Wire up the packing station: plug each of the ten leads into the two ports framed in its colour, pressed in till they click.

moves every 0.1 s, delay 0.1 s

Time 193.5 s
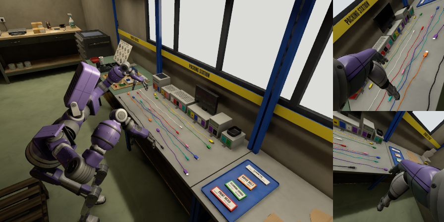C533 R470680446500600500600500499096t515488623i521606624m504606625r487607622e411664387 L445685618500600500400500501096t515512623i521394624m504394625r487393622e364683617

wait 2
Li501500500r500511501
Li502500500m501500500r500542494
Li502500500m502500500r502563467
Lr503550448
Lr503523456
Lr501504479
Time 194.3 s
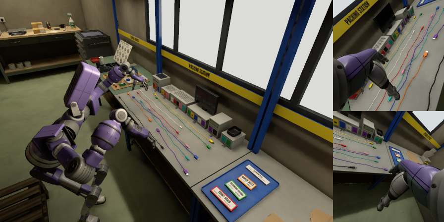C533 R470680446500600500600500499096t515488623i521606624m504606625r487607622e411664387 L445685618500600500400500501096t515512623i523395624m506394625r489457590e364683617

Lr500501493
Lr500499496
hold
Ri501500500r500489501
Ri502500500m501500500r500458494
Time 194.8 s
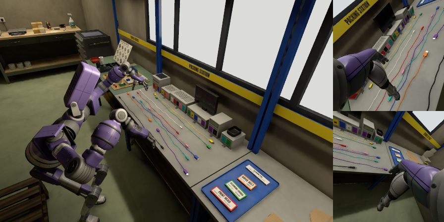C533 R470680446500600500600500499096t515488623i521606624m504606625r487607622e411664387 L445685618500600500400500501096t515512623i523394624m506394625r490460567e364683617

Ri502500500m502500500r502437467
Rm502500500r503450448
Rr502478458
Rr501496479
Rr500499493
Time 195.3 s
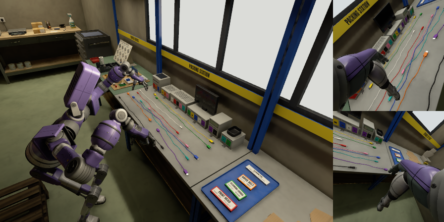C533 R470680446500600500600500499096t515488623i523606624m506606625r490540575e411664387 L445685618500600500400500501096t515512623i523394624m506394625r490459566e364683617

Ri500498501r500500495 Li500502501
R500501500t500506501i500491501m500494500 Lt500494501i500509501m500506500
Rt500511501i500486501m500488500r500501498 L500502500t500489501i500514501m500512500
R500502500t500511501i501488500m500488500 Lt500489501i501512500m500512500
R500501500t500512500i501490500m500488500 Lt500488500i501510500m500512500
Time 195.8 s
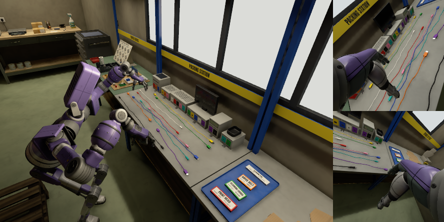C533 R470680446500600500600500499090t515494624i523596626m506600625r490540567e411664387 L445685618500600500400500501089t515506624i523404626m506400625r490459566e364683617

Rt500513500i500489500m500488500 Lt500487500i500511500m500512500
Rt500512500i500488500m500488500 Lt500488500i500512500m500512500
Rt500513500i500489500m500488500 Lt500487500i500511500m500512500
R500499500t500511500i500488500m500488500 L500499500t500489500i500512500m501512500
R500495500t500510500i500494500m500488500e501499501 L500495500t500490500i500506500m501512500e500496500
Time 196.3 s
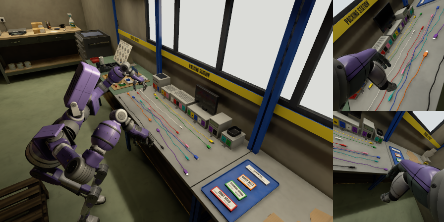C533 R470681446500600500600500499052t515512624i524578626m506581625r490540566e411664387 L445685618500600500400500501052t515488624i524422626m506419625r490459566e364684617

R499487500t500509500i500494500m500495500e502495503 L499488500t500491500i500506500m500505500e500489499
R499479500t500502500m500496500e501488504 L499480500t500498500m500504500e499481499
R499474500500500499500t500503500e501482504 L499474500500500499500t500497500e498475500
R500471500t501507499i499495499m500494499r500500499e501480505 L500471500t501493499i499505499m500506499r500500499e498470500
R500471500t500501500i500499500m500499500r501500500e501479505 L500471500t500499500i500501500m500501500e498468500
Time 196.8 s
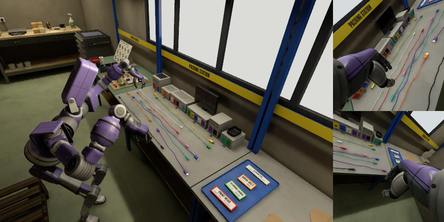C533 R469672446501600500600499499032t515523624i524569626m506570625r490540566e411659388 L444677618501600500400501501031t515477624i524431626m507430625r490459566e364676617

R501475500t500505499i500497499m500497499r500500499e500479504 L501474500t499500500i500499500e498471500
R500478500t499498500i500502500m500502500r500500501e499480503 L501477500t499502500e498474500
R501479500i500502500e499480503 L501478500i500499500r500500501e498475500
R501482500e499482502 L500482500e498478500
R501490500500500501500e499489502 L500489500500500501500e499486500
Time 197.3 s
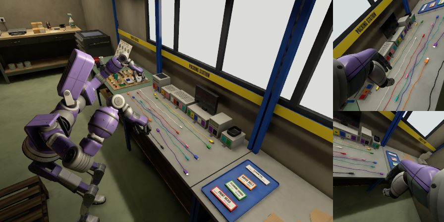C533 R470659446501600500600499499027t515526624i523568625m506568625r490540566e411649390 L445664618501600500400501501028t515475624i524431625m507432625r490460566e362661617

L501498500
Rr500500499e500501501 Le501500500
hold
hold
hold
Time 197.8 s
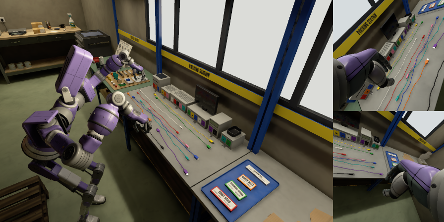C533 R470657446500600500600500499029t515525624i524568625m506569625r490540566e411646391 L445661618500600500400500501028t515475624i524431625m507432625r490459566e362658617

R500500500
R500502496
R499505488e490500489
R498508478e483500483
R496511468500501500500e476502477
R494516461e470503474
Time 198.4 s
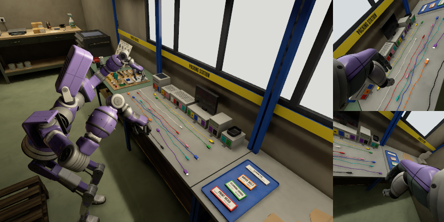C533 R470658442500600500600500499029t515525624i524568625m506569625r490540566e407646387 L445662618500600500400500501028t515475624i524431625m507432625r490459566e362658617

R490519455500501500500e463505471
R486521452501502500500e457504471
R481523449e450506471
R477524450502502501500e447506475
R474525453503503501500e446507479
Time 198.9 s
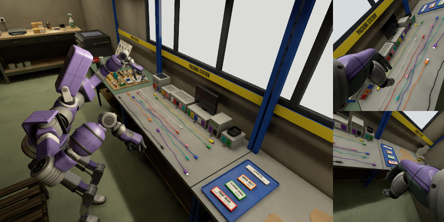C533 R464669418500600501600500496029t515525624i524568625m506569625r490540566e387649372 L445661618500600500400500501028t515475624i524431625m507432625r490459566e362658617

R471524456504503500500e444506484
R470522461504503500500
R471519468504503500500
R474517474503503499500 L500500500
R478514480503503499500
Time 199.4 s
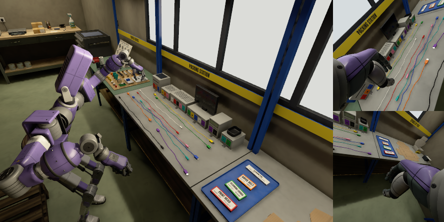C533 R449681397500600507600501491029t515525624i524568625m506569625r490540566e359652365 L445661618500600500400500501028t515475624i524431625m507432625r490459566e362658617

R483509486e476503500
R490506492501501500500e486504500
R496502497
hold
hold
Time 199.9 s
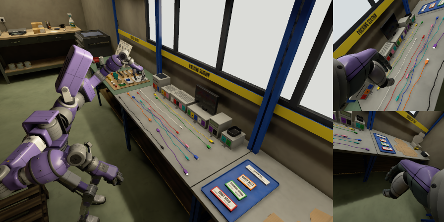C533 R442685391502599510599500488029t515525624i524568625m506569625r490540566e347653365 L445661618500600500400500501028t515475624i524431625m507432625r490459566e362658617

hold
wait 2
L503502500501500499500
L507504499501500497500
L511507498502501496500
L515509498503502495500
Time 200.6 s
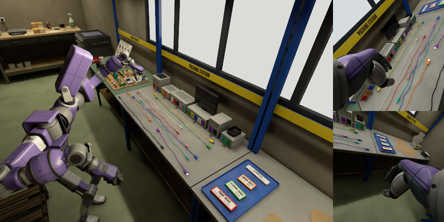C533 R442685391501599510599500488029t515525624i524568625m506569625r490540566e347653365 L447663618503600501400503501028t515475624i524431625m507432625r490459566e363659617

L519511497504502493500
L523513495504502492500
L526515492505503490500
L529515489506505488500
L531516485506506487500e506520496
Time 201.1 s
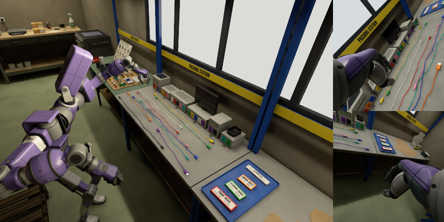C533 R442685391501599510599500488029t515525624i524568625m506569625r490540566e347653365 L459669615517598509402516507028t515475624i524431625m507432625r490459566e363663616

L532515481506507485500e508522495
L533515474507509483500e506522495
L532514467507511481500e504520495
L531511460507512480500e506523493
L529508453507514477500e506524492
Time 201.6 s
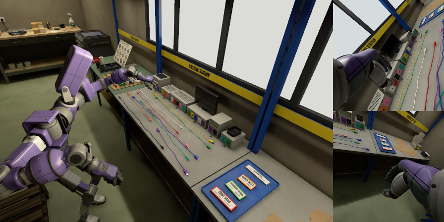C533 R442685391501599510599500488029t515525624i524568625m506569625r490540566e347653365 L476676602545588515412541525029t515475624i524431625m507432625r490459566e366672614

L525503446508516475500e506522492
L519497441510518473500e506520492
L513487436514519469500e508518491
L506477436519520465500e509512493
L498467436526520460500e511505495
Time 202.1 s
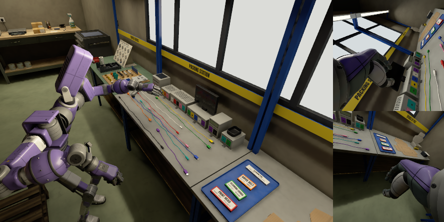C533 R442685391501599510599500488029t515525624i524568625m506569625r490540566e347653365 L488673573584553510452566558029t515475624i524431625m507431625r490459567e370683610

L491461439533518457500
L485460447539515456500
L481465456543513456500
L477474463545511456500e508479505
L475484467547510457500e506480505
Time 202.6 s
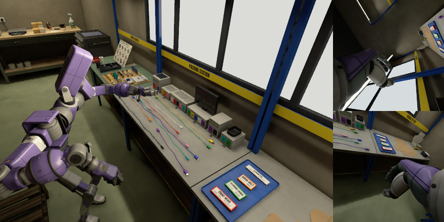C533 R442685391501599510599500488029t515525624i524568625m506569625r490540566e347653365 L483651544597479492514524596029t515475624i524431625m507431625r490459567e376681609

L474495469548509458500
L474505473549510459500
L474515478549511460500
L475524483549513461500
L476530488547515462500e501483503
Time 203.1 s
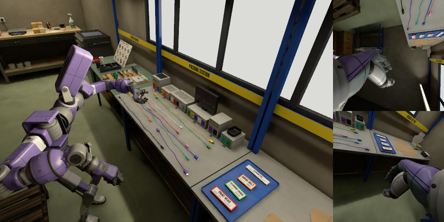C533 R442685391501599510599500488029t515525624i524568625m506569625r490540566e347653365 L467652527559447439513432572029t515475624i524431625m507431625r490459567e378671611

L477534492548517461500e501482503
L478534498547518462500e501484502
L480535503547520462500e502487501
L484532508545522463500e502488501
L488530512544524465500e504489500
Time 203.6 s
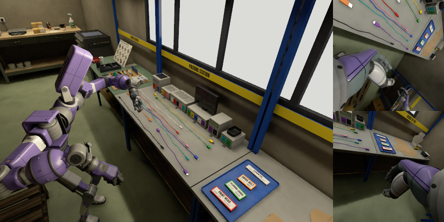C533 R442685391501599510599500488029t515525624i524568625m506569625r490540566e347652365 L454672524507497400462407500029t515475624i524431625m507431625r490459567e379663613

L492525516541524468500e503490500
L496520520540523471500e503491500
L499516523539522474500e503492500
L502511525537521477500e504493499
L503506524533518480500e504493498
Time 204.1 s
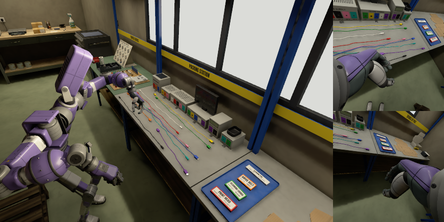C533 R442685391501599510599500488029t515525624i524568625m506569625r490540566e347652365 L450685535486567427416453473029t515475624i524431625m507431625r490459567e380658613

L505502524530516483500e501492500
L505500523528513486500
L506497521525511488500
L505496517520509491500
L504495515516507493500
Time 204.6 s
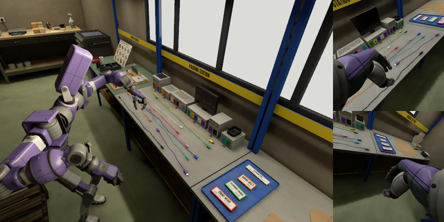C533 R442685391501599510599500488029t515525624i524568625m506569625r490540566e347652365 L453687548495596472402490482029t515475624i524431625m507431625r490459567e381655612

L503496512513505495500
L502497508509503496500
L501498504505501498500
hold
L500500500500500500500
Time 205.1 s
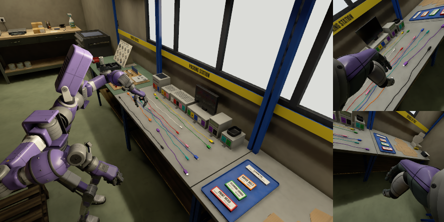C533 R442685391501599510599500488029t515525624i524568625m506569625r490540566e347652365 L454685554501599490401500488029t515475624i524431625m507431625r490459567e381655612

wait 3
B501499501
B503497502
B505494503
B506492504
B508489505
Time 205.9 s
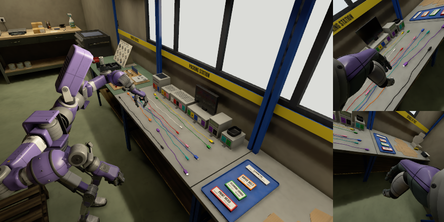C533 R444685390501599510599500489029t515525624i524568625m506569625r490540566e348652363 L455685553501599489401500487029t515475624i524431625m507431625r490459567e382655611

B510487506
B512485507
B514483509
B516481510
B517479511
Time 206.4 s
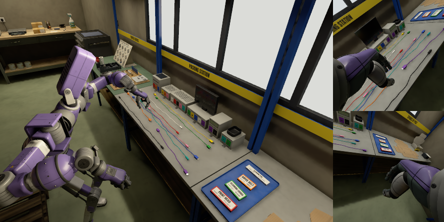C533 R452685385501599510600500491029t515525624i524568625m506569625r490540566e357652357 L459685548502599489401500485029t515475624i524431625m507431625r490459567e384655606

B518477512
B520475513
B522473514
B523471515
B525470516
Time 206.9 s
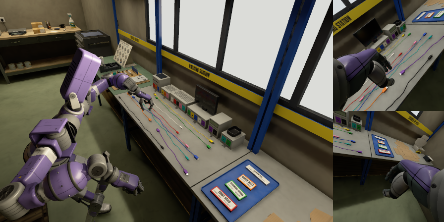C533 R467685378501599510600500496029t515525624i524568625m506569625r490540566e373652346 L467685541502599490402500480029t515475624i524431625m507431625r490459567e389655595

B526469516
B527467517
B528465518
B529464519
B530463519
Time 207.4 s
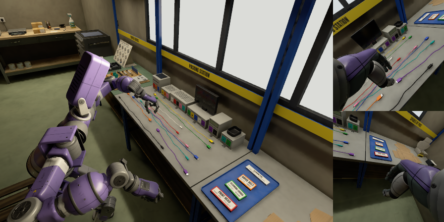C533 R488685369500599510600500502029t515525624i524568625m506569625r490540566e395652332 L478685532503599490403500474029t515475624i524431625m507431625r490459567e396655582

B530463519
B531462520
B533460521
B533459521
B534459521
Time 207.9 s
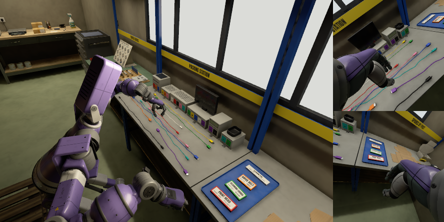C533 R513685361499599510600500509029t515525624i524568625m506569625r490540566e423652317 L491685523504599490406500467029t515475624i524431625m507431625r490459567e406655566

B534459521
B535458522
B534458522
B534458522
B535458522
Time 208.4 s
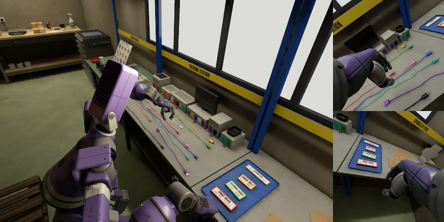C533 R540685354498599510599500517029t515525624i524568625m506569625r490540566e454652303 L506685513504599490408500460029t515475624i524431625m507431625r490459567e418655550

B535458522
B534458521
B533459521
B533460521
B532462520
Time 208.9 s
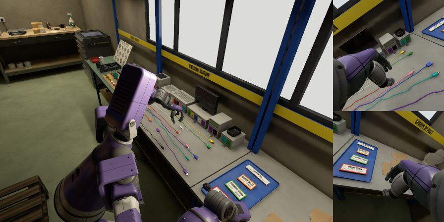C533 R568685349497599510597500525029t515525624i524568625m506569625r490540566e486652291 L521685505505599491412500453029t515475624i524431625m507431625r490459567e431655535

B531462520
B530463519
B530463519
B529465518
B528466518
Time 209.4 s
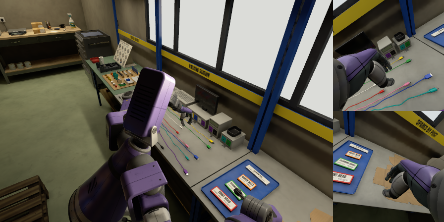C533 R594685346497599510595500531029t515525624i524568625m506569625r490540566e517652283 L536685499506599491415500447029t515475624i524431625m507431625r490459567e444655522

B526468517
B525468516
B524471515
B523472515
B522474514
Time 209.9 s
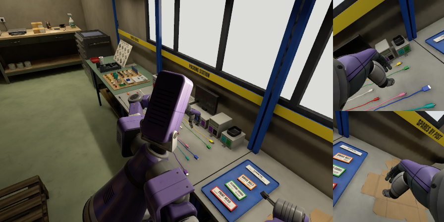C533 R615685345496599510593500537029t515525624i524568625m506569625r490540566e542652278 L548685495506599491419500442029t515475624i524431625m507431625r490459567e455655512

B520475512
B518477511
B516480511
B514482510
B513484508
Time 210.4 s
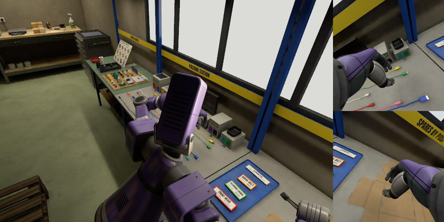C533 R631685346496599509591500541029t515525624i524568625m506569625r490540566e562652275 L558685492507599492421500438029t515475624i524431625m507431625r490459567e464655505

B511486507
B509489506
B507491504
B505493503
B504495503
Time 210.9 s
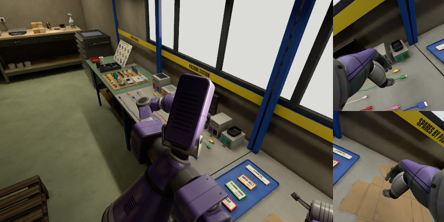C533 R639685346496599509590500543029t515525624i524568625m506569625r490540566e572652274 L563685491507599492423500437029t515475624i524431625m507431625r490459567e469655502

hold
hold
hold
hold
hold
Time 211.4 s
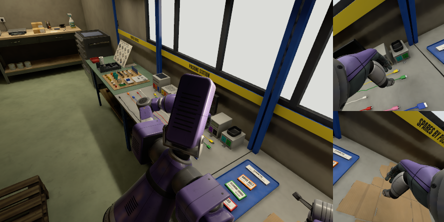C533 R640685347496599509590500543029t515525624i524568625m506569625r490540566e574652274 L563685491507599492423500436029t515475624i524431625m507431625r490459567e470655501

hold
hold
R501487501 L502509502
R503474501 L506519505
R504470502 L509529507
R504473502 L510534509
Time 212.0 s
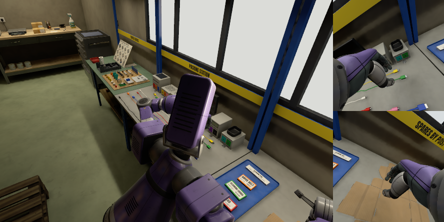C533 R641680347496599509590500543029t515525624i524568625m506569625r490540566e576652274 L564689492507599492423500436029t515475624i524431625m507431625r490459567e470656501

R502483502 L510536509
L510536509
L510536508
L510535508
L509530507
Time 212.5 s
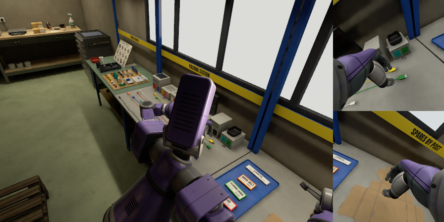C533 R642672347496599509590500543029t515525624i524568625m506569625r490540566e579651276 L569707496506599492423500436029t515475624i524431625m507431625r490459567e473662501

L507523506
L503511503
hold
hold
hold
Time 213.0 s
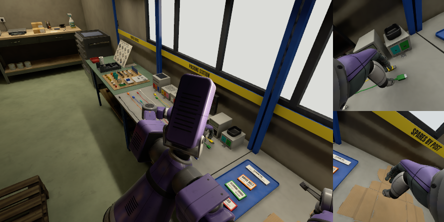C533 R642673347496599509590500543029t515525624i524568625m506569625r490540566e579651276 L572717499507599492423500436029t515475624i524431625m507431625r490459567e475665501

L502510497500502500500
L505520493500504500500
L505526493500504500500
L503523495e504504500
L502520497500501500500e504504500
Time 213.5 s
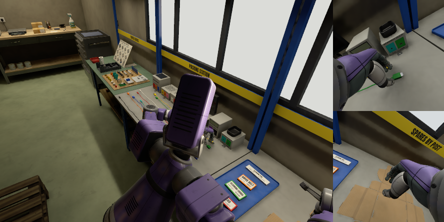C533 R642673347496599509590500543029t515525624i524568625m506569625r490540566e579651276 L574723497506599492420500440029t515475624i524431625m507431625r490459567e477668501

L501514499
L500509500
hold
hold
Lt500498501i500503500m500502501
Lt500496501i500505500m500504501
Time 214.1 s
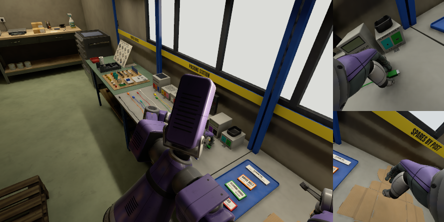C533 R642673347496599509590500543029t515525624i524568625m506569625r490540566e579651276 L574729496507599492420500440028t515475624i524431625m507432625r490459567e478669501

Lt500495500i500505500
Lt500494500i500506500m500505500
L498503499t500494500i500505500m500506500
Lt500495500i500506500
Lt500499500i500502500m500505500
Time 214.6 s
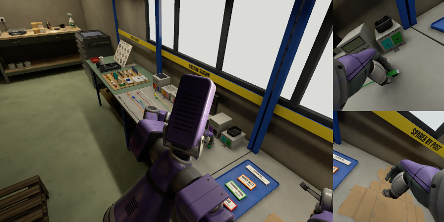C533 R642673347496599509590500543029t515525624i524568625m506569625r490540566e579651276 L574729496507599492420501440015t515469625i524439626m507437625r490459567e478669501

Li500501499m500505500
Lm500505500
Lt501496499i500503499m499500500
Lt501486496i499507498m499503498r500500498
Lt502476492i498512497m499508496r500500497
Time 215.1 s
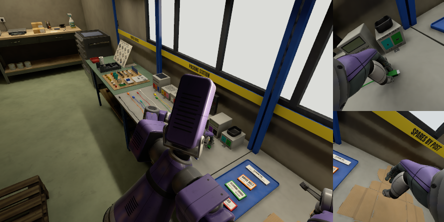C533 R642673347496599509590500543029t515525624i524568625m506569625r490540566e579651276 L574729496507599492420501440013t515469625i524440625m507442625r490459567e478669501

R500500500 Lt503471488i497515494m499512494
Li497515495r500500497
Lr500500497
hold
L499501500i497515494r500500497
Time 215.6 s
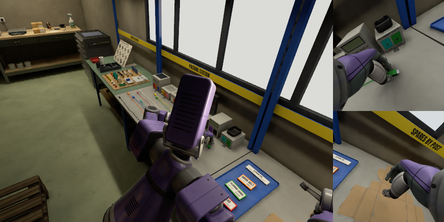C533 R642673347496599509590500543029t515525624i524568625m506569625r490540566e579651276 L574729496507599492420500440009t514465624i524441626m506442624r490459562e478669501

L499493500
L500484500500497500500m500512495r500499497
L501479499500491500500
L502479497500485500500
L503482496501482500500t504472488i497516494r499499498
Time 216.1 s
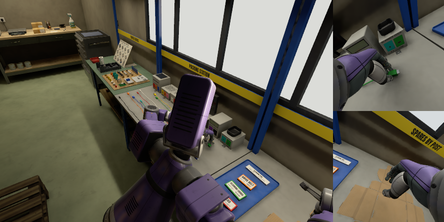C533 R642673347496599509590500543029t515525624i524568625m506569625r490540566e579651276 L574724496507599492423500436009t514465624i524441626m507442625r490459558e478668501

L504482496501481500500
L504483496500481500500
L504484496500480500500
L504484496501480500500
L504485495501480500500
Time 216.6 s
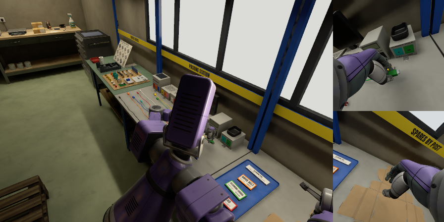C533 R642673347496599509590500543029t515525624i524568625m506569625r490540566e579651276 L576715494510599495449501414008t514465624i525441626m507442625r489458556e487669501

L505487494501481500500
L507488493500481500500e530498496
L508491492500480500500e531494496
L509494491501480500500e533488495
L510498490501481501500e533487494
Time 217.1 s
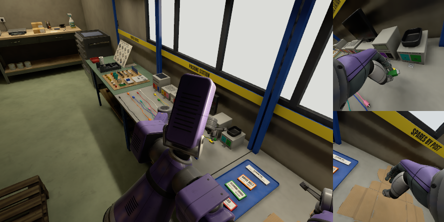C533 R642672347496599509590500543029t515525624i524568625m506569625r490540566e579651276 L579709491511599499482502402008t514465624i525441626m507442625r489458556e501668500

L511499489501480501500e535484492
L510504490500481500500e532486490
L509507491501480500500e530487489
L508510492501481500500e528489488
L507512493500480500500e526490488
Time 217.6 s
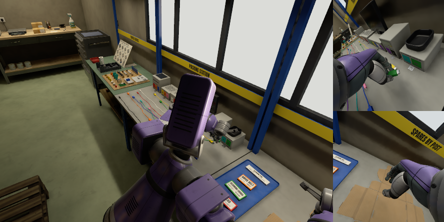C533 R642672347496599509590500543029t515525624i524568625m506569625r490540566e579651276 L584709486510599505517503402008t514465624i525441626m507442625r489458556e518661496

L506513494500480500500e523490488
L505514495500481500500e524492486
L505515495501481500500e522494486
L505515495501481500500e520494486
L504512496500484500500e518493487
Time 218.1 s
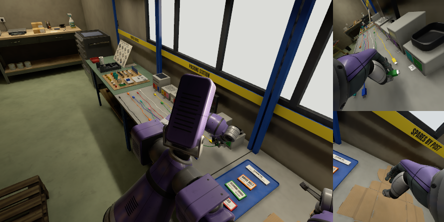C533 R642673347496599509590500543029t515525624i524568625m506569625r490540566e579651276 L587716483508599509550504414008t514465624i525441626m507442625r489458556e531657489

L503509497500489500500e511494491
L501505499500494500500e506496495
hold
L500500500
hold
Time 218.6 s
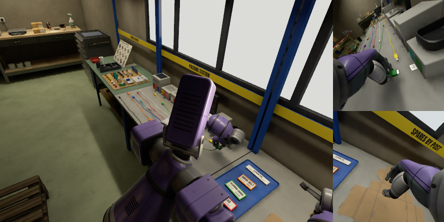C533 R642673347496599509590500543029t515525624i524568625m506569625r490540566e579651276 L588721482506599511565504424008t514465624i525441626m507442625r489458556e537654485

L501500500
L507500503500498501500e505497495
L513500506500496501500e512493489
L518500509500494500500e516491485
L520500510500494499500e518493483
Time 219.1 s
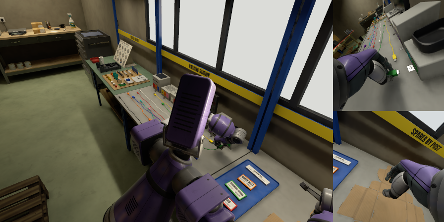C533 R642673347496599509590500543029t515525624i524568625m506569625r490540566e579651276 L592721484505599511568505427008t514465624i525441626m507442625r489458556e539653482

L519499509500496500500e513497485
L516499509500498500500
L511500507
L508500505
L506500504
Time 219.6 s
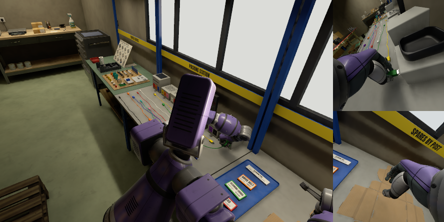C533 R642673347496599509590500543029t515525624i524568625m506569625r490540566e579651276 L600720488504599511572504431008t514465624i525441626m507442625r489458556e546652475

L506500504
L507500504
L509500504
L512500504
L514500504
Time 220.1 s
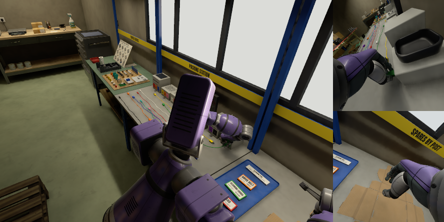C533 R641672347496599509590500543029t515525624i524568625m506569625r490540566e579651276 L602721490503599510572505431008t513464624i525441626m507441625r489458556e548653473

L514499504
L514499504
hold
L511500505
L507500503
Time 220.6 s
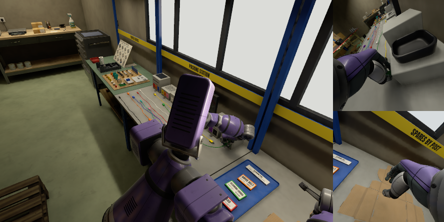C533 R641672347496599509590500543029t515525624i524568625m506569625r490540566e579651276 L604720490502599510573506431008t512462623i525439626m506439626r489458556e551655469

L504500501
L501500500
L498500499
hold
hold
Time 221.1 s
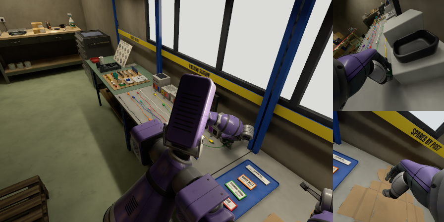C533 R642673347496599509590500543029t515525624i524568625m506569625r490540566e579651276 L603720490504599511572505431008t513463624i526439626m507440625r489458556e549653472

hold
R495504512 Lt504477490i496515494m499512494
R488508525 Lt503491496i497506497m499504497r501501504
R482511537 Lt502506500i499496499m499495500r501502508
R478513545 L499498499t502511500i499492499m500491500r500501507
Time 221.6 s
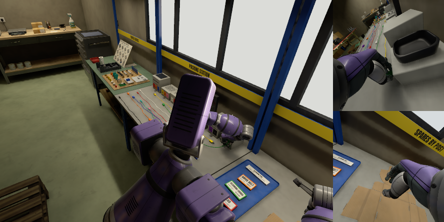C533 R638675354496599509590500543029t515525624i524568625m506569625r490540566e580651277 L603721490504599511572505431010t513464624i525439626m507440625r490458558e548653472

R476515549 L496489498t502512501i499492500m500491501r500501506
R476515550 L491480497500501500500t500508501
R475515550e531499530 L477476495500507500500t500503500i500499500m500498500e479469522
R475515551e533498535 L463477495499512500500e465463531
R475514551 L452479500499516500500t500499500m500501500
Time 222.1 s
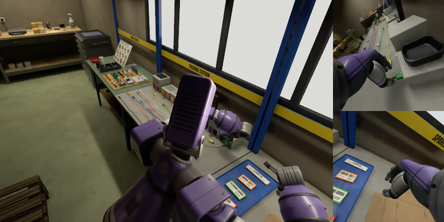C533 R626682379496599509590500543029t515525624i524568625m506569625r490540566e594651289 L597713488506599511567504426030t515476624i524431625m507431625r490460566e544647477

R475515551 L450482508499518500500
R475515550 L453485521498518500500
R475515550 L455486530498518501500
R475515551e523502558 L458487535498518501500
R475515551 L459488537499518500500
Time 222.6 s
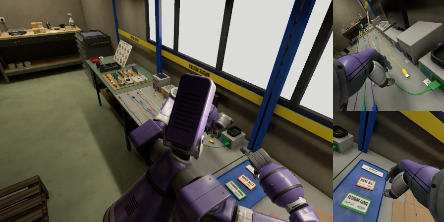C533 R613690405496599509590500543029t515525624i524568625m506569625r490540566e610652314 L573704497509599506540502409028t515475624i524431625m507431626r490460566e516635494

R476515550 L460488538499518500500
R476515549 L461488537499518500500e427516510
R476515549 L462488536499518500500e429526504
R476514550 L462488535499517501500e433528498
R476514550 L467490530500514501500e448520493
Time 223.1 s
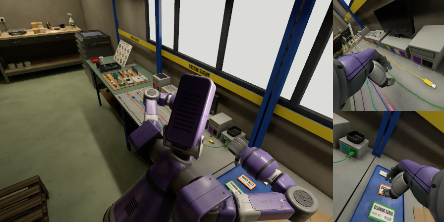C533 R600698431495600509590500543029t515525624i524568625m506569625r490540566e615655346 L553698516510599501509500400028t515475624i524431625m507431626r490460566e479640501

R477514547 L477493522500510500500e464513493
R480513539 L488496512e481509496
R486508528
R492505515
hold
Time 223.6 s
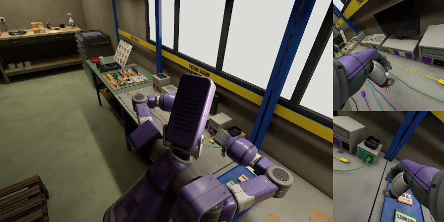C533 R590704451496600509590500543029t515525624i524568625m506569625r490540566e610658371 L544695523510599500497500400028t515475624i524431625m507431626r490460566e462647499

hold
hold
hold
B500501500
B500503500
B500505500
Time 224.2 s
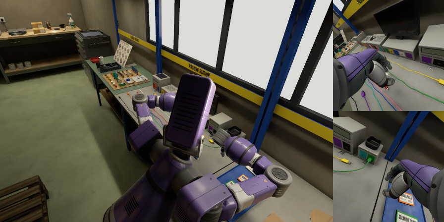C533 R590704452496599509590500543029t515525624i524568625m506569625r490540566e610658372 L544695523510599500497500400028t515475624i524431625m507431626r490460566e463647499

B500507500
B500508500
B501510500
B501512500
B501514500
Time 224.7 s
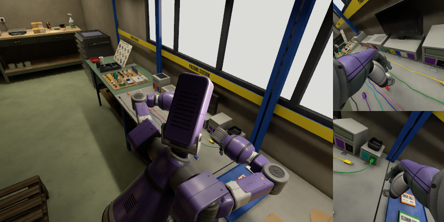C533 R588704455496599509590500543029t515525624i524568625m506569625r490540566e608658375 L543695526510599500497500400028t515475624i524431625m507431626r490460566e461647502

B500516500
B500518501
B501520501
R500500501 B501521500
B501523500
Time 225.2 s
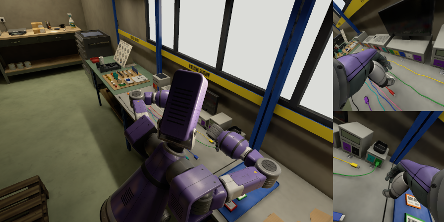C533 R584704462496599509590500543029t515525624i524568625m506569625r490540566e604658383 L538695534510599500497500400028t515475624i524431625m507431626r490460566e456647509

B501524500
B501526501
B501527501
B501530500
B501530500
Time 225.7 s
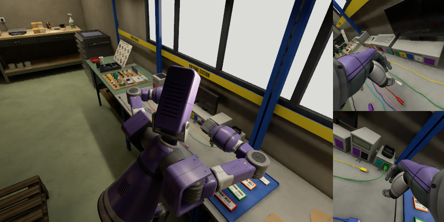C533 R578704474496599509590500544029t515525624i524568625m506569625r490540566e597658394 L532695545510599500497500400028t515475624i524431625m507431626r490460566e450647521

B501531500
B502533501
B502534501
B502536501
B501536500
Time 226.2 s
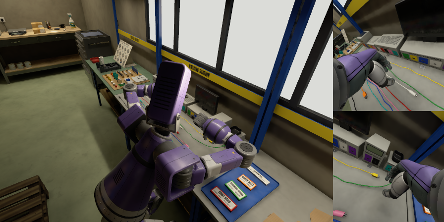C533 R569704488496599509590500544029t515525624i524568625m506569625r490540566e589658409 L523695560510599500498500400028t515475624i524431625m507431626r490460566e441647535

B501538500
B501539500
B502539501
B502540501
B502540501
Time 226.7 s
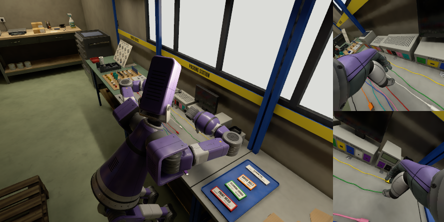C533 R559704506496599509590500544029t515525624i524568625m506569625r490540566e579658426 L513695577510599500498500400028t515475624i524431625m507431626r490460566e431647552

B501541500
B501542500
B502542501
B502542501
B502543501
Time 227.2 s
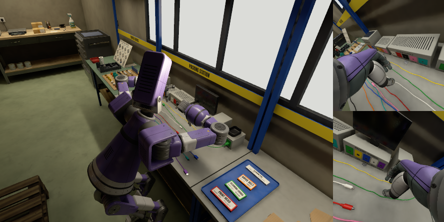C533 R548704524496599509590500544029t515525624i524568625m506569625r490540566e568658445 L502695596510599500498500400028t515475624i524431625m507431626r490460566e420647571

B502543500
B502543501
B501542501
B501542501
B502543500
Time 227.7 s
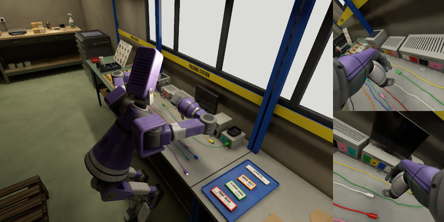C533 R537704544495599509590500544029t515525624i524568625m506569625r490540566e557658465 L490695616510599500498500400028t515475624i524431625m507431626r490460566e409647590

B502543500
B502542501
B502541501
B502541501
B501540500
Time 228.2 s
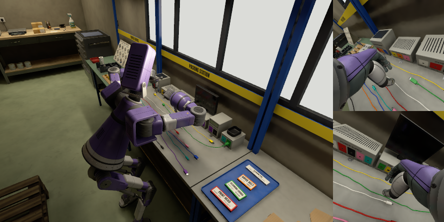C533 R526704563495599509590500544029t515525624i524568625m506569625r490540566e546658484 L479695635510599500498500400028t515475624i524431625m507431626r490460566e397647609

B501540500
B501538500
B502538501
B502538501
B502536501
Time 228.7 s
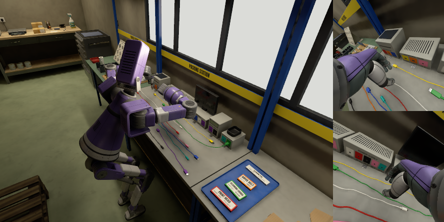C533 R515704581495599509590500545029t515525624i524568625m506569625r490540566e536658502 L468695652510599500498500400028t515475624i524431625m507431626r490460566e387647626

B501534500
B501532500
B501532500
B501531501
B501530501
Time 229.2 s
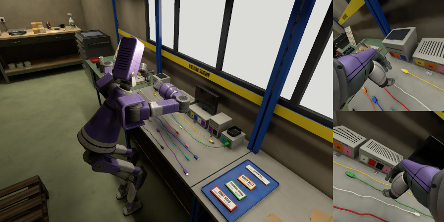C533 R506704597495599509589500545029t515525624i524568625m506569625r490540566e527658517 L459695668510599500499500400028t515475624i524431625m507431626r490460566e378647642

B501528501
B501527500
B501525500
B501524500
B501521501
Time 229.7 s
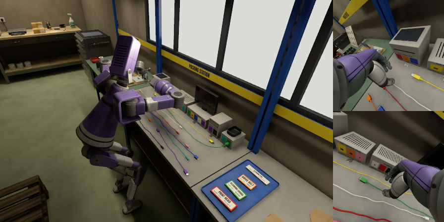C533 R498704609495599509589500545029t515525624i524568625m506569625r490540566e519658530 L451695680510599500499500400028t515475624i524431625m507431626r490460566e370647654

B501520500
B501518500
B501517500
B501515501
B500512500
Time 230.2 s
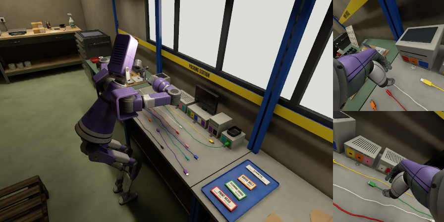C533 R493704618495599509589500545029t515525624i524568625m506569625r490540566e514658539 L446695689510599500499500400028t515475624i524431625m507431626r490460566e365647663

B500510500
B500509500
B501508500
B501506500
hold
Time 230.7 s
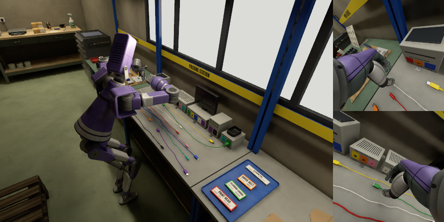C533 R490704623495599509589500545029t515525624i524568625m506569625r490540566e511658543 L443695694510599500499500400028t515475624i524431625m507431626r490460566e362647668

hold
hold
hold
hold
R504507502
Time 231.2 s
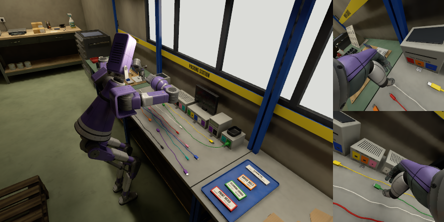C533 R490704623495599509589500545029t515525624i524568625m506569625r490540566e511658544 L443695694510599500499500400028t515475624i524431625m507431626r490460566e362647668

R508515503500501500500
R512524505
R514527506500501500500
R512524505500501500500
R509518503
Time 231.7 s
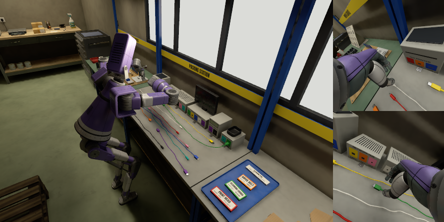C533 R494712626495599509590500544029t515525624i524568625m506569625r490540566e511662544 L443695694510599500499500400028t515475624i524431625m507431626r490460566e362647668

R505509502
hold
hold
hold
R499509502501504500500
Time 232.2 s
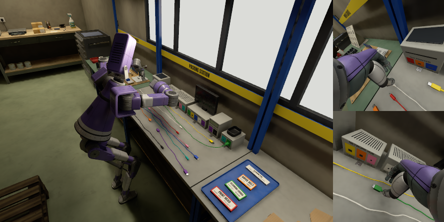C533 R497717626495599509590500544029t515525624i524568625m506569625r490540566e511665543 L443695694510599500499500400028t515475624i524431625m507431626r490460566e362647668

R498519505501508500500
R497525506500509500500
R497523505500506500500
R499521502500504500500
R500516500
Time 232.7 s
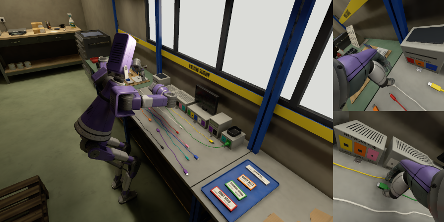C533 R496727629496599510594500533029t515525624i524568625m506569625r490540566e508670548 L443695694510599500499500400028t515475624i524431625m507431626r490460566e362647668

R500509500
hold
R499502500
hold
Rt500502500i500498500m501499501
Rt500504500i500496500m500497501
Ri500496500
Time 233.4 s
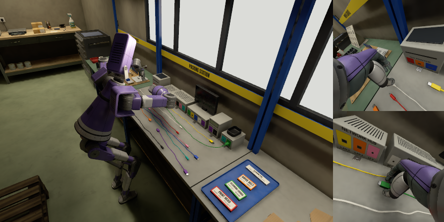C533 R496730629497599510595499532027t515526624i524567625m506568624r490540566e507672548 L443695694510599500499500400028t515475624i524431625m507431626r490460566e362647668

Rt500504500i500496500m500496500
Rt500503500i500496500m500496500
Rt500503500i500495500m500496500
Rt500503500i500495500m500496500
Rt500503500i500495500
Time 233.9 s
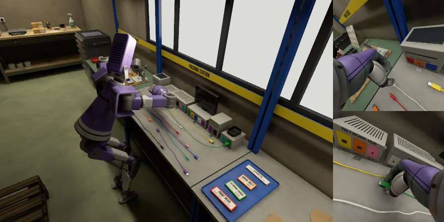C533 R496729629497599510595499532017t515531624i524561625m506564625r490540566e507672548 L443695694510599500499500400028t515475624i524431625m507431626r490460566e362647668

Rt500499500i500500499m500496501
Ri500501500m500496501
hold
Rm500495500
Rt501510497i499495498m500496498
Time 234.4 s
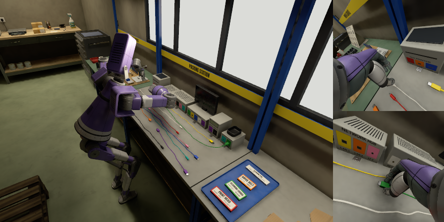C533 R496729629497599510595499532016t515530624i524561626m506560626r490540566e507672548 L443695694510599500499500400028t515475624i524431625m507431626r490460566e362647668

Rt502520494i498490497m499492496r500500497
Rt503527490i498487495m499489494
Rr500500497
Rm500489495r500500497
hold
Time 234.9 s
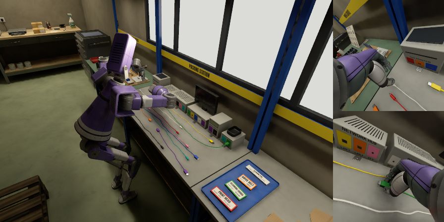C533 R496730629497599510595499532010t515534624i524559625m506559624r490540562e507672548 L443695694510599500499500400028t515475624i524431625m507431626r490460566e362647668

R499500499r500500497
R499493499
R500483498500502500500r500501497
R501472493500508500500t502516495i498491497m499491497
R500467488500514500500m499491496r500501498
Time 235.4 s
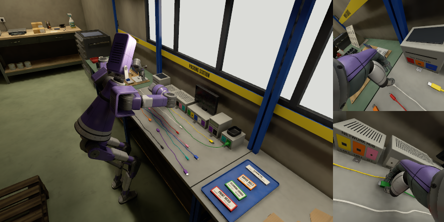C533 R496725628497599510595500530010t514534623i524559625m507559625r490541558e507671548 L443695694510599500499500400028t515475624i524431625m507431626r490460566e362647668

R501467484500518500500t503517494r500501498e502479504
R503470481500519499500t504520493i497489496m500491495e503470503
R507475478500519499500t504522491i497487495m500490495r500501499e504466500
R510482475499519499500t504523491m500489495e504468496
R514488471499520500500e505470491
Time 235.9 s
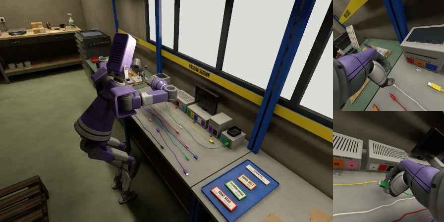C533 R498710618501599511600499499010t515534623i524559625m506558625r490543556e509659549 L443695694510599500499500400028t515475624i524431625m507431626r490460566e362647668

R516494470500520500500e505473488
R519498469499520500500t503520492i498488495m499491495e505476486
R520499468499520499500t503522492i497487495m499490495e504477486
R520500467499520499500t503523491m499489495e503476485
R520500468499519500500t503525490m499488494e502476485 Le500496499
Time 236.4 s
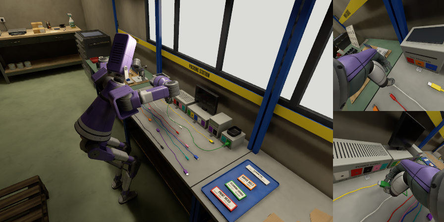C533 R507708602506599510593498464010t515534624i524559625m506558625r490543556e512645542 L443695694510599500499500400028t515475624i524431625m507431626r490460566e362647668

R521499468500519500500i498486495e500474485
R520501468499519500500t503522492i498488496m499490495e500481486
R520500469499519499500t502519493i498489496m500491496e502490485
R520503470499520499500t502518494e504498484
R519509474499519500500i498489496
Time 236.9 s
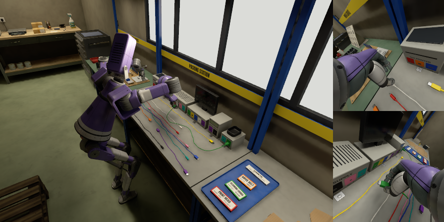C533 R518708586510599506575497434010t515534624i524559625m506558625r490543556e513635534 L443695694510599500499500400028t515475624i524431625m507431626r490460566e362646668

R519514476499519500500
R518519480499519500500
R517523484499519499500
R514522489500515499500
R510518493500511499500t503521492i498488496
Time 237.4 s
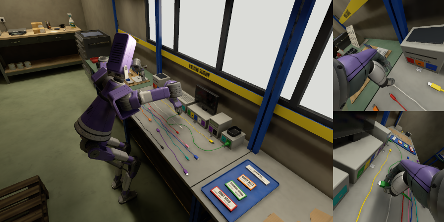C533 R528717575512599501548496412010t515534624i524559625m506558625r490543556e515640529 L443695694510599500499500400028t515475624i524431625m507431626r490460566e362646668

R505510496500506500500t502519493i498489496
Rt502518494i498490497
hold
hold
hold
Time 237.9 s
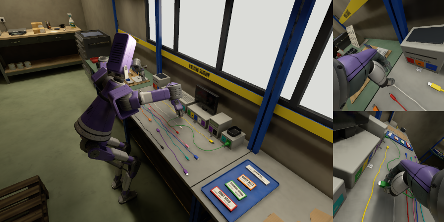C533 R530721573512599501541496409010t515534624i525559626m507558625r490543556e515644529 L443695694510599500499500400028t515475624i524431625m507431626r490460566e362646668

R506500505500502500500
R513500510500503500500
R518500513500504500500
R519499513500504500500t503521492i497488495m499490495
R517499512t503524491i497487495m499488495
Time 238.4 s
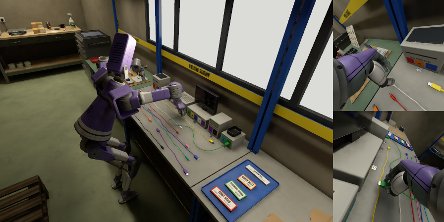C533 R535721577511599500537496407010t515534624i525559626m507558625r490543556e515645533 L443695694510599500499500400028t515475624i524431625m507431626r490460566e362646668

R515500510t503526489i497486494m499487494
R512500507500500499500
R509500505t503519493i498489496m499491496
R507500504i498490497
R506500504
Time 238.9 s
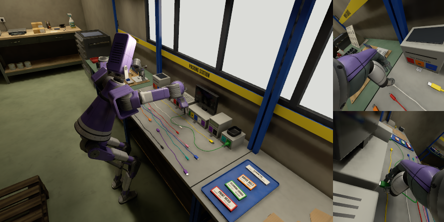C533 R542721581512599500536495407010t514534624i525559625m506558625r490543556e513647538 L443695694510599500499500400028t515475624i524431625m507431626r490460566e362646668

R506500505
R507500507
R509500508t503521492i497487495m500489495
R510500510t504524491i497486495m500488494
R510499511t504526489i496485494m500486493
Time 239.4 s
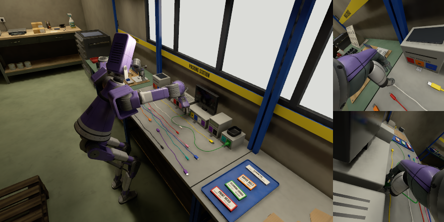C533 R544721583511599499535495407009t514535624i525559626m505558625r490543556e513648540 L443695694510599500499500400028t515475624i524431625m507431626r490460566e362646668

R509498511
R510499510t505524490
R509500508
R506500505
R503500503503499498500
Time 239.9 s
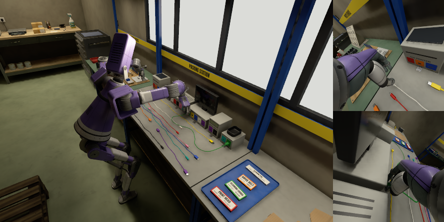C533 R545720584510599498535494406009t512537623i523561626m504560626r490543556e512649543 L442695694510599500499500400028t515475624i524431625m507431626r490460566e362646668

R500500500
R498500499
R499500499
R499500500
Rt504521492i498485495m501487495
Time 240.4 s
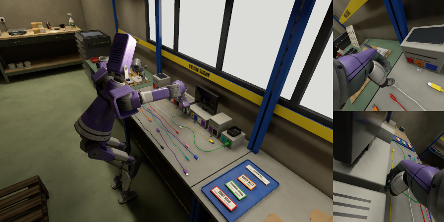C533 R544720583512599500535496407009t514536624i523560626m505559625r490543556e513648540 L443695694510599500499500400028t515475624i524431625m507431626r490460566e362646668

Rt503517494i499487496m501489496
Rt503518493m500489495 L500499500500501500500
Rt502512496i498492497m500494497r500500502 L497496498500505500500
Rt501500499i499501499m500503499r500498506 L494492496500510500500
Rt500491500i500508499m500509500r500499507 L491487493500514500500
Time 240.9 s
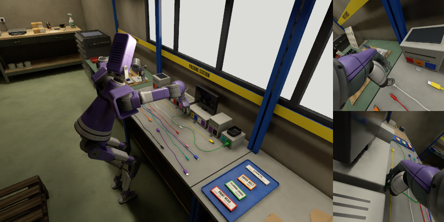C533 R544720583512599500535496407010t515535624i524560626m506559625r490543557e513648540 L442694694510600499494500400028t515475624i524431625m507431626r490460566e361647668

R499499500t500490500i500508499m500510500 L490484492500518500500
R496489498500499500500t500491501i499507499m500509500r500499505 L488483491500519500500
R492480495500497500500t500496501i499503500m500503500 L488483491500520500500
R486479493500492500500 L488482491500520500500
R480483492500486500500i500499500m500499500 L489482491499520500500
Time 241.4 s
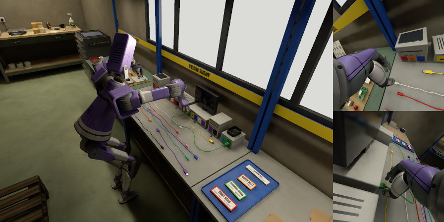C533 R542715582512599501539496408031t515524625i523570625m506570625r490540565e513645538 L436685689509600497462500407028t515475624i524431625m507431626r490460566e349652663

R477487492500482500500t500501500e501481480 L489483491499519500500e484506491
R476490492500481500500e499488489 L489483491500519500500e485503490
R475491493499481501500e500486483 L488483491500520500500e486502490
R475493495500481501500 L488484492500519500500
R476493498500481501500 L491485493500515500500
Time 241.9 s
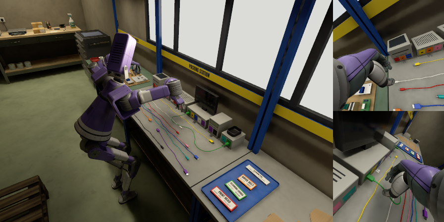C533 R529709578511599504566496425029t515525625i523569625m506569625r490540566e514636528 L430676684508599493433500426028t515475624i524431625m507432626r490460566e341656658

R475494499500481500500 L494489495500512500500
R475494501500481500500 L497495497
R474495503500481501500 L498499499499502500500
R474496505500481501500
R475495505500481500500
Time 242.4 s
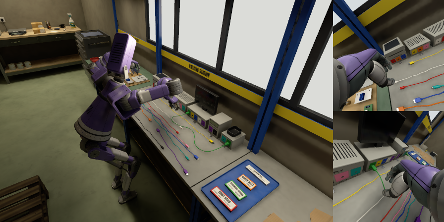C533 R516706579509599508588496452029t515525625i523569625m506569625r490540566e514632523 L428673682507599492423500436028t515475624i524431625m507432626r490460566e339656656

R475496505500481500500 L501500500
R475496505500482501500
R480497504500485501500e497493501
R486497503500489500500
R492499502500494500500
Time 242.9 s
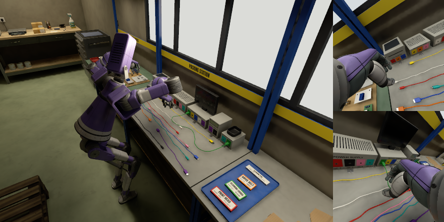C533 R504704581506599510598496481029t515525625i523569625m506569625r490540566e513629523 L428673682507599492423500436028t515475624i524431625m507432626r490460566e339656657

hold
hold
hold
R500500500
B500503500
B500507500
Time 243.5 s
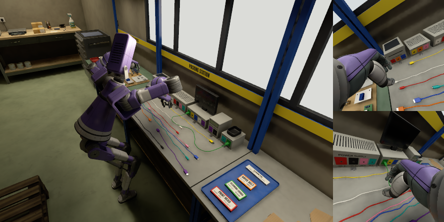C533 R503704581505599511599496484029t515525625i523569625m506569625r490540566e513628523 L428673682507599492423500436028t515475624i524431625m507432626r490460566e339656657

B499511500
B499514500
B499517500
B499521499
B498524499
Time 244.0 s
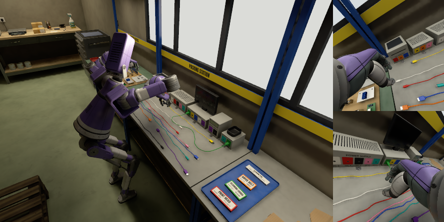C533 R499704587505599511599496484029t515525625i523569625m506569625r490540566e509628528 L424673688507599492423500436028t515475624i524431625m507432626r490460566e336656661

L499500501 B498527500
B498529500
B498532500
B498534499
B497536499
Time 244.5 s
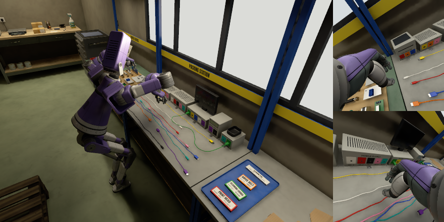C533 R490704599505599511599496484029t515525625i523569625m506569625r490540566e501628539 L415673700507599492423500436028t515475624i524431625m507432626r490460566e327657673

B497537499
B497539500
B498540500
B498541500
B497541499
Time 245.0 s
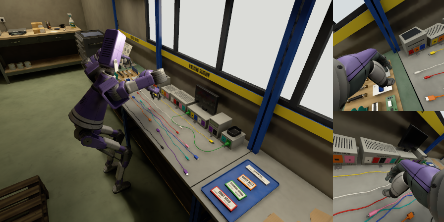C533 R478704615505599511599496484029t515525625i523569625m506569625r490540566e489628555 L403673716507599492423500437028t515475624i524431625m507432626r490460566e316657689

B497541499
B497540499
B497539500
B497538500
B498538499
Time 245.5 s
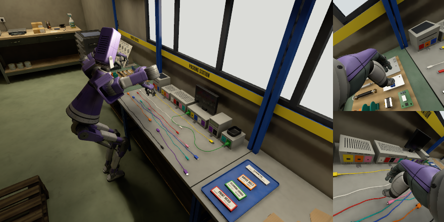C533 R465704631505599511599496483029t515525625i523569625m506569625r490540566e476628571 L391673733507599492423500437028t515475624i524431625m507432626r490460566e303657706

B498535499
B498534499
B498531500
B498529500
B498526500
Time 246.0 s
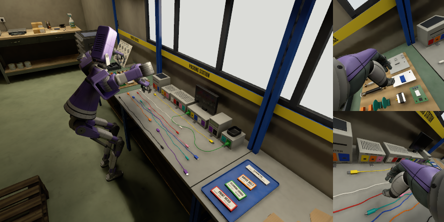C533 R455704646505599511599496483029t515525625i523569625m506569625r490540566e465628586 L381673747507599492422500437028t515475624i524431625m507432626r490460566e293657721

B498523499
B499520499
B499517500
B499513500
B499510500
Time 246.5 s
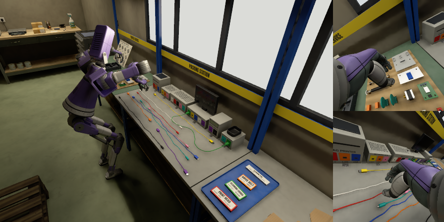C533 R448704654505599511598496483029t515525625i523569625m506569625r490540566e458628595 L374673756507599492422500437028t515475624i524431625m507432626r490460566e286657730

B500506500
hold
hold
hold
hold
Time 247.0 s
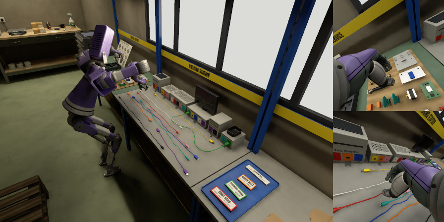C533 R447704656505599511598496483029t515525625i523569625m506569625r490540566e457628598 L373673757507599492422500437028t515475624i524431625m507432626r490460566e284657733

hold
hold
hold
R507501504500496500500
R514503510500492500500
R522504516500488500500
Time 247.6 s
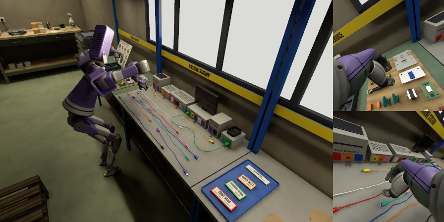C533 R448704656505599511599496485029t515525625i523569625m506569625r490540566e457628597 L373673757507599492422500437028t515475624i524431625m507432626r490460566e284657733

R526505519500485500500
R529507520500483500500
R529508520500483500500
R528510520500483500500e502506494
R527513519501483500500
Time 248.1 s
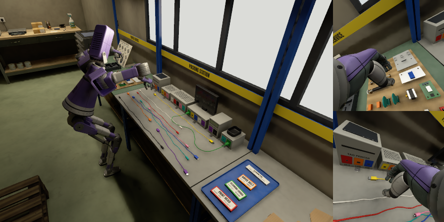C533 R461707666502599511599497511029t515525625i523569625m506569625r490540566e458632592 L373673757507599492422500437028t515475624i524431625m507432626r490460566e284657733

R525516518501483500500
R523518516500484500500
R519517513500487500500
R513513509501490500500
R506507505
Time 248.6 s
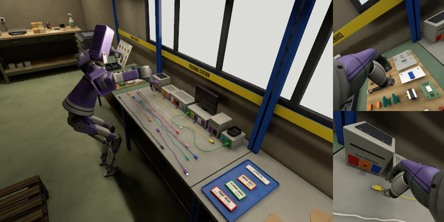C533 R473715675499599511592497538029t515525625i523569625m506569625r490540566e460637591 L373673757507599492422500437028t515475624i524431625m507432626r490460566e284657733

hold
hold
R500500500
R500502500500500500500
R499511501499500501500
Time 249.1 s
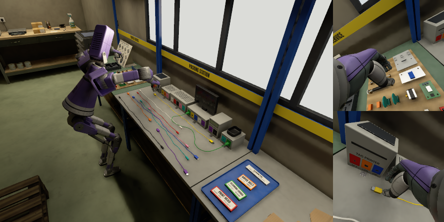C533 R475717676498599511590497543029t515525625i523569625m506569625r490540566e460638591 L373673757507599492422500437028t515475624i524431625m507432626r490460566e284657733

R497520503499500502500
R496525503499500502500
R498523502499501501500
R499519500e501509506
R499514500e500505506
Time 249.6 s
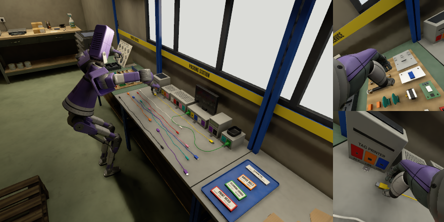C533 R474727677496599509591500542029t515525625i523569625m506569625r490540566e461644595 L373673757507599492422500437028t515475624i524431625m507432626r490460566e284657733

R500508500
hold
hold
hold
Rt500504500i500499501m500498501
Rt500506500i500497501m500496501
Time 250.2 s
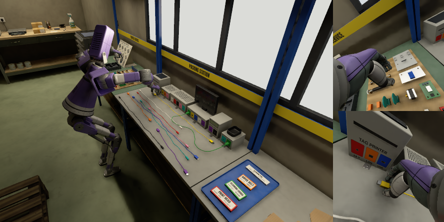C533 R474729677496599510591499542029t515525625i523569625m506569625r490540566e461645596 L373673757507599492422500437028t515475624i524431625m507432626r490460566e284657733

Ri500496500
Rt500505500i500493500m500495500
Rt500505500i500494500m500494500
Rt500505500i500494500m500494500
Rt500501500i500498500m500495500
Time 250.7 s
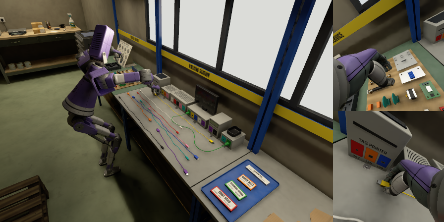C533 R474729677497599510591499542015t515533625i524562626m506563625r490540566e461645596 L373673757507599492422500437028t515475624i524431625m507432626r490460566e284657733

Rt500502499i500497499m500499499
Rt501513496i499493498m500495498r500500499
Rt502523492i498489496m499491496r500500497
Rt503529488i497485495m499488495
Rt504527489i497485494r500500497
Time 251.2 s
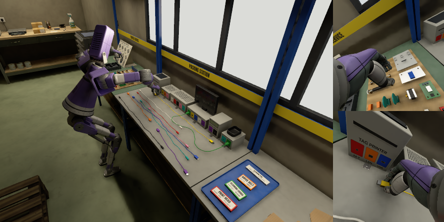C533 R474729677496599510591499542011t514535624i524560626m506561625r490540564e461645596 L373673757507599492422500437028t515475624i524431625m507432626r490460566e284657733

Ri498484494m500488495r500500497
Ri498484494
R499500500r500500497
R499493500
R499485499500502501500t506526489r500501497
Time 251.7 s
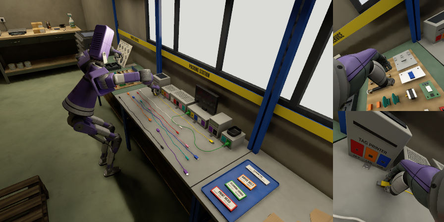C533 R474729677496599509591500542010t513536624i525560626m507561625r490540560e461645596 L373673757507599492422500437028t515475624i524431625m507432626r490460566e284657733

R498481497500508500500t506519493i497489496m499490496
R496481495500514500500t504519493r500501498
R494484495500517500500t503520492i497488496r500501499
R494485494500519499500t503519493
R494487494500519499500i498488496r500501499
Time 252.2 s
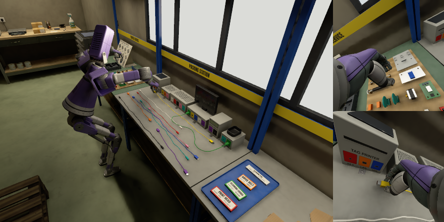C533 R472720675498599511597500523010t513536624i524560626m507561625r490542557e460641596 L373673757507599492422500437028t515475624i524431625m507432626r490460566e284657733

R494486494500519500500t504520493
R494486494500518500500t503519493r500501499
R494486495500519499500
R495487494499519499500t504522491i497487495m499490495
R496487494499519500500t504525490i496486495m499488495e496493513
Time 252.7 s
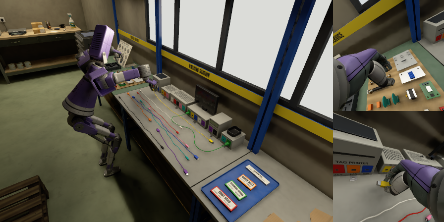C533 R469713672503599511599498489010t513536624i525560626m507561625r490543555e459638601 L373673757507599492422500437028t515475624i524431625m507432626r490460566e284657733

R497489493500519500500t504523491i497487495m499489495e496492511
R498490492500519499500t504519493i497488496m499491496
R500493491499519499500
R503497491499519500500
R505502491500519500500
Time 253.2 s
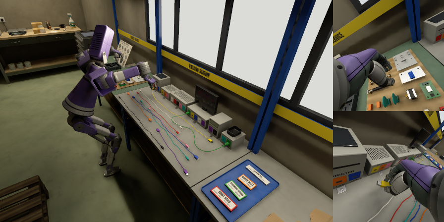C533 R468708668507599509590497456010t513536624i524560626m506561625r490543555e457635606 L373673757507599492422500437028t515475624i524431625m507432626r490460566e284657733

R505507492500518500500
R505511494499519499500
R504513496499519499500
R503514497499519499500
R503515498500519500500
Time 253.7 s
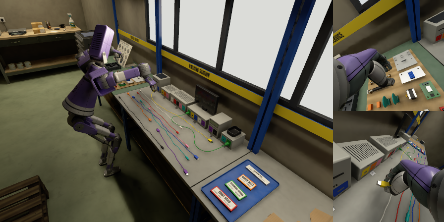C533 R471713664511599505569496428010t513536624i524560626m506561625r490543555e457639611 L373673758507599492422500437028t515475624i524431625m507432626r490460566e284657733

R502515498500518500500
R503515498500518500500e496508515
R502512499500515499500e495502514
R502508499500511499500t504521492e496500511
R501505499
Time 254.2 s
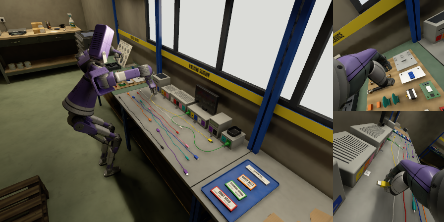C533 R472720663512599501545496411010t513536624i524560626m506561625r490543555e455644617 L373673758507599492422500437028t515475624i524431625m507432626r490460566e284656732

R500502500500502500500
hold
hold
R506500504500502501500
R512500508500505501500
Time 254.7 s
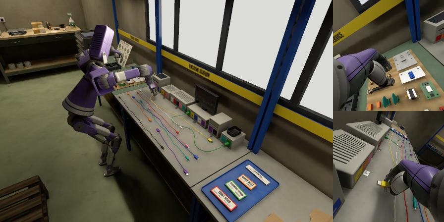C533 R472721663512599501541496409010t513536624i524560626m506561625r490543555e455645619 L373673757507599492422500437028t515475624i524431625m507432626r490460566e284657733

R516499512500508500500
R517499513500508500500
R517500512500506500500
R515500510t504523491i497486495m500489495
R512500507t505524490
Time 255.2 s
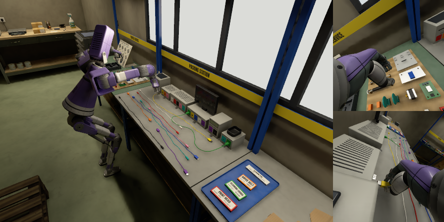C533 R481721669511599499530496405010t513536624i524560626m506561625r490543555e452648626 L373673758507599492422500437028t515475624i524431625m507432626r490460566e284657733

R509500506t504521492i498487495m500490496
R507500505t504519493i498488496m499491496
R507500505
R508500506
R510500509t505522492i498487495m500489495
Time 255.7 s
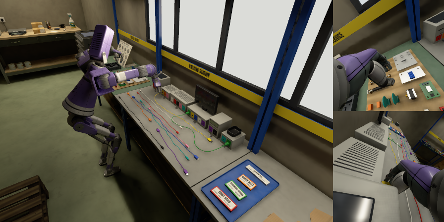C533 R485721671511599499530495405010t511537624i524560626m506562625r490543555e450651630 L373672757507599492422500437028t515475624i524431625m507432626r490460566e284657733

R512500511t507523490i497485494m500486494
R512500513t508524490i497483494m500483493
R511499515t510521491
R509499516
R507499514
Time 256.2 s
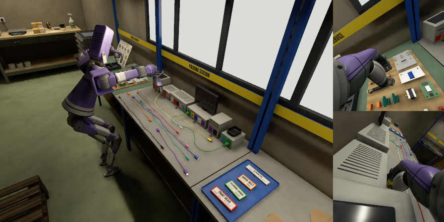C533 R488720672510599497529494404006t504546620i525562627m505573628r490543555e447653634 L373672757507599492422500437028t515475624i524431625m507432626r490460566e285657733

R505500512
R502500509
R499501507
R497500504
R495500503
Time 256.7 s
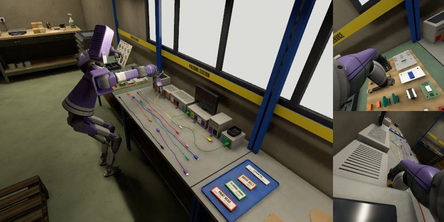C533 R488721673511599497529494405006t504547620i526562627m506574628r490543555e447653634 L373672757507599492422500437028t515475624i524431625m507432626r490460566e284657733

R496500503
hold
hold
R500499504
R501499504
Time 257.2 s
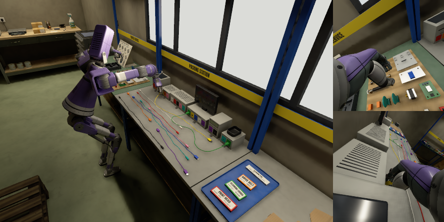C533 R487721672511599499530495405006t506545621i526561627m506571628r490543555e449652632 L373672757507599492422500437028t515475624i524431625m507432626r490460566e284657733

R505500508
R508500512
R509499514
R509498515
R507499515
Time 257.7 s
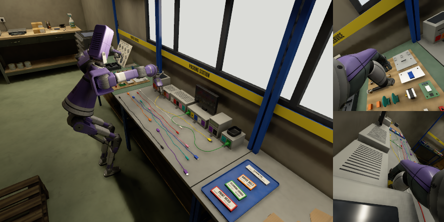C533 R489721673511599497529494405004t502548619i525560626m506575629r490543555e447654634 L373672757507599492422500437028t515475624i524431625m507432626r490460566e284657733

R504500512
R500501509
R497501506
R494500504
R493500502
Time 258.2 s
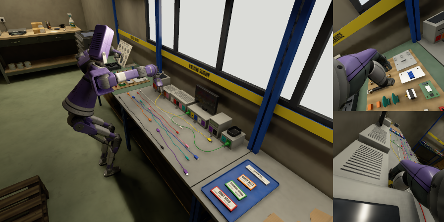C533 R489721673512599498530494405004t502549619i525560626m506575629r490543555e447654634 L373672757507599492422500437028t515475624i524431625m507432626r490460566e284657733

R494499502
R498499502
hold
hold
hold
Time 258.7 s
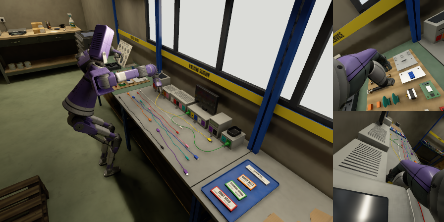C533 R487721673511599499531496405004t502544620i525556625m507570628r490543555e448652632 L373673758507599492422500437028t515475624i524431625m507432626r490460566e284657733

hold
hold
Rt515517494i497490496m499478491r500500501
Rt513504499i498498498m499486494r500498504
Rt510489503i499508500m500495496r500500507
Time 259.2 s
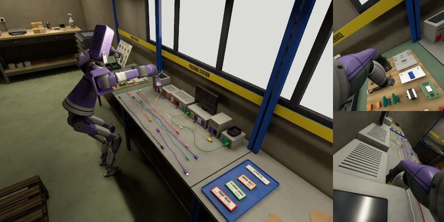C533 R487721673511599499531496405004t502543621i525556625m507570628r490543556e449652632 L373673757507599492422500437028t515475624i524431625m507432626r490460566e284657733

Rt509483503i500513500m500499497r500498508
Rt511483503i500513501r500498507
Rt512488502i500507501
Rt511493501i499502500m500499499
Rt508497500
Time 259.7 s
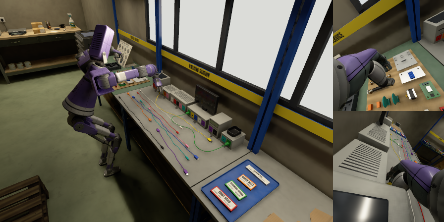C533 R487721673512599499531496405033t515522625i524570626m507570625r490540566e449652632 L373673758507599492422500437028t515475624i524431625m507432626r490460566e284657733

Ri500499500
Rt501502500
R499497499t497514498i500495499m500495499r500501498
R497489498t497524494i499490497m499490497r500500497
R493483495t499528491i498488496m499487495r500500497
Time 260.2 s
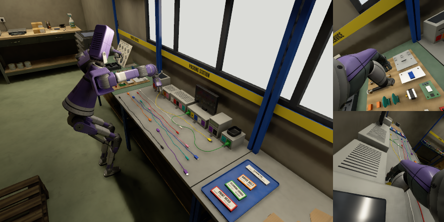C533 R486720673512599499531496405028t517525624i524566625m506569625r490540565e449651631 L373673758507599492422500437028t515475624i524431625m507432626r490460566e284657733

R486481491t500516495i499494498m500490496r500500497
R478483486t499507499i500500501m500492498r500500497
R473488483t498504500i500502501m500493498r500500497
R474491483t498503500i500502501r500500497e507484482
R479494486t499502499i500502500m500494498r500501497e502482489 Le499498500
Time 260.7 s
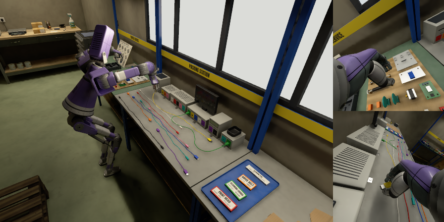C533 R477711667512599500531496405023t516528624i523562624m506570625r490540560e453643623 L373673757507599492422500437028t515475624i524431625m507432626r490460566e284657733

R486496491t499501500i500502501m501496499e499484495
R492499495t499500500i501503501r500501499
R498499499m500497499r500501501
Rt500501500r500500502
Rt500501500i500501500m500498500r500500503
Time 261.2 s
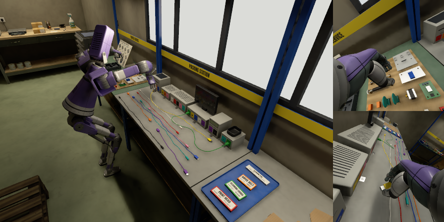C533 R472710663512599499531496405027t516525624i524566625m506569625r490542558e453637620 L373673757507599492422500437028t515475624i524431625m507432626r490460566e284656733

R499502501500499500500i500501500m500499500r500499503
R498505502500495500500t500501500r500499503
R498508503501491501500
R497511504501487501500r500500502
R496514505501485501500
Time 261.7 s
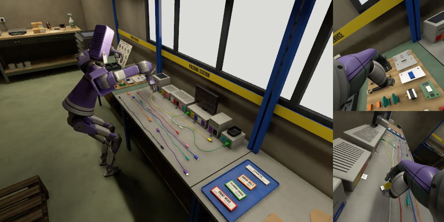C533 R471712665511599501539497408029t516524625i524567625m506569625r490540563e453638620 L373673758507599492422500437028t515475624i524431625m507432626r490460566e284656733

R496516505502483501500
R496517505502484501500r500500501
R496519504501486501500
R497520504501490501500
R498519503501494500500
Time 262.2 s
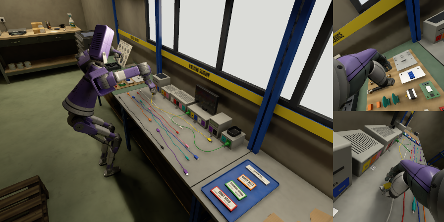C533 R469721667508599506562499422029t516524625i524567625m506569625r490541564e454640618 L373673757507599492422500437028t515475624i524431625m507432626r490460566e284656733

R498518502500497500500
R499515501500499500500
R499511501
R500506500
hold
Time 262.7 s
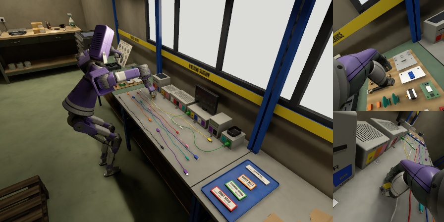C533 R468729668508599507565500424029t516524625i524567625m506569625r490541564e454645620 L373673757507599492422500437028t515475624i524431625m507432626r490460566e284656733

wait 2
Rt500501500
Rt500501500m500499500
Rt500499500i500501500m500501500
Rt500498500i500502500m500502500
Rt500497500i500503500m500503500
Rt500497500i500503500m500503500
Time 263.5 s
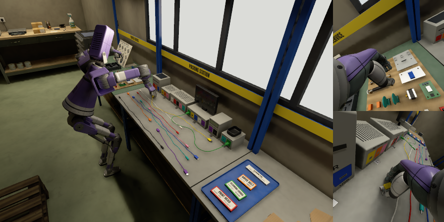C533 R468729668508599507565500424032t516522625i524568625m506570625r490541564e454645620 L373673757507599492422500437028t515475624i524431625m507432626r490460566e284656733

Rt500495500i500507500m500506500r500500501
hold
Rm500503500
Rt500499500r500500501
hold
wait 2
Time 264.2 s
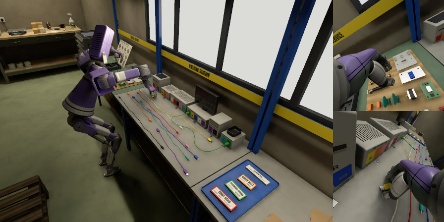C533 R468729668508599507565500424044t515517625i524575625m506576625r490541566e454645620 L373673757507599492422500437028t515475624i524431625m507432626r490460566e284656733

R500499500
hold
hold
R500496500
R500486500
R500480500500497500500
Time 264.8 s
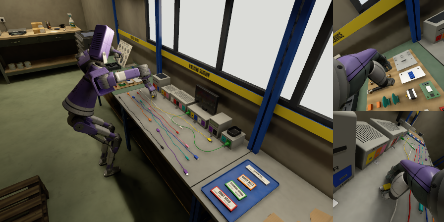C533 R468728668508599507565500424044t515517625i524575625m506576625r490541566e454645620 L373673758507599492422500437028t515475624i524431625m507432626r490460566e284656733

R500481499500491500500
R500487497500487500500
R500491497500484500500
R500494497500483500500
R500495497500482500500e502487485
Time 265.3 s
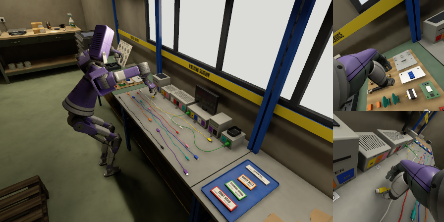C533 R468720667507599508579500439044t515517625i524575625m506576625r490541566e455639615 L373673757507599492422500437028t515475624i524431625m507432626r490460566e284656733

R500496497500482500500
R500496497500483500500
R500496496500483500500
R500496496500482500500
R500496497500484500500
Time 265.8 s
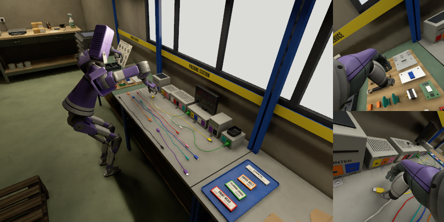C533 R468718665504599510594500466044t515517625i524575625m506576625r490541566e457634607 L373673758507599492422500437028t515475624i524431625m507432626r490460566e284656733

R500497498500488500500
R500498499500492500500
hold
hold
R496493495t500504500i500498500m500498500
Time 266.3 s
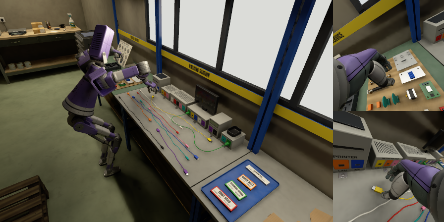C533 R468717665502599510598500482044t515517625i524575625m506576625r490541566e457632601 L373673757507599492422500437028t515475624i524431625m507432626r490460566e284656733

R490485490t500507500i500495500m500495500
R484477485i500495500m500495500
R483475483t500505500i500495500m500495500e500493479
R485477485500501501500t500508498m500497499r500500499e500496480
R489483488t500501500m500498500r500499500
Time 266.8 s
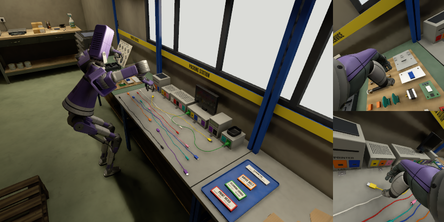C533 R462707658502599511598500482030t516525625i524569625m506570625r490541566e457628594 L373673758507599492422500437028t515475624i524431625m507432626r490460566e284656732

R493491494
Rr500500501
R500500500499500500500
hold
hold
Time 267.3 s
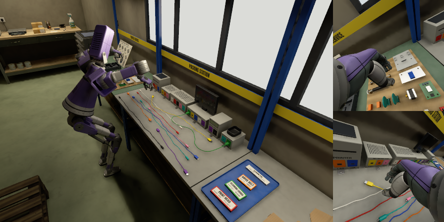C533 R460704656502599510598500481028t515525625i524568625m506568625r490540566e456626591 L373673757507599492422500437028t515475624i524431625m507432626r490460566e284656733

B501501501
B502502502
B502502502
hold
hold
hold
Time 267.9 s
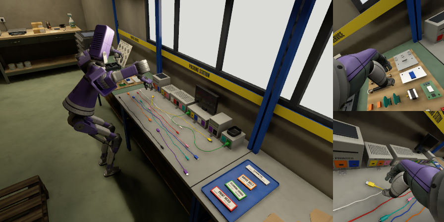C533 R460704658502599510598500481029t515525625i524568625m506568625r490540566e457626592 L373673759507599492423500437028t515475624i524431625m507432626r490460566e284656733

hold
hold
R505507503
R510515505
R514523508
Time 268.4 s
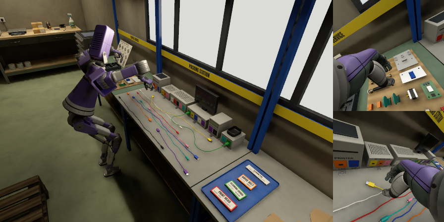C533 R461706658502599510598500481029t515525625i524568625m506568625r490540566e457627593 L373673758507599492423500437028t515475624i524431625m507432626r490460566e284656733

R516526510
R514523509
R511517506
R506509504
hold
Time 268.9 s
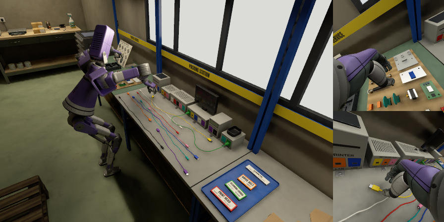C533 R468717662502600510598500481029t515525625i524568625m506568625r490540566e459634597 L373673758507599492423500437028t515475624i524431625m507432626r490460566e284656733

hold
hold
R500510504501501500500
R499520508
R499525509
R500523506
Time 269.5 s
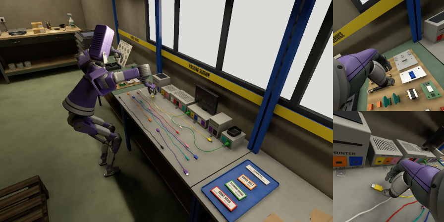C533 R468721664502599511598500481029t515525625i524568625m506568625r490540566e459638600 L373673758507599492423500437028t515475624i524431625m507432626r490460566e284656733

R500520502e500508509
R500515500e500506508
R500508501e500504504
R500503500e500503501
R499501500500500500500
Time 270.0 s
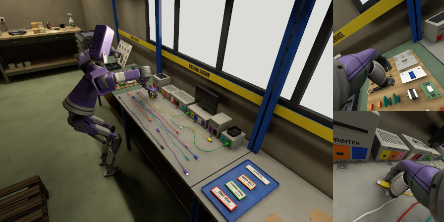C533 R468729666502599511598500480028t515525625i524568625m506568625r490540566e459642604 L373673758507599492423500437028t515475624i524431625m507432626r490460566e284656733

Rm500501501
Rt500505499i500497500m500498500
Rt500507499i500495500m500496500
Ri500495500
Ri500495500m500496500
Rt500503500i500495500m500496500
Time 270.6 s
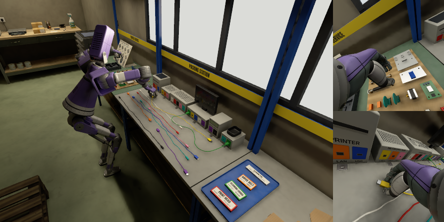C533 R468729666502599511598500480019t515531624i524564625m506565625r490540566e459642604 L373673758507599492423500437028t515475624i524431625m507432626r490460566e284656733

Ri500495500m500496501
Rt500498501i500499500m500496501
Rt500498500m500496500
Rm500495500
Rm500495500
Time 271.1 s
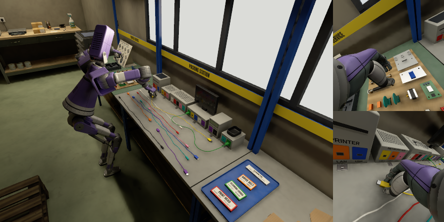C533 R468729666502599511598500480016t515530625i524561626m506561625r490540566e459642604 L373673758507599492423500437028t515475624i524431625m507432626r490460566e284656733

Rt500505499i499497499m500499499
Rt501516495i499492497m500495497r500500497
Rt502526491i498488496m499491495
R500501500t503526490i498487495m499489495r500500497
Rr500500497
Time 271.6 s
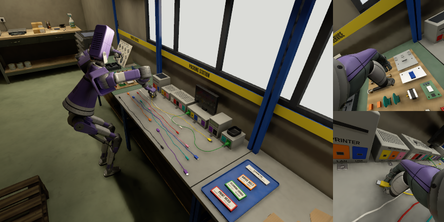C533 R467730666502599511598500480011t515533624i524559625m506558624r490540564e459642604 L373673758507599492423500437028t515475624i524431625m507432626r490460566e284656733

Rt503524490r500500497
Rt503525490m500489495r500500497
Rr500500497
R500499500
R500491500500501500500i497486495r500501497
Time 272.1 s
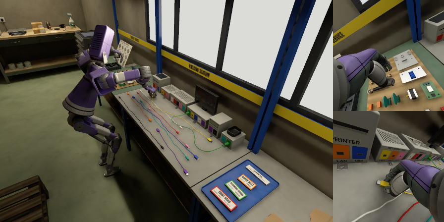C533 R467730666502599511598500480009t515534624i524559625m507558624r490540560e459642604 L373673758507599492423500437028t515475624i524431625m507432626r490460566e284656733

R501482500500503500500t503522492i497488496m498490496
R501476500500509499500t502518494i498490497m499492497
R501475499500515499500r500501499
R501475500500518499500i498489496m500491496
R501476500499519500500r500501499
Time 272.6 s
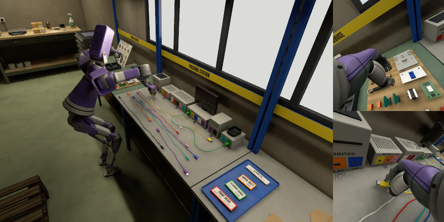C533 R468721665504599510595499469010t515534624i525559626m507558625r490542557e459638605 L373673758507599492423500437028t515475624i524431625m507432626r490460566e284656733

R502477499499520499500
R503479498499520499500
R504485497499520499500
R506492496500520500500
R506505497500520499500
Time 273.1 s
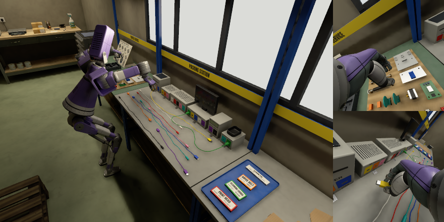C533 R469710664509599507578498438010t515534624i524559625m507558625r490543556e457634609 L373673758507599492423500437028t515475624i524431625m507432626r490460566e284656733

R505516498499520499500
R504522499499520499500
R503522499499519500500t502520493i497488496
R502519499499516500500t502519493i498489496
R502514499500512499500e498509509
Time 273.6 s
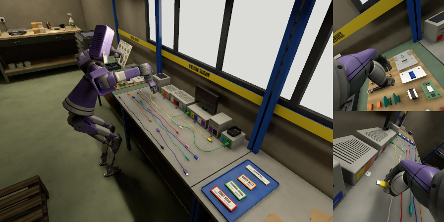C533 R472717663511599503551496414010t515534624i524559625m507558625r490543556e456642616 L373673758507599492423500437028t515475624i524431625m507432626r490460566e284656733

R501507500500506499500
hold
R500500500
hold
hold
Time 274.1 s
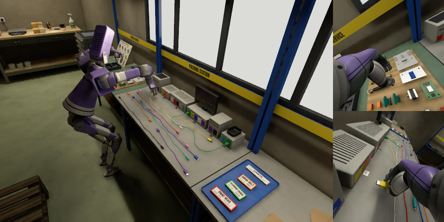C533 R472720663512599501542496409010t515534624i525559625m507558625r490543556e455644619 L373673758507599492423500437028t515475624i524431625m507432626r490460566e284657733

hold
R506500504500502500500
R512500508500504500500
R516500511500505501500
R517499512500505500500
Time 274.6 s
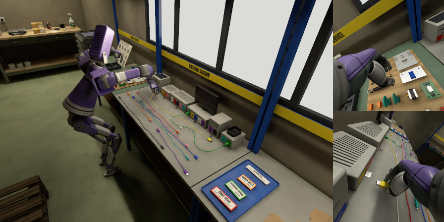C533 R475721665512599500538496408010t515534624i525559625m507558625r490543556e455645620 L373673758507599492423500437028t515475624i524431625m507432626r490460566e284657733

R517499511500504500500
R514500509t503522492i497488496m499490495
R511500507t503523492m499489495
R508500506
R508500505i497487495
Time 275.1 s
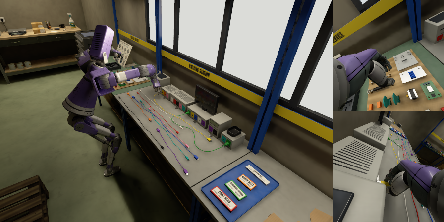C533 R483720670511599500534496406009t515534624i525559626m507558625r490543556e453648626 L373673758507599492423500437028t515475624i524431625m507432626r490460566e284657733

R508500505t502519493i497489496m498490496r500501500
hold
Rt503521493i497488496
Rt504523491i497486495m500488494
Rt504526490i497485495m500487494
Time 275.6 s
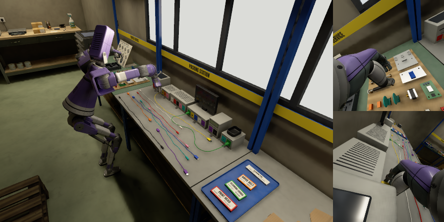C533 R485721671511599500534496406010t514534624i524559626m506558626r490543556e451650628 L373673758507599492423500437028t515475624i524431625m507432626r490460566e284657733

R502500501t504527489i497484494m499486493
R505500504
R508500507
R510500509
R511500510501500499500
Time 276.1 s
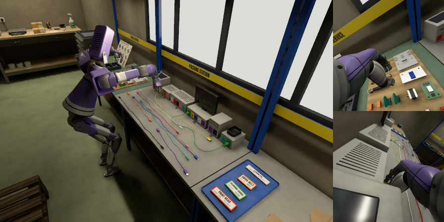C533 R486721672511599499534495406009t512535624i524559626m504558626r490543556e451650630 L373672758507599492423500437028t515475624i524431625m507432626r490460566e284657733

R512499511
R510499512
R511499510
R510500508
R507500505
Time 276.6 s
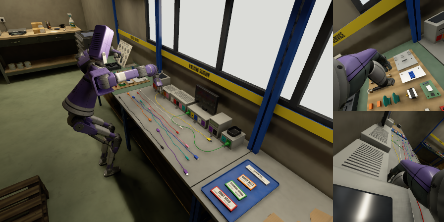C533 R488720674510599498533495406009t510537623i524561627m503561626r490543556e448653633 L372672758507599492423500437028t515475624i524431625m507432626r490460566e284657733

R503500502
R500500499
R498500497
R498500498
hold
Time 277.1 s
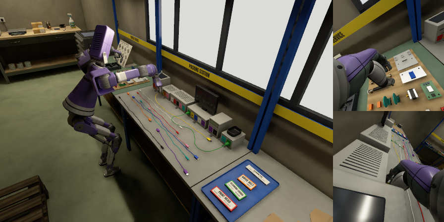C533 R487720673512599500534496406009t512536624i524560626m504559626r490543556e450651630 L373673759507599492423500437028t515475624i524431625m507432626r490460566e284657733

hold
R496500497
R492500495
R486500491
R480500487
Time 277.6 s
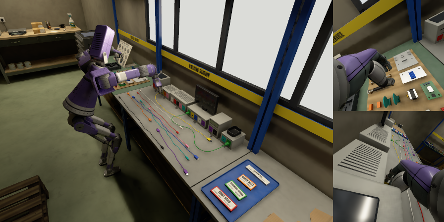C533 R486721672513599501534496406009t515534624i524559626m505557625r490543556e451650629 L373673759507599492423500437028t515475624i524431625m507432626r490460566e284657733

R474500483
R474499483
R477500485
R482500488
R490500493
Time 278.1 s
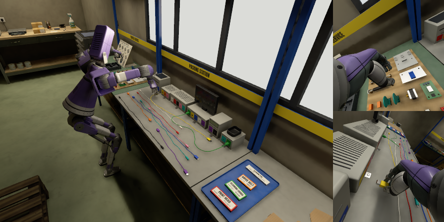C533 R474721664512599500534496406009t515534624i524559626m504557625r490543556e455646621 L373673758507599492423500437028t515475624i524431625m507432626r490460566e284657733

R496500498
hold
hold
hold
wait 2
R506500504500498500500
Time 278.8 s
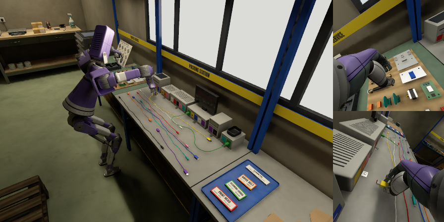C533 R472721663512599500534496406009t515534624i524559626m504557625r490543556e455646619 L373673758507599492423500437028t515475624i524431625m507432626r490460566e284657733

R512500508500496500500
R516500510500495500500
R518500511500495500500
R517500510500496500500
R514500509
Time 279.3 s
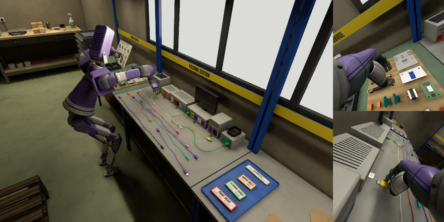C533 R478721667512599501540496408009t515534624i524559626m504557625r490543556e454647622 L373673758507599492423500437028t515475624i524431625m507432626r490460566e284657733

R510500507
R508499506
R508499505
R508500505
hold
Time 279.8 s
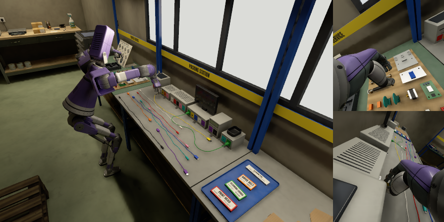C533 R484720671512599501541496409009t515534624i524559626m504557625r490543556e453648625 L373673758507599492423500437028t515475624i524431625m507432626r490460566e284657733

hold
hold
R505500504
R508500507
R510500509
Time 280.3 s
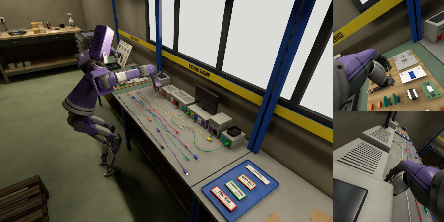C533 R486721672511599500541496409009t514534624i524559626m504557625r490543556e452649627 L373672758507599492423500437028t515475624i524431625m507432626r490460566e284657733

R510500510
R511499511
R509499510
R509499509
R509500508
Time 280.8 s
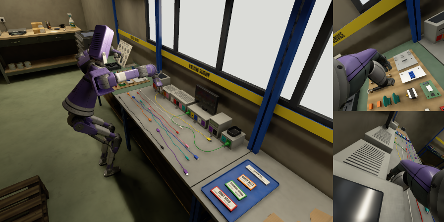C533 R487720673510599499541495409009t512536624i524560627m503558625r490543556e450651630 L372672758507599492423500437028t515475624i524431625m507432626r490460566e284657733

R506500505
R503500502
R500500500
R499500499
R499500499
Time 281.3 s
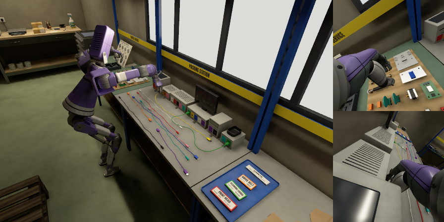C533 R487720673511599500541495409009t513535624i524560626m504558625r490543556e451650629 L373673758507599492423500437028t515475624i524431625m507432626r490460566e284657733

hold
hold
L510503493
Rt503518493i498489496m501492496r500499502 L521507485
Rt501503498i499500498m501503499r500497506 L533511476
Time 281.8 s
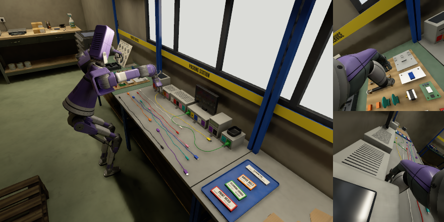C533 R487720673512599501541496409009t514535624i524560626m504557625r490543556e452650628 L375673757507599492423500437028t515475624i524431625m507432626r490460566e285656734

R499499499t501492500i500508499m501511500r500499507 L539513471
R496489497t500490500i500509499m501512500r500498507e501488497 L542514470
R492478492500499500500t500490501i500508500m501510501r500499505 L543514469
R483474480500494500500t500495500i500503500m501503500 L542514468
R477477466500490501500t500499500 L541514467
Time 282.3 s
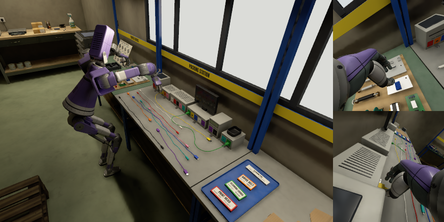C533 R484715670512599501543496410030t515525624i524569625m506570625r490540565e452645626 L396680742506599492423500437028t515475624i524431625m507431626r490460566e299650742

R479476455501488501500i500499500m500499500 L540514466e547486512
R485475449501486501500 L540515464
R494473447500486501500 L538515462
R503473448500486502500 L536515461
R508472448500487502500 L534515460
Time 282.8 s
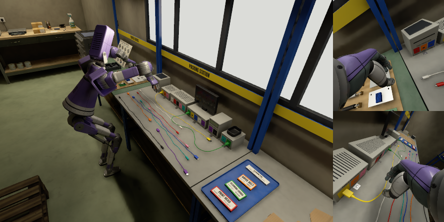C533 R477702646511599505563497422030t515525624i524569625m506569625r490540566e458631597 L417688723506599492423500437028t515475624i524431625m507431626r490460566e324644748

R510473449500487501500 L532515459e557495494
R510472449499487501500 L530515457e558495489
R509472448499486501500e481511429 L529515455
R509472449500486501500e478526431 L527515454
R510474449500487501500e474533435 L525516454
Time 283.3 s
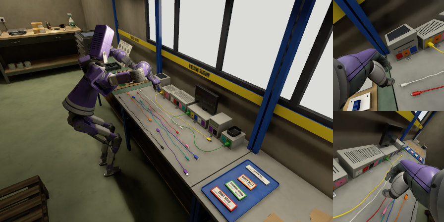C533 R482687620507599508580499440030t515525624i524569625m506569625r490540566e452629561 L433696701506599492423500437028t515475624i524431625m507431626r490460566e354642745

R510472449500487501500e471534445 L525514455
R509474451500487501500e471533455 L523515457
R507479459499489500500e475525468 L519512464
R506484469499492500500 L514508473
R503491485 L507505487
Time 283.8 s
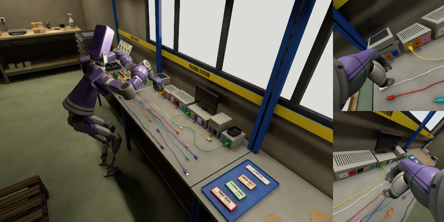C533 R486674596504599509591500459029t515525624i524569625m506569625r490540566e438646534 L445703680506599492423500437028t515475624i524431625m507432626r490460566e379644732

R501496495
hold
hold
hold
B500499500
L500500500 B500498500
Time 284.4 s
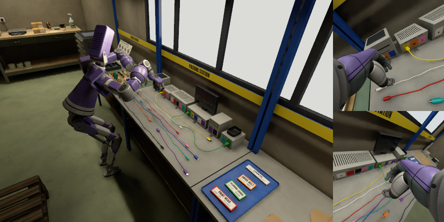C533 R487673593504600509592500460029t515525624i524569625m506569625r490540566e435647532 L446704678507599492423500437028t515475624i524431625m507432626r490460566e383645729

B500496500
B500493500
B500491500
B501490500
B501489500
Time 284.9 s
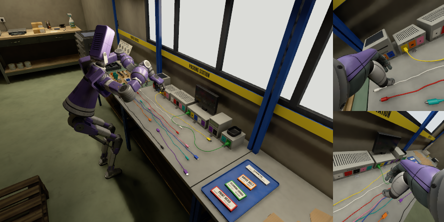C533 R488673591504600509592500460029t515525624i524569625m506569625r490540566e437647529 L447704675507599492423500437028t515475624i524431625m507432626r490460566e384645727

B500487500
B500485500
B501482500
B501481500
B501480500
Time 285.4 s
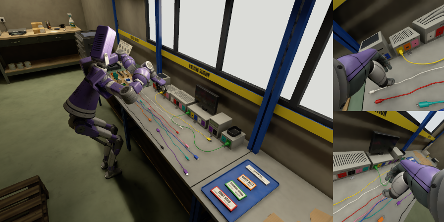C533 R493672585504600509592500460029t515525624i524569625m506569625r490540566e441647523 L452704669507599492423500437028t515475624i524431625m507432626r490460566e388645721

B500478500
B500476500
B501475500
B501474500
B501472500
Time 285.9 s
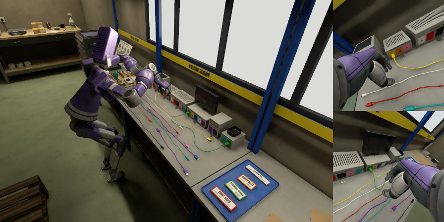C533 R500673574504600509592500460029t515525624i524569625m506569625r490540566e448647514 L459704659507599492423500437028t515475624i524431625m507432626r490460566e395645711

B501470500
B501469500
B501467500
B501467500
B501466500
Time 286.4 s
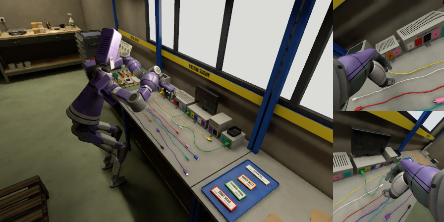C533 R509673561504600509592500460029t515525624i524569625m506569625r490540566e457647501 L468704646507599492423500437028t515475624i524431625m507432626r490460566e404645699

B501465500
B501464500
B502462500
B502462500
B501461500
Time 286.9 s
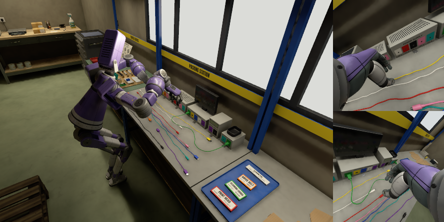C533 R520673546504600509592500460029t515525624i524569625m506569625r490540566e467647486 L479704630507599492423500437028t515475624i524431625m507432626r490460566e414645683

B501460500
B501459500
B501459500
B501458500
B502458500
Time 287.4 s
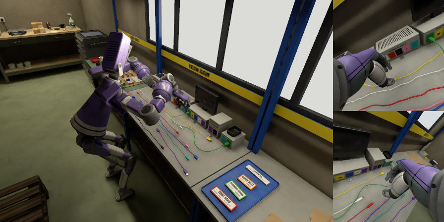C533 R532673528504600509592500460029t515525624i524569625m506569625r490540566e479647468 L490704613507599492423500437028t515475624i524431625m507432626r490460566e426645666

B502458500
B502457500
B501457500
B501457500
B501457500
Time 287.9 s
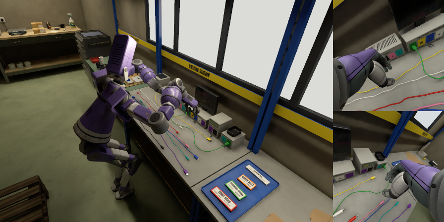C533 R544673510504600509592500460029t515525624i524569625m506569625r490540566e492647450 L503704594507599492423500437028t515475624i524431625m507432626r490460566e439645648

B502457500
B502457500
B501457500
B501457500
B501458500
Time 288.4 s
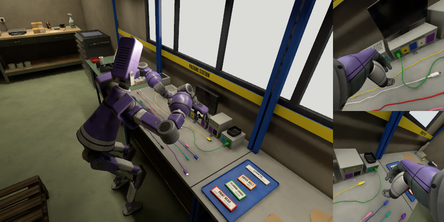C533 R557673492504600509592500460029t515525624i524569625m506569625r490540566e504647432 L516704576507599492423500437028t515475624i524431625m507432626r490460566e451645630

B502458500
B501460500
B501460500
B501461500
B502462500
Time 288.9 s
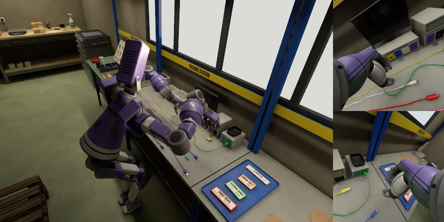C533 R569673474504600509592500460029t515525624i524569625m506569625r490540566e517647414 L528704558507599492423500437028t515475624i524431625m507432626r490460566e464645612

B501463500
B501463500
B501465500
B501465500
B501466500
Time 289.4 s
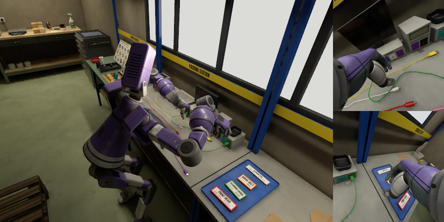C533 R580673458504600509592500460029t515525624i524569625m506569625r490540566e528647398 L539704543507599492423500437028t515475624i524431625m507432626r490460566e475645596

B501467500
B501468500
B501470500
B501472500
B501473500
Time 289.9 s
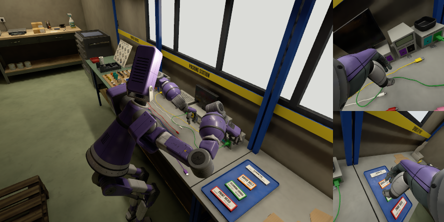C533 R589673445504600509592500460029t515525624i524569625m506569625r490540566e537647384 L548704529507599492423500437028t515475624i524431625m507432626r490460566e484645582

B501475500
B501476500
B501478500
B501479500
B501481500
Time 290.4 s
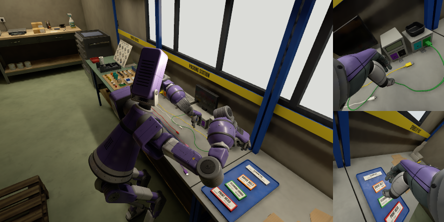C533 R596673434504600509592500460029t515525624i524569625m506569625r490540566e545647374 L555704519507599492423500437028t515475624i524431625m507432626r490460566e492645571

B500482500
B500484500
B500486500
B501488500
R500500501 B501490500
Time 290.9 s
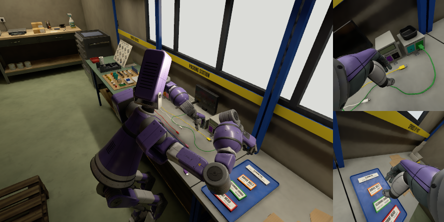C533 R601673427504600509592500460029t515525624i524569625m506569625r490540566e550647366 L560704511507599492423500437028t515475624i524431625m507432626r490460566e497645564

B500491500
B500494499
B500495500
hold
hold
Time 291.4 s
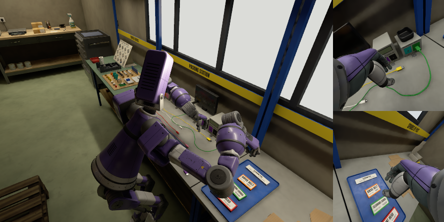C533 R603673424504600509592500460029t515525624i524569625m506569625r490540566e552647363 L562704509507599492423500437028t515475624i524431625m507432626r490460566e499645560

hold
L501501501
L507507506
L514515511
L521522516
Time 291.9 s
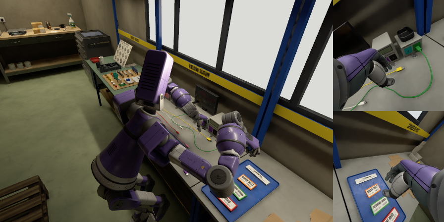C533 R603673424504600509592500460029t515525624i524569625m506569625r490540566e552647363 L564706510507599492423500437028t515475624i524431625m507432626r490460566e499646560

L525526518
L522523517
L517518513
L509509507
L503503503
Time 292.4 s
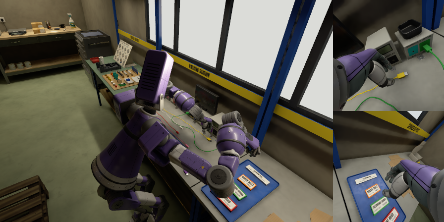C533 R603673425504600509592500460029t515525624i524569625m506569625r490540566e552647363 L574717518506599492423499437028t515475624i524431625m507431626r490460566e500653560

hold
L500500500
L501502499
L504509495
L507518492500501500500
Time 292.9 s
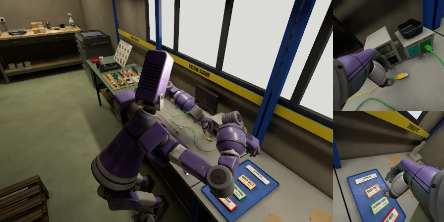C533 R603673425504600509592500460029t515525624i524569625m506569625r490540566e552647363 L575717518507599492423500437028t515475624i524431625m507432626r490460566e500654560

L507523491
L505523494501501500500
L502520496
L501516499
L500509499
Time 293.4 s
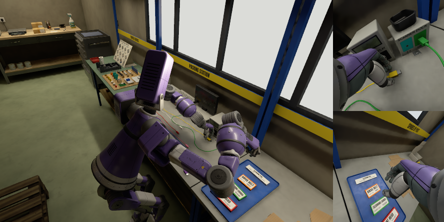C533 R603673424504600509592500460029t515525624i524569625m506569625r490540566e552647363 L577728515506600492422500438028t515475624i524431625m507432626r490460566e504660556

L500503500
hold
Lm500499500
Lt500497500i500502500m500502500
Lt500495500i500505500m500504500
hold
Lt500495500i500505500m500504500
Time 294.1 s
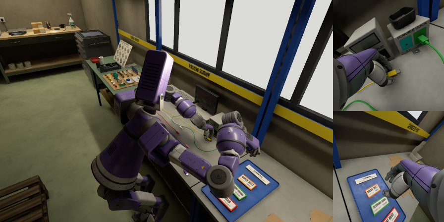C533 R603673424504600509592500460029t515525624i524569625m506569625r490540566e552647363 L578729515507599493422501438022t515472624i524434625m507434625r490460566e504661556

Lt500496500i500505500m500504500
Lt500496500i500505500m500504500
Lt500496500i500505500m500504500
Lt500501500i499500500m500504501
Lm500504500
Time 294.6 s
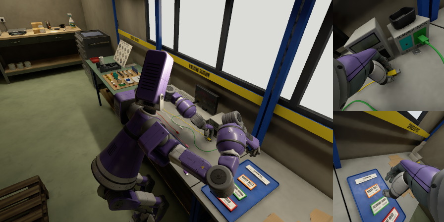C533 R603673424504600509592500460029t515525624i524569625m506569625r490540566e552647363 L578729515507599493422501438014t515468625i524440626m507438625r490460566e504661556

Lt501489497i499506498m499503499r500500499
Lt502477492i499512496m499507496r500500497
Lt503470488i498515495m499510495
Lt503473489i497515494r500500497
Lr500500497
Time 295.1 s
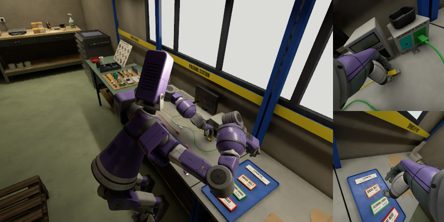C533 R603673424504600509592500460029t515525624i524569625m506569625r490540566e552647363 L577729515507599492422500438009t515465624i524440626m506441624r490460563e504661556

Lm500510495
Lr500500497
L500499500
L500492500i497515495r500499497
L498483500500498500500
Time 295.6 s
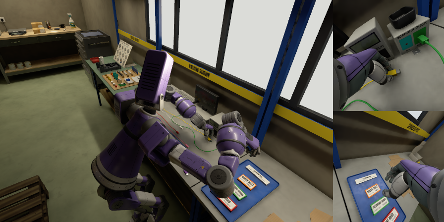C533 R603673425504600509592500460029t515525624i524569625m506569625r490540566e552647363 L577729515506600492422500438009t515465624i524440625m507441624r490460559e504661556

L491474500500492499500t502481493i498512496m499507497r500499498
L483472500500486499500r500499498
L479471501500482500500t503480493i498513496
L478474501500481500500t503477491i497514495m500509496r500498499
L478477504500481500500t503474489i497515494m500510495
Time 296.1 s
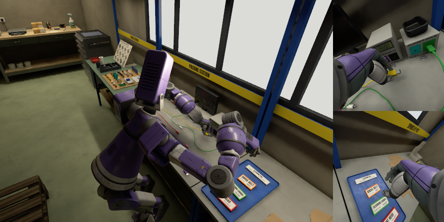C533 R603673424504600509592500460029t515525624i524569625m506569625r490540566e552647363 L570716515509599494436501423009t514465624i524440626m506441624r490458556e503655557

L478481509501481500500t504473489i497516494m499511495
L478485515501480500500e497486502
L479490519501480500500e496479502
L480494524500480501500e493476504
L481498527500481501500e491476506
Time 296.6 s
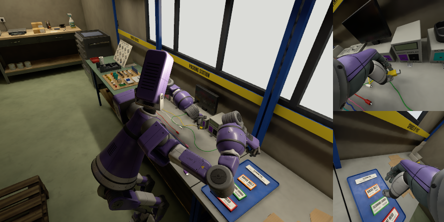C533 R603673425504600509592500460029t515525624i524569625m506569625r490540566e552647363 L559708522511599498466502406009t514465624i525440626m505441624r490457556e502648558

L480499531500480500500e488478506
L480500530501480500500e488483507
L481500530501480501500e488486507
L482500530501481501500e488489507
L481500530501481501500e487489507
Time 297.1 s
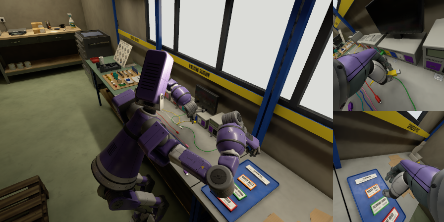C533 R603673424504600509592500460029t515525624i524569625m506569625r490540566e552647363 L549708537511599503501502400009t514465624i525440626m505441624r490457556e496638561

L481500530501481500500e487491507
L482502529501481500500e487496508
L484504528500481500500
L486509526500481501500
L488513525501481501500
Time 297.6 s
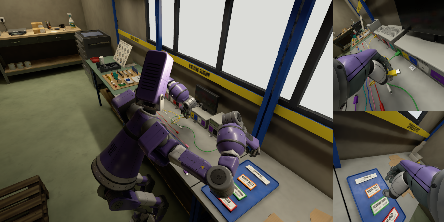C533 R603673424504600509592500460029t515525624i524569625m506569625r490540566e552648363 L540709553510599507535503406009t514465624i525440626m505441624r490457556e489635566

L491520522501481501500
L493523520501481500500
L495521516501484500500
L497516511501489500500
L499509506500494500500
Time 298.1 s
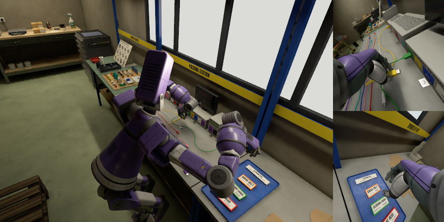C533 R603673425504600509592500460029t515525624i524569625m506569625r490540566e552647363 L536719563506599510563504422009t514465624i525440626m505441624r490457556e488643568

hold
hold
hold
L507500503500498500500
L514500506500496500500
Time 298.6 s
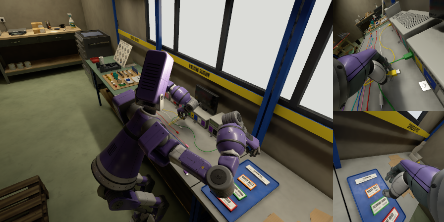C533 R603673424504600509592500460029t515525624i524569625m506569625r490540566e552647363 L536720564505599510565504425009t514465624i525440626m505441624r490457556e489644568

L518500509500495500500
L519500510500495500500
L517499510
L515499508501498499500
L511500506
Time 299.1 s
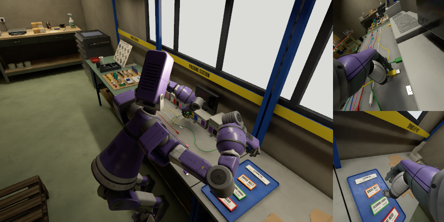C533 R603673425504600509592500460029t515525624i524569625m506569625r490540566e552647363 L544720569504599511571504430009t514465624i525440626m505441624r490457556e494646564

L509500505
L508500505
L508500505
L509500505
L511500505
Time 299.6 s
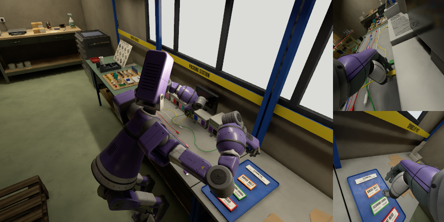C533 R603673425504600509592500460029t515525624i524569625m506569625r490540566e552647363 L549720572505599511572505430009t514465624i525440626m505441624r490457556e497647562

L512500505
L513500505
L513499504
L514498504
hold
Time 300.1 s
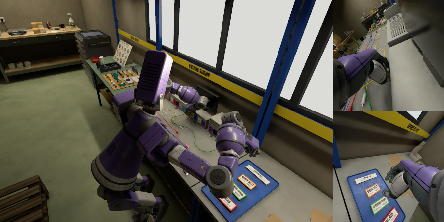C533 R603672424504599509592500460029t515525624i524569625m506569625r490540566e552647363 L551720573503599511572505431008t512462623i525439627m504439625r490457556e500649560

L511499505
L507499503
L504499502
L501499500
L498499499
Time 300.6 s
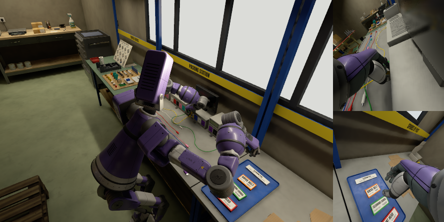C533 R603672424504600509592500460029t515525624i524569625m506569625r490540566e552647363 L551720573504599511572505431008t512462623i525438627m504439625r490457556e500649560

L499499500500501499500
L500499500
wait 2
Lt504478490i496516494m500511495r500501501
Lt503491496i498507497m501504498r500502504
Lt502506500i499496499m501495500r500500507
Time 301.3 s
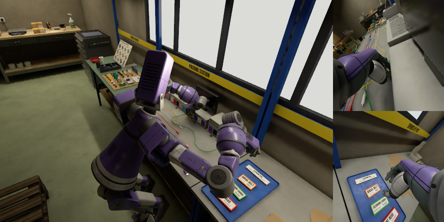C533 R603673425504600509592500460029t515525624i524569625m506569625r490540566e552647363 L551720573505599511571505430009t513463624i525439626m505440625r490457556e499648561

Lt502511501i500493499m501492501r500502508
L500499500t501512501i499492499m501491501r500502507
Lm500493501
Lt500503500i499498500m500498500
Lm500501500
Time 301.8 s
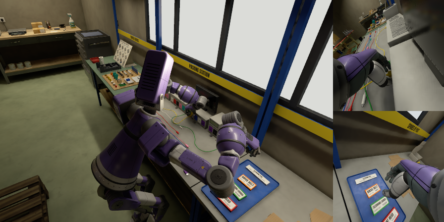C533 R603673424504600509592500460029t515525624i524569625m506569625r490540566e552647363 L551720573505599511571504430030t515475625i524431625m507430626r490460566e499648561

Lt500499500
Li500501500
L498495498
L495485497e496487502
L487479492
L476482485
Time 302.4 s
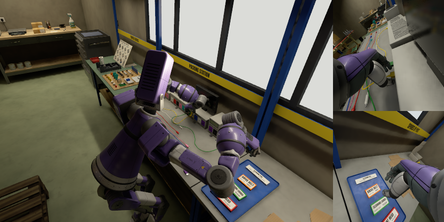C533 R603673425504600509592500460029t515525624i524569625m506569625r490540566e552648363 L550716572505599511571504430029t515475625i523431625m507431626r490460566e498646562

L471488482e483482509
L474492484e487481505
L481495488e491487503
L491498494
hold
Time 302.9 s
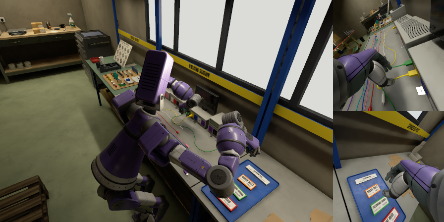C533 R603673424504600509592500460029t515525624i524569625m506569625r490540566e552647363 L538711564505599511571504430029t515475625i523431625m507431626r490460566e490637565

hold
hold
Lt500504501i500494502m499504497
Lt500515502i498482503m499517486
Lt500528500i494471500m499525467
Lt500531498i493471497m500518462
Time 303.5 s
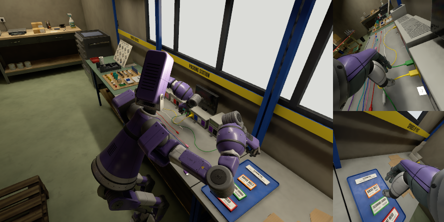C533 R603673424504600509592500460029t515525624i524569625m506569625r490540566e552647363 L538711564505599511571504430034t515480626i523424628m506438621r490460566e490637565

Lt500523497i494481496m501507466
Lm501502484
Lm500501493
Lm500500497
hold
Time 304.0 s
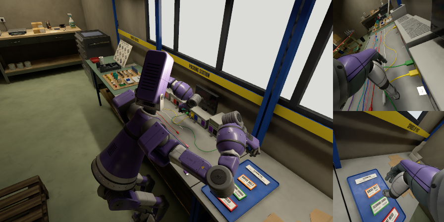C533 R603673424504600509592500460029t515525624i524569625m506569625r490540566e552647363 L538711564505599511571504430070t515512623i515396624m506457577r490460566e490637565

Lt500494501i500502500
L499500498500504500500t500488501i500507501
L498501497500508500500t500486501i500512501
L496501496500513500500t500488496
L495501495499516500500t500488489i500505498
L495500494499518500500t501488483i500507490
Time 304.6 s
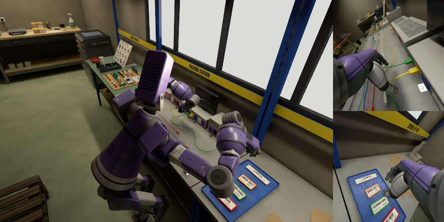C533 R603673424504600509592500460029t515525624i524569625m506569625r490540566e552647363 L537711563506599511564504423049t515497624i515409626m506457575r490460566e489636566

L496500494499518500500t501491487i500511484
L495500494500519500500t501489492i501510484
L495501494500519500500t501489497i501509490
L495501494499519500500t500494499i501510497
L495501494499518500500i501510500
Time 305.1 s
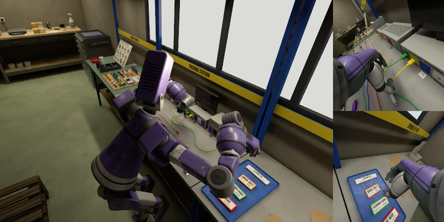C533 R603673424504600509592500460029t515525624i524569625m506569625r490540566e552647363 L534712560509599507535504406024t517479607i516424608m506457575r490460566e483634569

L495501495499518500500t501495500i501505500e487494504
L496501495500519500500t500499500i500501499e487495504
L496501495500519500500t500498499i501505498m500500498r500500498
L496503495499519501500t500501500i500502500m500500499r500499500e483505508
L497504496499518501500t500500499i500501500e480511511
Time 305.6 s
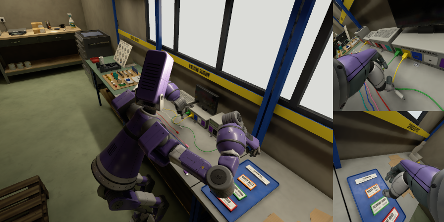C533 R603673424504600509592500460029t515525624i524569625m506569625r490540566e552647363 L532712557510599503501503400014t517474606i517433607m506457574r490460566e475633572

L497504496499518500500t501493498i501506498m500500499r500500499
L497505496500519500500t500498500i500500501m500500501r500501500
L497505497500518500500t501495499i501504499m500500499r500500499e481508507
L498506498500518500500t500502501i499497501m500500501r500500501e479513508
L498507499499519500500e476514507
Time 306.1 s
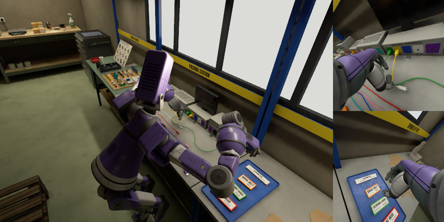C533 R603673424504600509592500460029t515525624i524569625m506569625r490540566e552647363 L531714555510600499469502405009t517470605i518436607m506457573r490460565e466637576

L498508498499519500500i499497501
L498507498499518500500
L499506498500518500500e478512505
L499507498500519501500e477514505
L498508498500519501500e479513503
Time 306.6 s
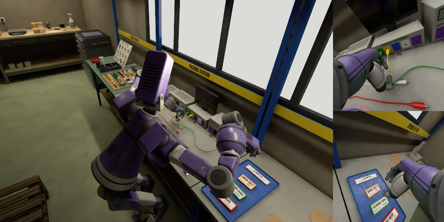C533 R603673424504600509592500460029t515525624i524569625m506569625r490540566e552647363 L530718553508600495439501421011t517472606i517434608m506457574r490460566e454643579

L498508498500519500500e480512502
L499506499500515500500e482510501
L499504500499511500500
L500502500499506500500
hold
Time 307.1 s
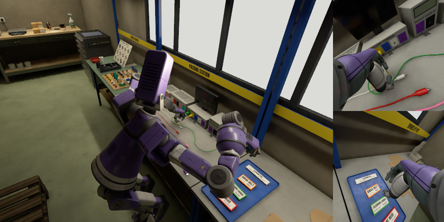C533 R603673424504600509592500460029t515525624i524569625m506569625r490540566e552647363 L529721553505600493419500442011t517472606i517434608m506457574r490460566e445648580

hold
L503506490
L506512481
L507518480
L505521487
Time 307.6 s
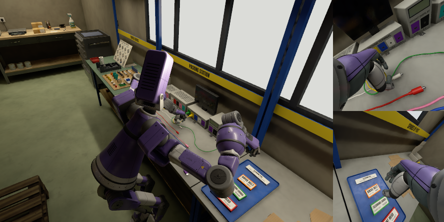C533 R603673425504600509592500460029t515525624i524569625m506569625r490540566e552647363 L530724549505600493418500443011t517472606i517434608m506457574r490460566e449649580

L502522493
L500520498
L497514504
L495508509
L494504509
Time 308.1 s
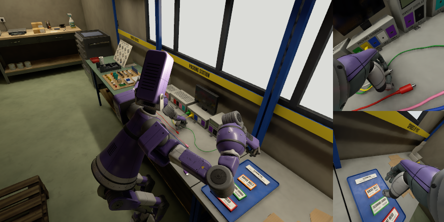C533 R603673425504600509592500460029t515525624i524569625m506569625r490540566e552647363 L531734546505600493418500443011t517472606i517434607m506457574r490460566e455655580

L495503508e490505500
L497503505500499501500e494506500
Li499499502
Li499498502
Li499498503
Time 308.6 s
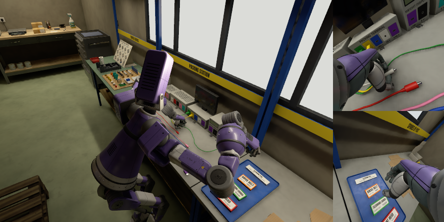C533 R603673424504600509592500460029t515525624i524569625m506569625r490540566e552647363 L530734548506600493418501443011t517472606i518436606m506457574r490460566e451656580

Li499497503
L498503502t500498500i499500502
L496503504t500495500i500504501
L495503506
Lt500496500i500504501
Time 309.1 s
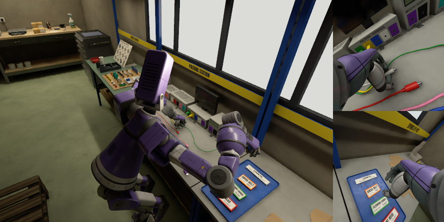C533 R603673424504600509592500460029t515525624i524569625m506569625r490540566e552647363 L530734549506600493418501443008t517470606i518437607m506457574r490460566e451656580

Li500504501
Lt500498500i500499501
Lt500498500
Lt500500499i500502499
Lt501492496i501510496m500500498r500500498
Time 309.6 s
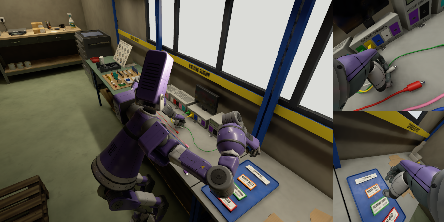C533 R603673424504600509592500460029t515525624i524569625m506569625r490540566e552647363 L529734550506600493418501443003t517466606i518439607m506457574r490460566e449656580

Lt502484490i503518490m500500497r500500497
Lt503477485i505522485m500500497
Li505522486m500500497r500500497
Lm500500497r500500497
L498502500t503478485i505523485m500500497
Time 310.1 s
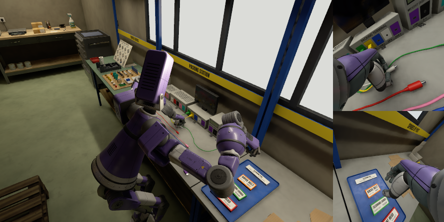C533 R603673424504600509592500460029t515525624i524569625m506569625r490540566e552647363 L529734550506600493418501443000t518463605i519441606m506457570r490460563e449656580

L498497500t503477484m500500497r500500497
L498490500i505524484m500500497
L499481500t504476483i506524483m500500497r500499497
L500476500
L500476500t504475482i506525481m500499498r500499498
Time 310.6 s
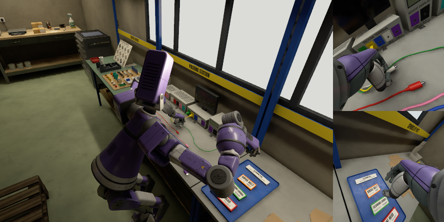C533 R603673425504600509592500460029t515525624i524569625m506569625r490540566e552647363 L528730550505600493418500443000t518463606i518442608m506457565r490459559e448654580

L500479500
L500487500
Lm500499499r500499499
hold
hold
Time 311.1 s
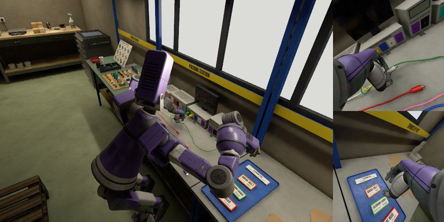C533 R603673425504600509592500460029t515525624i524569625m506569625r490540566e552647363 L528722550505600493418500443000t518463606i518443608m506455563r490458556e445651580

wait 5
L501500499
L503498496500495500500
L505497491500490500500
L507495486500485500500e533496498
L509494483500482500500e541495496
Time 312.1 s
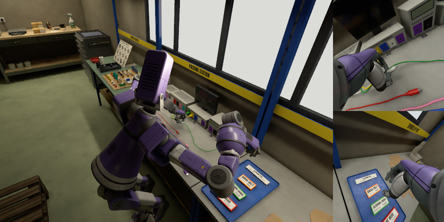C533 R603673425504600509592500460029t515525624i524569625m506569625r490540566e552647363 L530721547506600493424500435000t518463606i518443608m506455563r490457556e450651580

L510493482501481500500e546496493
L510494482500480500500e546499490
L510494483500480500500e544499488
L509495486500481500500
L508498489500480501500
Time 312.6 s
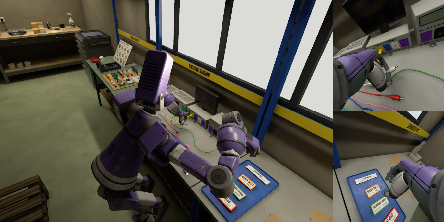C533 R603673425504600509592500460029t515525624i524569625m506569625r490540566e552647363 L535717539508600496450500413000t518463606i518443608m506455563r490457556e471649576

L509500494500480501500
L508503499500480500500
L508505502500480500500e521500489
L507506505500480500500e521491487
L507505506501481500500e519486488
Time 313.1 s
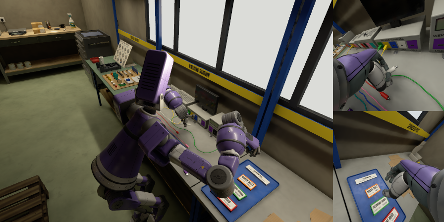C533 R603673425504600509592500460029t515525624i524569625m506569625r490540566e552647363 L539718537509600498484500401000t518463606i518443608m506455563r490457556e486651570

L507506507500481500500e516493489
L507506507500480500500e516496488
L507507507500480500500e515496489
L507507507500481500500e513500490
L507506507500481500500e511502491
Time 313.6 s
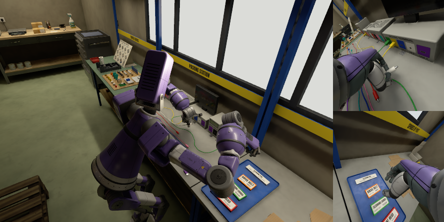C533 R603673425504600509592500460029t515525624i524569625m506569625r490540566e552648363 L543722541509600502520500402000t518463606i518443608m506455563r490457556e495647564

L508505507500480500500e513499489
L507508506500480500500e513500489
L507506506500482500500
L506504506500485500500
L503505504500488500500
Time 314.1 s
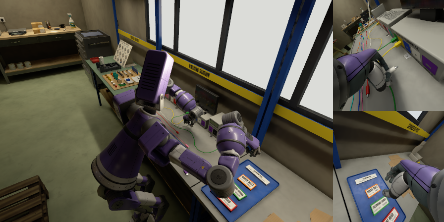C533 R603673424504600509592500460029t515525624i524569625m506569625r490540566e552647363 L547725544507600504552500415000t518463606i518443608m506455563r490457556e501648559

L502502502
hold
hold
hold
hold
hold
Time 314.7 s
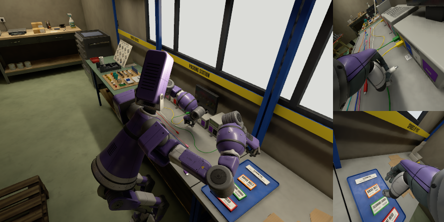C533 R603673424504600509592500460029t515525624i524569625m506569625r490540566e552647363 L547726545507600505558500419000t518463606i518443608m506455563r490457556e502650558

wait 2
L505499504500502500500
L511499507500505500500
L516499510500508500500
L518498512500509500500
L517498512500507500500
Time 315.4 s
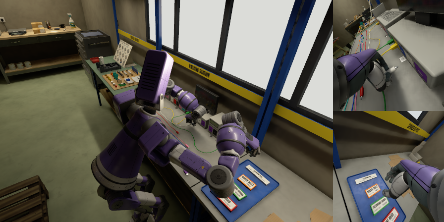C533 R603673424504600509592500460029t515525624i524569625m506569625r490540566e552647363 L552726548507600505552500414000t518463606i518443608m506455563r490457556e502649558

L515499510
L511500507
L509500506
L507500504
L506500504
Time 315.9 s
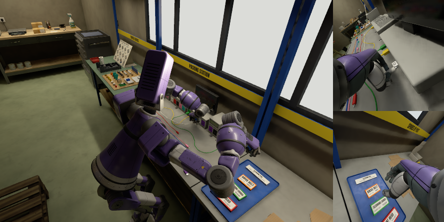C533 R603673424504600509592500460029t515525624i524569625m506569625r490540566e552647363 L559725553507600504548500412000t518463606i518443608m506455563r490457556e504650556

L505500502
hold
L503500501
hold
L501499501
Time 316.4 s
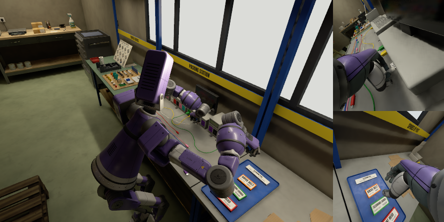C533 R603673425504600509592500460029t515525624i524569625m506569625r490540566e552647363 L560725554507600504548500412000t518463606i518443609m506455563r490457556e505650555

hold
hold
hold
L502500501
L504500501
L506500501
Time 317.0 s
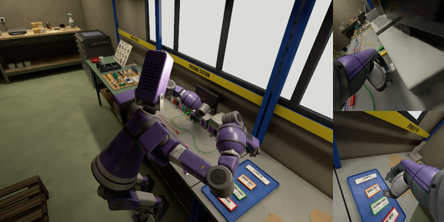C533 R603673424504600509592500460029t515525624i524569625m506569625r490540566e552647363 L560725554507600504548500412000t517463606i518443609m506455563r490457556e505650555

L509500502
L511500502
L511499502
L510499503501501499500
L508500503
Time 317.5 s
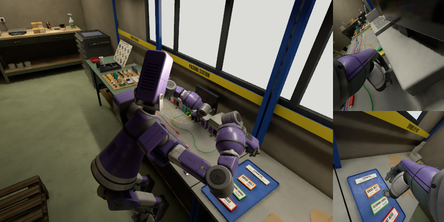C533 R603672424504600509592500460029t515525624i524569625m506569625r490540566e552647363 L562725554507600504548500413000t516463606i518442609m506455563r490457556e506651554

L504501502500501499500
L501501500
L501501500
hold
hold
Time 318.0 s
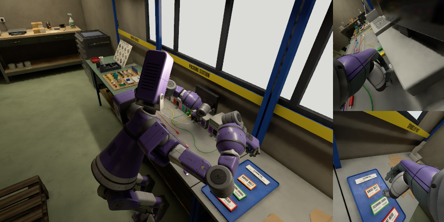C533 R603673424504600509592500460029t515525624i524569625m506569625r490540566e552647363 L561725554508600505548500412000t517463606i518442609m506455563r490457556e505650555

Lt503480487i504520486
Lt501493496i502508496
Lt500501500i500500501
Lt500501500i499499500
Lt500502500i499499500
Lt500502500i500498499
Lt500506500i499495499m500501502r500501502
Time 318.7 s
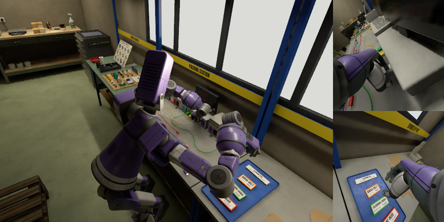C533 R603673424504600509592500460029t515525624i524569625m506569625r490540566e552647363 L562725554508600504548500412003t517465606i518440609m506455563r490457556e506650555

Lt500508500i499493498m500501505r500501505
Lt500505500m500502507r500502506
Li500498499m500501507r500501506
Lt501500500i500501500m500500506r500501505
hold
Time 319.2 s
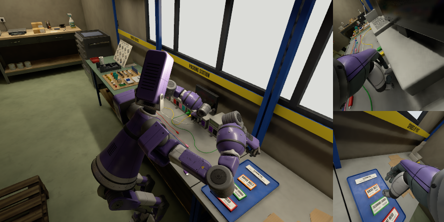C533 R603673424504600509592500460029t515525624i524569625m506569625r490540566e552647363 L562725554508600504547500412012t517472606i517433607m506457571r490460563e506650554

Lr500500502
L499500500m500500501
L499499499m500500501
L498492498
L495485497
L488481493
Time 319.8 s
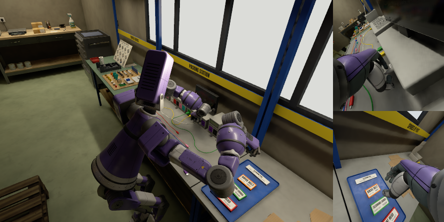C533 R603673425504600509592500460029t515525624i524569625m506569625r490540566e552647363 L561724554508600504547500412011t518472606i517434608m506457574r490460566e505650555

L481482489
L475486484
L473490483e492484506
L477493485e494480501
L483495489e496484500
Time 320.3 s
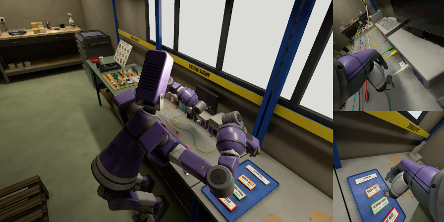C533 R603673425504600509592500460029t515525624i524569625m506569625r490540566e552647363 L551716547508600505547500412011t518472606i517434608m506457574r490460566e500643559

L490498494e499496500
Le500500500
hold
hold
R497503511500499500500 L492495508500501500500
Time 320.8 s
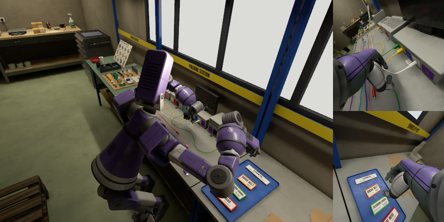C533 R603673425504600509592500460029t515525624i524569625m506569625r490540566e552647363 L547715545508600504548500412011t518472606i517434608m506457574r490460566e499639559

R493508523500498500500 L483491517500502500500
R489512537500496500500 L474486528500504500500
R487514545500495500500 L470482533500505500500
R486516548500495500500 L467479535500505501500
R484517548500495500500 L467477535500504501500
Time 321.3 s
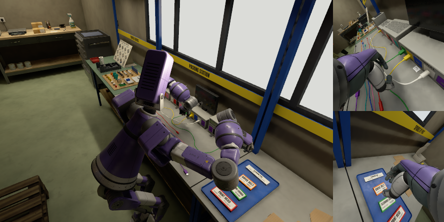C533 R599677438503600509594500465029t515525624i524569625m506569625r490540566e558643370 L537709554508600504543500410011t518472606i517434608m506457574r490460566e487635567

R483516547500495500500 L467477535500504500500e447489517
R481516548500496500500 L466477536500505500500e444491514
R479516546500496500500 L467477535500505500500
R477517545500496500500 L467477535500505501500
R475517544500497500500e515495548 L467478535500505501500e444514507
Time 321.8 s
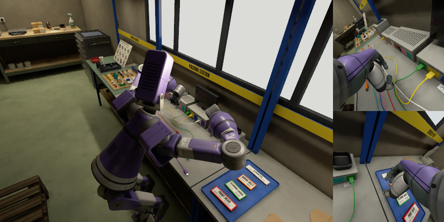C533 R590686463503600509596500472029t515525624i524569625m506569625r490540566e570639390 L520697573509600503535500406011t518472606i517434608m506457574r490460566e458630576

R473517543500497500500e513495551 L467477536500505500500e445523504
R471516542e509494552 L466477536501505500500e448525501
R469516540500498501500e503489553 L467478535501505500500e454522497
R467517539e499487555 L467478535501505500500e458521494
R466517537500499500500e496492556 L466477536500505500500e463522492
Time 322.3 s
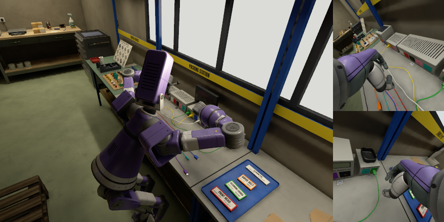C533 R576694484502600508597500477029t515525624i524569625m506569625r490540566e576635417 L503685591509600502526500403011t518472606i517434608m506457574r490460566e431640577

R466515536500499500500e491491554 L467477535500505501500e470519493
R467516534e489496552 L469479533500504501500
R472512528500499500500e489501543 L474482527501503500500
R480509520e492503529 L481487520501503500500
R490505510 L491493510
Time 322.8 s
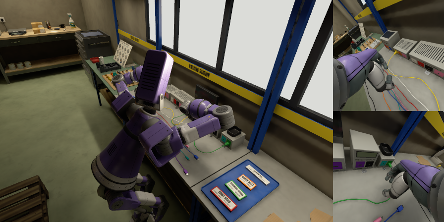C533 R559703502502600508598500479029t515525624i524569625m506569625r490540566e571633444 L486674608509600501519500402011t518472606i517434608m506457574r490460566e415649573

L497497503
R500500500
hold
hold
hold
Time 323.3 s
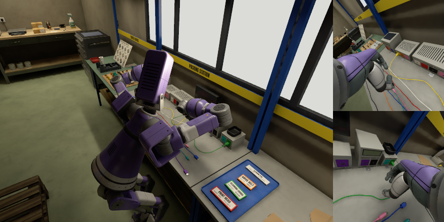C533 R556704505502600508598500479029t515525624i524569625m506569625r490540566e570633448 L484672611508600502517500401011t518472606i517434608m506457574r490460566e413649572

hold
B500502500
B500504500
B500507500
B500510500
B500512500
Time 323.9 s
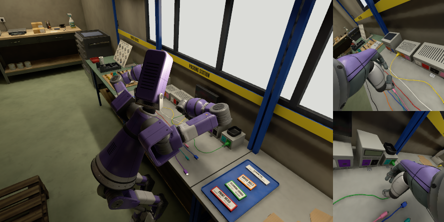C533 R555704507502600508598500479029t515525624i524569625m506569625r490540566e569633449 L483672612508600502517501401011t518472606i517434608m506457574r490460566e413649573

B500514500
B500516500
B500518500
B500520500
B500522500
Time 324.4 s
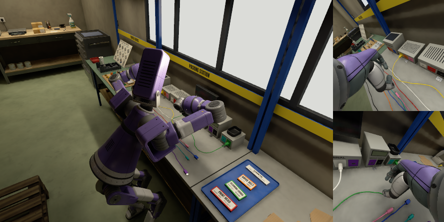C533 R551704513502600508598500479029t515525624i524569625m506569625r490540566e565633456 L478672619508600502517500401011t518472606i517434608m506457574r490460566e409649580

B500525500
B500527500
B500529500
B500530499
B500531499
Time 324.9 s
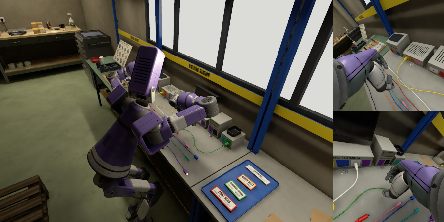C533 R543704525502600508598500479029t515525624i524569625m506569625r490540566e558633467 L471673631508600502517500401011t518472606i517434608m506457574r490460566e401649591

B500533500
B500535500
B500536500
B500538500
B500538500
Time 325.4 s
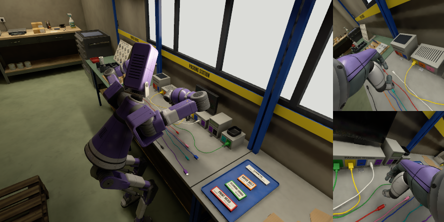C533 R534704540502600508598500479029t515525624i524569625m506569625r490540566e549633481 L462672645508600502517500401011t518472606i517434608m506457574r490460566e392649605

B500539500
B500540500
B500541500
B500541499
B500541499
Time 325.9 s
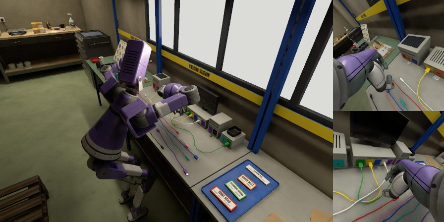C533 R522704557502600508598500479029t515525624i524569625m506569625r490540566e538633499 L450672663508600502517500401011t518472606i517434608m506457574r490460566e381649623

B500542500
B500542500
B500542500
B500542500
B500542500
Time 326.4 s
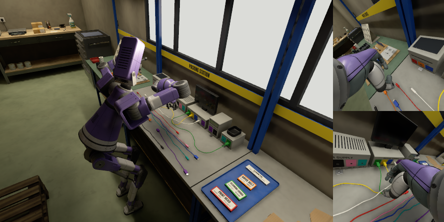C533 R511704576502600508598500479029t515525624i524569625m506569625r490540566e526633517 L439673682508600502517500401011t518472606i517434608m506457574r490460566e370649641

B500542500
B500541500
B500541500
B500539499
B500538499
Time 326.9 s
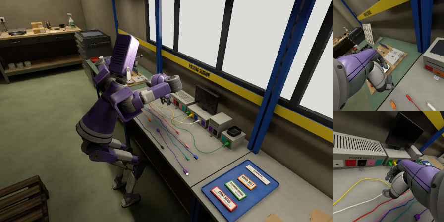C533 R499704594502600508598500479029t515525624i524569625m506569625r490540566e514633535 L427673700508600502517500401011t518472606i517434608m506457574r490460566e358649660

B500537500
B500536500
B500536500
B500535500
B500532500
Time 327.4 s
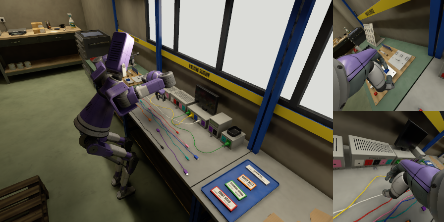C533 R489704610502600508598500478029t515525624i524569625m506569625r490540566e504633551 L417672716508600502517500401011t518472606i517434608m506457574r490460566e348649676

B500530500
B500529500
B500527500
B500525500
B500524500
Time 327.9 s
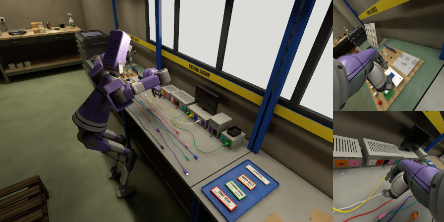C533 R481704623502600508598500478029t515525624i524569625m506569625r490540566e495633565 L409673729508600502517500401011t518472606i517434608m506457574r490460566e339649689

B500522500
B500519499
B500517499
B500515500
B500512500
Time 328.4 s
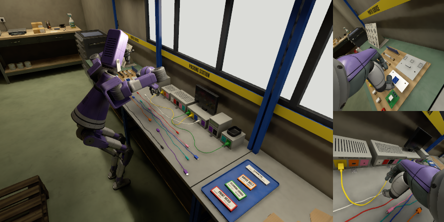C533 R475704631502600508598500478029t515525624i524569625m506569625r490540566e490633574 L404672737508600502516500401011t518472606i517434608m506457574r490460566e334649698

B500510500
B500508500
B500506500
hold
hold
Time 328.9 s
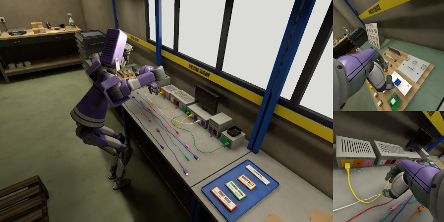C533 R473704635502600508598500478029t515525624i524569625m506569625r490540566e487633578 L401673741508600502516500401011t518472606i517434608m506457574r490460566e331649703

hold
hold
hold
hold
Rt500497501i499505501m500497499
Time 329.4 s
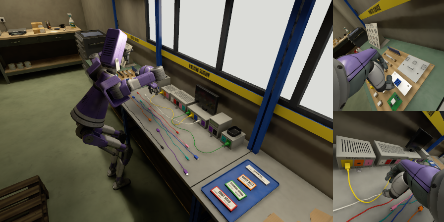C533 R473704635502600508598500478029t515525624i524569625m506569625r490540566e487633578 L401673741508600502516500401011t518472606i517434608m506457574r490460566e331649703

Rt500487502i498516502m499484488
Rt500474501i496528501m499476471
Rt500469498i495529498m500479460
Rt501476497i494520496m501491468
Ri495509497m501499479
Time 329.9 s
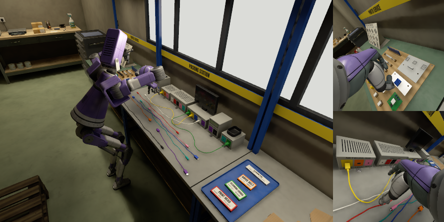C533 R473704635502600508598500478061t515496625i519600626m506543589r490540566e487633578 L401672741508600502516500401011t518472606i517434608m506457574r490460566e331649703

Rt500495499
hold
R501501501t500502501i500498501
R506505505t500508502i500492502
R513510510t500513501i500489501
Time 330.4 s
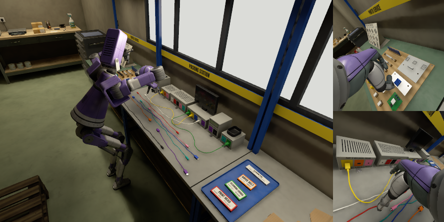C533 R473704635502600508598500478070t515489623i515604624m506544575r490540566e487633578 L401672741508600502516500401011t518472606i517434608m506457574r490460566e331649703

R521518516t500512500i500488499
R526524519t500509498i500489494
R526528520500499500500t500509492i500488486
R524528518t500512485i500488484
R518524513t500510485i501490489
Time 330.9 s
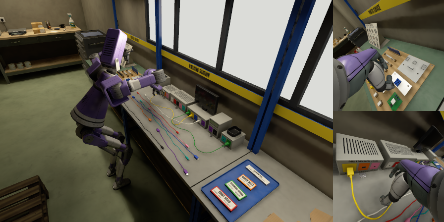C533 R484715644502600508598500479040t516508620i515582615m506544575r490540566e487640581 L401673741508600502516500401011t518472606i517434608m506457574r490460566e331649703

R513520509t501510489i502490495
R507511505t501511495i501491499
Rt501508499i501495500
R500500500501500500500t501507500i501495500
Rt500498500i500499500m500500499
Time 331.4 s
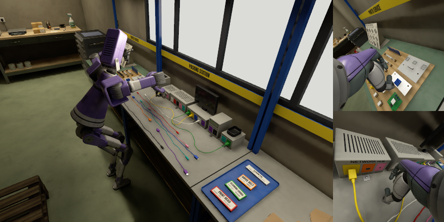C533 R489722647502600508598500479018t517524607i517569608m506544575r490540566e487645584 L401672741508600502516500401011t518472606i517434608m506457574r490460566e331649703

Rt500501499i501494498m500500497r500500498
Ri500499500m500500499r499500500
Rt501504500m500500501r500500501
R500499500500499500500t500502500i500499500m500500501r500500501
R496496501500496500500i499500500m500500501
R492491501500492500500t500502499i500497499
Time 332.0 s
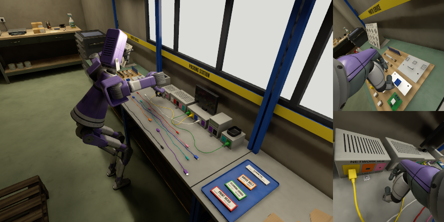C533 R489722647502600508598500480013t517527606i518565607m506544574r490540566e487645583 L401673741508600502516500401011t518472606i517434608m506457574r490460566e331649703

R486486502500488500500t500501500i500501500
R482483502500484500500
R480483503500482500500i500502501
R479483504500482500500
R478484506500482500500
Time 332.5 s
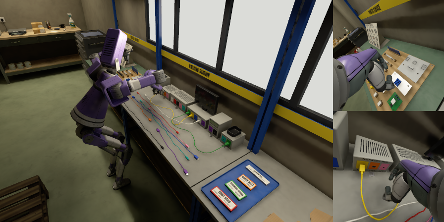C533 R482715648500600509600500502012t517528606i518566607m506544574r490540566e487640580 L401672741508600502516500401011t518472606i517434608m506457574r490460566e331649703

R478486506500482500500
R476488507500482500500
R476489507500482500500e497488500
R476489507500482501500
R477490507500483501500
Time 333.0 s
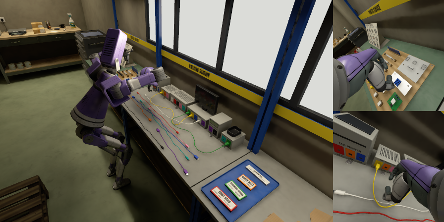C533 R470708652498600508594499534012t517528606i518566608m506544574r490540566e486634580 L401672741508600502516500401011t518472606i517434608m506457574r490460566e331649703

R480492506500486500500
R486494505500490500500
R492497503500494500500
R497499501
hold
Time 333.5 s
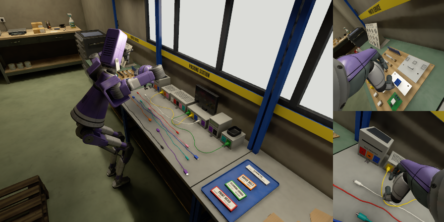C533 R461704654496600507584500554012t517528606i518566608m506544574r490540566e485631580 L401673741508600502516500401011t518472606i517434608m506457574r490460566e331649703

hold
B500501500
B500507500
B499515501
B499524502
R498500502500500500500 B499529502
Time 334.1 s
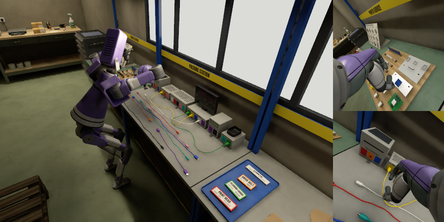C533 R459704656495600508584500554012t517528606i518566608m506544574r490540566e484631582 L400672743508600502517501401011t518472606i517434608m506457574r490460566e329649705

R499500501 B499531502
B499530502
B499526502
B500520501
B500512501
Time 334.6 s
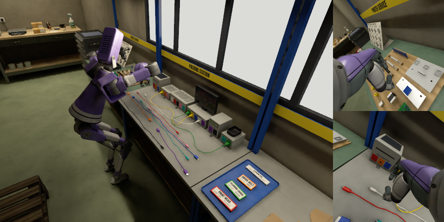C533 R450704670495600507583500555012t517528606i518566608m506544574r490540566e475631596 L390673756508600502517500402011t518472606i517434608m506457574r490460566e320649717

hold
hold
hold
hold
hold
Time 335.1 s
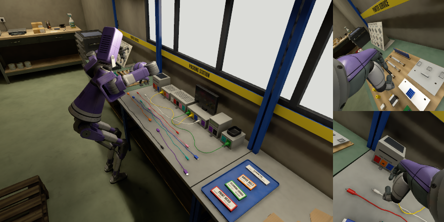C533 R448704672495600508583500555012t517528606i518566608m506544574r490540566e474631598 L388672758508600502517500402011t518472606i517434608m506457574r490460566e318649719

hold
hold
R502510500
R503521501
R505531501
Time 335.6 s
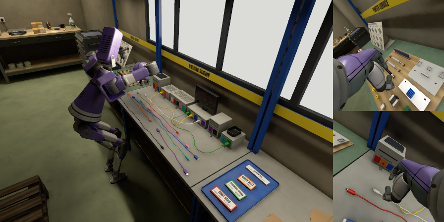C533 R448705672495600508583500555012t517528606i518566608m506544574r490540566e474632598 L388672758508600502517500402011t518472606i517434608m506457574r490460566e318649719

R506536501500501500500
R506532501
R504524500
R502512500
R500504500
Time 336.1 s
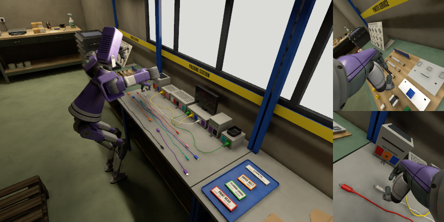C533 R451721673495600507584500555012t517528606i518566608m506544574r490540566e475643601 L388673758508600502517500402011t518472606i517434608m506457574r490460566e318649719

hold
R500500500
R500501500
R499509501500504500500
R497518501500507501500
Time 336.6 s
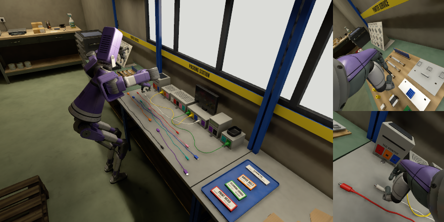C533 R451722673496600508584500554012t517528606i518566608m506544574r490540566e475643601 L388672758508600502517500402011t518472606i517434608m506457574r490460566e318649719

R497524501500508501500
R498524501500506500500
R499520501
R500515500
R500509500
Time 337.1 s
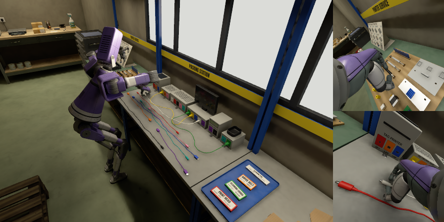C533 R450733673496600508589500546012t517528606i518566608m506544574r490540566e474652606 L388673758508600502517500402011t518472606i517434608m506457574r490460566e318649719

hold
hold
Rt500503500i500497500
R500501499t500505500i500495500
hold
Ri500495500
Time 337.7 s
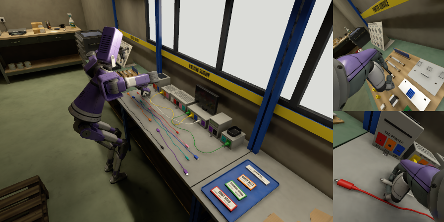C533 R450734673496600508589500546007t517531606i518562607m506543574r490540566e474653606 L388672758508600502517500402011t518472606i517434608m506457574r490460566e318649719

Ri500496500
Rt500502500i500496500
Rt500502500i500496500
Rt501503498i501496498
Rt502513493i503488493m500500497r500500497
Rt503521487i504481486
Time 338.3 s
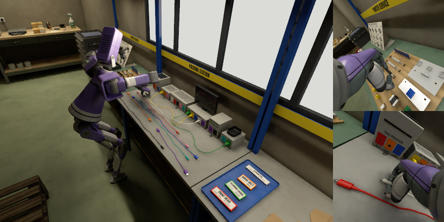C533 R450734673496600508589500546002t517534606i518558608m506543574r490540566e474653606 L388672758508600502517500402011t518472606i517434608m506457574r490460566e318649719

Rt503523486i503479485m500500497r500500497
Rt504523486i502478485m500500497r500500497
Rm500500497
Rm500500497r500500497
R500496499500501500500i505478484m500500497r500501497
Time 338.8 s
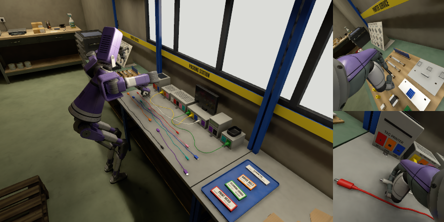C533 R450734673496600508589500546000t516536605i519557607m506544569r490540561e474653606 L388672758508600502517500402011t518472606i517434608m506457574r490460566e318649719

R500488498500502500500e499489501
R498482494500505500500i505478483m500500497r500501497
R495483486500511500500
R493487480500516500500m500500497r500501498
R492490477499518500500
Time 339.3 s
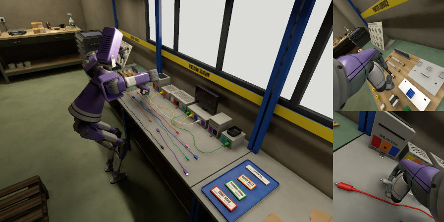C533 R449729670496600509592500538000t517536605i519557607m506544565r490541557e474649606 L388672758508600502517500402011t518472606i517434608m506457574r490460566e318650720

R492490476499519500500
R492490476499519500500m500501499r500501500
R491491476500519500500
R491491476500519500500
R493491476499519500500e498499503
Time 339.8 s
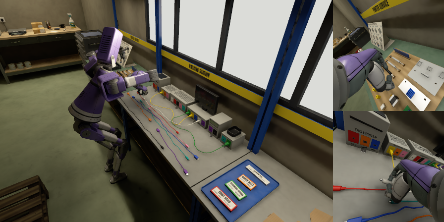C533 R445723658499600509600500506000t517536605i519557607m506544563r490543556e473649607 L388672758508600502517500402011t518472606i517434608m506457574r490460566e318650720

R494491476499519500500e497491504
R496492475499519500500e497485503
R498493474499519500500e497484501
R500493474500519500500e499482498
R502494473500519500500e499481495
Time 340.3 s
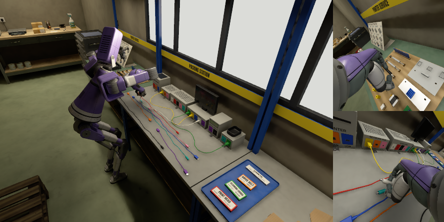C533 R443719645502600508596500472000t517536605i519557607m506545563r490543556e472645608 L388672758508600502517500402011t518472606i517434608m506457574r490460566e318649719

R504496472499520500500e503486491
R508494472499519500500e506491485
R511497471499519501500e508492480
R514498470500519500500e508486477
R518499469500519500500e509489472
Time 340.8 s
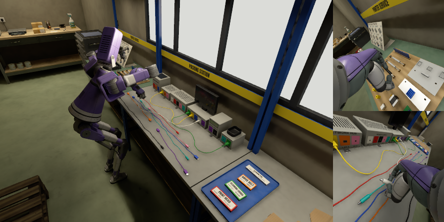C533 R446716630505600507581500441000t517536605i519557607m506545563r490543556e474638602 L388673758508600502517500402011t518472606i517434608m506457574r490460566e318650719

R523501469499519500500e512494465
R531503474499519500500
R538506480499517500500
R543507490500514500500
R544509500500509500500
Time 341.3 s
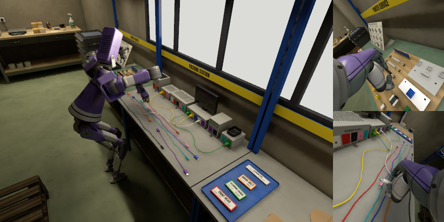C533 R460717616507600505557500418000t517536605i519557607m506545563r490543556e479636584 L388672758508600502517500402011t518472606i517434608m506457574r490460566e318650720

R544510509500505500500
R541511515e501505501
R541511519e501508506
R540510520e501511508
R537510518e501512509
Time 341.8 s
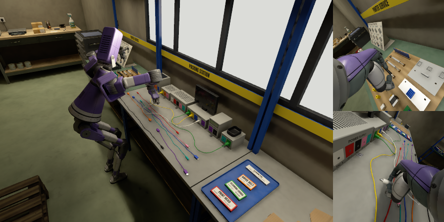C533 R482722620506600504549500413000t517536605i519557607m506545562r490543556e481639579 L388672758508600502517500402011t518472606i517434608m506457574r490460566e318649719

R530508515
R520504511
hold
R501501502t505522485i505478482
R500500501500500499500
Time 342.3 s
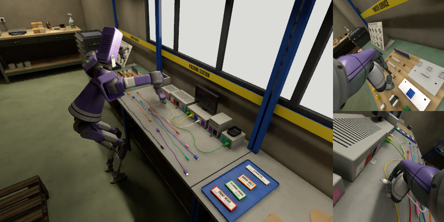C533 R495726627507600504549500413000t517536605i519557607m506545562r490543556e481643582 L388672758508600502517500402011t518472606i517434608m506457574r490460566e318649719

R500500500
hold
R503500502500501500500
R509500507500502500500
R515500511500504500500
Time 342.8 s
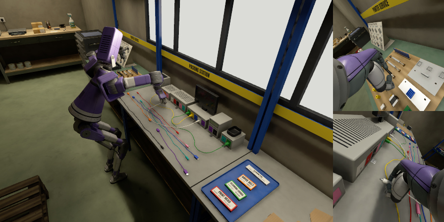C533 R496726627507600504548500412000t518536605i519557607m506545562r490543556e481643583 L388672758508600502517500402011t518472606i517434608m506457574r490460566e318649719

R518500512500504500500
R518501512500504500500
R516501511
R513500509t504522486
R510499506501500499500
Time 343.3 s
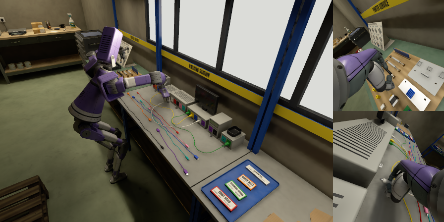C533 R504726633507600503543500410000t518536605i519557607m506545563r490543556e480646589 L388672758508600502517500402011t518472606i517434608m506457574r490460566e318649719

R508500504
R507500504
R505500504
R503500503
R503500503
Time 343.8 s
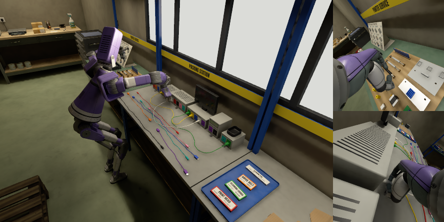C533 R508726635508600504543500410000t518536605i519557607m506545562r490543556e480647591 L388672758508600502517500402011t518472606i517434608m506457574r490460566e318649719

R503500502
R504499502
hold
hold
hold
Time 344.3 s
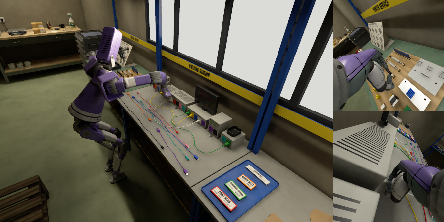C533 R508726635508600504543500410000t517536605i519557607m506545563r490543556e480647591 L388672758509600502517500402011t518472606i517434608m506457574r490460566e318649719

R500500499
R497499498
R496499499
R498498500
R502498502
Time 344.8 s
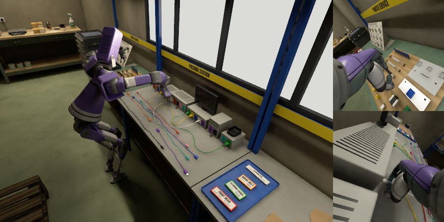C533 R507726635508600504543500410000t518536605i519557607m506545563r490543556e480647590 L388673758508600502517500402011t518472606i517434608m506457574r490460566e318649720

R505499504
R504501504
hold
hold
R503499501
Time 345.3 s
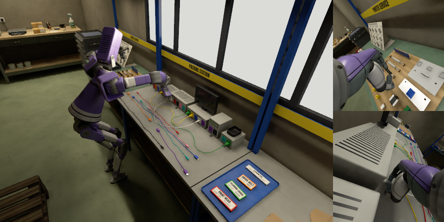C533 R508726636508600504543500410000t518536605i519557607m506545562r490543556e479647591 L388672758508600502517500402011t518472606i517434608m506457574r490460566e318649719

hold
hold
hold
R503500502
R504500503
R505501505
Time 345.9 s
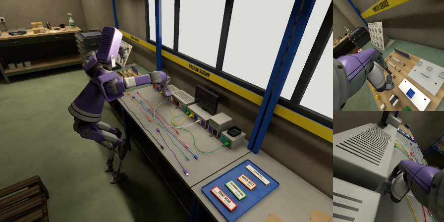C533 R508726636508600504543500410000t518536605i519557607m506545562r490543556e479647591 L388672758508600502517500402011t518472606i517434608m506457574r490460566e318649719

R506501507
R508500509t505522487
R509498510
R509498509t503522485i505477484
R509499507
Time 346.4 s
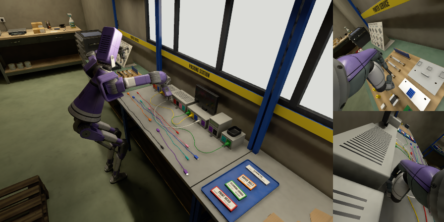C533 R509726637508600503542500409000t517537605i518558607m506545563r490543556e479648593 L388672758509600502517501402011t518472606i517434608m506457574r490460566e318649719

R506500504
R502499501
hold
R502500502
R502500503
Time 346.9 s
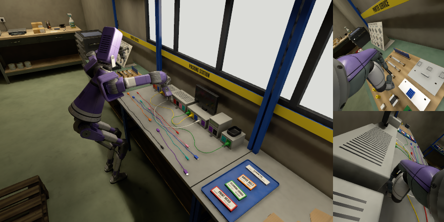C533 R509726637508600504542500409000t516538605i518558608m506545562r490543556e479648592 L388672758508600502517500402011t518472606i517434608m506457574r490460566e318649720

hold
Rt504517489i504481487
Rt501506497i501493497
Rt500499500i500499500
Rt500499500i500501500
Rt501498500
Rt500497501i500501499
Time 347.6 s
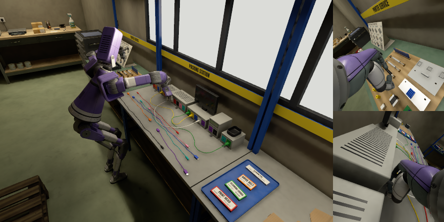C533 R509726637508600504542500409002t515536605i518561609m506545562r490543556e479648593 L388672758508600502517500402011t518472606i517434608m506457574r490460566e318649720

Rt501494502i500504499m500500502r500499501
Rt501494501i499506499m500499506r500499505
Ri500505499r500499505
Rt501498500i500502500m500500506r500499505
Rt501499500i500499500m500500506r500499505
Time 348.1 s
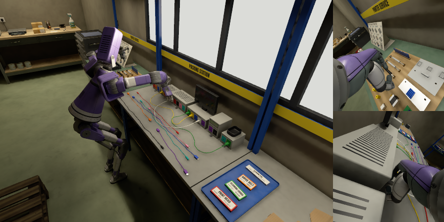C533 R510726638508600504543500410011t516529606i517567608m506544568r490542561e479648593 L388673758508600502517500402011t518472606i517434608m506457574r490460566e318649720

Rm500500505r500499504
Rr500499503
hold
R499499499m500500501
R497492498
R495485497
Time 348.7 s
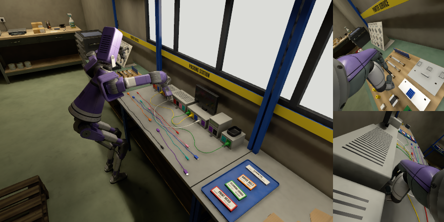C533 R509726638508600504543500410011t517528606i517566608m506544574r490540566e479648593 L388673758508600502517500402011t518472606i517434608m506457574r490460566e318649719

R489482493
R481482488
R475486484
R473490483e501485484
R476493485e501490486
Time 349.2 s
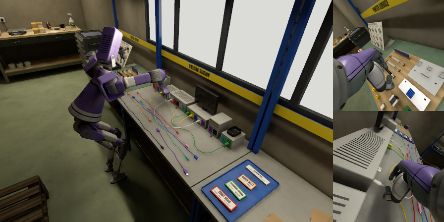C533 R502717633509600504543500410011t517528606i517566608m506543574r490540566e480641586 L388672758508600502517500402011t518472606i517434608m506457574r490460566e318649719

R483495489e500492492
R491497494e500496496
R497499498e500499499
hold
hold
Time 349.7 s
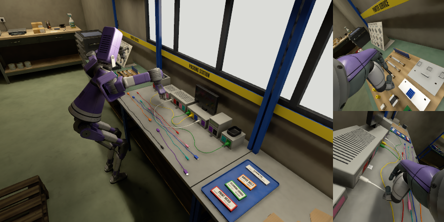C533 R494715628508600504543500410011t517528606i517566608m506543574r490540566e480638582 L388672758508600502517500402011t518472606i517434608m506457574r490460566e318649719

R504495488500495500500 L504489502
R508490475500490500500 L509479504
R512485461500485500500 L516477500500497500500
R515483453500482500500 L522484494500494500500
R516481449500481500500 L529501482500490500500
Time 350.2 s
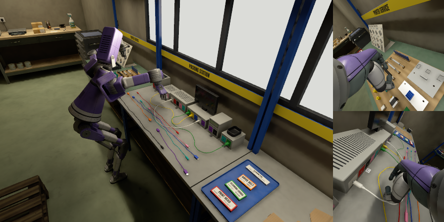C533 R497712619508600505554500416011t517528606i517566608m506543574r490540566e481635570 L391666759509600502519500402011t518472606i517434608m506457574r490460566e322646721

R516482449500480500500e486504425 L533518472500486500500
R515482450500480500500e480516423 L535528466500484500500
R515482451500481500500e473527424 L534528466500484500500
R516482450500481499500e466532429 L532528465500483500500e546486503
R515483451500482499500e461531439 L529527466500482500500e547481499
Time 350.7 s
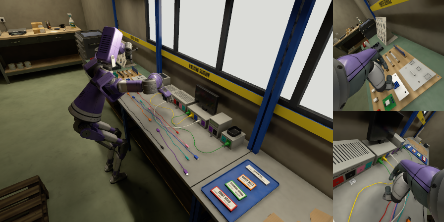C533 R505702593505600508580501440011t517528606i517566608m506543574r490540566e472639532 L408674746508600504541500409011t518472606i517434608m506457574r490460566e341639725

R513485459500484500500e465525454 L524524468500481500500e544481496
R510489469499488500500 L520523470500481500500e542485494
R505494484499494500500 L516521473500481500500e538486492
L514520474499481499500e535489491
L511518474499481499500e532490490
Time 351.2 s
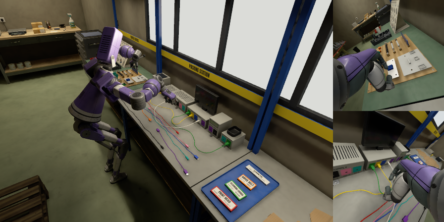C533 R511695575504600509592500461011t517528606i517566608m506543574r490540566e457650510 L420687729505600507569501428011t518472606i517434608m506457574r490460566e363631723

L509517475500481500500e529495491
L507516476500481500500e527500492
L506516477500481500500
L505515477499481500500
L504514478499481500500
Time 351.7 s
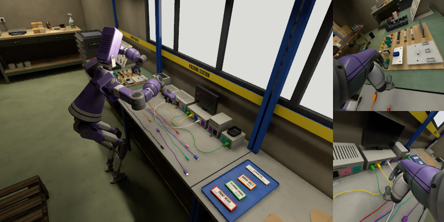C533 R511695575504600509592500461011t517528606i517566608m506543574r490540566e457650510 L425696716503600509590501455011t518472606i517434608m506457574r490460566e378629719

L503514478500481499500
L502514478500481499500
L502514478500481500500
L502514478500481500500
L502514479500481500500
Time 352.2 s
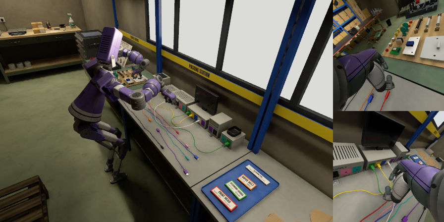C533 R511695575504600509592500460011t517528606i517566608m506543574r490540566e457650510 L426703705501600509599500488011t518472606i517434608m506457574r490460566e386634717

L502515479499481500500e509507497
L503515480499481500500
L504516480500481500500
L504517481500481500500
L505517482499482499500
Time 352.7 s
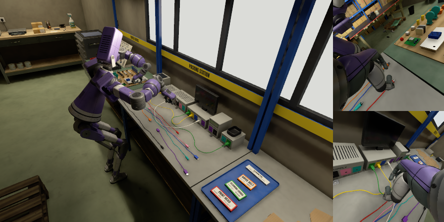C533 R511695575504600509592500460011t517528606i517566608m506543574r490540566e457650510 L427711694497600509597500523011t518472606i517434608m506457574r490460566e391638716

L506518484499482499500
L506518485500482500500
L505515488500485500500
L504511491500489499500
L502506496500494499500
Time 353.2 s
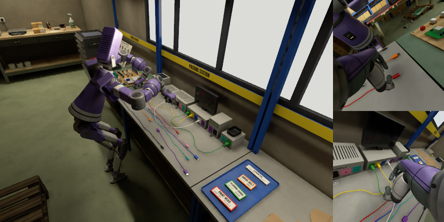C533 R511695575504600509592500460011t517528606i517566608m506543574r490540566e457650510 L430720686495600508585500552011t518472606i517434608m506457574r490460566e394645715

L500502499
L500500500
hold
L500502500
L497510501499501500500
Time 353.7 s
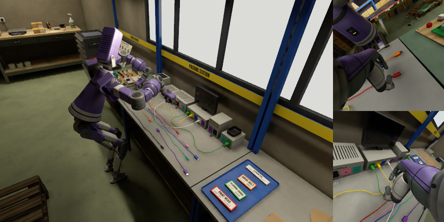C533 R511695575504600509592500460011t517528606i517566608m506543574r490540566e457650510 L431722684495600508582500557011t518472606i517434608m506457574r490460566e394646715

L495519503
L495524503500501500500
L497523502500501500500
L498520500
L499515500
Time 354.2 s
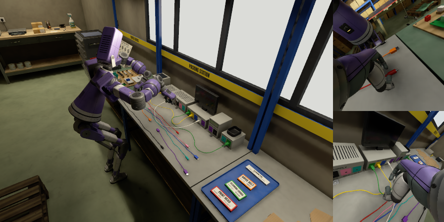C533 R511695575504600509592500460011t517528606i517566608m506543574r490540566e457650510 L429732685495600507583500555011t518472606i517434608m506457574r490460566e394651716

L500508500
L500503500
L500501500
hold
Lt500498501i500502501
Lt500495501i501504501
hold
Li501505500
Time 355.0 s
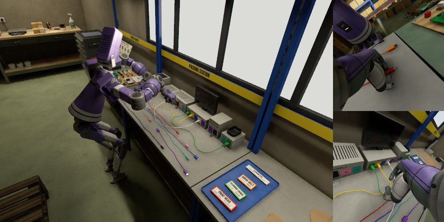C533 R511695575504600509592500460011t517528606i517566608m506543574r490540566e457650510 L429734685495600507583500555009t518470606i518435608m506457574r490460566e395653715

Lt500498500i500505500
Li500505500
Lt500498500i500505500
Lt500498498i500504498
Lt501488493i502512493m500500498r500500498
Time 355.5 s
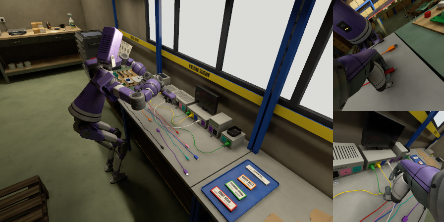C533 R511695575504600509592500460011t517528606i517566608m506543574r490540566e457650510 L429734685495600507583500555003t518467607i518442608m506457574r490460566e395653715

Lt503479487i505519486m500500497r500500497
Lt503477485i505521485m500500497
Lt503476486i505522485m500500497r500500497
Lm500500497r500500497
Lm500500497
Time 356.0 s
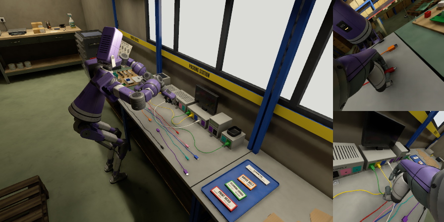C533 R511695575504600509592500460011t517528606i517566608m506543574r490540566e457650510 L429735685495600507583500555000t517464604i519444606m506457571r490460563e395653715

Lt504477485m500500497r500500497
hold
Li505522484m500500497r500499497
hold
hold
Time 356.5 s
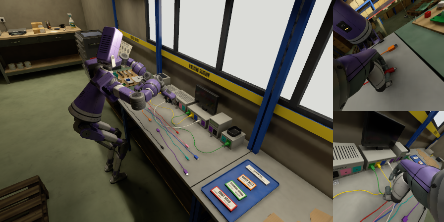C533 R511695575504600509592500460011t517528606i517566608m506543574r490540566e457650510 L429734685495600507583500555000t517464605i519444607m507457566r490459558e395653715

L500492500m500499498r500499499
L499482502500501500500
L497471507500504500500
L492467514501508500500m500499499r499499499
L486470523501511500500
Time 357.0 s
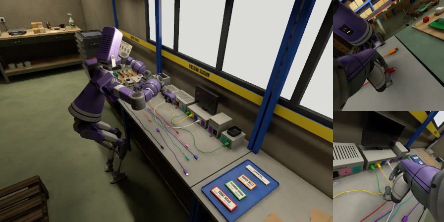C533 R511695575504600509592500460011t517528606i517566608m506543574r490540566e457650510 L428728686495600507585500553000t517464605i519444607m507456563r490458556e393649716

L481478532500513501500
L477488539500513501500
L475495543501513501500
L474500544501513500500
L477499541501513500500e474495508
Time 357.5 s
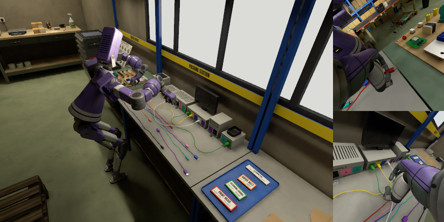C533 R511695575504600509592500461011t517528606i517566608m506543574r490540566e457650510 L418718703497600509594500534000t517464605i519444607m506455563r489457556e380643722

L488494530501515501500
L501489515501518501500
L514488501500519500500
L521489492500519500500
L525492488500519500500
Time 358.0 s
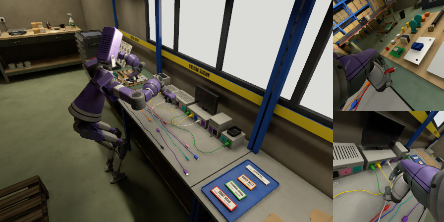C533 R511695575504600509592500460011t517528606i517566608m506543574r490540566e457650510 L415715716500600509600500505000t517464605i519444607m506455563r489457556e375640723

L527495487500519500500
L528499487500519500500
L528500487500519500500
L528501487500519500500
L526502487500519500500
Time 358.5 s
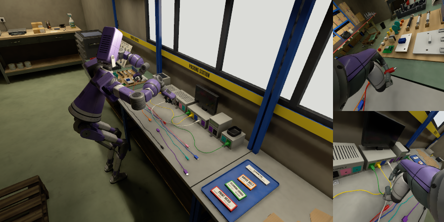C533 R511695575504600509592500460011t517528606i517566608m506543574r490540566e457650510 L428712709502600509596500471000t517464605i519444607m506455563r489457556e388639718

L525505487500519500500e520498487
L523507489500519499500e518500488
L522511490500519499500e516501489
L519515491500519500500
L517520492500519500500
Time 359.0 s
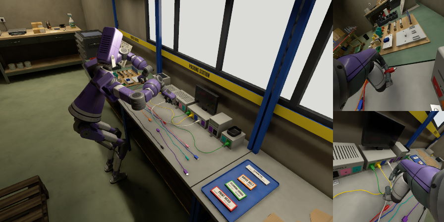C533 R511695575504600509592500460011t517528606i517566608m506543574r490540566e457650510 L441715703505600507580500441000t517464605i519444607m506455563r489457556e398639711

L514523493499518500500
L511520495499515500500
L508515496500511500500
L504508498500506499500
hold
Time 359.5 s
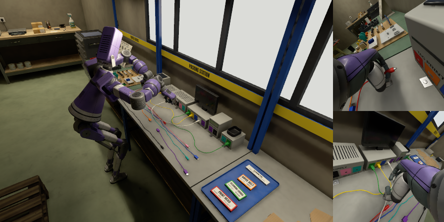C533 R511695575504600509592500460011t517528606i517566608m506543574r490540566e457650510 L448725700506600505560500420000t517464605i519444607m506455563r489457556e403643708

L500500500
hold
hold
Lt505477486i505522483
L503500503
L510500507
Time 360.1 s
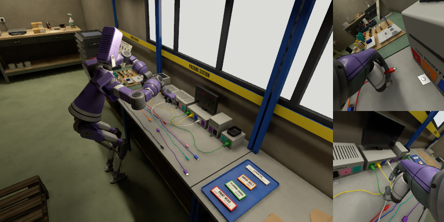C533 R511695575504600509592500460011t517528606i517566608m506543574r490540566e457650510 L449726700507600505559500419000t517464605i519444607m506455563r489457556e403644708

L516500511
L519499512
L519499512
L517500511
L514500509
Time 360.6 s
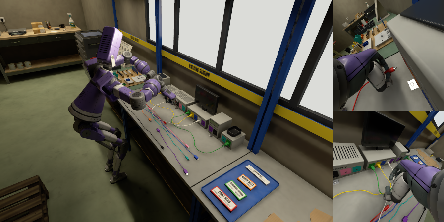C533 R511695575504600509592500460011t517528606i517566608m506543574r490540566e457650510 L456726705507600505559500419000t518464605i519444607m506455563r489457556e406645706

L510500507
L508500505
L506500504
L506500503
L504500502
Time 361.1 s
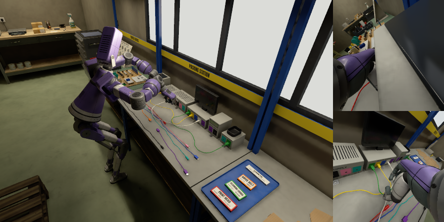C533 R511695575504600509592500460011t517528606i517566608m506543574r490540566e457650510 L462726708507600505559500419000t518464605i519444607m506455563r489457556e408647704

L503500502
hold
L502499502500501500500
hold
hold
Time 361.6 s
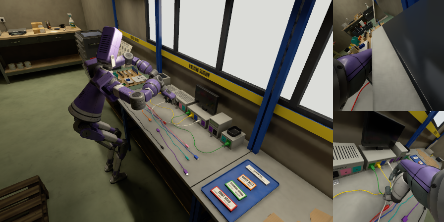C533 R511695575504600509592500461011t517528606i517566608m506543574r490540566e457650510 L462726709507600505558500419000t517464605i519443607m506455563r489457556e409647703

hold
L503500501
L504500502
L507500502
L510500503
L511500503
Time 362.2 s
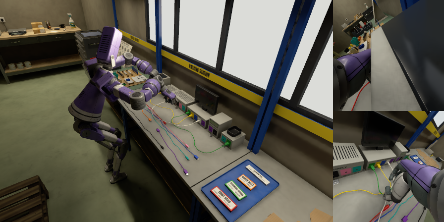C533 R511695575504600509592500460011t517528606i517566608m506543574r490540566e457650510 L463726709507600505558500419000t517464605i519443607m506455563r489457556e409647703

R501501500 L511500502
L510500503t504478485
L508500503
L504500502
L501500500
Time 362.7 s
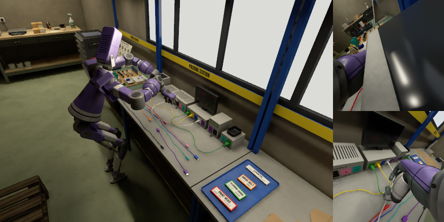C533 R511695575504600509592500461011t517528606i517566608m506543574r490540566e457650510 L464726709507600505559500419000t515463604i518443607m506455563r489457556e410648702

L501500500
hold
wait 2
Rt501497504i500504506m500500504
Rt501487514i498516515m499502520
Rt501475518i502530517m498523542
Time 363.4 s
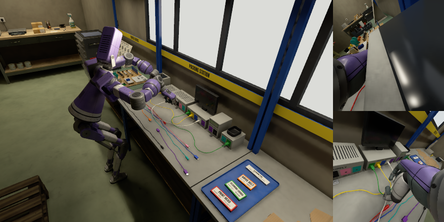C533 R511695575504600509592500460012t517528607i517567610m506543575r490540566e457650510 L464726709507600505558500419000t516463605i519443607m506455563r489457556e410648702

Rt499466512i505532509m500555544
Rt499473503i507521501m501554528
Rt497485498i505509498m502539508
Rt498494498m501517500
hold
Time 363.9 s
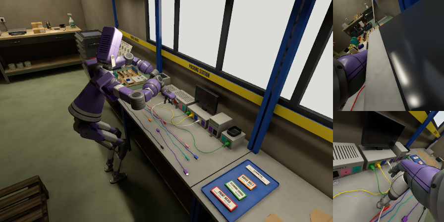C533 R511695575504600509592500460096t517490624i523604625m506599626r490540566e457650510 L464726709507600505558500419000t516463605i519443607m506455563r489457556e410648702

hold
hold
R498503510500503499500t500510502i500497501m500496500 Lt503485491i503516490
R495506521500508499500t500515502i500491501m500490500 Lt501496498i501505498
R492509533500512499500t500516501i500489500m500488500 Lt500501500i499500500
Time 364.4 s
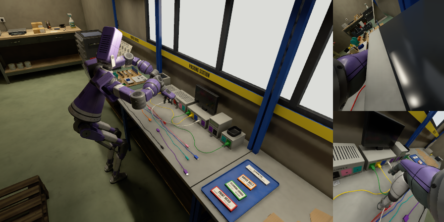C533 R511696577505599509591499458095t515493624i523602626m506604625r490540566e458649511 L464726709507600505558500419000t516463605i519442608m506455563r489457556e410648702

R489511540501515499500t500512500i501491499m500488500 Lt500501500i499499500
R488512542501517499500t499511500i501492499m500488500 L501501500500500500500t500502500i500499499
R488512544500518499500t499513500i500489500m500488500 L499499499t500503500i500499499
R488512544500517499500t500515500i500488500m500488500 L496490498t501507501i500494499m500501503r500501502
R487512544500517499500i500488500m500488500e522494562 L490479496500501500500i499494500m500501506r501502506
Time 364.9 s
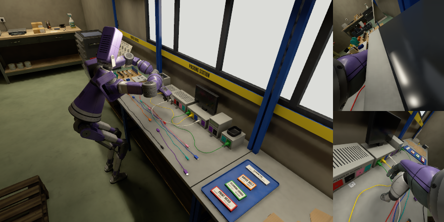C533 R505701598509599507575498434055t515515625i524584625m506584625r490540566e474642534 L464725709507600505558500419005t515467605i518439608m506455563r489457556e410648702

R487512543501517499500t500508500i500488500m500488500e515489563 L475474493500505500500t501504501r501503507e480475515
R488511543500517499500t500502500i500495500m500495500e509486565 L460475492500509500500t501501500m500500506r501502506
R490511543500517499500t500502500i500495500m500495500e503486565 L452473497500511500500t501500500i500501500m500500505r500500505
R491512541500516499500t500504499m500497499e499493559 L450474504500512500500i500501500m500501505
R493509534500513499500t501518495i499490498m500491497r500500498e497499547 L453471514500512501500
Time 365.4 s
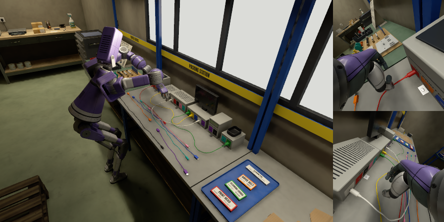C533 R499708620513599504552497414032t515524625i524571625m506571625r490540566e481637567 L447712707509600505547500412012t517472606i517434608m507456572r490460565e397636711

R495506524500509499500t500503499i500498499m500498499r500500501e497503531 L456470522500512501500r500500501
R498503512t500496501i500501500m500501501r500500501 L459469526499512501500
L460468527499512500500e430501519
R500499500500500500500 L461468528500512500500e429514516
L461468528501512500500e431521510
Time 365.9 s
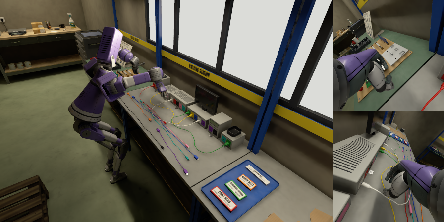C533 R497710629514599502542496409027t515526624i524569625m506569625r490540566e480637582 L425696718510600502526499404011t517472606i517434608m507457574r490460566e365629722

Rt500499500 L461468529500512501500e433525504
L461469528500511500500e438529498
L461469528500511500500e443530493
L463470527501511500500e451527490
L468475523501510501500e462522490
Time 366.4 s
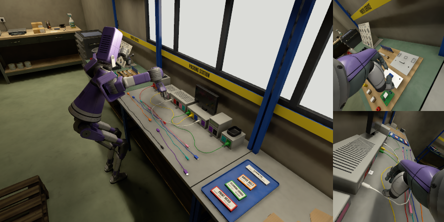C533 R497710628514599502542496409029t515525624i524569625m506569625r490540566e480637582 L405679733510599500506500400011t517472606i517434608m507457574r490460566e331642724

L477482516500507501500
L488490509
L497496503500501500500
L500500500
hold
R501501501t500502500i500498500m500497500
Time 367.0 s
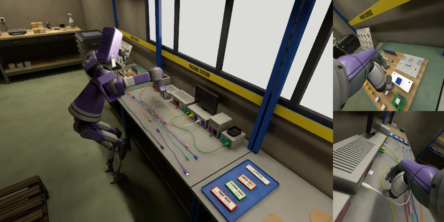C533 R498710628514599502542496409029t515525624i524569625m506569625r490540566e480637582 L396673739510599500497500400011t517472606i517434608m507457574r490460566e319648720

R507504504t500505499i500499500m500498499
R513508508t502519495i499492498m500491497r500500498
R518512511t501500500i500500501m500499500r500500499
R521513513t501511497i499494499m500494499r500500498
R520512512t499491503i501502501m500503502r500500501
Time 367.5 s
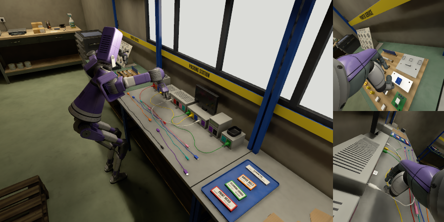C533 R503714632514599502542496409015t516534622i523565625m506563624r490540565e480640585 L396673739510600500497500400011t517472606i517434608m507457574r490460566e319648720

R516510510t499494502
R510510506
R504510503
R501510501
R501510500
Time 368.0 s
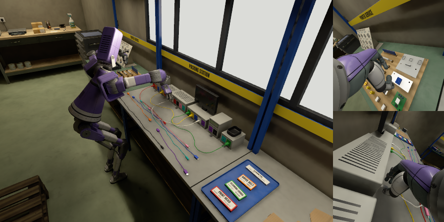C533 R509719636514599502542496409022t515529624i524566625m506565625r490540566e479644591 L396673739510600500497500400011t517472606i517434608m507457574r490460566e319648720

R501506500
hold
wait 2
Rt500506500i500495500m500495500
hold
Ri500495500m500495500
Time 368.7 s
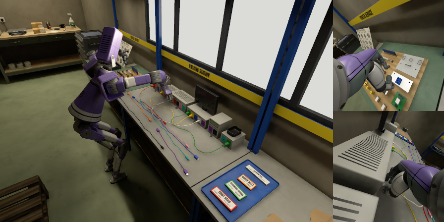C533 R509721636514599502542496409020t515530624i524565625m506564625r490540566e479646591 L396673739510600500497500400011t517472606i517434608m507457574r490460566e319648720

Rt500499500i500495500m500495500
Ri500495500m500495500
Ri500494500m500494500
Ri500494500m500500499
hold
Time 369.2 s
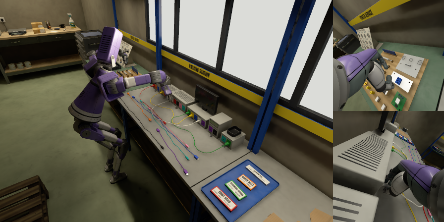C533 R509721636514599502542496409011t515531625i524557626m506557626r490540566e479646591 L396673739510600500497500400011t517472606i517434608m507457574r490460566e319648720

Rt501513497i498496498m500495498r500500499
Rt502521493i497492496m499490496r500500497
Rt501515496i498495497m499493498
Rt502515495i498492497m499493497r500500497
R500500500500500501500t502518494i498491496m500492496r500500497
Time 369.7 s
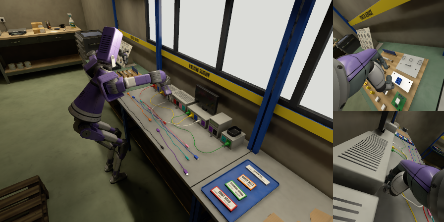C533 R509721636514599502542496409008t515533624i524555626m506555625r490540563e479646591 L396673739510600500497500400011t517472606i517434608m507457574r490460566e319648720

R501500501499500502500t502519493i498490496m500491496
R502499502499500502500t502520493r500500497
R503499504
R505500506t503522491i498489495m499489494r500501497
R508500508500500500500t504525490i497487495m499487494
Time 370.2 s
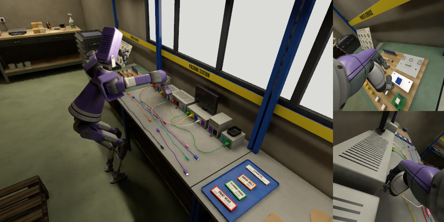C533 R509721636512599501541496409007t514533624i524555625m506555625r490540559e479646592 L396673739510599500497500400011t517472606i517434608m507457574r490460566e319648720

R510499509t504526490i497487494m499487493r500501498
R511498511r500501499
R509499510t507525490r500501499
R508499508r500501499
R503501504
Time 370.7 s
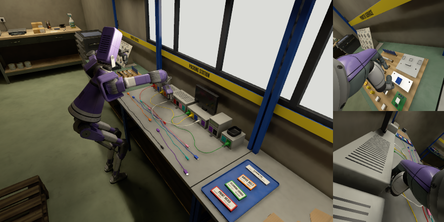C533 R512721638511599499541495409006t509536623i523557625m504557626r490542557e478647595 L396672738510599500497500400011t517472606i517434608m507457574r490460566e319648720

R500501501
R497501499
R495501497
R495501497
Rt506524490r500501500
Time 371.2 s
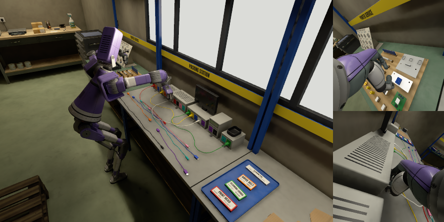C533 R511721637512599501542495409006t511536623i523556625m504557626r490543556e479647593 L397673739510600500497500400011t517472606i517434608m507457574r490460566e319648720

R496502498
hold
hold
Rt502513496i499494498m501493497
Rt499500500i500501500m500500501
Rt500499500m500501500
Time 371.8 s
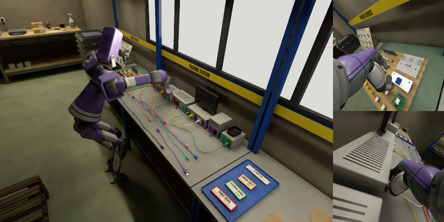C533 R511721637512599501542496409006t512535624i523556625m504557626r490543556e479646593 L397673739510600499497500400011t517472606i517434608m507457574r490460566e319648720

Rt499499500i500502500m499502500
Rt499499499i500502500m499502499
Rt499498500i500502500m499503500
Rt501492500i500509500m500509500r500498504
Rt502492501i500510500m502509500r500497506
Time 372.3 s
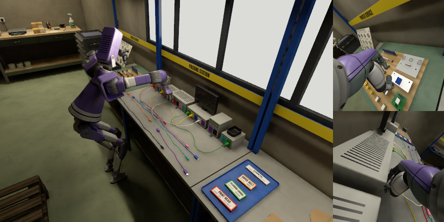C533 R510721636512599501542496409013t512532624i524559625m503560626r490543556e479647592 L396673739510600500497500400011t517472606i517434608m507457574r490460566e319648720

Rt503495500r500497507
Ri500503500r500499505
Rt501500500m501500499r500500504
hold
Rm501500500
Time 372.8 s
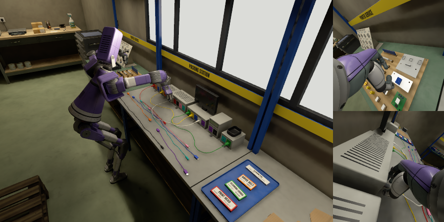C533 R510721636512599501542496409028t515525624i524568625m505569626r490540564e479647592 L396673739510600500497500400011t517472606i517434608m507457574r490460566e319648720

Rr500500501
R498494499
R495485497
R487479492
R477481485
R471486481e502484481
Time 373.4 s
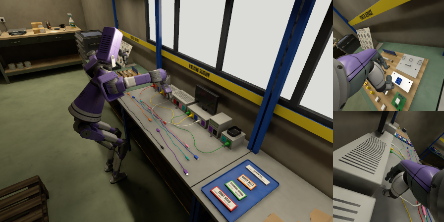C533 R508716635512599501542496409029t515525624i524568625m506569626r490540566e480643590 L396673739510600499497500400011t517472606i517434608m507457574r490460566e319648720

R474490482
R481494488
hold
hold
hold
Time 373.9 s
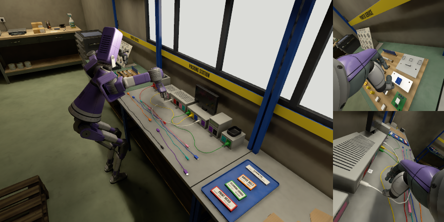C533 R497711628512599501542496409029t515525624i524568625m506569626r490540566e480638583 L396673739510599500497500400011t517472606i517434608m507457574r490460566e319649720

hold
hold
Rt500496501i499506501m499496498
Rt500485502i497518502m499483486
Rt500472501i496529501m499475467
Rt501469498i495529498m500482461
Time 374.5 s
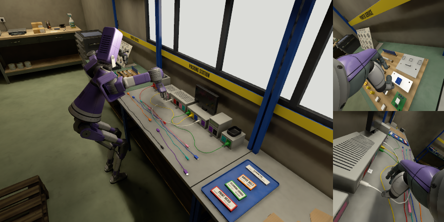C533 R497711628512599501542496409038t514516626i522581627m506556616r490540566e480638583 L396673739510600500497500400011t517472606i517434608m507457574r490460566e319649720

Rt501477496i494519496m501493466
Rm501498484
Rm501499494
Rm500500497
Rm500501497
Rt500502501i500499500
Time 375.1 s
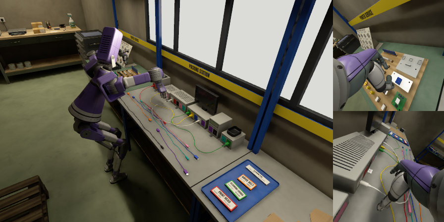C533 R497711628512599501542496409072t515488623i515606624m506543576r490540566e480638583 L396673739510600500497500400011t517472606i517434608m507457574r490460566e319649720

R500500495500503500500t500512502i500494502
R499500489500507500500t500516501i500489502
R499500481501512500500t500514498i500485499
R500500476501515500500t500510493i500488496e502498483
R500500473500517501500t500510487i500491490e500492486
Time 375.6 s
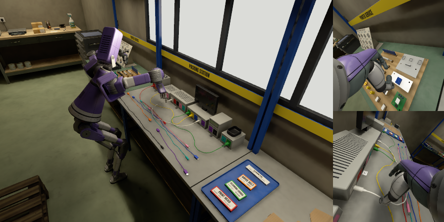C533 R497711622512599500530496405048t515504623i515590625m506544574r490540566e481638580 L396673739510599499497500400011t517472606i517434608m507457574r490460566e319649720

R500501472500518501500t500510485i500490484e500493484
R500501471500519500500t501511489i501489487e501498479
R500500471500519500500t501512494i501490492e501500478
R500500471500519501500t501510498i501490498
R500500472501518501500t501504499i501495500
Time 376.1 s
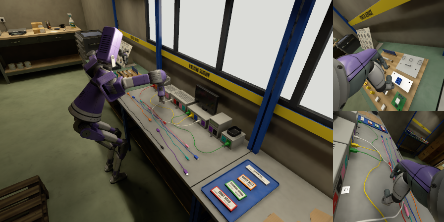C533 R497712607511599497497497400022t517522607i516574608m506544574r490540566e481636570 L396673739510599500497500400011t517472606i517434608m507457574r490460566e319648720

R500501471501519500500t501505500i501495500
R499501471500519500500t500499500i500499500
R499501471500518500500t500500499i501494498m500500498r500500499
R500500471500518501500t499498500i500497500m500499500r500499500
R500501471500519501500t500501500i500499500m500500501r500499500
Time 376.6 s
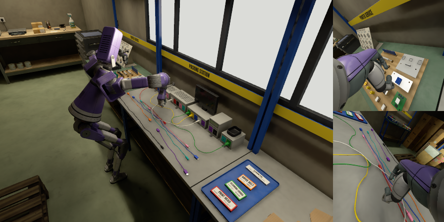C533 R496712592509599495465498406015t517525606i518566607m506544573r490540566e481638557 L396673739510599499497500400011t517472606i517434608m507457574r490460566e319648720

R500501471500519500500t501507498i501495498m500500499r500500499
R500502472501518500500t500502500i500500501m500501500r500501500
R500504473501518500500t500503499i500497499
R500507474500519500500t500499501i499503501m500500501r500500501
R499510476500518500500
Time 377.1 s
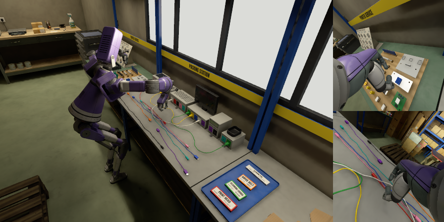C533 R496713578506600494436499423010t517529605i518564607m506544574r490540566e478641543 L396673739510599499497500400011t517472606i517434608m507457574r490460566e319648720

R500513478500518500500
R500516479501518500500
R500516482501516499500
R500513486500513499500
R500508492500508500500
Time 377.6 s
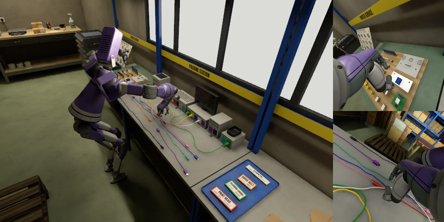C533 R496720567505600493416500446012t517528606i517566607m506543574r490540566e474646533 L396673739510599500497500400011t517472606i517434608m507457574r490460566e319648720

R500504497500503500500
hold
hold
R500501500
R502509496
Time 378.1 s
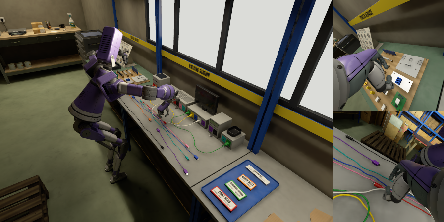C533 R496722566505600492413500451012t517528606i517566607m506543574r490540566e474647532 L396673739510600500497500400011t517472606i517434608m507457574r490460566e319648720

R503519493
R503524493
R502523495
R501519498
R501514499
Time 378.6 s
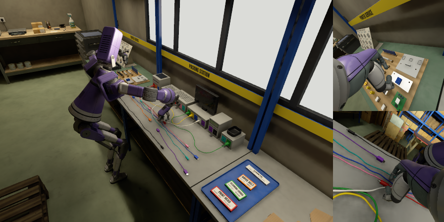C533 R497732563504600492413500450012t517528606i517566607m506543574r490540566e475650533 L396673739510600500497500400011t517472606i517434608m507457574r490460566e319648720

R500508500
hold
Ri500500502
hold
Rt500502501i500499502
Rt500505500i500496501
hold
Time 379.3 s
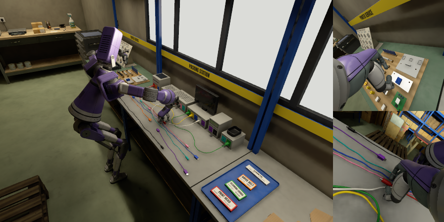C533 R497734563504600492413500450011t518528606i518566607m506543574r490540566e475652534 L396673739510599500497500400011t517472606i517434608m507457574r490460566e319648720

Ri500501501
Rt500502500
R502503500
Rt500501500
Rt500502500
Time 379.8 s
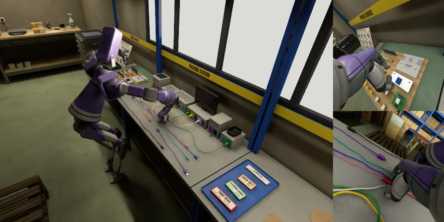C533 R497734563504600492413500450006t518534606i518566607m506543574r490540566e475652534 L396673739510599499497500400011t517472606i517434608m507457574r490460566e319648720

hold
hold
hold
hold
Rt500501500
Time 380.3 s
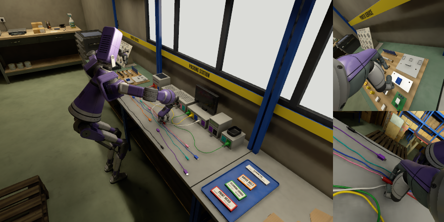C533 R497734563504600492413500451005t518535606i518566607m506543574r490540566e475652534 L396673739510599500497500400011t517472606i517434608m507457574r490460566e319648720

Rt500499499i500498500
Rt500507496i501491497m500500498r500500498
Rt500501500i500496501m500500501r500501500
Ri500502502m500500501r500500501
Ri499504502r500500501
Rt499501501
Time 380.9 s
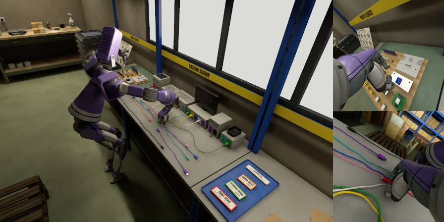C533 R497734563504600492413500450003t518536606i518564606m506543574r490540566e475652534 L396673739510599500497500400011t517472606i517434608m507457574r490460566e319648720

hold
Rt500501501
hold
Rt500501500
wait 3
Rt501505496i501493498m500500498r500500499
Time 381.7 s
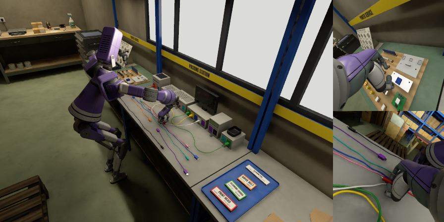C533 R497734563505600492413500450002t518537606i518565606m506543574r490540566e475652534 L396673739510599500497500400011t517472606i517434608m507457574r490460566e319648720

Rt502514490i503485493m500500497r500500497
Rt503521484i504478488m500500497
Ri504480489m500500497r500500497
Rt503520486m500500497r500500497
Ri503480489m500500497r500500497
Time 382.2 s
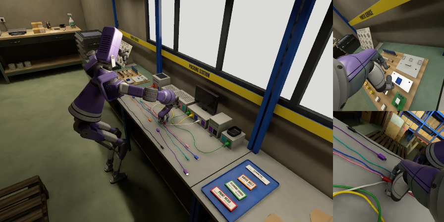C533 R497734563504600492413500450000t518540603i519562605m506543570r490540563e475652534 L396673739510599500497500400011t517472606i517434608m507457574r490460566e319648720

Rm500500497r500500497
Rt503520486i504479488m500500497r500501497
Rm500500497
Rm500500497r500501497
hold
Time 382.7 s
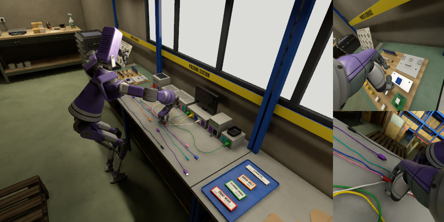C533 R497734563504600492413500450000t519541604i518562606m506544566r490541558e475652534 L396673739510599500497500400011t517472606i517434608m507457574r490460566e319648720

Ri504478487m500501498r500501498
hold
hold
R500496500
R501488500
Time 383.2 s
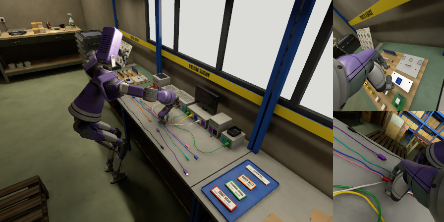C533 R497734563504600492413500450000t519541604i519562606m506545563r490542556e475652534 L396673739510599500497500400011t517472606i517434608m507457574r490460566e319648720

R500480500t503522484i504478486r500501500
R500476500
R500477500
R500480500e498491497 Le500501500
R500487500
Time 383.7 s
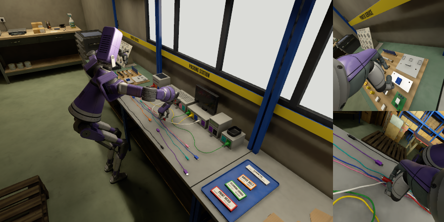C533 R497724563505600493413500450000t519541605i518562607m506545563r490543556e473649531 L396673739510599500497500400011t517472606i517434608m507457574r490460566e319648720

hold
hold
hold
R499499502500496500500
R498496504500491500500
R497494505500485500500
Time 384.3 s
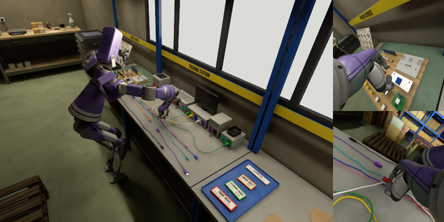C533 R497721563505600493415500447000t519541605i518562607m506545563r490543556e473647531 L396673739510600500497500400011t517472606i517434608m507457574r490460566e319648720

R497493506500482500500
R496492506500482500500
R496491507500481500500
R496492507500481500500
R496493508500481500500
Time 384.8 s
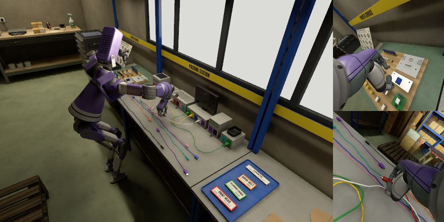C533 R495717567507600495436500423000t519541605i518562607m506545563r490543556e473645531 L396673739510600500497500400011t517472606i517434608m507457574r490460566e319648720

R495495510500482500500
R494496512500482500500e503494508
R493497515500481500500e504491511
R493498516500481500500e504494510
R492499518500482501500
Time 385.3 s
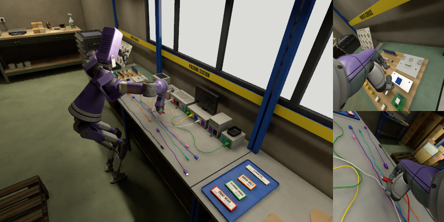C533 R492715573509600497465500406000t519541605i518562607m506545563r490543556e474642534 L396673739510600500497500400011t517472606i517434608m507457574r490460566e319649720

R491500520500481501500
R491500522500481500500
R492501521500481500500
R492501520500482500500
R493501522500482500500
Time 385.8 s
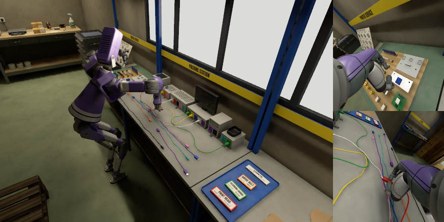C533 R488715583509600500498500400000t519541605i518562607m506545563r490543556e477641541 L396673739510600500497500400011t517472606i517434608m507457574r490460566e319649720

R495502525500481500500
R499503528500481500500e506494525
R506505533501482500500
R512507537501482500500
R515510538500484500500
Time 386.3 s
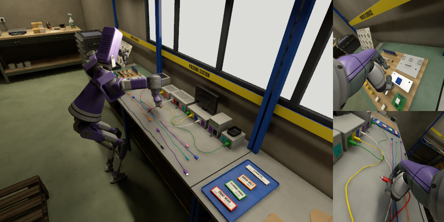C533 R488717598508600503531500405000t519541605i518562607m506545563r490543556e480639553 L396673739510600500497500400011t517472606i517434608m507457574r490460566e319648720

R517511537500486500500
R519513532501490500500
R521514526501494500500
R520514520
R517512515
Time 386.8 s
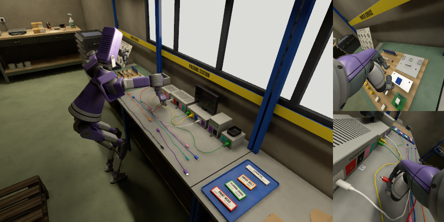C533 R497723615507600504549500413000t519541605i518562607m506545563r490543556e482642568 L396673739510600500497500400011t517472606i517434608m507457574r490460566e319648720

R510507508
R504503502
hold
hold
R505499504500498499500
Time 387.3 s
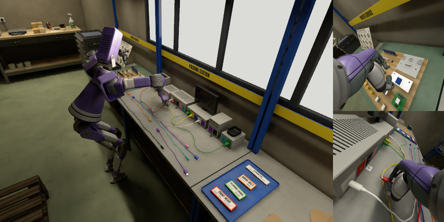C533 R501726618507600504549500413000t519541605i518562607m506545563r490543556e483645572 L396673739510600500497500400011t517472606i517434608m507457574r490460566e319648720

R512499509500497499500
R516499512500495500500e499497511
R517499513500495500500
R516498512
R514499510500498500500
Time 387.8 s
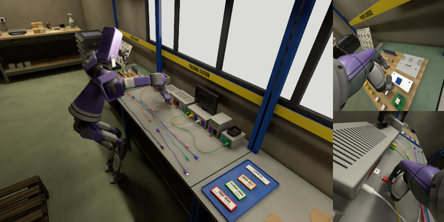C533 R508725623507600505554500416000t519541605i518562607m506545563r490543556e482644576 L396673739510600500497500400011t517472606i517434608m507457574r490460566e319648720

R512500507
R509500505
R507500504
R506500504
R504500504
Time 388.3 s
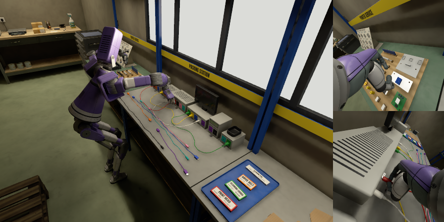C533 R513725626507600505555500417000t519541605i518562607m506545563r490543556e482645579 L396673739510600500497500400011t517472606i517434608m507457574r490460566e319648720

R503500503
hold
R502499501
hold
hold
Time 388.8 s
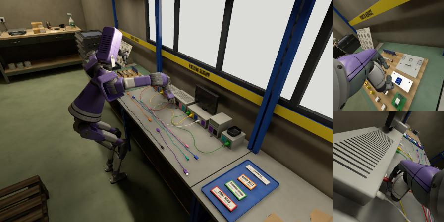C533 R514725626507600505555500417000t518541605i518562607m506545563r490543556e482645580 L396673739510599500497500400011t517472606i517434608m507457574r490460566e319648720

hold
R502500502
R503500503
R504500506
R506500508
R507500509
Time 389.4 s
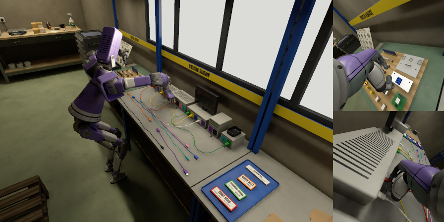C533 R514725627507600505555500416000t517541605i518562607m506545563r490543556e482645581 L396672739510599500497500400011t517472606i517434608m507457574r490460566e319648720

R508499510
R506500508
R505499506
R502499504
R500499501
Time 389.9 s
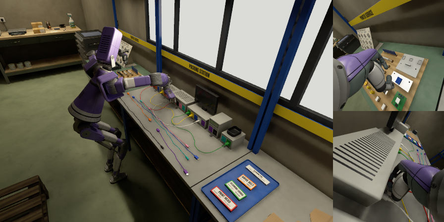C533 R515726628507600505555500416000t516541605i518562607m506545563r490543556e482646582 L396672738510599500497500400011t517472606i517434608m507457574r490460566e319648720

hold
R500499502
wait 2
Rt502512493i503487494
Rt499500500i500499500
Rt500499500i499500500
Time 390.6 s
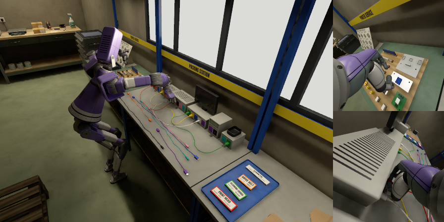C533 R515725628507600505555500416000t518541605i519562607m506545563r490543556e482646581 L396673739510599500497500400011t517472606i517434608m507457574r490460566e319648720

Rt500498500i499501500
Ri500501499
Rt501497500i500502499
Rt500488501i499504499m500499504r500498504
Rt500485502i499504500m500500506r500499505
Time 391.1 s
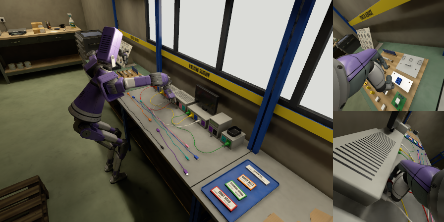C533 R515725628507600505555500417000t517540604i518566607m506544563r490543556e482646581 L396673739510600500497500400011t517472606i517434608m507457574r490460566e319648720

Rt501483503i500502501m500500506r500499505
Rt501484504i500499501m500500506r500499505
R497503504t501484503i500497500m500499505r500499505
Rt501484503i500497500r500499504
Rm500500502
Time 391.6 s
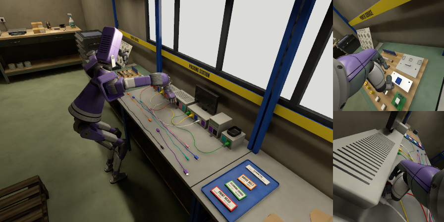C533 R516724627507600506555501416009t517531604i517567607m506543573r490541565e482645580 L397672738510600500497500400011t517472606i517434608m507457574r490460566e319648720

Rt502485503
R494500504
R492490501
R488482490498502499500t502495501
R482477476499505499500t499505499
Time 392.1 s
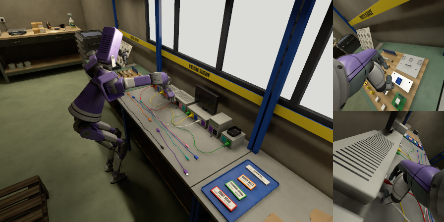C533 R513721628507600505555501417023t519517607i517566608m506543574r490540566e482644580 L396673739510600499497500400011t517472606i517434608m507457574r490460566e319648720

R479479464499507500500t498510499
R481481456500508500500t498510499
R488485451500508500500t499507500
R499489448499508501500t500503499e494494455
R507492446499509501500t500502500e491495454
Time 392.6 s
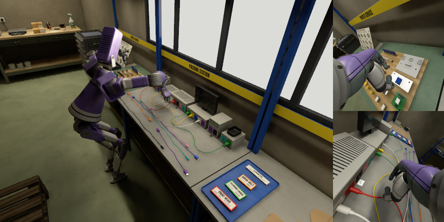C533 R505712607509600505545500411013t517527607i517566608m506543574r490540566e481637562 L396673739510599499497500400011t517472606i517434608m507457574r490460566e319648720

R511493448500509501500
R512493448500508500500
R512493448499508500500
R512494448499508500500
R513493447499508500500e482515460
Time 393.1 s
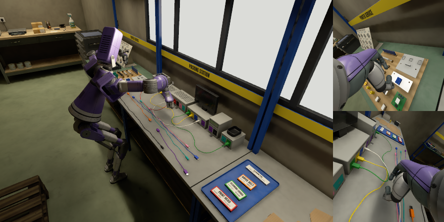C533 R511708579508600503531500405011t517529606i517566608m506543574r490540566e475638538 L396673739510599499497500400011t517472606i517434608m507457574r490460566e319649720

R513493448500508500500
R512494449500508500500
R511494454499507499500
R508495464499505499500
R505497478499503500500
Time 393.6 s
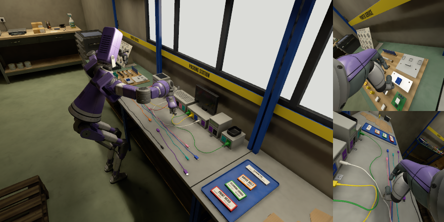C533 R517704554509600502518500402011t517529606i517566608m506543574r490540566e465645519 L396673739510599499497500400011t517472606i517434608m507457574r490460566e319649720

hold
R501500498500501500500
hold
R500500500
B500498500
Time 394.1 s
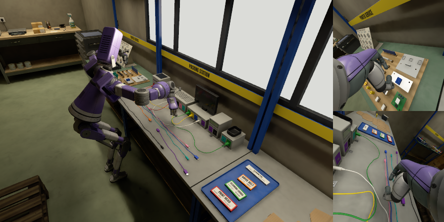C533 R518704550509600502516500401011t517529606i517566608m506543574r490540566e463647517 L396673739510599500497500400011t517472606i517434608m507457574r490460566e319649720

B500495500
B500490500
B500484500
B500478500
B501473500
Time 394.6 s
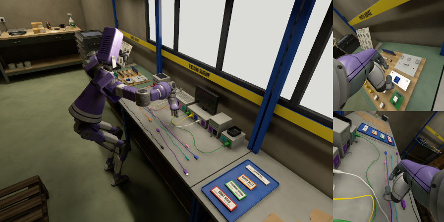C533 R521704546509600501516500401011t517529606i517566608m506543574r490540566e465647514 L399673735510599499497500400011t517472606i517434608m507457574r490460566e321649717

B501469499
B500466499
B500464499
B500462500
B501463500
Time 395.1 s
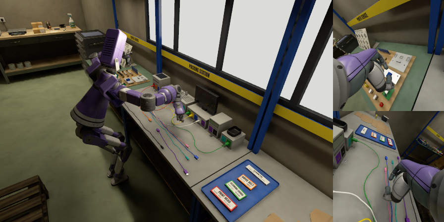C533 R530704531509600502515500401011t517529606i517566608m506543574r490540566e474647500 L409673720510599499497500400011t517472606i517434608m507457574r490460566e331649703

B501463500
B501464499
B500466499
B500468500
B500472500
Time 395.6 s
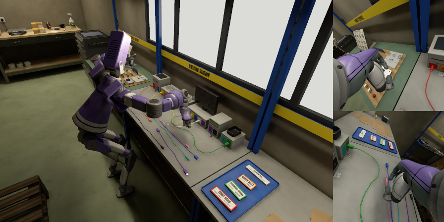C533 R541704515509600502515500401011t517529606i517566608m506543574r490540566e485647484 L420673705510600500497500400011t517472606i517434608m507457574r490460566e341649688

B500478500
B500483500
B500488500
hold
hold
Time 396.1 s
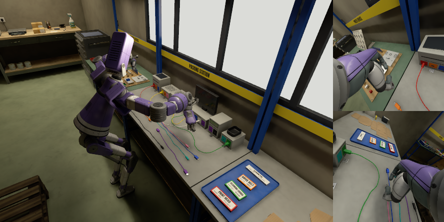C533 R546704507509600502515500401011t517529606i517566608m506543574r490540566e491647475 L425673696510600500497500400011t517472606i517434608m507457574r490460566e347649678

hold
hold
hold
hold
hold
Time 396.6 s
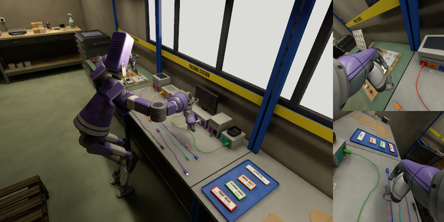C533 R546704507509600502515500401011t517529606i517566608m506543574r490540566e491647474 L425673697510600500497500400011t517472606i517434608m507457574r490460566e347649678

R500498501
R504490502
R508480504
R508477506500503500500e506496507
R506480505500507500500e508494511
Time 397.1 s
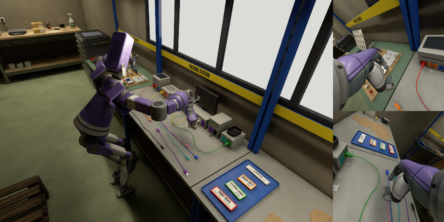C533 R548698508509600502515500401011t517529606i517566608m506543574r490540566e491645475 L425673697510600500497500400011t517472606i517434608m507457574r490460566e347649678

R501494501500512500500e507497509
R496506497500516500500e505498507
R492514495500518500500e504501505
R492515495500519500500e504504504
R492515495500519500500e504505504
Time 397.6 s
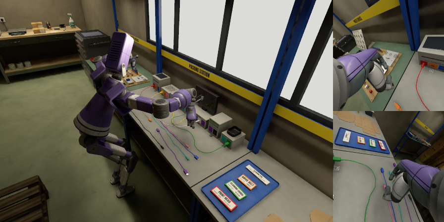C533 R547699508509600499489500401011t517529606i517566608m506543574r490540566e494644479 L425673697510600499497500400011t517472606i517434608m507457574r490460566e347649678

R492516495500518500500e503502504
R491516495500518500500e503504503
R491515495500518500500e503505503
R492515495500519500500
R492515495500518500500
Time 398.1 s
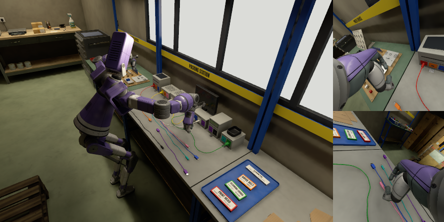C533 R542707505508600496457500410011t517529606i517566608m506543574r490540566e496646481 L425673697510599500497500400011t517472606i517434608m507457574r490460566e347649678

R493516495500518500500
R493516496500518500500
R493516496500519501500
R493515496500518501500
R493516496500518500500
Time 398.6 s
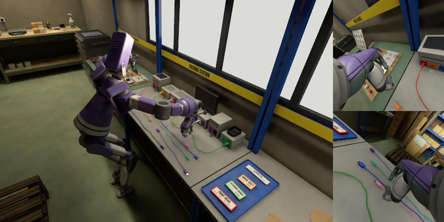C533 R539715502506600494430500429011t517529606i517566608m506543574r490540566e497649482 L425673697510600499497500400011t517472606i517434608m507457574r490460566e347649678

R494516496500518500500
R495513496500515500500
R497509498501511500500
R498504499
R499502500500501500500
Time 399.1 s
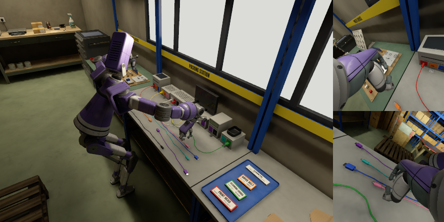C533 R536721501504600493414500449011t517529606i517566608m506543574r490540566e497652482 L425673697510600499497500400011t517472606i517434608m507457574r490460566e347649678

hold
hold
R502508494
R504516490
R504521490
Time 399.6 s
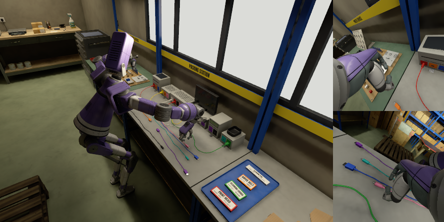C533 R536724499504600492414500449011t517529606i517566608m506543574r490540566e497652482 L425673697510599499497500400011t517472606i517434608m507457574r490460566e347649678

R502521494
R502517498
R503513501e504500507
R506507503
R508503505
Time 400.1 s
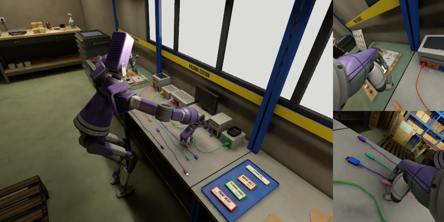C533 R538733498504600492414500449011t517529606i517566608m506543574r490540566e499655485 L425673697510599500497500400011t517472606i517434608m507457574r490460566e347648678

R505504504
R502505501
R500504500
hold
hold
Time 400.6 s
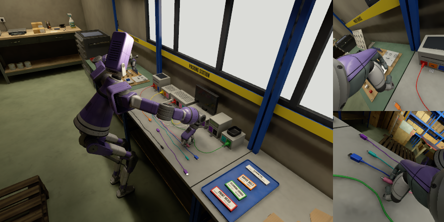C533 R540734499504600492414500449011t518529606i517566607m506543574r490540566e501655488 L425673697510599499497500400011t517472606i517434608m507457574r490460566e347648678

Rt500502500i500498500
Rt500504500i501495500
hold
Rt500503500i501495500
Rt500502500i500495500
Rt500502500i500495500
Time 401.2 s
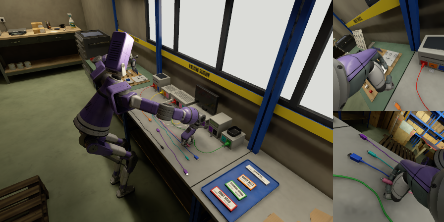C533 R539734499504600492414500449006t518532607i518563608m506543574r490540566e501655488 L425673697510599499497500400011t517472606i517434608m507457574r490460566e347648678

Rt500502500i500495500
Rt500502500i501495500
Rt500502498i501495498
Rt502513492i503486491m500500498r500500498
Rt503522485i505478484m500500497r500500497
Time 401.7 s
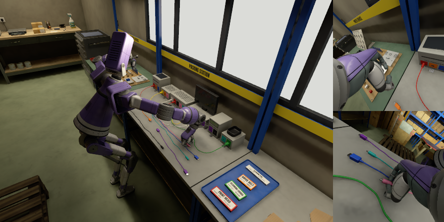C533 R539734499504600492414500449002t517535606i518559608m506543574r490540566e501655488 L425673697510599499497500400011t517472606i517434608m507457574r490460566e347648678

Rt503524484i505477483m500500497
Ri505478484m500500497r500500497
Rt503522486i505478485m500500497r500500497
Rm500500497
Rt504522485i505477484m500500497r500500497
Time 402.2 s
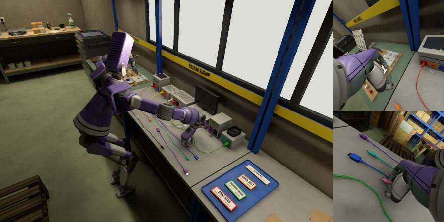C533 R540734499504600492414500449000t517537605i519558607m507544569r490541561e501655488 L425673697510599499497500400011t517472606i517434608m507457574r490460566e347648678

hold
Rt504523485m500500497r500501497
hold
hold
R500494500i505476483m500501498r500501499
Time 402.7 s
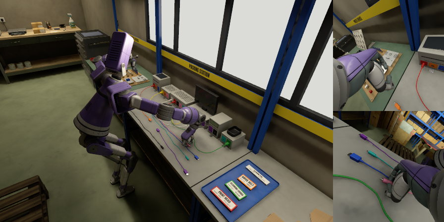C533 R540734499504600492414500449000t518537605i519558607m507544565r490541557e501655488 L425673697510599499497500400011t517472606i517434608m507457574r490460566e347648678

R500487500
R500480500
R500477499
R500476500
R500480500
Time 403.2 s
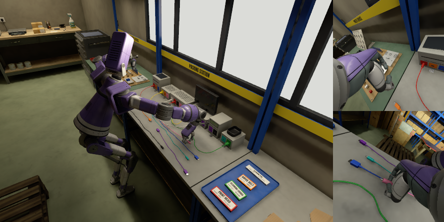C533 R540726499505600493414500449000t518537605i519558608m507545563r490542556e499653485 L425673697510600499497500400011t517472606i517434608m507457574r490460566e347648678

R500488500
hold
R500500500
hold
R500499501
R498492508500496500500
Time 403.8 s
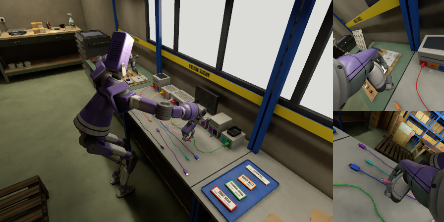C533 R540721499505600492414500449000t518537605i519558608m507545563r490542556e498652484 L425673697510600499497500400011t517472606i517434608m507457574r490460566e347648678

R495483517500490500500
R491479528500485500500
R488480536500482500500
R486487542500481500500e507490513 Le500501500
R484493546500480500500
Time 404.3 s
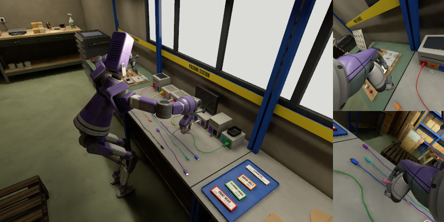C533 R536713511507600494428500431000t518537605i519558608m507545563r490542556e499649485 L425673697510600500497500400011t517472606i517434608m507457574r490460566e347648678

R484498548500480501500
R483500548500481501500
R483501549500481500500
R483500549501481500500e512489535
R483500548501481501500e511484540
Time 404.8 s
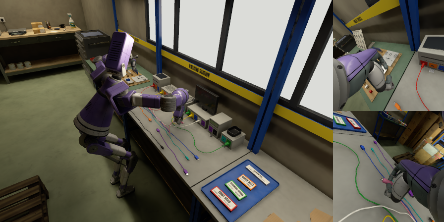C533 R527712537509600496457500410000t518537605i519558608m507545563r490542556e505646497 L425673697510600500497500400011t517472606i517434608m507457574r490460566e347649678

R483499548500480501500e509486540
R483500548500480500500e508494542
R483500549501481500500e505493541
R483500550501481500500e502488547
R483500548500481500500e499489546
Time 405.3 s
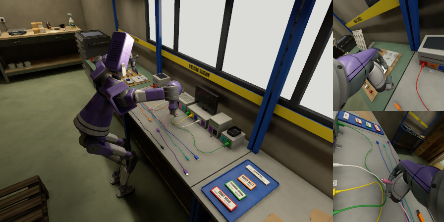C533 R518712562509600499490500400000t518537605i519558608m507545563r490542556e509640519 L425673697510600499497500400011t517472606i517434608m507457574r490460566e347648678

R484499549500480500500e497493546
R485504546500480501500e496500541
R489509545501480501500e494503541
R495515541501481500500
R501521534500482500500
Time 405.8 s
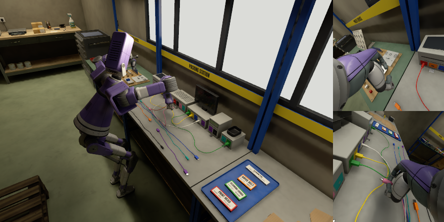C533 R511715587508600502526500403000t518537605i519558608m507545563r490542556e507637542 L425673697510600500497500400011t517472606i517434608m507457574r490460566e347648678

R505523527500484500500
R506524521501487500500
R506520516501490499500
R504511509
R501503503500498500500
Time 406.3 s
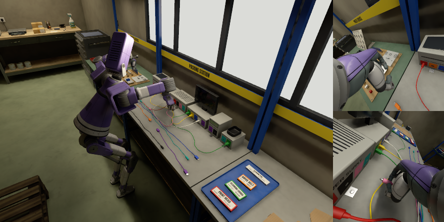C533 R513726599508600504548499412000t518537605i519558608m507545563r490542556e505644554 L425673697510600500497500400011t517472606i517434608m507457574r490460566e348649678

R500500500
R500500500501500500500
R500500500
hold
R501500500
R507500504500501500500
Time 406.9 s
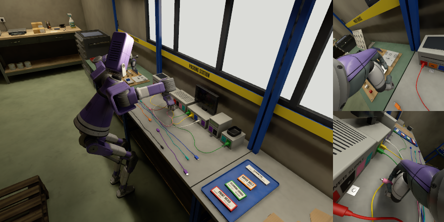C533 R513726599508600505549500413000t518537605i519558608m507545563r490542556e505645555 L425673697510600499497500400011t517472606i517434608m507457574r490460566e347649678

R513500508500503500500
R516499511500504500500
R518499512500503500500
R518499512500502500500
R515500510
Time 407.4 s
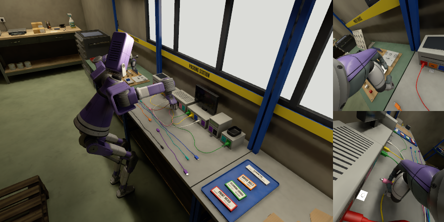C533 R519726603508600504545500411000t518537605i519558608m507545563r490542556e504646558 L425673697510600500497500400011t517472606i517434608m507457574r490460566e347649678

R512500507
R509500505
R508500504
R506500504
R504500504
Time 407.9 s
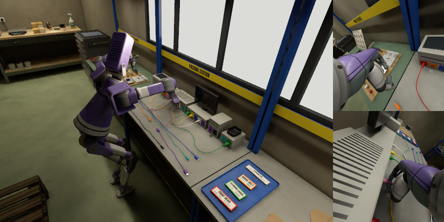C533 R525726607508600504544500410000t518537605i519558608m507545563r490542556e503648561 L425673697510600500497500400011t517472606i517434608m507457574r490460566e348649678

R502500503
hold
hold
R501499500
hold
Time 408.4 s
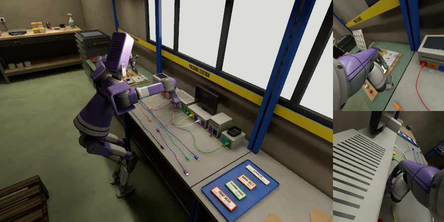C533 R526726608508600504544500410000t517537605i519558608m507545563r490542556e502649562 L425673697510599500497500400011t517472606i517434608m507457574r490460566e347649678

hold
R501500501
hold
R502500502
R503500503
R504500505
R506500507
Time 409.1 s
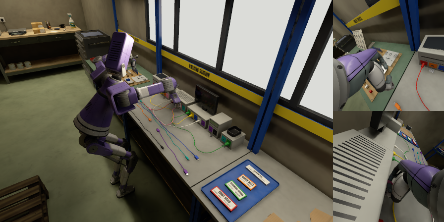C533 R527726608508600504544500410000t517537605i519558608m507545563r490542556e502649562 L425673697510599500497500400011t517472606i517434608m507457574r490460566e347649678

R507500508
R506500508
R506500507
R505500506
R502500503
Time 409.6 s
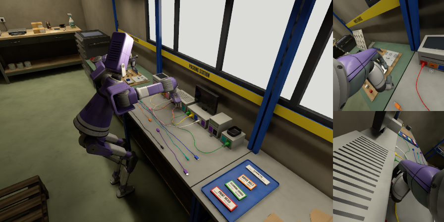C533 R528726609508600503543500410000t515538605i518558608m507545563r490542556e501650564 L424672696510599500497500400011t517472606i517434608m507457574r490460566e348649678

R499500501
R499500501
hold
hold
Rt503518489i504481488r500501499 L510505493500498500500
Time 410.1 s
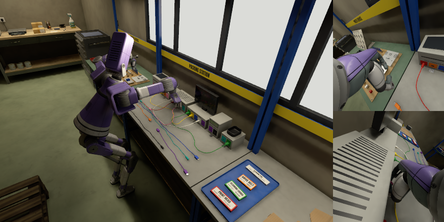C533 R528726609508600504544500410000t516538605i519558608m507545563r490542556e502649563 L425673697510599500497500400011t517472606i517434608m507457574r490460566e348649678

Rt501506497i501492497r500501500 L521511484500495500500
Rt500499500i500499500r500499500 L533516475500492500500
Rt500499500i500501500r500499501 L538518471500491500500
Rt500498499 L541520468500490500500e559481510
R499499500t500498500i500501499 L542522466500489500500e563480506
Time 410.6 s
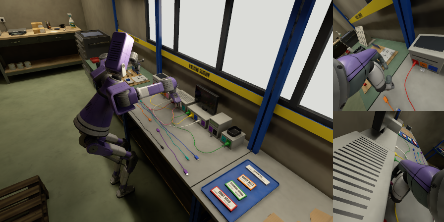C533 R528725609508600504544500410002t516536605i518561609m507545563r490542556e502649563 L438679686510600501508500400011t517472606i517434608m507457574r490460566e362643683

R496491498t501494502i500504499m500500502r500500501 L541521464500487500500e568478499
R492481493t501493501i500506498m500499506r500499505 L537521463499485500500e568475491
R485475481500499500500m500498507r500499505 L529518464499483500500e562474484
R479476468500498500500i500502500m500499507r500499506 L523516466500481500500e556476480
R480479457500497500500i500499500m500500505r500499505 L518515468500480499500e549483479
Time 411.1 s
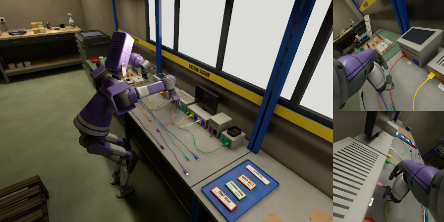C533 R523718604508600504545500411011t517529606i518567607m507543570r490541561e503644558 L457690668508600503534500406011t517472606i517434608m507457574r490460566e396631681

R486480451500497500500 L515514469500480499500e545486477
R499485448499497500500m500501502 L511513472500481500500e538491478
R510488447499497501500 L509511474500481500500e533498481
R516489446499497501500 L507511474499481500500e528508486
R518489448500497500500e497492445 L505511475499481500500e524512489
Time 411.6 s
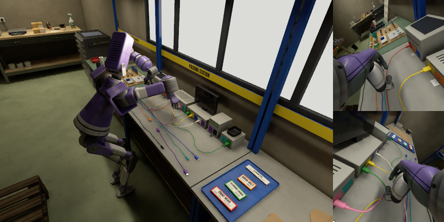C533 R521709578508600505550500414012t517528606i518566607m507544574r490540566e508634533 L464697653507600507565500424011t517472606i517434608m507457574r490460566e418625670

R519490448499497500500e493495443 L503511476500481500500e522514491
R519490448499497500500e490498444 L502509477500481500500e518509490
R519490448500497500500e487509442 L501509478500481500500
R519489448500497500500e484518440 L500509478500481500500
R519490448500497499500e480525441 L500509477499481500500
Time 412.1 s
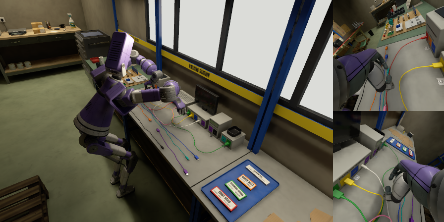C533 R531704551508600506555501417012t517528606i518566607m507544574r490540566e504633503 L465702640505600509587500451011t517472606i517434608m507457574r490460566e429631664

R519490449500497499500e477525449 L500508478499481500500
R519490448499497500500e474525453 L499509479499481500500
R520489448499497500500e472525457 L499509478500480500500
R519490448500497499500 L499509478500480500500
R518491451500498499500 L500508479500481500500
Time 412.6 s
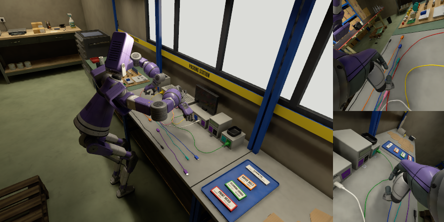C533 R542698524508600506560500420012t517528606i518566607m507544574r490540566e492646476 L464707629502600509599500484011t517472606i517434608m507457574r490460566e435635660

R515492460500498499500 L500509480499482500500
R511494471 L500510479499481500500
R506497484499499500500 L501511480499481500500
L502512481500480500500
L503513483500481500500
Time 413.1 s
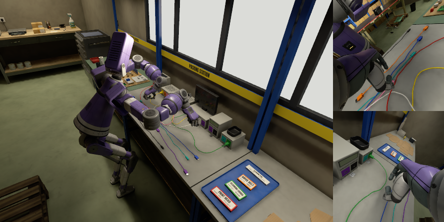C533 R548695508508599506562500422012t517528606i518566607m507544574r490540566e482653465 L464712618498600509598500518011t517472606i517434608m507457574r490460566e439640658

L504514484499481500500
L504516484499481500500
L505516486500482499500
L505514489500485499500
L503510492499489500500
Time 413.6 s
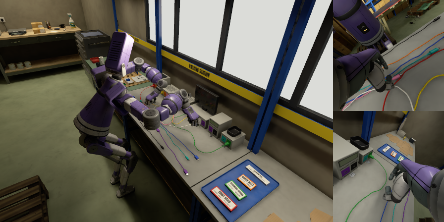C533 R547695508508599506562500422012t517528606i518566607m507544574r490540566e482653465 L467720610496600508587500550011t517472606i517434608m507457574r490460566e440645657

L501506496499494500500
hold
hold
L500500500500500500500
L500501501
L498510503500504500500
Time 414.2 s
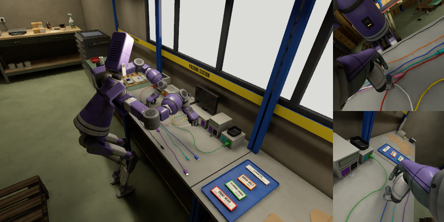C533 R547695508508599506562500422012t517528606i518566607m507544574r490540566e482653465 L467722608495600507582500557011t517472606i517434608m507457574r490460566e440647658

L495520506500507500500e503506497
L496525504500506500500e504510496
L498522502
R500500500 L496515499500501500500
L493508497
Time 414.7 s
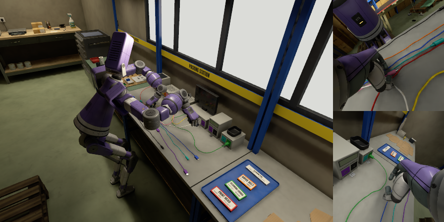C533 R548695508508599506562500422012t517528606i518566607m507544574r490540566e482653465 L466732610496600507586500550011t517472606i517434608m507457574r490460566e441652657

L493506497
L496507498
L499505499
hold
Lt501500501i500499501
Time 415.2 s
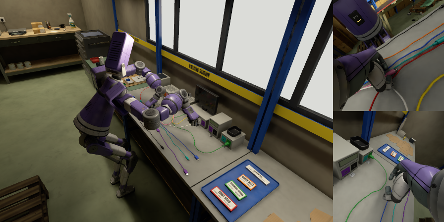C533 R547695509508599506562500422012t517528606i518566607m507544574r490540566e482652465 L464734609496600508587500550011t517472606i518435607m507457574r490460566e441653657

hold
Lt500501501i500502501
Li500504501
hold
Lt500497500i500502500
Lt501488496i501509496m500500498r500500498
Lt502479491i503517491m500500497r500500497
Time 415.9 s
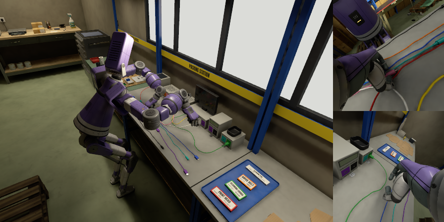C533 R547695508508599506562500422012t517528606i518566607m507544574r490540566e482653465 L463734609496600507587500550010t517472606i518437607m507457574r490460566e441653657

Lt503475486i505521486m500500497r500500497
Lt503478488i504519488m500500497r500500497
Lm500500497r500500497
Lt503480488m500500497r500500497
Lt502480487i504520487m500500497r500500497
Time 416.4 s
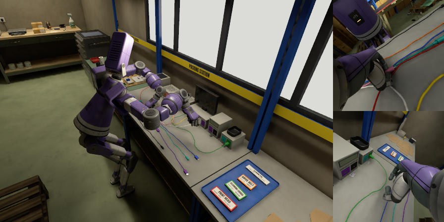C533 R547695508508599506562500422012t517528606i518566607m507544574r490540566e482653465 L464734609496600507587500550000t518463604i519441606m507457569r490460561e441653657

Lt502479487i504521487m500500497r500499497
hold
Lt503479486i505522486m500500497r500499498
hold
hold
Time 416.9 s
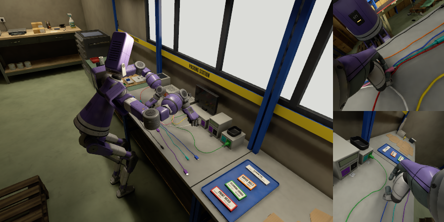C533 R547695508508599506562500422012t517528606i518566607m507544574r490540566e482653465 L464734609495600507587500550000t518462604i518442606m507457564r490458557e441653657

Lt503478485i505522485m500499499r500499499
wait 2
L502502494
L505501488
L508500484
L509498484
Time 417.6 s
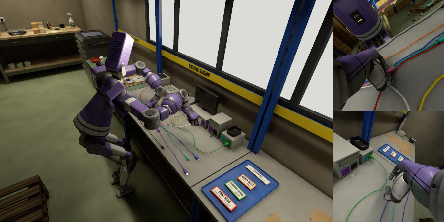C533 R547695509508599506562500422012t517528606i518566607m507544574r490540566e482653465 L464734607495600507587500550000t518462605i519442607m507456563r490457556e442654655

L507493487
L505486491
L502479495t503477484i505523484m500499500
L500475498
L500476500
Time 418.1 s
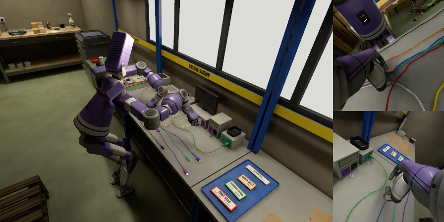C533 R547695508508599506562500422012t517528606i518566607m507544574r490540566e482653465 L467729601496600507587500550000t518462605i518442607m507456563r490457556e445651652

L500480500
L500488500
hold
hold
hold
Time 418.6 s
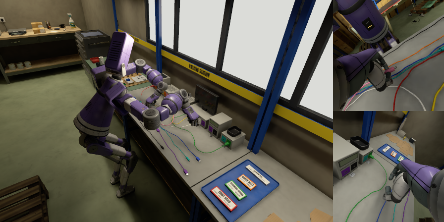C533 R547695509508599506562500422012t517528606i518566607m507544574r490540566e482653465 L467720601496600507587500550000t518462605i519442607m507455563r490457556e444647653

hold
L501499501500501500500
L502496504500504500500
L503492508500508500500
L505489512500513500500
L506487516500517500500
L507488518501519500500
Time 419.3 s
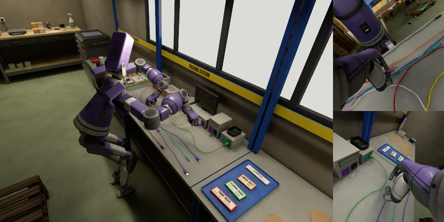C533 R547695509508599506562500422012t517528606i518566607m507544574r490540566e482653465 L469717604496600508591500540000t518462605i519442608m507455563r490457556e444645652

L507490520501519500500
L507493520500518500500
L508494521500518500500
L508496522500518500500
L508498522501518500500e500494498
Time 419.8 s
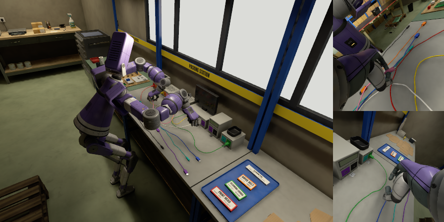C533 R547695509508599506562500422012t517528606i518566607m507544574r490540566e482653465 L473713615499600508600500508000t518462605i519442608m507455563r490457556e445643651

L509500523501518500500
L509500523501518500500
L509500523500518500500
L508501523500518500500
L508504522500519500500
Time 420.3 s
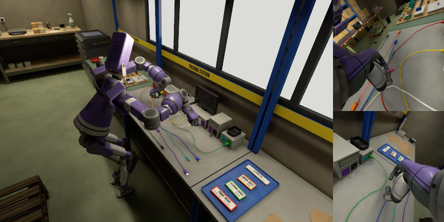C533 R548695509508599506562500422012t517528606i518566607m507544574r490540566e482653465 L477712626502600508597500476000t518462605i519442608m507455563r490457556e444641651

L508506520501519500500
L508508519501519500500
L506510517500518499500
L505513516500518499500
L505515515500518500500
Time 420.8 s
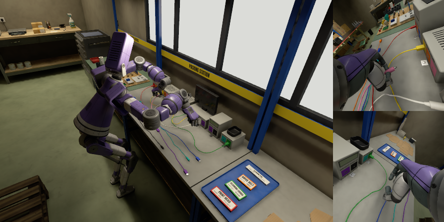C533 R548695508508599506562500422012t517528606i518566607m507544574r490540566e482653465 L481716637505600507583500445000t518462605i519442608m507455563r490457556e443641653

L506518514500518500500
L505519512500517500500
L503516509500514499500
L502512506500510500500
L501506503500506500500
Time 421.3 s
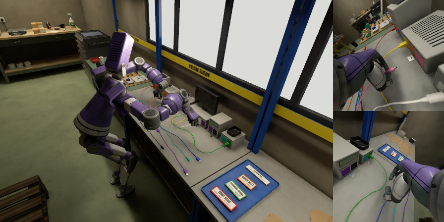C533 R547695509508599506562500422012t517528606i518566607m507544574r490540566e482653465 L484724643507600505563500422000t518462605i519442608m507455563r490457556e441644656

L501502501
hold
hold
hold
L506500504500501500500
L513499508500503500500
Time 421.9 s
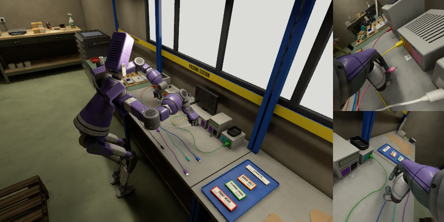C533 R547695509508599506562500422012t517528606i518566607m507544574r490540566e482653465 L484726644507600505559500419000t518462605i519442608m507455563r490457556e441644656

L518499511500505500500e503497495
L519499512500505500500
L518499512500504499500
L515500509
L512500508
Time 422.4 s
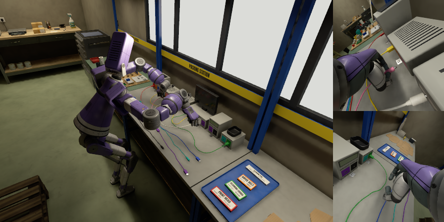C533 R547695508508599506562500422012t517528606i518566607m507544574r490540566e482652465 L492726650507600504553500415000t518462605i519442608m507455563r490457556e443645654

L509500505
L507500504
L506500504
L505500503
L504500502
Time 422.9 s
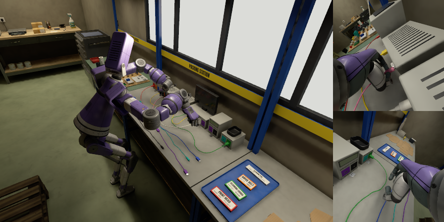C533 R547695508508599506562500422012t517528606i518566607m507544574r490540566e482653465 L497726652507600504553500415000t517462605i518442608m507455563r490457556e444646652

hold
L503500502
hold
hold
hold
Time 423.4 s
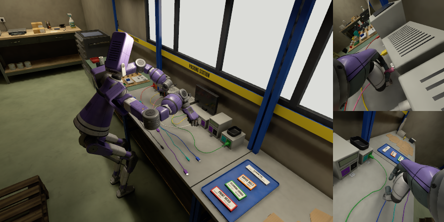C533 R547695508508599506562500422012t517528606i518566607m507544574r490540566e482653465 L497725653508600504553500415000t517462605i518442608m507455563r490457556e444646652

L500500500
L497500498
L497500497
L499498498
L503498500
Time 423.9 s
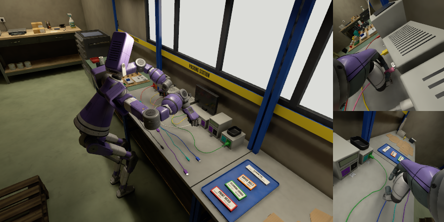C533 R548695509508599506562500422012t517528606i518566607m507544574r490540566e482653465 L496725652508600505553500415000t517462605i519442608m507455563r490457556e444646653

L505499502
L505501502
hold
L503500502
hold
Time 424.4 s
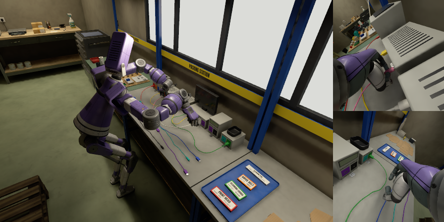C533 R547695508508599506562500422012t517528606i518566607m507544574r490540566e482653465 L497725652508600504553500415000t517462605i518442608m507455563r490457556e444646652

L502499502
L501500501
hold
hold
L503500501
L504500501
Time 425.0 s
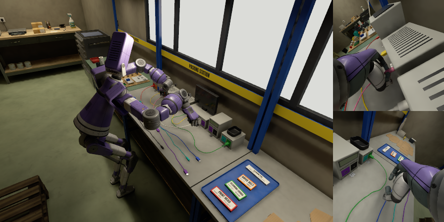C533 R547695508508599506562500422012t517528606i518566607m507544574r490540566e482653465 L498725653508600505553500415000t517462605i518442608m507455563r490457556e444646652

L507501502
L509501503
L511501503
L512500502
L510500502
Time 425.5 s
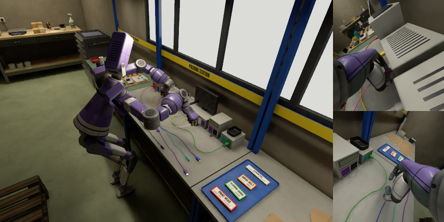C533 R547695508508599506562500422012t517528606i518566607m507544574r490540566e482653465 L499725653507600504553500415000t517462605i518441608m507455563r490457556e445647651

L508499503
L505500501
L502499500
L501499499
hold
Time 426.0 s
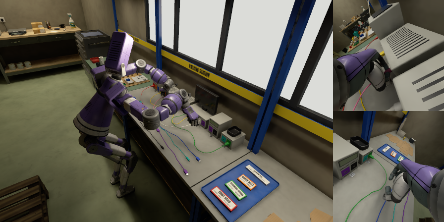C533 R547695508508599506562500422012t517528606i518566607m507544574r490540566e482653465 L499725653508600505553500415000t517462605i518441608m507455563r490457556e445647651

hold
R499503499500504500500 Lt503482488i504519488
R498507499500509500500 Lt501494497i501507497
R497511498500513500500 Lt500501500i500500501
R497513498500516500500 Lt500501500i500499500
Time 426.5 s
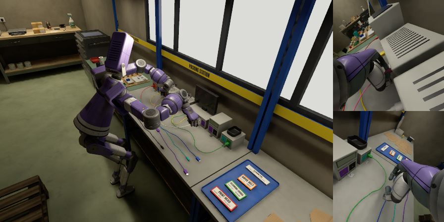C533 R547696508508599506558500418012t517528606i518566607m507544574r490540566e483652466 L499725653508600505553500415000t517462605i518441608m507455563r490457556e445647651

R496514497500518500500 Lt500502500i500499499
R496514497500518500500 L500499499t500503500i500499499
R496511498500514500500 L497490498t500507500i500496499m500501502r500501502
R497508499500510500500 L492480496500498500500t500507502i499495499m500501505r500501505
R498504499500506500500 L483478494500492500500t501506501i500496499m500502507r500502506
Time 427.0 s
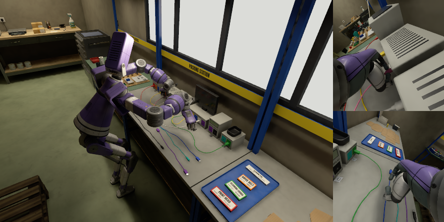C533 R545703507510599503532500405012t517528606i518566607m507544574r490540566e487651470 L499723653508600504553500415005t517466605i518437608m507455563r490458556e445646651

L475482493500485500500i500499500m500501507r500502506
L470486493500482501500m500500506r500501505
L469489494500481501500
L469491497500481501500
L469492500500481500500r500500501
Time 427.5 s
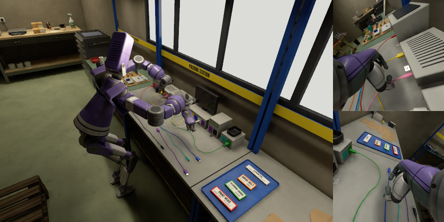C533 R544704507510599503526500404012t517528606i518566607m507544574r490540566e487651470 L487714649507600506571500430012t518472606i518434608m507457573r490460565e440640656

L469493504500481500500m500500501e486494514
L469494506500480501500e483493515
L469495509500481501500
L470496511500481501500
R500500500 L469497512500481500500
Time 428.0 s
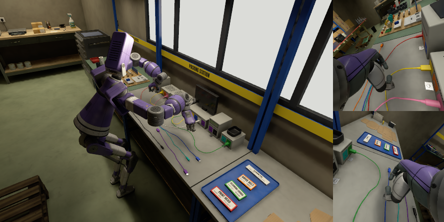C533 R545704507510599503527500404012t517528606i518566607m507544574r490540566e487651470 L471711651505600509591500458012t518472606i518434608m507457574r490460566e431636665

L470496512500481500500
L469496511500481501500
L469496512500481501500
L470496512500482500500
L469496512500481500500
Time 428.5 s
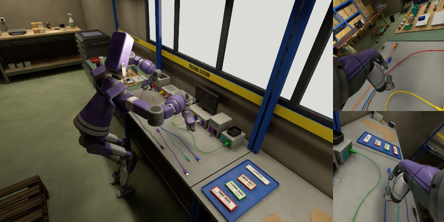C533 R545704507510599503527500404012t517528606i518566607m507544574r490540566e487651470 L455709657501600510600500491012t518472606i518434608m507457574r490460566e418636674

L469496511500481501500
L469496511500481501500e466498512
L470496511500481500500e466498510
L470496512500481500500
L469496512500481501500
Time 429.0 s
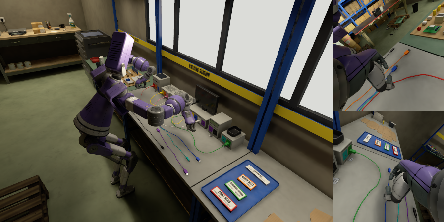C533 R545704507510599503527500404012t517528606i518566607m507544574r490540566e487651470 L439707663498599510597499525012t518472606i518434608m507457574r490460566e400635681

L470496512500482501500
L470496512500482500500
L471497511500482500500
L475497509500485501500
L482498507500489501500
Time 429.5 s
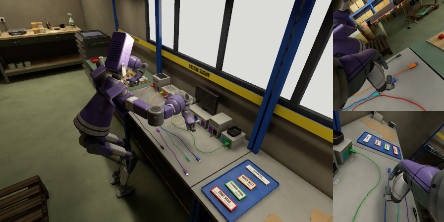C533 R545704507510599503527500404012t517528606i518566607m507544574r490540566e487651470 L423705669495600509583499556012t518472606i518434608m507457574r490460566e379638684

L491499504
L498499501500498500500
hold
L500500500
hold
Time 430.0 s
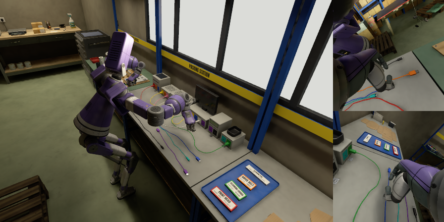C533 R545704507510599503527500404012t517528606i518566607m507544574r490540566e487651470 L418704671494599508577500564012t518472606i518434608m507457574r490460566e373640684

B499495500
B498487499
B497479499
B497477499
B497481499
B498490499
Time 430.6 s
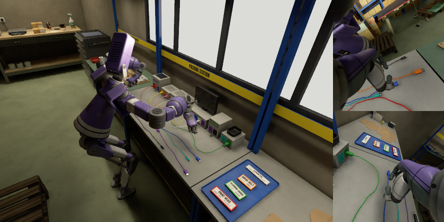C533 R547704500510599503526500404012t517528606i518566607m507544574r490540566e490651464 L421704664494599508577500564012t518472606i518434608m507457574r490460566e376640678

L499501502500500500500
hold
hold
hold
hold
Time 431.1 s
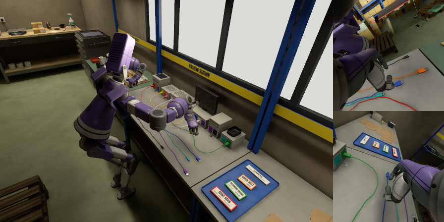C533 R548704497510599503526500404012t517528606i518566607m507544574r490540566e491651461 L422704662494599508577500563012t518472606i518434608m507457574r490460566e377640675

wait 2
Lt500502503i499498504m499500502
Lt500510512i500487514m499497518
Lt500524517i501472517m498483538
Lt499532513i505467510m499452545
Lt498529505i505479503m501442531
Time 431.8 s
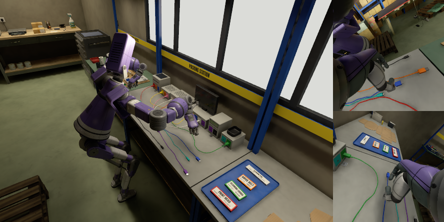C533 R548704497510599503526500404012t517528606i518566607m507544574r490540566e491651461 L422704662494599508577500563032t518483619i517419623m505454595r490460566e377640675

Li505492500m502461512
Lt498507499i503496499m502479501
hold
hold
Rt500499501i500500501
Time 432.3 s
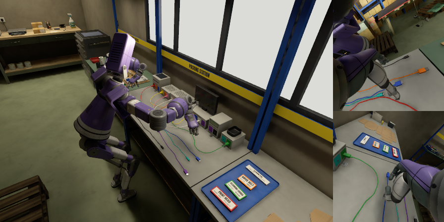C533 R548704497510599503526500404012t517528606i518566607m507544574r490540566e491651461 L422704662494599508577500563096t515512623i523397625m507395626r490460566e377640675

Rt501496506i499506508m499500507
Rt501484516i500519517m498504526
Rt501470517i503532515m499528544
Rt499467510i503530507m502552541
Rt498476502i502516500m502557525
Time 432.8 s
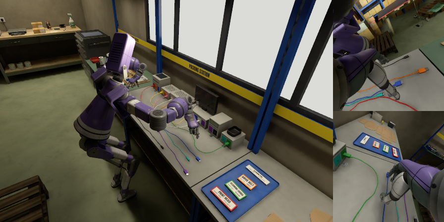C533 R548704497510599503526500404055t518506624i521596625m506555611r490540566e491651461 L422704662494599508577500563096t515512623i523397625m507394626r490460566e377640675

Rt497488498i503506499m500532506
Rm500517500
hold
hold
hold
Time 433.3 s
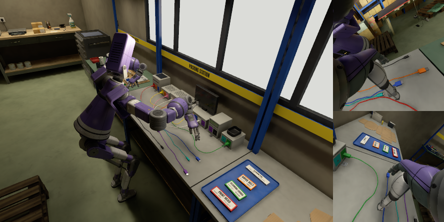C533 R548704497510599503526500404096t515488623i524606624m507606625r490540566e491651461 L422704662494599508577500563096t515512623i523397625m507394626r490460566e377640675

R504489503t500509502i500492501m500496500 L501513501t500491501i500503500m500504500
R508479505t500515502i500487501m500490500 L502526502t500486501i500509500m500510500
R513475505500504500500t500516501i500486501m500488500 L502532504t500485501i500509500m500511500
R516479502500508500500t500512500i500488500m500488500 L502529503t500488500i500506499m500511500
R516491496500513500500t500510500i500488500m500488500 L501517502t500487500i500507499m500511500
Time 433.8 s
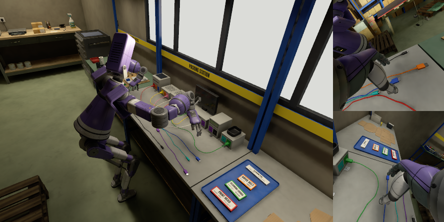C533 R552696499510599502523500403075t515504625i524591626m507595625r490540566e493648464 L423714663493599508577500563076t515497624i523407626m507404626r490460566e379643676

R515504491500517500500t500512500i500489500m500488500 L500506500t500486500i500510500m500512500
R513511488500519500500t500513500i500488500m500488500 Lt500487500i501510500m500512500
R511512488500520500500t500511500i500488500m500488500 Lt500490500i501511500m500512500
R507511488500519499500t500509500i500493500m500488500 Lt500492500i500511500m500512500
R503510487499519499500t500502500i500494500m500495500 Lt500499500i500512500m500508500
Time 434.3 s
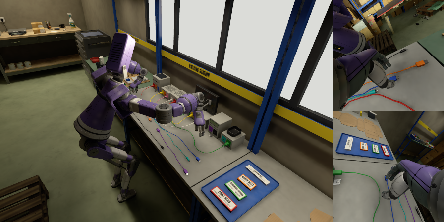C533 R559698494510599499492500400039t515520625i524573626m507576626r490540566e499647471 L423717663493599508577500563042t515479624i524422626m507423626r490460566e381644676

R499510486499519500500t500503500m500494500 L500499500t500498500i500506500m500506500
R496509486500519500500t500504499i500496499m500497499 Lt500497499i500503499m500503499
R493509486500519500500t501517496i499491498m499491497r500500498 Lt501482496i499508498m499509497r500500498
R491509485500520500500t500503500i500499500m500498500r500500501e499501500 Lt500499500i500502500m500502500r500499500
R490509485500519500500t500497501i500503501m500501501r500500501e499501499 Lt501490498i499507499m500506499r500500499
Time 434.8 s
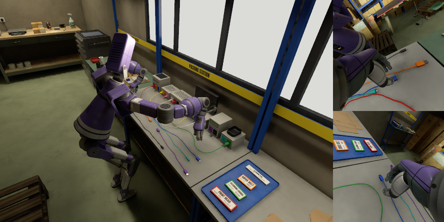C533 R557703486510599495458500409018t515532623i523564624m506566624r490540565e501648473 L423717663494599508577500563019t515468623i523434624m506434624r490460565e380644676

R490510485500519500500e498503496 Lt500508502i500497501m500497501r500500501
R490511485500519500500e498505496 Lt500506501
R492511485500519500500t500498500e500504499 Lm500496501
R493513485500519500500
R495514486500519500500
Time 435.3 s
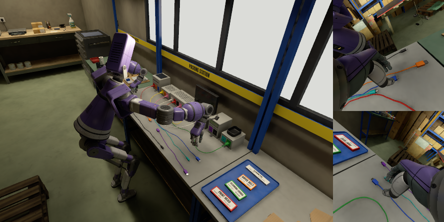C533 R553709478508599492429500429028t515525624i523569626m506568625r490540566e500650472 L423717663494599508577500563027t515474624i523432625m506432625r490460566e380644676

R496515486500519500500
R498514487500518500500
R499512489500515500500
R500509493500511500500
R500506496500506500500
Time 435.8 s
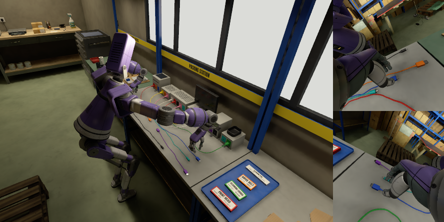C533 R551716472505599490411500454029t515525624i523569626m506568625r490540566e501652474 L423717663494599508577500563028t515475624i523432626m506432625r490460566e380644676

R500502498
hold
hold
R499500500500502500500 L504500493
R499500500500504500500 L507500487
R499500500500504500500 L509500484
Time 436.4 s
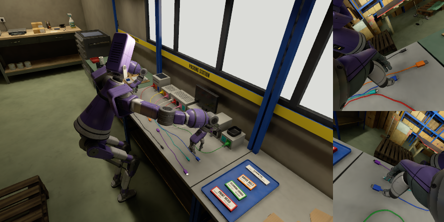C533 R551717471505599490409500458029t515525624i523569626m506568625r490540566e502653474 L423717662494599508577500564028t515475624i523432626m506432625r490460566e381644676

L507500485
L504500491
Le504495499
hold
L500500500
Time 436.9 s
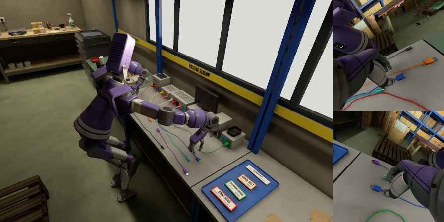C533 R550717471504599490408500461029t515525624i523569626m506568625r490540566e502653474 L426717657493599508577500563028t515475624i523432626m506432625r490460566e385643676

hold
R500502499 L499502501
R502510495 L497510504500498500500
R503519492e506503508 L494519507500497500500e495513501
R503524492e506505509 L494524508500497500500e495518503
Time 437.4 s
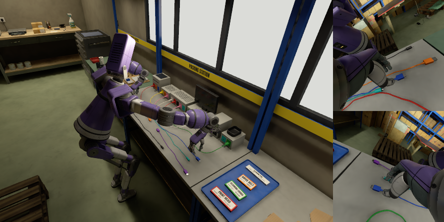C533 R551718470504599490408500461029t515525624i523569626m506568625r490540566e502654475 L426718657494599508577500564028t515475624i523432626m506432625r490460566e385643676

R503523494e506507509 L496524506500498500500
R502520496e503510506 L498520503
R501515499 L499515500
R500509500 L500508500
L500503500
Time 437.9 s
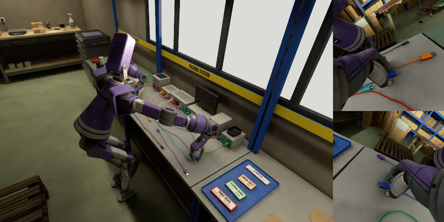C533 R552729467504599490408500461029t515525624i523569626m506568625r490540566e504658479 L424729660493599508575500566028t515475624i523432626m506432625r490460566e385649677

hold
Lm500499501
Rt500503500i500496500m500498501 Lt500497500i500503500m500501501
Rt500505500i500494500m500496501 Lt500495500i500505500m500504501
Rt500505500i500494500 Li500505500
Rt500505500i500494500m500495500 Lt500496500i500505500m500504500
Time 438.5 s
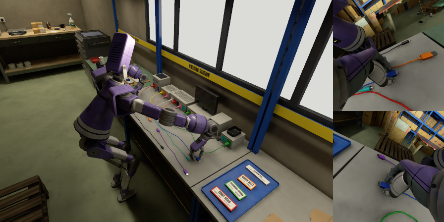C533 R552729467504599490408500461023t515528624i523564626m506567625r490540566e504658479 L424729659493599507575500566022t515472624i523436626m506433625r490460566e385650677

R501502501t500504500i500494500m500494500 L501502501t500497500i500505500m500505500
Rt500504500i500494500 Lt500497500i500506500m500505500
Rt500499500i500499499m500495500 Lt500496500i500506500
Rm500495500 Lt500501500i500500499m500504500
Rm500495500 Lm500504500
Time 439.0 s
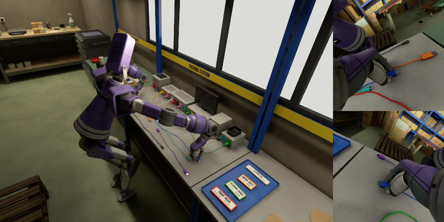C533 R551729467504599490408500461015t515530625i524559626m507561625r490540566e504658479 L424729659493599507575500566014t515469625i524441626m506438625r490460566e385650677

Rt501512497i499493499m500497499r500500499 Lm500505500
Rt502523493i498488497m499493496r500500497 Lt500492498i499505499m500501499
Rt503529489i498485495m499489494 Lt501481495i499510498m499505498r500500498
Rr500500497 Lt502473490i498514496m499509496r500500497
Ri497485494r500500497 Lt503473489i497515494m499511495
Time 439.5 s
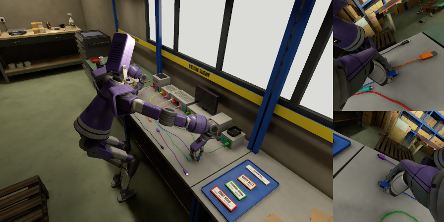C533 R552729468504599490408500461011t515533624i524558626m506559624r490540563e504658479 L424730660493599508575500566012t515467624i524441626m506439624r490460565e385650677

Rr500500497 Lr500500497
Rr500500497 Lt504475490i497516493m500511495r500500497
Li497516494
Rr500501497 Li497516494r500500497
R500500500 L500500500
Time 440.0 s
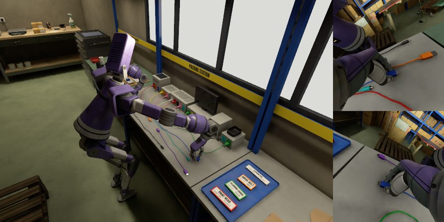C533 R552729468504599490408500461010t515533624i524558626m506559624r490540559e504658479 L424730660493599508575500567010t514466624i524442626m506440624r490460560e385650677

R500492501 L501492501
R500482502501498500500i497484493r500501499 L501483501500502500500r500499498
R500470507501492500500t503519494i498487495m500493497r500501499 L504477502500508500500t504482494i498513495m499507497
R499462513500486501500t504518494i498488495 L506475503500514501500t504483494i498512495r500499498
R499462521499482501500r499501499 L508475505500518501500r500499499
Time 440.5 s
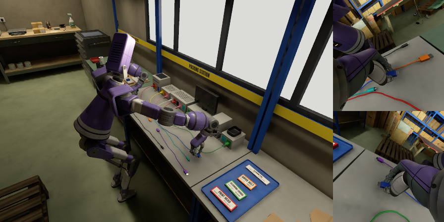C533 R552721470505599491411501454011t513533624i524558626m507559625r490542557e503655476 L425722660494599508579500561010t514466624i524442626m506440624r490459557e384648677

R500468526499481501500t505521492i497487495m499491496 L509477506499519501500
R502478532499481500500t505524491i497486495m499490496e502487502 L510480506499519501500
R504486539500480500500t506526490i496485494m499489495e507488510 L512481507500520500500
R506494544500480501500e510491516 L514485508500520500500
R506499545499481501500i496484493e511495520 L515489508500519501500
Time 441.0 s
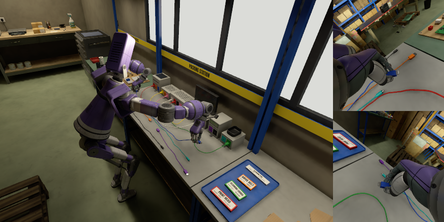C533 R553708486508599492432499427010t513534624i524558626m506559625r489543556e502648475 L430711663496599509595501530010t514466624i524442626m505441624r490458556e390642676

R506500546499481501500t506522492i498485494m499491496e511495523 L517491510501518501500t505483495i497513495r500499499
R504500546500481501500t506518494i498487495m500493497e511496522 L518493511501519500500
R501500546501480500500i498487495e509495520 L520496511500519500500
R498500545500481500500 L521498512500519501500i497514495m500505498
R494499543500481500500t505520493i497486494 L521500512500519501500
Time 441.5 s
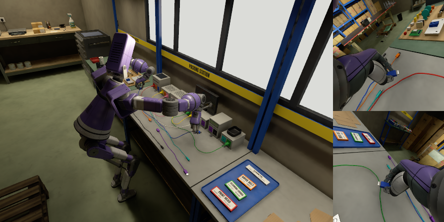C533 R554708510509599494462498408010t514533624i524558626m506559625r489543556e508646486 L440708669498599510600502497010t515467624i524442626m505441624r490457555e398640674

R490500542500481500500t505518494i497487495 L521501513500519500500
R485500541500480500500t505520493i497486494e504489517 L520503512500519500500e513495496
R481500540500481500500t505518494i498487495e504487518 L519504511501519500500t505480493i496515494m500506498
R477500538500481500500t505521493i497485494m499493497e503490515 L518506511501519500500t505477491i496516493m500507497
R475503538500480500500t506524491i496484493m499492496 L518509510501519500500t506475489i496518492m500508496
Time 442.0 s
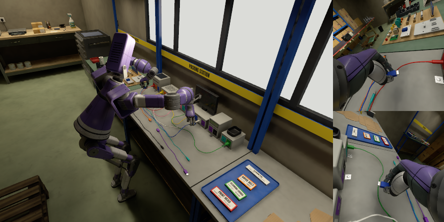C533 R547708531511599497495497400010t514533624i525558626m506559625r489543556e510641495 L450709675501599511593504463010t515467624i524442626m505441624r490457555e406638672

R480507536500480500500t506526490i496483493m499491496 L516512509500519500500t505482493i497515494m501505498
R487513534500481501500 L514515509500519500500t505480493i496516494m500506498
R495520531500482501500t506523492i497484494m500493497 L513517508501519500500t504481494i496515494m500505498
R501523527500484500500t503520493i497488496 L511518507501518499500t505479492i497516493m500506497
R504523521500486500500t503521492m500492496 L509516505500515499500t505476491i497518493m500507497
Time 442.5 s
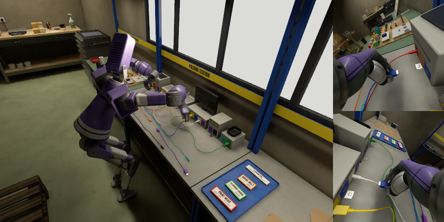C533 R540714549511599500530496405010t515534624i524558626m505558625r489543556e513642505 L458716680504599511575504434010t515467624i523442626m506442624r490457555e409640672

R504518515500489500500t503524491i497485495m500490496 L506512504500511500500t505475490i497518492
R503510508500494500500t504526490i497484494m500489495 L503506502500506500500t505478492i496517493m500506498
Rt504524491m500490495 L501502500t504483494i497515494m500504498
R500500500t503520493i498487495m500492496
hold
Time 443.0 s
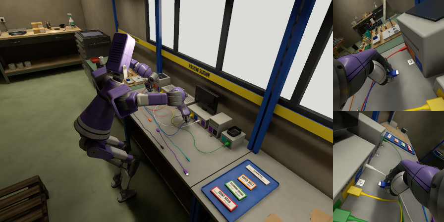C533 R542720555511599501542496409009t514534624i524558626m505558625r489543556e514645511 L461721681505599510565504424010t515467624i525442626m506442625r490457555e409642672

R500500500 Li496515494
R501500500 L501500501
R507500504500502499500 L507500504501498500500
R513500508500505499500 L514500508501496500500
R518500512500507500500 L519500511500495500500
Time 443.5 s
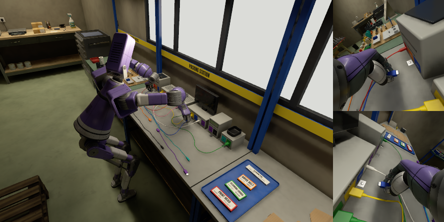C533 R543720556512599501540496408010t513534624i525558626m506558625r489543556e514645511 L462721682505599511567504426010t515467624i524442626m506441624r490457555e410642672

R519500513500507500500 L520500512500494500500t505481493i496516493
R518500512 L519500511t505478492i496517493m500505498
R516500509500502500500t504523492i497486495m500491496 L516500510500498500500t505476491i496519492m500506497
R512500507t504524491m500490496 L512500507t505475490m500507497
R509500506 L509499506t504482494i498516494m500503499
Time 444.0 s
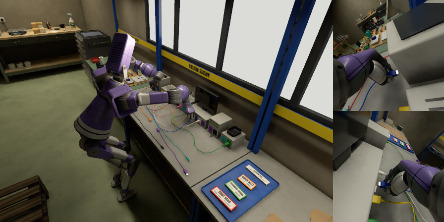C533 R552720561512599500532496405009t513534624i525558626m506558625r489543556e514647520 L472721688504599511572504430010t515467624i522442626m506442624r490457555e419645668

R506500505t504520493i496487495m500492496 L507500505t504483494i499515494
R506500504 L506500504
R506500505 L507500503
R508499507t505522492i497486495m499491496 L509500504501500499500t504481493i498516493
R510500509t506524491i496485494m499489495 L512500505t504479492i497518492m500505497
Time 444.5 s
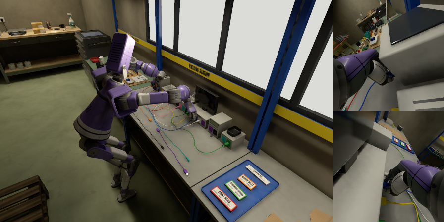C533 R555721563511599499532495405009t511535624i525558626m506559625r489543556e514648524 L475721690504599511572505431010t515467624i523441626m505441625r490457555e422646667

R511500512t507525490i496483494m499486494 L514500505t505477491i497519491m500507497
R511499513t508525490i496482493 L514500504t506477491i496520491m500509496
R509498515m500482492 L514499504t504476490i497515494m501511495
R508498514m500480492 L514499505
R508499512 L513500506
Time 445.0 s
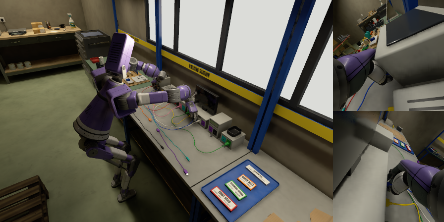C533 R557721564511599497531494405006t506542622i527559627m506566627r489543556e514649527 L476721690503599511572505431010t514464623i524440626m505439625r490457555e425647665

R505499510e499493501 L509500504
R502500507 L505500503
R500499505 L502500502
R498499503 L500500501
R499499503 L500500501
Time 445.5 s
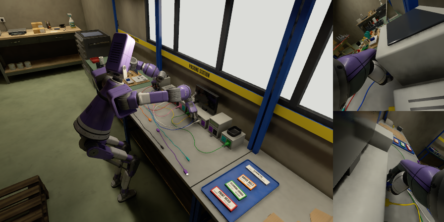C533 R557721563511599498531495405006t507541622i527558627m506565627r489543556e514648526 L476721690504599511572505431010t515465623i524440626m506440625r490457555e424647666

hold
R500498504
hold
R500498503
R497499501
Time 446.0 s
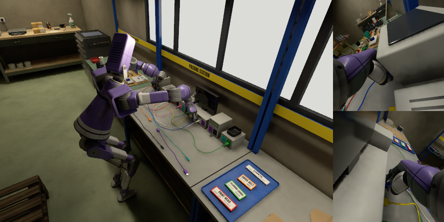C533 R556721563512599499532495405006t508540622i527558627m506564627r489543556e514647525 L476721690504599511572505431010t515465624i524440626m506440624r490457555e423646666

R494499499
R489499495
R484499490t509517494i494486495m499485494
R479500486i495487495m499486494
R476500484i495487495
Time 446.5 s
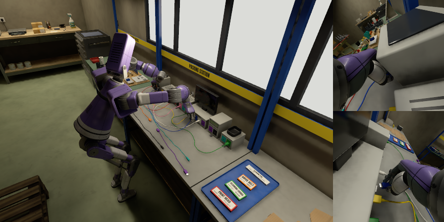C533 R551720561512599500532496405007t508537623i526557627m506561627r489543556e514646521 L476721690504599511572505431010t515465624i524440626m506440624r490457555e423646666

R477500485t508520493i496486495m499486494
R481500488t508523491i495485494m499485493
R490500493t509525489i495483493m499484492
Rt509523491i495484494m500485493
R500500500t508519493i496487495m500487494 Lt502476490m499510496
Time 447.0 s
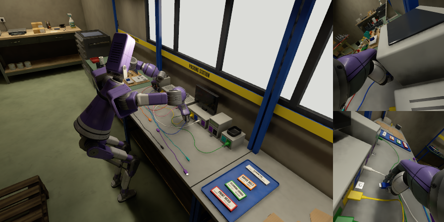C533 R542720555512599500532496405007t508537623i526557626m505560626r489543556e514645513 L476721690504599511572505431010t515465624i524440626m506440624r490457555e423646666

hold
R500500499500501500500
R500499495500504500500 Lt503478492i497515495
R500498489500509500500 Lt503476490i497516494m500510495
R499496483500514500500 Lt503475490i497517494m500511495
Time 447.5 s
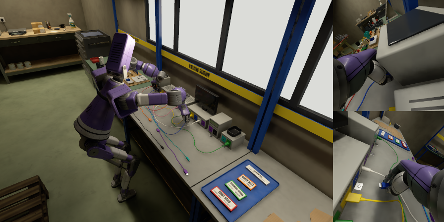C533 R542720553512599499528496404007t508536624i526556626m505560626r489543556e514645512 L476721690505599511572505430009t514465624i524440626m505441625r490457555e423646666

R499495479500517500500
R499494477500518501500
R499494477501518501500
R499494477501519500500
R499495477500519500500
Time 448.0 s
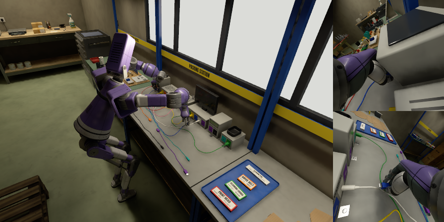C533 R541717542511599497498497400007t508536624i526556626m505560626r489543556e513646506 L476721690505599511572505431009t514465624i524441626m506441624r490457555e423646666

R499496477500519500500
R499497477500518500500
R499498477500518500500e496499484
R499499477500518500500e496498485
R499500477501519500500
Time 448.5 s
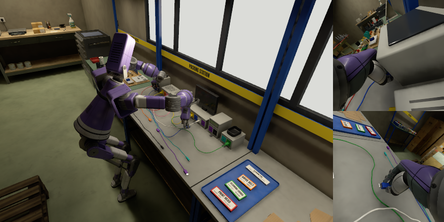C533 R540715530510599494465498406007t508536624i526556626m505560626r489543556e512646497 L476721690505599511572505431009t514465624i524441626m506441624r490457555e423646666

R499501477501519500500
R499503477500518500500
R499505477500519500500
R499506478500519500500
R499507478500518500500
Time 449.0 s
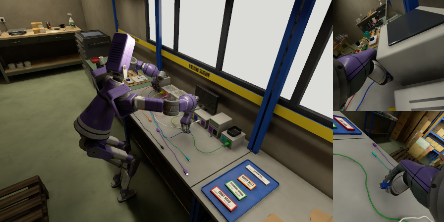C533 R540717518507599492436499424007t508536624i526556626m505560626r489543556e509648489 L476721690505599511572505431009t514465624i524441626m506441624r490457555e423646666

R500508477500518499500
R499509476501518499500
R499511477501514500500
R499514480500509500500
R500515484500505500500
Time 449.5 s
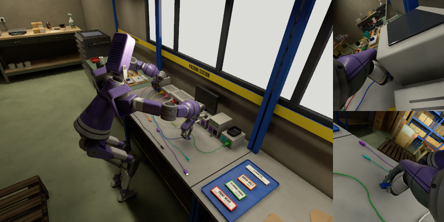C533 R539722506505599491416500445007t508536624i526556626m505560626r489543556e506651482 L476721690505599511572505431009t514465624i524441626m506441624r490457555e423646666

R499515487
R499514489
R500512491
R500508495
hold
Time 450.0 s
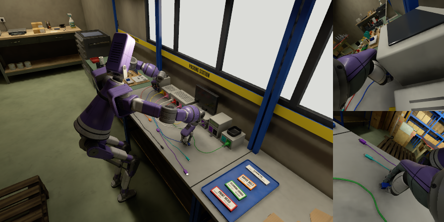C533 R539728500505599491415500448007t509535624i526556626m505559626r489543556e505654479 L476721690505599511572505431009t514465624i524441626m506441624r490457555e423646666

R500502499t508523492i495486495m500487495
Rt509526490i495485494m500486494
Rt509528488i495484493m500485493 Lm500511495
Lt503482494i498511496m500506497r500501503
Lt501498498i499499498m501497499r500503506
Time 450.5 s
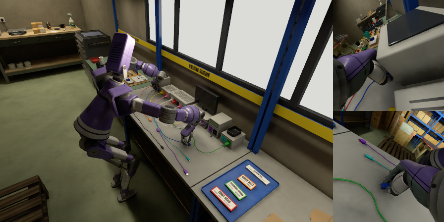C533 R539729500505599491415500448007t509535624i525556626m506559626r489543556e504654479 L476721690505599511572504431009t514465624i524441626m506441624r490457555e423646666

Rt509528489 Lt501508500i500492499m501491501r500502506
Lt500510500i500491499m501490501r500501506
Lt500510501i500492500m500491501r500500506
Lt500505501i500497500m500497500
Lt500501500r500500502
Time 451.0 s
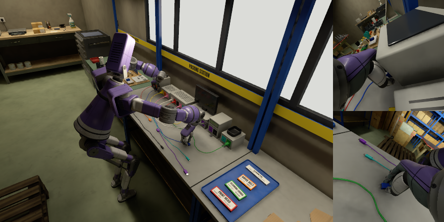C533 R539729500505599491415500448007t508535624i524555626m506559626r489543556e504654479 L476721691505599511572504430030t515475624i524431625m506430625r490460565e423646666

L500500500t500499500m500501500
Lm500501500
L499499500
L498492498
L495485496e495488502
L488481492
L481482488
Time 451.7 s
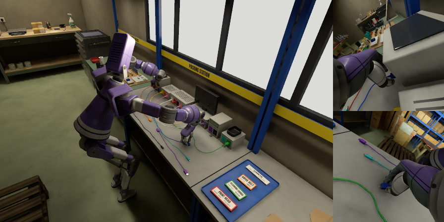C533 R539729500505599491415500448007t508535624i524555626m506559626r489543556e504654479 L474716690505599511572504430029t515475624i524431625m506431625r490460566e421644667

L475486484
L473490483
L476493485
L483495489
L491498493499500501500
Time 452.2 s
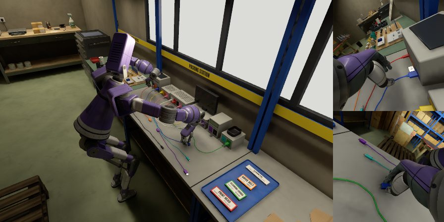C533 R539729500505599491415500448007t508535624i524555626m506559626r489543556e504654479 L462710682505599512572504430029t515475624i524431625m506431625r490460566e411638671

hold
hold
hold
Rt509525490i497487494m499487494r501500501 L496498502500504500500
Rt508512496i498497498m500496497r501498504 L490495505500509500500
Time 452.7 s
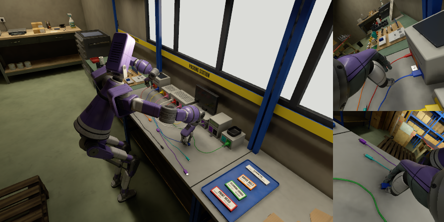C533 R539729500505599491415500448007t508535624i524555626m506559626r489543556e504654479 L460710681505599511571504430029t515475624i524431625m506431625r490460566e409638671

Rt507496500i499509499m501506499r501498508 L484492509499514500500
Rt506490501i500513500m501510500r500500507 L481491510499517500500
Rt504489501i500511499m501511501r500499506 L480490510499519499500
R500498501i499506500m500506501 L479489510499519499500
R500488501t500498500i499501500m500501500 L480488510499519500500e453510504
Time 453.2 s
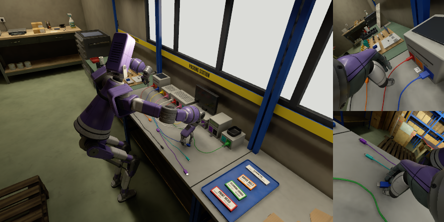C533 R539729500505599491415500448029t515525625i525569625m507569625r490541565e504654479 L452706685508599508549503413029t515475624i524431625m506431625r490460566e393636674

R500479500 L481488510499519500500e455515501
R499474501500497499500e497490494 L481488509499519500500e453518499
R497475501500493500500 L481487509499519500500e454519496
R495482503500488500500 L481487510499518500500e456520494
R493493503499484500500 L482489510499517500500
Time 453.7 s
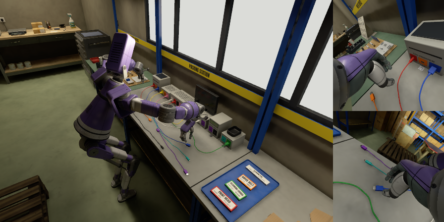C533 R538718500506599492419500442029t515525625i524569625m506569625r490540566e503650476 L442699690510599503517501401029t515475624i524431625m506431625r490460566e369644675

R494498504500482500500 L484490508499515500500
R493500504500483501500 L489493506500511500500
R494499503500486500500 L494496503500506500500
R496499502500491500500
R498500501500495500500
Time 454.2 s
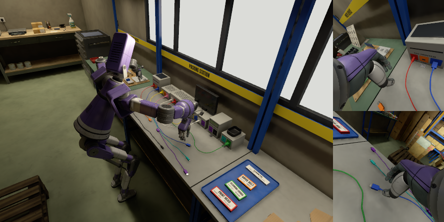C533 R535717502509599494438500422029t515525625i524569625m506569625r490540566e501649474 L436695693510599500497500400029t515475624i524431625m506431625r490460566e354650671

L501500500
R500500500
hold
R501501499500501500500
R505509496500502500500
R509518492500504500500
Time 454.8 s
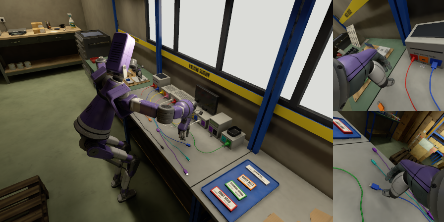C533 R535717502509599494440500420029t515525625i524569625m506569625r490540566e501649473 L436695693510599500497500400029t515475624i524431625m506431625r490460566e354650671

R510524491500504500500
R508524492500503500500
R504520496
R502515499
R500508500
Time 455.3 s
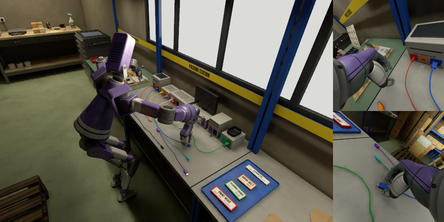C533 R539728498508599493436500423029t515525625i524569625m506569625r490540566e503652476 L436695693510599500497500400029t515475624i524431625m506431625r490460566e354650671

R500503500
hold
hold
Rt500504500i500497500m500498501
Rt500506500i500495500m500496501
Rt500506500i500494500
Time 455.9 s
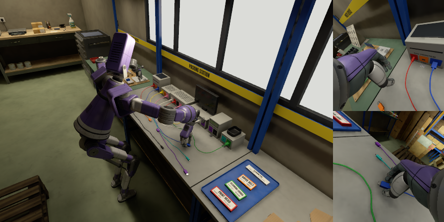C533 R539729498508599493436500423028t515525625i524568626m507568625r490540566e503653476 L436695693510599500497500400029t515475624i524431625m506431625r490460566e354650671

Rt500505500i500494500m500495500
Rt500505500i500494500m500494500
Rt500505500i500494500
Rt499500500i500499500m500495500
Rm500495500
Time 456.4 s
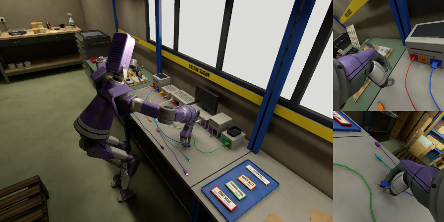C533 R538729498508599493436500423014t515532625i524561626m507563625r490540566e503653476 L436695693510599500497500400029t515475624i524431625m506431625r490460566e354650671

Rt500503499i499498499m499499500
Rt501514496i499492498m499496498r500500499
Rt502524492i498487496m499492496r500500497
Rt503529488i497484494m499488494
Ri497483494r500500497
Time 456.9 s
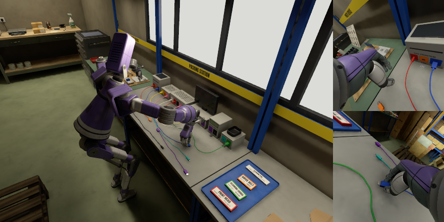C533 R539730499508599493436500423010t514535624i524560626m506560624r490540564e503653476 L436695693510599500497500400029t515475624i524431625m506431625r490460566e354650671

Ri497484494r500500497
hold
Rr500500497
R500499500
R500492500r500501497
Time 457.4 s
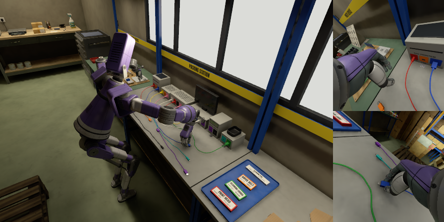C533 R539730499508599493436500423009t514535624i525560626m506560624r490540560e503653476 L436695693510599500497500400029t515475624i524431625m506431625r490460566e354650671

R500483501500498500500
R500472507500493500500
R500466513499488501500r500501499
R501465518499484501500
R502467522499482500500e503486507 Le500501500
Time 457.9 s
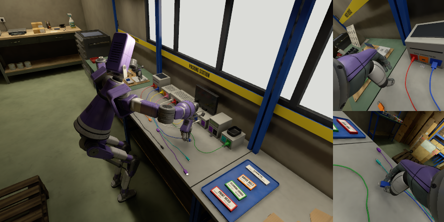C533 R539717502508599494446499416009t514536624i525560626m506560624r490542557e502650475 L436695693510599500497500400029t515475624i524431625m506431625r490460566e354650671

R502476527499481500500r499501499e506486512
R502483532499481501500
R502492537499482501500
R502496541500481500500
R502499542500481500500
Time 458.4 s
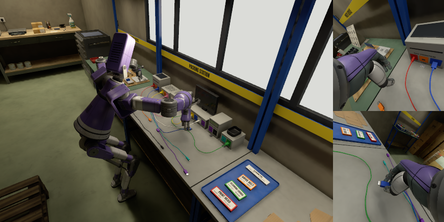C533 R540708518510599495477498403009t514536624i525560626m506560624r489543556e506644482 L436695693510599500497500400029t515475624i524431625m506431625r490460566e354650671

R502500543500481500500e511489532
R502501543499482500500e510486536
R503502542499482500500e508488534
R502507539500482500500
R502513535500481500500
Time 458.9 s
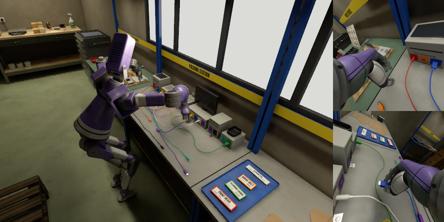C533 R541708540511599497510496401009t514536624i525560626m506560624r489543556e511640499 L436695693510599500497500400029t515475624i524431625m506431625r490460566e354651671

R502520529500482500500
R502524526500483499500
R501523519500486499500
R500519512500490500500
R500511506500494500500
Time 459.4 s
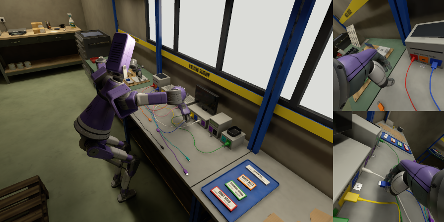C533 R542719554512599500538495408009t514536624i525560626m506560624r489543556e513643510 L436695693510599500497500400029t515475624i524431625m506431625r490460566e354650671

hold
hold
hold
R507500505501503500500
R513500510501505500500
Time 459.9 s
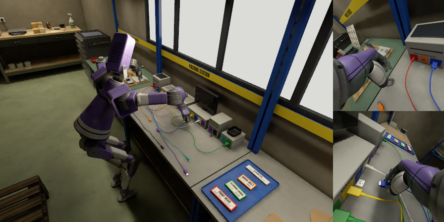C533 R542721555512599500541495409009t514536624i525560626m506560624r489543556e514644511 L436695693510599500497500400029t515475624i524431625m506431625r490460566e354650671

R517500513500507500500
R519500513500507500500
R518500511500505500500
R515500509
R511500508
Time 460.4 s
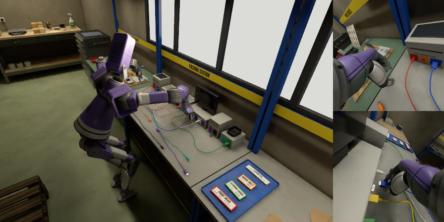C533 R551721561511599499531496405009t514536624i525560626m506560624r489543556e514646520 L436695693510599500497500400029t515475624i524431625m506431625r490460566e354650671

R508499506
R507499504500500499500
R507500504
hold
hold
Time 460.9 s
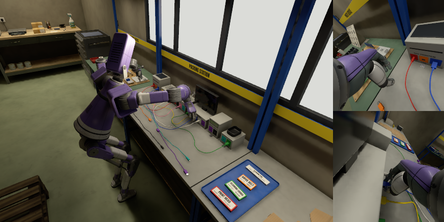C533 R555721563512599499531496405009t513536624i525560626m505560624r489543556e514647524 L436695693510599500497500400029t515475624i524431625m506431625r490460566e354650671

hold
R503500502
R504499503
R505500505
R505500506
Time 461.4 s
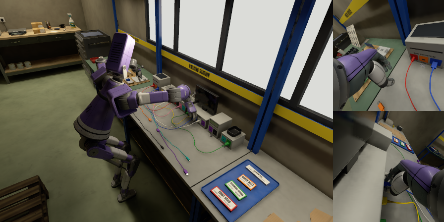C533 R555720564512599499531495405009t512536624i525560626m505561624r489543556e514647525 L436695693510599500497500400029t515475624i524431625m506431625r490460566e354650671

hold
hold
R503499506
R503499507
R504499508
R505500509
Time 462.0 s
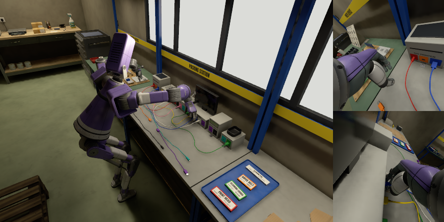C533 R556721564511599498531495405009t512537623i525560626m505562625r489543556e514648526 L436695693510599500497500400029t515475624i524431625m506431625r490460566e354650671

R506500509
hold
R505499508
hold
hold
R506498510
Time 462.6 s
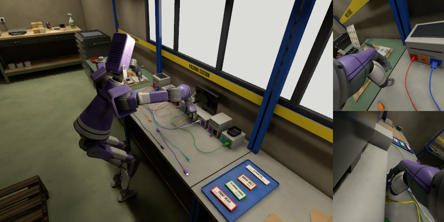C533 R556721565511599498530495405009t511539623i525562627m505563625r489543556e514648527 L436695693510599500497500400029t515475624i524431625m506431625r490460566e354650671

R507498511
R507498511
R507499511
hold
hold
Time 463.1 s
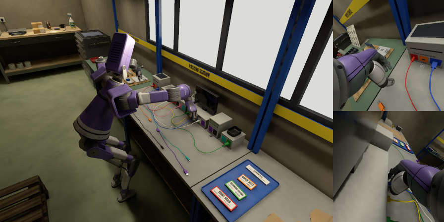C533 R556721566511599497530494405009t512539623i525563627m504563625r489543556e514649529 L435695693511599500497500400029t515475624i524431625m506431625r490460566e354650671

hold
R505500506
R503500502
R502500500
R501500498
R501500498
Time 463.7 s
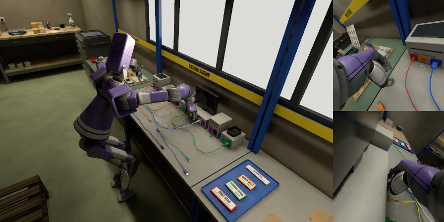C533 R556721565511599498531495405009t513539623i525562627m505563625r489543556e514648527 L436695693510599500497500400029t515475624i524431625m506431625r490460566e354650671

hold
hold
Rt505524490
Rt504516494i497488496m500492497r501499502
Rt502500499i498499498m501501500r501498506
Rt502490501i500507499m501507501r500499506
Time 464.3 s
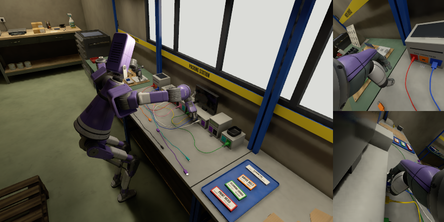C533 R556721565512599499531496405010t513536624i525561627m505561624r490542557e514648526 L436695693510599500497500400029t515475624i524431625m506431625r490460566e354650671

Rt502488501i500508499m501508501r500499506
Rt501488501i500508500m501508501r500499505
Rt500495500i499503500m500503500
Rt500499500
Rt500501500i500499500m500499500
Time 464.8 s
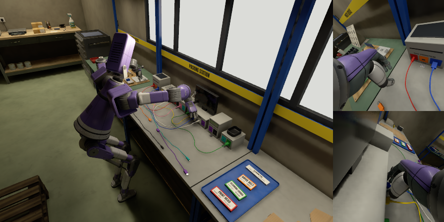C533 R556721565512599500531496405031t515524624i523570625m506569625r490540566e514648526 L436695693510599500497500400029t515475624i524431625m506431625r490460566e354650671

hold
R499498500
R497492498e500492498
R495485497
R488482492
R481482488
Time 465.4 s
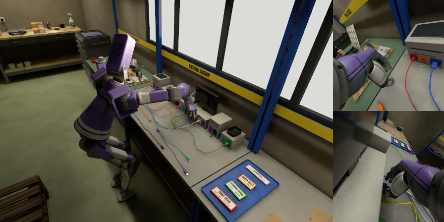C533 R555717564512599500532496405029t515525625i524569625m506569625r490540566e514645525 L436695693510599500497500400029t515475624i524431625m506431625r490460566e354651671

R475486484
R473489483
R476493485
R482495489
R491497494
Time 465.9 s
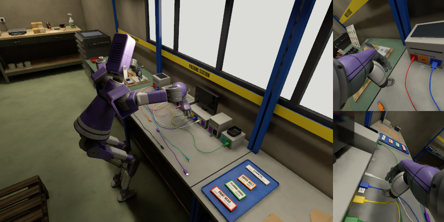C533 R543711556513599500532496405029t515525624i524569625m506569625r490540566e513640513 L436695693510599500497500400029t515475624i524431625m506431625r490460566e354651671

R497499498
hold
hold
R495499497500504501500 L497502501500496500500
R490497493500509501500 L495503502500491501500
R486496489500514500500 L492505502500486501500
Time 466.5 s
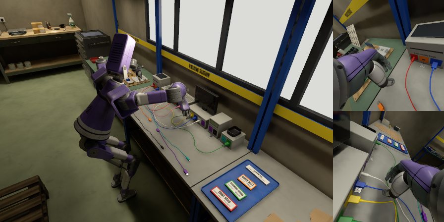C533 R541710555512599499530496405029t515525624i524569625m506569625r490540566e513640511 L436695693510599500499500400029t515475624i524431625m506431625r490460566e354651671

R483495487500517500500e498492495 L491506503500484500500e507494501
R482496485501519501500e497487495 L490507503500482500500
R481496485501519501500 L490506504500481500500
R481497485500519501500 L490508503500482501500
R481496485500519500500 L490507503500482501500
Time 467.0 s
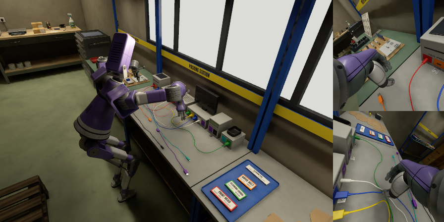C533 R532708548511599497501497400029t515525624i524569625m506569625r490540566e512636508 L431699695510600503528500404029t515475624i524431625m506431625r490460566e358649672

R481497486501519500500 L490507503500482501500
R481498485501519501500 L489507503500481500500
R482498485500518501500 L490507503500482500500
R481498485500518501500 L491507503500483501500
R481498486501519501500 L493505503500486501500
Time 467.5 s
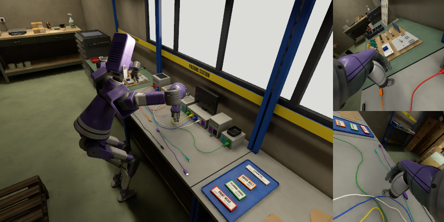C533 R522706540509599495467498406029t515525624i524569625m506569625r490540566e511637500 L425702697508600505558500418029t515475624i524431625m506431625r490460566e361649673

R481498485501519500500 L494503502500489500500
R481498485500518500500e494500482 L497502501
R481498485500518501500 L499501501500498500500
R481498486501519501500
R481498486501519500500
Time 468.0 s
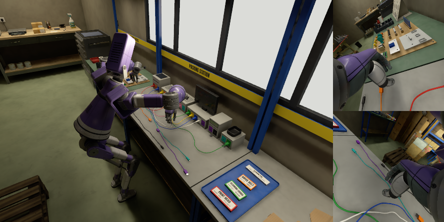C533 R512705532507600493438499422029t515525624i524569625m506569625r490540566e508638490 L423704698506600507570500429029t515475624i524431625m506431625r490460566e363649674

R481498485501519500500
R482498486500517500500
R485499488500514500500
R489499492500511500500
R494499495
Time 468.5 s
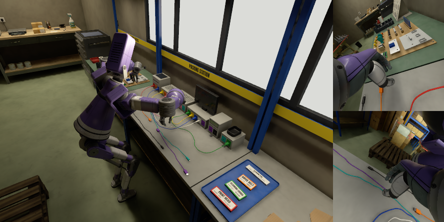C533 R502704525505600492417500445029t515525624i524569625m506569625r490540566e503642477 L423704698506600507570500429029t515475624i524431625m506431625r490460566e363649674

R498500498500502501500
R500500500
R501500501500500500500
hold
R500500500
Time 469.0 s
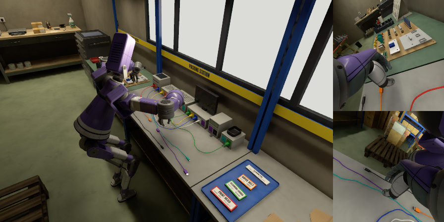C533 R501704524504600492414500450029t515525624i524569625m506569625r490540566e501642475 L423704698506600507570500428029t515475624i524431625m506431625r490460566e363649674

B500499500
B500496500
B500491500
L500499499 B500485500
B501480500
B501476500
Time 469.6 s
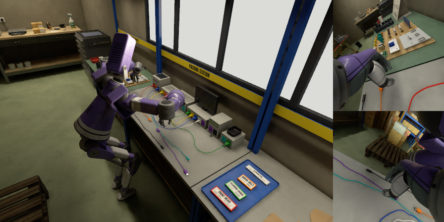C533 R503704521505600492414500450029t515525624i524569625m506569625r490540566e503642472 L424704695506600506570500428029t515475624i524431625m506431625r490460566e365649671

B501472500
B500469500
B500466501
B501464501
B501462500
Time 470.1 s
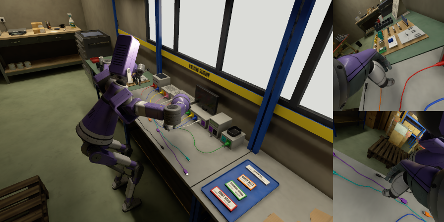C533 R511704509505600492414500450029t515525624i524569625m506569625r490540566e511642460 L433704683506600507570500429029t515475624i524431625m506431625r490460566e373649659

B501462500
B501461500
B501462500
B501463500
B501465501
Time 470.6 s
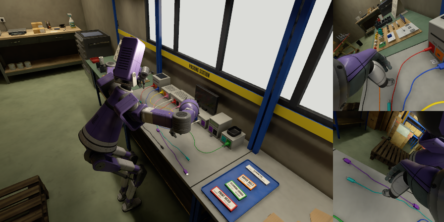C533 R522704492505600493414500449029t515525624i524569625m506569625r490540566e523642444 L444704666506600507570500429029t515475624i524431625m506431625r490460566e384649642

B501468501
B500471500
B500474500
B500478500
B501484500
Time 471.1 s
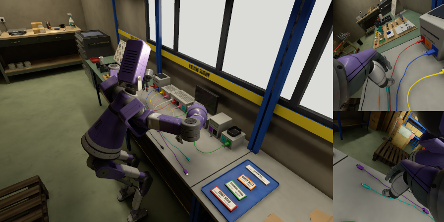C533 R531704479505600492414500449029t515525624i524569625m506569625r490540566e532642430 L453704652506600507570500429029t515475624i524431625m506431625r490460566e393649628

B500489500
B500494500
hold
hold
hold
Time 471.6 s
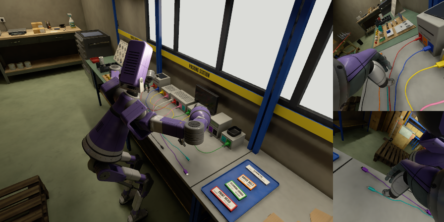C533 R534704474505600493414500449029t515525624i524569625m506569625r490540566e535642426 L456704648506600507570500429029t515475624i524431625m506431625r490460566e396649624

hold
hold
Li500499501m500501500
Lt500507502i499490503m499509495
Lt500520502i496477502m499521480
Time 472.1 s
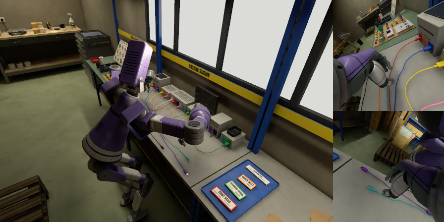C533 R534704475505600492414500449029t515525624i524569625m506569625r490540566e535642426 L455704648506600507570500429029t515475624i524431625m506431625r490460566e396649624

Lt500531500i494470499m499522464
Lt500529497i494475496m499514462
Li496485496m500505473
Li497494498m501501486
Lm501500493
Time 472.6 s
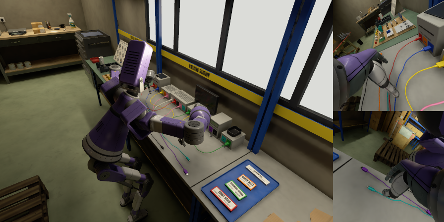C533 R534704475505600492414500449029t515525624i524569625m506569625r490540566e535642426 L455704648506600507570500429069t515510624i517396624m505456581r490460566e396649624

Lm501500497
Rt500499500i500501500
Rt500493501i499509502m499493496
Rt499480502i496523502m499481480
Rt500470499i495530499m499478464
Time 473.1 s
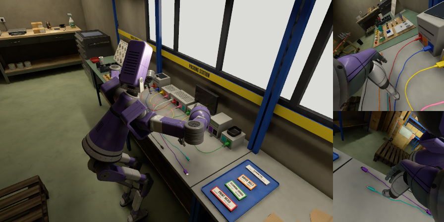C533 R534704475505600492414500449031t515523625i524571626m506567624r490540566e535642426 L455704648506600507570500429072t515512623i516394624m506456574r490460566e396649624

Rt500471497i494526496m500484458
Ri498515497m501494471
Ri496506498m501498489
Rm501500495
hold
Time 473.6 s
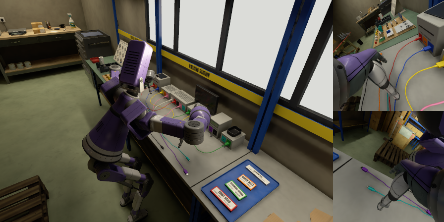C533 R534704475505600492414500449071t515489623i517605624m506543577r490540566e535642426 L455704648506600507570500429072t515512623i516394624m506456574r490460566e396649624

R500505500t500510501i499496501 L502495501t500496501i499505501
R499514499t500515501i500490501 L506485503t500490502i499510502
R499524497t500515498i500488501 L508478505500498500500t500487501i499511501
R499533496t500512493i500490499 L508477505500495500500t500488499i500513496
R499534496t501512484i500489490 L504485502500490500500t500490494i500511491
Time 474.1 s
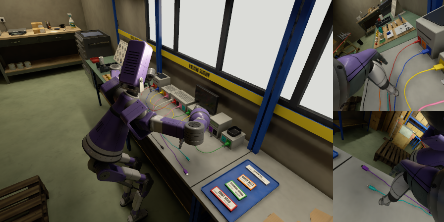C533 R534709474505600492414500449052t515502624i515595626m507544574r490540566e535644426 L457699649506600507571500429057t515503625i515404626m506456574r490460566e398647625

R499529497t501510485i501487483 L498498498500485500500t500490488i500512485e511491501
R499519498t501510489i501489484 L493509495500482500500t501489484i501511486
R499509499t501511496i501491492 L492513494500481500500t501490487i502511491e509495501
Rt501511499i501490498 L492514494500481500500t501488493i501510497e508497501
Rt500503500i501490500 L492514494500481500500t501490498i501505500e508498501
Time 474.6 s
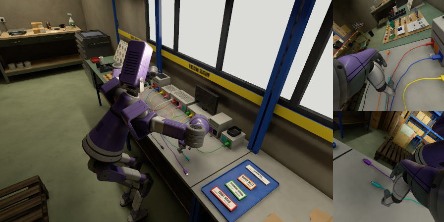C533 R533722473504600492414500449025t517520607i516576608m507544574r490540566e536648427 L456698648504600508587500450029t516484609i516425608m506456574r490460566e403644625

Rt501504500i501495500 L491514494500481500500t501491499i500505500e506502501
Rt499497500i500499499 L492513494500481500500t500498500i500501500e505502501
Rt500502499i501494498m500500498r500500499 L492514494499481500500t500501499i501505498m500500498r500500498
Rt500500499i500498500m499500500r500500501 L492513494499481500500t500503500i500503500m500501500r500501500
Rt501503500m500500501 L492513494500480500500t500498500m500500501
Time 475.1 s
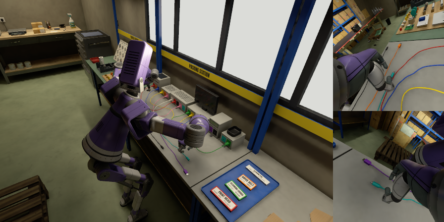C533 R533722473505600492414500449016t517525606i517567607m507544574r490540566e536648427 L452705645502600509598500482016t517475606i517432607m506456574r490460566e405644626

Rt500504499i500497499m500500501r500500499 L492513494500481500500t500499500m500500501r500500501
Rt500501500i500501500r500501500 L492514494500481500500t501493498i501506498m500500498r500499498
Rt500501500r500501500 L492515495500481500500t501498500i500501500m500499500r500499500
Rr500500501 L493514495500481500500t501496499i501504498m500500499r500500499
L493514495499480500500t500501501i500497501m500500501r500500501
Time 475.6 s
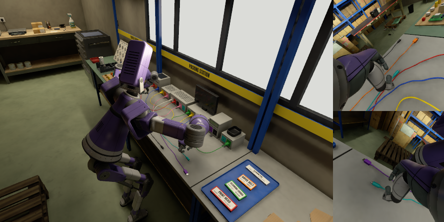C533 R533722473505600492414500449011t517528606i518565607m506544574r490541566e536648427 L448712642498600509598500517009t517471605i518437607m506457573r490459565e406647626

L494515495499481500500
L494515496500481500500i499497501
L494513496500483500500
L495510497500486499500
L497507498500491499500e497499500
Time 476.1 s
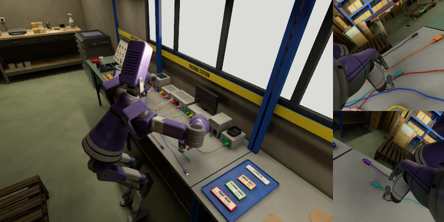C533 R533722473505600492414500449011t517529606i518566607m506544574r490540566e536648427 L444720640495600508587500550011t517472606i517434607m506457574r490459566e405650626

L499503499500496500500
hold
hold
L499501500500500500500
R502504498 L497505502500501500500
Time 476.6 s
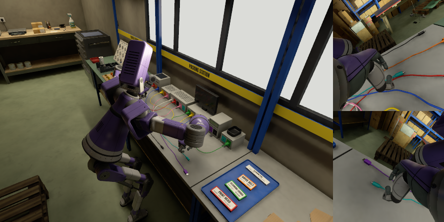C533 R533722473505600492414500449011t517529606i518566607m506544574r490540566e536648427 L444721639495600507583500556011t517472606i517434607m506457574r490459566e404650626

R504513492500501500500 L493514506500504500500
R506521489500502500500 L492522507500505500500
R505524490500502500500 L494524505
R504523493 L496520502
R502518497 L495513499500501500500
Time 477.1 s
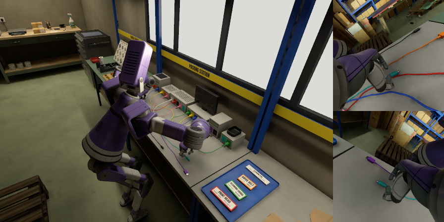C533 R535729469504600492413500451011t517529606i518566607m506544574r490540566e536651426 L441729641495600507585500553011t517472606i517434607m506457574r490459566e405652626

R500513499 L493507496
L490502494
L491502495
R500501500 L494505497
Rt500499501 L498506499
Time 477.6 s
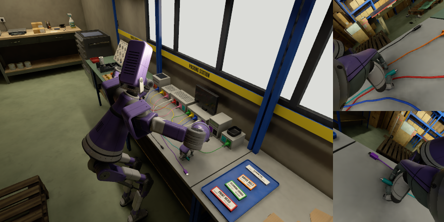C533 R536734469504600492413500451011t517528606i518566607m506544574r490540566e536653427 L437733640495600508586500552011t517472606i517434607m506457574r490459566e402654626

Ri500500501
L500502500
hold
Li500500501
Rt500504501i500496501 Lt500495500i500504500
L500502499
Rt500504500i500495500 Li501505500
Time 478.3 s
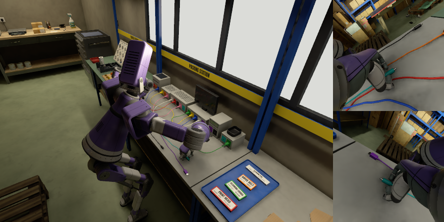C533 R536734469504600492413500451009t517529607i518564608m506544574r490540566e536653427 L437734639495600508586500552010t517471606i517435608m506457574r490459566e402654626

Rt500503500i500495500 Li501505500
Ri501495500 Li501505500
Rt500502500i501495500 Lt500497500i501505500
Ri500500501 Lt500497500i500505500
Rt501507496i501493496m500500499r500500498 Lt500497500i500505500
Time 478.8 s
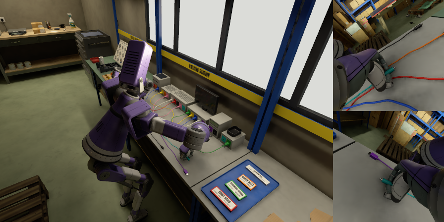C533 R535734468504600492413500451003t517533606i519558608m506544574r490540566e536653427 L436734639495600507585500552004t518468606i519440608m506457574r490459566e401654626

Rt502517491i503485490m500500497r500500497 Li500500499
Rt503523484i505478483r500500497 Lt501492496i502509495m500500499r500500499
Rt503522486i505479485m500500497r500500497 Lt502482490i504518489m500500497r500500497
Rt503523486i505478485m500500497r500500497 Lt503475484i505524483
Rm500500497r500500497 Lm500500497r500500497
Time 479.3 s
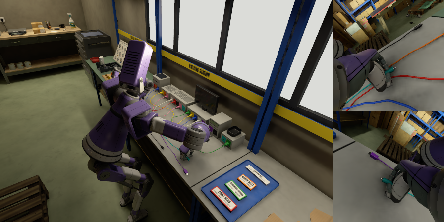C533 R536735468504600492413500451000t518536604i519557606m506544570r490540562e536653427 L436734639495600507586500552000t518465605i519443607m506457572r490459564e401654626

Rm500500497r500500497 L501501500m500500497r500500497
R500495500m500500497r500501497 L501496500m500500497
R500488500 L501490500i505523484m500500497r500500497
R500481500t504522485i505477483m500500497r500501498 L500482500i505523483m500500497
R500477500 L500476500t504477484m500500497r500499497
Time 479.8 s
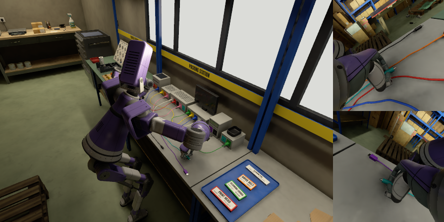C533 R536731469505600492413500451000t517536605i519557607m507544566r490541558e536652426 L437732639495600507586500552000t517463605i519443608m507457567r490459560e401654625

R500476500 L500475500
R500480500m500501498r500501499 L500480500m500499497r500499498
R500487500 L500487500
Lr500499499
hold
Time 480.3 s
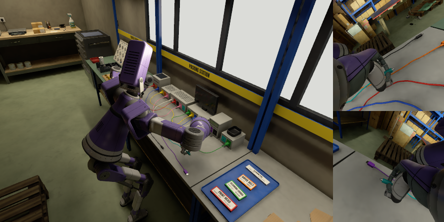C533 R536722468505600492413500451000t517536605i519557607m507545563r490543556e534650423 L437722639495600507586500552000t518463605i519443608m507456563r490458557e397652625

hold
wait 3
R504495502500496500500 L506492496500504500500
R508489504500491501500 L514484492500509500500e507492502
R514485507500485501500 L523479486500514500500e515489504
R517485508500482501500 L529480481500517500500e521489503
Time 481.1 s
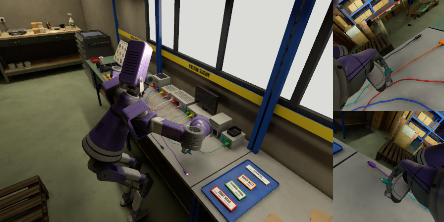C533 R537720469504600493416500446000t517536605i519557608m507545563r490543556e534649424 L439718637496600508588500547000t518463605i519443608m507456563r490457556e399651625

R519487509499481500500 L534486477500519500500e528490504
R520488509499480500500 L537492474500520500500e533491504
R521491510499480500500 L538497473499519500500e540489502
R522494511499481500500 L538499473499518500500e542490500
R523497511499481500500 L538500473500519500500
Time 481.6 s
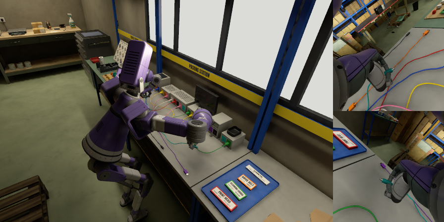C533 R547713474506600493439498421000t517536605i519557608m507545563r490543556e539645433 L457712626499600509599500515000t518463605i519443608m507456563r490457556e414645627

R524499511499480500500 L539501472500519500500
R525500512499480500500 L540500472500519500500e547488491
R525500512499480500500 L539500472499519499500e547485487
R525500512499480500500 L539499473499519499500
R525500511500480500500t504522486i505477482r500501499 L539500473500519500500
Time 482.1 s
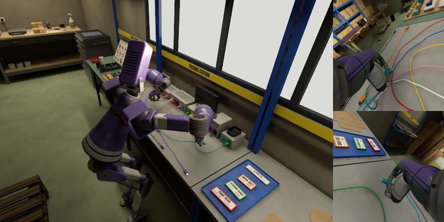C533 R560712480507600494470496405000t517536605i519557608m507545563r490543556e543643442 L477712611501600509598500481000t518463605i519443608m507456563r490457556e438640623

R524501511500481499500 L539500473500519500500e543494480
R523503511500481499500 L539500472500519499500e541487476
R521506510499481499500 L538501474500519499500e538491475
R520509509499480500500 L537504476500519500500e534500477
R518513509499480500500 L537510479499519500500e531506478
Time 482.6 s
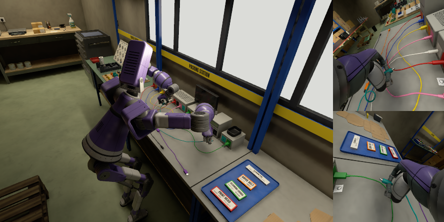C533 R572714486509599496504495400000t517536605i519557607m507545563r490544555e544643448 L497712597504600508586500449000t518463605i519443608m507456563r490457556e460636612

R516516508500481499500 L534516485499518499500
R515519507500480499500 L530521490500517499500
R513519506500481499500 L526523495500515499500
R510518505499484499500 L521522498500513500500
R507514503500488499500e501501503 L516518500500510499500
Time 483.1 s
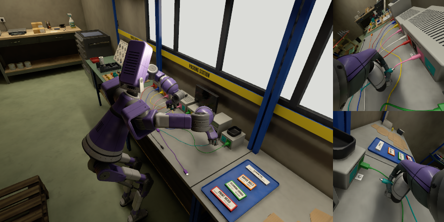C533 R581722490511599498539494408000t517536605i519557607m507545563r490544555e545645450 L514721590506600506566500425000t518463605i519443608m507456563r490457556e473641603

R503508502e500499502 L508511500500506499500
R501502501500498500500 L502504500
R500500500500500500500
hold
hold
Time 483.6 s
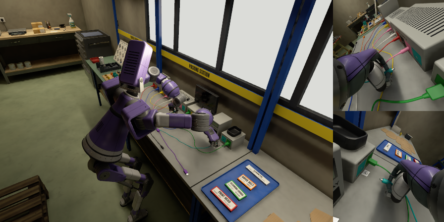C533 R582726491511599498549493413000t517536605i519557607m507545563r490544555e545646451 L519726590507600505559500419000t518463605i519443608m507456563r490457556e475644601

hold
hold
R506500503 L506500503500497500500
R513499507 L513500507500493500500
R518499511500501500500t505522486i506477481 L517501510500491500500
R519500512 L519501511500491500500
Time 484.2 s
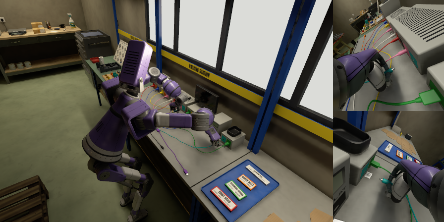C533 R586726493511599499548493413000t517536605i519557607m507545563r490544555e546646452 L522726592507600505564500423000t518463605i519443608m507456563r490457556e476645600

R517500510 L518500511500493500500
R515500509 L517500510
R512499507 L512500508
R508500505 L508500505
R507500504 L507500504
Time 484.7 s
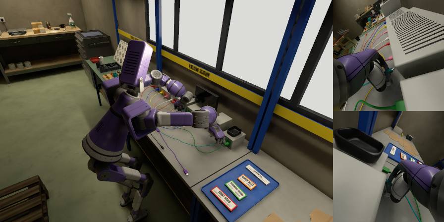C533 R594725497511599498547493412000t519536605i519556607m507545563r490544555e547647459 L530726597506600506570500428000t518463605i519443608m507456563r490457556e480649596

R506500504 L507500504
R504500503 L505500503
R504500503 L503500501
Rt504521487
R504499502 L501500501
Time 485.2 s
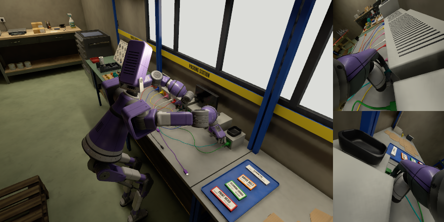C533 R595726498511599498547493412000t518536605i519557607m507545563r490544555e547648461 L532726598506600506570500428000t518463605i519443608m507456563r490457556e481650594

hold
hold
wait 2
R503499501 L501500500
R504499503 L503500501
R505500505 L506501501
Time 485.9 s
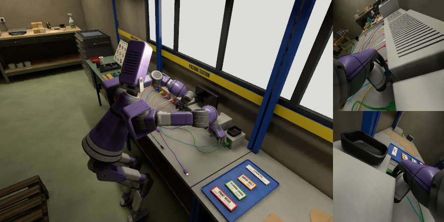C533 R596726499511599498548493412000t518536605i519556607m507545563r490544555e547648462 L532726598506600506570500428000t518463605i519443608m507456563r490457556e481650594

R506501507 L508502501
R508500508 L508501501
R508499509 L509500503
Lt503478484i506524481m500499500
R506500506t504522485i505478483 L505502503500500500500
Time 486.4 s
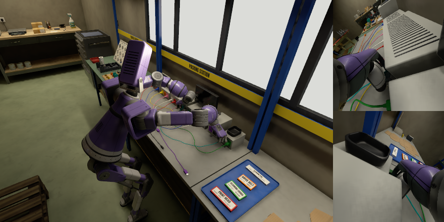C533 R597726500511599498547493412000t517536605i519557607m507545563r490544555e547648464 L535726598506600506570500428000t517463605i518443608m507456563r490457556e483651592

R504500504 L501502502
R501500502 L498502500
R501500501 L498502500
hold
R501500502
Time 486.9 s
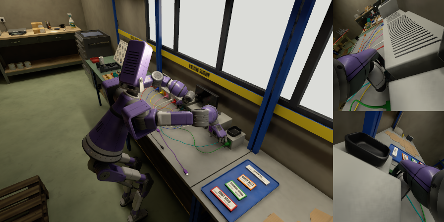C533 R597726500512599498547493412000t517537605i519557607m507545563r490544555e548648463 L535726599507600506570500428000t517463605i518443608m507455563r490457556e482650593

hold
Rt503517490i504482488 Lt502482489i504519487
Rt501506497i501493497 Lt501494497i502507497
Rt500499500i500499500 Lt500501500i500501500
Rt500499500i500501500 Lt500501500i499499500
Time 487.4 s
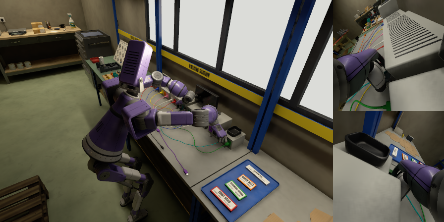C533 R597725500512599498547493412000t517536605i518558608m507545563r490544555e547648463 L534726599506600506570500428000t517464605i519443608m507455563r490457556e482650593

Rt500498500i500501499 Lt500502500i499499500
Rt500497501i500501499 Lt500503500i500498499
Rt500494500i500505499m500500502r500499502 Lt500506501i499494499m500501502r500501501
Rt500494501i499508499m500499506r500499505 Lt500508501i499492499m500501505r500501505
Ri499508499m500498507r500499505 L500500500t500504501i499494500m500500506r500502506
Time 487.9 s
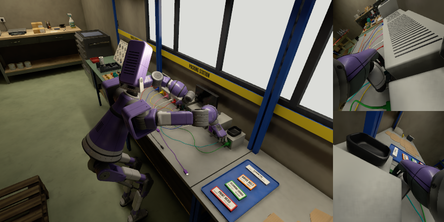C533 R597725501512599498548493412007t516531606i518561607m507545564r490543557e547648464 L534726599506600506570500428008t517469606i518437608m507455564r490458557e482650593

Ri499507500m500499507r500499505 Li500498500m500500506r500502506
Rt501500500i499506501m500500506r500499505 Lm500500505r500501505
Rr500499504 Lm500501505
Ri499505502r500499503 L500500500
Rr500499502 Lr500500501
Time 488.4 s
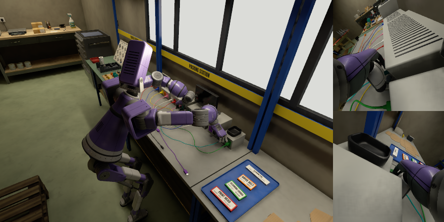C533 R597725501512599498548493412011t517528606i518565606m507543573r490541565e547648464 L534726598506600506570500428012t517472606i517434608m507456573r490460565e482650593

R500500497i499505502 L500499500
R499493496i499505502 L498492499
R496485494i499504502 L495485497
R489481490i499503502 L488481492
R481482487i500497500 L481482487
R475486484i501496499 L475486484
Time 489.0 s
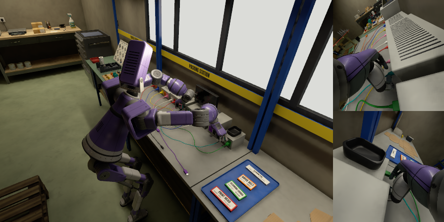C533 R595721499512599498548493412014t517528606i517570609m507543574r490540566e547645460 L532721597506600506570500428012t517472607i518434608m507456574r490460566e481647595

R473490483 L473490483
R476493485e494493479 L476493485e491488509
R482495489e496494486 L482495489e494491504
R490497494 L491498494
R497499498 L498499498
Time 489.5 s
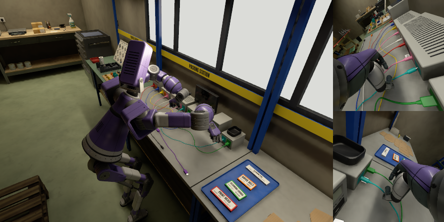C533 R583715491512599499548493412012t518528606i518566608m507543574r490540566e544641448 L520716589507600506570500428012t517472607i518434608m507456574r490460566e475640600

hold
L500500500
R498499500 L499499501
R490494499501501499500 L492495507500503500500
R481487498502502498500 L484489515500506500500
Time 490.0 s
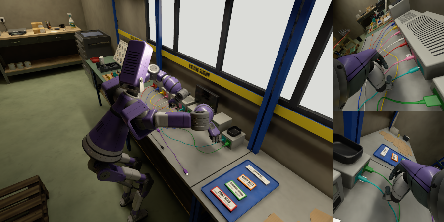C533 R582715491511599498548493412012t518528606i518566608m507543574r490540566e544641448 L519716589506600506570500428012t517472607i518434608m507456574r490460566e475639600

R472480498503503497500 L475483523500510500500
R467478498504504497500 L468478528500513500500
R471480498504504498500 L466475530500514500500
R477485498502503498500 L466474531501513500500
R487492499 L466474531501513500500e446481521
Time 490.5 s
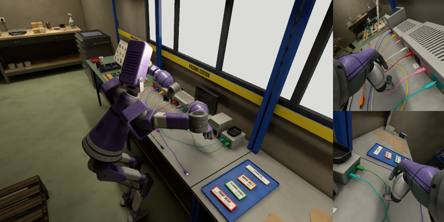C533 R569706490516599504543496410012t518528606i518566608m507543574r490540566e541639441 L506706600508600505555500417012t517472607i518434608m507456574r490460566e458631612

L466474530500514500500
L466473530500514500500
L466474530500514500500e437506515
L467475530500513501500e437516513
L466474531500514500500e435525509
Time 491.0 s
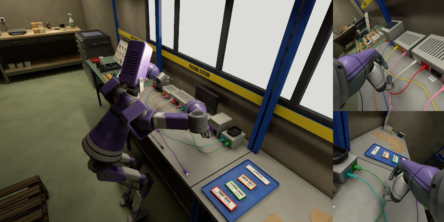C533 R566704490517598504541496409012t518528606i518566608m507543574r490540566e541638440 L488693616510599503533499406012t517472607i518434608m507456574r490460566e427627622

L466474531501514500500e437533505
L466474530501514500500e441533499
L466475530500513501500e449531494
L468476529500513500500e455529491
L474481524501511500500
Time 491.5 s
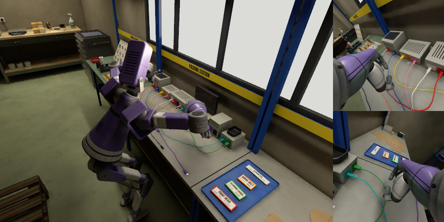C533 R566704490517598504541496409012t518528606i518566608m507543574r490540566e541638440 L471679632510599500509500400012t517472607i518434608m507456574r490460566e395642623

R500500500501500500500 L481486517501508500500
L491492509
R500500500500500500500 L497497503
hold
hold
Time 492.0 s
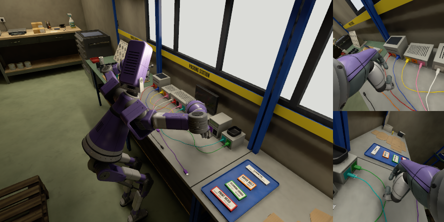C533 R565704490517598505541497409012t518528606i518566608m507543574r490540566e541638440 L462673639510599500497500400012t517472607i518434608m507456574r490460566e385648620

hold
B500502500
B500505500
B500508500
B500511500
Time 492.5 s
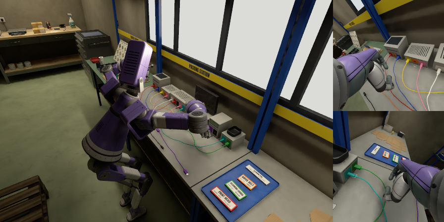C533 R565704491517598504541497409012t518528606i518566608m507543574r490540566e541638441 L462672640510599500497500400012t517472607i518434608m507456574r490460566e384648621

B500514500
B500517500
B500520500
B500523500
B500525500
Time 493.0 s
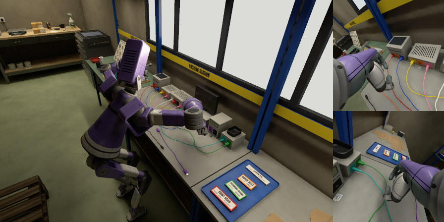C533 R560704498517598504541497409012t518528606i518566608m507543574r490540566e536638447 L457673647510599500497500400012t517472607i518434608m507456574r490460566e380648627

B500528500
B500530500
B500532499
B500534499
B500535500
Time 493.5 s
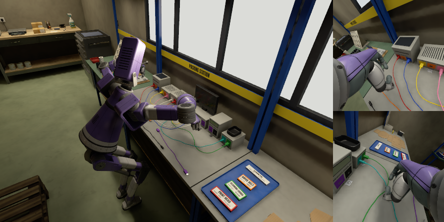C533 R552704510517598504541497409012t518528606i518566608m507543574r490540566e528638460 L449673660510599500497500400012t517472607i518434608m507456574r490460566e372648639

B500538500
B500538500
B500540500
B500540500
B500541500
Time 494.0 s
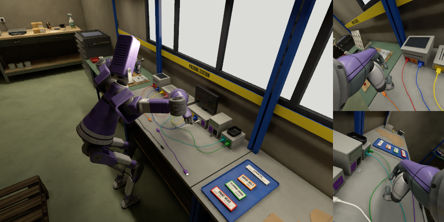C533 R541704527517598504541497409012t518528606i518566608m507543574r490540566e518638476 L438673677510599500497500400012t517472607i518434608m507456574r490460566e362648656

B500541500
B500541500
B500541499
B500540499
B500540500
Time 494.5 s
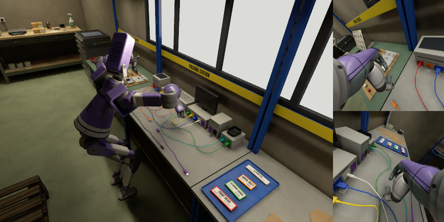C533 R530704545517598504541497409012t518528606i518566608m507543574r490540566e506638494 L427673695510599500497500400012t517472606i518434608m507456574r490460566e350648674

B500539500
B500538500
B500536500
B500534500
B500532500
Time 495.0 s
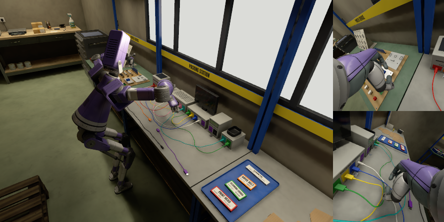C533 R519704562517598504541497409012t518528606i518566608m507543574r490540566e495638511 L416673712510599500497500400012t517472607i518434608m507456574r490460566e340648691

B500530500
B500528500
B500526500
B499524500
B499521500
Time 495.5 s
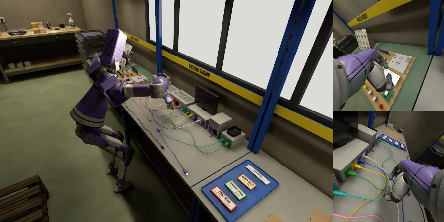C533 R511704574517598504541497409012t518528606i518566608m507543574r490540566e487638524 L408673724510599500497500400012t517472606i518434608m507456574r490460566e331648704

B500517499
B500514499
B500511500
B500508500
B500505500
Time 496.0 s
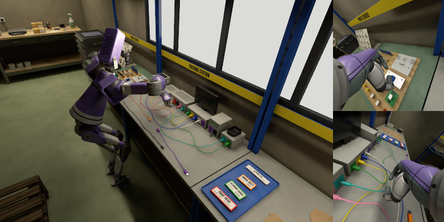C533 R507704581517598504541497409012t518528606i518566608m507543574r490540566e482638531 L404673731510599500497500400012t517472606i518434608m507456574r490460566e327648711

hold
hold
hold
Rt500499502i500501503m500500502
Rt501492510i499510512m499501514
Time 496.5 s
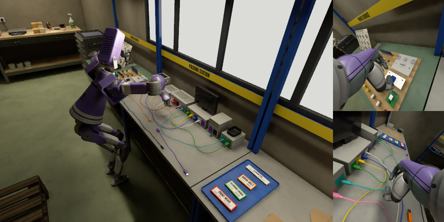C533 R506704581517598504541497409012t518528606i518566608m507543574r490540566e482638532 L404673731510599500497500400012t517472607i518434608m507456574r490460566e326648712

Rt502478517i501525517m498512534
Rt500467515i503533512m499542546
Rt499470507i506527504m501555535
Rt497482500i506513499m502547516
Rt497492498i504504499m501527502
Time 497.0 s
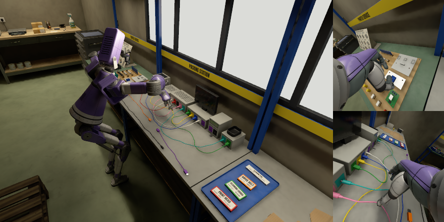C533 R506704581517598504541497409089t518493625i521604625m506589625r490540566e481638532 L404673732510599500497500400012t517472606i518434608m507456574r490460566e326648712

hold
Rt499501500i500499500m500501499
R505502503t499507501i500493501m500493500
R513506509t500512501i500488501m500488500
R522510514t500514500i500487500m500488500
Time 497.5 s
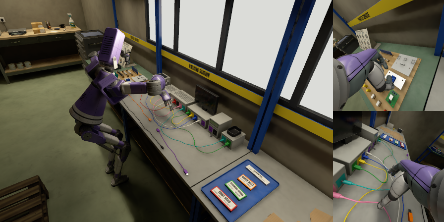C533 R507704582517598504541497409092t515493624i524600625m506601625r490540566e482638532 L404673731510599500497500400012t517472607i518434608m507456574r490460566e326648712

R529513518t500512500i500489500m500488500
R529512518t500512500i500489500m500488500
R523510515t500514500i500488500m500488500
R514506509t500513500i500489500m500488500
R506503504t500511500i500488500m500488500
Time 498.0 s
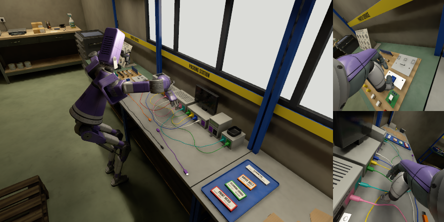C533 R520710590517598504541497409052t515514624i524580626m506581625r490540566e485640543 L404673732510599500497500400012t517472607i518434608m507456574r490460566e326648712

Rt500509500i500493500m500490500
R500500500t501510498i499494499m500494498r500500499
Rt500499500i500497500m500498500r499500500
Rt500501500i500496500m500498500r500500501
R505503503t499500501i500496500m500497501r500500501
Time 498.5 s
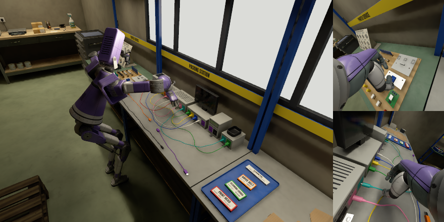C533 R521710591517598504541497409030t516525624i523569625m506570625r490540566e486641544 L404673732510599500497500400012t517472607i518434608m507456574r490460566e326648712

R511507507t500503500m500496500
R516511511t500505499i500497499m500497499r500500499
R519512513t501517495i499491498m500492497r500500497
R519512513t500501500i500500501m500500501r500500499
R517511511t500506499i500498500m500497500r500500499e501503517
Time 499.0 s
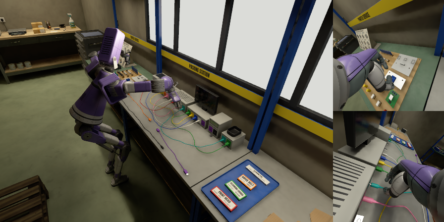C533 R528715595517598504541497409012t516535622i523561624m506562623r490540565e487643549 L404673732510599500497500400012t517472607i518434608m507456574r490460566e326648712

R512510507t499492503i501504501m500504502r500500502
R506509503
R502510501r500500501
R501511501m500501500
R500508501
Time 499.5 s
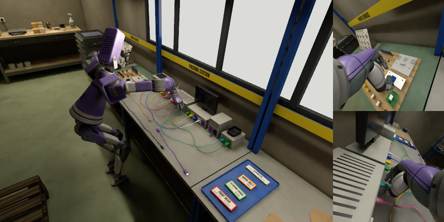C533 R532720598517598504541497409022t515528625i524565625m506566626r490540566e488645555 L404673731510599500497500400012t517472606i518434608m507456574r490460566e326648712

R500503500
R500500500500499500500
hold
Rt500503500i500499500m500499500
Rt500507500i500495500m500495500
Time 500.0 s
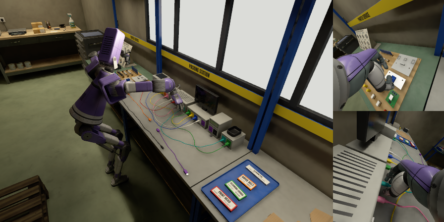C533 R532722598517598504542497409023t515528625i524565625m506566625r490540566e488646556 L404673732510599500497500400012t517472606i518434608m507456574r490460566e326648712

hold
Rt500506500i500495500m500495500
Rt500506500i500495500m500495500
Rt500505500i500495500m500495500
Rt501504498i499498499m500498499
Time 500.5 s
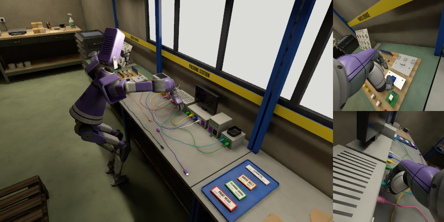C533 R532722598517598504542497409009t515536625i524559626m506560626r490540566e488646556 L404673732510599500497500400012t517472607i518434608m507456574r490460566e326648712

Rt503521491i498491496m500491495r500500498
Rt505536481i497484492m499484490r500500497
Rt506542475i496479490m499480488r500500497
Rr500500497
Rr500500497
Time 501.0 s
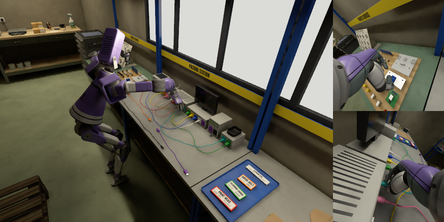C533 R532722598517598504542497409004t514539624i525557625m504558625r490540563e488646556 L404673732510599500497500400012t517472607i518434608m507456574r490460566e326648712

Rm501480489r500500497
Rr500500497
Rt506537480i494482493m501482491r500501497
R501500500499500501500t505532484i494485494m500484492
R501499501498500503500t504528488i495487495m499486494r500501499
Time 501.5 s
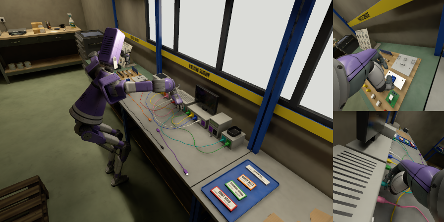C533 R532722598517598504542497409003t514539624i525557625m507558625r490541558e488646556 L404673731510599500497500400012t517472606i518434608m507456574r490460566e326648712

R502499501498500504500t504524490i497487495m498488494r500501500
R502499502498500504500t504525489m497487494
R503499503t503522491i499488496m499489495
R505500506t503516494i499491497m500492496r500500501
R507500510t503510497i499494498m500494498r500500502
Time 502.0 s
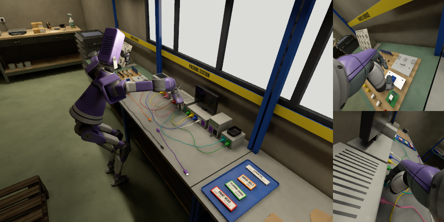C533 R533721598511599501542496409004t513539624i524558626m506558626r490542558e488646558 L404673731510599500497500400012t517472607i518434608m507456574r490460566e326648712

R508500512t503507498i499495498m500495498r500499503
R510499515r500499503
R511498516i499494498
R507500511m500496498r500500502
R505501508
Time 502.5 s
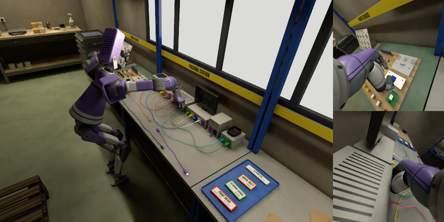C533 R535721602511599500541495409002t512543623i523559626m506560626r490541562e488647563 L403672731510599500497500400012t517472606i518434608m507456574r490460566e326648712

hold
hold
R504502503
R502502500
R501502498
R501502497
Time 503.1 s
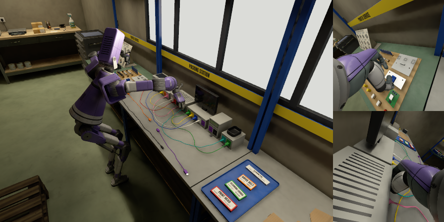C533 R535721601512599500541495409002t512542623i523559626m507559626r490541563e488647562 L403672731510599500497500400012t517472606i518434608m507456574r490460566e326648712

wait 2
Rt502506498i500497499m500497499
hold
Rt502505498m500498499
Rt501502500i500499500m500499500
Rt500499500i500501500m500501500
Rt500499500i500502500m500502500
Rt500498500i500503500m500503500
Rt500497500i500503500m500503500
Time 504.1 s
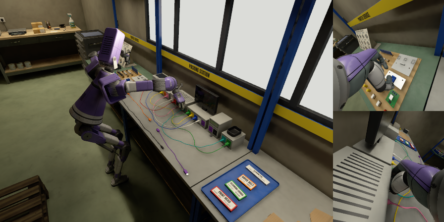C533 R535721601512599501542496409004t513540623i524558625m507558625r490541563e488647561 L403673732510599500497500400012t517472607i518434608m507456574r490460566e326648712

Rt501492500i500507500m500506500
Rt502485501i500513500m500509500r500499502
Rt502484501i500514500m500507500r500499503
R500500500t501492501i500511500
Rt501498500i500501500
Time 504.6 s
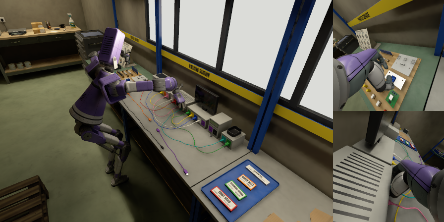C533 R536721601512599501542496409028t514526624i524570625m507568625r490540564e488647561 L404673732510599500497500400012t517472607i518434608m507456574r490460566e326648712

Rt500502500i500496500
Ri500495500
Rt500501500
R499499500
R497492498
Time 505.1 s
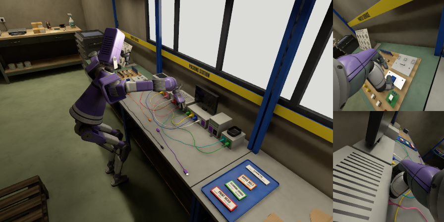C533 R536721601512599501542496409029t515525624i524569625m507569625r490540566e488647561 L404673732510599500497500400012t517472607i518434608m507456574r490460566e326648712

R495485496
R488481492
R481483488
R475486484
R473490483
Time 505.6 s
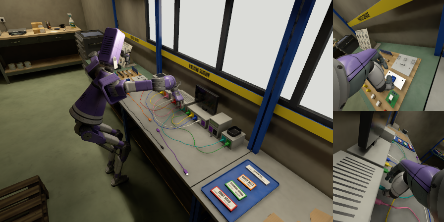C533 R531714598512599501542496409029t515525624i524569625m507569625r490540566e487643555 L404673732510599500497500400012t517472606i518434608m507456574r490460566e326648712

R476493485
R483495489
R491497494
R497499498
hold
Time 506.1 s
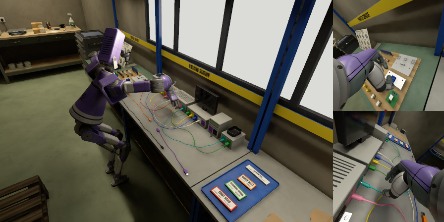C533 R521710591512599501542496409029t515525624i524569625m507569625r490540566e486641545 L404673732510599500497500400012t517472606i518434608m507456574r490460566e326648712

hold
Rt500499500i500501501m499499500
Rt500491502i499511503m499493496
Rt500478502i496524502m498478477
Rt500469499i494530498m500477461
Rt500472497i493524496m498487460
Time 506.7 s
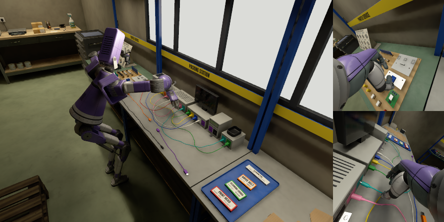C533 R520711591512599501542496409044t515510627i522586628m507552610r490540566e486641545 L404673732510599500497500400012t517472606i518434608m507456574r490460566e326648712

Rm501496474
hold
Rm501499495
hold
Rt500510501i499495501
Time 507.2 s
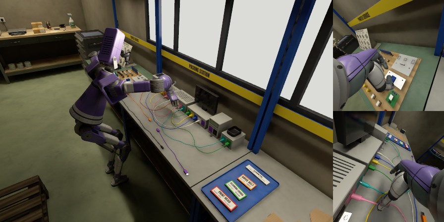C533 R520711591512599501542496409072t515488623i516605624m506544575r490540566e486641545 L404673732510599500497500400012t517472606i518434608m507456574r490460566e326648712

R501501501t500515501i499490501
R502502501t501515499i500488501
R503503502t500511493i500487494
R503504502500499501500t500511486i500487488
R503504502t501510485i501487483
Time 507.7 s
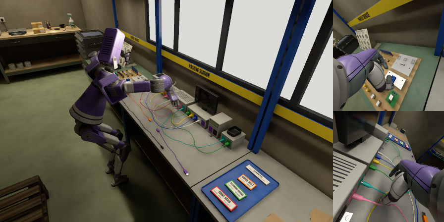C533 R521712591512599501542496409043t515507620i515587622m506543574r490540566e486641546 L404673732510599500497500400012t517472607i518434608m507456574r490460566e326648712

R504504502t501510489i501490488
R504505503501499500500t501512494i501490494
R504505503t501510498i501490499e500498503
R504505503500499501500t501508500i501495500
R505505503500499501500t500503499i501496498m500500499r500500499
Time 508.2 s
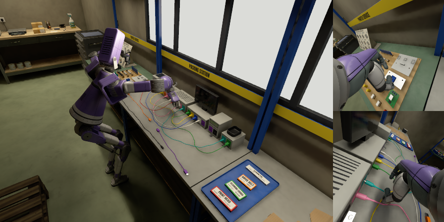C533 R523714593511599502544497410018t517524606i517569608m506543574r490540566e486642548 L404673731510599500497500400012t517472607i518434608m507456574r490460566e326649712

R505505503t499495500i500498500m500501500r500500501
R505505503501499500500t500499500i500496501m500500501
R504505503501498500500t501502500i500497501m500500501r500500501
R504505503t501504500
R504505502500499501500t500504500
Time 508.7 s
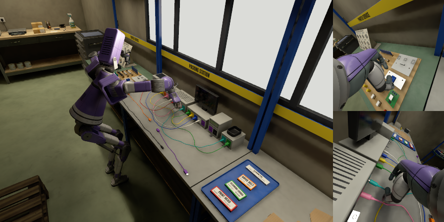C533 R525717594510599503546498411014t517526606i517565608m506544575r490540566e487643550 L404673732510599500497500400012t517472606i518434608m507456574r490460566e326649713

R504505503t501508497i502491496m500500498r500500498
R504505503t500501500i500499500m500500499r500500499
R505505503501499500500t500502499i500498499
R504505503t500498502i499505502m500500501r500500501
R504505502500499501500t500499501
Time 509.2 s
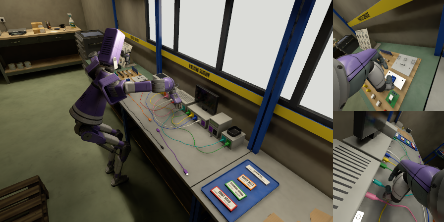C533 R528719596509600504547499412007t517531606i518562607m506544574r490540565e487644552 L404673732510599500497500400012t517472606i518434608m507456574r490460566e326649713

R504505502500499501500
R504504502
R503503502500499500500
R502503502
R501503501
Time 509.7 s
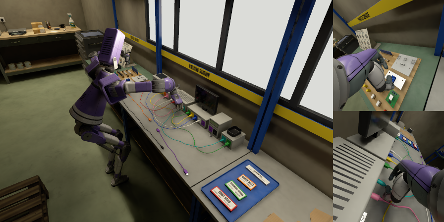C533 R530721597507600504548500412010t518529607i518565608m506543574r490540566e488645553 L404673732510599500497500400012t517472606i518434608m507456574r490460566e326649713

R501504501
R501507501
R501510501
R501511501
R501508501
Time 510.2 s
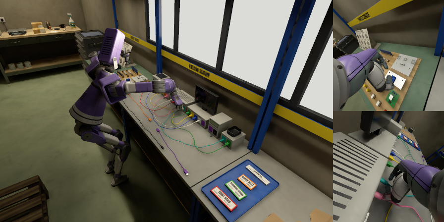C533 R530725598507600504548500412010t517529607i518565608m506543574r490540566e488647555 L404673732510599500497500400012t517472607i518434608m507456574r490460566e326649713

R500506500
R500506500500500500500t501499500
hold
hold
R501503500t501500501i500499500
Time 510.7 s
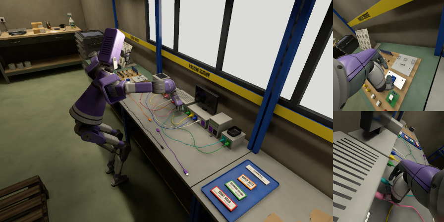C533 R530725598507600505549501413010t517530606i518565608m506543574r490540566e488648554 L403673731510599500497500400012t517472607i518434608m507456574r490460566e326649713

R501501500t501506498i501494497m500500499r500500499
Rt502515494i502486493m500500497r500500497
Rt503522488i504481488
R500501500t503517491i503486492m500500497r500500497
R500502500t499491504i498508506m500500502r500500503
Rr500500503
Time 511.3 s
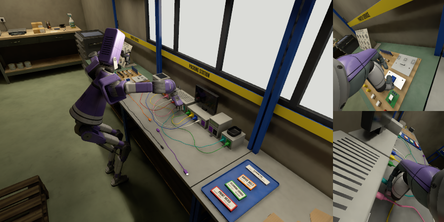C533 R530726598507600504549500413000t518542602i520554602m506543571r490540563e488648555 L404673732510599500497500400012t517472607i518434608m507456574r490460566e326649713

R500503500t499491504
Ri499504502m500500501
Rt500497502m500500501
Rt500497502
hold
Rt500500501i500497500
Rt500503501i501495500
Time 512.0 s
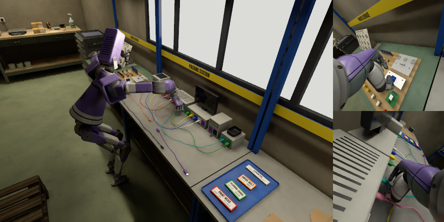C533 R531726597507600504548500412004t518534606i518562608m506543574r490540566e488648555 L404673731510599500497500400012t517472607i518434608m507456574r490460566e326649713

Rt500503500i501495500
Rt500498500i501495500
Rt501502498i501495497m500500499
Rt502513492i503487491m500500497r500500498
Rt503522485i504480484r500500497
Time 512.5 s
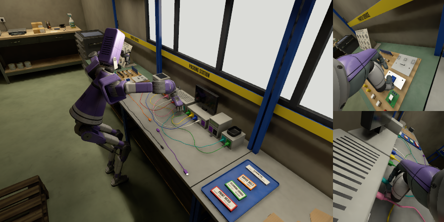C533 R530726597507600504548500412000t518535606i519557608m506543574r490540566e488648555 L404673731510599500497500400012t517472607i518434608m507456574r490460566e326649713

R500500500t503524483i505479483m500500497
Rt504525482i506477482m500500497r500500497
Rm500500497r500500497
Rt504523483m500500497
Rt504523483i505479484m500500497r500501497
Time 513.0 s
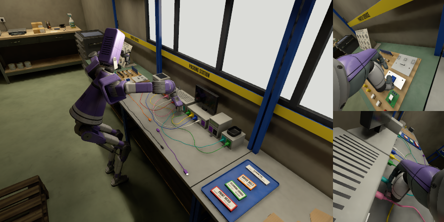C533 R530727597507600504548500412000t518539605i519555606m507543569r490540561e488648555 L404673731510599500497500400012t517472607i518434608m507456574r490460566e326649713

hold
R502498502i505478484m500500497r500501497
R503497502
R504497503
R505497505t504524482m500501498r500501499
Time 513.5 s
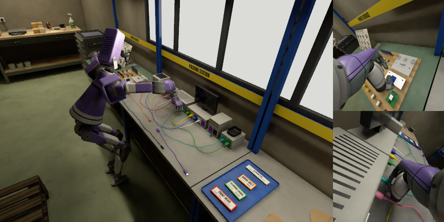C533 R530727597507600504548500412000t518539606i519554607m507544565r490542557e488648555 L404672731510599500497500400012t517472607i518434608m507456574r490460566e326649713

R506498506
R506498506
R506497506t504524481i506477482r500501499
hold
hold
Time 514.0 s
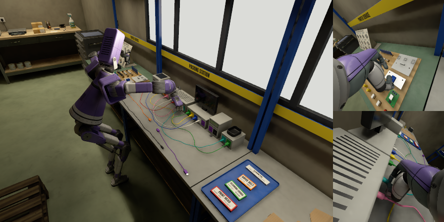C533 R530727598507600504548500412000t517540606i519555607m507545563r490543556e488649556 L403672731510599500497500400012t517472607i518434608m507456574r490460566e326649713

R506496505
R506495505
R508494507
R509495508
hold
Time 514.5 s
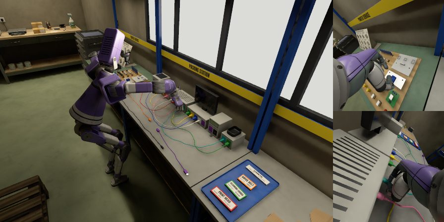C533 R531726598507600504548500412000t516540605i519555608m507545563r490543556e488648556 L403672731510599500497500400012t517472607i518434608m507456574r490460566e326649713

R507497507
hold
hold
R507496509
R508495510
R509495511t506523483i506475480
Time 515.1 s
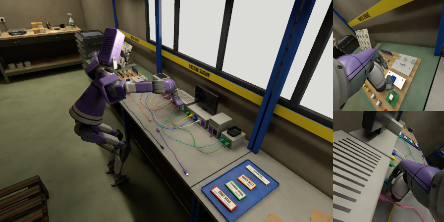C533 R531726598507600503548500412000t515541605i519556608m507545563r490543556e488648556 L403672731510599500497500400012t517472607i518434608m507456574r490460566e326649713

R510496511
hold
hold
hold
R507499507
R504500504
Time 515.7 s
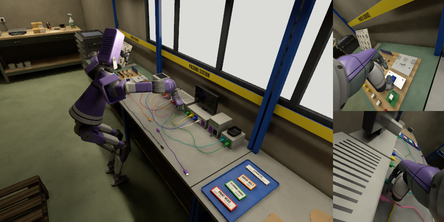C533 R531725598507600503547500412000t515542605i518557609m507545563r490543556e488648557 L403672731511599500497500400012t517472607i518434608m507456574r490460566e326649713

R502501502
R500502500
hold
R501501501
hold
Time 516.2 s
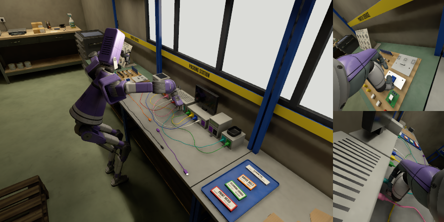C533 R531726598508600504548500412000t516541605i519556609m507545563r490543556e488648555 L403673732510599500497500400012t517472606i518434608m507456574r490460566e326649713

hold
Rt505521484i506476482m500500501r500500501
Rt503510493i503487491m500499505r500498504
Rt502496500i500501498m500500506r500500507
Rt501490502i499507499m500499507r500498508
Rt501490503i499508500m500500503r500498507
Rt501491502i499507500m500500502r500498504
Ri500502500m499500502
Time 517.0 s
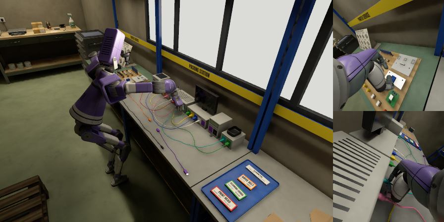C533 R531726598508600504548500412003t517535606i518561607m507543570r490541565e488648555 L404673731510599500497500400012t517472607i518434608m507456574r490460566e326649713

Rt502495500i500499500m499500504
hold
Rm500500502
hold
R499501502t502495501
Rt502495502
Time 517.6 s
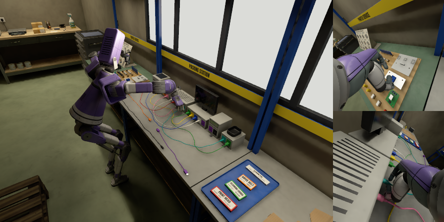C533 R531726597508600504549500413006t517533605i518563608m506543574r490540566e488648555 L404672731510599500497500400012t517472606i518434608m507456574r490460566e326649713

Rt502495502
R498495501t502495502
R495485499
R488478494
R478478485t499501500
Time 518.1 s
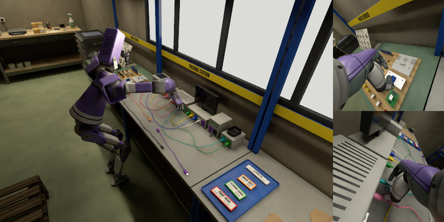C533 R530722597508600505549500413010t519528607i518563608m506543574r490540566e488647553 L404673732510599500497500400012t517472607i518434608m507456574r490460566e326649713

R472481481t499503500e494487473
R474486483t499503499e494488477
R481491488
hold
hold
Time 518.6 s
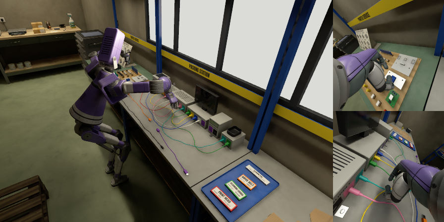C533 R518714590508600504549500413007t518531606i518563608m506543574r490540566e485641542 L404673732510599500497500400012t517472607i518434608m507456574r490460566e326648712

hold
R493500511
R485500523
R479500534
R476500539
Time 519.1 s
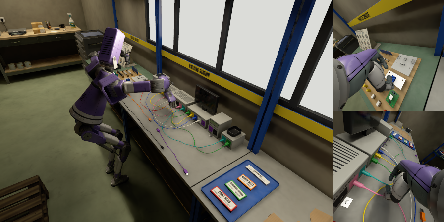C533 R514714596508600504548500412007t518531606i518563608m506543574r490540566e486641546 L404673731510599500497500400012t517472607i518434608m507456574r490460566e326648712

R474500543
R474501543
R474501543e498498544
R474500541e494491545
R478499535e492489540
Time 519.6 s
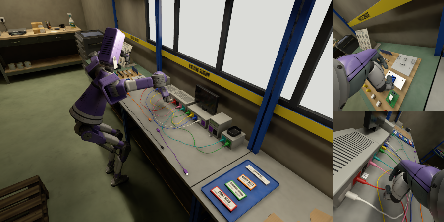C533 R501715618508600504548500412007t518531606i518563608m506543574r490540566e487642567 L404673731510599500497500400012t517472607i518434608m507456574r490460566e326648712

R484500526e494496527
R492500514
R497500505
hold
hold
R507504504
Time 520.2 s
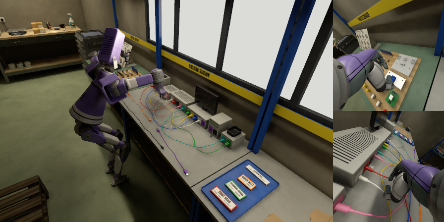C533 R495714627508600504548500412007t518531606i518563608m506543574r490540566e485639579 L404673731510599500497500400012t517472606i518434608m507456574r490460566e326648712

R515509509
R520512513
R521512515
R520512514
R517511511
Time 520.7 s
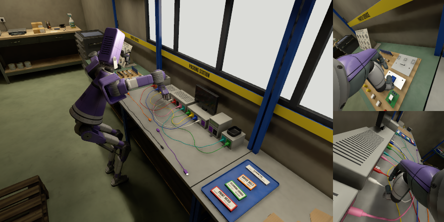C533 R502719632507600504548500412007t518531606i518563608m506543574r490540566e484643584 L404673732510599500497500400012t517472607i518434608m507456574r490460566e326648712

R511511507
R505510503
R501511501
R500510501
R500506500
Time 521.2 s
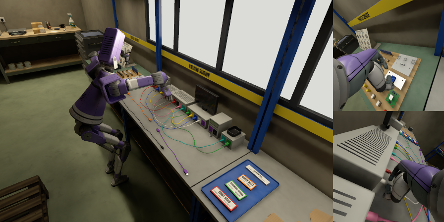C533 R507725635507600504548500413007t518531606i518563608m506543574r490540566e483648588 L404673732510599500497500400012t517472607i518434608m507456574r490460566e326648712

R500502500
hold
hold
Rt500504500i501495500
hold
Ri501495500
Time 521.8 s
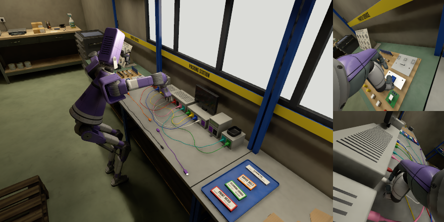C533 R507726635508600504548500413004t518533606i518560608m506543574r490540566e483649588 L404673732510599500497500400012t517472607i518434608m507456574r490460566e326648712

Rt500502500
Ri499500500
Rt499502500
Rt500502498i501495497
Rt501508495i502489494m500500497r500500497
Rt501509494i502488493
Rt501510495i502489494m500500497r500500497
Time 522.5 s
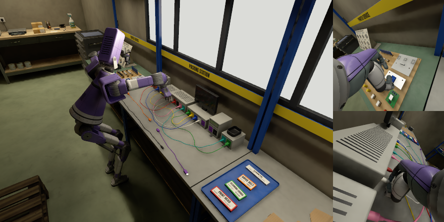C533 R507726635508600504548500413000t518537605i519556607m506543573r490540566e483649588 L404673732510599500497500400012t517472607i518434608m507456574r490460566e326648712

Rt502512494i503488493m500500497r500500497
Rt502515491i503484490m500500497r500500497
Rt503518489i504482488m500500497r500500497
R503499501t503520487i505480486m500500497r500501497
R504498502t503522485i505478484m500500497
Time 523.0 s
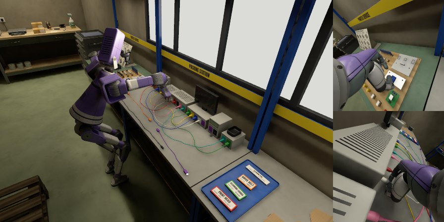C533 R507726635508600504548500412000t518539604i519554606m506543568r490540560e483649588 L404673731510599500497500400012t517472606i518434608m507456574r490460566e326648712

R505498504t504522485m500500497r500501497
R505498506500499500500m500500497r500501498
R506497507i506477482m500501498r500501498
R507497507
hold
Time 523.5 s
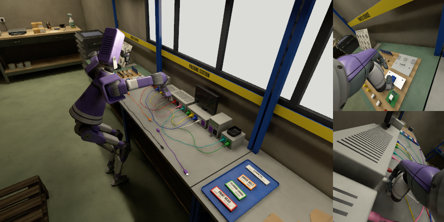C533 R507726635507600503549500413000t517541604i519555608m506544564r490542557e483649589 L403672731510599500497500400012t517472607i518434608m507456574r490460566e326648712

hold
hold
R509497508
R510497509
R510496509
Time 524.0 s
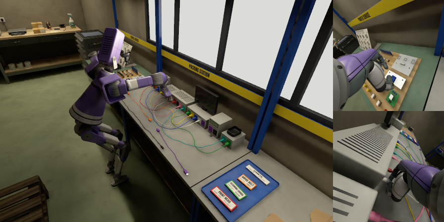C533 R508726635507600503548500412000t516541604i519556608m506544563r490542556e483649589 L403672731510599500497500400012t517472606i518434608m507456574r490460566e326648712

R510496509t505521485i506475480m500501499r500501500
hold
hold
R508497506
R505498503
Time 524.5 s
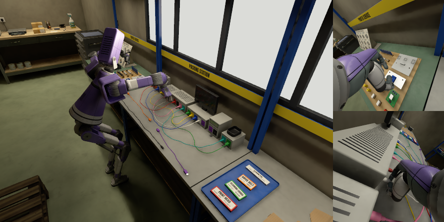C533 R508726636507600503548500412000t516542604i518556609m506545562r490543556e483649589 L403672731511599500497500400012t517472606i518434608m507456574r490460566e326648712

R503498500
R501499499
R500499498
R499499498
Rt504518488i506477480
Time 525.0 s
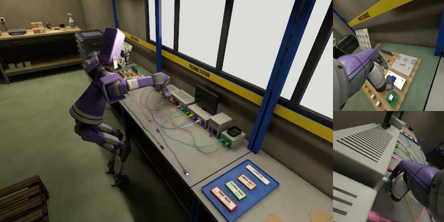C533 R507727635507600504549500413000t517544602i519552608m506545562r490543556e483649588 L404673732510599500497500400012t517472606i518434608m507456574r490460566e326648712

Rt504521485i505479482
Rt505521485
hold
hold
R500498500t504515490i503486487m500500502r500499502
R500500500t502501498i500501496m500499507r500499505
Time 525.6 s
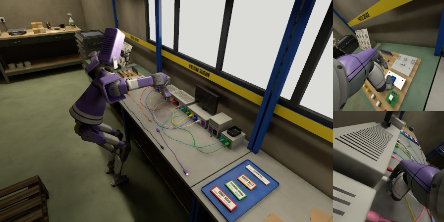C533 R507727635507600504549500413000t516543604i520550608m506545562r490543556e483649588 L404673732510599500497500400012t517472607i518434608m507456574r490460566e326648712

R500500500t501489502i498512500m500499507r500497509
R500500500t501487503i498512500m500499509
Rt501488503i499511501r500499505
Rt500495501i499504501
Rt500499500m500500502
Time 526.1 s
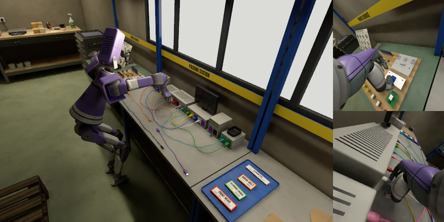C533 R507727635508600504549500413007t517531607i518562607m506543573r490540565e483649588 L404673731510599500497500400012t517472607i518434608m507456574r490460566e326648712

R500500500
R500499500
R500498500
hold
hold
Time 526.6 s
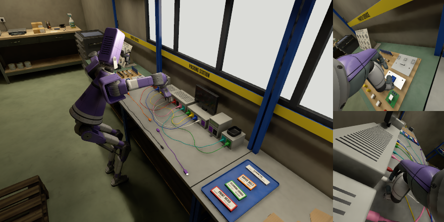C533 R507727635507600504549500413008t517530607i518563608m506543574r490540566e483649588 L404673732510599500497500400012t517472607i518434608m507456574r490460566e326648712

hold
R497490498
R494479495
R485475490
R476478484
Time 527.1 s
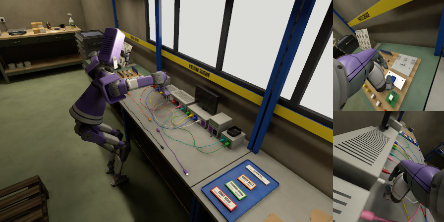C533 R505721633508600504549500413008t517530607i518563608m506543574r490540566e484646586 L404673732510599500497500400012t517472607i518434608m507456574r490460566e326648712

R474483483e502484484
R478488485e501487488
R487494491
hold
hold
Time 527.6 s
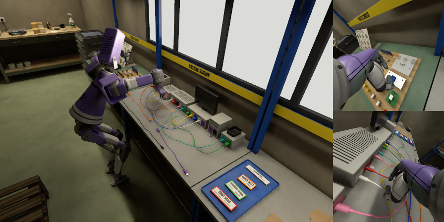C533 R495714627508600504549500413008t517530607i518563608m506543574r490540566e485639579 L404673732510599500497500400012t517472607i518434608m507456574r490460566e326649712

hold
Lt501501501i500499502m500500501
Lt501506509i499491511m499499512
Lt501521517i501476517m498488533
Lt500530516i503469514m499459547
Lt498531507i506473505m501446537
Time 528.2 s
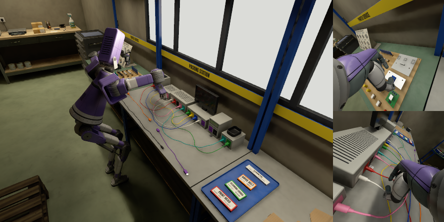C533 R495714627507600504549500413008t517530607i518563608m506543574r490540566e485639579 L404673732510599500497500400026t518480616i517422620m506455589r490460566e326648712

Li506486499m502451516
Lt498510498i504494499m501473502
Lm500489499
hold
Li500499500
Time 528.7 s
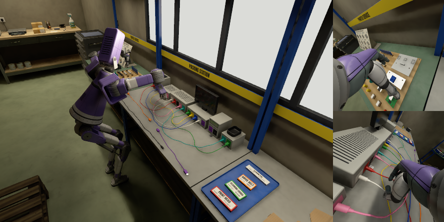C533 R495714627507600504549500413008t517530607i518563608m506543574r490540566e485639579 L404673732510599500497500400096t516512623i524395624m506395626r490460566e326648712

Li500501501
R501497492500499500500t500498500i500502500 L507505497500497500500t500494501i500511501m500506500
R504494480500497500500 L517512493500493500500t500489501i500515501m500512500
R511489466500495500500t500498500 L526519488500488500500t500488501i500513500m500512500
R518484456500493500500 L530523484500483500500t500487500i500511500m500512500
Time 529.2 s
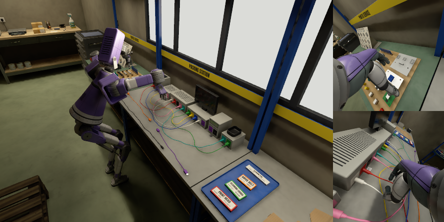C533 R496713622507600504551500414011t517529607i518565608m506543575r490540566e485638575 L408676730510599501503500400084t515504624i524407625m506403625r490460566e329647714

R521482450500492500500 L527524482500481500500t500488500i500513500m500512500
R519482449501492500500 L521522482500481500500t500487500i500512500m500512500
R513483446500492500500e489491436 L516520483500480500500t500487500i500512500m500512500
R507484444500492499500 L512517483500480500500t500489500i500511500m500512500e537488501
R501485444500492499500 L508515483500480500500t500490500i500505500m500512500e533483498
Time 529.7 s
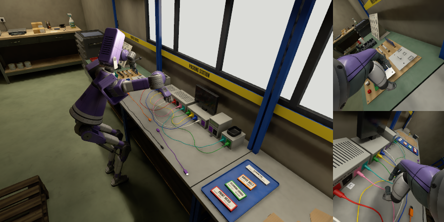C533 R505704595507600506563501423011t517528607i518565608m506543575r490540566e484633545 L420687721509599504537500407046t515485624i524425625m506421625r490460566e351642718

R497487445500492500500e474523430 L505513484500480500500t500492500i500504500m500505500e528482497
R494488444500492500500e468537430 L502513484500480500500t500497500m500504500e526484495
R492489444500492500500e460541435 L500512485500480500500t500501500i500501500m500501500e523487495
R492489451499493500500e459535448 L497511485500480500500t500492498i499505499m500506498r500500499e520488495
R493492461499495500500 L495510485500481500500t500498500i500501500m500501500r500500501e516493496
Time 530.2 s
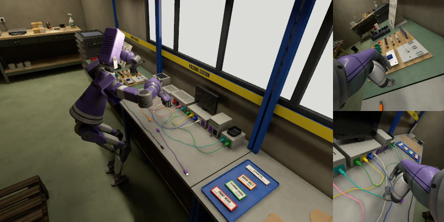C533 R503697566506599508574501433011t517528607i518565608m506543575r490540566e469645509 L421694713507599507567500426032t515477624i524431625m506431625r490460566e366634717

R496496476 L494509485500481500500t500491498i499504499m500504499r500500499e514498497
R499498490 L493509485500480500500t500502501i500498501m500498501r500500501
L492509485500480500500
R500500501500500500500 L491509486500480500500
L490508486500480500500
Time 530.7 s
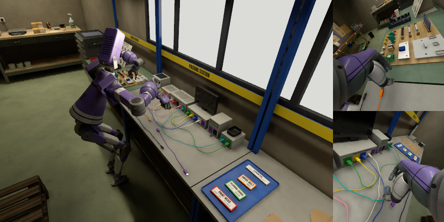C533 R501695558506600508576500436011t517528607i518565608m506543575r490540566e458653498 L417699705505599510589500454027t515474624i523432626m506432625r490460566e373633715

L490508485499480500500
L490507485499481500500
L490508485500481500500
L490508485500480500500e499503501
L490508486500480500500e498502501
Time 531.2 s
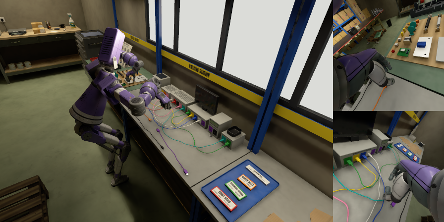C533 R501695558506599508576500436011t517528607i518565608m506543575r490540566e458653498 L412703697501599511599500487028t515474625i523432626m506431625r490460566e374636716

L491508486499480500500e497502501
L492509486499481500500
L493510486500481500500
L494510486500481500500
L495512486500480500500
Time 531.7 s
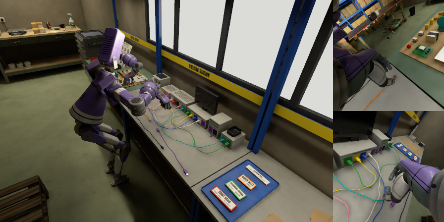C533 R501695558506599508576500436011t517528607i518565608m506543575r490540566e458653498 L408708690497599511597500523028t515474625i523432626m506431625r490460566e373638717

L497512487499480500500
L498513488499480500500
L499514488500480500500
L500513489500483500500
L500510491500487500500
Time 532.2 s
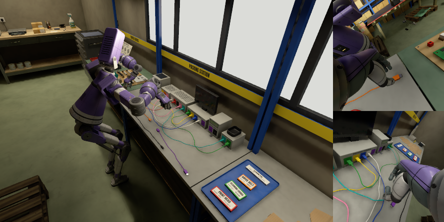C533 R501695558506599508576500436011t517528607i518565608m506543575r490540566e458653498 L406715683494599509583500556028t515474625i523432626m506431625r490460566e371642718

L500506495500492499500
L500503498
L500501500499499500500
L500500500
L500500500500500500500
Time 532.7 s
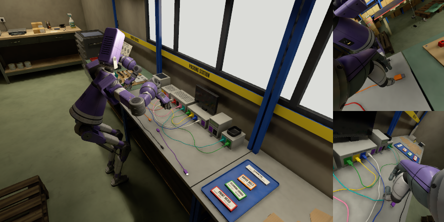C533 R501695558506599508576500436011t517528607i518565608m506543575r490540566e458653498 L406717681493599508577500564028t515474625i523432626m506431625r490460566e370644718

L499506500500502500500
L496516501500503500500
L495523502500503500500
L496524501500503500500
L498520501
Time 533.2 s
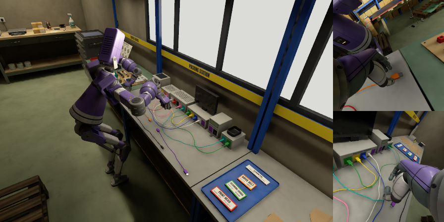C533 R501695558506599508576500436011t517528607i518565608m506543575r490540566e458653498 L405724682493599508579500561028t515474625i523432626m506431625r490460566e371647718

L499517500
L500511500
L500505500
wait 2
Lt500499500i500502500
Lt500494500i500507500m500504501
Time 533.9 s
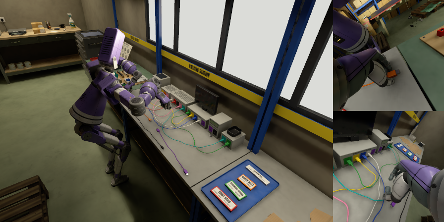C533 R501695558506599508576500436011t517528607i518565608m506543575r490540566e458653498 L404729681493599508580501560028t515474625i523432626m506432625r490460566e372650718

hold
Lt500494500i500507500
Lt500495500i500507499m500505500
Lt500495500i500507499m500506500
Lt500500499i500502499
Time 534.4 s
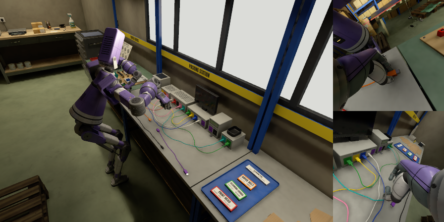C533 R501695558506599508576500436011t517528607i518565608m506543575r490540566e458653498 L404729681493599508580501560015t515468625i524440626m506435625r490460566e372650718

Lm500505500
Lm500505500
Lm500505500
Lm499500500
Lt501488497i499506498m500504498r500500498
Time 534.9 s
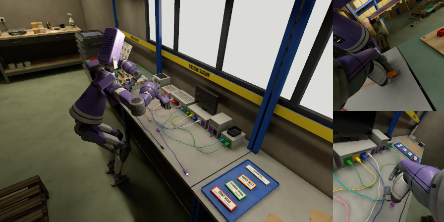C533 R501695558506599508576500436011t517528607i518565608m506543575r490540566e458653498 L404729681493599508580501560015t515470624i524441625m506440625r490460566e372650718

Lt502478493i498510496m499508496r500500497
Lt503473490i498513495m499512495r500500497
Lt503475490r500500497
Li497514495r500500497
Lt504477491r500500497
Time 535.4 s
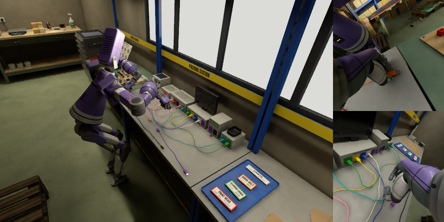C533 R501695558506599508576500436011t517528607i518565608m506543575r490540566e458653498 L404730682493599508580501560009t514466623i525441625m505442624r490460562e372650718

Lt504476490m500511495r500500497
hold
L501495500t504475490r500499497
L501486500500501500500
L503477501500506500500t503479492i498514495m500510496
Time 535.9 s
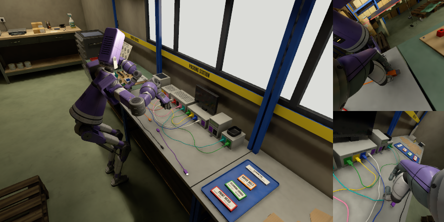C533 R501695558506599508576500436011t517528607i518565608m506543575r490540566e458653498 L405728682493599508580500560009t514466623i524441626m505442624r490459558e372650718

L508472501500512500500t502483494i498512496m501508497r500499499
L512471501500517500500
L514471502500520501500r500499499
L515475503500520501500r499499499
L518480503500520501500e521485492
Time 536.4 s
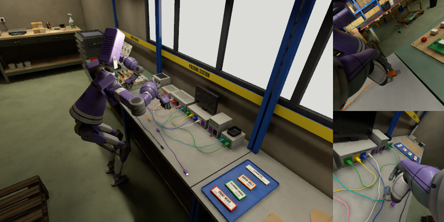C533 R501695558506599508576500436011t517528607i518565608m506543575r490540566e458653498 L410714682495599509593501537010t514466624i524441626m506441625r490458556e376644717

L521485504500520501500
L524490504500519501500
L527494505500519500500
L529497505500519500500e528489485
L530499505500520500500e528487483
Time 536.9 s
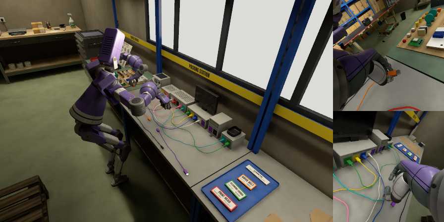C533 R501695558506599508576500436011t517528607i518565608m506543575r490540566e458653498 L422708685498599510600502502010t514466624i524441626m506441625r489457556e388639712

L531499505501520500500e525490484
L530501505501519500500t503479493i498513496m499510496e523492484
R500500500 L531500506501520500500t503482494i498512496m499509496e523490482
L529503506500520500500t503480493e521494483
L528505505500520500500t503477492i497514495m500511495
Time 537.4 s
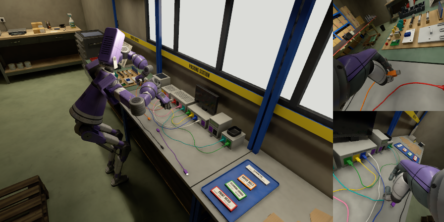C533 R501695558506599508576500436011t517528607i518565608m506543575r490540566e458653498 L438708688501599511594503467010t514466624i525442626m506442625r489457556e402633703

L526509505501520500500t503475490i496515494m500512494
L523512504501519500500t503477492i496514495m499511495
L521517503500520500500t503474490i496515494m499512494
L519521503500520500500t504473489m499513494
L515521503501517500500t503475491m500512495
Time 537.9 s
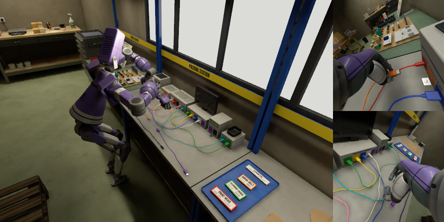C533 R501695558506599508576500436011t517528607i518565608m506543575r490540566e458653498 L451714690503599510577504436009t514466624i524442626m506442625r489457556e410635698

L511517503501513499500t504473489i496516494m499513494
L507511501500509499500
Lt503480493i497513495m499510495
hold
hold
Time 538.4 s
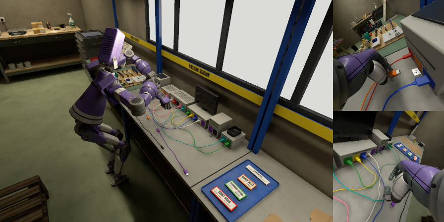C533 R501695558506599508576500436011t517528607i518565608m506543575r490540566e458653498 L455721691506599510565504424009t515466624i524442626m506442625r489457556e412639696

L506500504500497500500m499510496
L513500508500495500500
L517500510500493500500
L518500510500494500500t503477492i497514495m500511495
L517500510500496500500t503474490i497515494m500512494
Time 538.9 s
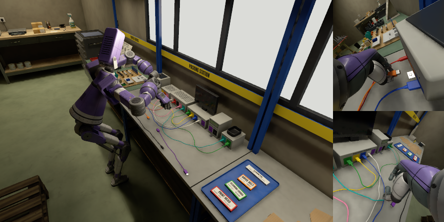C533 R501695558506599508576500436011t517528607i518565608m506543575r490540566e458653498 L460721694505599511570504429009t514467624i524442626m506443626r489457556e414641695

L514500509500498500500t504471488i497516493m499513493
L511500507
L509500505t503475490i496514494m499512494
L508500505t503479493i496512496m500509496
L507500505
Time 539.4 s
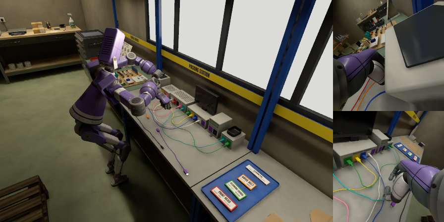C533 R501695558506599508576500436011t517528607i518565608m506543575r490540566e458653498 L466721698504599511572504431009t514467624i525443626m506443625r489457556e418644692

L505500503
L503500501501500499500t503477492i497514495m499510495
Lt503475490i496515494m499512494
Lt504472489i496516494m499513494
Lt504471488i496517493m500514493
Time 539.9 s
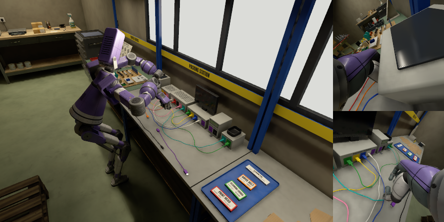C533 R501695558506599508576500436011t517528607i518565608m506543575r490540566e458653498 L468721699505599511572504431009t514466624i524442626m505443626r489457556e419644691

L503499501
L507499502
L511500502
L513500502
L515499503
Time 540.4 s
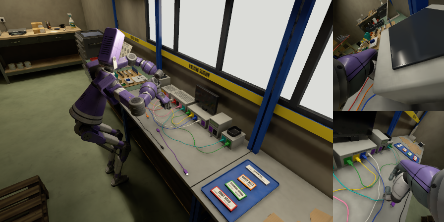C533 R501695558506599508577500436011t517528607i518565608m506543575r490540566e458653498 L469721699503599511573505432009t514465624i525441627m507441626r489457556e420645690

L517499504
L516499504
L515499505
L512500505
L508500504
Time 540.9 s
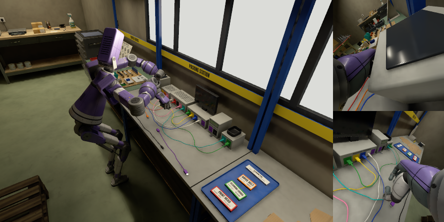C533 R500695558507599508577500436011t517528607i518565608m506543575r490540566e458653498 L470720699502599511573506432009t513463624i525440627m506440626r489457556e421647688

L504500503
L501500502
L500500502
hold
hold
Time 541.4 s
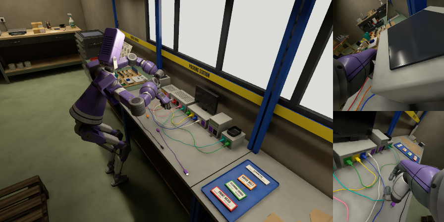C533 R501695558506599508576500436011t517528607i518565608m506543575r490540566e458653498 L470721699504599511573505431009t515465624i525441627m507441626r489457556e420645690

hold
L507500502
L513500502
L517499503
L519499504
L518499505
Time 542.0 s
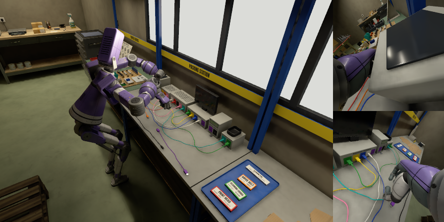C533 R500695558507599508577500436011t517528607i518565608m506543575r490540566e458653498 L470720699502599511573506432009t514463624i525440627m506440626r489457556e421647688

R504502501 L516500505
L511500505
L506500504
L502500503
L500500502
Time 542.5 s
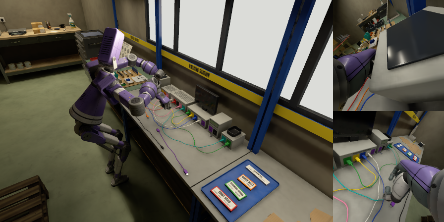C533 R501695558506599508576500436011t517528607i518565608m506543575r490540566e458653498 L470721699503599511573505432009t514463624i525439627m506440626r489457556e421646688

L500500502
hold
hold
L500500501
L498500500
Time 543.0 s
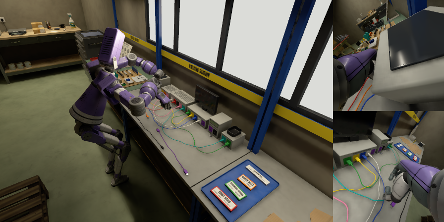C533 R501695558506599508576500436011t517528607i518565608m506543575r490540566e458653498 L470721699504599511573505431009t515465624i526441627m507441626r489457556e420645690

L497500499
L497500499t502479492i496514495m498511495
Lt502477491i496515494m498512494
Lt503474490i496516494m498513494
Lt503471488i495518493m499514493
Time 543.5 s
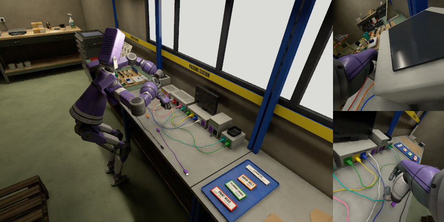C533 R502695558506599508576500436011t517528607i518565608m506543575r490540566e458653498 L469721700505599512572504431009t515466625i525442626m506443625r489457556e419645691

Li495517493
Lt503471488
L497500498t502479493i498510496m500507496r501501502
Lt501495498i499498499m501496499r501502506
Lt500507499i500490499m501489500r500501507
Lt500509500i499490499m501489500r500500507
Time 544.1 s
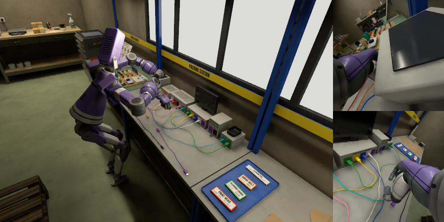C533 R502695558506599508576500436011t517528607i518565608m506543575r490540566e458653498 L469720700505599511572504431010t515467625i525441626m506442625r490459558e419645691

Lt499510500i499491499m500491501r500501505
Lt500504500i499497500m500497500
hold
hold
hold
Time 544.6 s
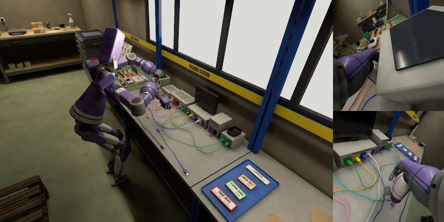C533 R501695558506599508576500436011t517528607i518565608m506543575r490540566e458653498 L468720699505599511572504431029t515475624i523431625m506431625r490460566e419645691

L499499500
L497492499e499490500
L495485497e496487502
L488481492e493484505
L481483488
L475485484
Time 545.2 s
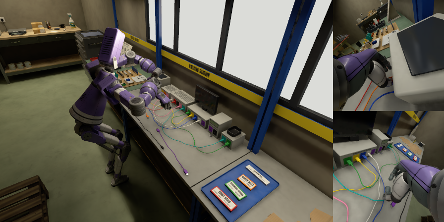C533 R501695558506599508576500436011t517528607i518565608m506543575r490540566e458653498 L465715697505599512572504431029t515475624i523431625m506431625r490460566e417640692

L473490483
L476493485
L482495489
L490497494
hold
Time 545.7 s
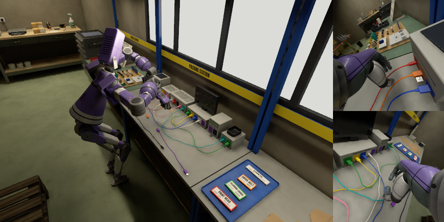C533 R501695558506599508576500436011t517528607i518565608m506543575r490540566e458653498 L453710690505599512572504431029t515475624i523431625m506431625r490460566e410634696

L500500499
hold
L502501501t500498500i500502500m500502500
L509504507500502500500t501495499i500503499
L518509512500504500500t500499500i500501500
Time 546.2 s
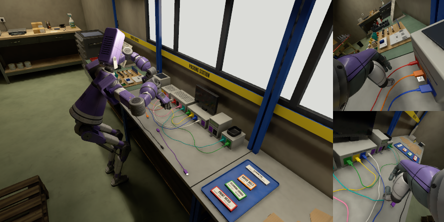C533 R501695558506599508576500436011t517528607i518565608m506543575r490540566e458653498 L454710690505599511572504431027t515474624i523432625m506432625r490460566e410634697

L524512516500505500500t500494499i500503499m500503499
L527514518501505499500t501486497i499507499m500507498r500500497
L526512518501505499500t500499500i500501500m500501500r500499500
L522511515501504499500t500506501i501497501m500497501r500500501
L513510509t499509502i501495501
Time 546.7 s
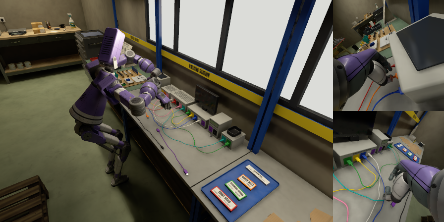C533 R501695558506599508576500436011t517528607i518565608m506543575r490540566e458653498 L466716698506599511566505425015t516466623i523437625m506436624r490460565e415639694

L505510504
L501511501
L501510500
L501506500
hold
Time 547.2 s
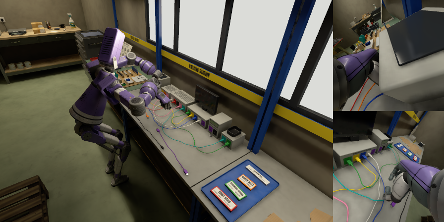C533 R501695558506599508576500436011t517528607i518565608m506543575r490540566e458653498 L469721700507599512565504425025t515473624i524433625m506433625r490460566e417644692

hold
hold
Lt500495500i500505500m500504500
hold
Lt500495500i500505500m500505500
Lt500501500i500505500m500505500
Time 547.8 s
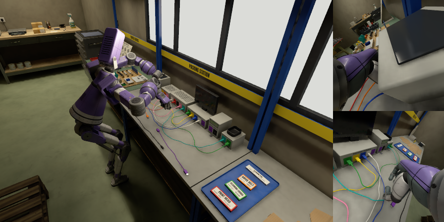C533 R501695558506599508576500436011t517528607i518565608m506543575r490540566e458653498 L469722700507599512565504425018t515470624i524437625m506436625r490460566e417644692

Li500505500m500505500
Li500505500m500505500
Li500502500m500505500
Li499500500m500505500
Lt500498500i499502500m500500499
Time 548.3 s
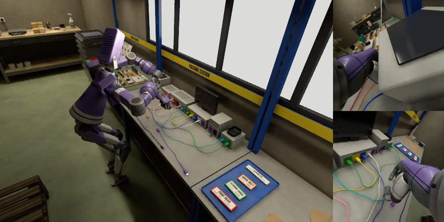C533 R501695558506599508576500436011t517528607i518565608m506543575r490540566e458653498 L469721700507599512566505425014t515472624i524442626m506443626r490460566e417644692

Lt501490498i499506498m500503498r500500499
Lt501484496i499508497m499505497r500500497
Lt502482494i498509496m499508496
Lt502482494i498510496r500500497
Lt502481494i498511496m500508496r500500497
Lt502482494m500508497
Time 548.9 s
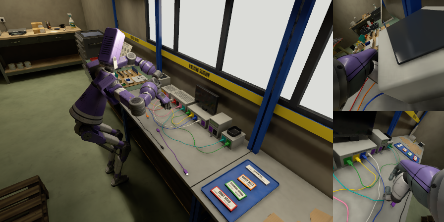C533 R501695558506599508576500436011t517528607i518565608m506543575r490540566e458653498 L469722700507599512565504425010t515468624i524443625m506445624r490460563e417644692

L501499501499500501500r500500497
L503499501
L504500500499500501500t502480493i498512496m499509496r500499497
L507500500t503477492i497514495m499510495
L510500500t503475490i497515494m499512494r500499498
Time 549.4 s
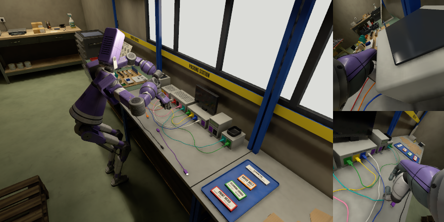C533 R501695558506599508576500436011t517528607i518565608m506543575r490540566e458653498 L469721700505599510566505425009t514468624i524443626m506445625r490459558e418644691

L512500501500501499500t504474490i496516494r500499498
L515499503m499513494
L516499503r500499499
L514499504
L510500504
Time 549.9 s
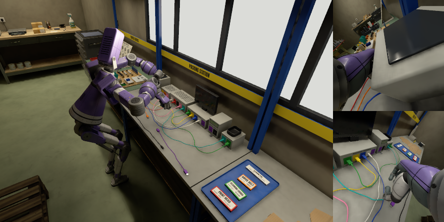C533 R501695558506599508577500436011t517528607i518565608m506543575r490540566e458653498 L470721700503599510566506425009t512465623i523440627m504442626r490458556e420646689

L506500503
L502500502
L499500501
L499500501t505475490i498519493m501515493r500499500
L500500501
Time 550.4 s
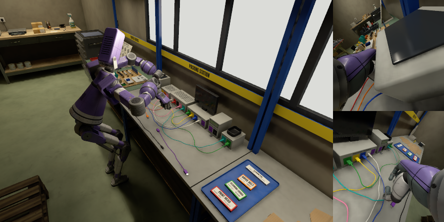C533 R501695558506599508576500436011t517528607i518565608m506543575r490540566e458653498 L469721700505599511565505424009t513466624i523442627m505444625r490458556e418645691

hold
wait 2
L504500501
L505500501t503472489i494518493m497514493
L509501501
L512501502
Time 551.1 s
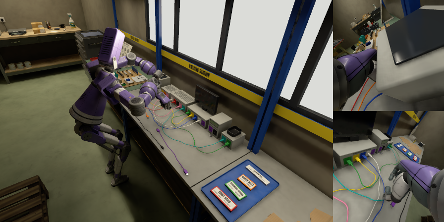C533 R501695558506599508576500436011t517528607i518565608m506543575r490540566e458653498 L469721700505599510565505425008t515467624i527443627m506445625r490457556e418645691

L514500502
L516499502
L515500502
L513500503
L508500502
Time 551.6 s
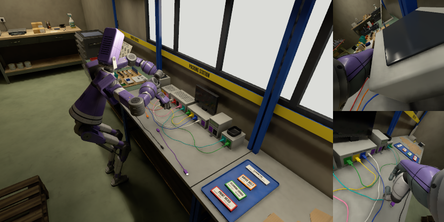C533 R500695558507599508577500436011t517528607i518565608m506543575r490540566e458653498 L471721700504599510566505425008t509465623i526441627m501442626r490457556e420646689

L503500501e499495501
L499500500e497492502
L497500500e497495503
L497500500
hold
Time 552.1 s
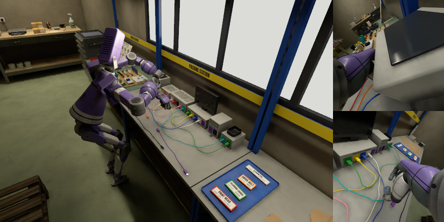C533 R501695558506599508576500435011t517528607i518565608m506543575r490540566e458653498 L470721700506599511565504424008t511466624i527442627m501444626r490457556e419644691

Lt505480493i494515494m504512494
Lt505479493
Lt505478492i495516494m502513494
Lt503484495i497510496m500507496r500501502
Lt502497499i499497499m501495499r500501505
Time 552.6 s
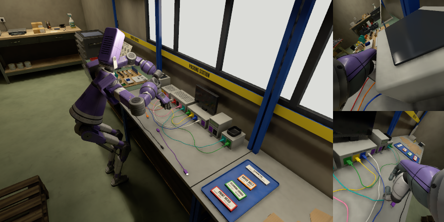C533 R501695558506599508576500436011t517528607i518565608m506543575r490540566e458652498 L469721700506599510565504424009t513467624i525442627m505445626r490457556e418644691

Lt502506500i500489499m501488499r500503507
Lt502508500i500488499m501487499r500502507
L500500501t501509500i499491499m501488500r500501505
Lt500504500i499497499m501496500r500500503
Lt500501500i499501500
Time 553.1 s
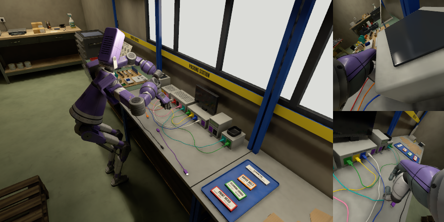C533 R501695558506599508576500436011t517528607i518565608m506543575r490540566e458652498 L469721700506599510565504424029t515475624i524431625m506431625r490460564e418643691

Lt500499500m500502500
hold
L499499500
L498492498
L495485497
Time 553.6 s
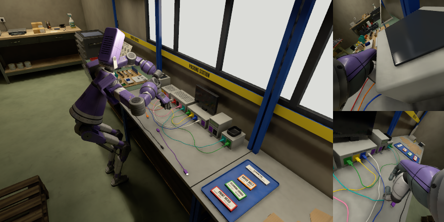C533 R501695558506599508576500436011t517528607i518565608m506543575r490540566e458652498 L469721700506599510565504424029t515475624i524432625m507431625r490460566e418643691

L488482493
L481483488
L476486484
L473489483
L476492485
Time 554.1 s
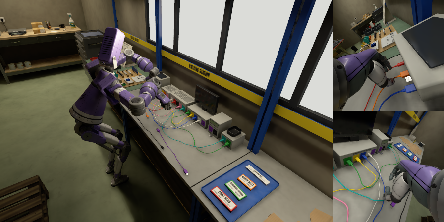C533 R501695558506599508576500436011t517528607i518565608m506543575r490540566e458652498 L461713694506599511565504424028t515475624i524432625m507431625r490460566e413636695

L482495489
L491498494
hold
hold
hold
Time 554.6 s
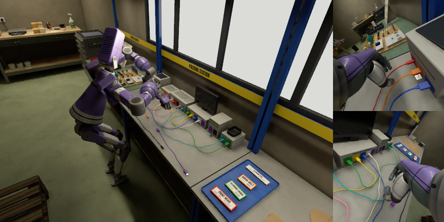C533 R501695558506599508576500436011t517528607i518565608m506543575r490540566e458652498 L454711691506599511565504424028t515475624i524432625m507431625r490460566e410633697

R504489503 L491495506500504500500
R509479506 L481488515499508500500
R514475514500503500500 L472479526499512499500
R517482521500507500500 L469473532499514499500e449478524
R519497528499512500500 L470470535499515500500e443480522
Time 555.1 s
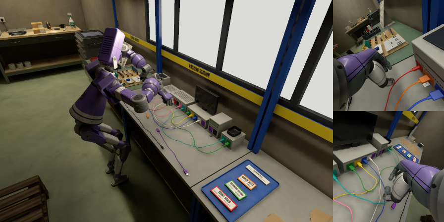C533 R506688562506599508575501434011t517528607i518565608m506543575r490540566e462649502 L446705698508599509555503417028t515475624i524432625m507431625r490460566e400629703

R518511532500517500500 L470469535498515500500e438491522
R511516528500519500500 L466470533499513500500e436503521
R503513519500519499500 L462472528499510500500e436512518
R497510510500520499500e514492525 L458472524499508500500e434518514
R493508505500519500500e509489520 L456475521500506500500e437525509
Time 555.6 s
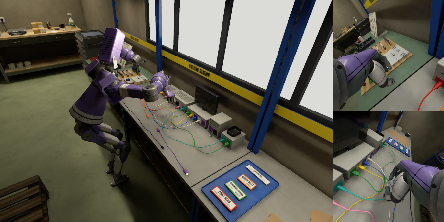C533 R511692575509599505551500414011t517528607i518565608m506543575r490540566e476641520 L428689714510599504534500406028t515475624i524432625m507431625r490460566e367627714

R491507503500520500500e507491517 L453476519500504500500e439528504
R490506502500519500500e506495515 L452477518500503501500
R490506500500518500500e504495511 L454479515500503501500
R489505499500518500500e503494510 L456481513
R488504498500519500500e502494508 L468487510500501500500
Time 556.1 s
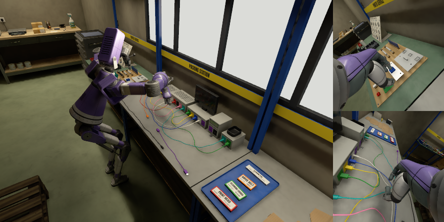C533 R507696575510599502519500402011t517528607i518565608m506543575r490540566e480638528 L404677723510599503527500404028t515475624i524432625m507431625r490460566e337640715

R487504498499518500500e502496507 L485495505
R492503498499513500500e501497503
R497502499
L501500500
hold
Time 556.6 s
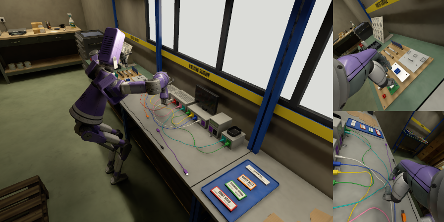C533 R502697575511599499497499400011t517528607i518565608m506543575r490540566e481636531 L398675725510599503527500404028t515475624i524432625m507431625r490460566e328645713

hold
B500503500
B500509500
B500517500
B500524501
R499499502500500500500 B500530501
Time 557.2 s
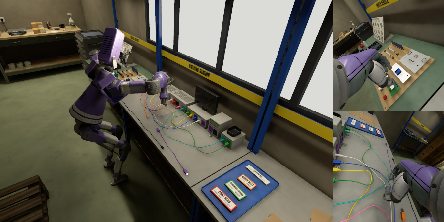C533 R501697577510599499498500400011t517528607i518565608m506543575r490540566e479636534 L397675727510599503527500404028t515475624i524432625m507431625r490460566e327645716

B500533501
B501534501
B501534501
B500531501
B500526501
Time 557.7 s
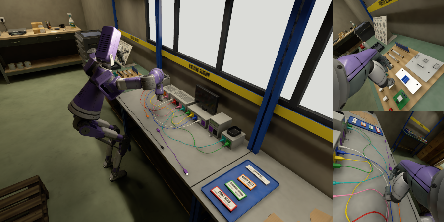C533 R492697592510599499498500400011t517528607i518565608m506543575r490540566e470636549 L387675742510599503527500404028t515475624i524432625m507431625r490460566e317645730

R500500498 B500520501
B500514500
hold
hold
hold
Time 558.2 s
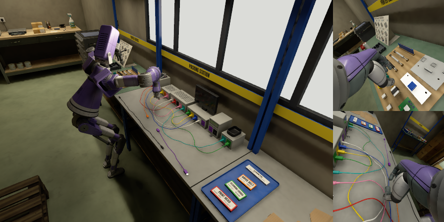C533 R486697601510599499498499400011t517528607i518565608m506543575r490540566e465636557 L382675751510599503527500404028t515475624i524432625m507431625r490460566e312645738

hold
hold
hold
hold
hold
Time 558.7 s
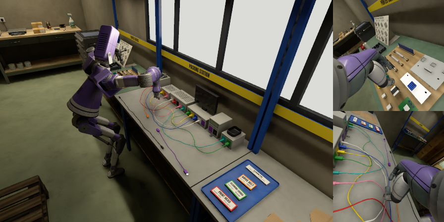C533 R487697600510599499498500400011t517528607i518565608m506543575r490540566e465636557 L382675750510599503527500404028t515475624i524432625m507431625r490460566e312645738

Rt500499501i500501501
Rt501494508i499508510m499501510
Rt501481516i501523517m498510530
Rt499472516i502530514m499538546
Rt500469509i505526506m500553539
Rt498478501i506514501m502544520
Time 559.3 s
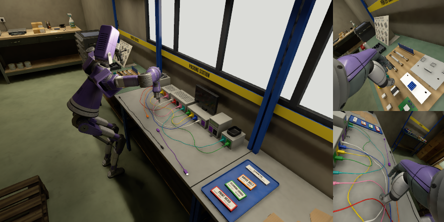C533 R487697600510599499498500400060t518505624i518594626m504565616r490540566e465636557 L382675750510599503527500404028t515475624i524432625m507431625r490460566e312645738

Rt498488498i504508498m502528502
Rm501514499
hold
R498501499500502500500t499506501i501498500m500493500
R495503498500506500500t499512502i501492500m500488500
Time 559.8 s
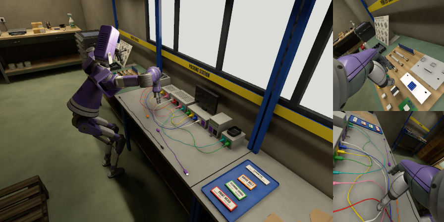C533 R487697600510599499498500400096t516488623i523601626m506605625r490540566e465636557 L382675750510599503527500404028t515475624i524432625m507431625r490460566e312645738

R491505497500511500500t500512501i501492499m500489500
R487506496500515500500t500512500m500489500
R485508495500517500500t500510500i500493499m500488500
R484508494500518500500t500511500i500489500m500488500
R484509494500518500500t500511500i500487500m500488500
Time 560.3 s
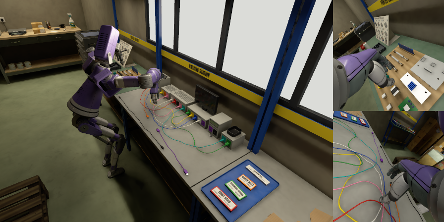C533 R481700598510599497475500403066t515506625i524589625m506585626r490540566e465638556 L382675750510599503527500404028t515475624i524432625m507431625r490460566e312645738

R485508494500518500500t500510500i500488500m500488500
R485508495500518500500t500509500i500488500m500489500
R484508495500518500500t500509500i500495500m500494500e497501492
R484509495500518501500t500508500i500495500m500497500
R485510494500519501500t500504500i500497500
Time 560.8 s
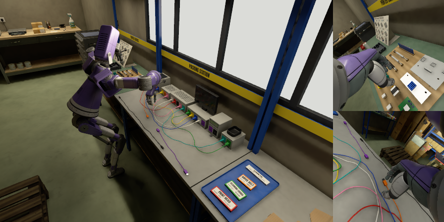C533 R472705595509599494445500417035t515521625i524572625m506570626r490540566e465640553 L382675750510599503527500404028t515475624i524432625m507431625r490460566e312645738

R486511494500519500500t500502499m500497499
R486511495500518500500t500501500m500499500
R486511495500518500500
R488512496501518500500
R488513496501518500500
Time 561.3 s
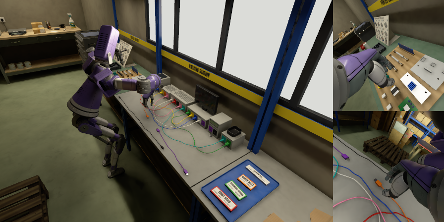C533 R465710592507599491421500439029t515525625i524569625m506568625r490540566e463644548 L382675750510599503527500404028t515475624i524432625m507431625r490460566e312645738

R489514496500518500500
R490513496500516500500
R492510497500513501500
R495506498500509501500
hold
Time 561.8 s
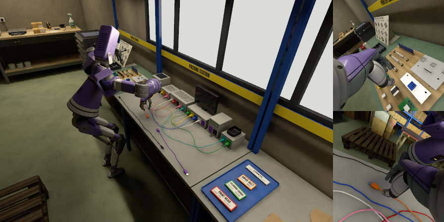C533 R460716590503599490407500464029t515525625i524569625m506568626r490540566e460648542 L382675750510599503527500404028t515475624i524432625m507431625r490460566e312645738

hold
R500500500
hold
R501504497500502499500
R502511492500506499500
R503519488501509500500
R504524487501510500500
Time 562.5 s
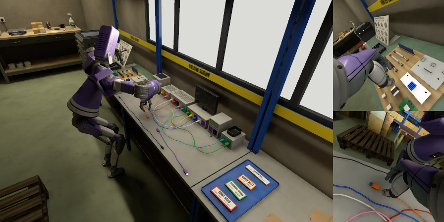C533 R460719589504599490405500469029t515525625i524569625m506568626r490540566e459649540 L382675750510599503527500404028t515475624i524432625m507431625r490460566e312645738

R503524489500508500500
R501520495500504500500
R500514499
hold
R501502501
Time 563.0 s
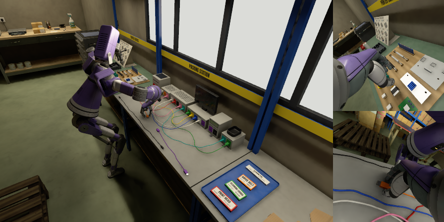C533 R461729585502599490402500480029t515525625i524569625m506568625r490540566e457653538 L382675750510599503527500404028t515475624i524432625m507431625r490460566e312645738

hold
Rm500501501
Rt500506500i500495500m500496501
hold
Rt500506500i500495500
Rt500506500i500495500m500495500
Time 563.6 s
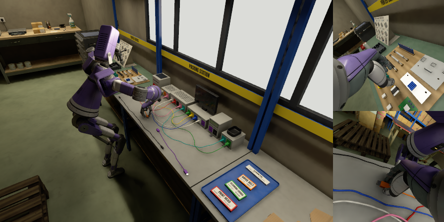C533 R460729585501599490402499480021t515530625i524565625m507567625r490540566e457653538 L382675750510599503527500404028t515475624i524432625m507431625r490460566e312645738

Rt500505500i500495500m499494500
Rt500505500i500494500
Rt500501499i499499499m500495500
Ri499500499m500495500
Rt500506498i499495499m500499499
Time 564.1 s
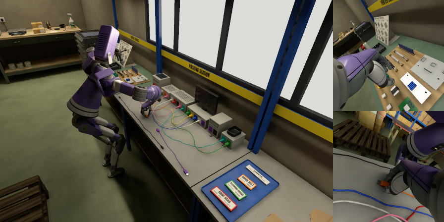C533 R461729585502599490402499480014t515533625i524561626m506562625r490540566e457653538 L382675750510599503527500404028t515475624i524432625m507431625r490460566e312645738

Rt501517495i499490498m499495498r500500498
Rt502526491i498486496m499490496r500500497
Rt504529488i497484494m499488495
Rr500500497
Rt504527488r500500497
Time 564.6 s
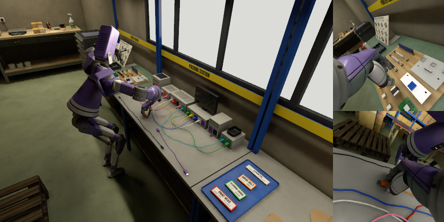C533 R461730585502599490402500480009t514536624i524560626m506560624r490540563e457653538 L382675750510599503527500404028t515475624i524432625m507431625r490460566e312645738

hold
Rr500500497
R501497500
R501488500500499500500
R501478503500496500500r500501498
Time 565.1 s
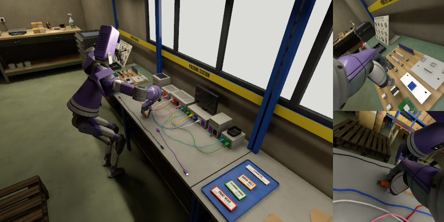C533 R461729585502599490402500480009t514536624i524561626m505560624r490540559e457653538 L382675750510599503527500404028t515475624i524432625m507431625r490460566e312645738

R501471508500489500500
R502469512500483500500
R503470514499481500500r500501499
R504473517499480500500
R505479520499480501500
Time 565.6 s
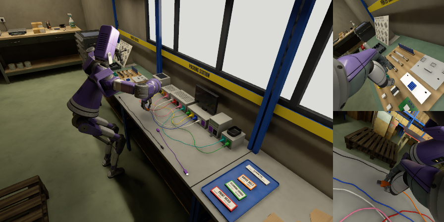C533 R462714590505599490410500457009t514536624i524561626m505560624r490542557e459649542 L382675750510599503527500404028t515475624i524432625m507431625r490460566e312645738

R506485524500480501500r500501499
R507490527500480501500
R507494529500480500500e515490538
R507497532499480500500e514491541
R508500533499481500500e511488540
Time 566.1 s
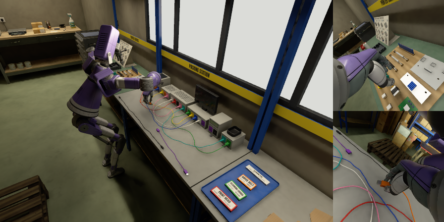C533 R466708603507599492431499427009t514536624i524561626m505560624r490543556e467643557 L382675750510599503527500404028t515475624i524432625m507431625r490460566e312644738

R508501533500481500500e508487542
R509499533500480500500e505485539
R508500532500480500500e503488539
R508500533500480500500e500486538
R509499534500480499500
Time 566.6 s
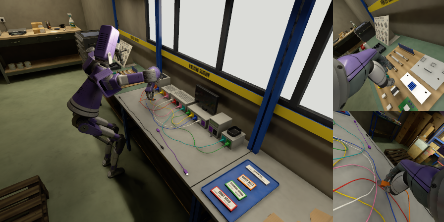C533 R470708621509599494461498408009t514536624i524561626m505560624r490543556e471637579 L382675750510599503527500404028t515475624i524432625m507431625r490460566e312645738

R508500533500481500500
R508500532500481500500
R508501532500480500500e494492533
R508503532500480499500e492489532
R507506529500480499500e493496529
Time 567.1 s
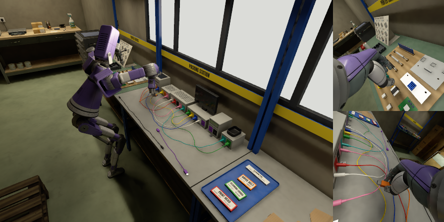C533 R474708638510599496495497400009t514536624i524561626m505560624r490543556e469634597 L382675750510599503527500404028t515475624i524432625m507431625r490460566e312645738

R506512526500480500500e495504525
R506516523500480500500
R506521522500480499500
R505522518500482499500
R503519513500486500500
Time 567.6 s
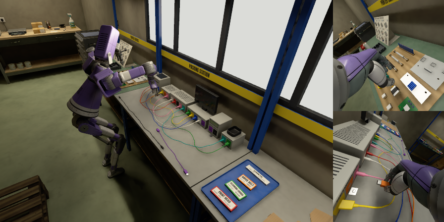C533 R477716651512599499531496405009t514536624i524561626m505560624r490543556e467635610 L382675750510599503527500404028t515475624i524432625m507431625r490460566e312645738

R502513508500490500500
R501507503
hold
hold
R506500504501502500500
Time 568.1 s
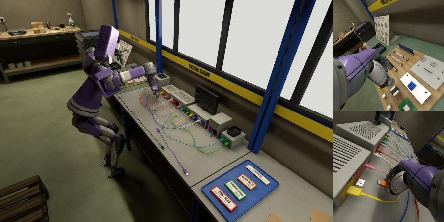C533 R478721654512599501542496409009t513537624i524561626m506560624r490543556e466639613 L382675750510599503527500404028t515475624i524432625m507431625r490460566e312645738

R512499509500504500500
R516500513500505500500
R517500514500505500500
R517500512500504500500
R515499509
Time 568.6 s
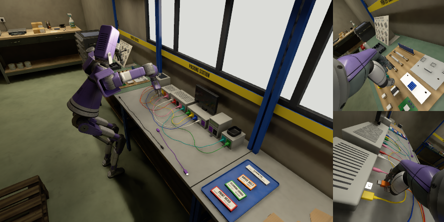C533 R485721659512599500535496406009t513537624i524561626m506560624r490543556e465641617 L382675750510599503527500404028t515475624i524432625m507431625r490460566e312645738

R511500507
R508500506
R508500505
R508500505
R505500503
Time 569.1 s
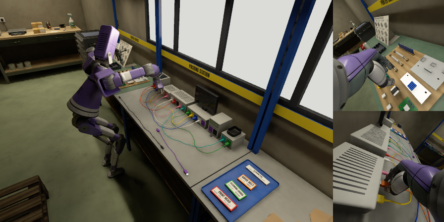C533 R490720662512599500534496406009t513537624i524561626m505560624r490543556e464643620 L382675750510599503527500404028t515475624i524432625m507431625r490460566e312645738

hold
R501499501501500499500
hold
hold
R504499505
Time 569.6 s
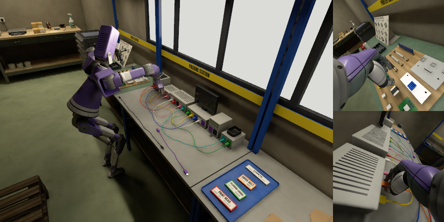C533 R491721663512599500534496406009t513537624i524561626m505560624r490543556e464644621 L382675750510599503527500404028t515475624i524432625m507431625r490460566e312645738

R507499508
R507500510
R508499511
R509499512
R509498512
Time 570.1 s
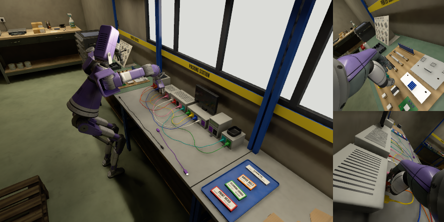C533 R493721664511599499533495406009t513539623i524563627m505562625r490543556e462646623 L382675750510599503527500404028t515475624i524432625m507431625r490460566e312645738

R509498512
R509499510
R507500506
R504500502
R502500500
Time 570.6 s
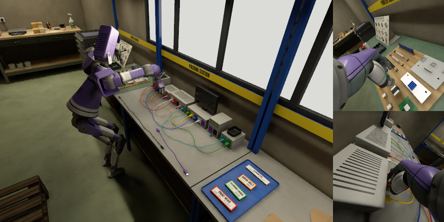C533 R493721665511599498533495406009t512541623i524564627m504564625r490543556e462646624 L381675750510599503527500404028t515475624i524432625m507431625r490460566e312645738

R501500498
R501499499
R501499500
hold
hold
Rt504521491i497484494m500490496r500500501
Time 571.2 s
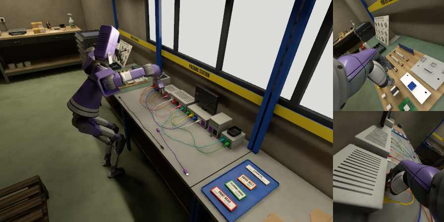C533 R493721664512599500534496406009t514538623i524563627m505562624r490543556e463645622 L382675750510599503527500404028t515475624i524432625m507431625r490460566e312645738

R501500500t503508497i498493497m501497499r500498504
R501500500500500500500t502493500i499503498m501504500r500498508
Rt501487501i500506499m501507501r500500507
Rt501487501i500506499m501508501r500499506
Ri500504500m501507501
Rt500497500m500502500
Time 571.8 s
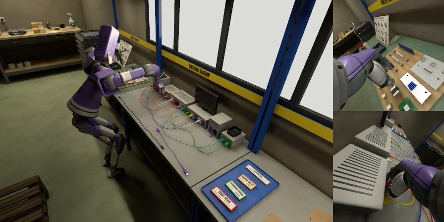C533 R493721664512599500534496406026t515527624i524568625m506568625r490541564e463645622 L382675750510599503527500404028t515475624i524432625m507431625r490460566e312645738

hold
Rm500498500
hold
R498496499m500499500
R496488498
R492482495
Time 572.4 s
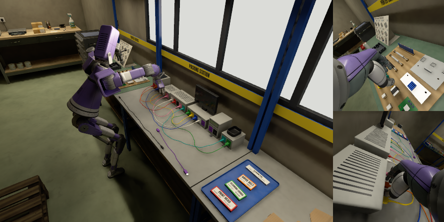C533 R492719664512599500534496406029t515525624i523569625m507569625r490540566e463644622 L382675750510599503527500404028t515475624i524432625m507431625r490460566e312645738

R485482490
R478485485t500501500
R473488483e503483485
R475491484e502485486
R479494486e501489491
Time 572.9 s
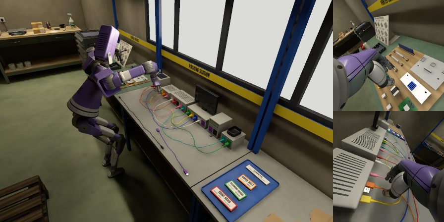C533 R482711657512599500534496406029t515525624i523569625m506569625r490540566e465636615 L382675750510599503527500404028t515475624i524432625m507431625r490460566e312645738

R486496491e501494493
hold
hold
hold
R502496488500495500500 L508494505
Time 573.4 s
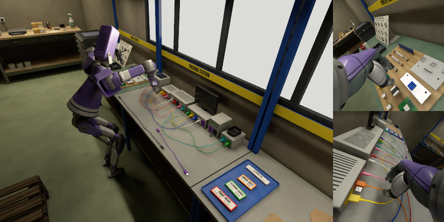C533 R478710654512599500534496406029t515525624i523569625m506569625r490540566e465633612 L382675750510599503527500404028t515475624i524432625m507431625r490460566e312645738

R506490475500490500500 L517487511
R513481462501486501500 L523482514e522486506
R517475457501484501500 L525481514e525488506
R520471455501483501500 L526483515500498500500
R519470456501483501500 L524485513500494500500
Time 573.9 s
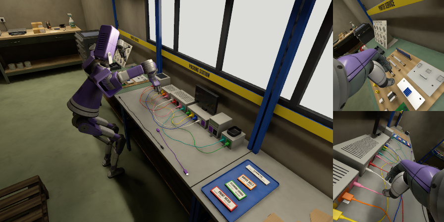C533 R483701638511599504553497415029t515525624i523569625m506569625r490540566e468626594 L392667756510599503528500404028t515475624i524432625m507431625r490460566e320639740

R515470454501485501500e492499430 L518494507501489500500e524482501
R510472451500488501500e490512429 L511502500501484500500e520478498
R505474450500491500500e486519434 L506506497501481499500e517478496
R502475450500493500500e481523437 L505507497500481499500e518480496
R498477449500495500500e479530442 L505508497500481500500e519482495
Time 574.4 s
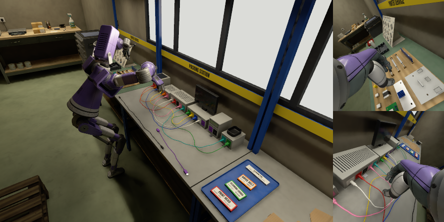C533 R489686614508599508571500430029t515525624i523569625m506569625r490540566e463628557 L399667758509599506551500414028t515475624i524432625m507431625r490460566e332629740

R496478448499496500500e475531447 L506508496500481501500e521483495
R495480450499497501500e472526455 L506507496500483500500e520488496
R495481453500498501500e470523461 L505507497500483500500e519492497
R496487467500499500500e478517474 L504507497500483500500e519492496
R499494485500499500500 L505507497500482500500e520492496
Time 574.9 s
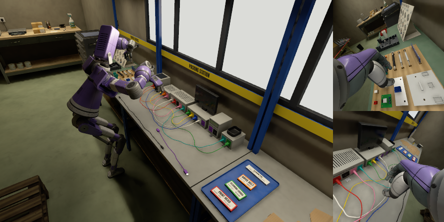C533 R487676589507599509576500435029t515525624i523569625m506569625r490540566e449642531 L402670756507599508576500434028t515475624i524432625m507431625r490460566e342622738

R500499496 L505505498500487500500e515495497
L503503499500494500500e507497498
hold
hold
hold
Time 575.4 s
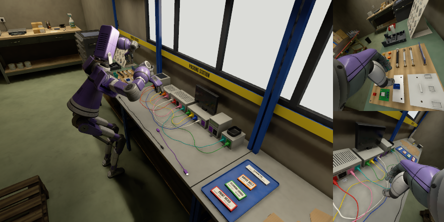C533 R487675586507599509576500435029t515525624i523569625m506569625r490540566e447644528 L403672755506599509585500447028t515475624i524432625m507431625r490460566e348620737

B500499500
B500498500
B500496500
B500494500
L500500500 B500493500
B500491500
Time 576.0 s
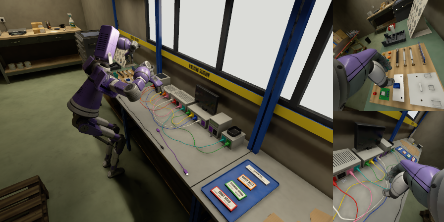C533 R487675585507599509576500435029t515525624i523569625m506569625r490540566e447644526 L404672754506599509585500447028t515475624i524432625m507431625r490460566e349620735

B500489500
B500487500
B500486500
B500484500
B500482500
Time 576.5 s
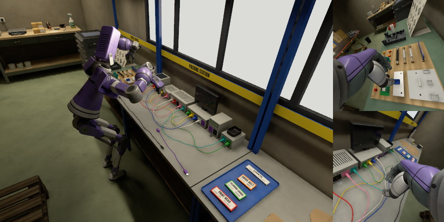C533 R491675580507599509576500435029t515525624i523569625m506569625r490540566e451644521 L407672749506599509585500447028t515475624i524432625m507431625r490460566e352620731

B500480500
B500478500
B500477499
B500476499
B500474500
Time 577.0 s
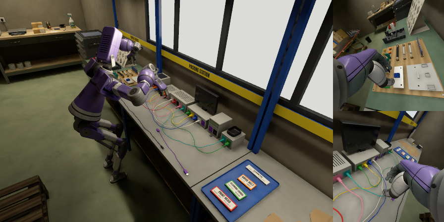C533 R496675571507599509576500435029t515525624i523569625m506569625r490540566e456644512 L413672740506599509584500446028t515475624i524432625m507431625r490460566e358620722

B500473500
B499472500
B499470500
R500500500 B500469500
B500467500
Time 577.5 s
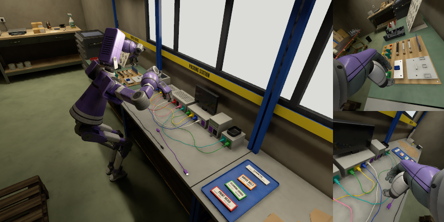C533 R504675559507599509576500435029t515525624i523569625m506569625r490540566e464644500 L420672728506599509584500446028t515475624i524432625m507431625r490460566e365620709

B500467500
B500465500
B500464499
B500462499
B500461500
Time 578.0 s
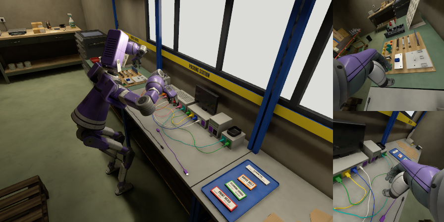C533 R513675544507599509576500435029t515525624i523569625m506569625r490540566e473644485 L430672713506599509584500446028t515475624i524432625m507431625r490460566e375620695

B500461500
B499461500
B499460499
B500459500
B500459500
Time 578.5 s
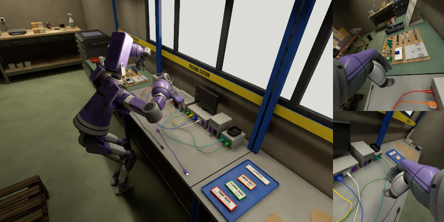C533 R524675527507599508576500435029t515525624i523569625m506569625r490540566e484644468 L441672696506599509584500446028t515475624i524432625m507431625r490460566e386620677

B500458500
B500458499
B500458499
B500457500
B500457500
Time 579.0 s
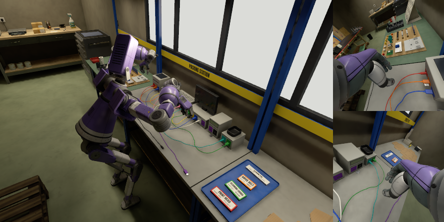C533 R536675508507599509576500435029t515525624i523569625m506569625r490540566e495644449 L453672678506599509584500446028t515475624i524432625m507431625r490460566e398620659

B500457500
B499457500
B499457500
B500458499
B500457499
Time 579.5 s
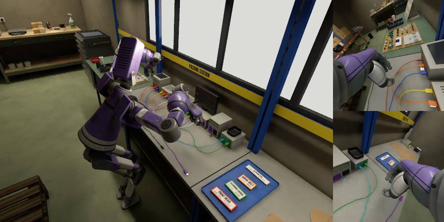C533 R548675489507599509576500435029t515525624i523569625m506569625r490540566e507644430 L465672658506599509584500446028t515475624i524432625m507431625r490460566e410620640

B500458500
B500458500
B500459500
B500460500
B500460500
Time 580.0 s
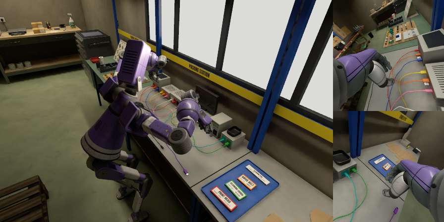C533 R559675470507599509576500435029t515525624i523569625m506569625r490540566e519644412 L477672640506599509584500446028t515475624i524432625m507431625r490460566e422620621

B500460499
B499461499
B499461500
B500463500
B500464500
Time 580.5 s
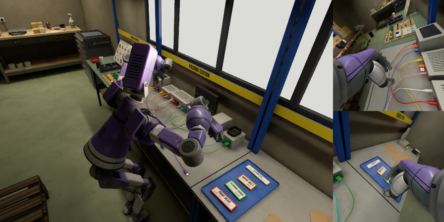C533 R570675452507599509576500435029t515525624i523569625m506569625r490540566e530644394 L488672622506599509584500446028t515475624i524432625m507431625r490460566e433620604

B500465500
B500465500
B500468499
B500468499
B500470500
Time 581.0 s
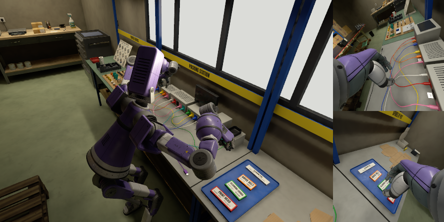C533 R580675437507599509576500435029t515525624i523569625m506569625r490540566e539644379 L497672607506599509584500446028t515475624i524432625m507431625r490460566e442620589

B500471500
B500473500
B500474500
B500476500
B499477500
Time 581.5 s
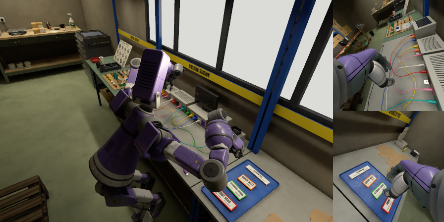C533 R588675424507599509576500434029t515525624i523569625m506569625r490540566e547644366 L505672594506599509584500446028t515475624i524432625m507431625r490460566e450620576

B499479500
B500480500
B500482500
B500483500
B500485500
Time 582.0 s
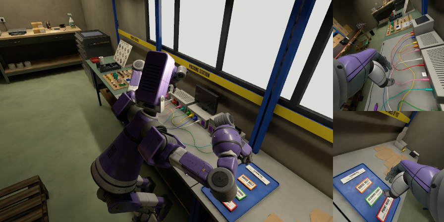C533 R593675415507599509576500434029t515525624i523569625m506569625r490540566e553644357 L511672585506599509584500446028t515475624i524432625m507431625r490460566e456620567

B500487499
B500489499
B500491500
B500492500
B500494500
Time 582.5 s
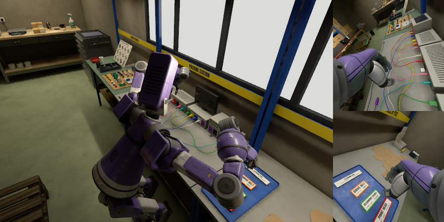C533 R597675409507599509575500434029t515525624i523569625m506569625r490540566e556644351 L515672579506599509584500446028t515475624i524432625m507431625r490460566e460620561

B500496500
hold
hold
hold
L500489500e500492496
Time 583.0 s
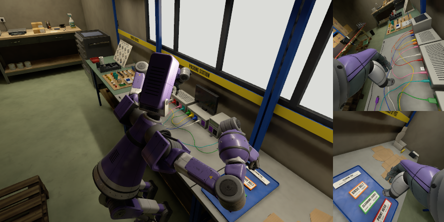C533 R598675408507599509575500434029t515525624i523569625m506569625r490540566e557644349 L516672578506599509584500446028t515475624i524432625m507431625r490460566e461620560

L501480499e500485492
L505483496500497500500e506486492
L510498493500494500500e514494495
L514520490500491500500e522502498
L515537486500489500500
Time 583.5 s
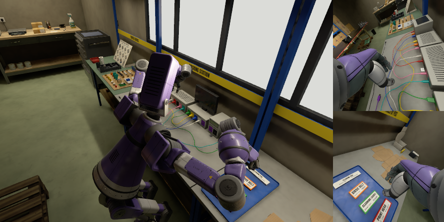C533 R598675408507599509575500434029t515525624i523569625m506569625r490540566e557644350 L518667576506599509586500449028t515475624i524432625m507431625r490460566e463615557

L507542481500486500500
L498538478500483500500
L490532477500481500500
L485526478499482500500
L482523478499482500500
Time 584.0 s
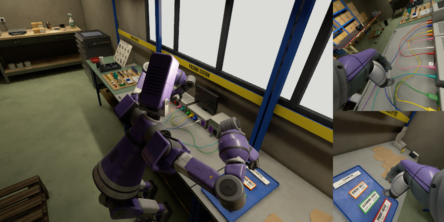C533 R598675408507599509575500434029t515525624i523569625m506569625r490540566e557644350 L519686567503599511596500474028t515475624i524432625m507431625r490460566e472621558

L480520478500482500500e491514508
L478519478500482500500e487515509
L477518478499482500500
L476517478499481500500
L476517478499481500500e483517508
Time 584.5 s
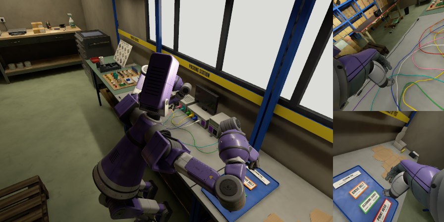C533 R598675408507599509575500434029t515525624i523569625m506569625r490540566e557644350 L509697555500599511600500506028t515475624i524432625m507431625r490460566e467627562

L476517479500482500500e481519508
L477517479500482500500
L478519478499482500500e481519506
L480520479499482500500e480521506
L482523480499481500500
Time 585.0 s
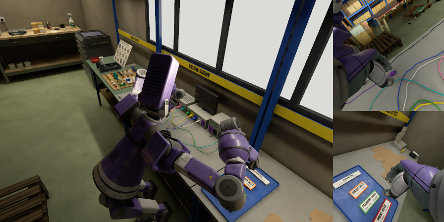C533 R598675408507599509575500434029t515525624i523569625m506569625r490540566e557645350 L496706544496599510592499538028t515475624i524432625m507431625r490460566e458636566

L484523481500482500500
L488520484500485500500
L492515489499490500500e492514501
L496508494499495500500e495513501
Le498506500
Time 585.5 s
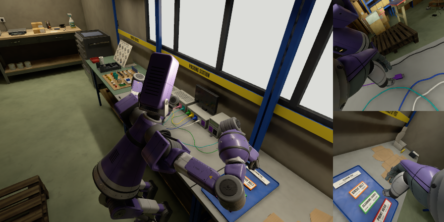C533 R598675408507599509575500434029t515525624i523569625m506569625r490540566e557645350 L489716535494599509578500562028t515475624i524432625m507431625r490460566e451644567

hold
L500500500500500500500
L500501500
L498509502500504500500
L495517504500508500500
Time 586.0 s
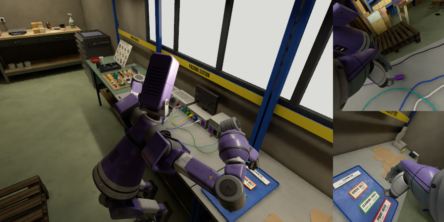C533 R598675408507599509575500434029t515525624i523569625m506569625r490540566e557645350 L489717534493599508577500563028t515475624i524432625m507431625r490460566e450646567

L495523504500509500500
L496524503500508500500
L497521502e504513500
L498516501e502512500
L500509500e501508500
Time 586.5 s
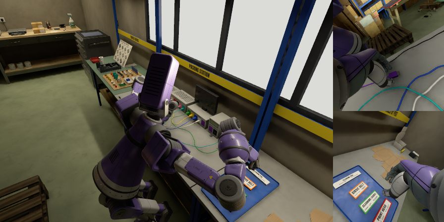C533 R598675408507599509575500434029t515525624i523569625m506569625r490540566e557644350 L487727536494599509585500553028t515475624i524432625m507431625r490460566e452650568

Le501504500
hold
L500501500
Lt500498500i500503500m500501501
Lt500496500i500505500m500503501
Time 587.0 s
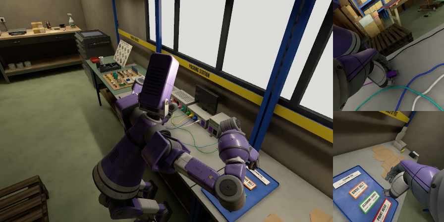C533 R598675408507599509575500434029t515525624i523569625m506569625r490540566e557645350 L486730536494599509585500553028t515475624i524432625m507432624r490460566e452652568

Li500505500m500503501
Lt500496500i500505500m499504501
Lt500496500i500505500m499504500
Li500505500m500505500
Lt500496500i500506500m500505500
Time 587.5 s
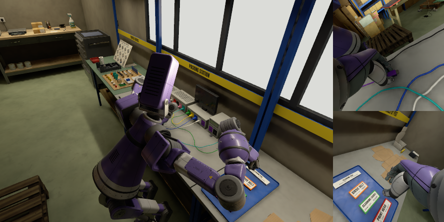C533 R598675408507599509575500434029t515525624i523569625m506569625r490540566e557644350 L486729536494599508585500553017t515469624i524439626m506435625r490460566e452652568

Lt500501500i500501499
Li500500499m500504500
Lm500504500
Lm500504500
Lt500494499i499502500m500501500
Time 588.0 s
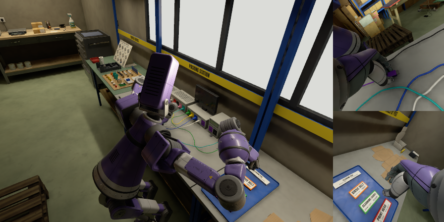C533 R598675408507599509575500434029t515525624i523569625m506569625r490540566e557644350 L486729536494599509585500553015t515471624i524440625m507440625r490460566e452652568

Lt501483495i499507498m499505498r500500498
Lt502474491i498512496m499510496r500500497
Lt503475490i498513495m499512495
Lt503476491i497514495m499512495r500500497
Li497514494r500500497
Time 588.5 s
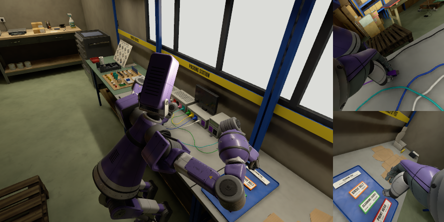C533 R598675408507599509575500434029t515525624i523569625m506569625r490540566e557644350 L486729536494599509585500553010t514466623i524441625m506440625r490460563e452652568

Lt504477491
L501500500r500500497
L501492500
L502483500500502500500
L506473500500507500500t503482494i498510497m501508497r500499498
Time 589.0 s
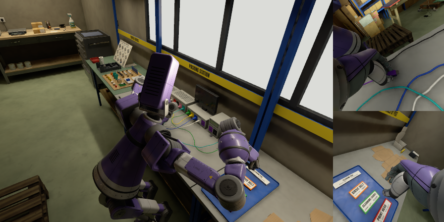C533 R598675408507599509575500434029t515525624i523569625m506569625r490540566e557645350 L487727536494599509585500553009t514466624i524441625m505442624r490460559e452652568

L512467500500513500500m501507497
L516466500500517501500r500499498e520482498
L519469500500519501500t502481493i498512496m499509496r500499499e526482497
L524476500500519501500t502482494i498511496m499508496r500499499e530484496
L528483500500519501500r500499499e535488494
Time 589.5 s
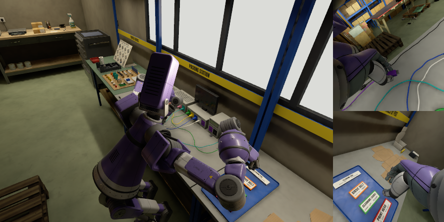C533 R598675408507599509575500434029t515525624i523569625m506569625r490540566e557644350 L494711536496599510596501529010t515466624i524441626m506441625r490458556e459645567

L532491500500519501500e536491493
L536495500500519500500e539486489
L538498500500519500500e540485486
L539499500500519500500e539488484
L540500500500519500500e538486481
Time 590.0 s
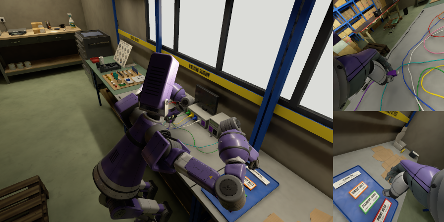C533 R598675408507599508575500434029t515525624i523569625m506569625r490540566e557644350 L512708536498599511600502495010t515466624i524441626m505442625r490457555e478638562

L539500500501519500500t503479492i498512496m500509496e535487480
L539500500501519500500t503480493
L538500500500518500500t503478492i497513496m500510496
L538502500500519500500t503475490i497514495m500511495
L537503500501519500500t503474489i497515494m500512494
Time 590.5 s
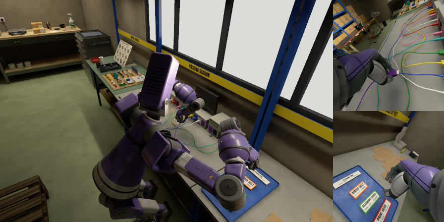C533 R598675408507599508575500434029t515525624i523569625m506569625r490540566e557644350 L533708536501599511593503462009t515466624i524441626m506442625r490457555e496634553

L534508500501519500500
L530513500500518500500i496515494
L527520501500519500500
L524524501501518499500
L518523500501515499500
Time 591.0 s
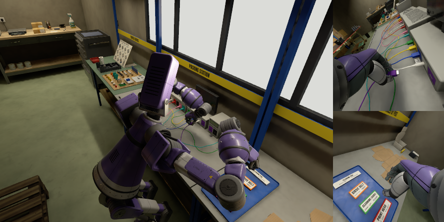C533 R598675408507599508575500434029t515525624i523569625m506569625r490540566e557644350 L549714536504599510575504434009t514466624i525442626m507441625r490457555e507638546

L512518500500512500500
L506510500500506500500
Lt503480493i497511496m499509496
Lt503481494
L499499500500500499500
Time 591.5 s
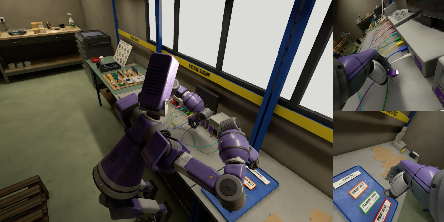C533 R598675408507599509575500434029t515525624i523569625m506569625r490540566e557644350 L554721536505599510565505424009t514466624i524441626m507441625r490457555e510642543

hold
hold
L507500504500497500500
L514500509500494500500
L519501511500493500500
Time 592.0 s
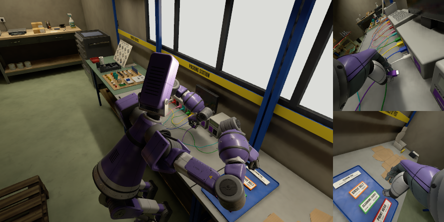C533 R598675408507599509575500434029t515525624i523569625m506569625r490540566e557644350 L555720537506599510567504426010t514466624i524441626m507442625r490457555e510642543

L520500512500493500500t503477491i497513495m499511495
L518500511500495500500t503475490i497514495m499512495
L516500510500497500500t504472489i497516494m499513494
L512500507
L509500505
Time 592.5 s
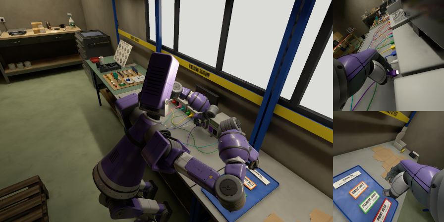C533 R598675408507599509575500434029t515525624i523569625m506569625r490540566e557644350 L564721543504599511574504432009t514466624i524442626m506442625r490457555e515646538

L507500504t503475490i497515494m499512494
L506500504t503480493i497512496m499510496
L504500503
Lt504479492i497513495m500511495
Lt504476491i497515495m500513494
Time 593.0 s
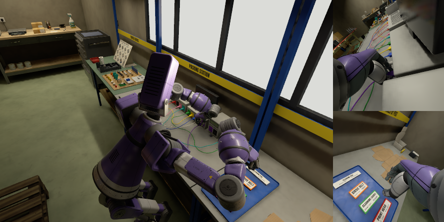C533 R598675408507599509575500434029t515525624i523569625m506569625r490540566e557644350 L567721545504599511573504432009t513466624i524441626m505441626r490457555e517647536

Lt505473489i497516494m500514493
Lt505472489i496516494
L504500501m499515493
L507500501
L511500502
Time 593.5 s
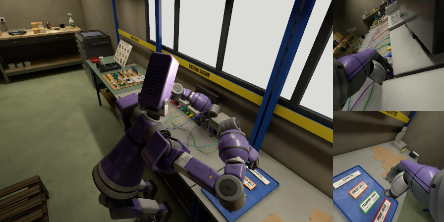C533 R598675408507599509575500434029t515525624i523569625m506569625r490540566e557644350 L567721545504599511574505432009t513465624i525442626m505441626r490457555e517647536

L513500502
L514500503
L516499504
L516498505
L513500504i496520493
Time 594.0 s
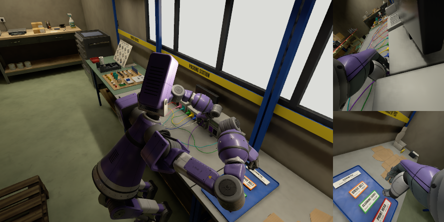C533 R597675408507599509575500434029t515525624i523569625m506569625r490540566e557644350 L569721545502599510574506433008t512462624i525439627m504438627r490457555e519649533

L510500504
L506501503
L502501502
L499501501
L498501501e497493504
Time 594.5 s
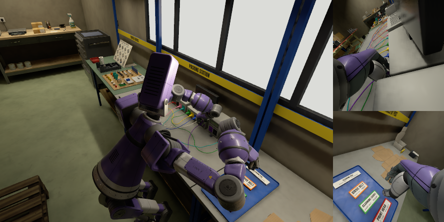C533 R598675408507599509575500434029t515525624i523569625m506569625r490540566e557644349 L569720545503599511574505433008t512463624i524439627m504439626r490457555e519649534

L499501500
hold
hold
L500501500
L499501500
L498501500
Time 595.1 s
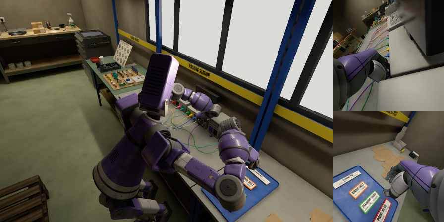C533 R598675408507599509575500434029t515525624i523569625m506569625r490540566e557645350 L569720545504599511573504432009t513464624i524441627m505441626r490457555e518647535

L497501499
Lt505472488
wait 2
Lt504475490i497516494m500513494r500500501
Lt503488496i498506497m501504497r500501505
Lt502504499i500494498m501493499r500502508
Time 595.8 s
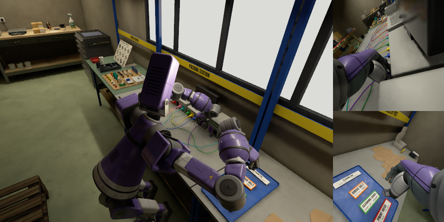C533 R598675408507599509575500434029t515525624i523569625m506569625r490540566e557645350 L568720545505599511573504432009t513465625i525441627m505442626r490457556e517646535

Lt501509500i499490499m501490500r500500507
Lt501510500i500490499m500489500r500501505
Lt500508500i499494500m500494500r500501503
Lt500503500m500499500
Lt499500500i500501500
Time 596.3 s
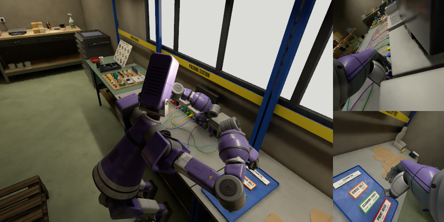C533 R598675408507599509575500434029t515525624i523569625m506569625r490540566e557645350 L568721545504599511573504432030t515475624i524431625m506431625r490459565e517647535

Lt500499500i500501500
hold
L499496499
L497488498
L492482495
L485481490
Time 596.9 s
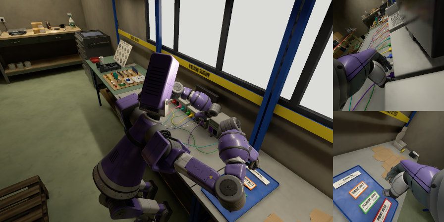C533 R598675408507599509575500434029t515525624i523569625m506569625r490540566e557645350 L567718545504599511573504432029t515475624i523432625m506431625r490460566e517645536

L477484486
L473488483
L474492484
L479494487
L487496492
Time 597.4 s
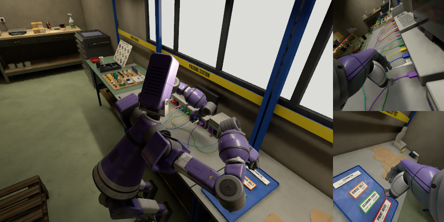C533 R598675408507599509575500434029t515525624i523569625m506569625r490540566e557645350 L555711537505599511573504432029t515475624i523432625m506431625r490460566e510637542

L494498496
hold
L500500500
hold
R504495502 L495499504
R510486506 L487496512500502500500
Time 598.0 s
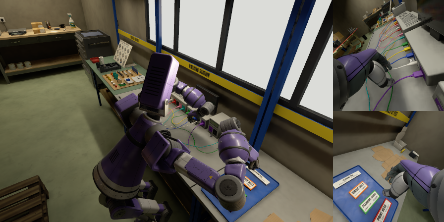C533 R598675408507599509575500434029t515525624i523569625m506569625r490540566e557645350 L553710535504599511573504432029t515475624i523432625m506431625r490460566e509636543

R516479512 L478492523499504500500
R520475516500501500500 L471490533499506500500
R519488523500505500500e519481526 L468490540499506500500
R514511533500512500500e525484535 L469491544499506500500
R508529538500517499500 L469491544499506500500
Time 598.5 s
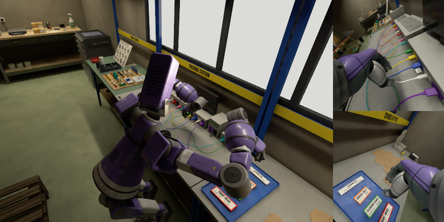C533 R606666415507599508574501432029t515525624i523569625m506569625r490540566e563636357 L541706548505599509568503427029t515475624i523432625m506431625r490460566e494632553

R503532535500518499500 L467492542499506500500e450494519
R498528526500519500500 L463492539499505500500
R493522517500520500500 L460492536499504500500
R490517511500520500500e509493524 L457492533499504500500e441514513
R488514507500519499500e505490520 L456493530500503500500e439523511
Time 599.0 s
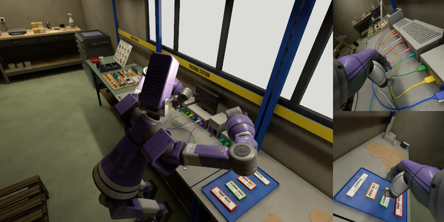C533 R606680430509599505548500412029t515525624i523569625m506569625r490540566e574632377 L523702569507600506561501421029t515475624i523432625m506431625r490460566e467631563

R487512504500519499500e504492517 L454494528500503500500e440528505
R486512503500520500500e503495514 L452494526e439529501
R485511501500520501500e503497512 L452493523500502500500e442529494
R485509500500519501500e503499510 L451494522e445529489
R484509499500519500500e503501507 L450494521500502500500e447529484
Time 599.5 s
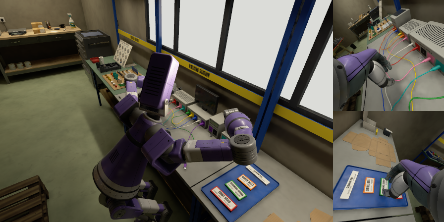C533 R600687432511599502515500401029t515525624i523569625m506569625r490540566e576629386 L499698583508600505557500418029t515475624i523432625m506431625r490460566e435644565

R484509499500520500500e502501506 L450494521
R484509498500520500500 L456495519500501501500
R484508498500520500500 L467496514500501501500
R483508497500519500500 L480498509
R483507497500519501500 L491499504
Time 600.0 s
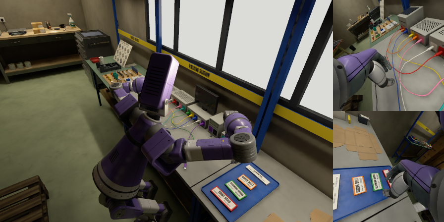C533 R591692431511599498479500402029t515525624i523569625m506569625r490540566e577630388 L476695593507600504554500416029t515475624i523432625m506431625r490460566e413657556

R484507497501519501500
R484507497501520500500
R483507496500520500500
R483507496500519501500 L500500500
R483508496500519501500
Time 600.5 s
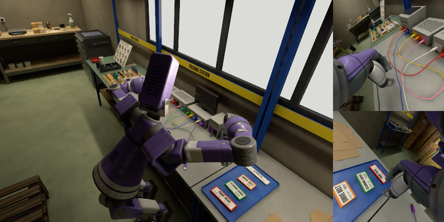C533 R582695429510599495447501415029t515525624i523569625m506569625r490540566e578632386 L474695594507600505554500416029t515475624i523432625m506431625r490460566e411658554

R483508496500520500500e498503492
R483507497500520500500e497502490
R483507497500520501500e496502487
R483507496500519501500 Le499497501
R484507496500519500500
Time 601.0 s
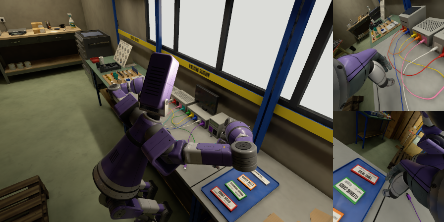C533 R573699427507599491420500439029t515525624i523569625m506569625r490540566e576634381 L474695594507600505554500416029t515475624i523432625m506431625r490460566e411658554

R484507496500519500500
R484507497500519501500
R485507497501517501500e494514481
R488505497501514500500e495516485
R493503498500509500500
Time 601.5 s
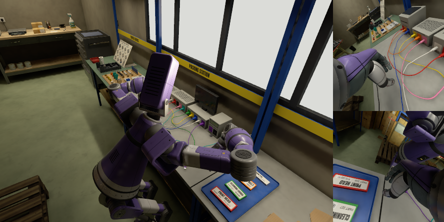C533 R565703425503599490405500469029t515525624i523569625m506569625r490540566e574638373 L474695594507600505554500416029t515475624i523432625m506431625r490460566e411657554

hold
R499501500
hold
hold
B500501500
B500504500
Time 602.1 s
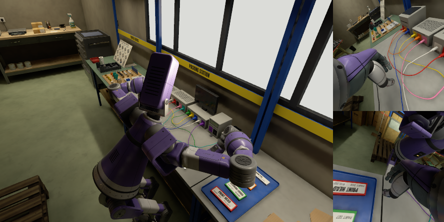C533 R563704425502599490403500477029t515525624i523569625m506569625r490540566e573641370 L474695594507600505554500416029t515475624i523432625m506431625r490460566e411657554

B500509500
B500515500
B500520501
B500524501
B500528501
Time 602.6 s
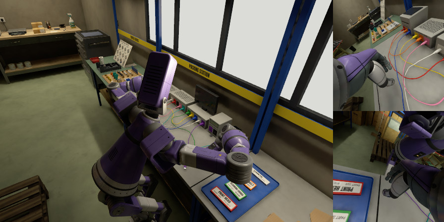C533 R560704430502599490403500477029t515525624i523569625m506569625r490540566e570641375 L471695599507600505554500416029t515475624i523432625m506431625r490460566e408657559

B500532500
B500535500
B500537501
B500538501
B500538501
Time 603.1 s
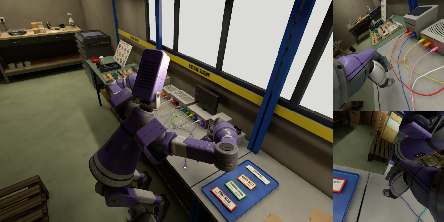C533 R551704444502599490403500477029t515525624i523569625m506569625r490540566e561641389 L461695613507600505555500416029t515475624i523432625m506431625r490460566e398657573

B500538500
B500538501
B500537501
B500535501
B500531500
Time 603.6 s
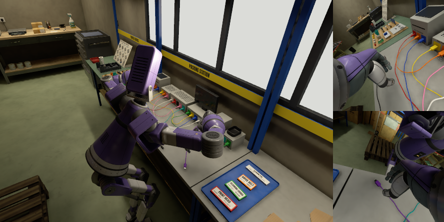C533 R540704461502599490403500476029t515525624i523569625m506569625r490540566e551641407 L450695630507600505555500416029t515475624i523432625m506431625r490460566e387657590

B500528500
B500523500
B500519501
B500514501
B500510500
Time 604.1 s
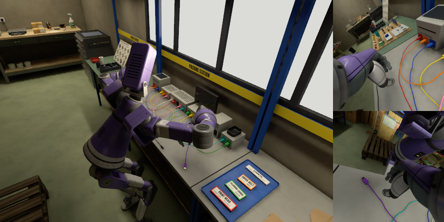C533 R533704473502599489403500476029t515525624i523569625m506569625r490540566e544641418 L442695642507600504555500416029t515475624i523432625m506431625r490460566e380657601

hold
hold
hold
hold
hold
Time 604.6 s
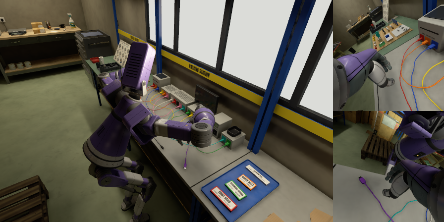C533 R532704475502599490403500476029t515525624i523569625m506569625r490540566e542641420 L441695643507600505555500416029t515475624i523432625m506431625r490460566e379657603

R490500494
R481499487
R478499485
R481499487500501500500
R489500493
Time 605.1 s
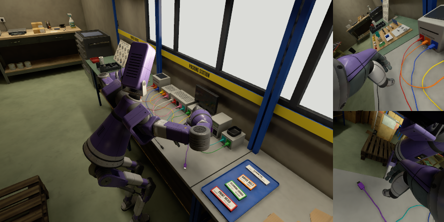C533 R525704471502599490403500476029t515525624i523569625m506569625r490540566e539643415 L441695643507600505555500416029t515475624i523432625m506431625r490460566e379657603

R496500497
hold
hold
R503504496500504500500
R505510492500508500500
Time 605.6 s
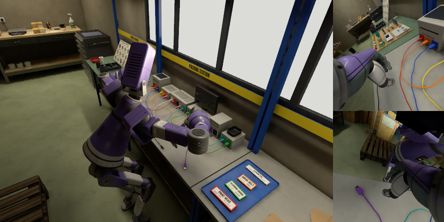C533 R523704469502599490403500477029t515525624i523569625m506569625r490540566e538644413 L441695643507600505555500416029t515475624i523432625m506431625r490460566e379657603

R508515487500512500500
R510518484500515500500
R511520482500517500500
R511521482500517500500
R511521482500517500500
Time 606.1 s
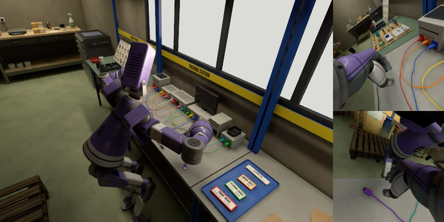C533 R527712461499599490400500502029t515525624i523569625m506569625r490540566e531650404 L441695643507600505555500416029t515475624i523432625m506431625r490460566e379657603

R510521483500516500500
R508521486500513499500
R506521490500509499500
R504520495500505499500
R501517499500502500500
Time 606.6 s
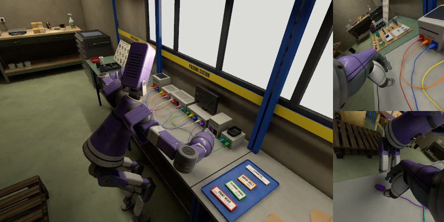C533 R531723454497599490403500525029t515525624i523569625m506569625r490540566e523655396 L441695643507600505555500416029t515475624i523432625m506431625r490460566e379657603

R500515500
R500513500
R500508500
R500503500
hold
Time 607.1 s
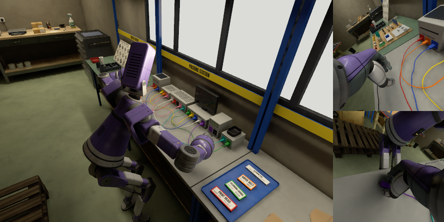C533 R532729454497599490403500526028t515525624i523569625m506568625r490540566e525655398 L441695643507600505555500416029t515475624i523432625m506431625r490460566e379657603

hold
Rt500504500i500496500m500496500
hold
Rt500504500
Rt500504500i500496500m500496500
hold
Rt500503500i500496500m500496501
Rt500504500i500496500m500496501
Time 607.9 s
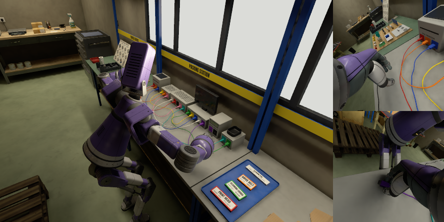C533 R532730454497599490403500526017t515531624i523563625m507563624r490540566e525656398 L441695643507600505555500416029t515475624i523432625m506431625r490460566e379657603

Ri500496500
Rt499500500i500501500m499500500
Rt501510497i499496499m499496498r500500499
Rt502520493i499491497m499491496r500500497
Rt503526489i498487495m500488494
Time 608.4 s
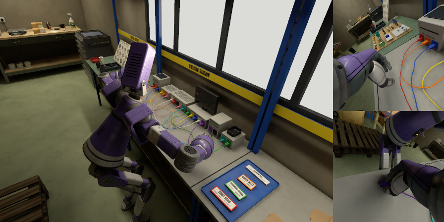C533 R531729454497599490403500526014t515533624i524561625m506562625r490540566e525656398 L441695643507600505555500416029t515475624i523432625m506431625r490460566e379657603

Rt503524490i498487495m500489495r500500497
Rt503524490i497486495m499488495r500500497
hold
Rr500500497
R500496500
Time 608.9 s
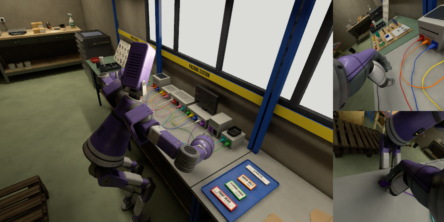C533 R532730454497599490403500526009t514536623i523561625m505559624r490540561e525656398 L441695643507600505555500416029t515475624i523432625m506431625r490460566e379657603

R500487501500499500500t504524490r500501497
R501479503500495500500t503521492i499488496m501490496
R503475506500489500500t503517494i499490497m501492497r500501498
R504475508500484500500r500501498
R505476509500482501500r500501499
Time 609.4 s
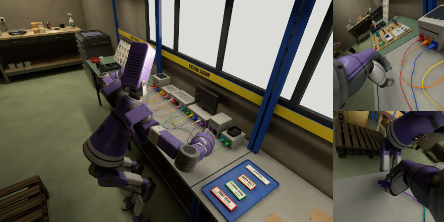C533 R532722455498599490402500518010t515536624i524561625m506560625r490541557e526655398 L441695643507600505555500416029t515475624i523432625m506431625r490460566e379657603

R505478511500481501500r500502499
R506480512499481500500
R507483514499482500500
R508487516500481500500
R509490518500481501500
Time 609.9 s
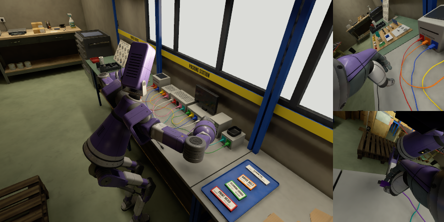C533 R535711461501599489401499485010t515535624i524561626m506560625r490543556e534649407 L441695643507600505555500416029t515475624i523432625m506431625r490460566e379657603

R510493520500481501500
R511496522500481500500
R511498522500481500500
R511499522500482500500
R512500523500482500500
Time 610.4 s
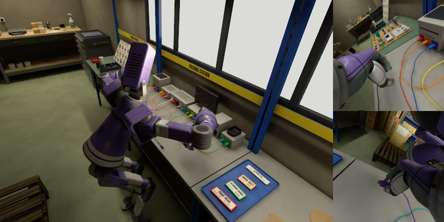C533 R540708471504599490412498452010t515535624i524561626m506560625r490543556e544645423 L441695643507600505555500416029t515475624i523432625m506431625r490460566e379657603

R512501524500481500500
R512500523500481500500e510494535
R512500523500481500500e507487533
R512499523500481500500e505486533
R512500523500481500500e504490533
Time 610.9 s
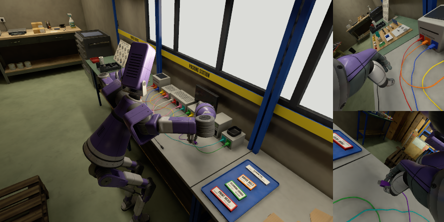C533 R547708484506599491433498426010t515535624i524561626m506560625r490544556e550642440 L441695643507600505555500416029t515475624i523432625m506431625r490460566e379657604

R512500524500481499500e502488533
R512500523500481499500e501490531
R512500523500481500500e500494528
R512500523500481500500e499495527
R512500523500481500500e497491527
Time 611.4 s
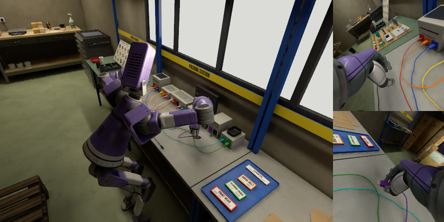C533 R553708496509599493462497408010t515535624i524561626m506560625r490544556e551637456 L441695643507600505555500416029t515475624i523432625m506431625r490460566e379656603

R512500523500481499500e496490526
R511502521500482499500e497496523
R511505520500481500500e498501519
R510508519500481500500
R509511518500481500500
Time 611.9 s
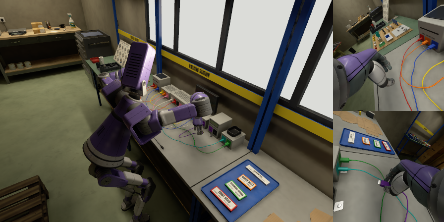C533 R559709507510599496495497400010t515535624i524561626m506560625r490544556e549634469 L441695643507600505555500416029t515475624i523432625m506431625r490460566e379657603

R508512517500481499500
R508515515500481499500
R507519513500481499500t502519493i498489496m499491496
R506519511500483500500t502518494
R504515508500487500500t502520492i498488496m499490496
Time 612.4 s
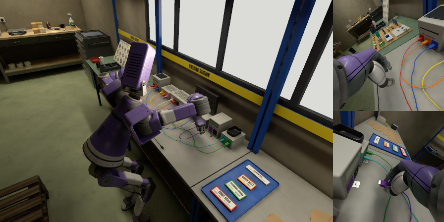C533 R564716516512599499529496404010t515536624i524561626m506560625r490544556e549637475 L441695643507600505555500416029t515475624i523432625m506431625r490460566e379657603

R502509505500492500500t502518493i498489496m500491496
R501504502t502518494i498490497m500492497
hold
hold
hold
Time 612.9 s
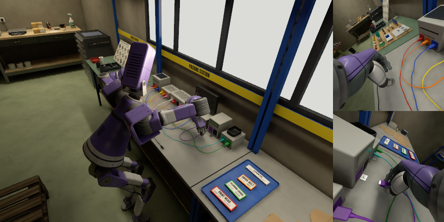C533 R565721518512599501542496409010t515535624i524561626m506559625r490544556e549639477 L441695643507600505555500416029t515475624i523432625m506431625r490460566e379657603

R506500504500501500500
R513500509500503500500
R517500512500504500500
R519500513
R518500512500502500500t503520493i498488496m500490496
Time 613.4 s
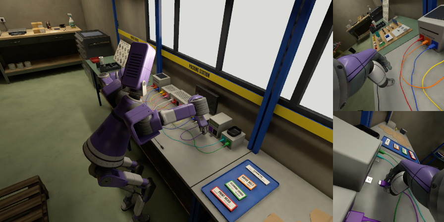C533 R570721522511599500538496408010t515536624i524561626m506560625r490544556e548641480 L441695643507600505555500416029t515475624i523432625m506431625r490460566e379657603

R515500511t503522491i498487495m500489495
R511500508t503520493i498488496m500490496
R508500505501500499500t502519493i498489496m499491496
R507499504
R507500504
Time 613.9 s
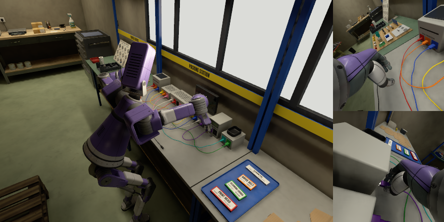C533 R577721526512599500536496407010t515535624i525560626m506559625r490544556e547643484 L441695643507600505555500416029t515475624i523432625m506431625r490460566e379657603

R504500503
Rt503520492i497488496m500490495
Rt504523491i497487496m500489495
Rt504525490i497486495m500487494
R502499502t504526489i497485495
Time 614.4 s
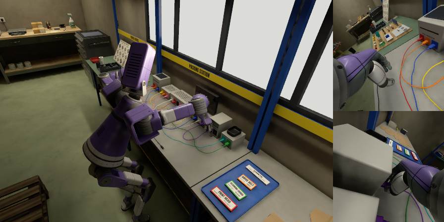C533 R578721527512599500536496407009t514536624i524560626m506560625r490544556e547644485 L441695643507600505555500416029t515475624i523432625m506431625r490460566e379657603

R504499505i497485494
R506499508
R507499511
R508499512
R510498514
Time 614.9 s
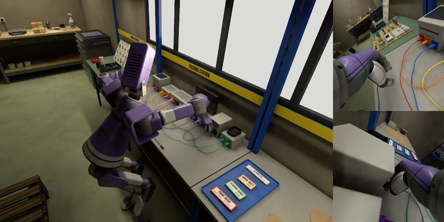C533 R578721528511599499536495407009t513538623i524562626m506561626r490544556e546645487 L441695643507600505555500416029t515475624i523432625m506431625r490460566e379657603

R511497514
R510498512
R509499510
R507499507
R504499503
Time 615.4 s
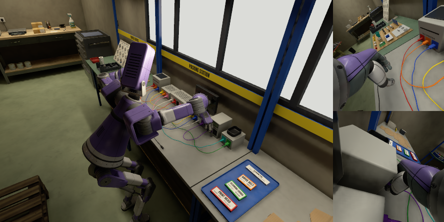C533 R579721529510599498535495407009t513539623i523564626m505563626r490544556e545646489 L441695643507600505555500416029t515475624i523432625m506431625r490460566e379657603

R502499500
R501499499
R501499499
hold
hold
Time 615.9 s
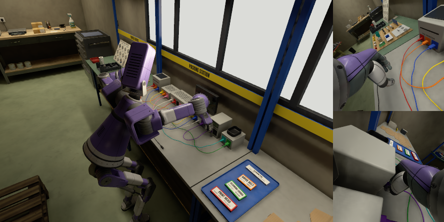C533 R579721528512599500536496407009t515537624i524562626m506561626r490544556e547645487 L441695643507600505555500416029t515475624i523432625m506431625r490460566e379657604

hold
Rt502516493i498489496m499491495r500499502
Rt501500498i499499498m500501498r500497506
Rt501489501i500506500m500507500r500498506
Rt501488501i500507500m500509501r500497507
Rt500488501i500506500m500509501r500499506
Rt500495500i500502500m500504500r500500504
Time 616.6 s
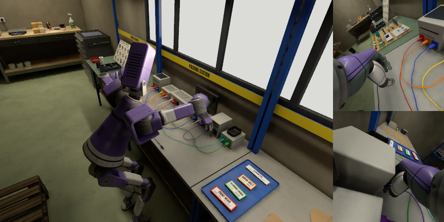C533 R579720528512599500536496407023t515529624i524567626m506566625r490540562e547644486 L441695643507600505555500416029t515475624i523432625m506431625r490460566e379657603

Rt500499500m501500500
Rt500501500m500499500
Rm500499500
R499499500
R498492498
R495485496e500486496 Le500500500
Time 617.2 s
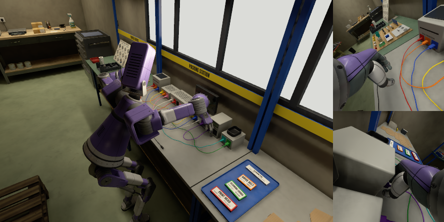C533 R579720528512599500537496407030t515524624i524569626m506569625r490540566e547644486 L441695643507600505555500416029t515475624i523432625m506431625r490460566e379657603

R488482492
R481482489
R475486484
R473489482
R476493485
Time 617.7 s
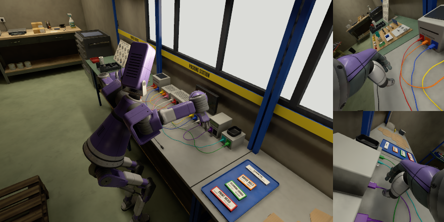C533 R570712523512599501537496407030t515525624i524569626m506569625r490540566e547636480 L441695643507600505555500416029t515475624i523432625m506431625r490460566e379657603

R483495489
R490497494
R497499498
hold
hold
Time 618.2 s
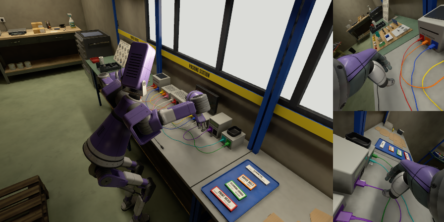C533 R564710519512599501537496407030t515525624i524569626m506569625r490540566e548633475 L441695643507600505555500416029t515475624i523432625m506431625r490460566e379657603

Lt500501501i500498501
Lt500508502i499489503m499509494
Lt500521502i496476502m499522477
Lt500530499i496469498m499523462
Lt500528497i494475496m502512461
Li495487496m501504473
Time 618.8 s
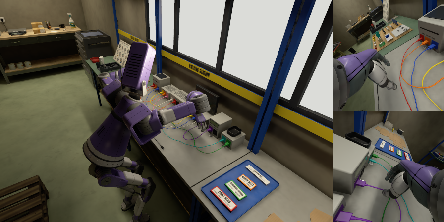C533 R564710519512599500537496407030t515525624i524569626m506569625r490540566e548634475 L441695643507600505555500416049t515495627i520408628m505453602r490460566e379657603

Lm500500488
Lm500501495
hold
hold
Rt500497501i500505501m500497498
Rt500487502i498516502m499484488
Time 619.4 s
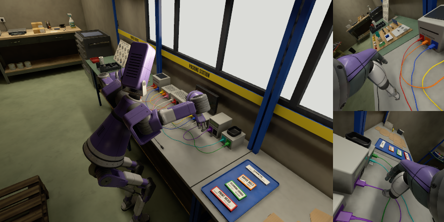C533 R564710519512599500537496407030t515525624i524569626m506569625r490540566e548634475 L441695643507600505555500416069t515512623i516399625m506457574r490460566e379657603

Rt500474501i495528500m499476471
Rt500469498i494530497m500479461
Rt500476497i494520496m501491468
Rm501499479
Ri498503499m500500490
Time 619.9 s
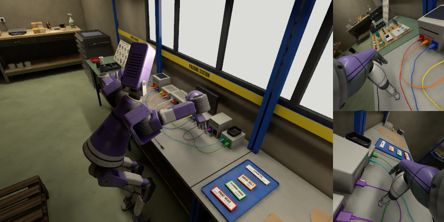C533 R564710519512599500537496407066t515492624i517603625m506543585r490540566e548634475 L441695643507600505555500416069t515512623i516399625m506457574r490460566e379657603

Rm500500495
hold
hold
R499500500t500503501i499497501 L501499501t500497501i499499500
R491500497500505500500t500510502i499488502 L508494505t500490501i499505500
R482501495500510501500t500515501i500484500 L517487510t500485501i500511500
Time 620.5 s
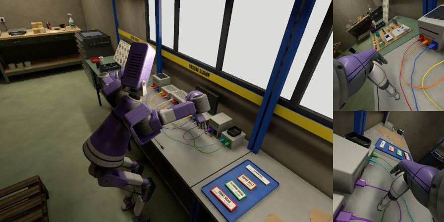C533 R564710519512599500536496407071t515488623i515605624m506544574r490540566e548634475 L441695644507600505555500416069t515511623i515399625m506457574r490460566e379657604

R474501492500514501500t500513499i500487497 L523483514t500487499i500512497
R468501490500517500500t500509495i500490490 L525482517t500490494i500511491
R464501489500519500500t500508490i501489484e500500500 L523484521500498500500t501490487i501511483
R464501489500520501500t501511484i501489486 L518490525500496500500t501490484i501510485
R464501489501520501500t501510486i502490492 L504506533500492500500t501491488i502510492
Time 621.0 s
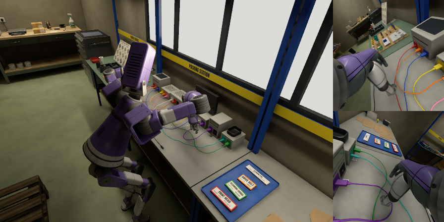C533 R550710514512599498512497401040t515508620i515582615m506544574r490540566e548634475 L452687651507600504556500417038t515491619i515418616m506457574r490460566e390651610

R464502489501519501500t501511491i501490498 L489522538501487500500t501488494i501510498
R463502489500520501500t501510497i501495500 L478527534501483500500t501489498
R463501490500520501500t501510499i500495500e501500496 L473524525501482500500t501490499i501505500
R464501489501520501500t500501500i500499499e501499494 L471519514501481500500t499500500i500501500
R463502488501520501500t500500499i501494498m500500498r500500498e501500494 L469516507501480500500t500500499i501505498m500500498r500500499
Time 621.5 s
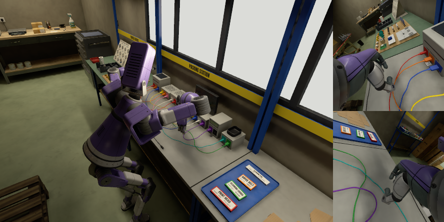C533 R531711509510599495477498403017t517524606i517569608m506544574r490540566e549635474 L447695667506600505573500432015t517475607i517432608m506457574r490460566e396650612

R464502489501520501500t499498500i500497500m500500501r500499500e501499493 L470513501501481500500t500503500i500502500m500499500r500500501
R464502489501520501500t500503500m500500501r500500501e501500493 L470513499500481500500t501497500m500500501
R465501489500519501500t501504501m500500501r500500501e502502492 L470511497500481500500t500496499i500503499m500500501r499500500
R464502489501520501500t501503499i501496499m500500499r500500499e502503491 L469510495500481500500t501490497i502509496m500500497r500500497
R466506490501520501500t501508497i502491496m500500497r500500497 L469509494500481500500t500500499i500501500m500499500r500500499
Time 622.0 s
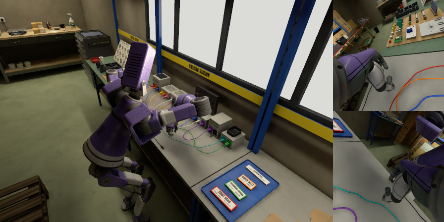C533 R513712503508599494445499417013t517526606i517566607m506543574r490540566e549635470 L431702668503600508592500461012t517473606i518435607m506457574r490460566e392652611

R468510490501520500500t500501500i500499500m500501500r500501500 L469509493500481500500t500501501i499497502m500500501r500500501
R471515491501519500500i499504502m500500501r500500501 L470509493500481500500m500500502r500500502
R474518492501518501500m500500502 L470509493500481501500
R479518493500515501500 L469508492500481501500i500499500
R486514495500511501500 L470508492500481500500
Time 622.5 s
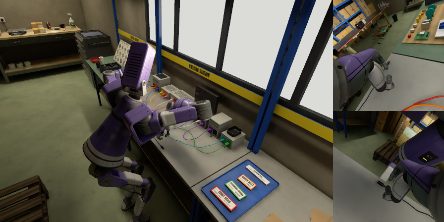C533 R496718498506600493420500440010t517529606i518565608m506543574r490540566e551639467 L415707665501600509600500495011t517471606i517435608m506456574r490460566e386654608

R493508498501506500500 L471509493500481500500
L471510494500481500500
R500500500500501500500 L472513495500481500500
L473516497500481500500
L475518498500481500500
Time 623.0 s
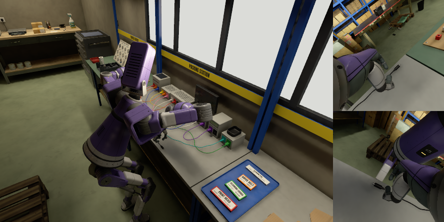C533 R492722496505600493414500450011t517529606i518566608m506543574r490540566e551641466 L400712661498600509596500529011t517472606i518434608m506456574r490460566e382655605

L477519499500482500500
L482517501500485500500
L488513501500489500500
L494507501500494500500
hold
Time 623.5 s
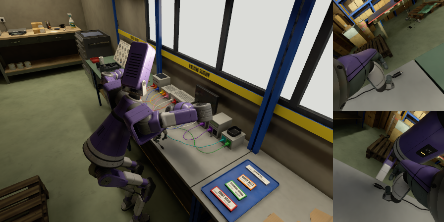C533 R492722496505600492413500450011t517529606i518566608m506543574r490540566e551641466 L389721661496600508583500555011t517472606i518434608m506456574r490460566e383656606

hold
hold
R502510497500499500500 L499511501
R504520493 L497521502
R504525493500499500500 L497525502
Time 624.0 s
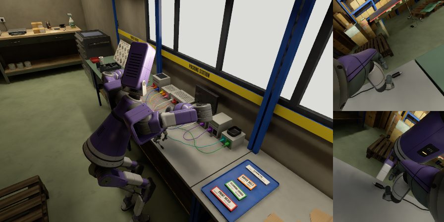C533 R493724495505600493414500449011t517529606i518566608m506543574r490540566e551642466 L388725661495600507582500557011t517472606i518434608m506456574r490460566e384656607

R503524495 L499523501
R501520497 L499519501
R500515499 L499515500
R500508500 L500508500
hold
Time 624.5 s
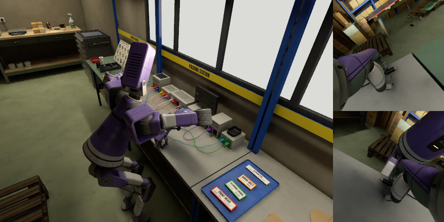C533 R494734493504600492414500449011t517529606i518565607m506543574r490540566e552649466 L387734662495600507582500557011t517472606i518435607m506456574r490460566e388657609

hold
Rt500502500i500498500 Lt500498501i500502501
Rt500505500i500496500 Lt500495501i500504501
hold
Ri500496501 Li500505500
Ri500496501 Lt500498500i501505500
Ri500496501 L500502500i501505500
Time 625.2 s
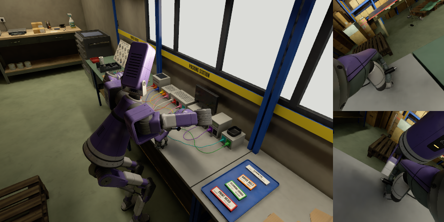C533 R494734493505600493414500449005t517533606i518562607m506543574r490540566e552649466 L387734662495600507582500557005t517468607i518438608m506456574r490460566e388657609

Rt500502500i500495500 Lt500498500i501505500
Rt500503500i501495500 Lt500498498i500503498
Rt501503498i501496498 Lt501488493i502512493m500500498r500500497
Rt502513493i503488493m500500497r500500498 Lt503479487i504519487m500500497
Rt503521486i504480486r500500497 Lt504477486i505520486m500500497r500500497
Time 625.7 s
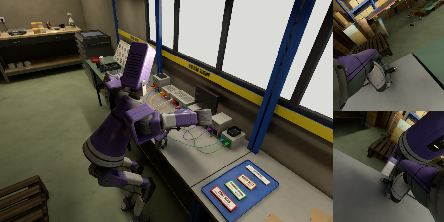C533 R494734493504600492414500449002t517534606i519559608m506543574r490540566e552649466 L387735662495600507582500557001t517466605i519443606m506456573r490460566e388657609

Rt503523485i503479485m500500497r500500497 Lt504477486i505521486m500500497r500500497
Rt504523485i502478484m500500497r500500497 Lm500500497
Ri504478485m500500497r500500497 Lm500500497r500500497
Rm500500497r500500497 Lm500500497r500499497
Rm500500497r500500497
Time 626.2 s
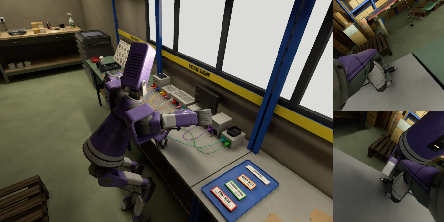C533 R494735494505600493414500449000t517537605i519557607m506544569r490540561e552649466 L387735662495600507582500557000t518464605i519443606m506456568r490460561e388657609

Lm500500497r500499497
Ri505478484m500500497r500501497
hold
Li505522485m500499498r500499499
Rm500501498r500501499
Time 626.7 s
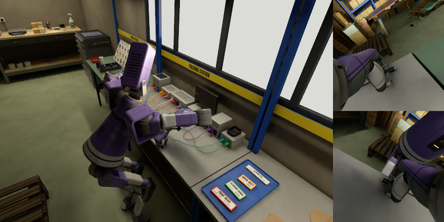C533 R494734494505600493414500449000t517537605i519557607m506544565r490541557e552649466 L387735662495600507582500557000t518464605i519443606m506456565r490458557e388657609

hold
hold
R500492501500499500500m500501499r500501499 L501493500
R501483501500498500500 L502482500500501500500
R506472501500493500500 L507469497500505500500
R511467501501487499500 L513460493500510500500
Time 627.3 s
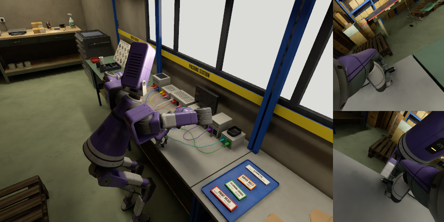C533 R494730494505600493415500447000t517537605i519557607m506545562r490543555e552647466 L388730662495600507583500555000t518464605i519443607m506455563r490458556e387657608

R516466503501483499500e495474501 L522459489500515500500
R519468504501482499500e495474501 L530464485500517500500
R523476505501482499500 L539477481499517501500
R527482505501482499500 L545488478499517501500
R527490505500485499500e498495499 L541496480499514500500e507493504
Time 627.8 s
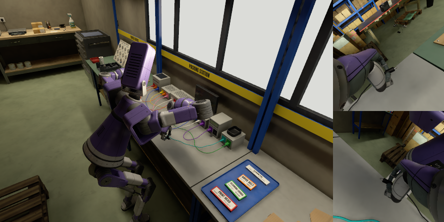C533 R504714496508600497435503424000t517537605i519557607m506545562r490543555e550635465 L403713654497600508595500531000t518464605i519443607m506455563r490458556e379655604

R524496504500488499500e499498499 L532499484500511499500e506494505
R521499504500489499500e499498500 L527501486500509500500e507496505
R518500504500491499500e498498500 L523501488499508500500e507498505
R513499503501493499500 L517500492499506500500e506498504
R509500502 L511500495e503499502
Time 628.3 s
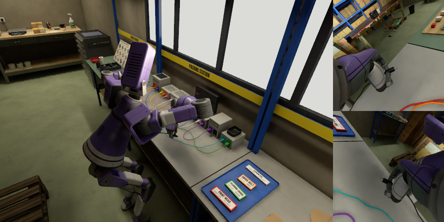C533 R516712498509600499452504412000t517537605i519557607m506545562r490543555e550634464 L419712647499600509599500513000t518464605i519443607m506455563r490458556e383653606

R506500501500497500500 L508500496500502499500e502500501
R506501501500497500500 L507500496500502499500e502501501
R506500501500497500500 L507500497500503500500e502501501
R506500501500498499500 L507500497500503500500e503502501
R506500501500497499500 L507500496500502500500e503502501
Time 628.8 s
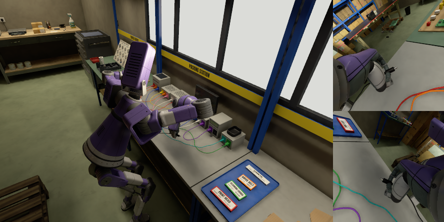C533 R519712499509600500457504410000t517537605i519557607m506545562r490543555e550633464 L423712645499600509600500508000t518464605i519443607m506455563r490458556e385653607

R506500501500497500500 L507500496500502500500e502501501
R506499501500497500500 L508500496500503500500e502501501
R506500501500497500500 L507501496e501502501
R506500502501497500500 L507500497500502500500
R506500502501497500500 L507499497500502500500
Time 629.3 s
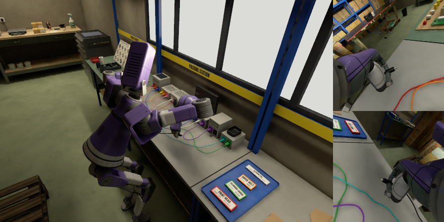C533 R522712499510600501462505408000t517537605i519557607m506545562r490543555e550633464 L426712643500600509600500504000t518464605i519443607m506455563r490458556e386654608

R508500501500497500500 L511499495499504501500
R520500504500491500500e500501498 L525500488500508501500e508505504
R533501506501485499500 L540501480500513500500
R539501507502482499500 L553497474500517500500t503478486i505522483r500499500e534497513
R542498508502481499500 L558494471501519500500
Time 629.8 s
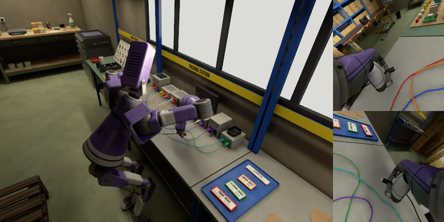C533 R533712502509599504478506403000t517537605i519557607m506545562r490543555e550634463 L438713637501600508600500491000t518464605i519443607m506455563r490457556e391654610

R541500508502481500500e500500496 L551498474500517500500
R541499509502481499500e499496498 L549501475499517500500
R540502508501481499500 L550501475499517500500
R539504507501481500500 L550500475500516500500
R535508507502481500500 L549499476500516499500
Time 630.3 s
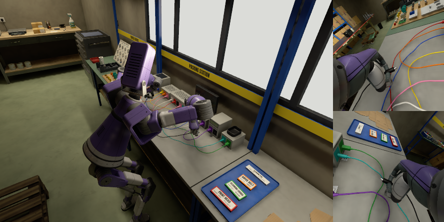C533 R554713506507599509511508401000t517537605i519557607m506545562r490543555e550634461 L465712624503600508592501460000t517464605i519443607m506455563r490457556e414650616

R532514506502481500500t505522486i505478483 L548501476499516499500
R528521505502481500500 L549502476499517500500
R523526505502483500500 L548503477500516500500
R517525504502486500500 L545509481500516499500
R511520502501490500500 L540515486500515499500
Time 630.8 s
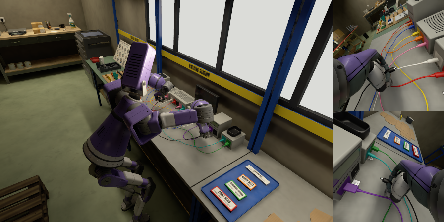C533 R568722509502599513542511410000t519537605i519557607m506545562r490543555e551639459 L490713611505600507577501436000t517464605i519443607m506455563r490457556e438649615

R505511501501494499500 L533521491500514500500e524527493
L526523496500512500500
L520524499500510499500
R500500500500500500500 L516518500500508499500
L509511500e503518497
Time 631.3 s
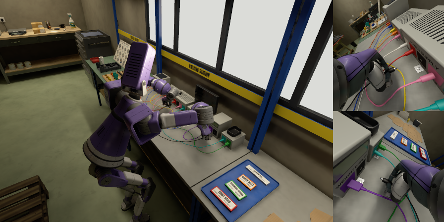C533 R570726510502599515548512413000t519537605i519557607m506545562r490543555e552641459 L506724608507600505561500420000t517464605i519443607m506455563r490457556e451658612

hold
L499501501
hold
hold
hold
hold
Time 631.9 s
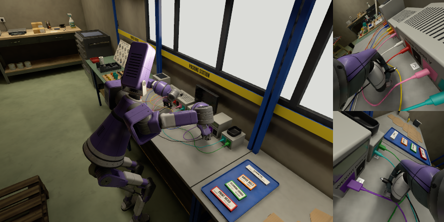C533 R570726509502599514548512413000t519537605i519557607m506545562r490543555e552641459 L507726608507600505559500419000t517464605i519443607m506455563r490457556e451663611

R506500504500499500500 L507500505e504494499
R513500508500498500500 L514500509e510489497
R518499511500497500500 L518500512500501500500e514487495
R520499512500497500500 L519500513e515488494
R518499511 L518500512e513492494
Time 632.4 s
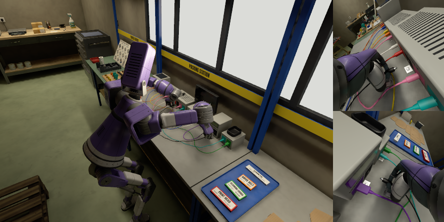C533 R576726513501599514551512415000t519537605i519557607m506545562r490543555e552642462 L513726612507600505558500419000t517464605i519443607m506455563r490457556e455659610

R515500509 L515500510
R511500508 L512499507
R509500505 L508500506
R507500504 L507500505
R506500504 L506500504
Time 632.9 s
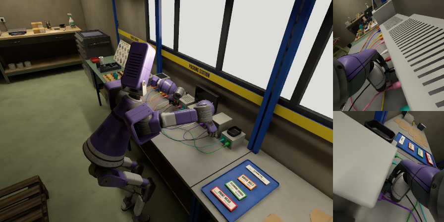C533 R583726517501599514552512415000t519537605i519557607m506545562r490543555e552643466 L519726616507600505558500419000t517464605i519443607m506455563r490457556e460657607

R504500504 L505500502
R503501504 L505501501
R503501503 L504500501
R503500503 L503500502
Lt505478487
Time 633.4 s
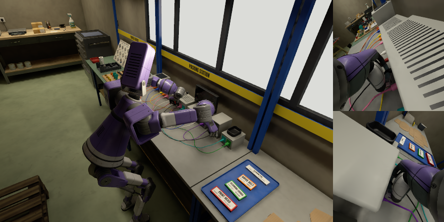C533 R583726517501599514552512415000t517537605i519558607m506545562r490543555e551644467 L520726617507600505558500419000t516464605i519443607m506455563r490457556e462657606

hold
hold
R499500500
R495500498
R496500499500500500500
R499499501
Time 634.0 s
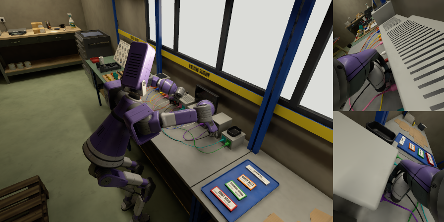C533 R583725517501599515552512415000t518537605i519557607m506545562r490543555e552643467 L520726617507600505558500419000t516464605i519443607m506455563r490457556e461657607

R503499503
R505500504
R505501504
hold
hold
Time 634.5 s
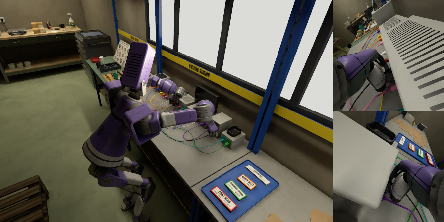C533 R583725518501599515552512415000t518537605i519558607m506545562r490543555e551643467 L520726617507600505558500419000t516464605i519443607m506455563r490457556e461657607

R503500502
hold
hold
R499500500 Lt506478487
R496501498
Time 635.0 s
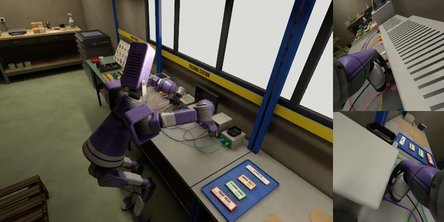C533 R583725518501599515552512415000t518537605i519558607m506545562r490543555e551643467 L520726617507600505558500419000t516464605i519443607m506455563r490457556e461657607

R497503497 L503500501
R501504497
R505504500
R507502503
R505501504
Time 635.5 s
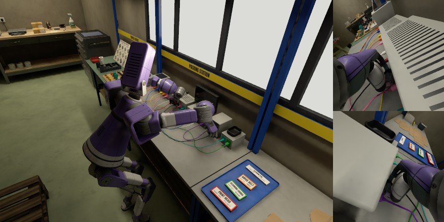C533 R583726517501599515552512415000t518537605i519557607m506545562r490543555e552644466 L520726617507600505558500419000t517464605i519443607m506455563r490457556e461657607

R503500504
hold
R504500503t504521487i506477482
hold
hold
R499500501
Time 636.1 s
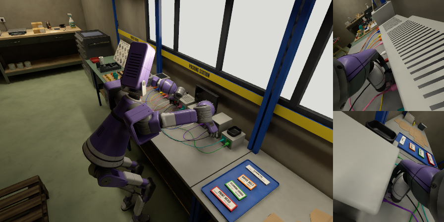C533 R584726517501599515552512415000t517537605i518557607m506545562r490543555e552644467 L520726617507600505558500419000t517464605i519443607m506455563r490457556e461657607

R496499499
R496497501
R498494503
R501496505
R505499505
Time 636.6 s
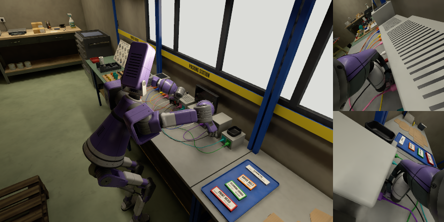C533 R582725517501599515552512415000t518537605i519557607m506545562r490543555e552643466 L520726617507600505558500419000t517464605i519443607m506455563r490457556e461657607

R505501504
R504500503 L503500501
hold
R504500502
R504499502 Lt506478487i505522482
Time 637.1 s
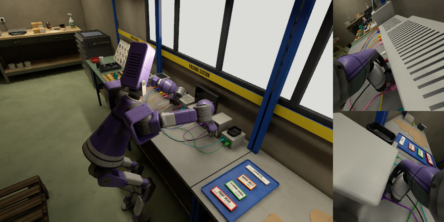C533 R583725518501599515552512415000t518537605i519557607m506545562r490543555e551643467 L520726617507600505558500419000t517464605i519443607m506455563r490457556e462657606

hold
hold
hold
R500500500
R497501498
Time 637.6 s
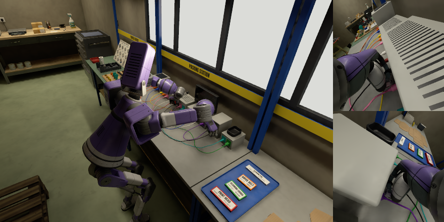C533 R583724518501599515552512415000t517537605i519557607m506545562r490543555e551643467 L520726617507600505558500419000t517464605i519443607m506455563r490457556e462657607

R499506496
R503509495
R506507498
R506503502
R504501504
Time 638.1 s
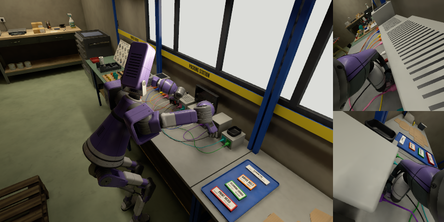C533 R583727517501599515552512415000t518537605i519557607m506545562r490543555e552644466 L520726617507600505558500419000t517464605i519443607m506455563r490457556e461657607

R504500504
hold
hold
hold
R504499503 L504501501
L505501502
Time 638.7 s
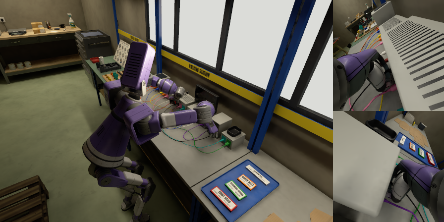C533 R584727517501599515552512415000t517537605i519557607m506545562r490543555e552645467 L520726617507600505558500419000t518464605i519443607m506455563r490457556e462657607

L508501502
R503500503 L511501503
L513501503
L514500503t504478485i505522484
L511501502
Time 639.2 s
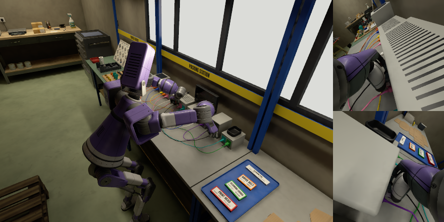C533 R584727517501599515552512415000t517537605i519557607m506545562r490543555e552645467 L522726618507600505559500419000t516463605i519443607m506455563r490457556e463658606

L509501502
L505501501
L502501499
L502501499
L502501500500501500500
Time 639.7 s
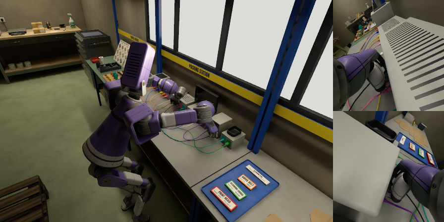C533 R584727517501599515552512415000t517537605i519557607m506545562r490543555e552645467 L522726618507600505559500419000t516463604i519443607m506455563r490457556e463658606

hold
L503501500
hold
R500500501
R497500499
R491500495
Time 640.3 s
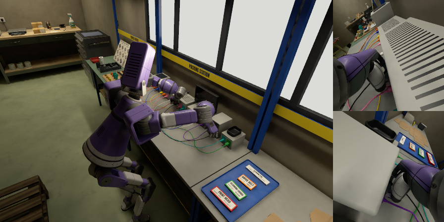C533 R583727517501599515552512415000t518537605i519557607m506545562r490543555e552645466 L522726618507600505558500419000t516463604i519443607m506455563r490457556e463658606

R486499492e500493491
R481498489e500492488
R477498487e500492487 Le502498499
R478500487
R482499489
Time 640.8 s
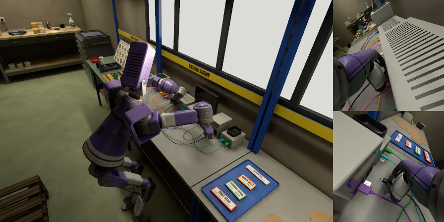C533 R574726512501599515552512415000t518537605i519557607m506545562r490543555e552642461 L522726618508600505558500419000t516463604i519443607m506455563r490457556e463657606

R490499495
hold
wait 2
R500500500
R501500501 Lt504483490i504518489
R507500504500499500500 Lt501494497i501507497
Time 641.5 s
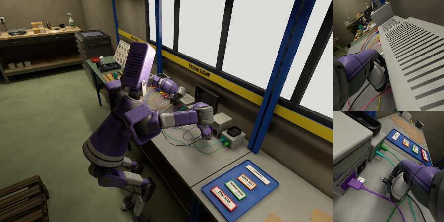C533 R570726509501599515552512415000t518536605i519557607m506545562r490543555e552641459 L522726618507600505558500419000t516463604i519443607m506455563r490457556e463657606

R514500508 Lt500501500i500501500
R519500511500499500500 Lt500501500i500499500
R520500512500499500500 L502502499t501502500i500499499
R518500511 L501502499t501503500i500499499
R516500510500499500500 L501501498t501506502i500497499
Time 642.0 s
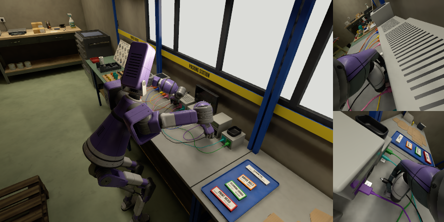C533 R577725513501599515553512416000t518536605i519557607m506545562r490543555e552642462 L522726618508600505558500419001t515464604i518440608m506455563r490457556e463657606

R512500507 L499494497t501507503
R509501505 L496487495t501508502i500497500
R507500504 L489482491t501507500
R506500504 L481482488t501501499m500501503r500501503e488484507
R504500504 L475485485t501499500m500501507r500501505e485475507
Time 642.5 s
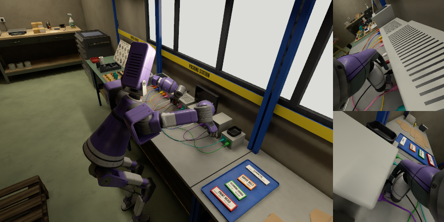C533 R583726517500599514554512417000t518536605i519557607m506545562r490543555e552643466 L520721616508600505558500418010t516471606i518437607m506455563r490457556e461654607

L473490483i500499501m500502507r500501505e486479506
R503500503 L477493485m500500506r500501505e487484505
L481497489m500500505r500501504e491486503
L491498495r500502504e497489500
R502500502
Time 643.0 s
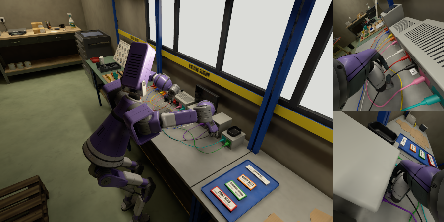C533 R584725517500599515554512417000t517537605i519557607m506545562r490543555e552644466 L508716608508600506558500418008t517470606i518436608m506457572r490459563e454645610

hold
hold
hold
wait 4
R503500504
R504500505
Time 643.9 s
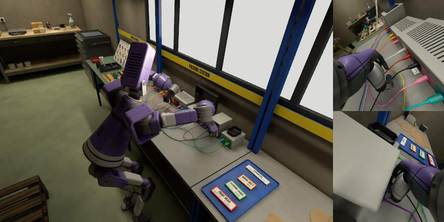C533 R584725517500599515554512417000t517537605i519557607m506545562r490543555e552644466 L507716608507600505558500419008t517470606i518436608m506457574r490460566e454643610

R506500507
R507501509 L502501501
R507500511 L502501501
R508500512t505522485i505478484
L501501501
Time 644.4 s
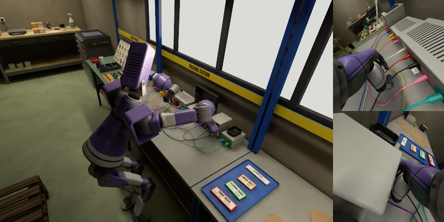C533 R585725518500599515554512416000t516537605i518558607m506545562r490543555e551644468 L508716608507600505558500419008t517470606i518436608m506457574r490460566e454644610

hold
R502501505
R499501502
R499501502
hold
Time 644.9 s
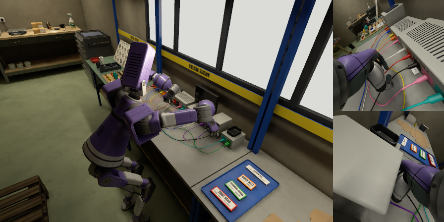C533 R585725519501599515554512416000t516538605i518558607m506545562r490543555e551644468 L508716608507600505558500419008t517470606i518436608m506457574r490460566e454643610

hold
Rt503517489i504482488
Rt501506497i501493497
Rt500499500i500499500
Ri500501500
Rt500498500
Rt500497501i500501499
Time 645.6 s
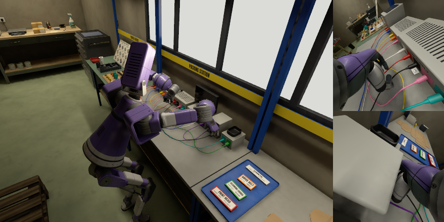C533 R585725519500599515554512417001t516537605i518561608m506545562r490543555e551644468 L508716608507600505558500419008t517470606i518436608m506457574r490460566e454643610

Rt501494501i500502499
Rt501493502i500503499
Rt501493502
Rt501494501i500501500
Rt501495500
Ri500499500
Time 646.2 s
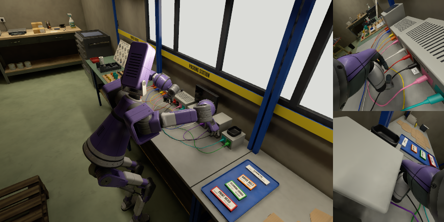C533 R586725519500599515554513417008t516532605i518564607m506545562r490543555e551644468 L508716608507600505558500419008t517470606i518436608m506457574r490460566e454643610

hold
R498503501
R498502500
R497495499t500498502
R494487498
R488482493t500501500
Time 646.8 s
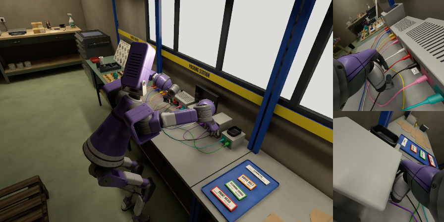C533 R585724519500599515554512417011t517529605i518563607m506545562r490543555e551643467 L508716608507600505558500419008t517470606i518436608m506457574r490460566e454643610

R481482487t500503500m500500501r500500501
R475486484t500502500m500499505r500499505e498483481
R473490483m500498507e498486481
R477493485t501500501i500501501m500498508r500499505
R483495489t501499501m500500506r500499505
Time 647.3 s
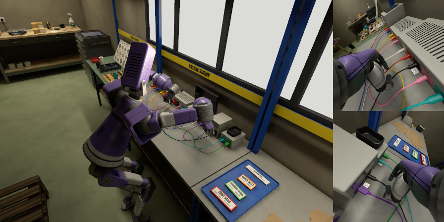C533 R573716512501599515554512417008t517531605i518563607m506544568r490542560e551636459 L508716608507600505558500419008t517470606i518436608m506457574r490460566e454643610

R491497494m500500504r500499505
R497499498m500500503r500499504
hold
hold
R503504511498501499500t500502499i500498499
R507509522496503497500t501506498i501494497m500500498r500500498
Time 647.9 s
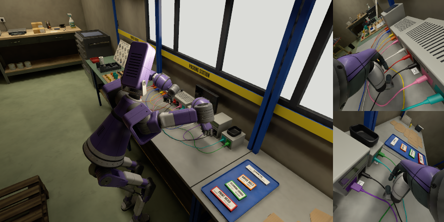C533 R570715510501599515554512417009t518530606i518564608m506543574r490540566e551635456 L508716608507600505558500419008t517470606i518436608m506457574r490460566e454643610

R508512530494504497500t500502499i500497499m500501500r499500500
R509513532494504496500t501506498i501494498m500500498r500500498
R508514527496503497500t500498501i500500501m500500501r500500501
R506515518497502498500i499502501
R504515509t499497502
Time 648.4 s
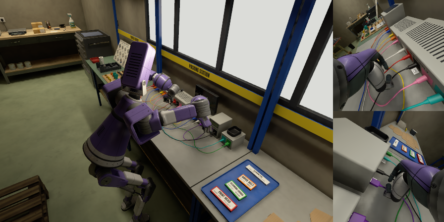C533 R574721523506600506549502413000t518536605i519558606m506543573r490540565e550641476 L508716608507600505558500419008t517470606i518436608m506457574r490460566e454643610

R503513503
R502508501500500499500
hold
hold
hold
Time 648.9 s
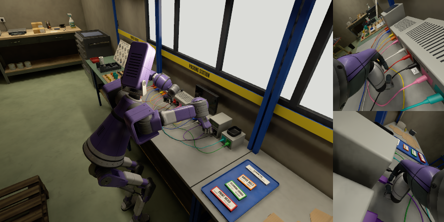C533 R576726525507600504548500413005t517533607i518561607m506543574r490540566e549645481 L508716608507600505558500419008t517470606i518436608m506457574r490460566e454643610

Rt500505500i501496501
hold
Ri501495500
Ri500494500
Ri500495500
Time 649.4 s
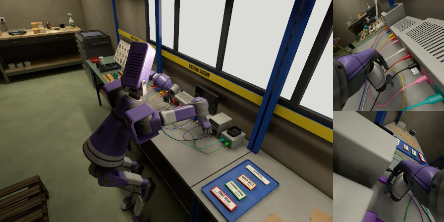C533 R576726525508600504549500413000t518537607i519557608m506543574r490540566e549645481 L508716608507600505558500419008t517470606i518436608m506457574r490460566e454643610

Rt500501500i500500499
R499500500t501505496i502492495m500500499r500500499
Rt502513492i503485491m500500497r500500497
Rt502518488i504480487
Rm500500497r500500497
Rm500500497r500500497
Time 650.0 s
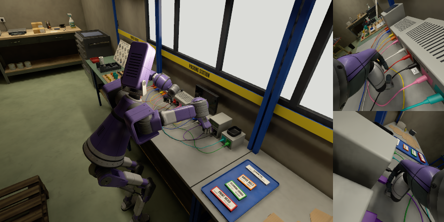C533 R576726525507600504549500413000t518539606i519553607m506543571r490540563e549645480 L508716608507600505558500419008t517470606i518436608m506457574r490460566e454643610

Rt502517489m500500497
R501500501m500500497r500500497
Rm500500497r500501497
R502499502
R504499504m500500497r500501498
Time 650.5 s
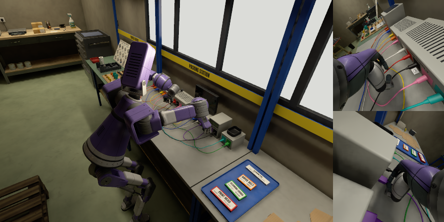C533 R576726525507600504548500413000t518539605i519553607m507543567r490541559e549645480 L508716608507600505558500419008t517470606i518436608m506457574r490460566e454643610

R505499505
R506499506
R507498507m500501498r500501499
hold
R506499506
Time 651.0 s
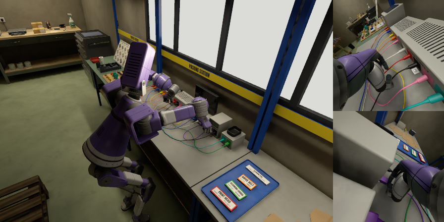C533 R576726526507600504548500412000t515539605i519554608m507544564r490542557e548645481 L507716608507600505558500419008t517470606i518436608m506457574r490460566e454643610

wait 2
R505499504t505515491i504483488m500500501
R504500503t504506496i502493494m500500505r500499504
R503500502t503496501i500504498m500500508r500497507
R502500501t503492503i499508500m500500508r500498507
R501500500t502491503i498508500m500500506r500499506
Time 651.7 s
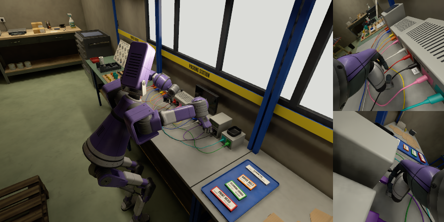C533 R576726526508600504548500412000t516539605i519556608m507544567r490541560e549645481 L508716608507600505558500419008t517470606i518436608m506457574r490460566e454643610

R499500498t501493502i498506501m500500502
Rt500498499m500500502
R499498498t500501499i500499500
R496490497
R492482495
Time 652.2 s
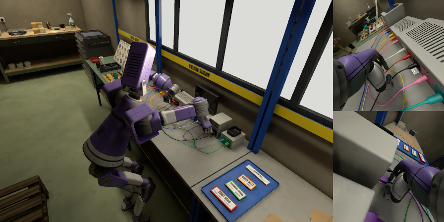C533 R576726526508600504549500413009t518531607i518564608m507544573r490540566e549645481 L508716608507600505558500419008t517470606i518436608m506457574r490460566e454643610

R483478489
R476480484e501481482
R475485483e500482484
R478490486
R487495492
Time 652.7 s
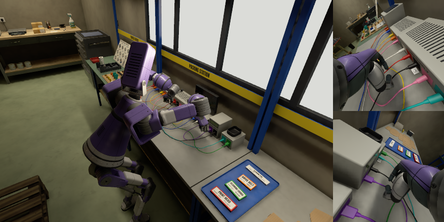C533 R567716520508600505549500413007t518531607i518563608m507544574r490540566e549637473 L508716608507600505558500419008t517470606i518436608m506457574r490460566e454644610

hold
R500500500
R500500500
R499499498t500497500i500503500 L499499499t500503501i499497500
R497495490500499500500t499491501i499508500 L493494497t500509502i499492500
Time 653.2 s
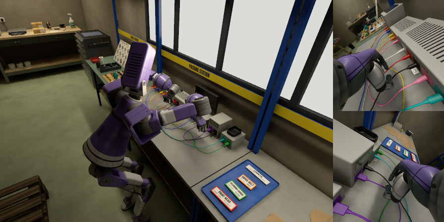C533 R564715518508600504548500413007t518531607i518563608m507544574r490540566e549635472 L508716608507600505558500419008t517470606i518436608m506457574r490460566e454644610

R495489481t498487500i498513499 L486487493500501500500t499513502i498487500
R492479470500498500500t498486504i498516505 L478478489500502500500t497515507i497484507e482482504
R490472464500497500500t498486509i499512508 L474470486500502500500t497513509i498487509e480473502
R490467461501497499500i499509508 L472466485500502500500e477475502
R490468464500498500500t498494505 L473467486500502500500e477482502
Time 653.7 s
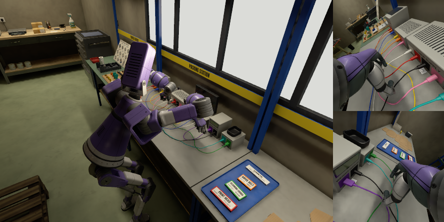C533 R561707507508600505551500414033t516515611i516581613m507544574r490540566e549630459 L500707604508600505556500417035t515487613i515417614m506457574r490460566e447637611

R492474472500498500500t500498502 L479474489500502500500
R495482481 L486482493t501500500
R498491490t501500500 L493491497
hold
R500500500
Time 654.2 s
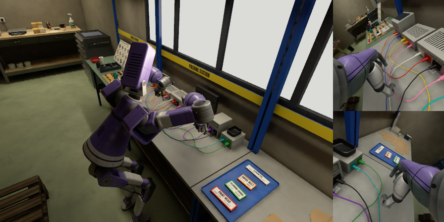C533 R557695494508599506554501416041t515509617i515585617m507544574r490540566e546625443 L490695599509599505554500416040t515491617i515415617m506457574r490460566e439631612

hold
hold
L500500500500501500500
hold
hold
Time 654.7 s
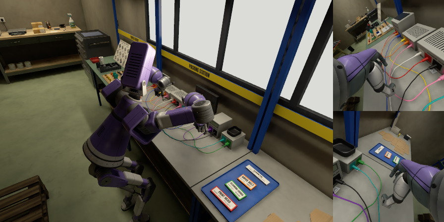C533 R557695493508600506554500416041t515509616i515585617m507544574r490540566e546624443 L490695599508600505553500415040t515491616i515415617m506457574r490460566e439631612

hold
hold
hold
hold
hold
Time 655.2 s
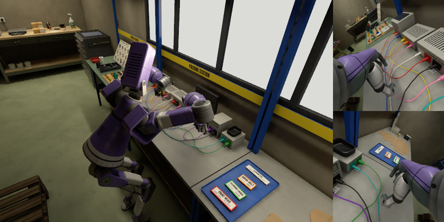C533 R557695493508600506554500416041t515509616i515585617m507544574r490540566e546624443 L490695599508600505553500415040t515491616i515415617m506457574r490460566e439631612

hold
hold
hold
hold
hold
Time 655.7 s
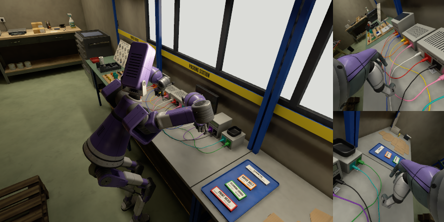C533 R557695494508600506554500416041t515509616i515585617m507544574r490540566e546624443 L490695599508600505553500415040t515491616i515415617m506457574r490460566e439631612

done
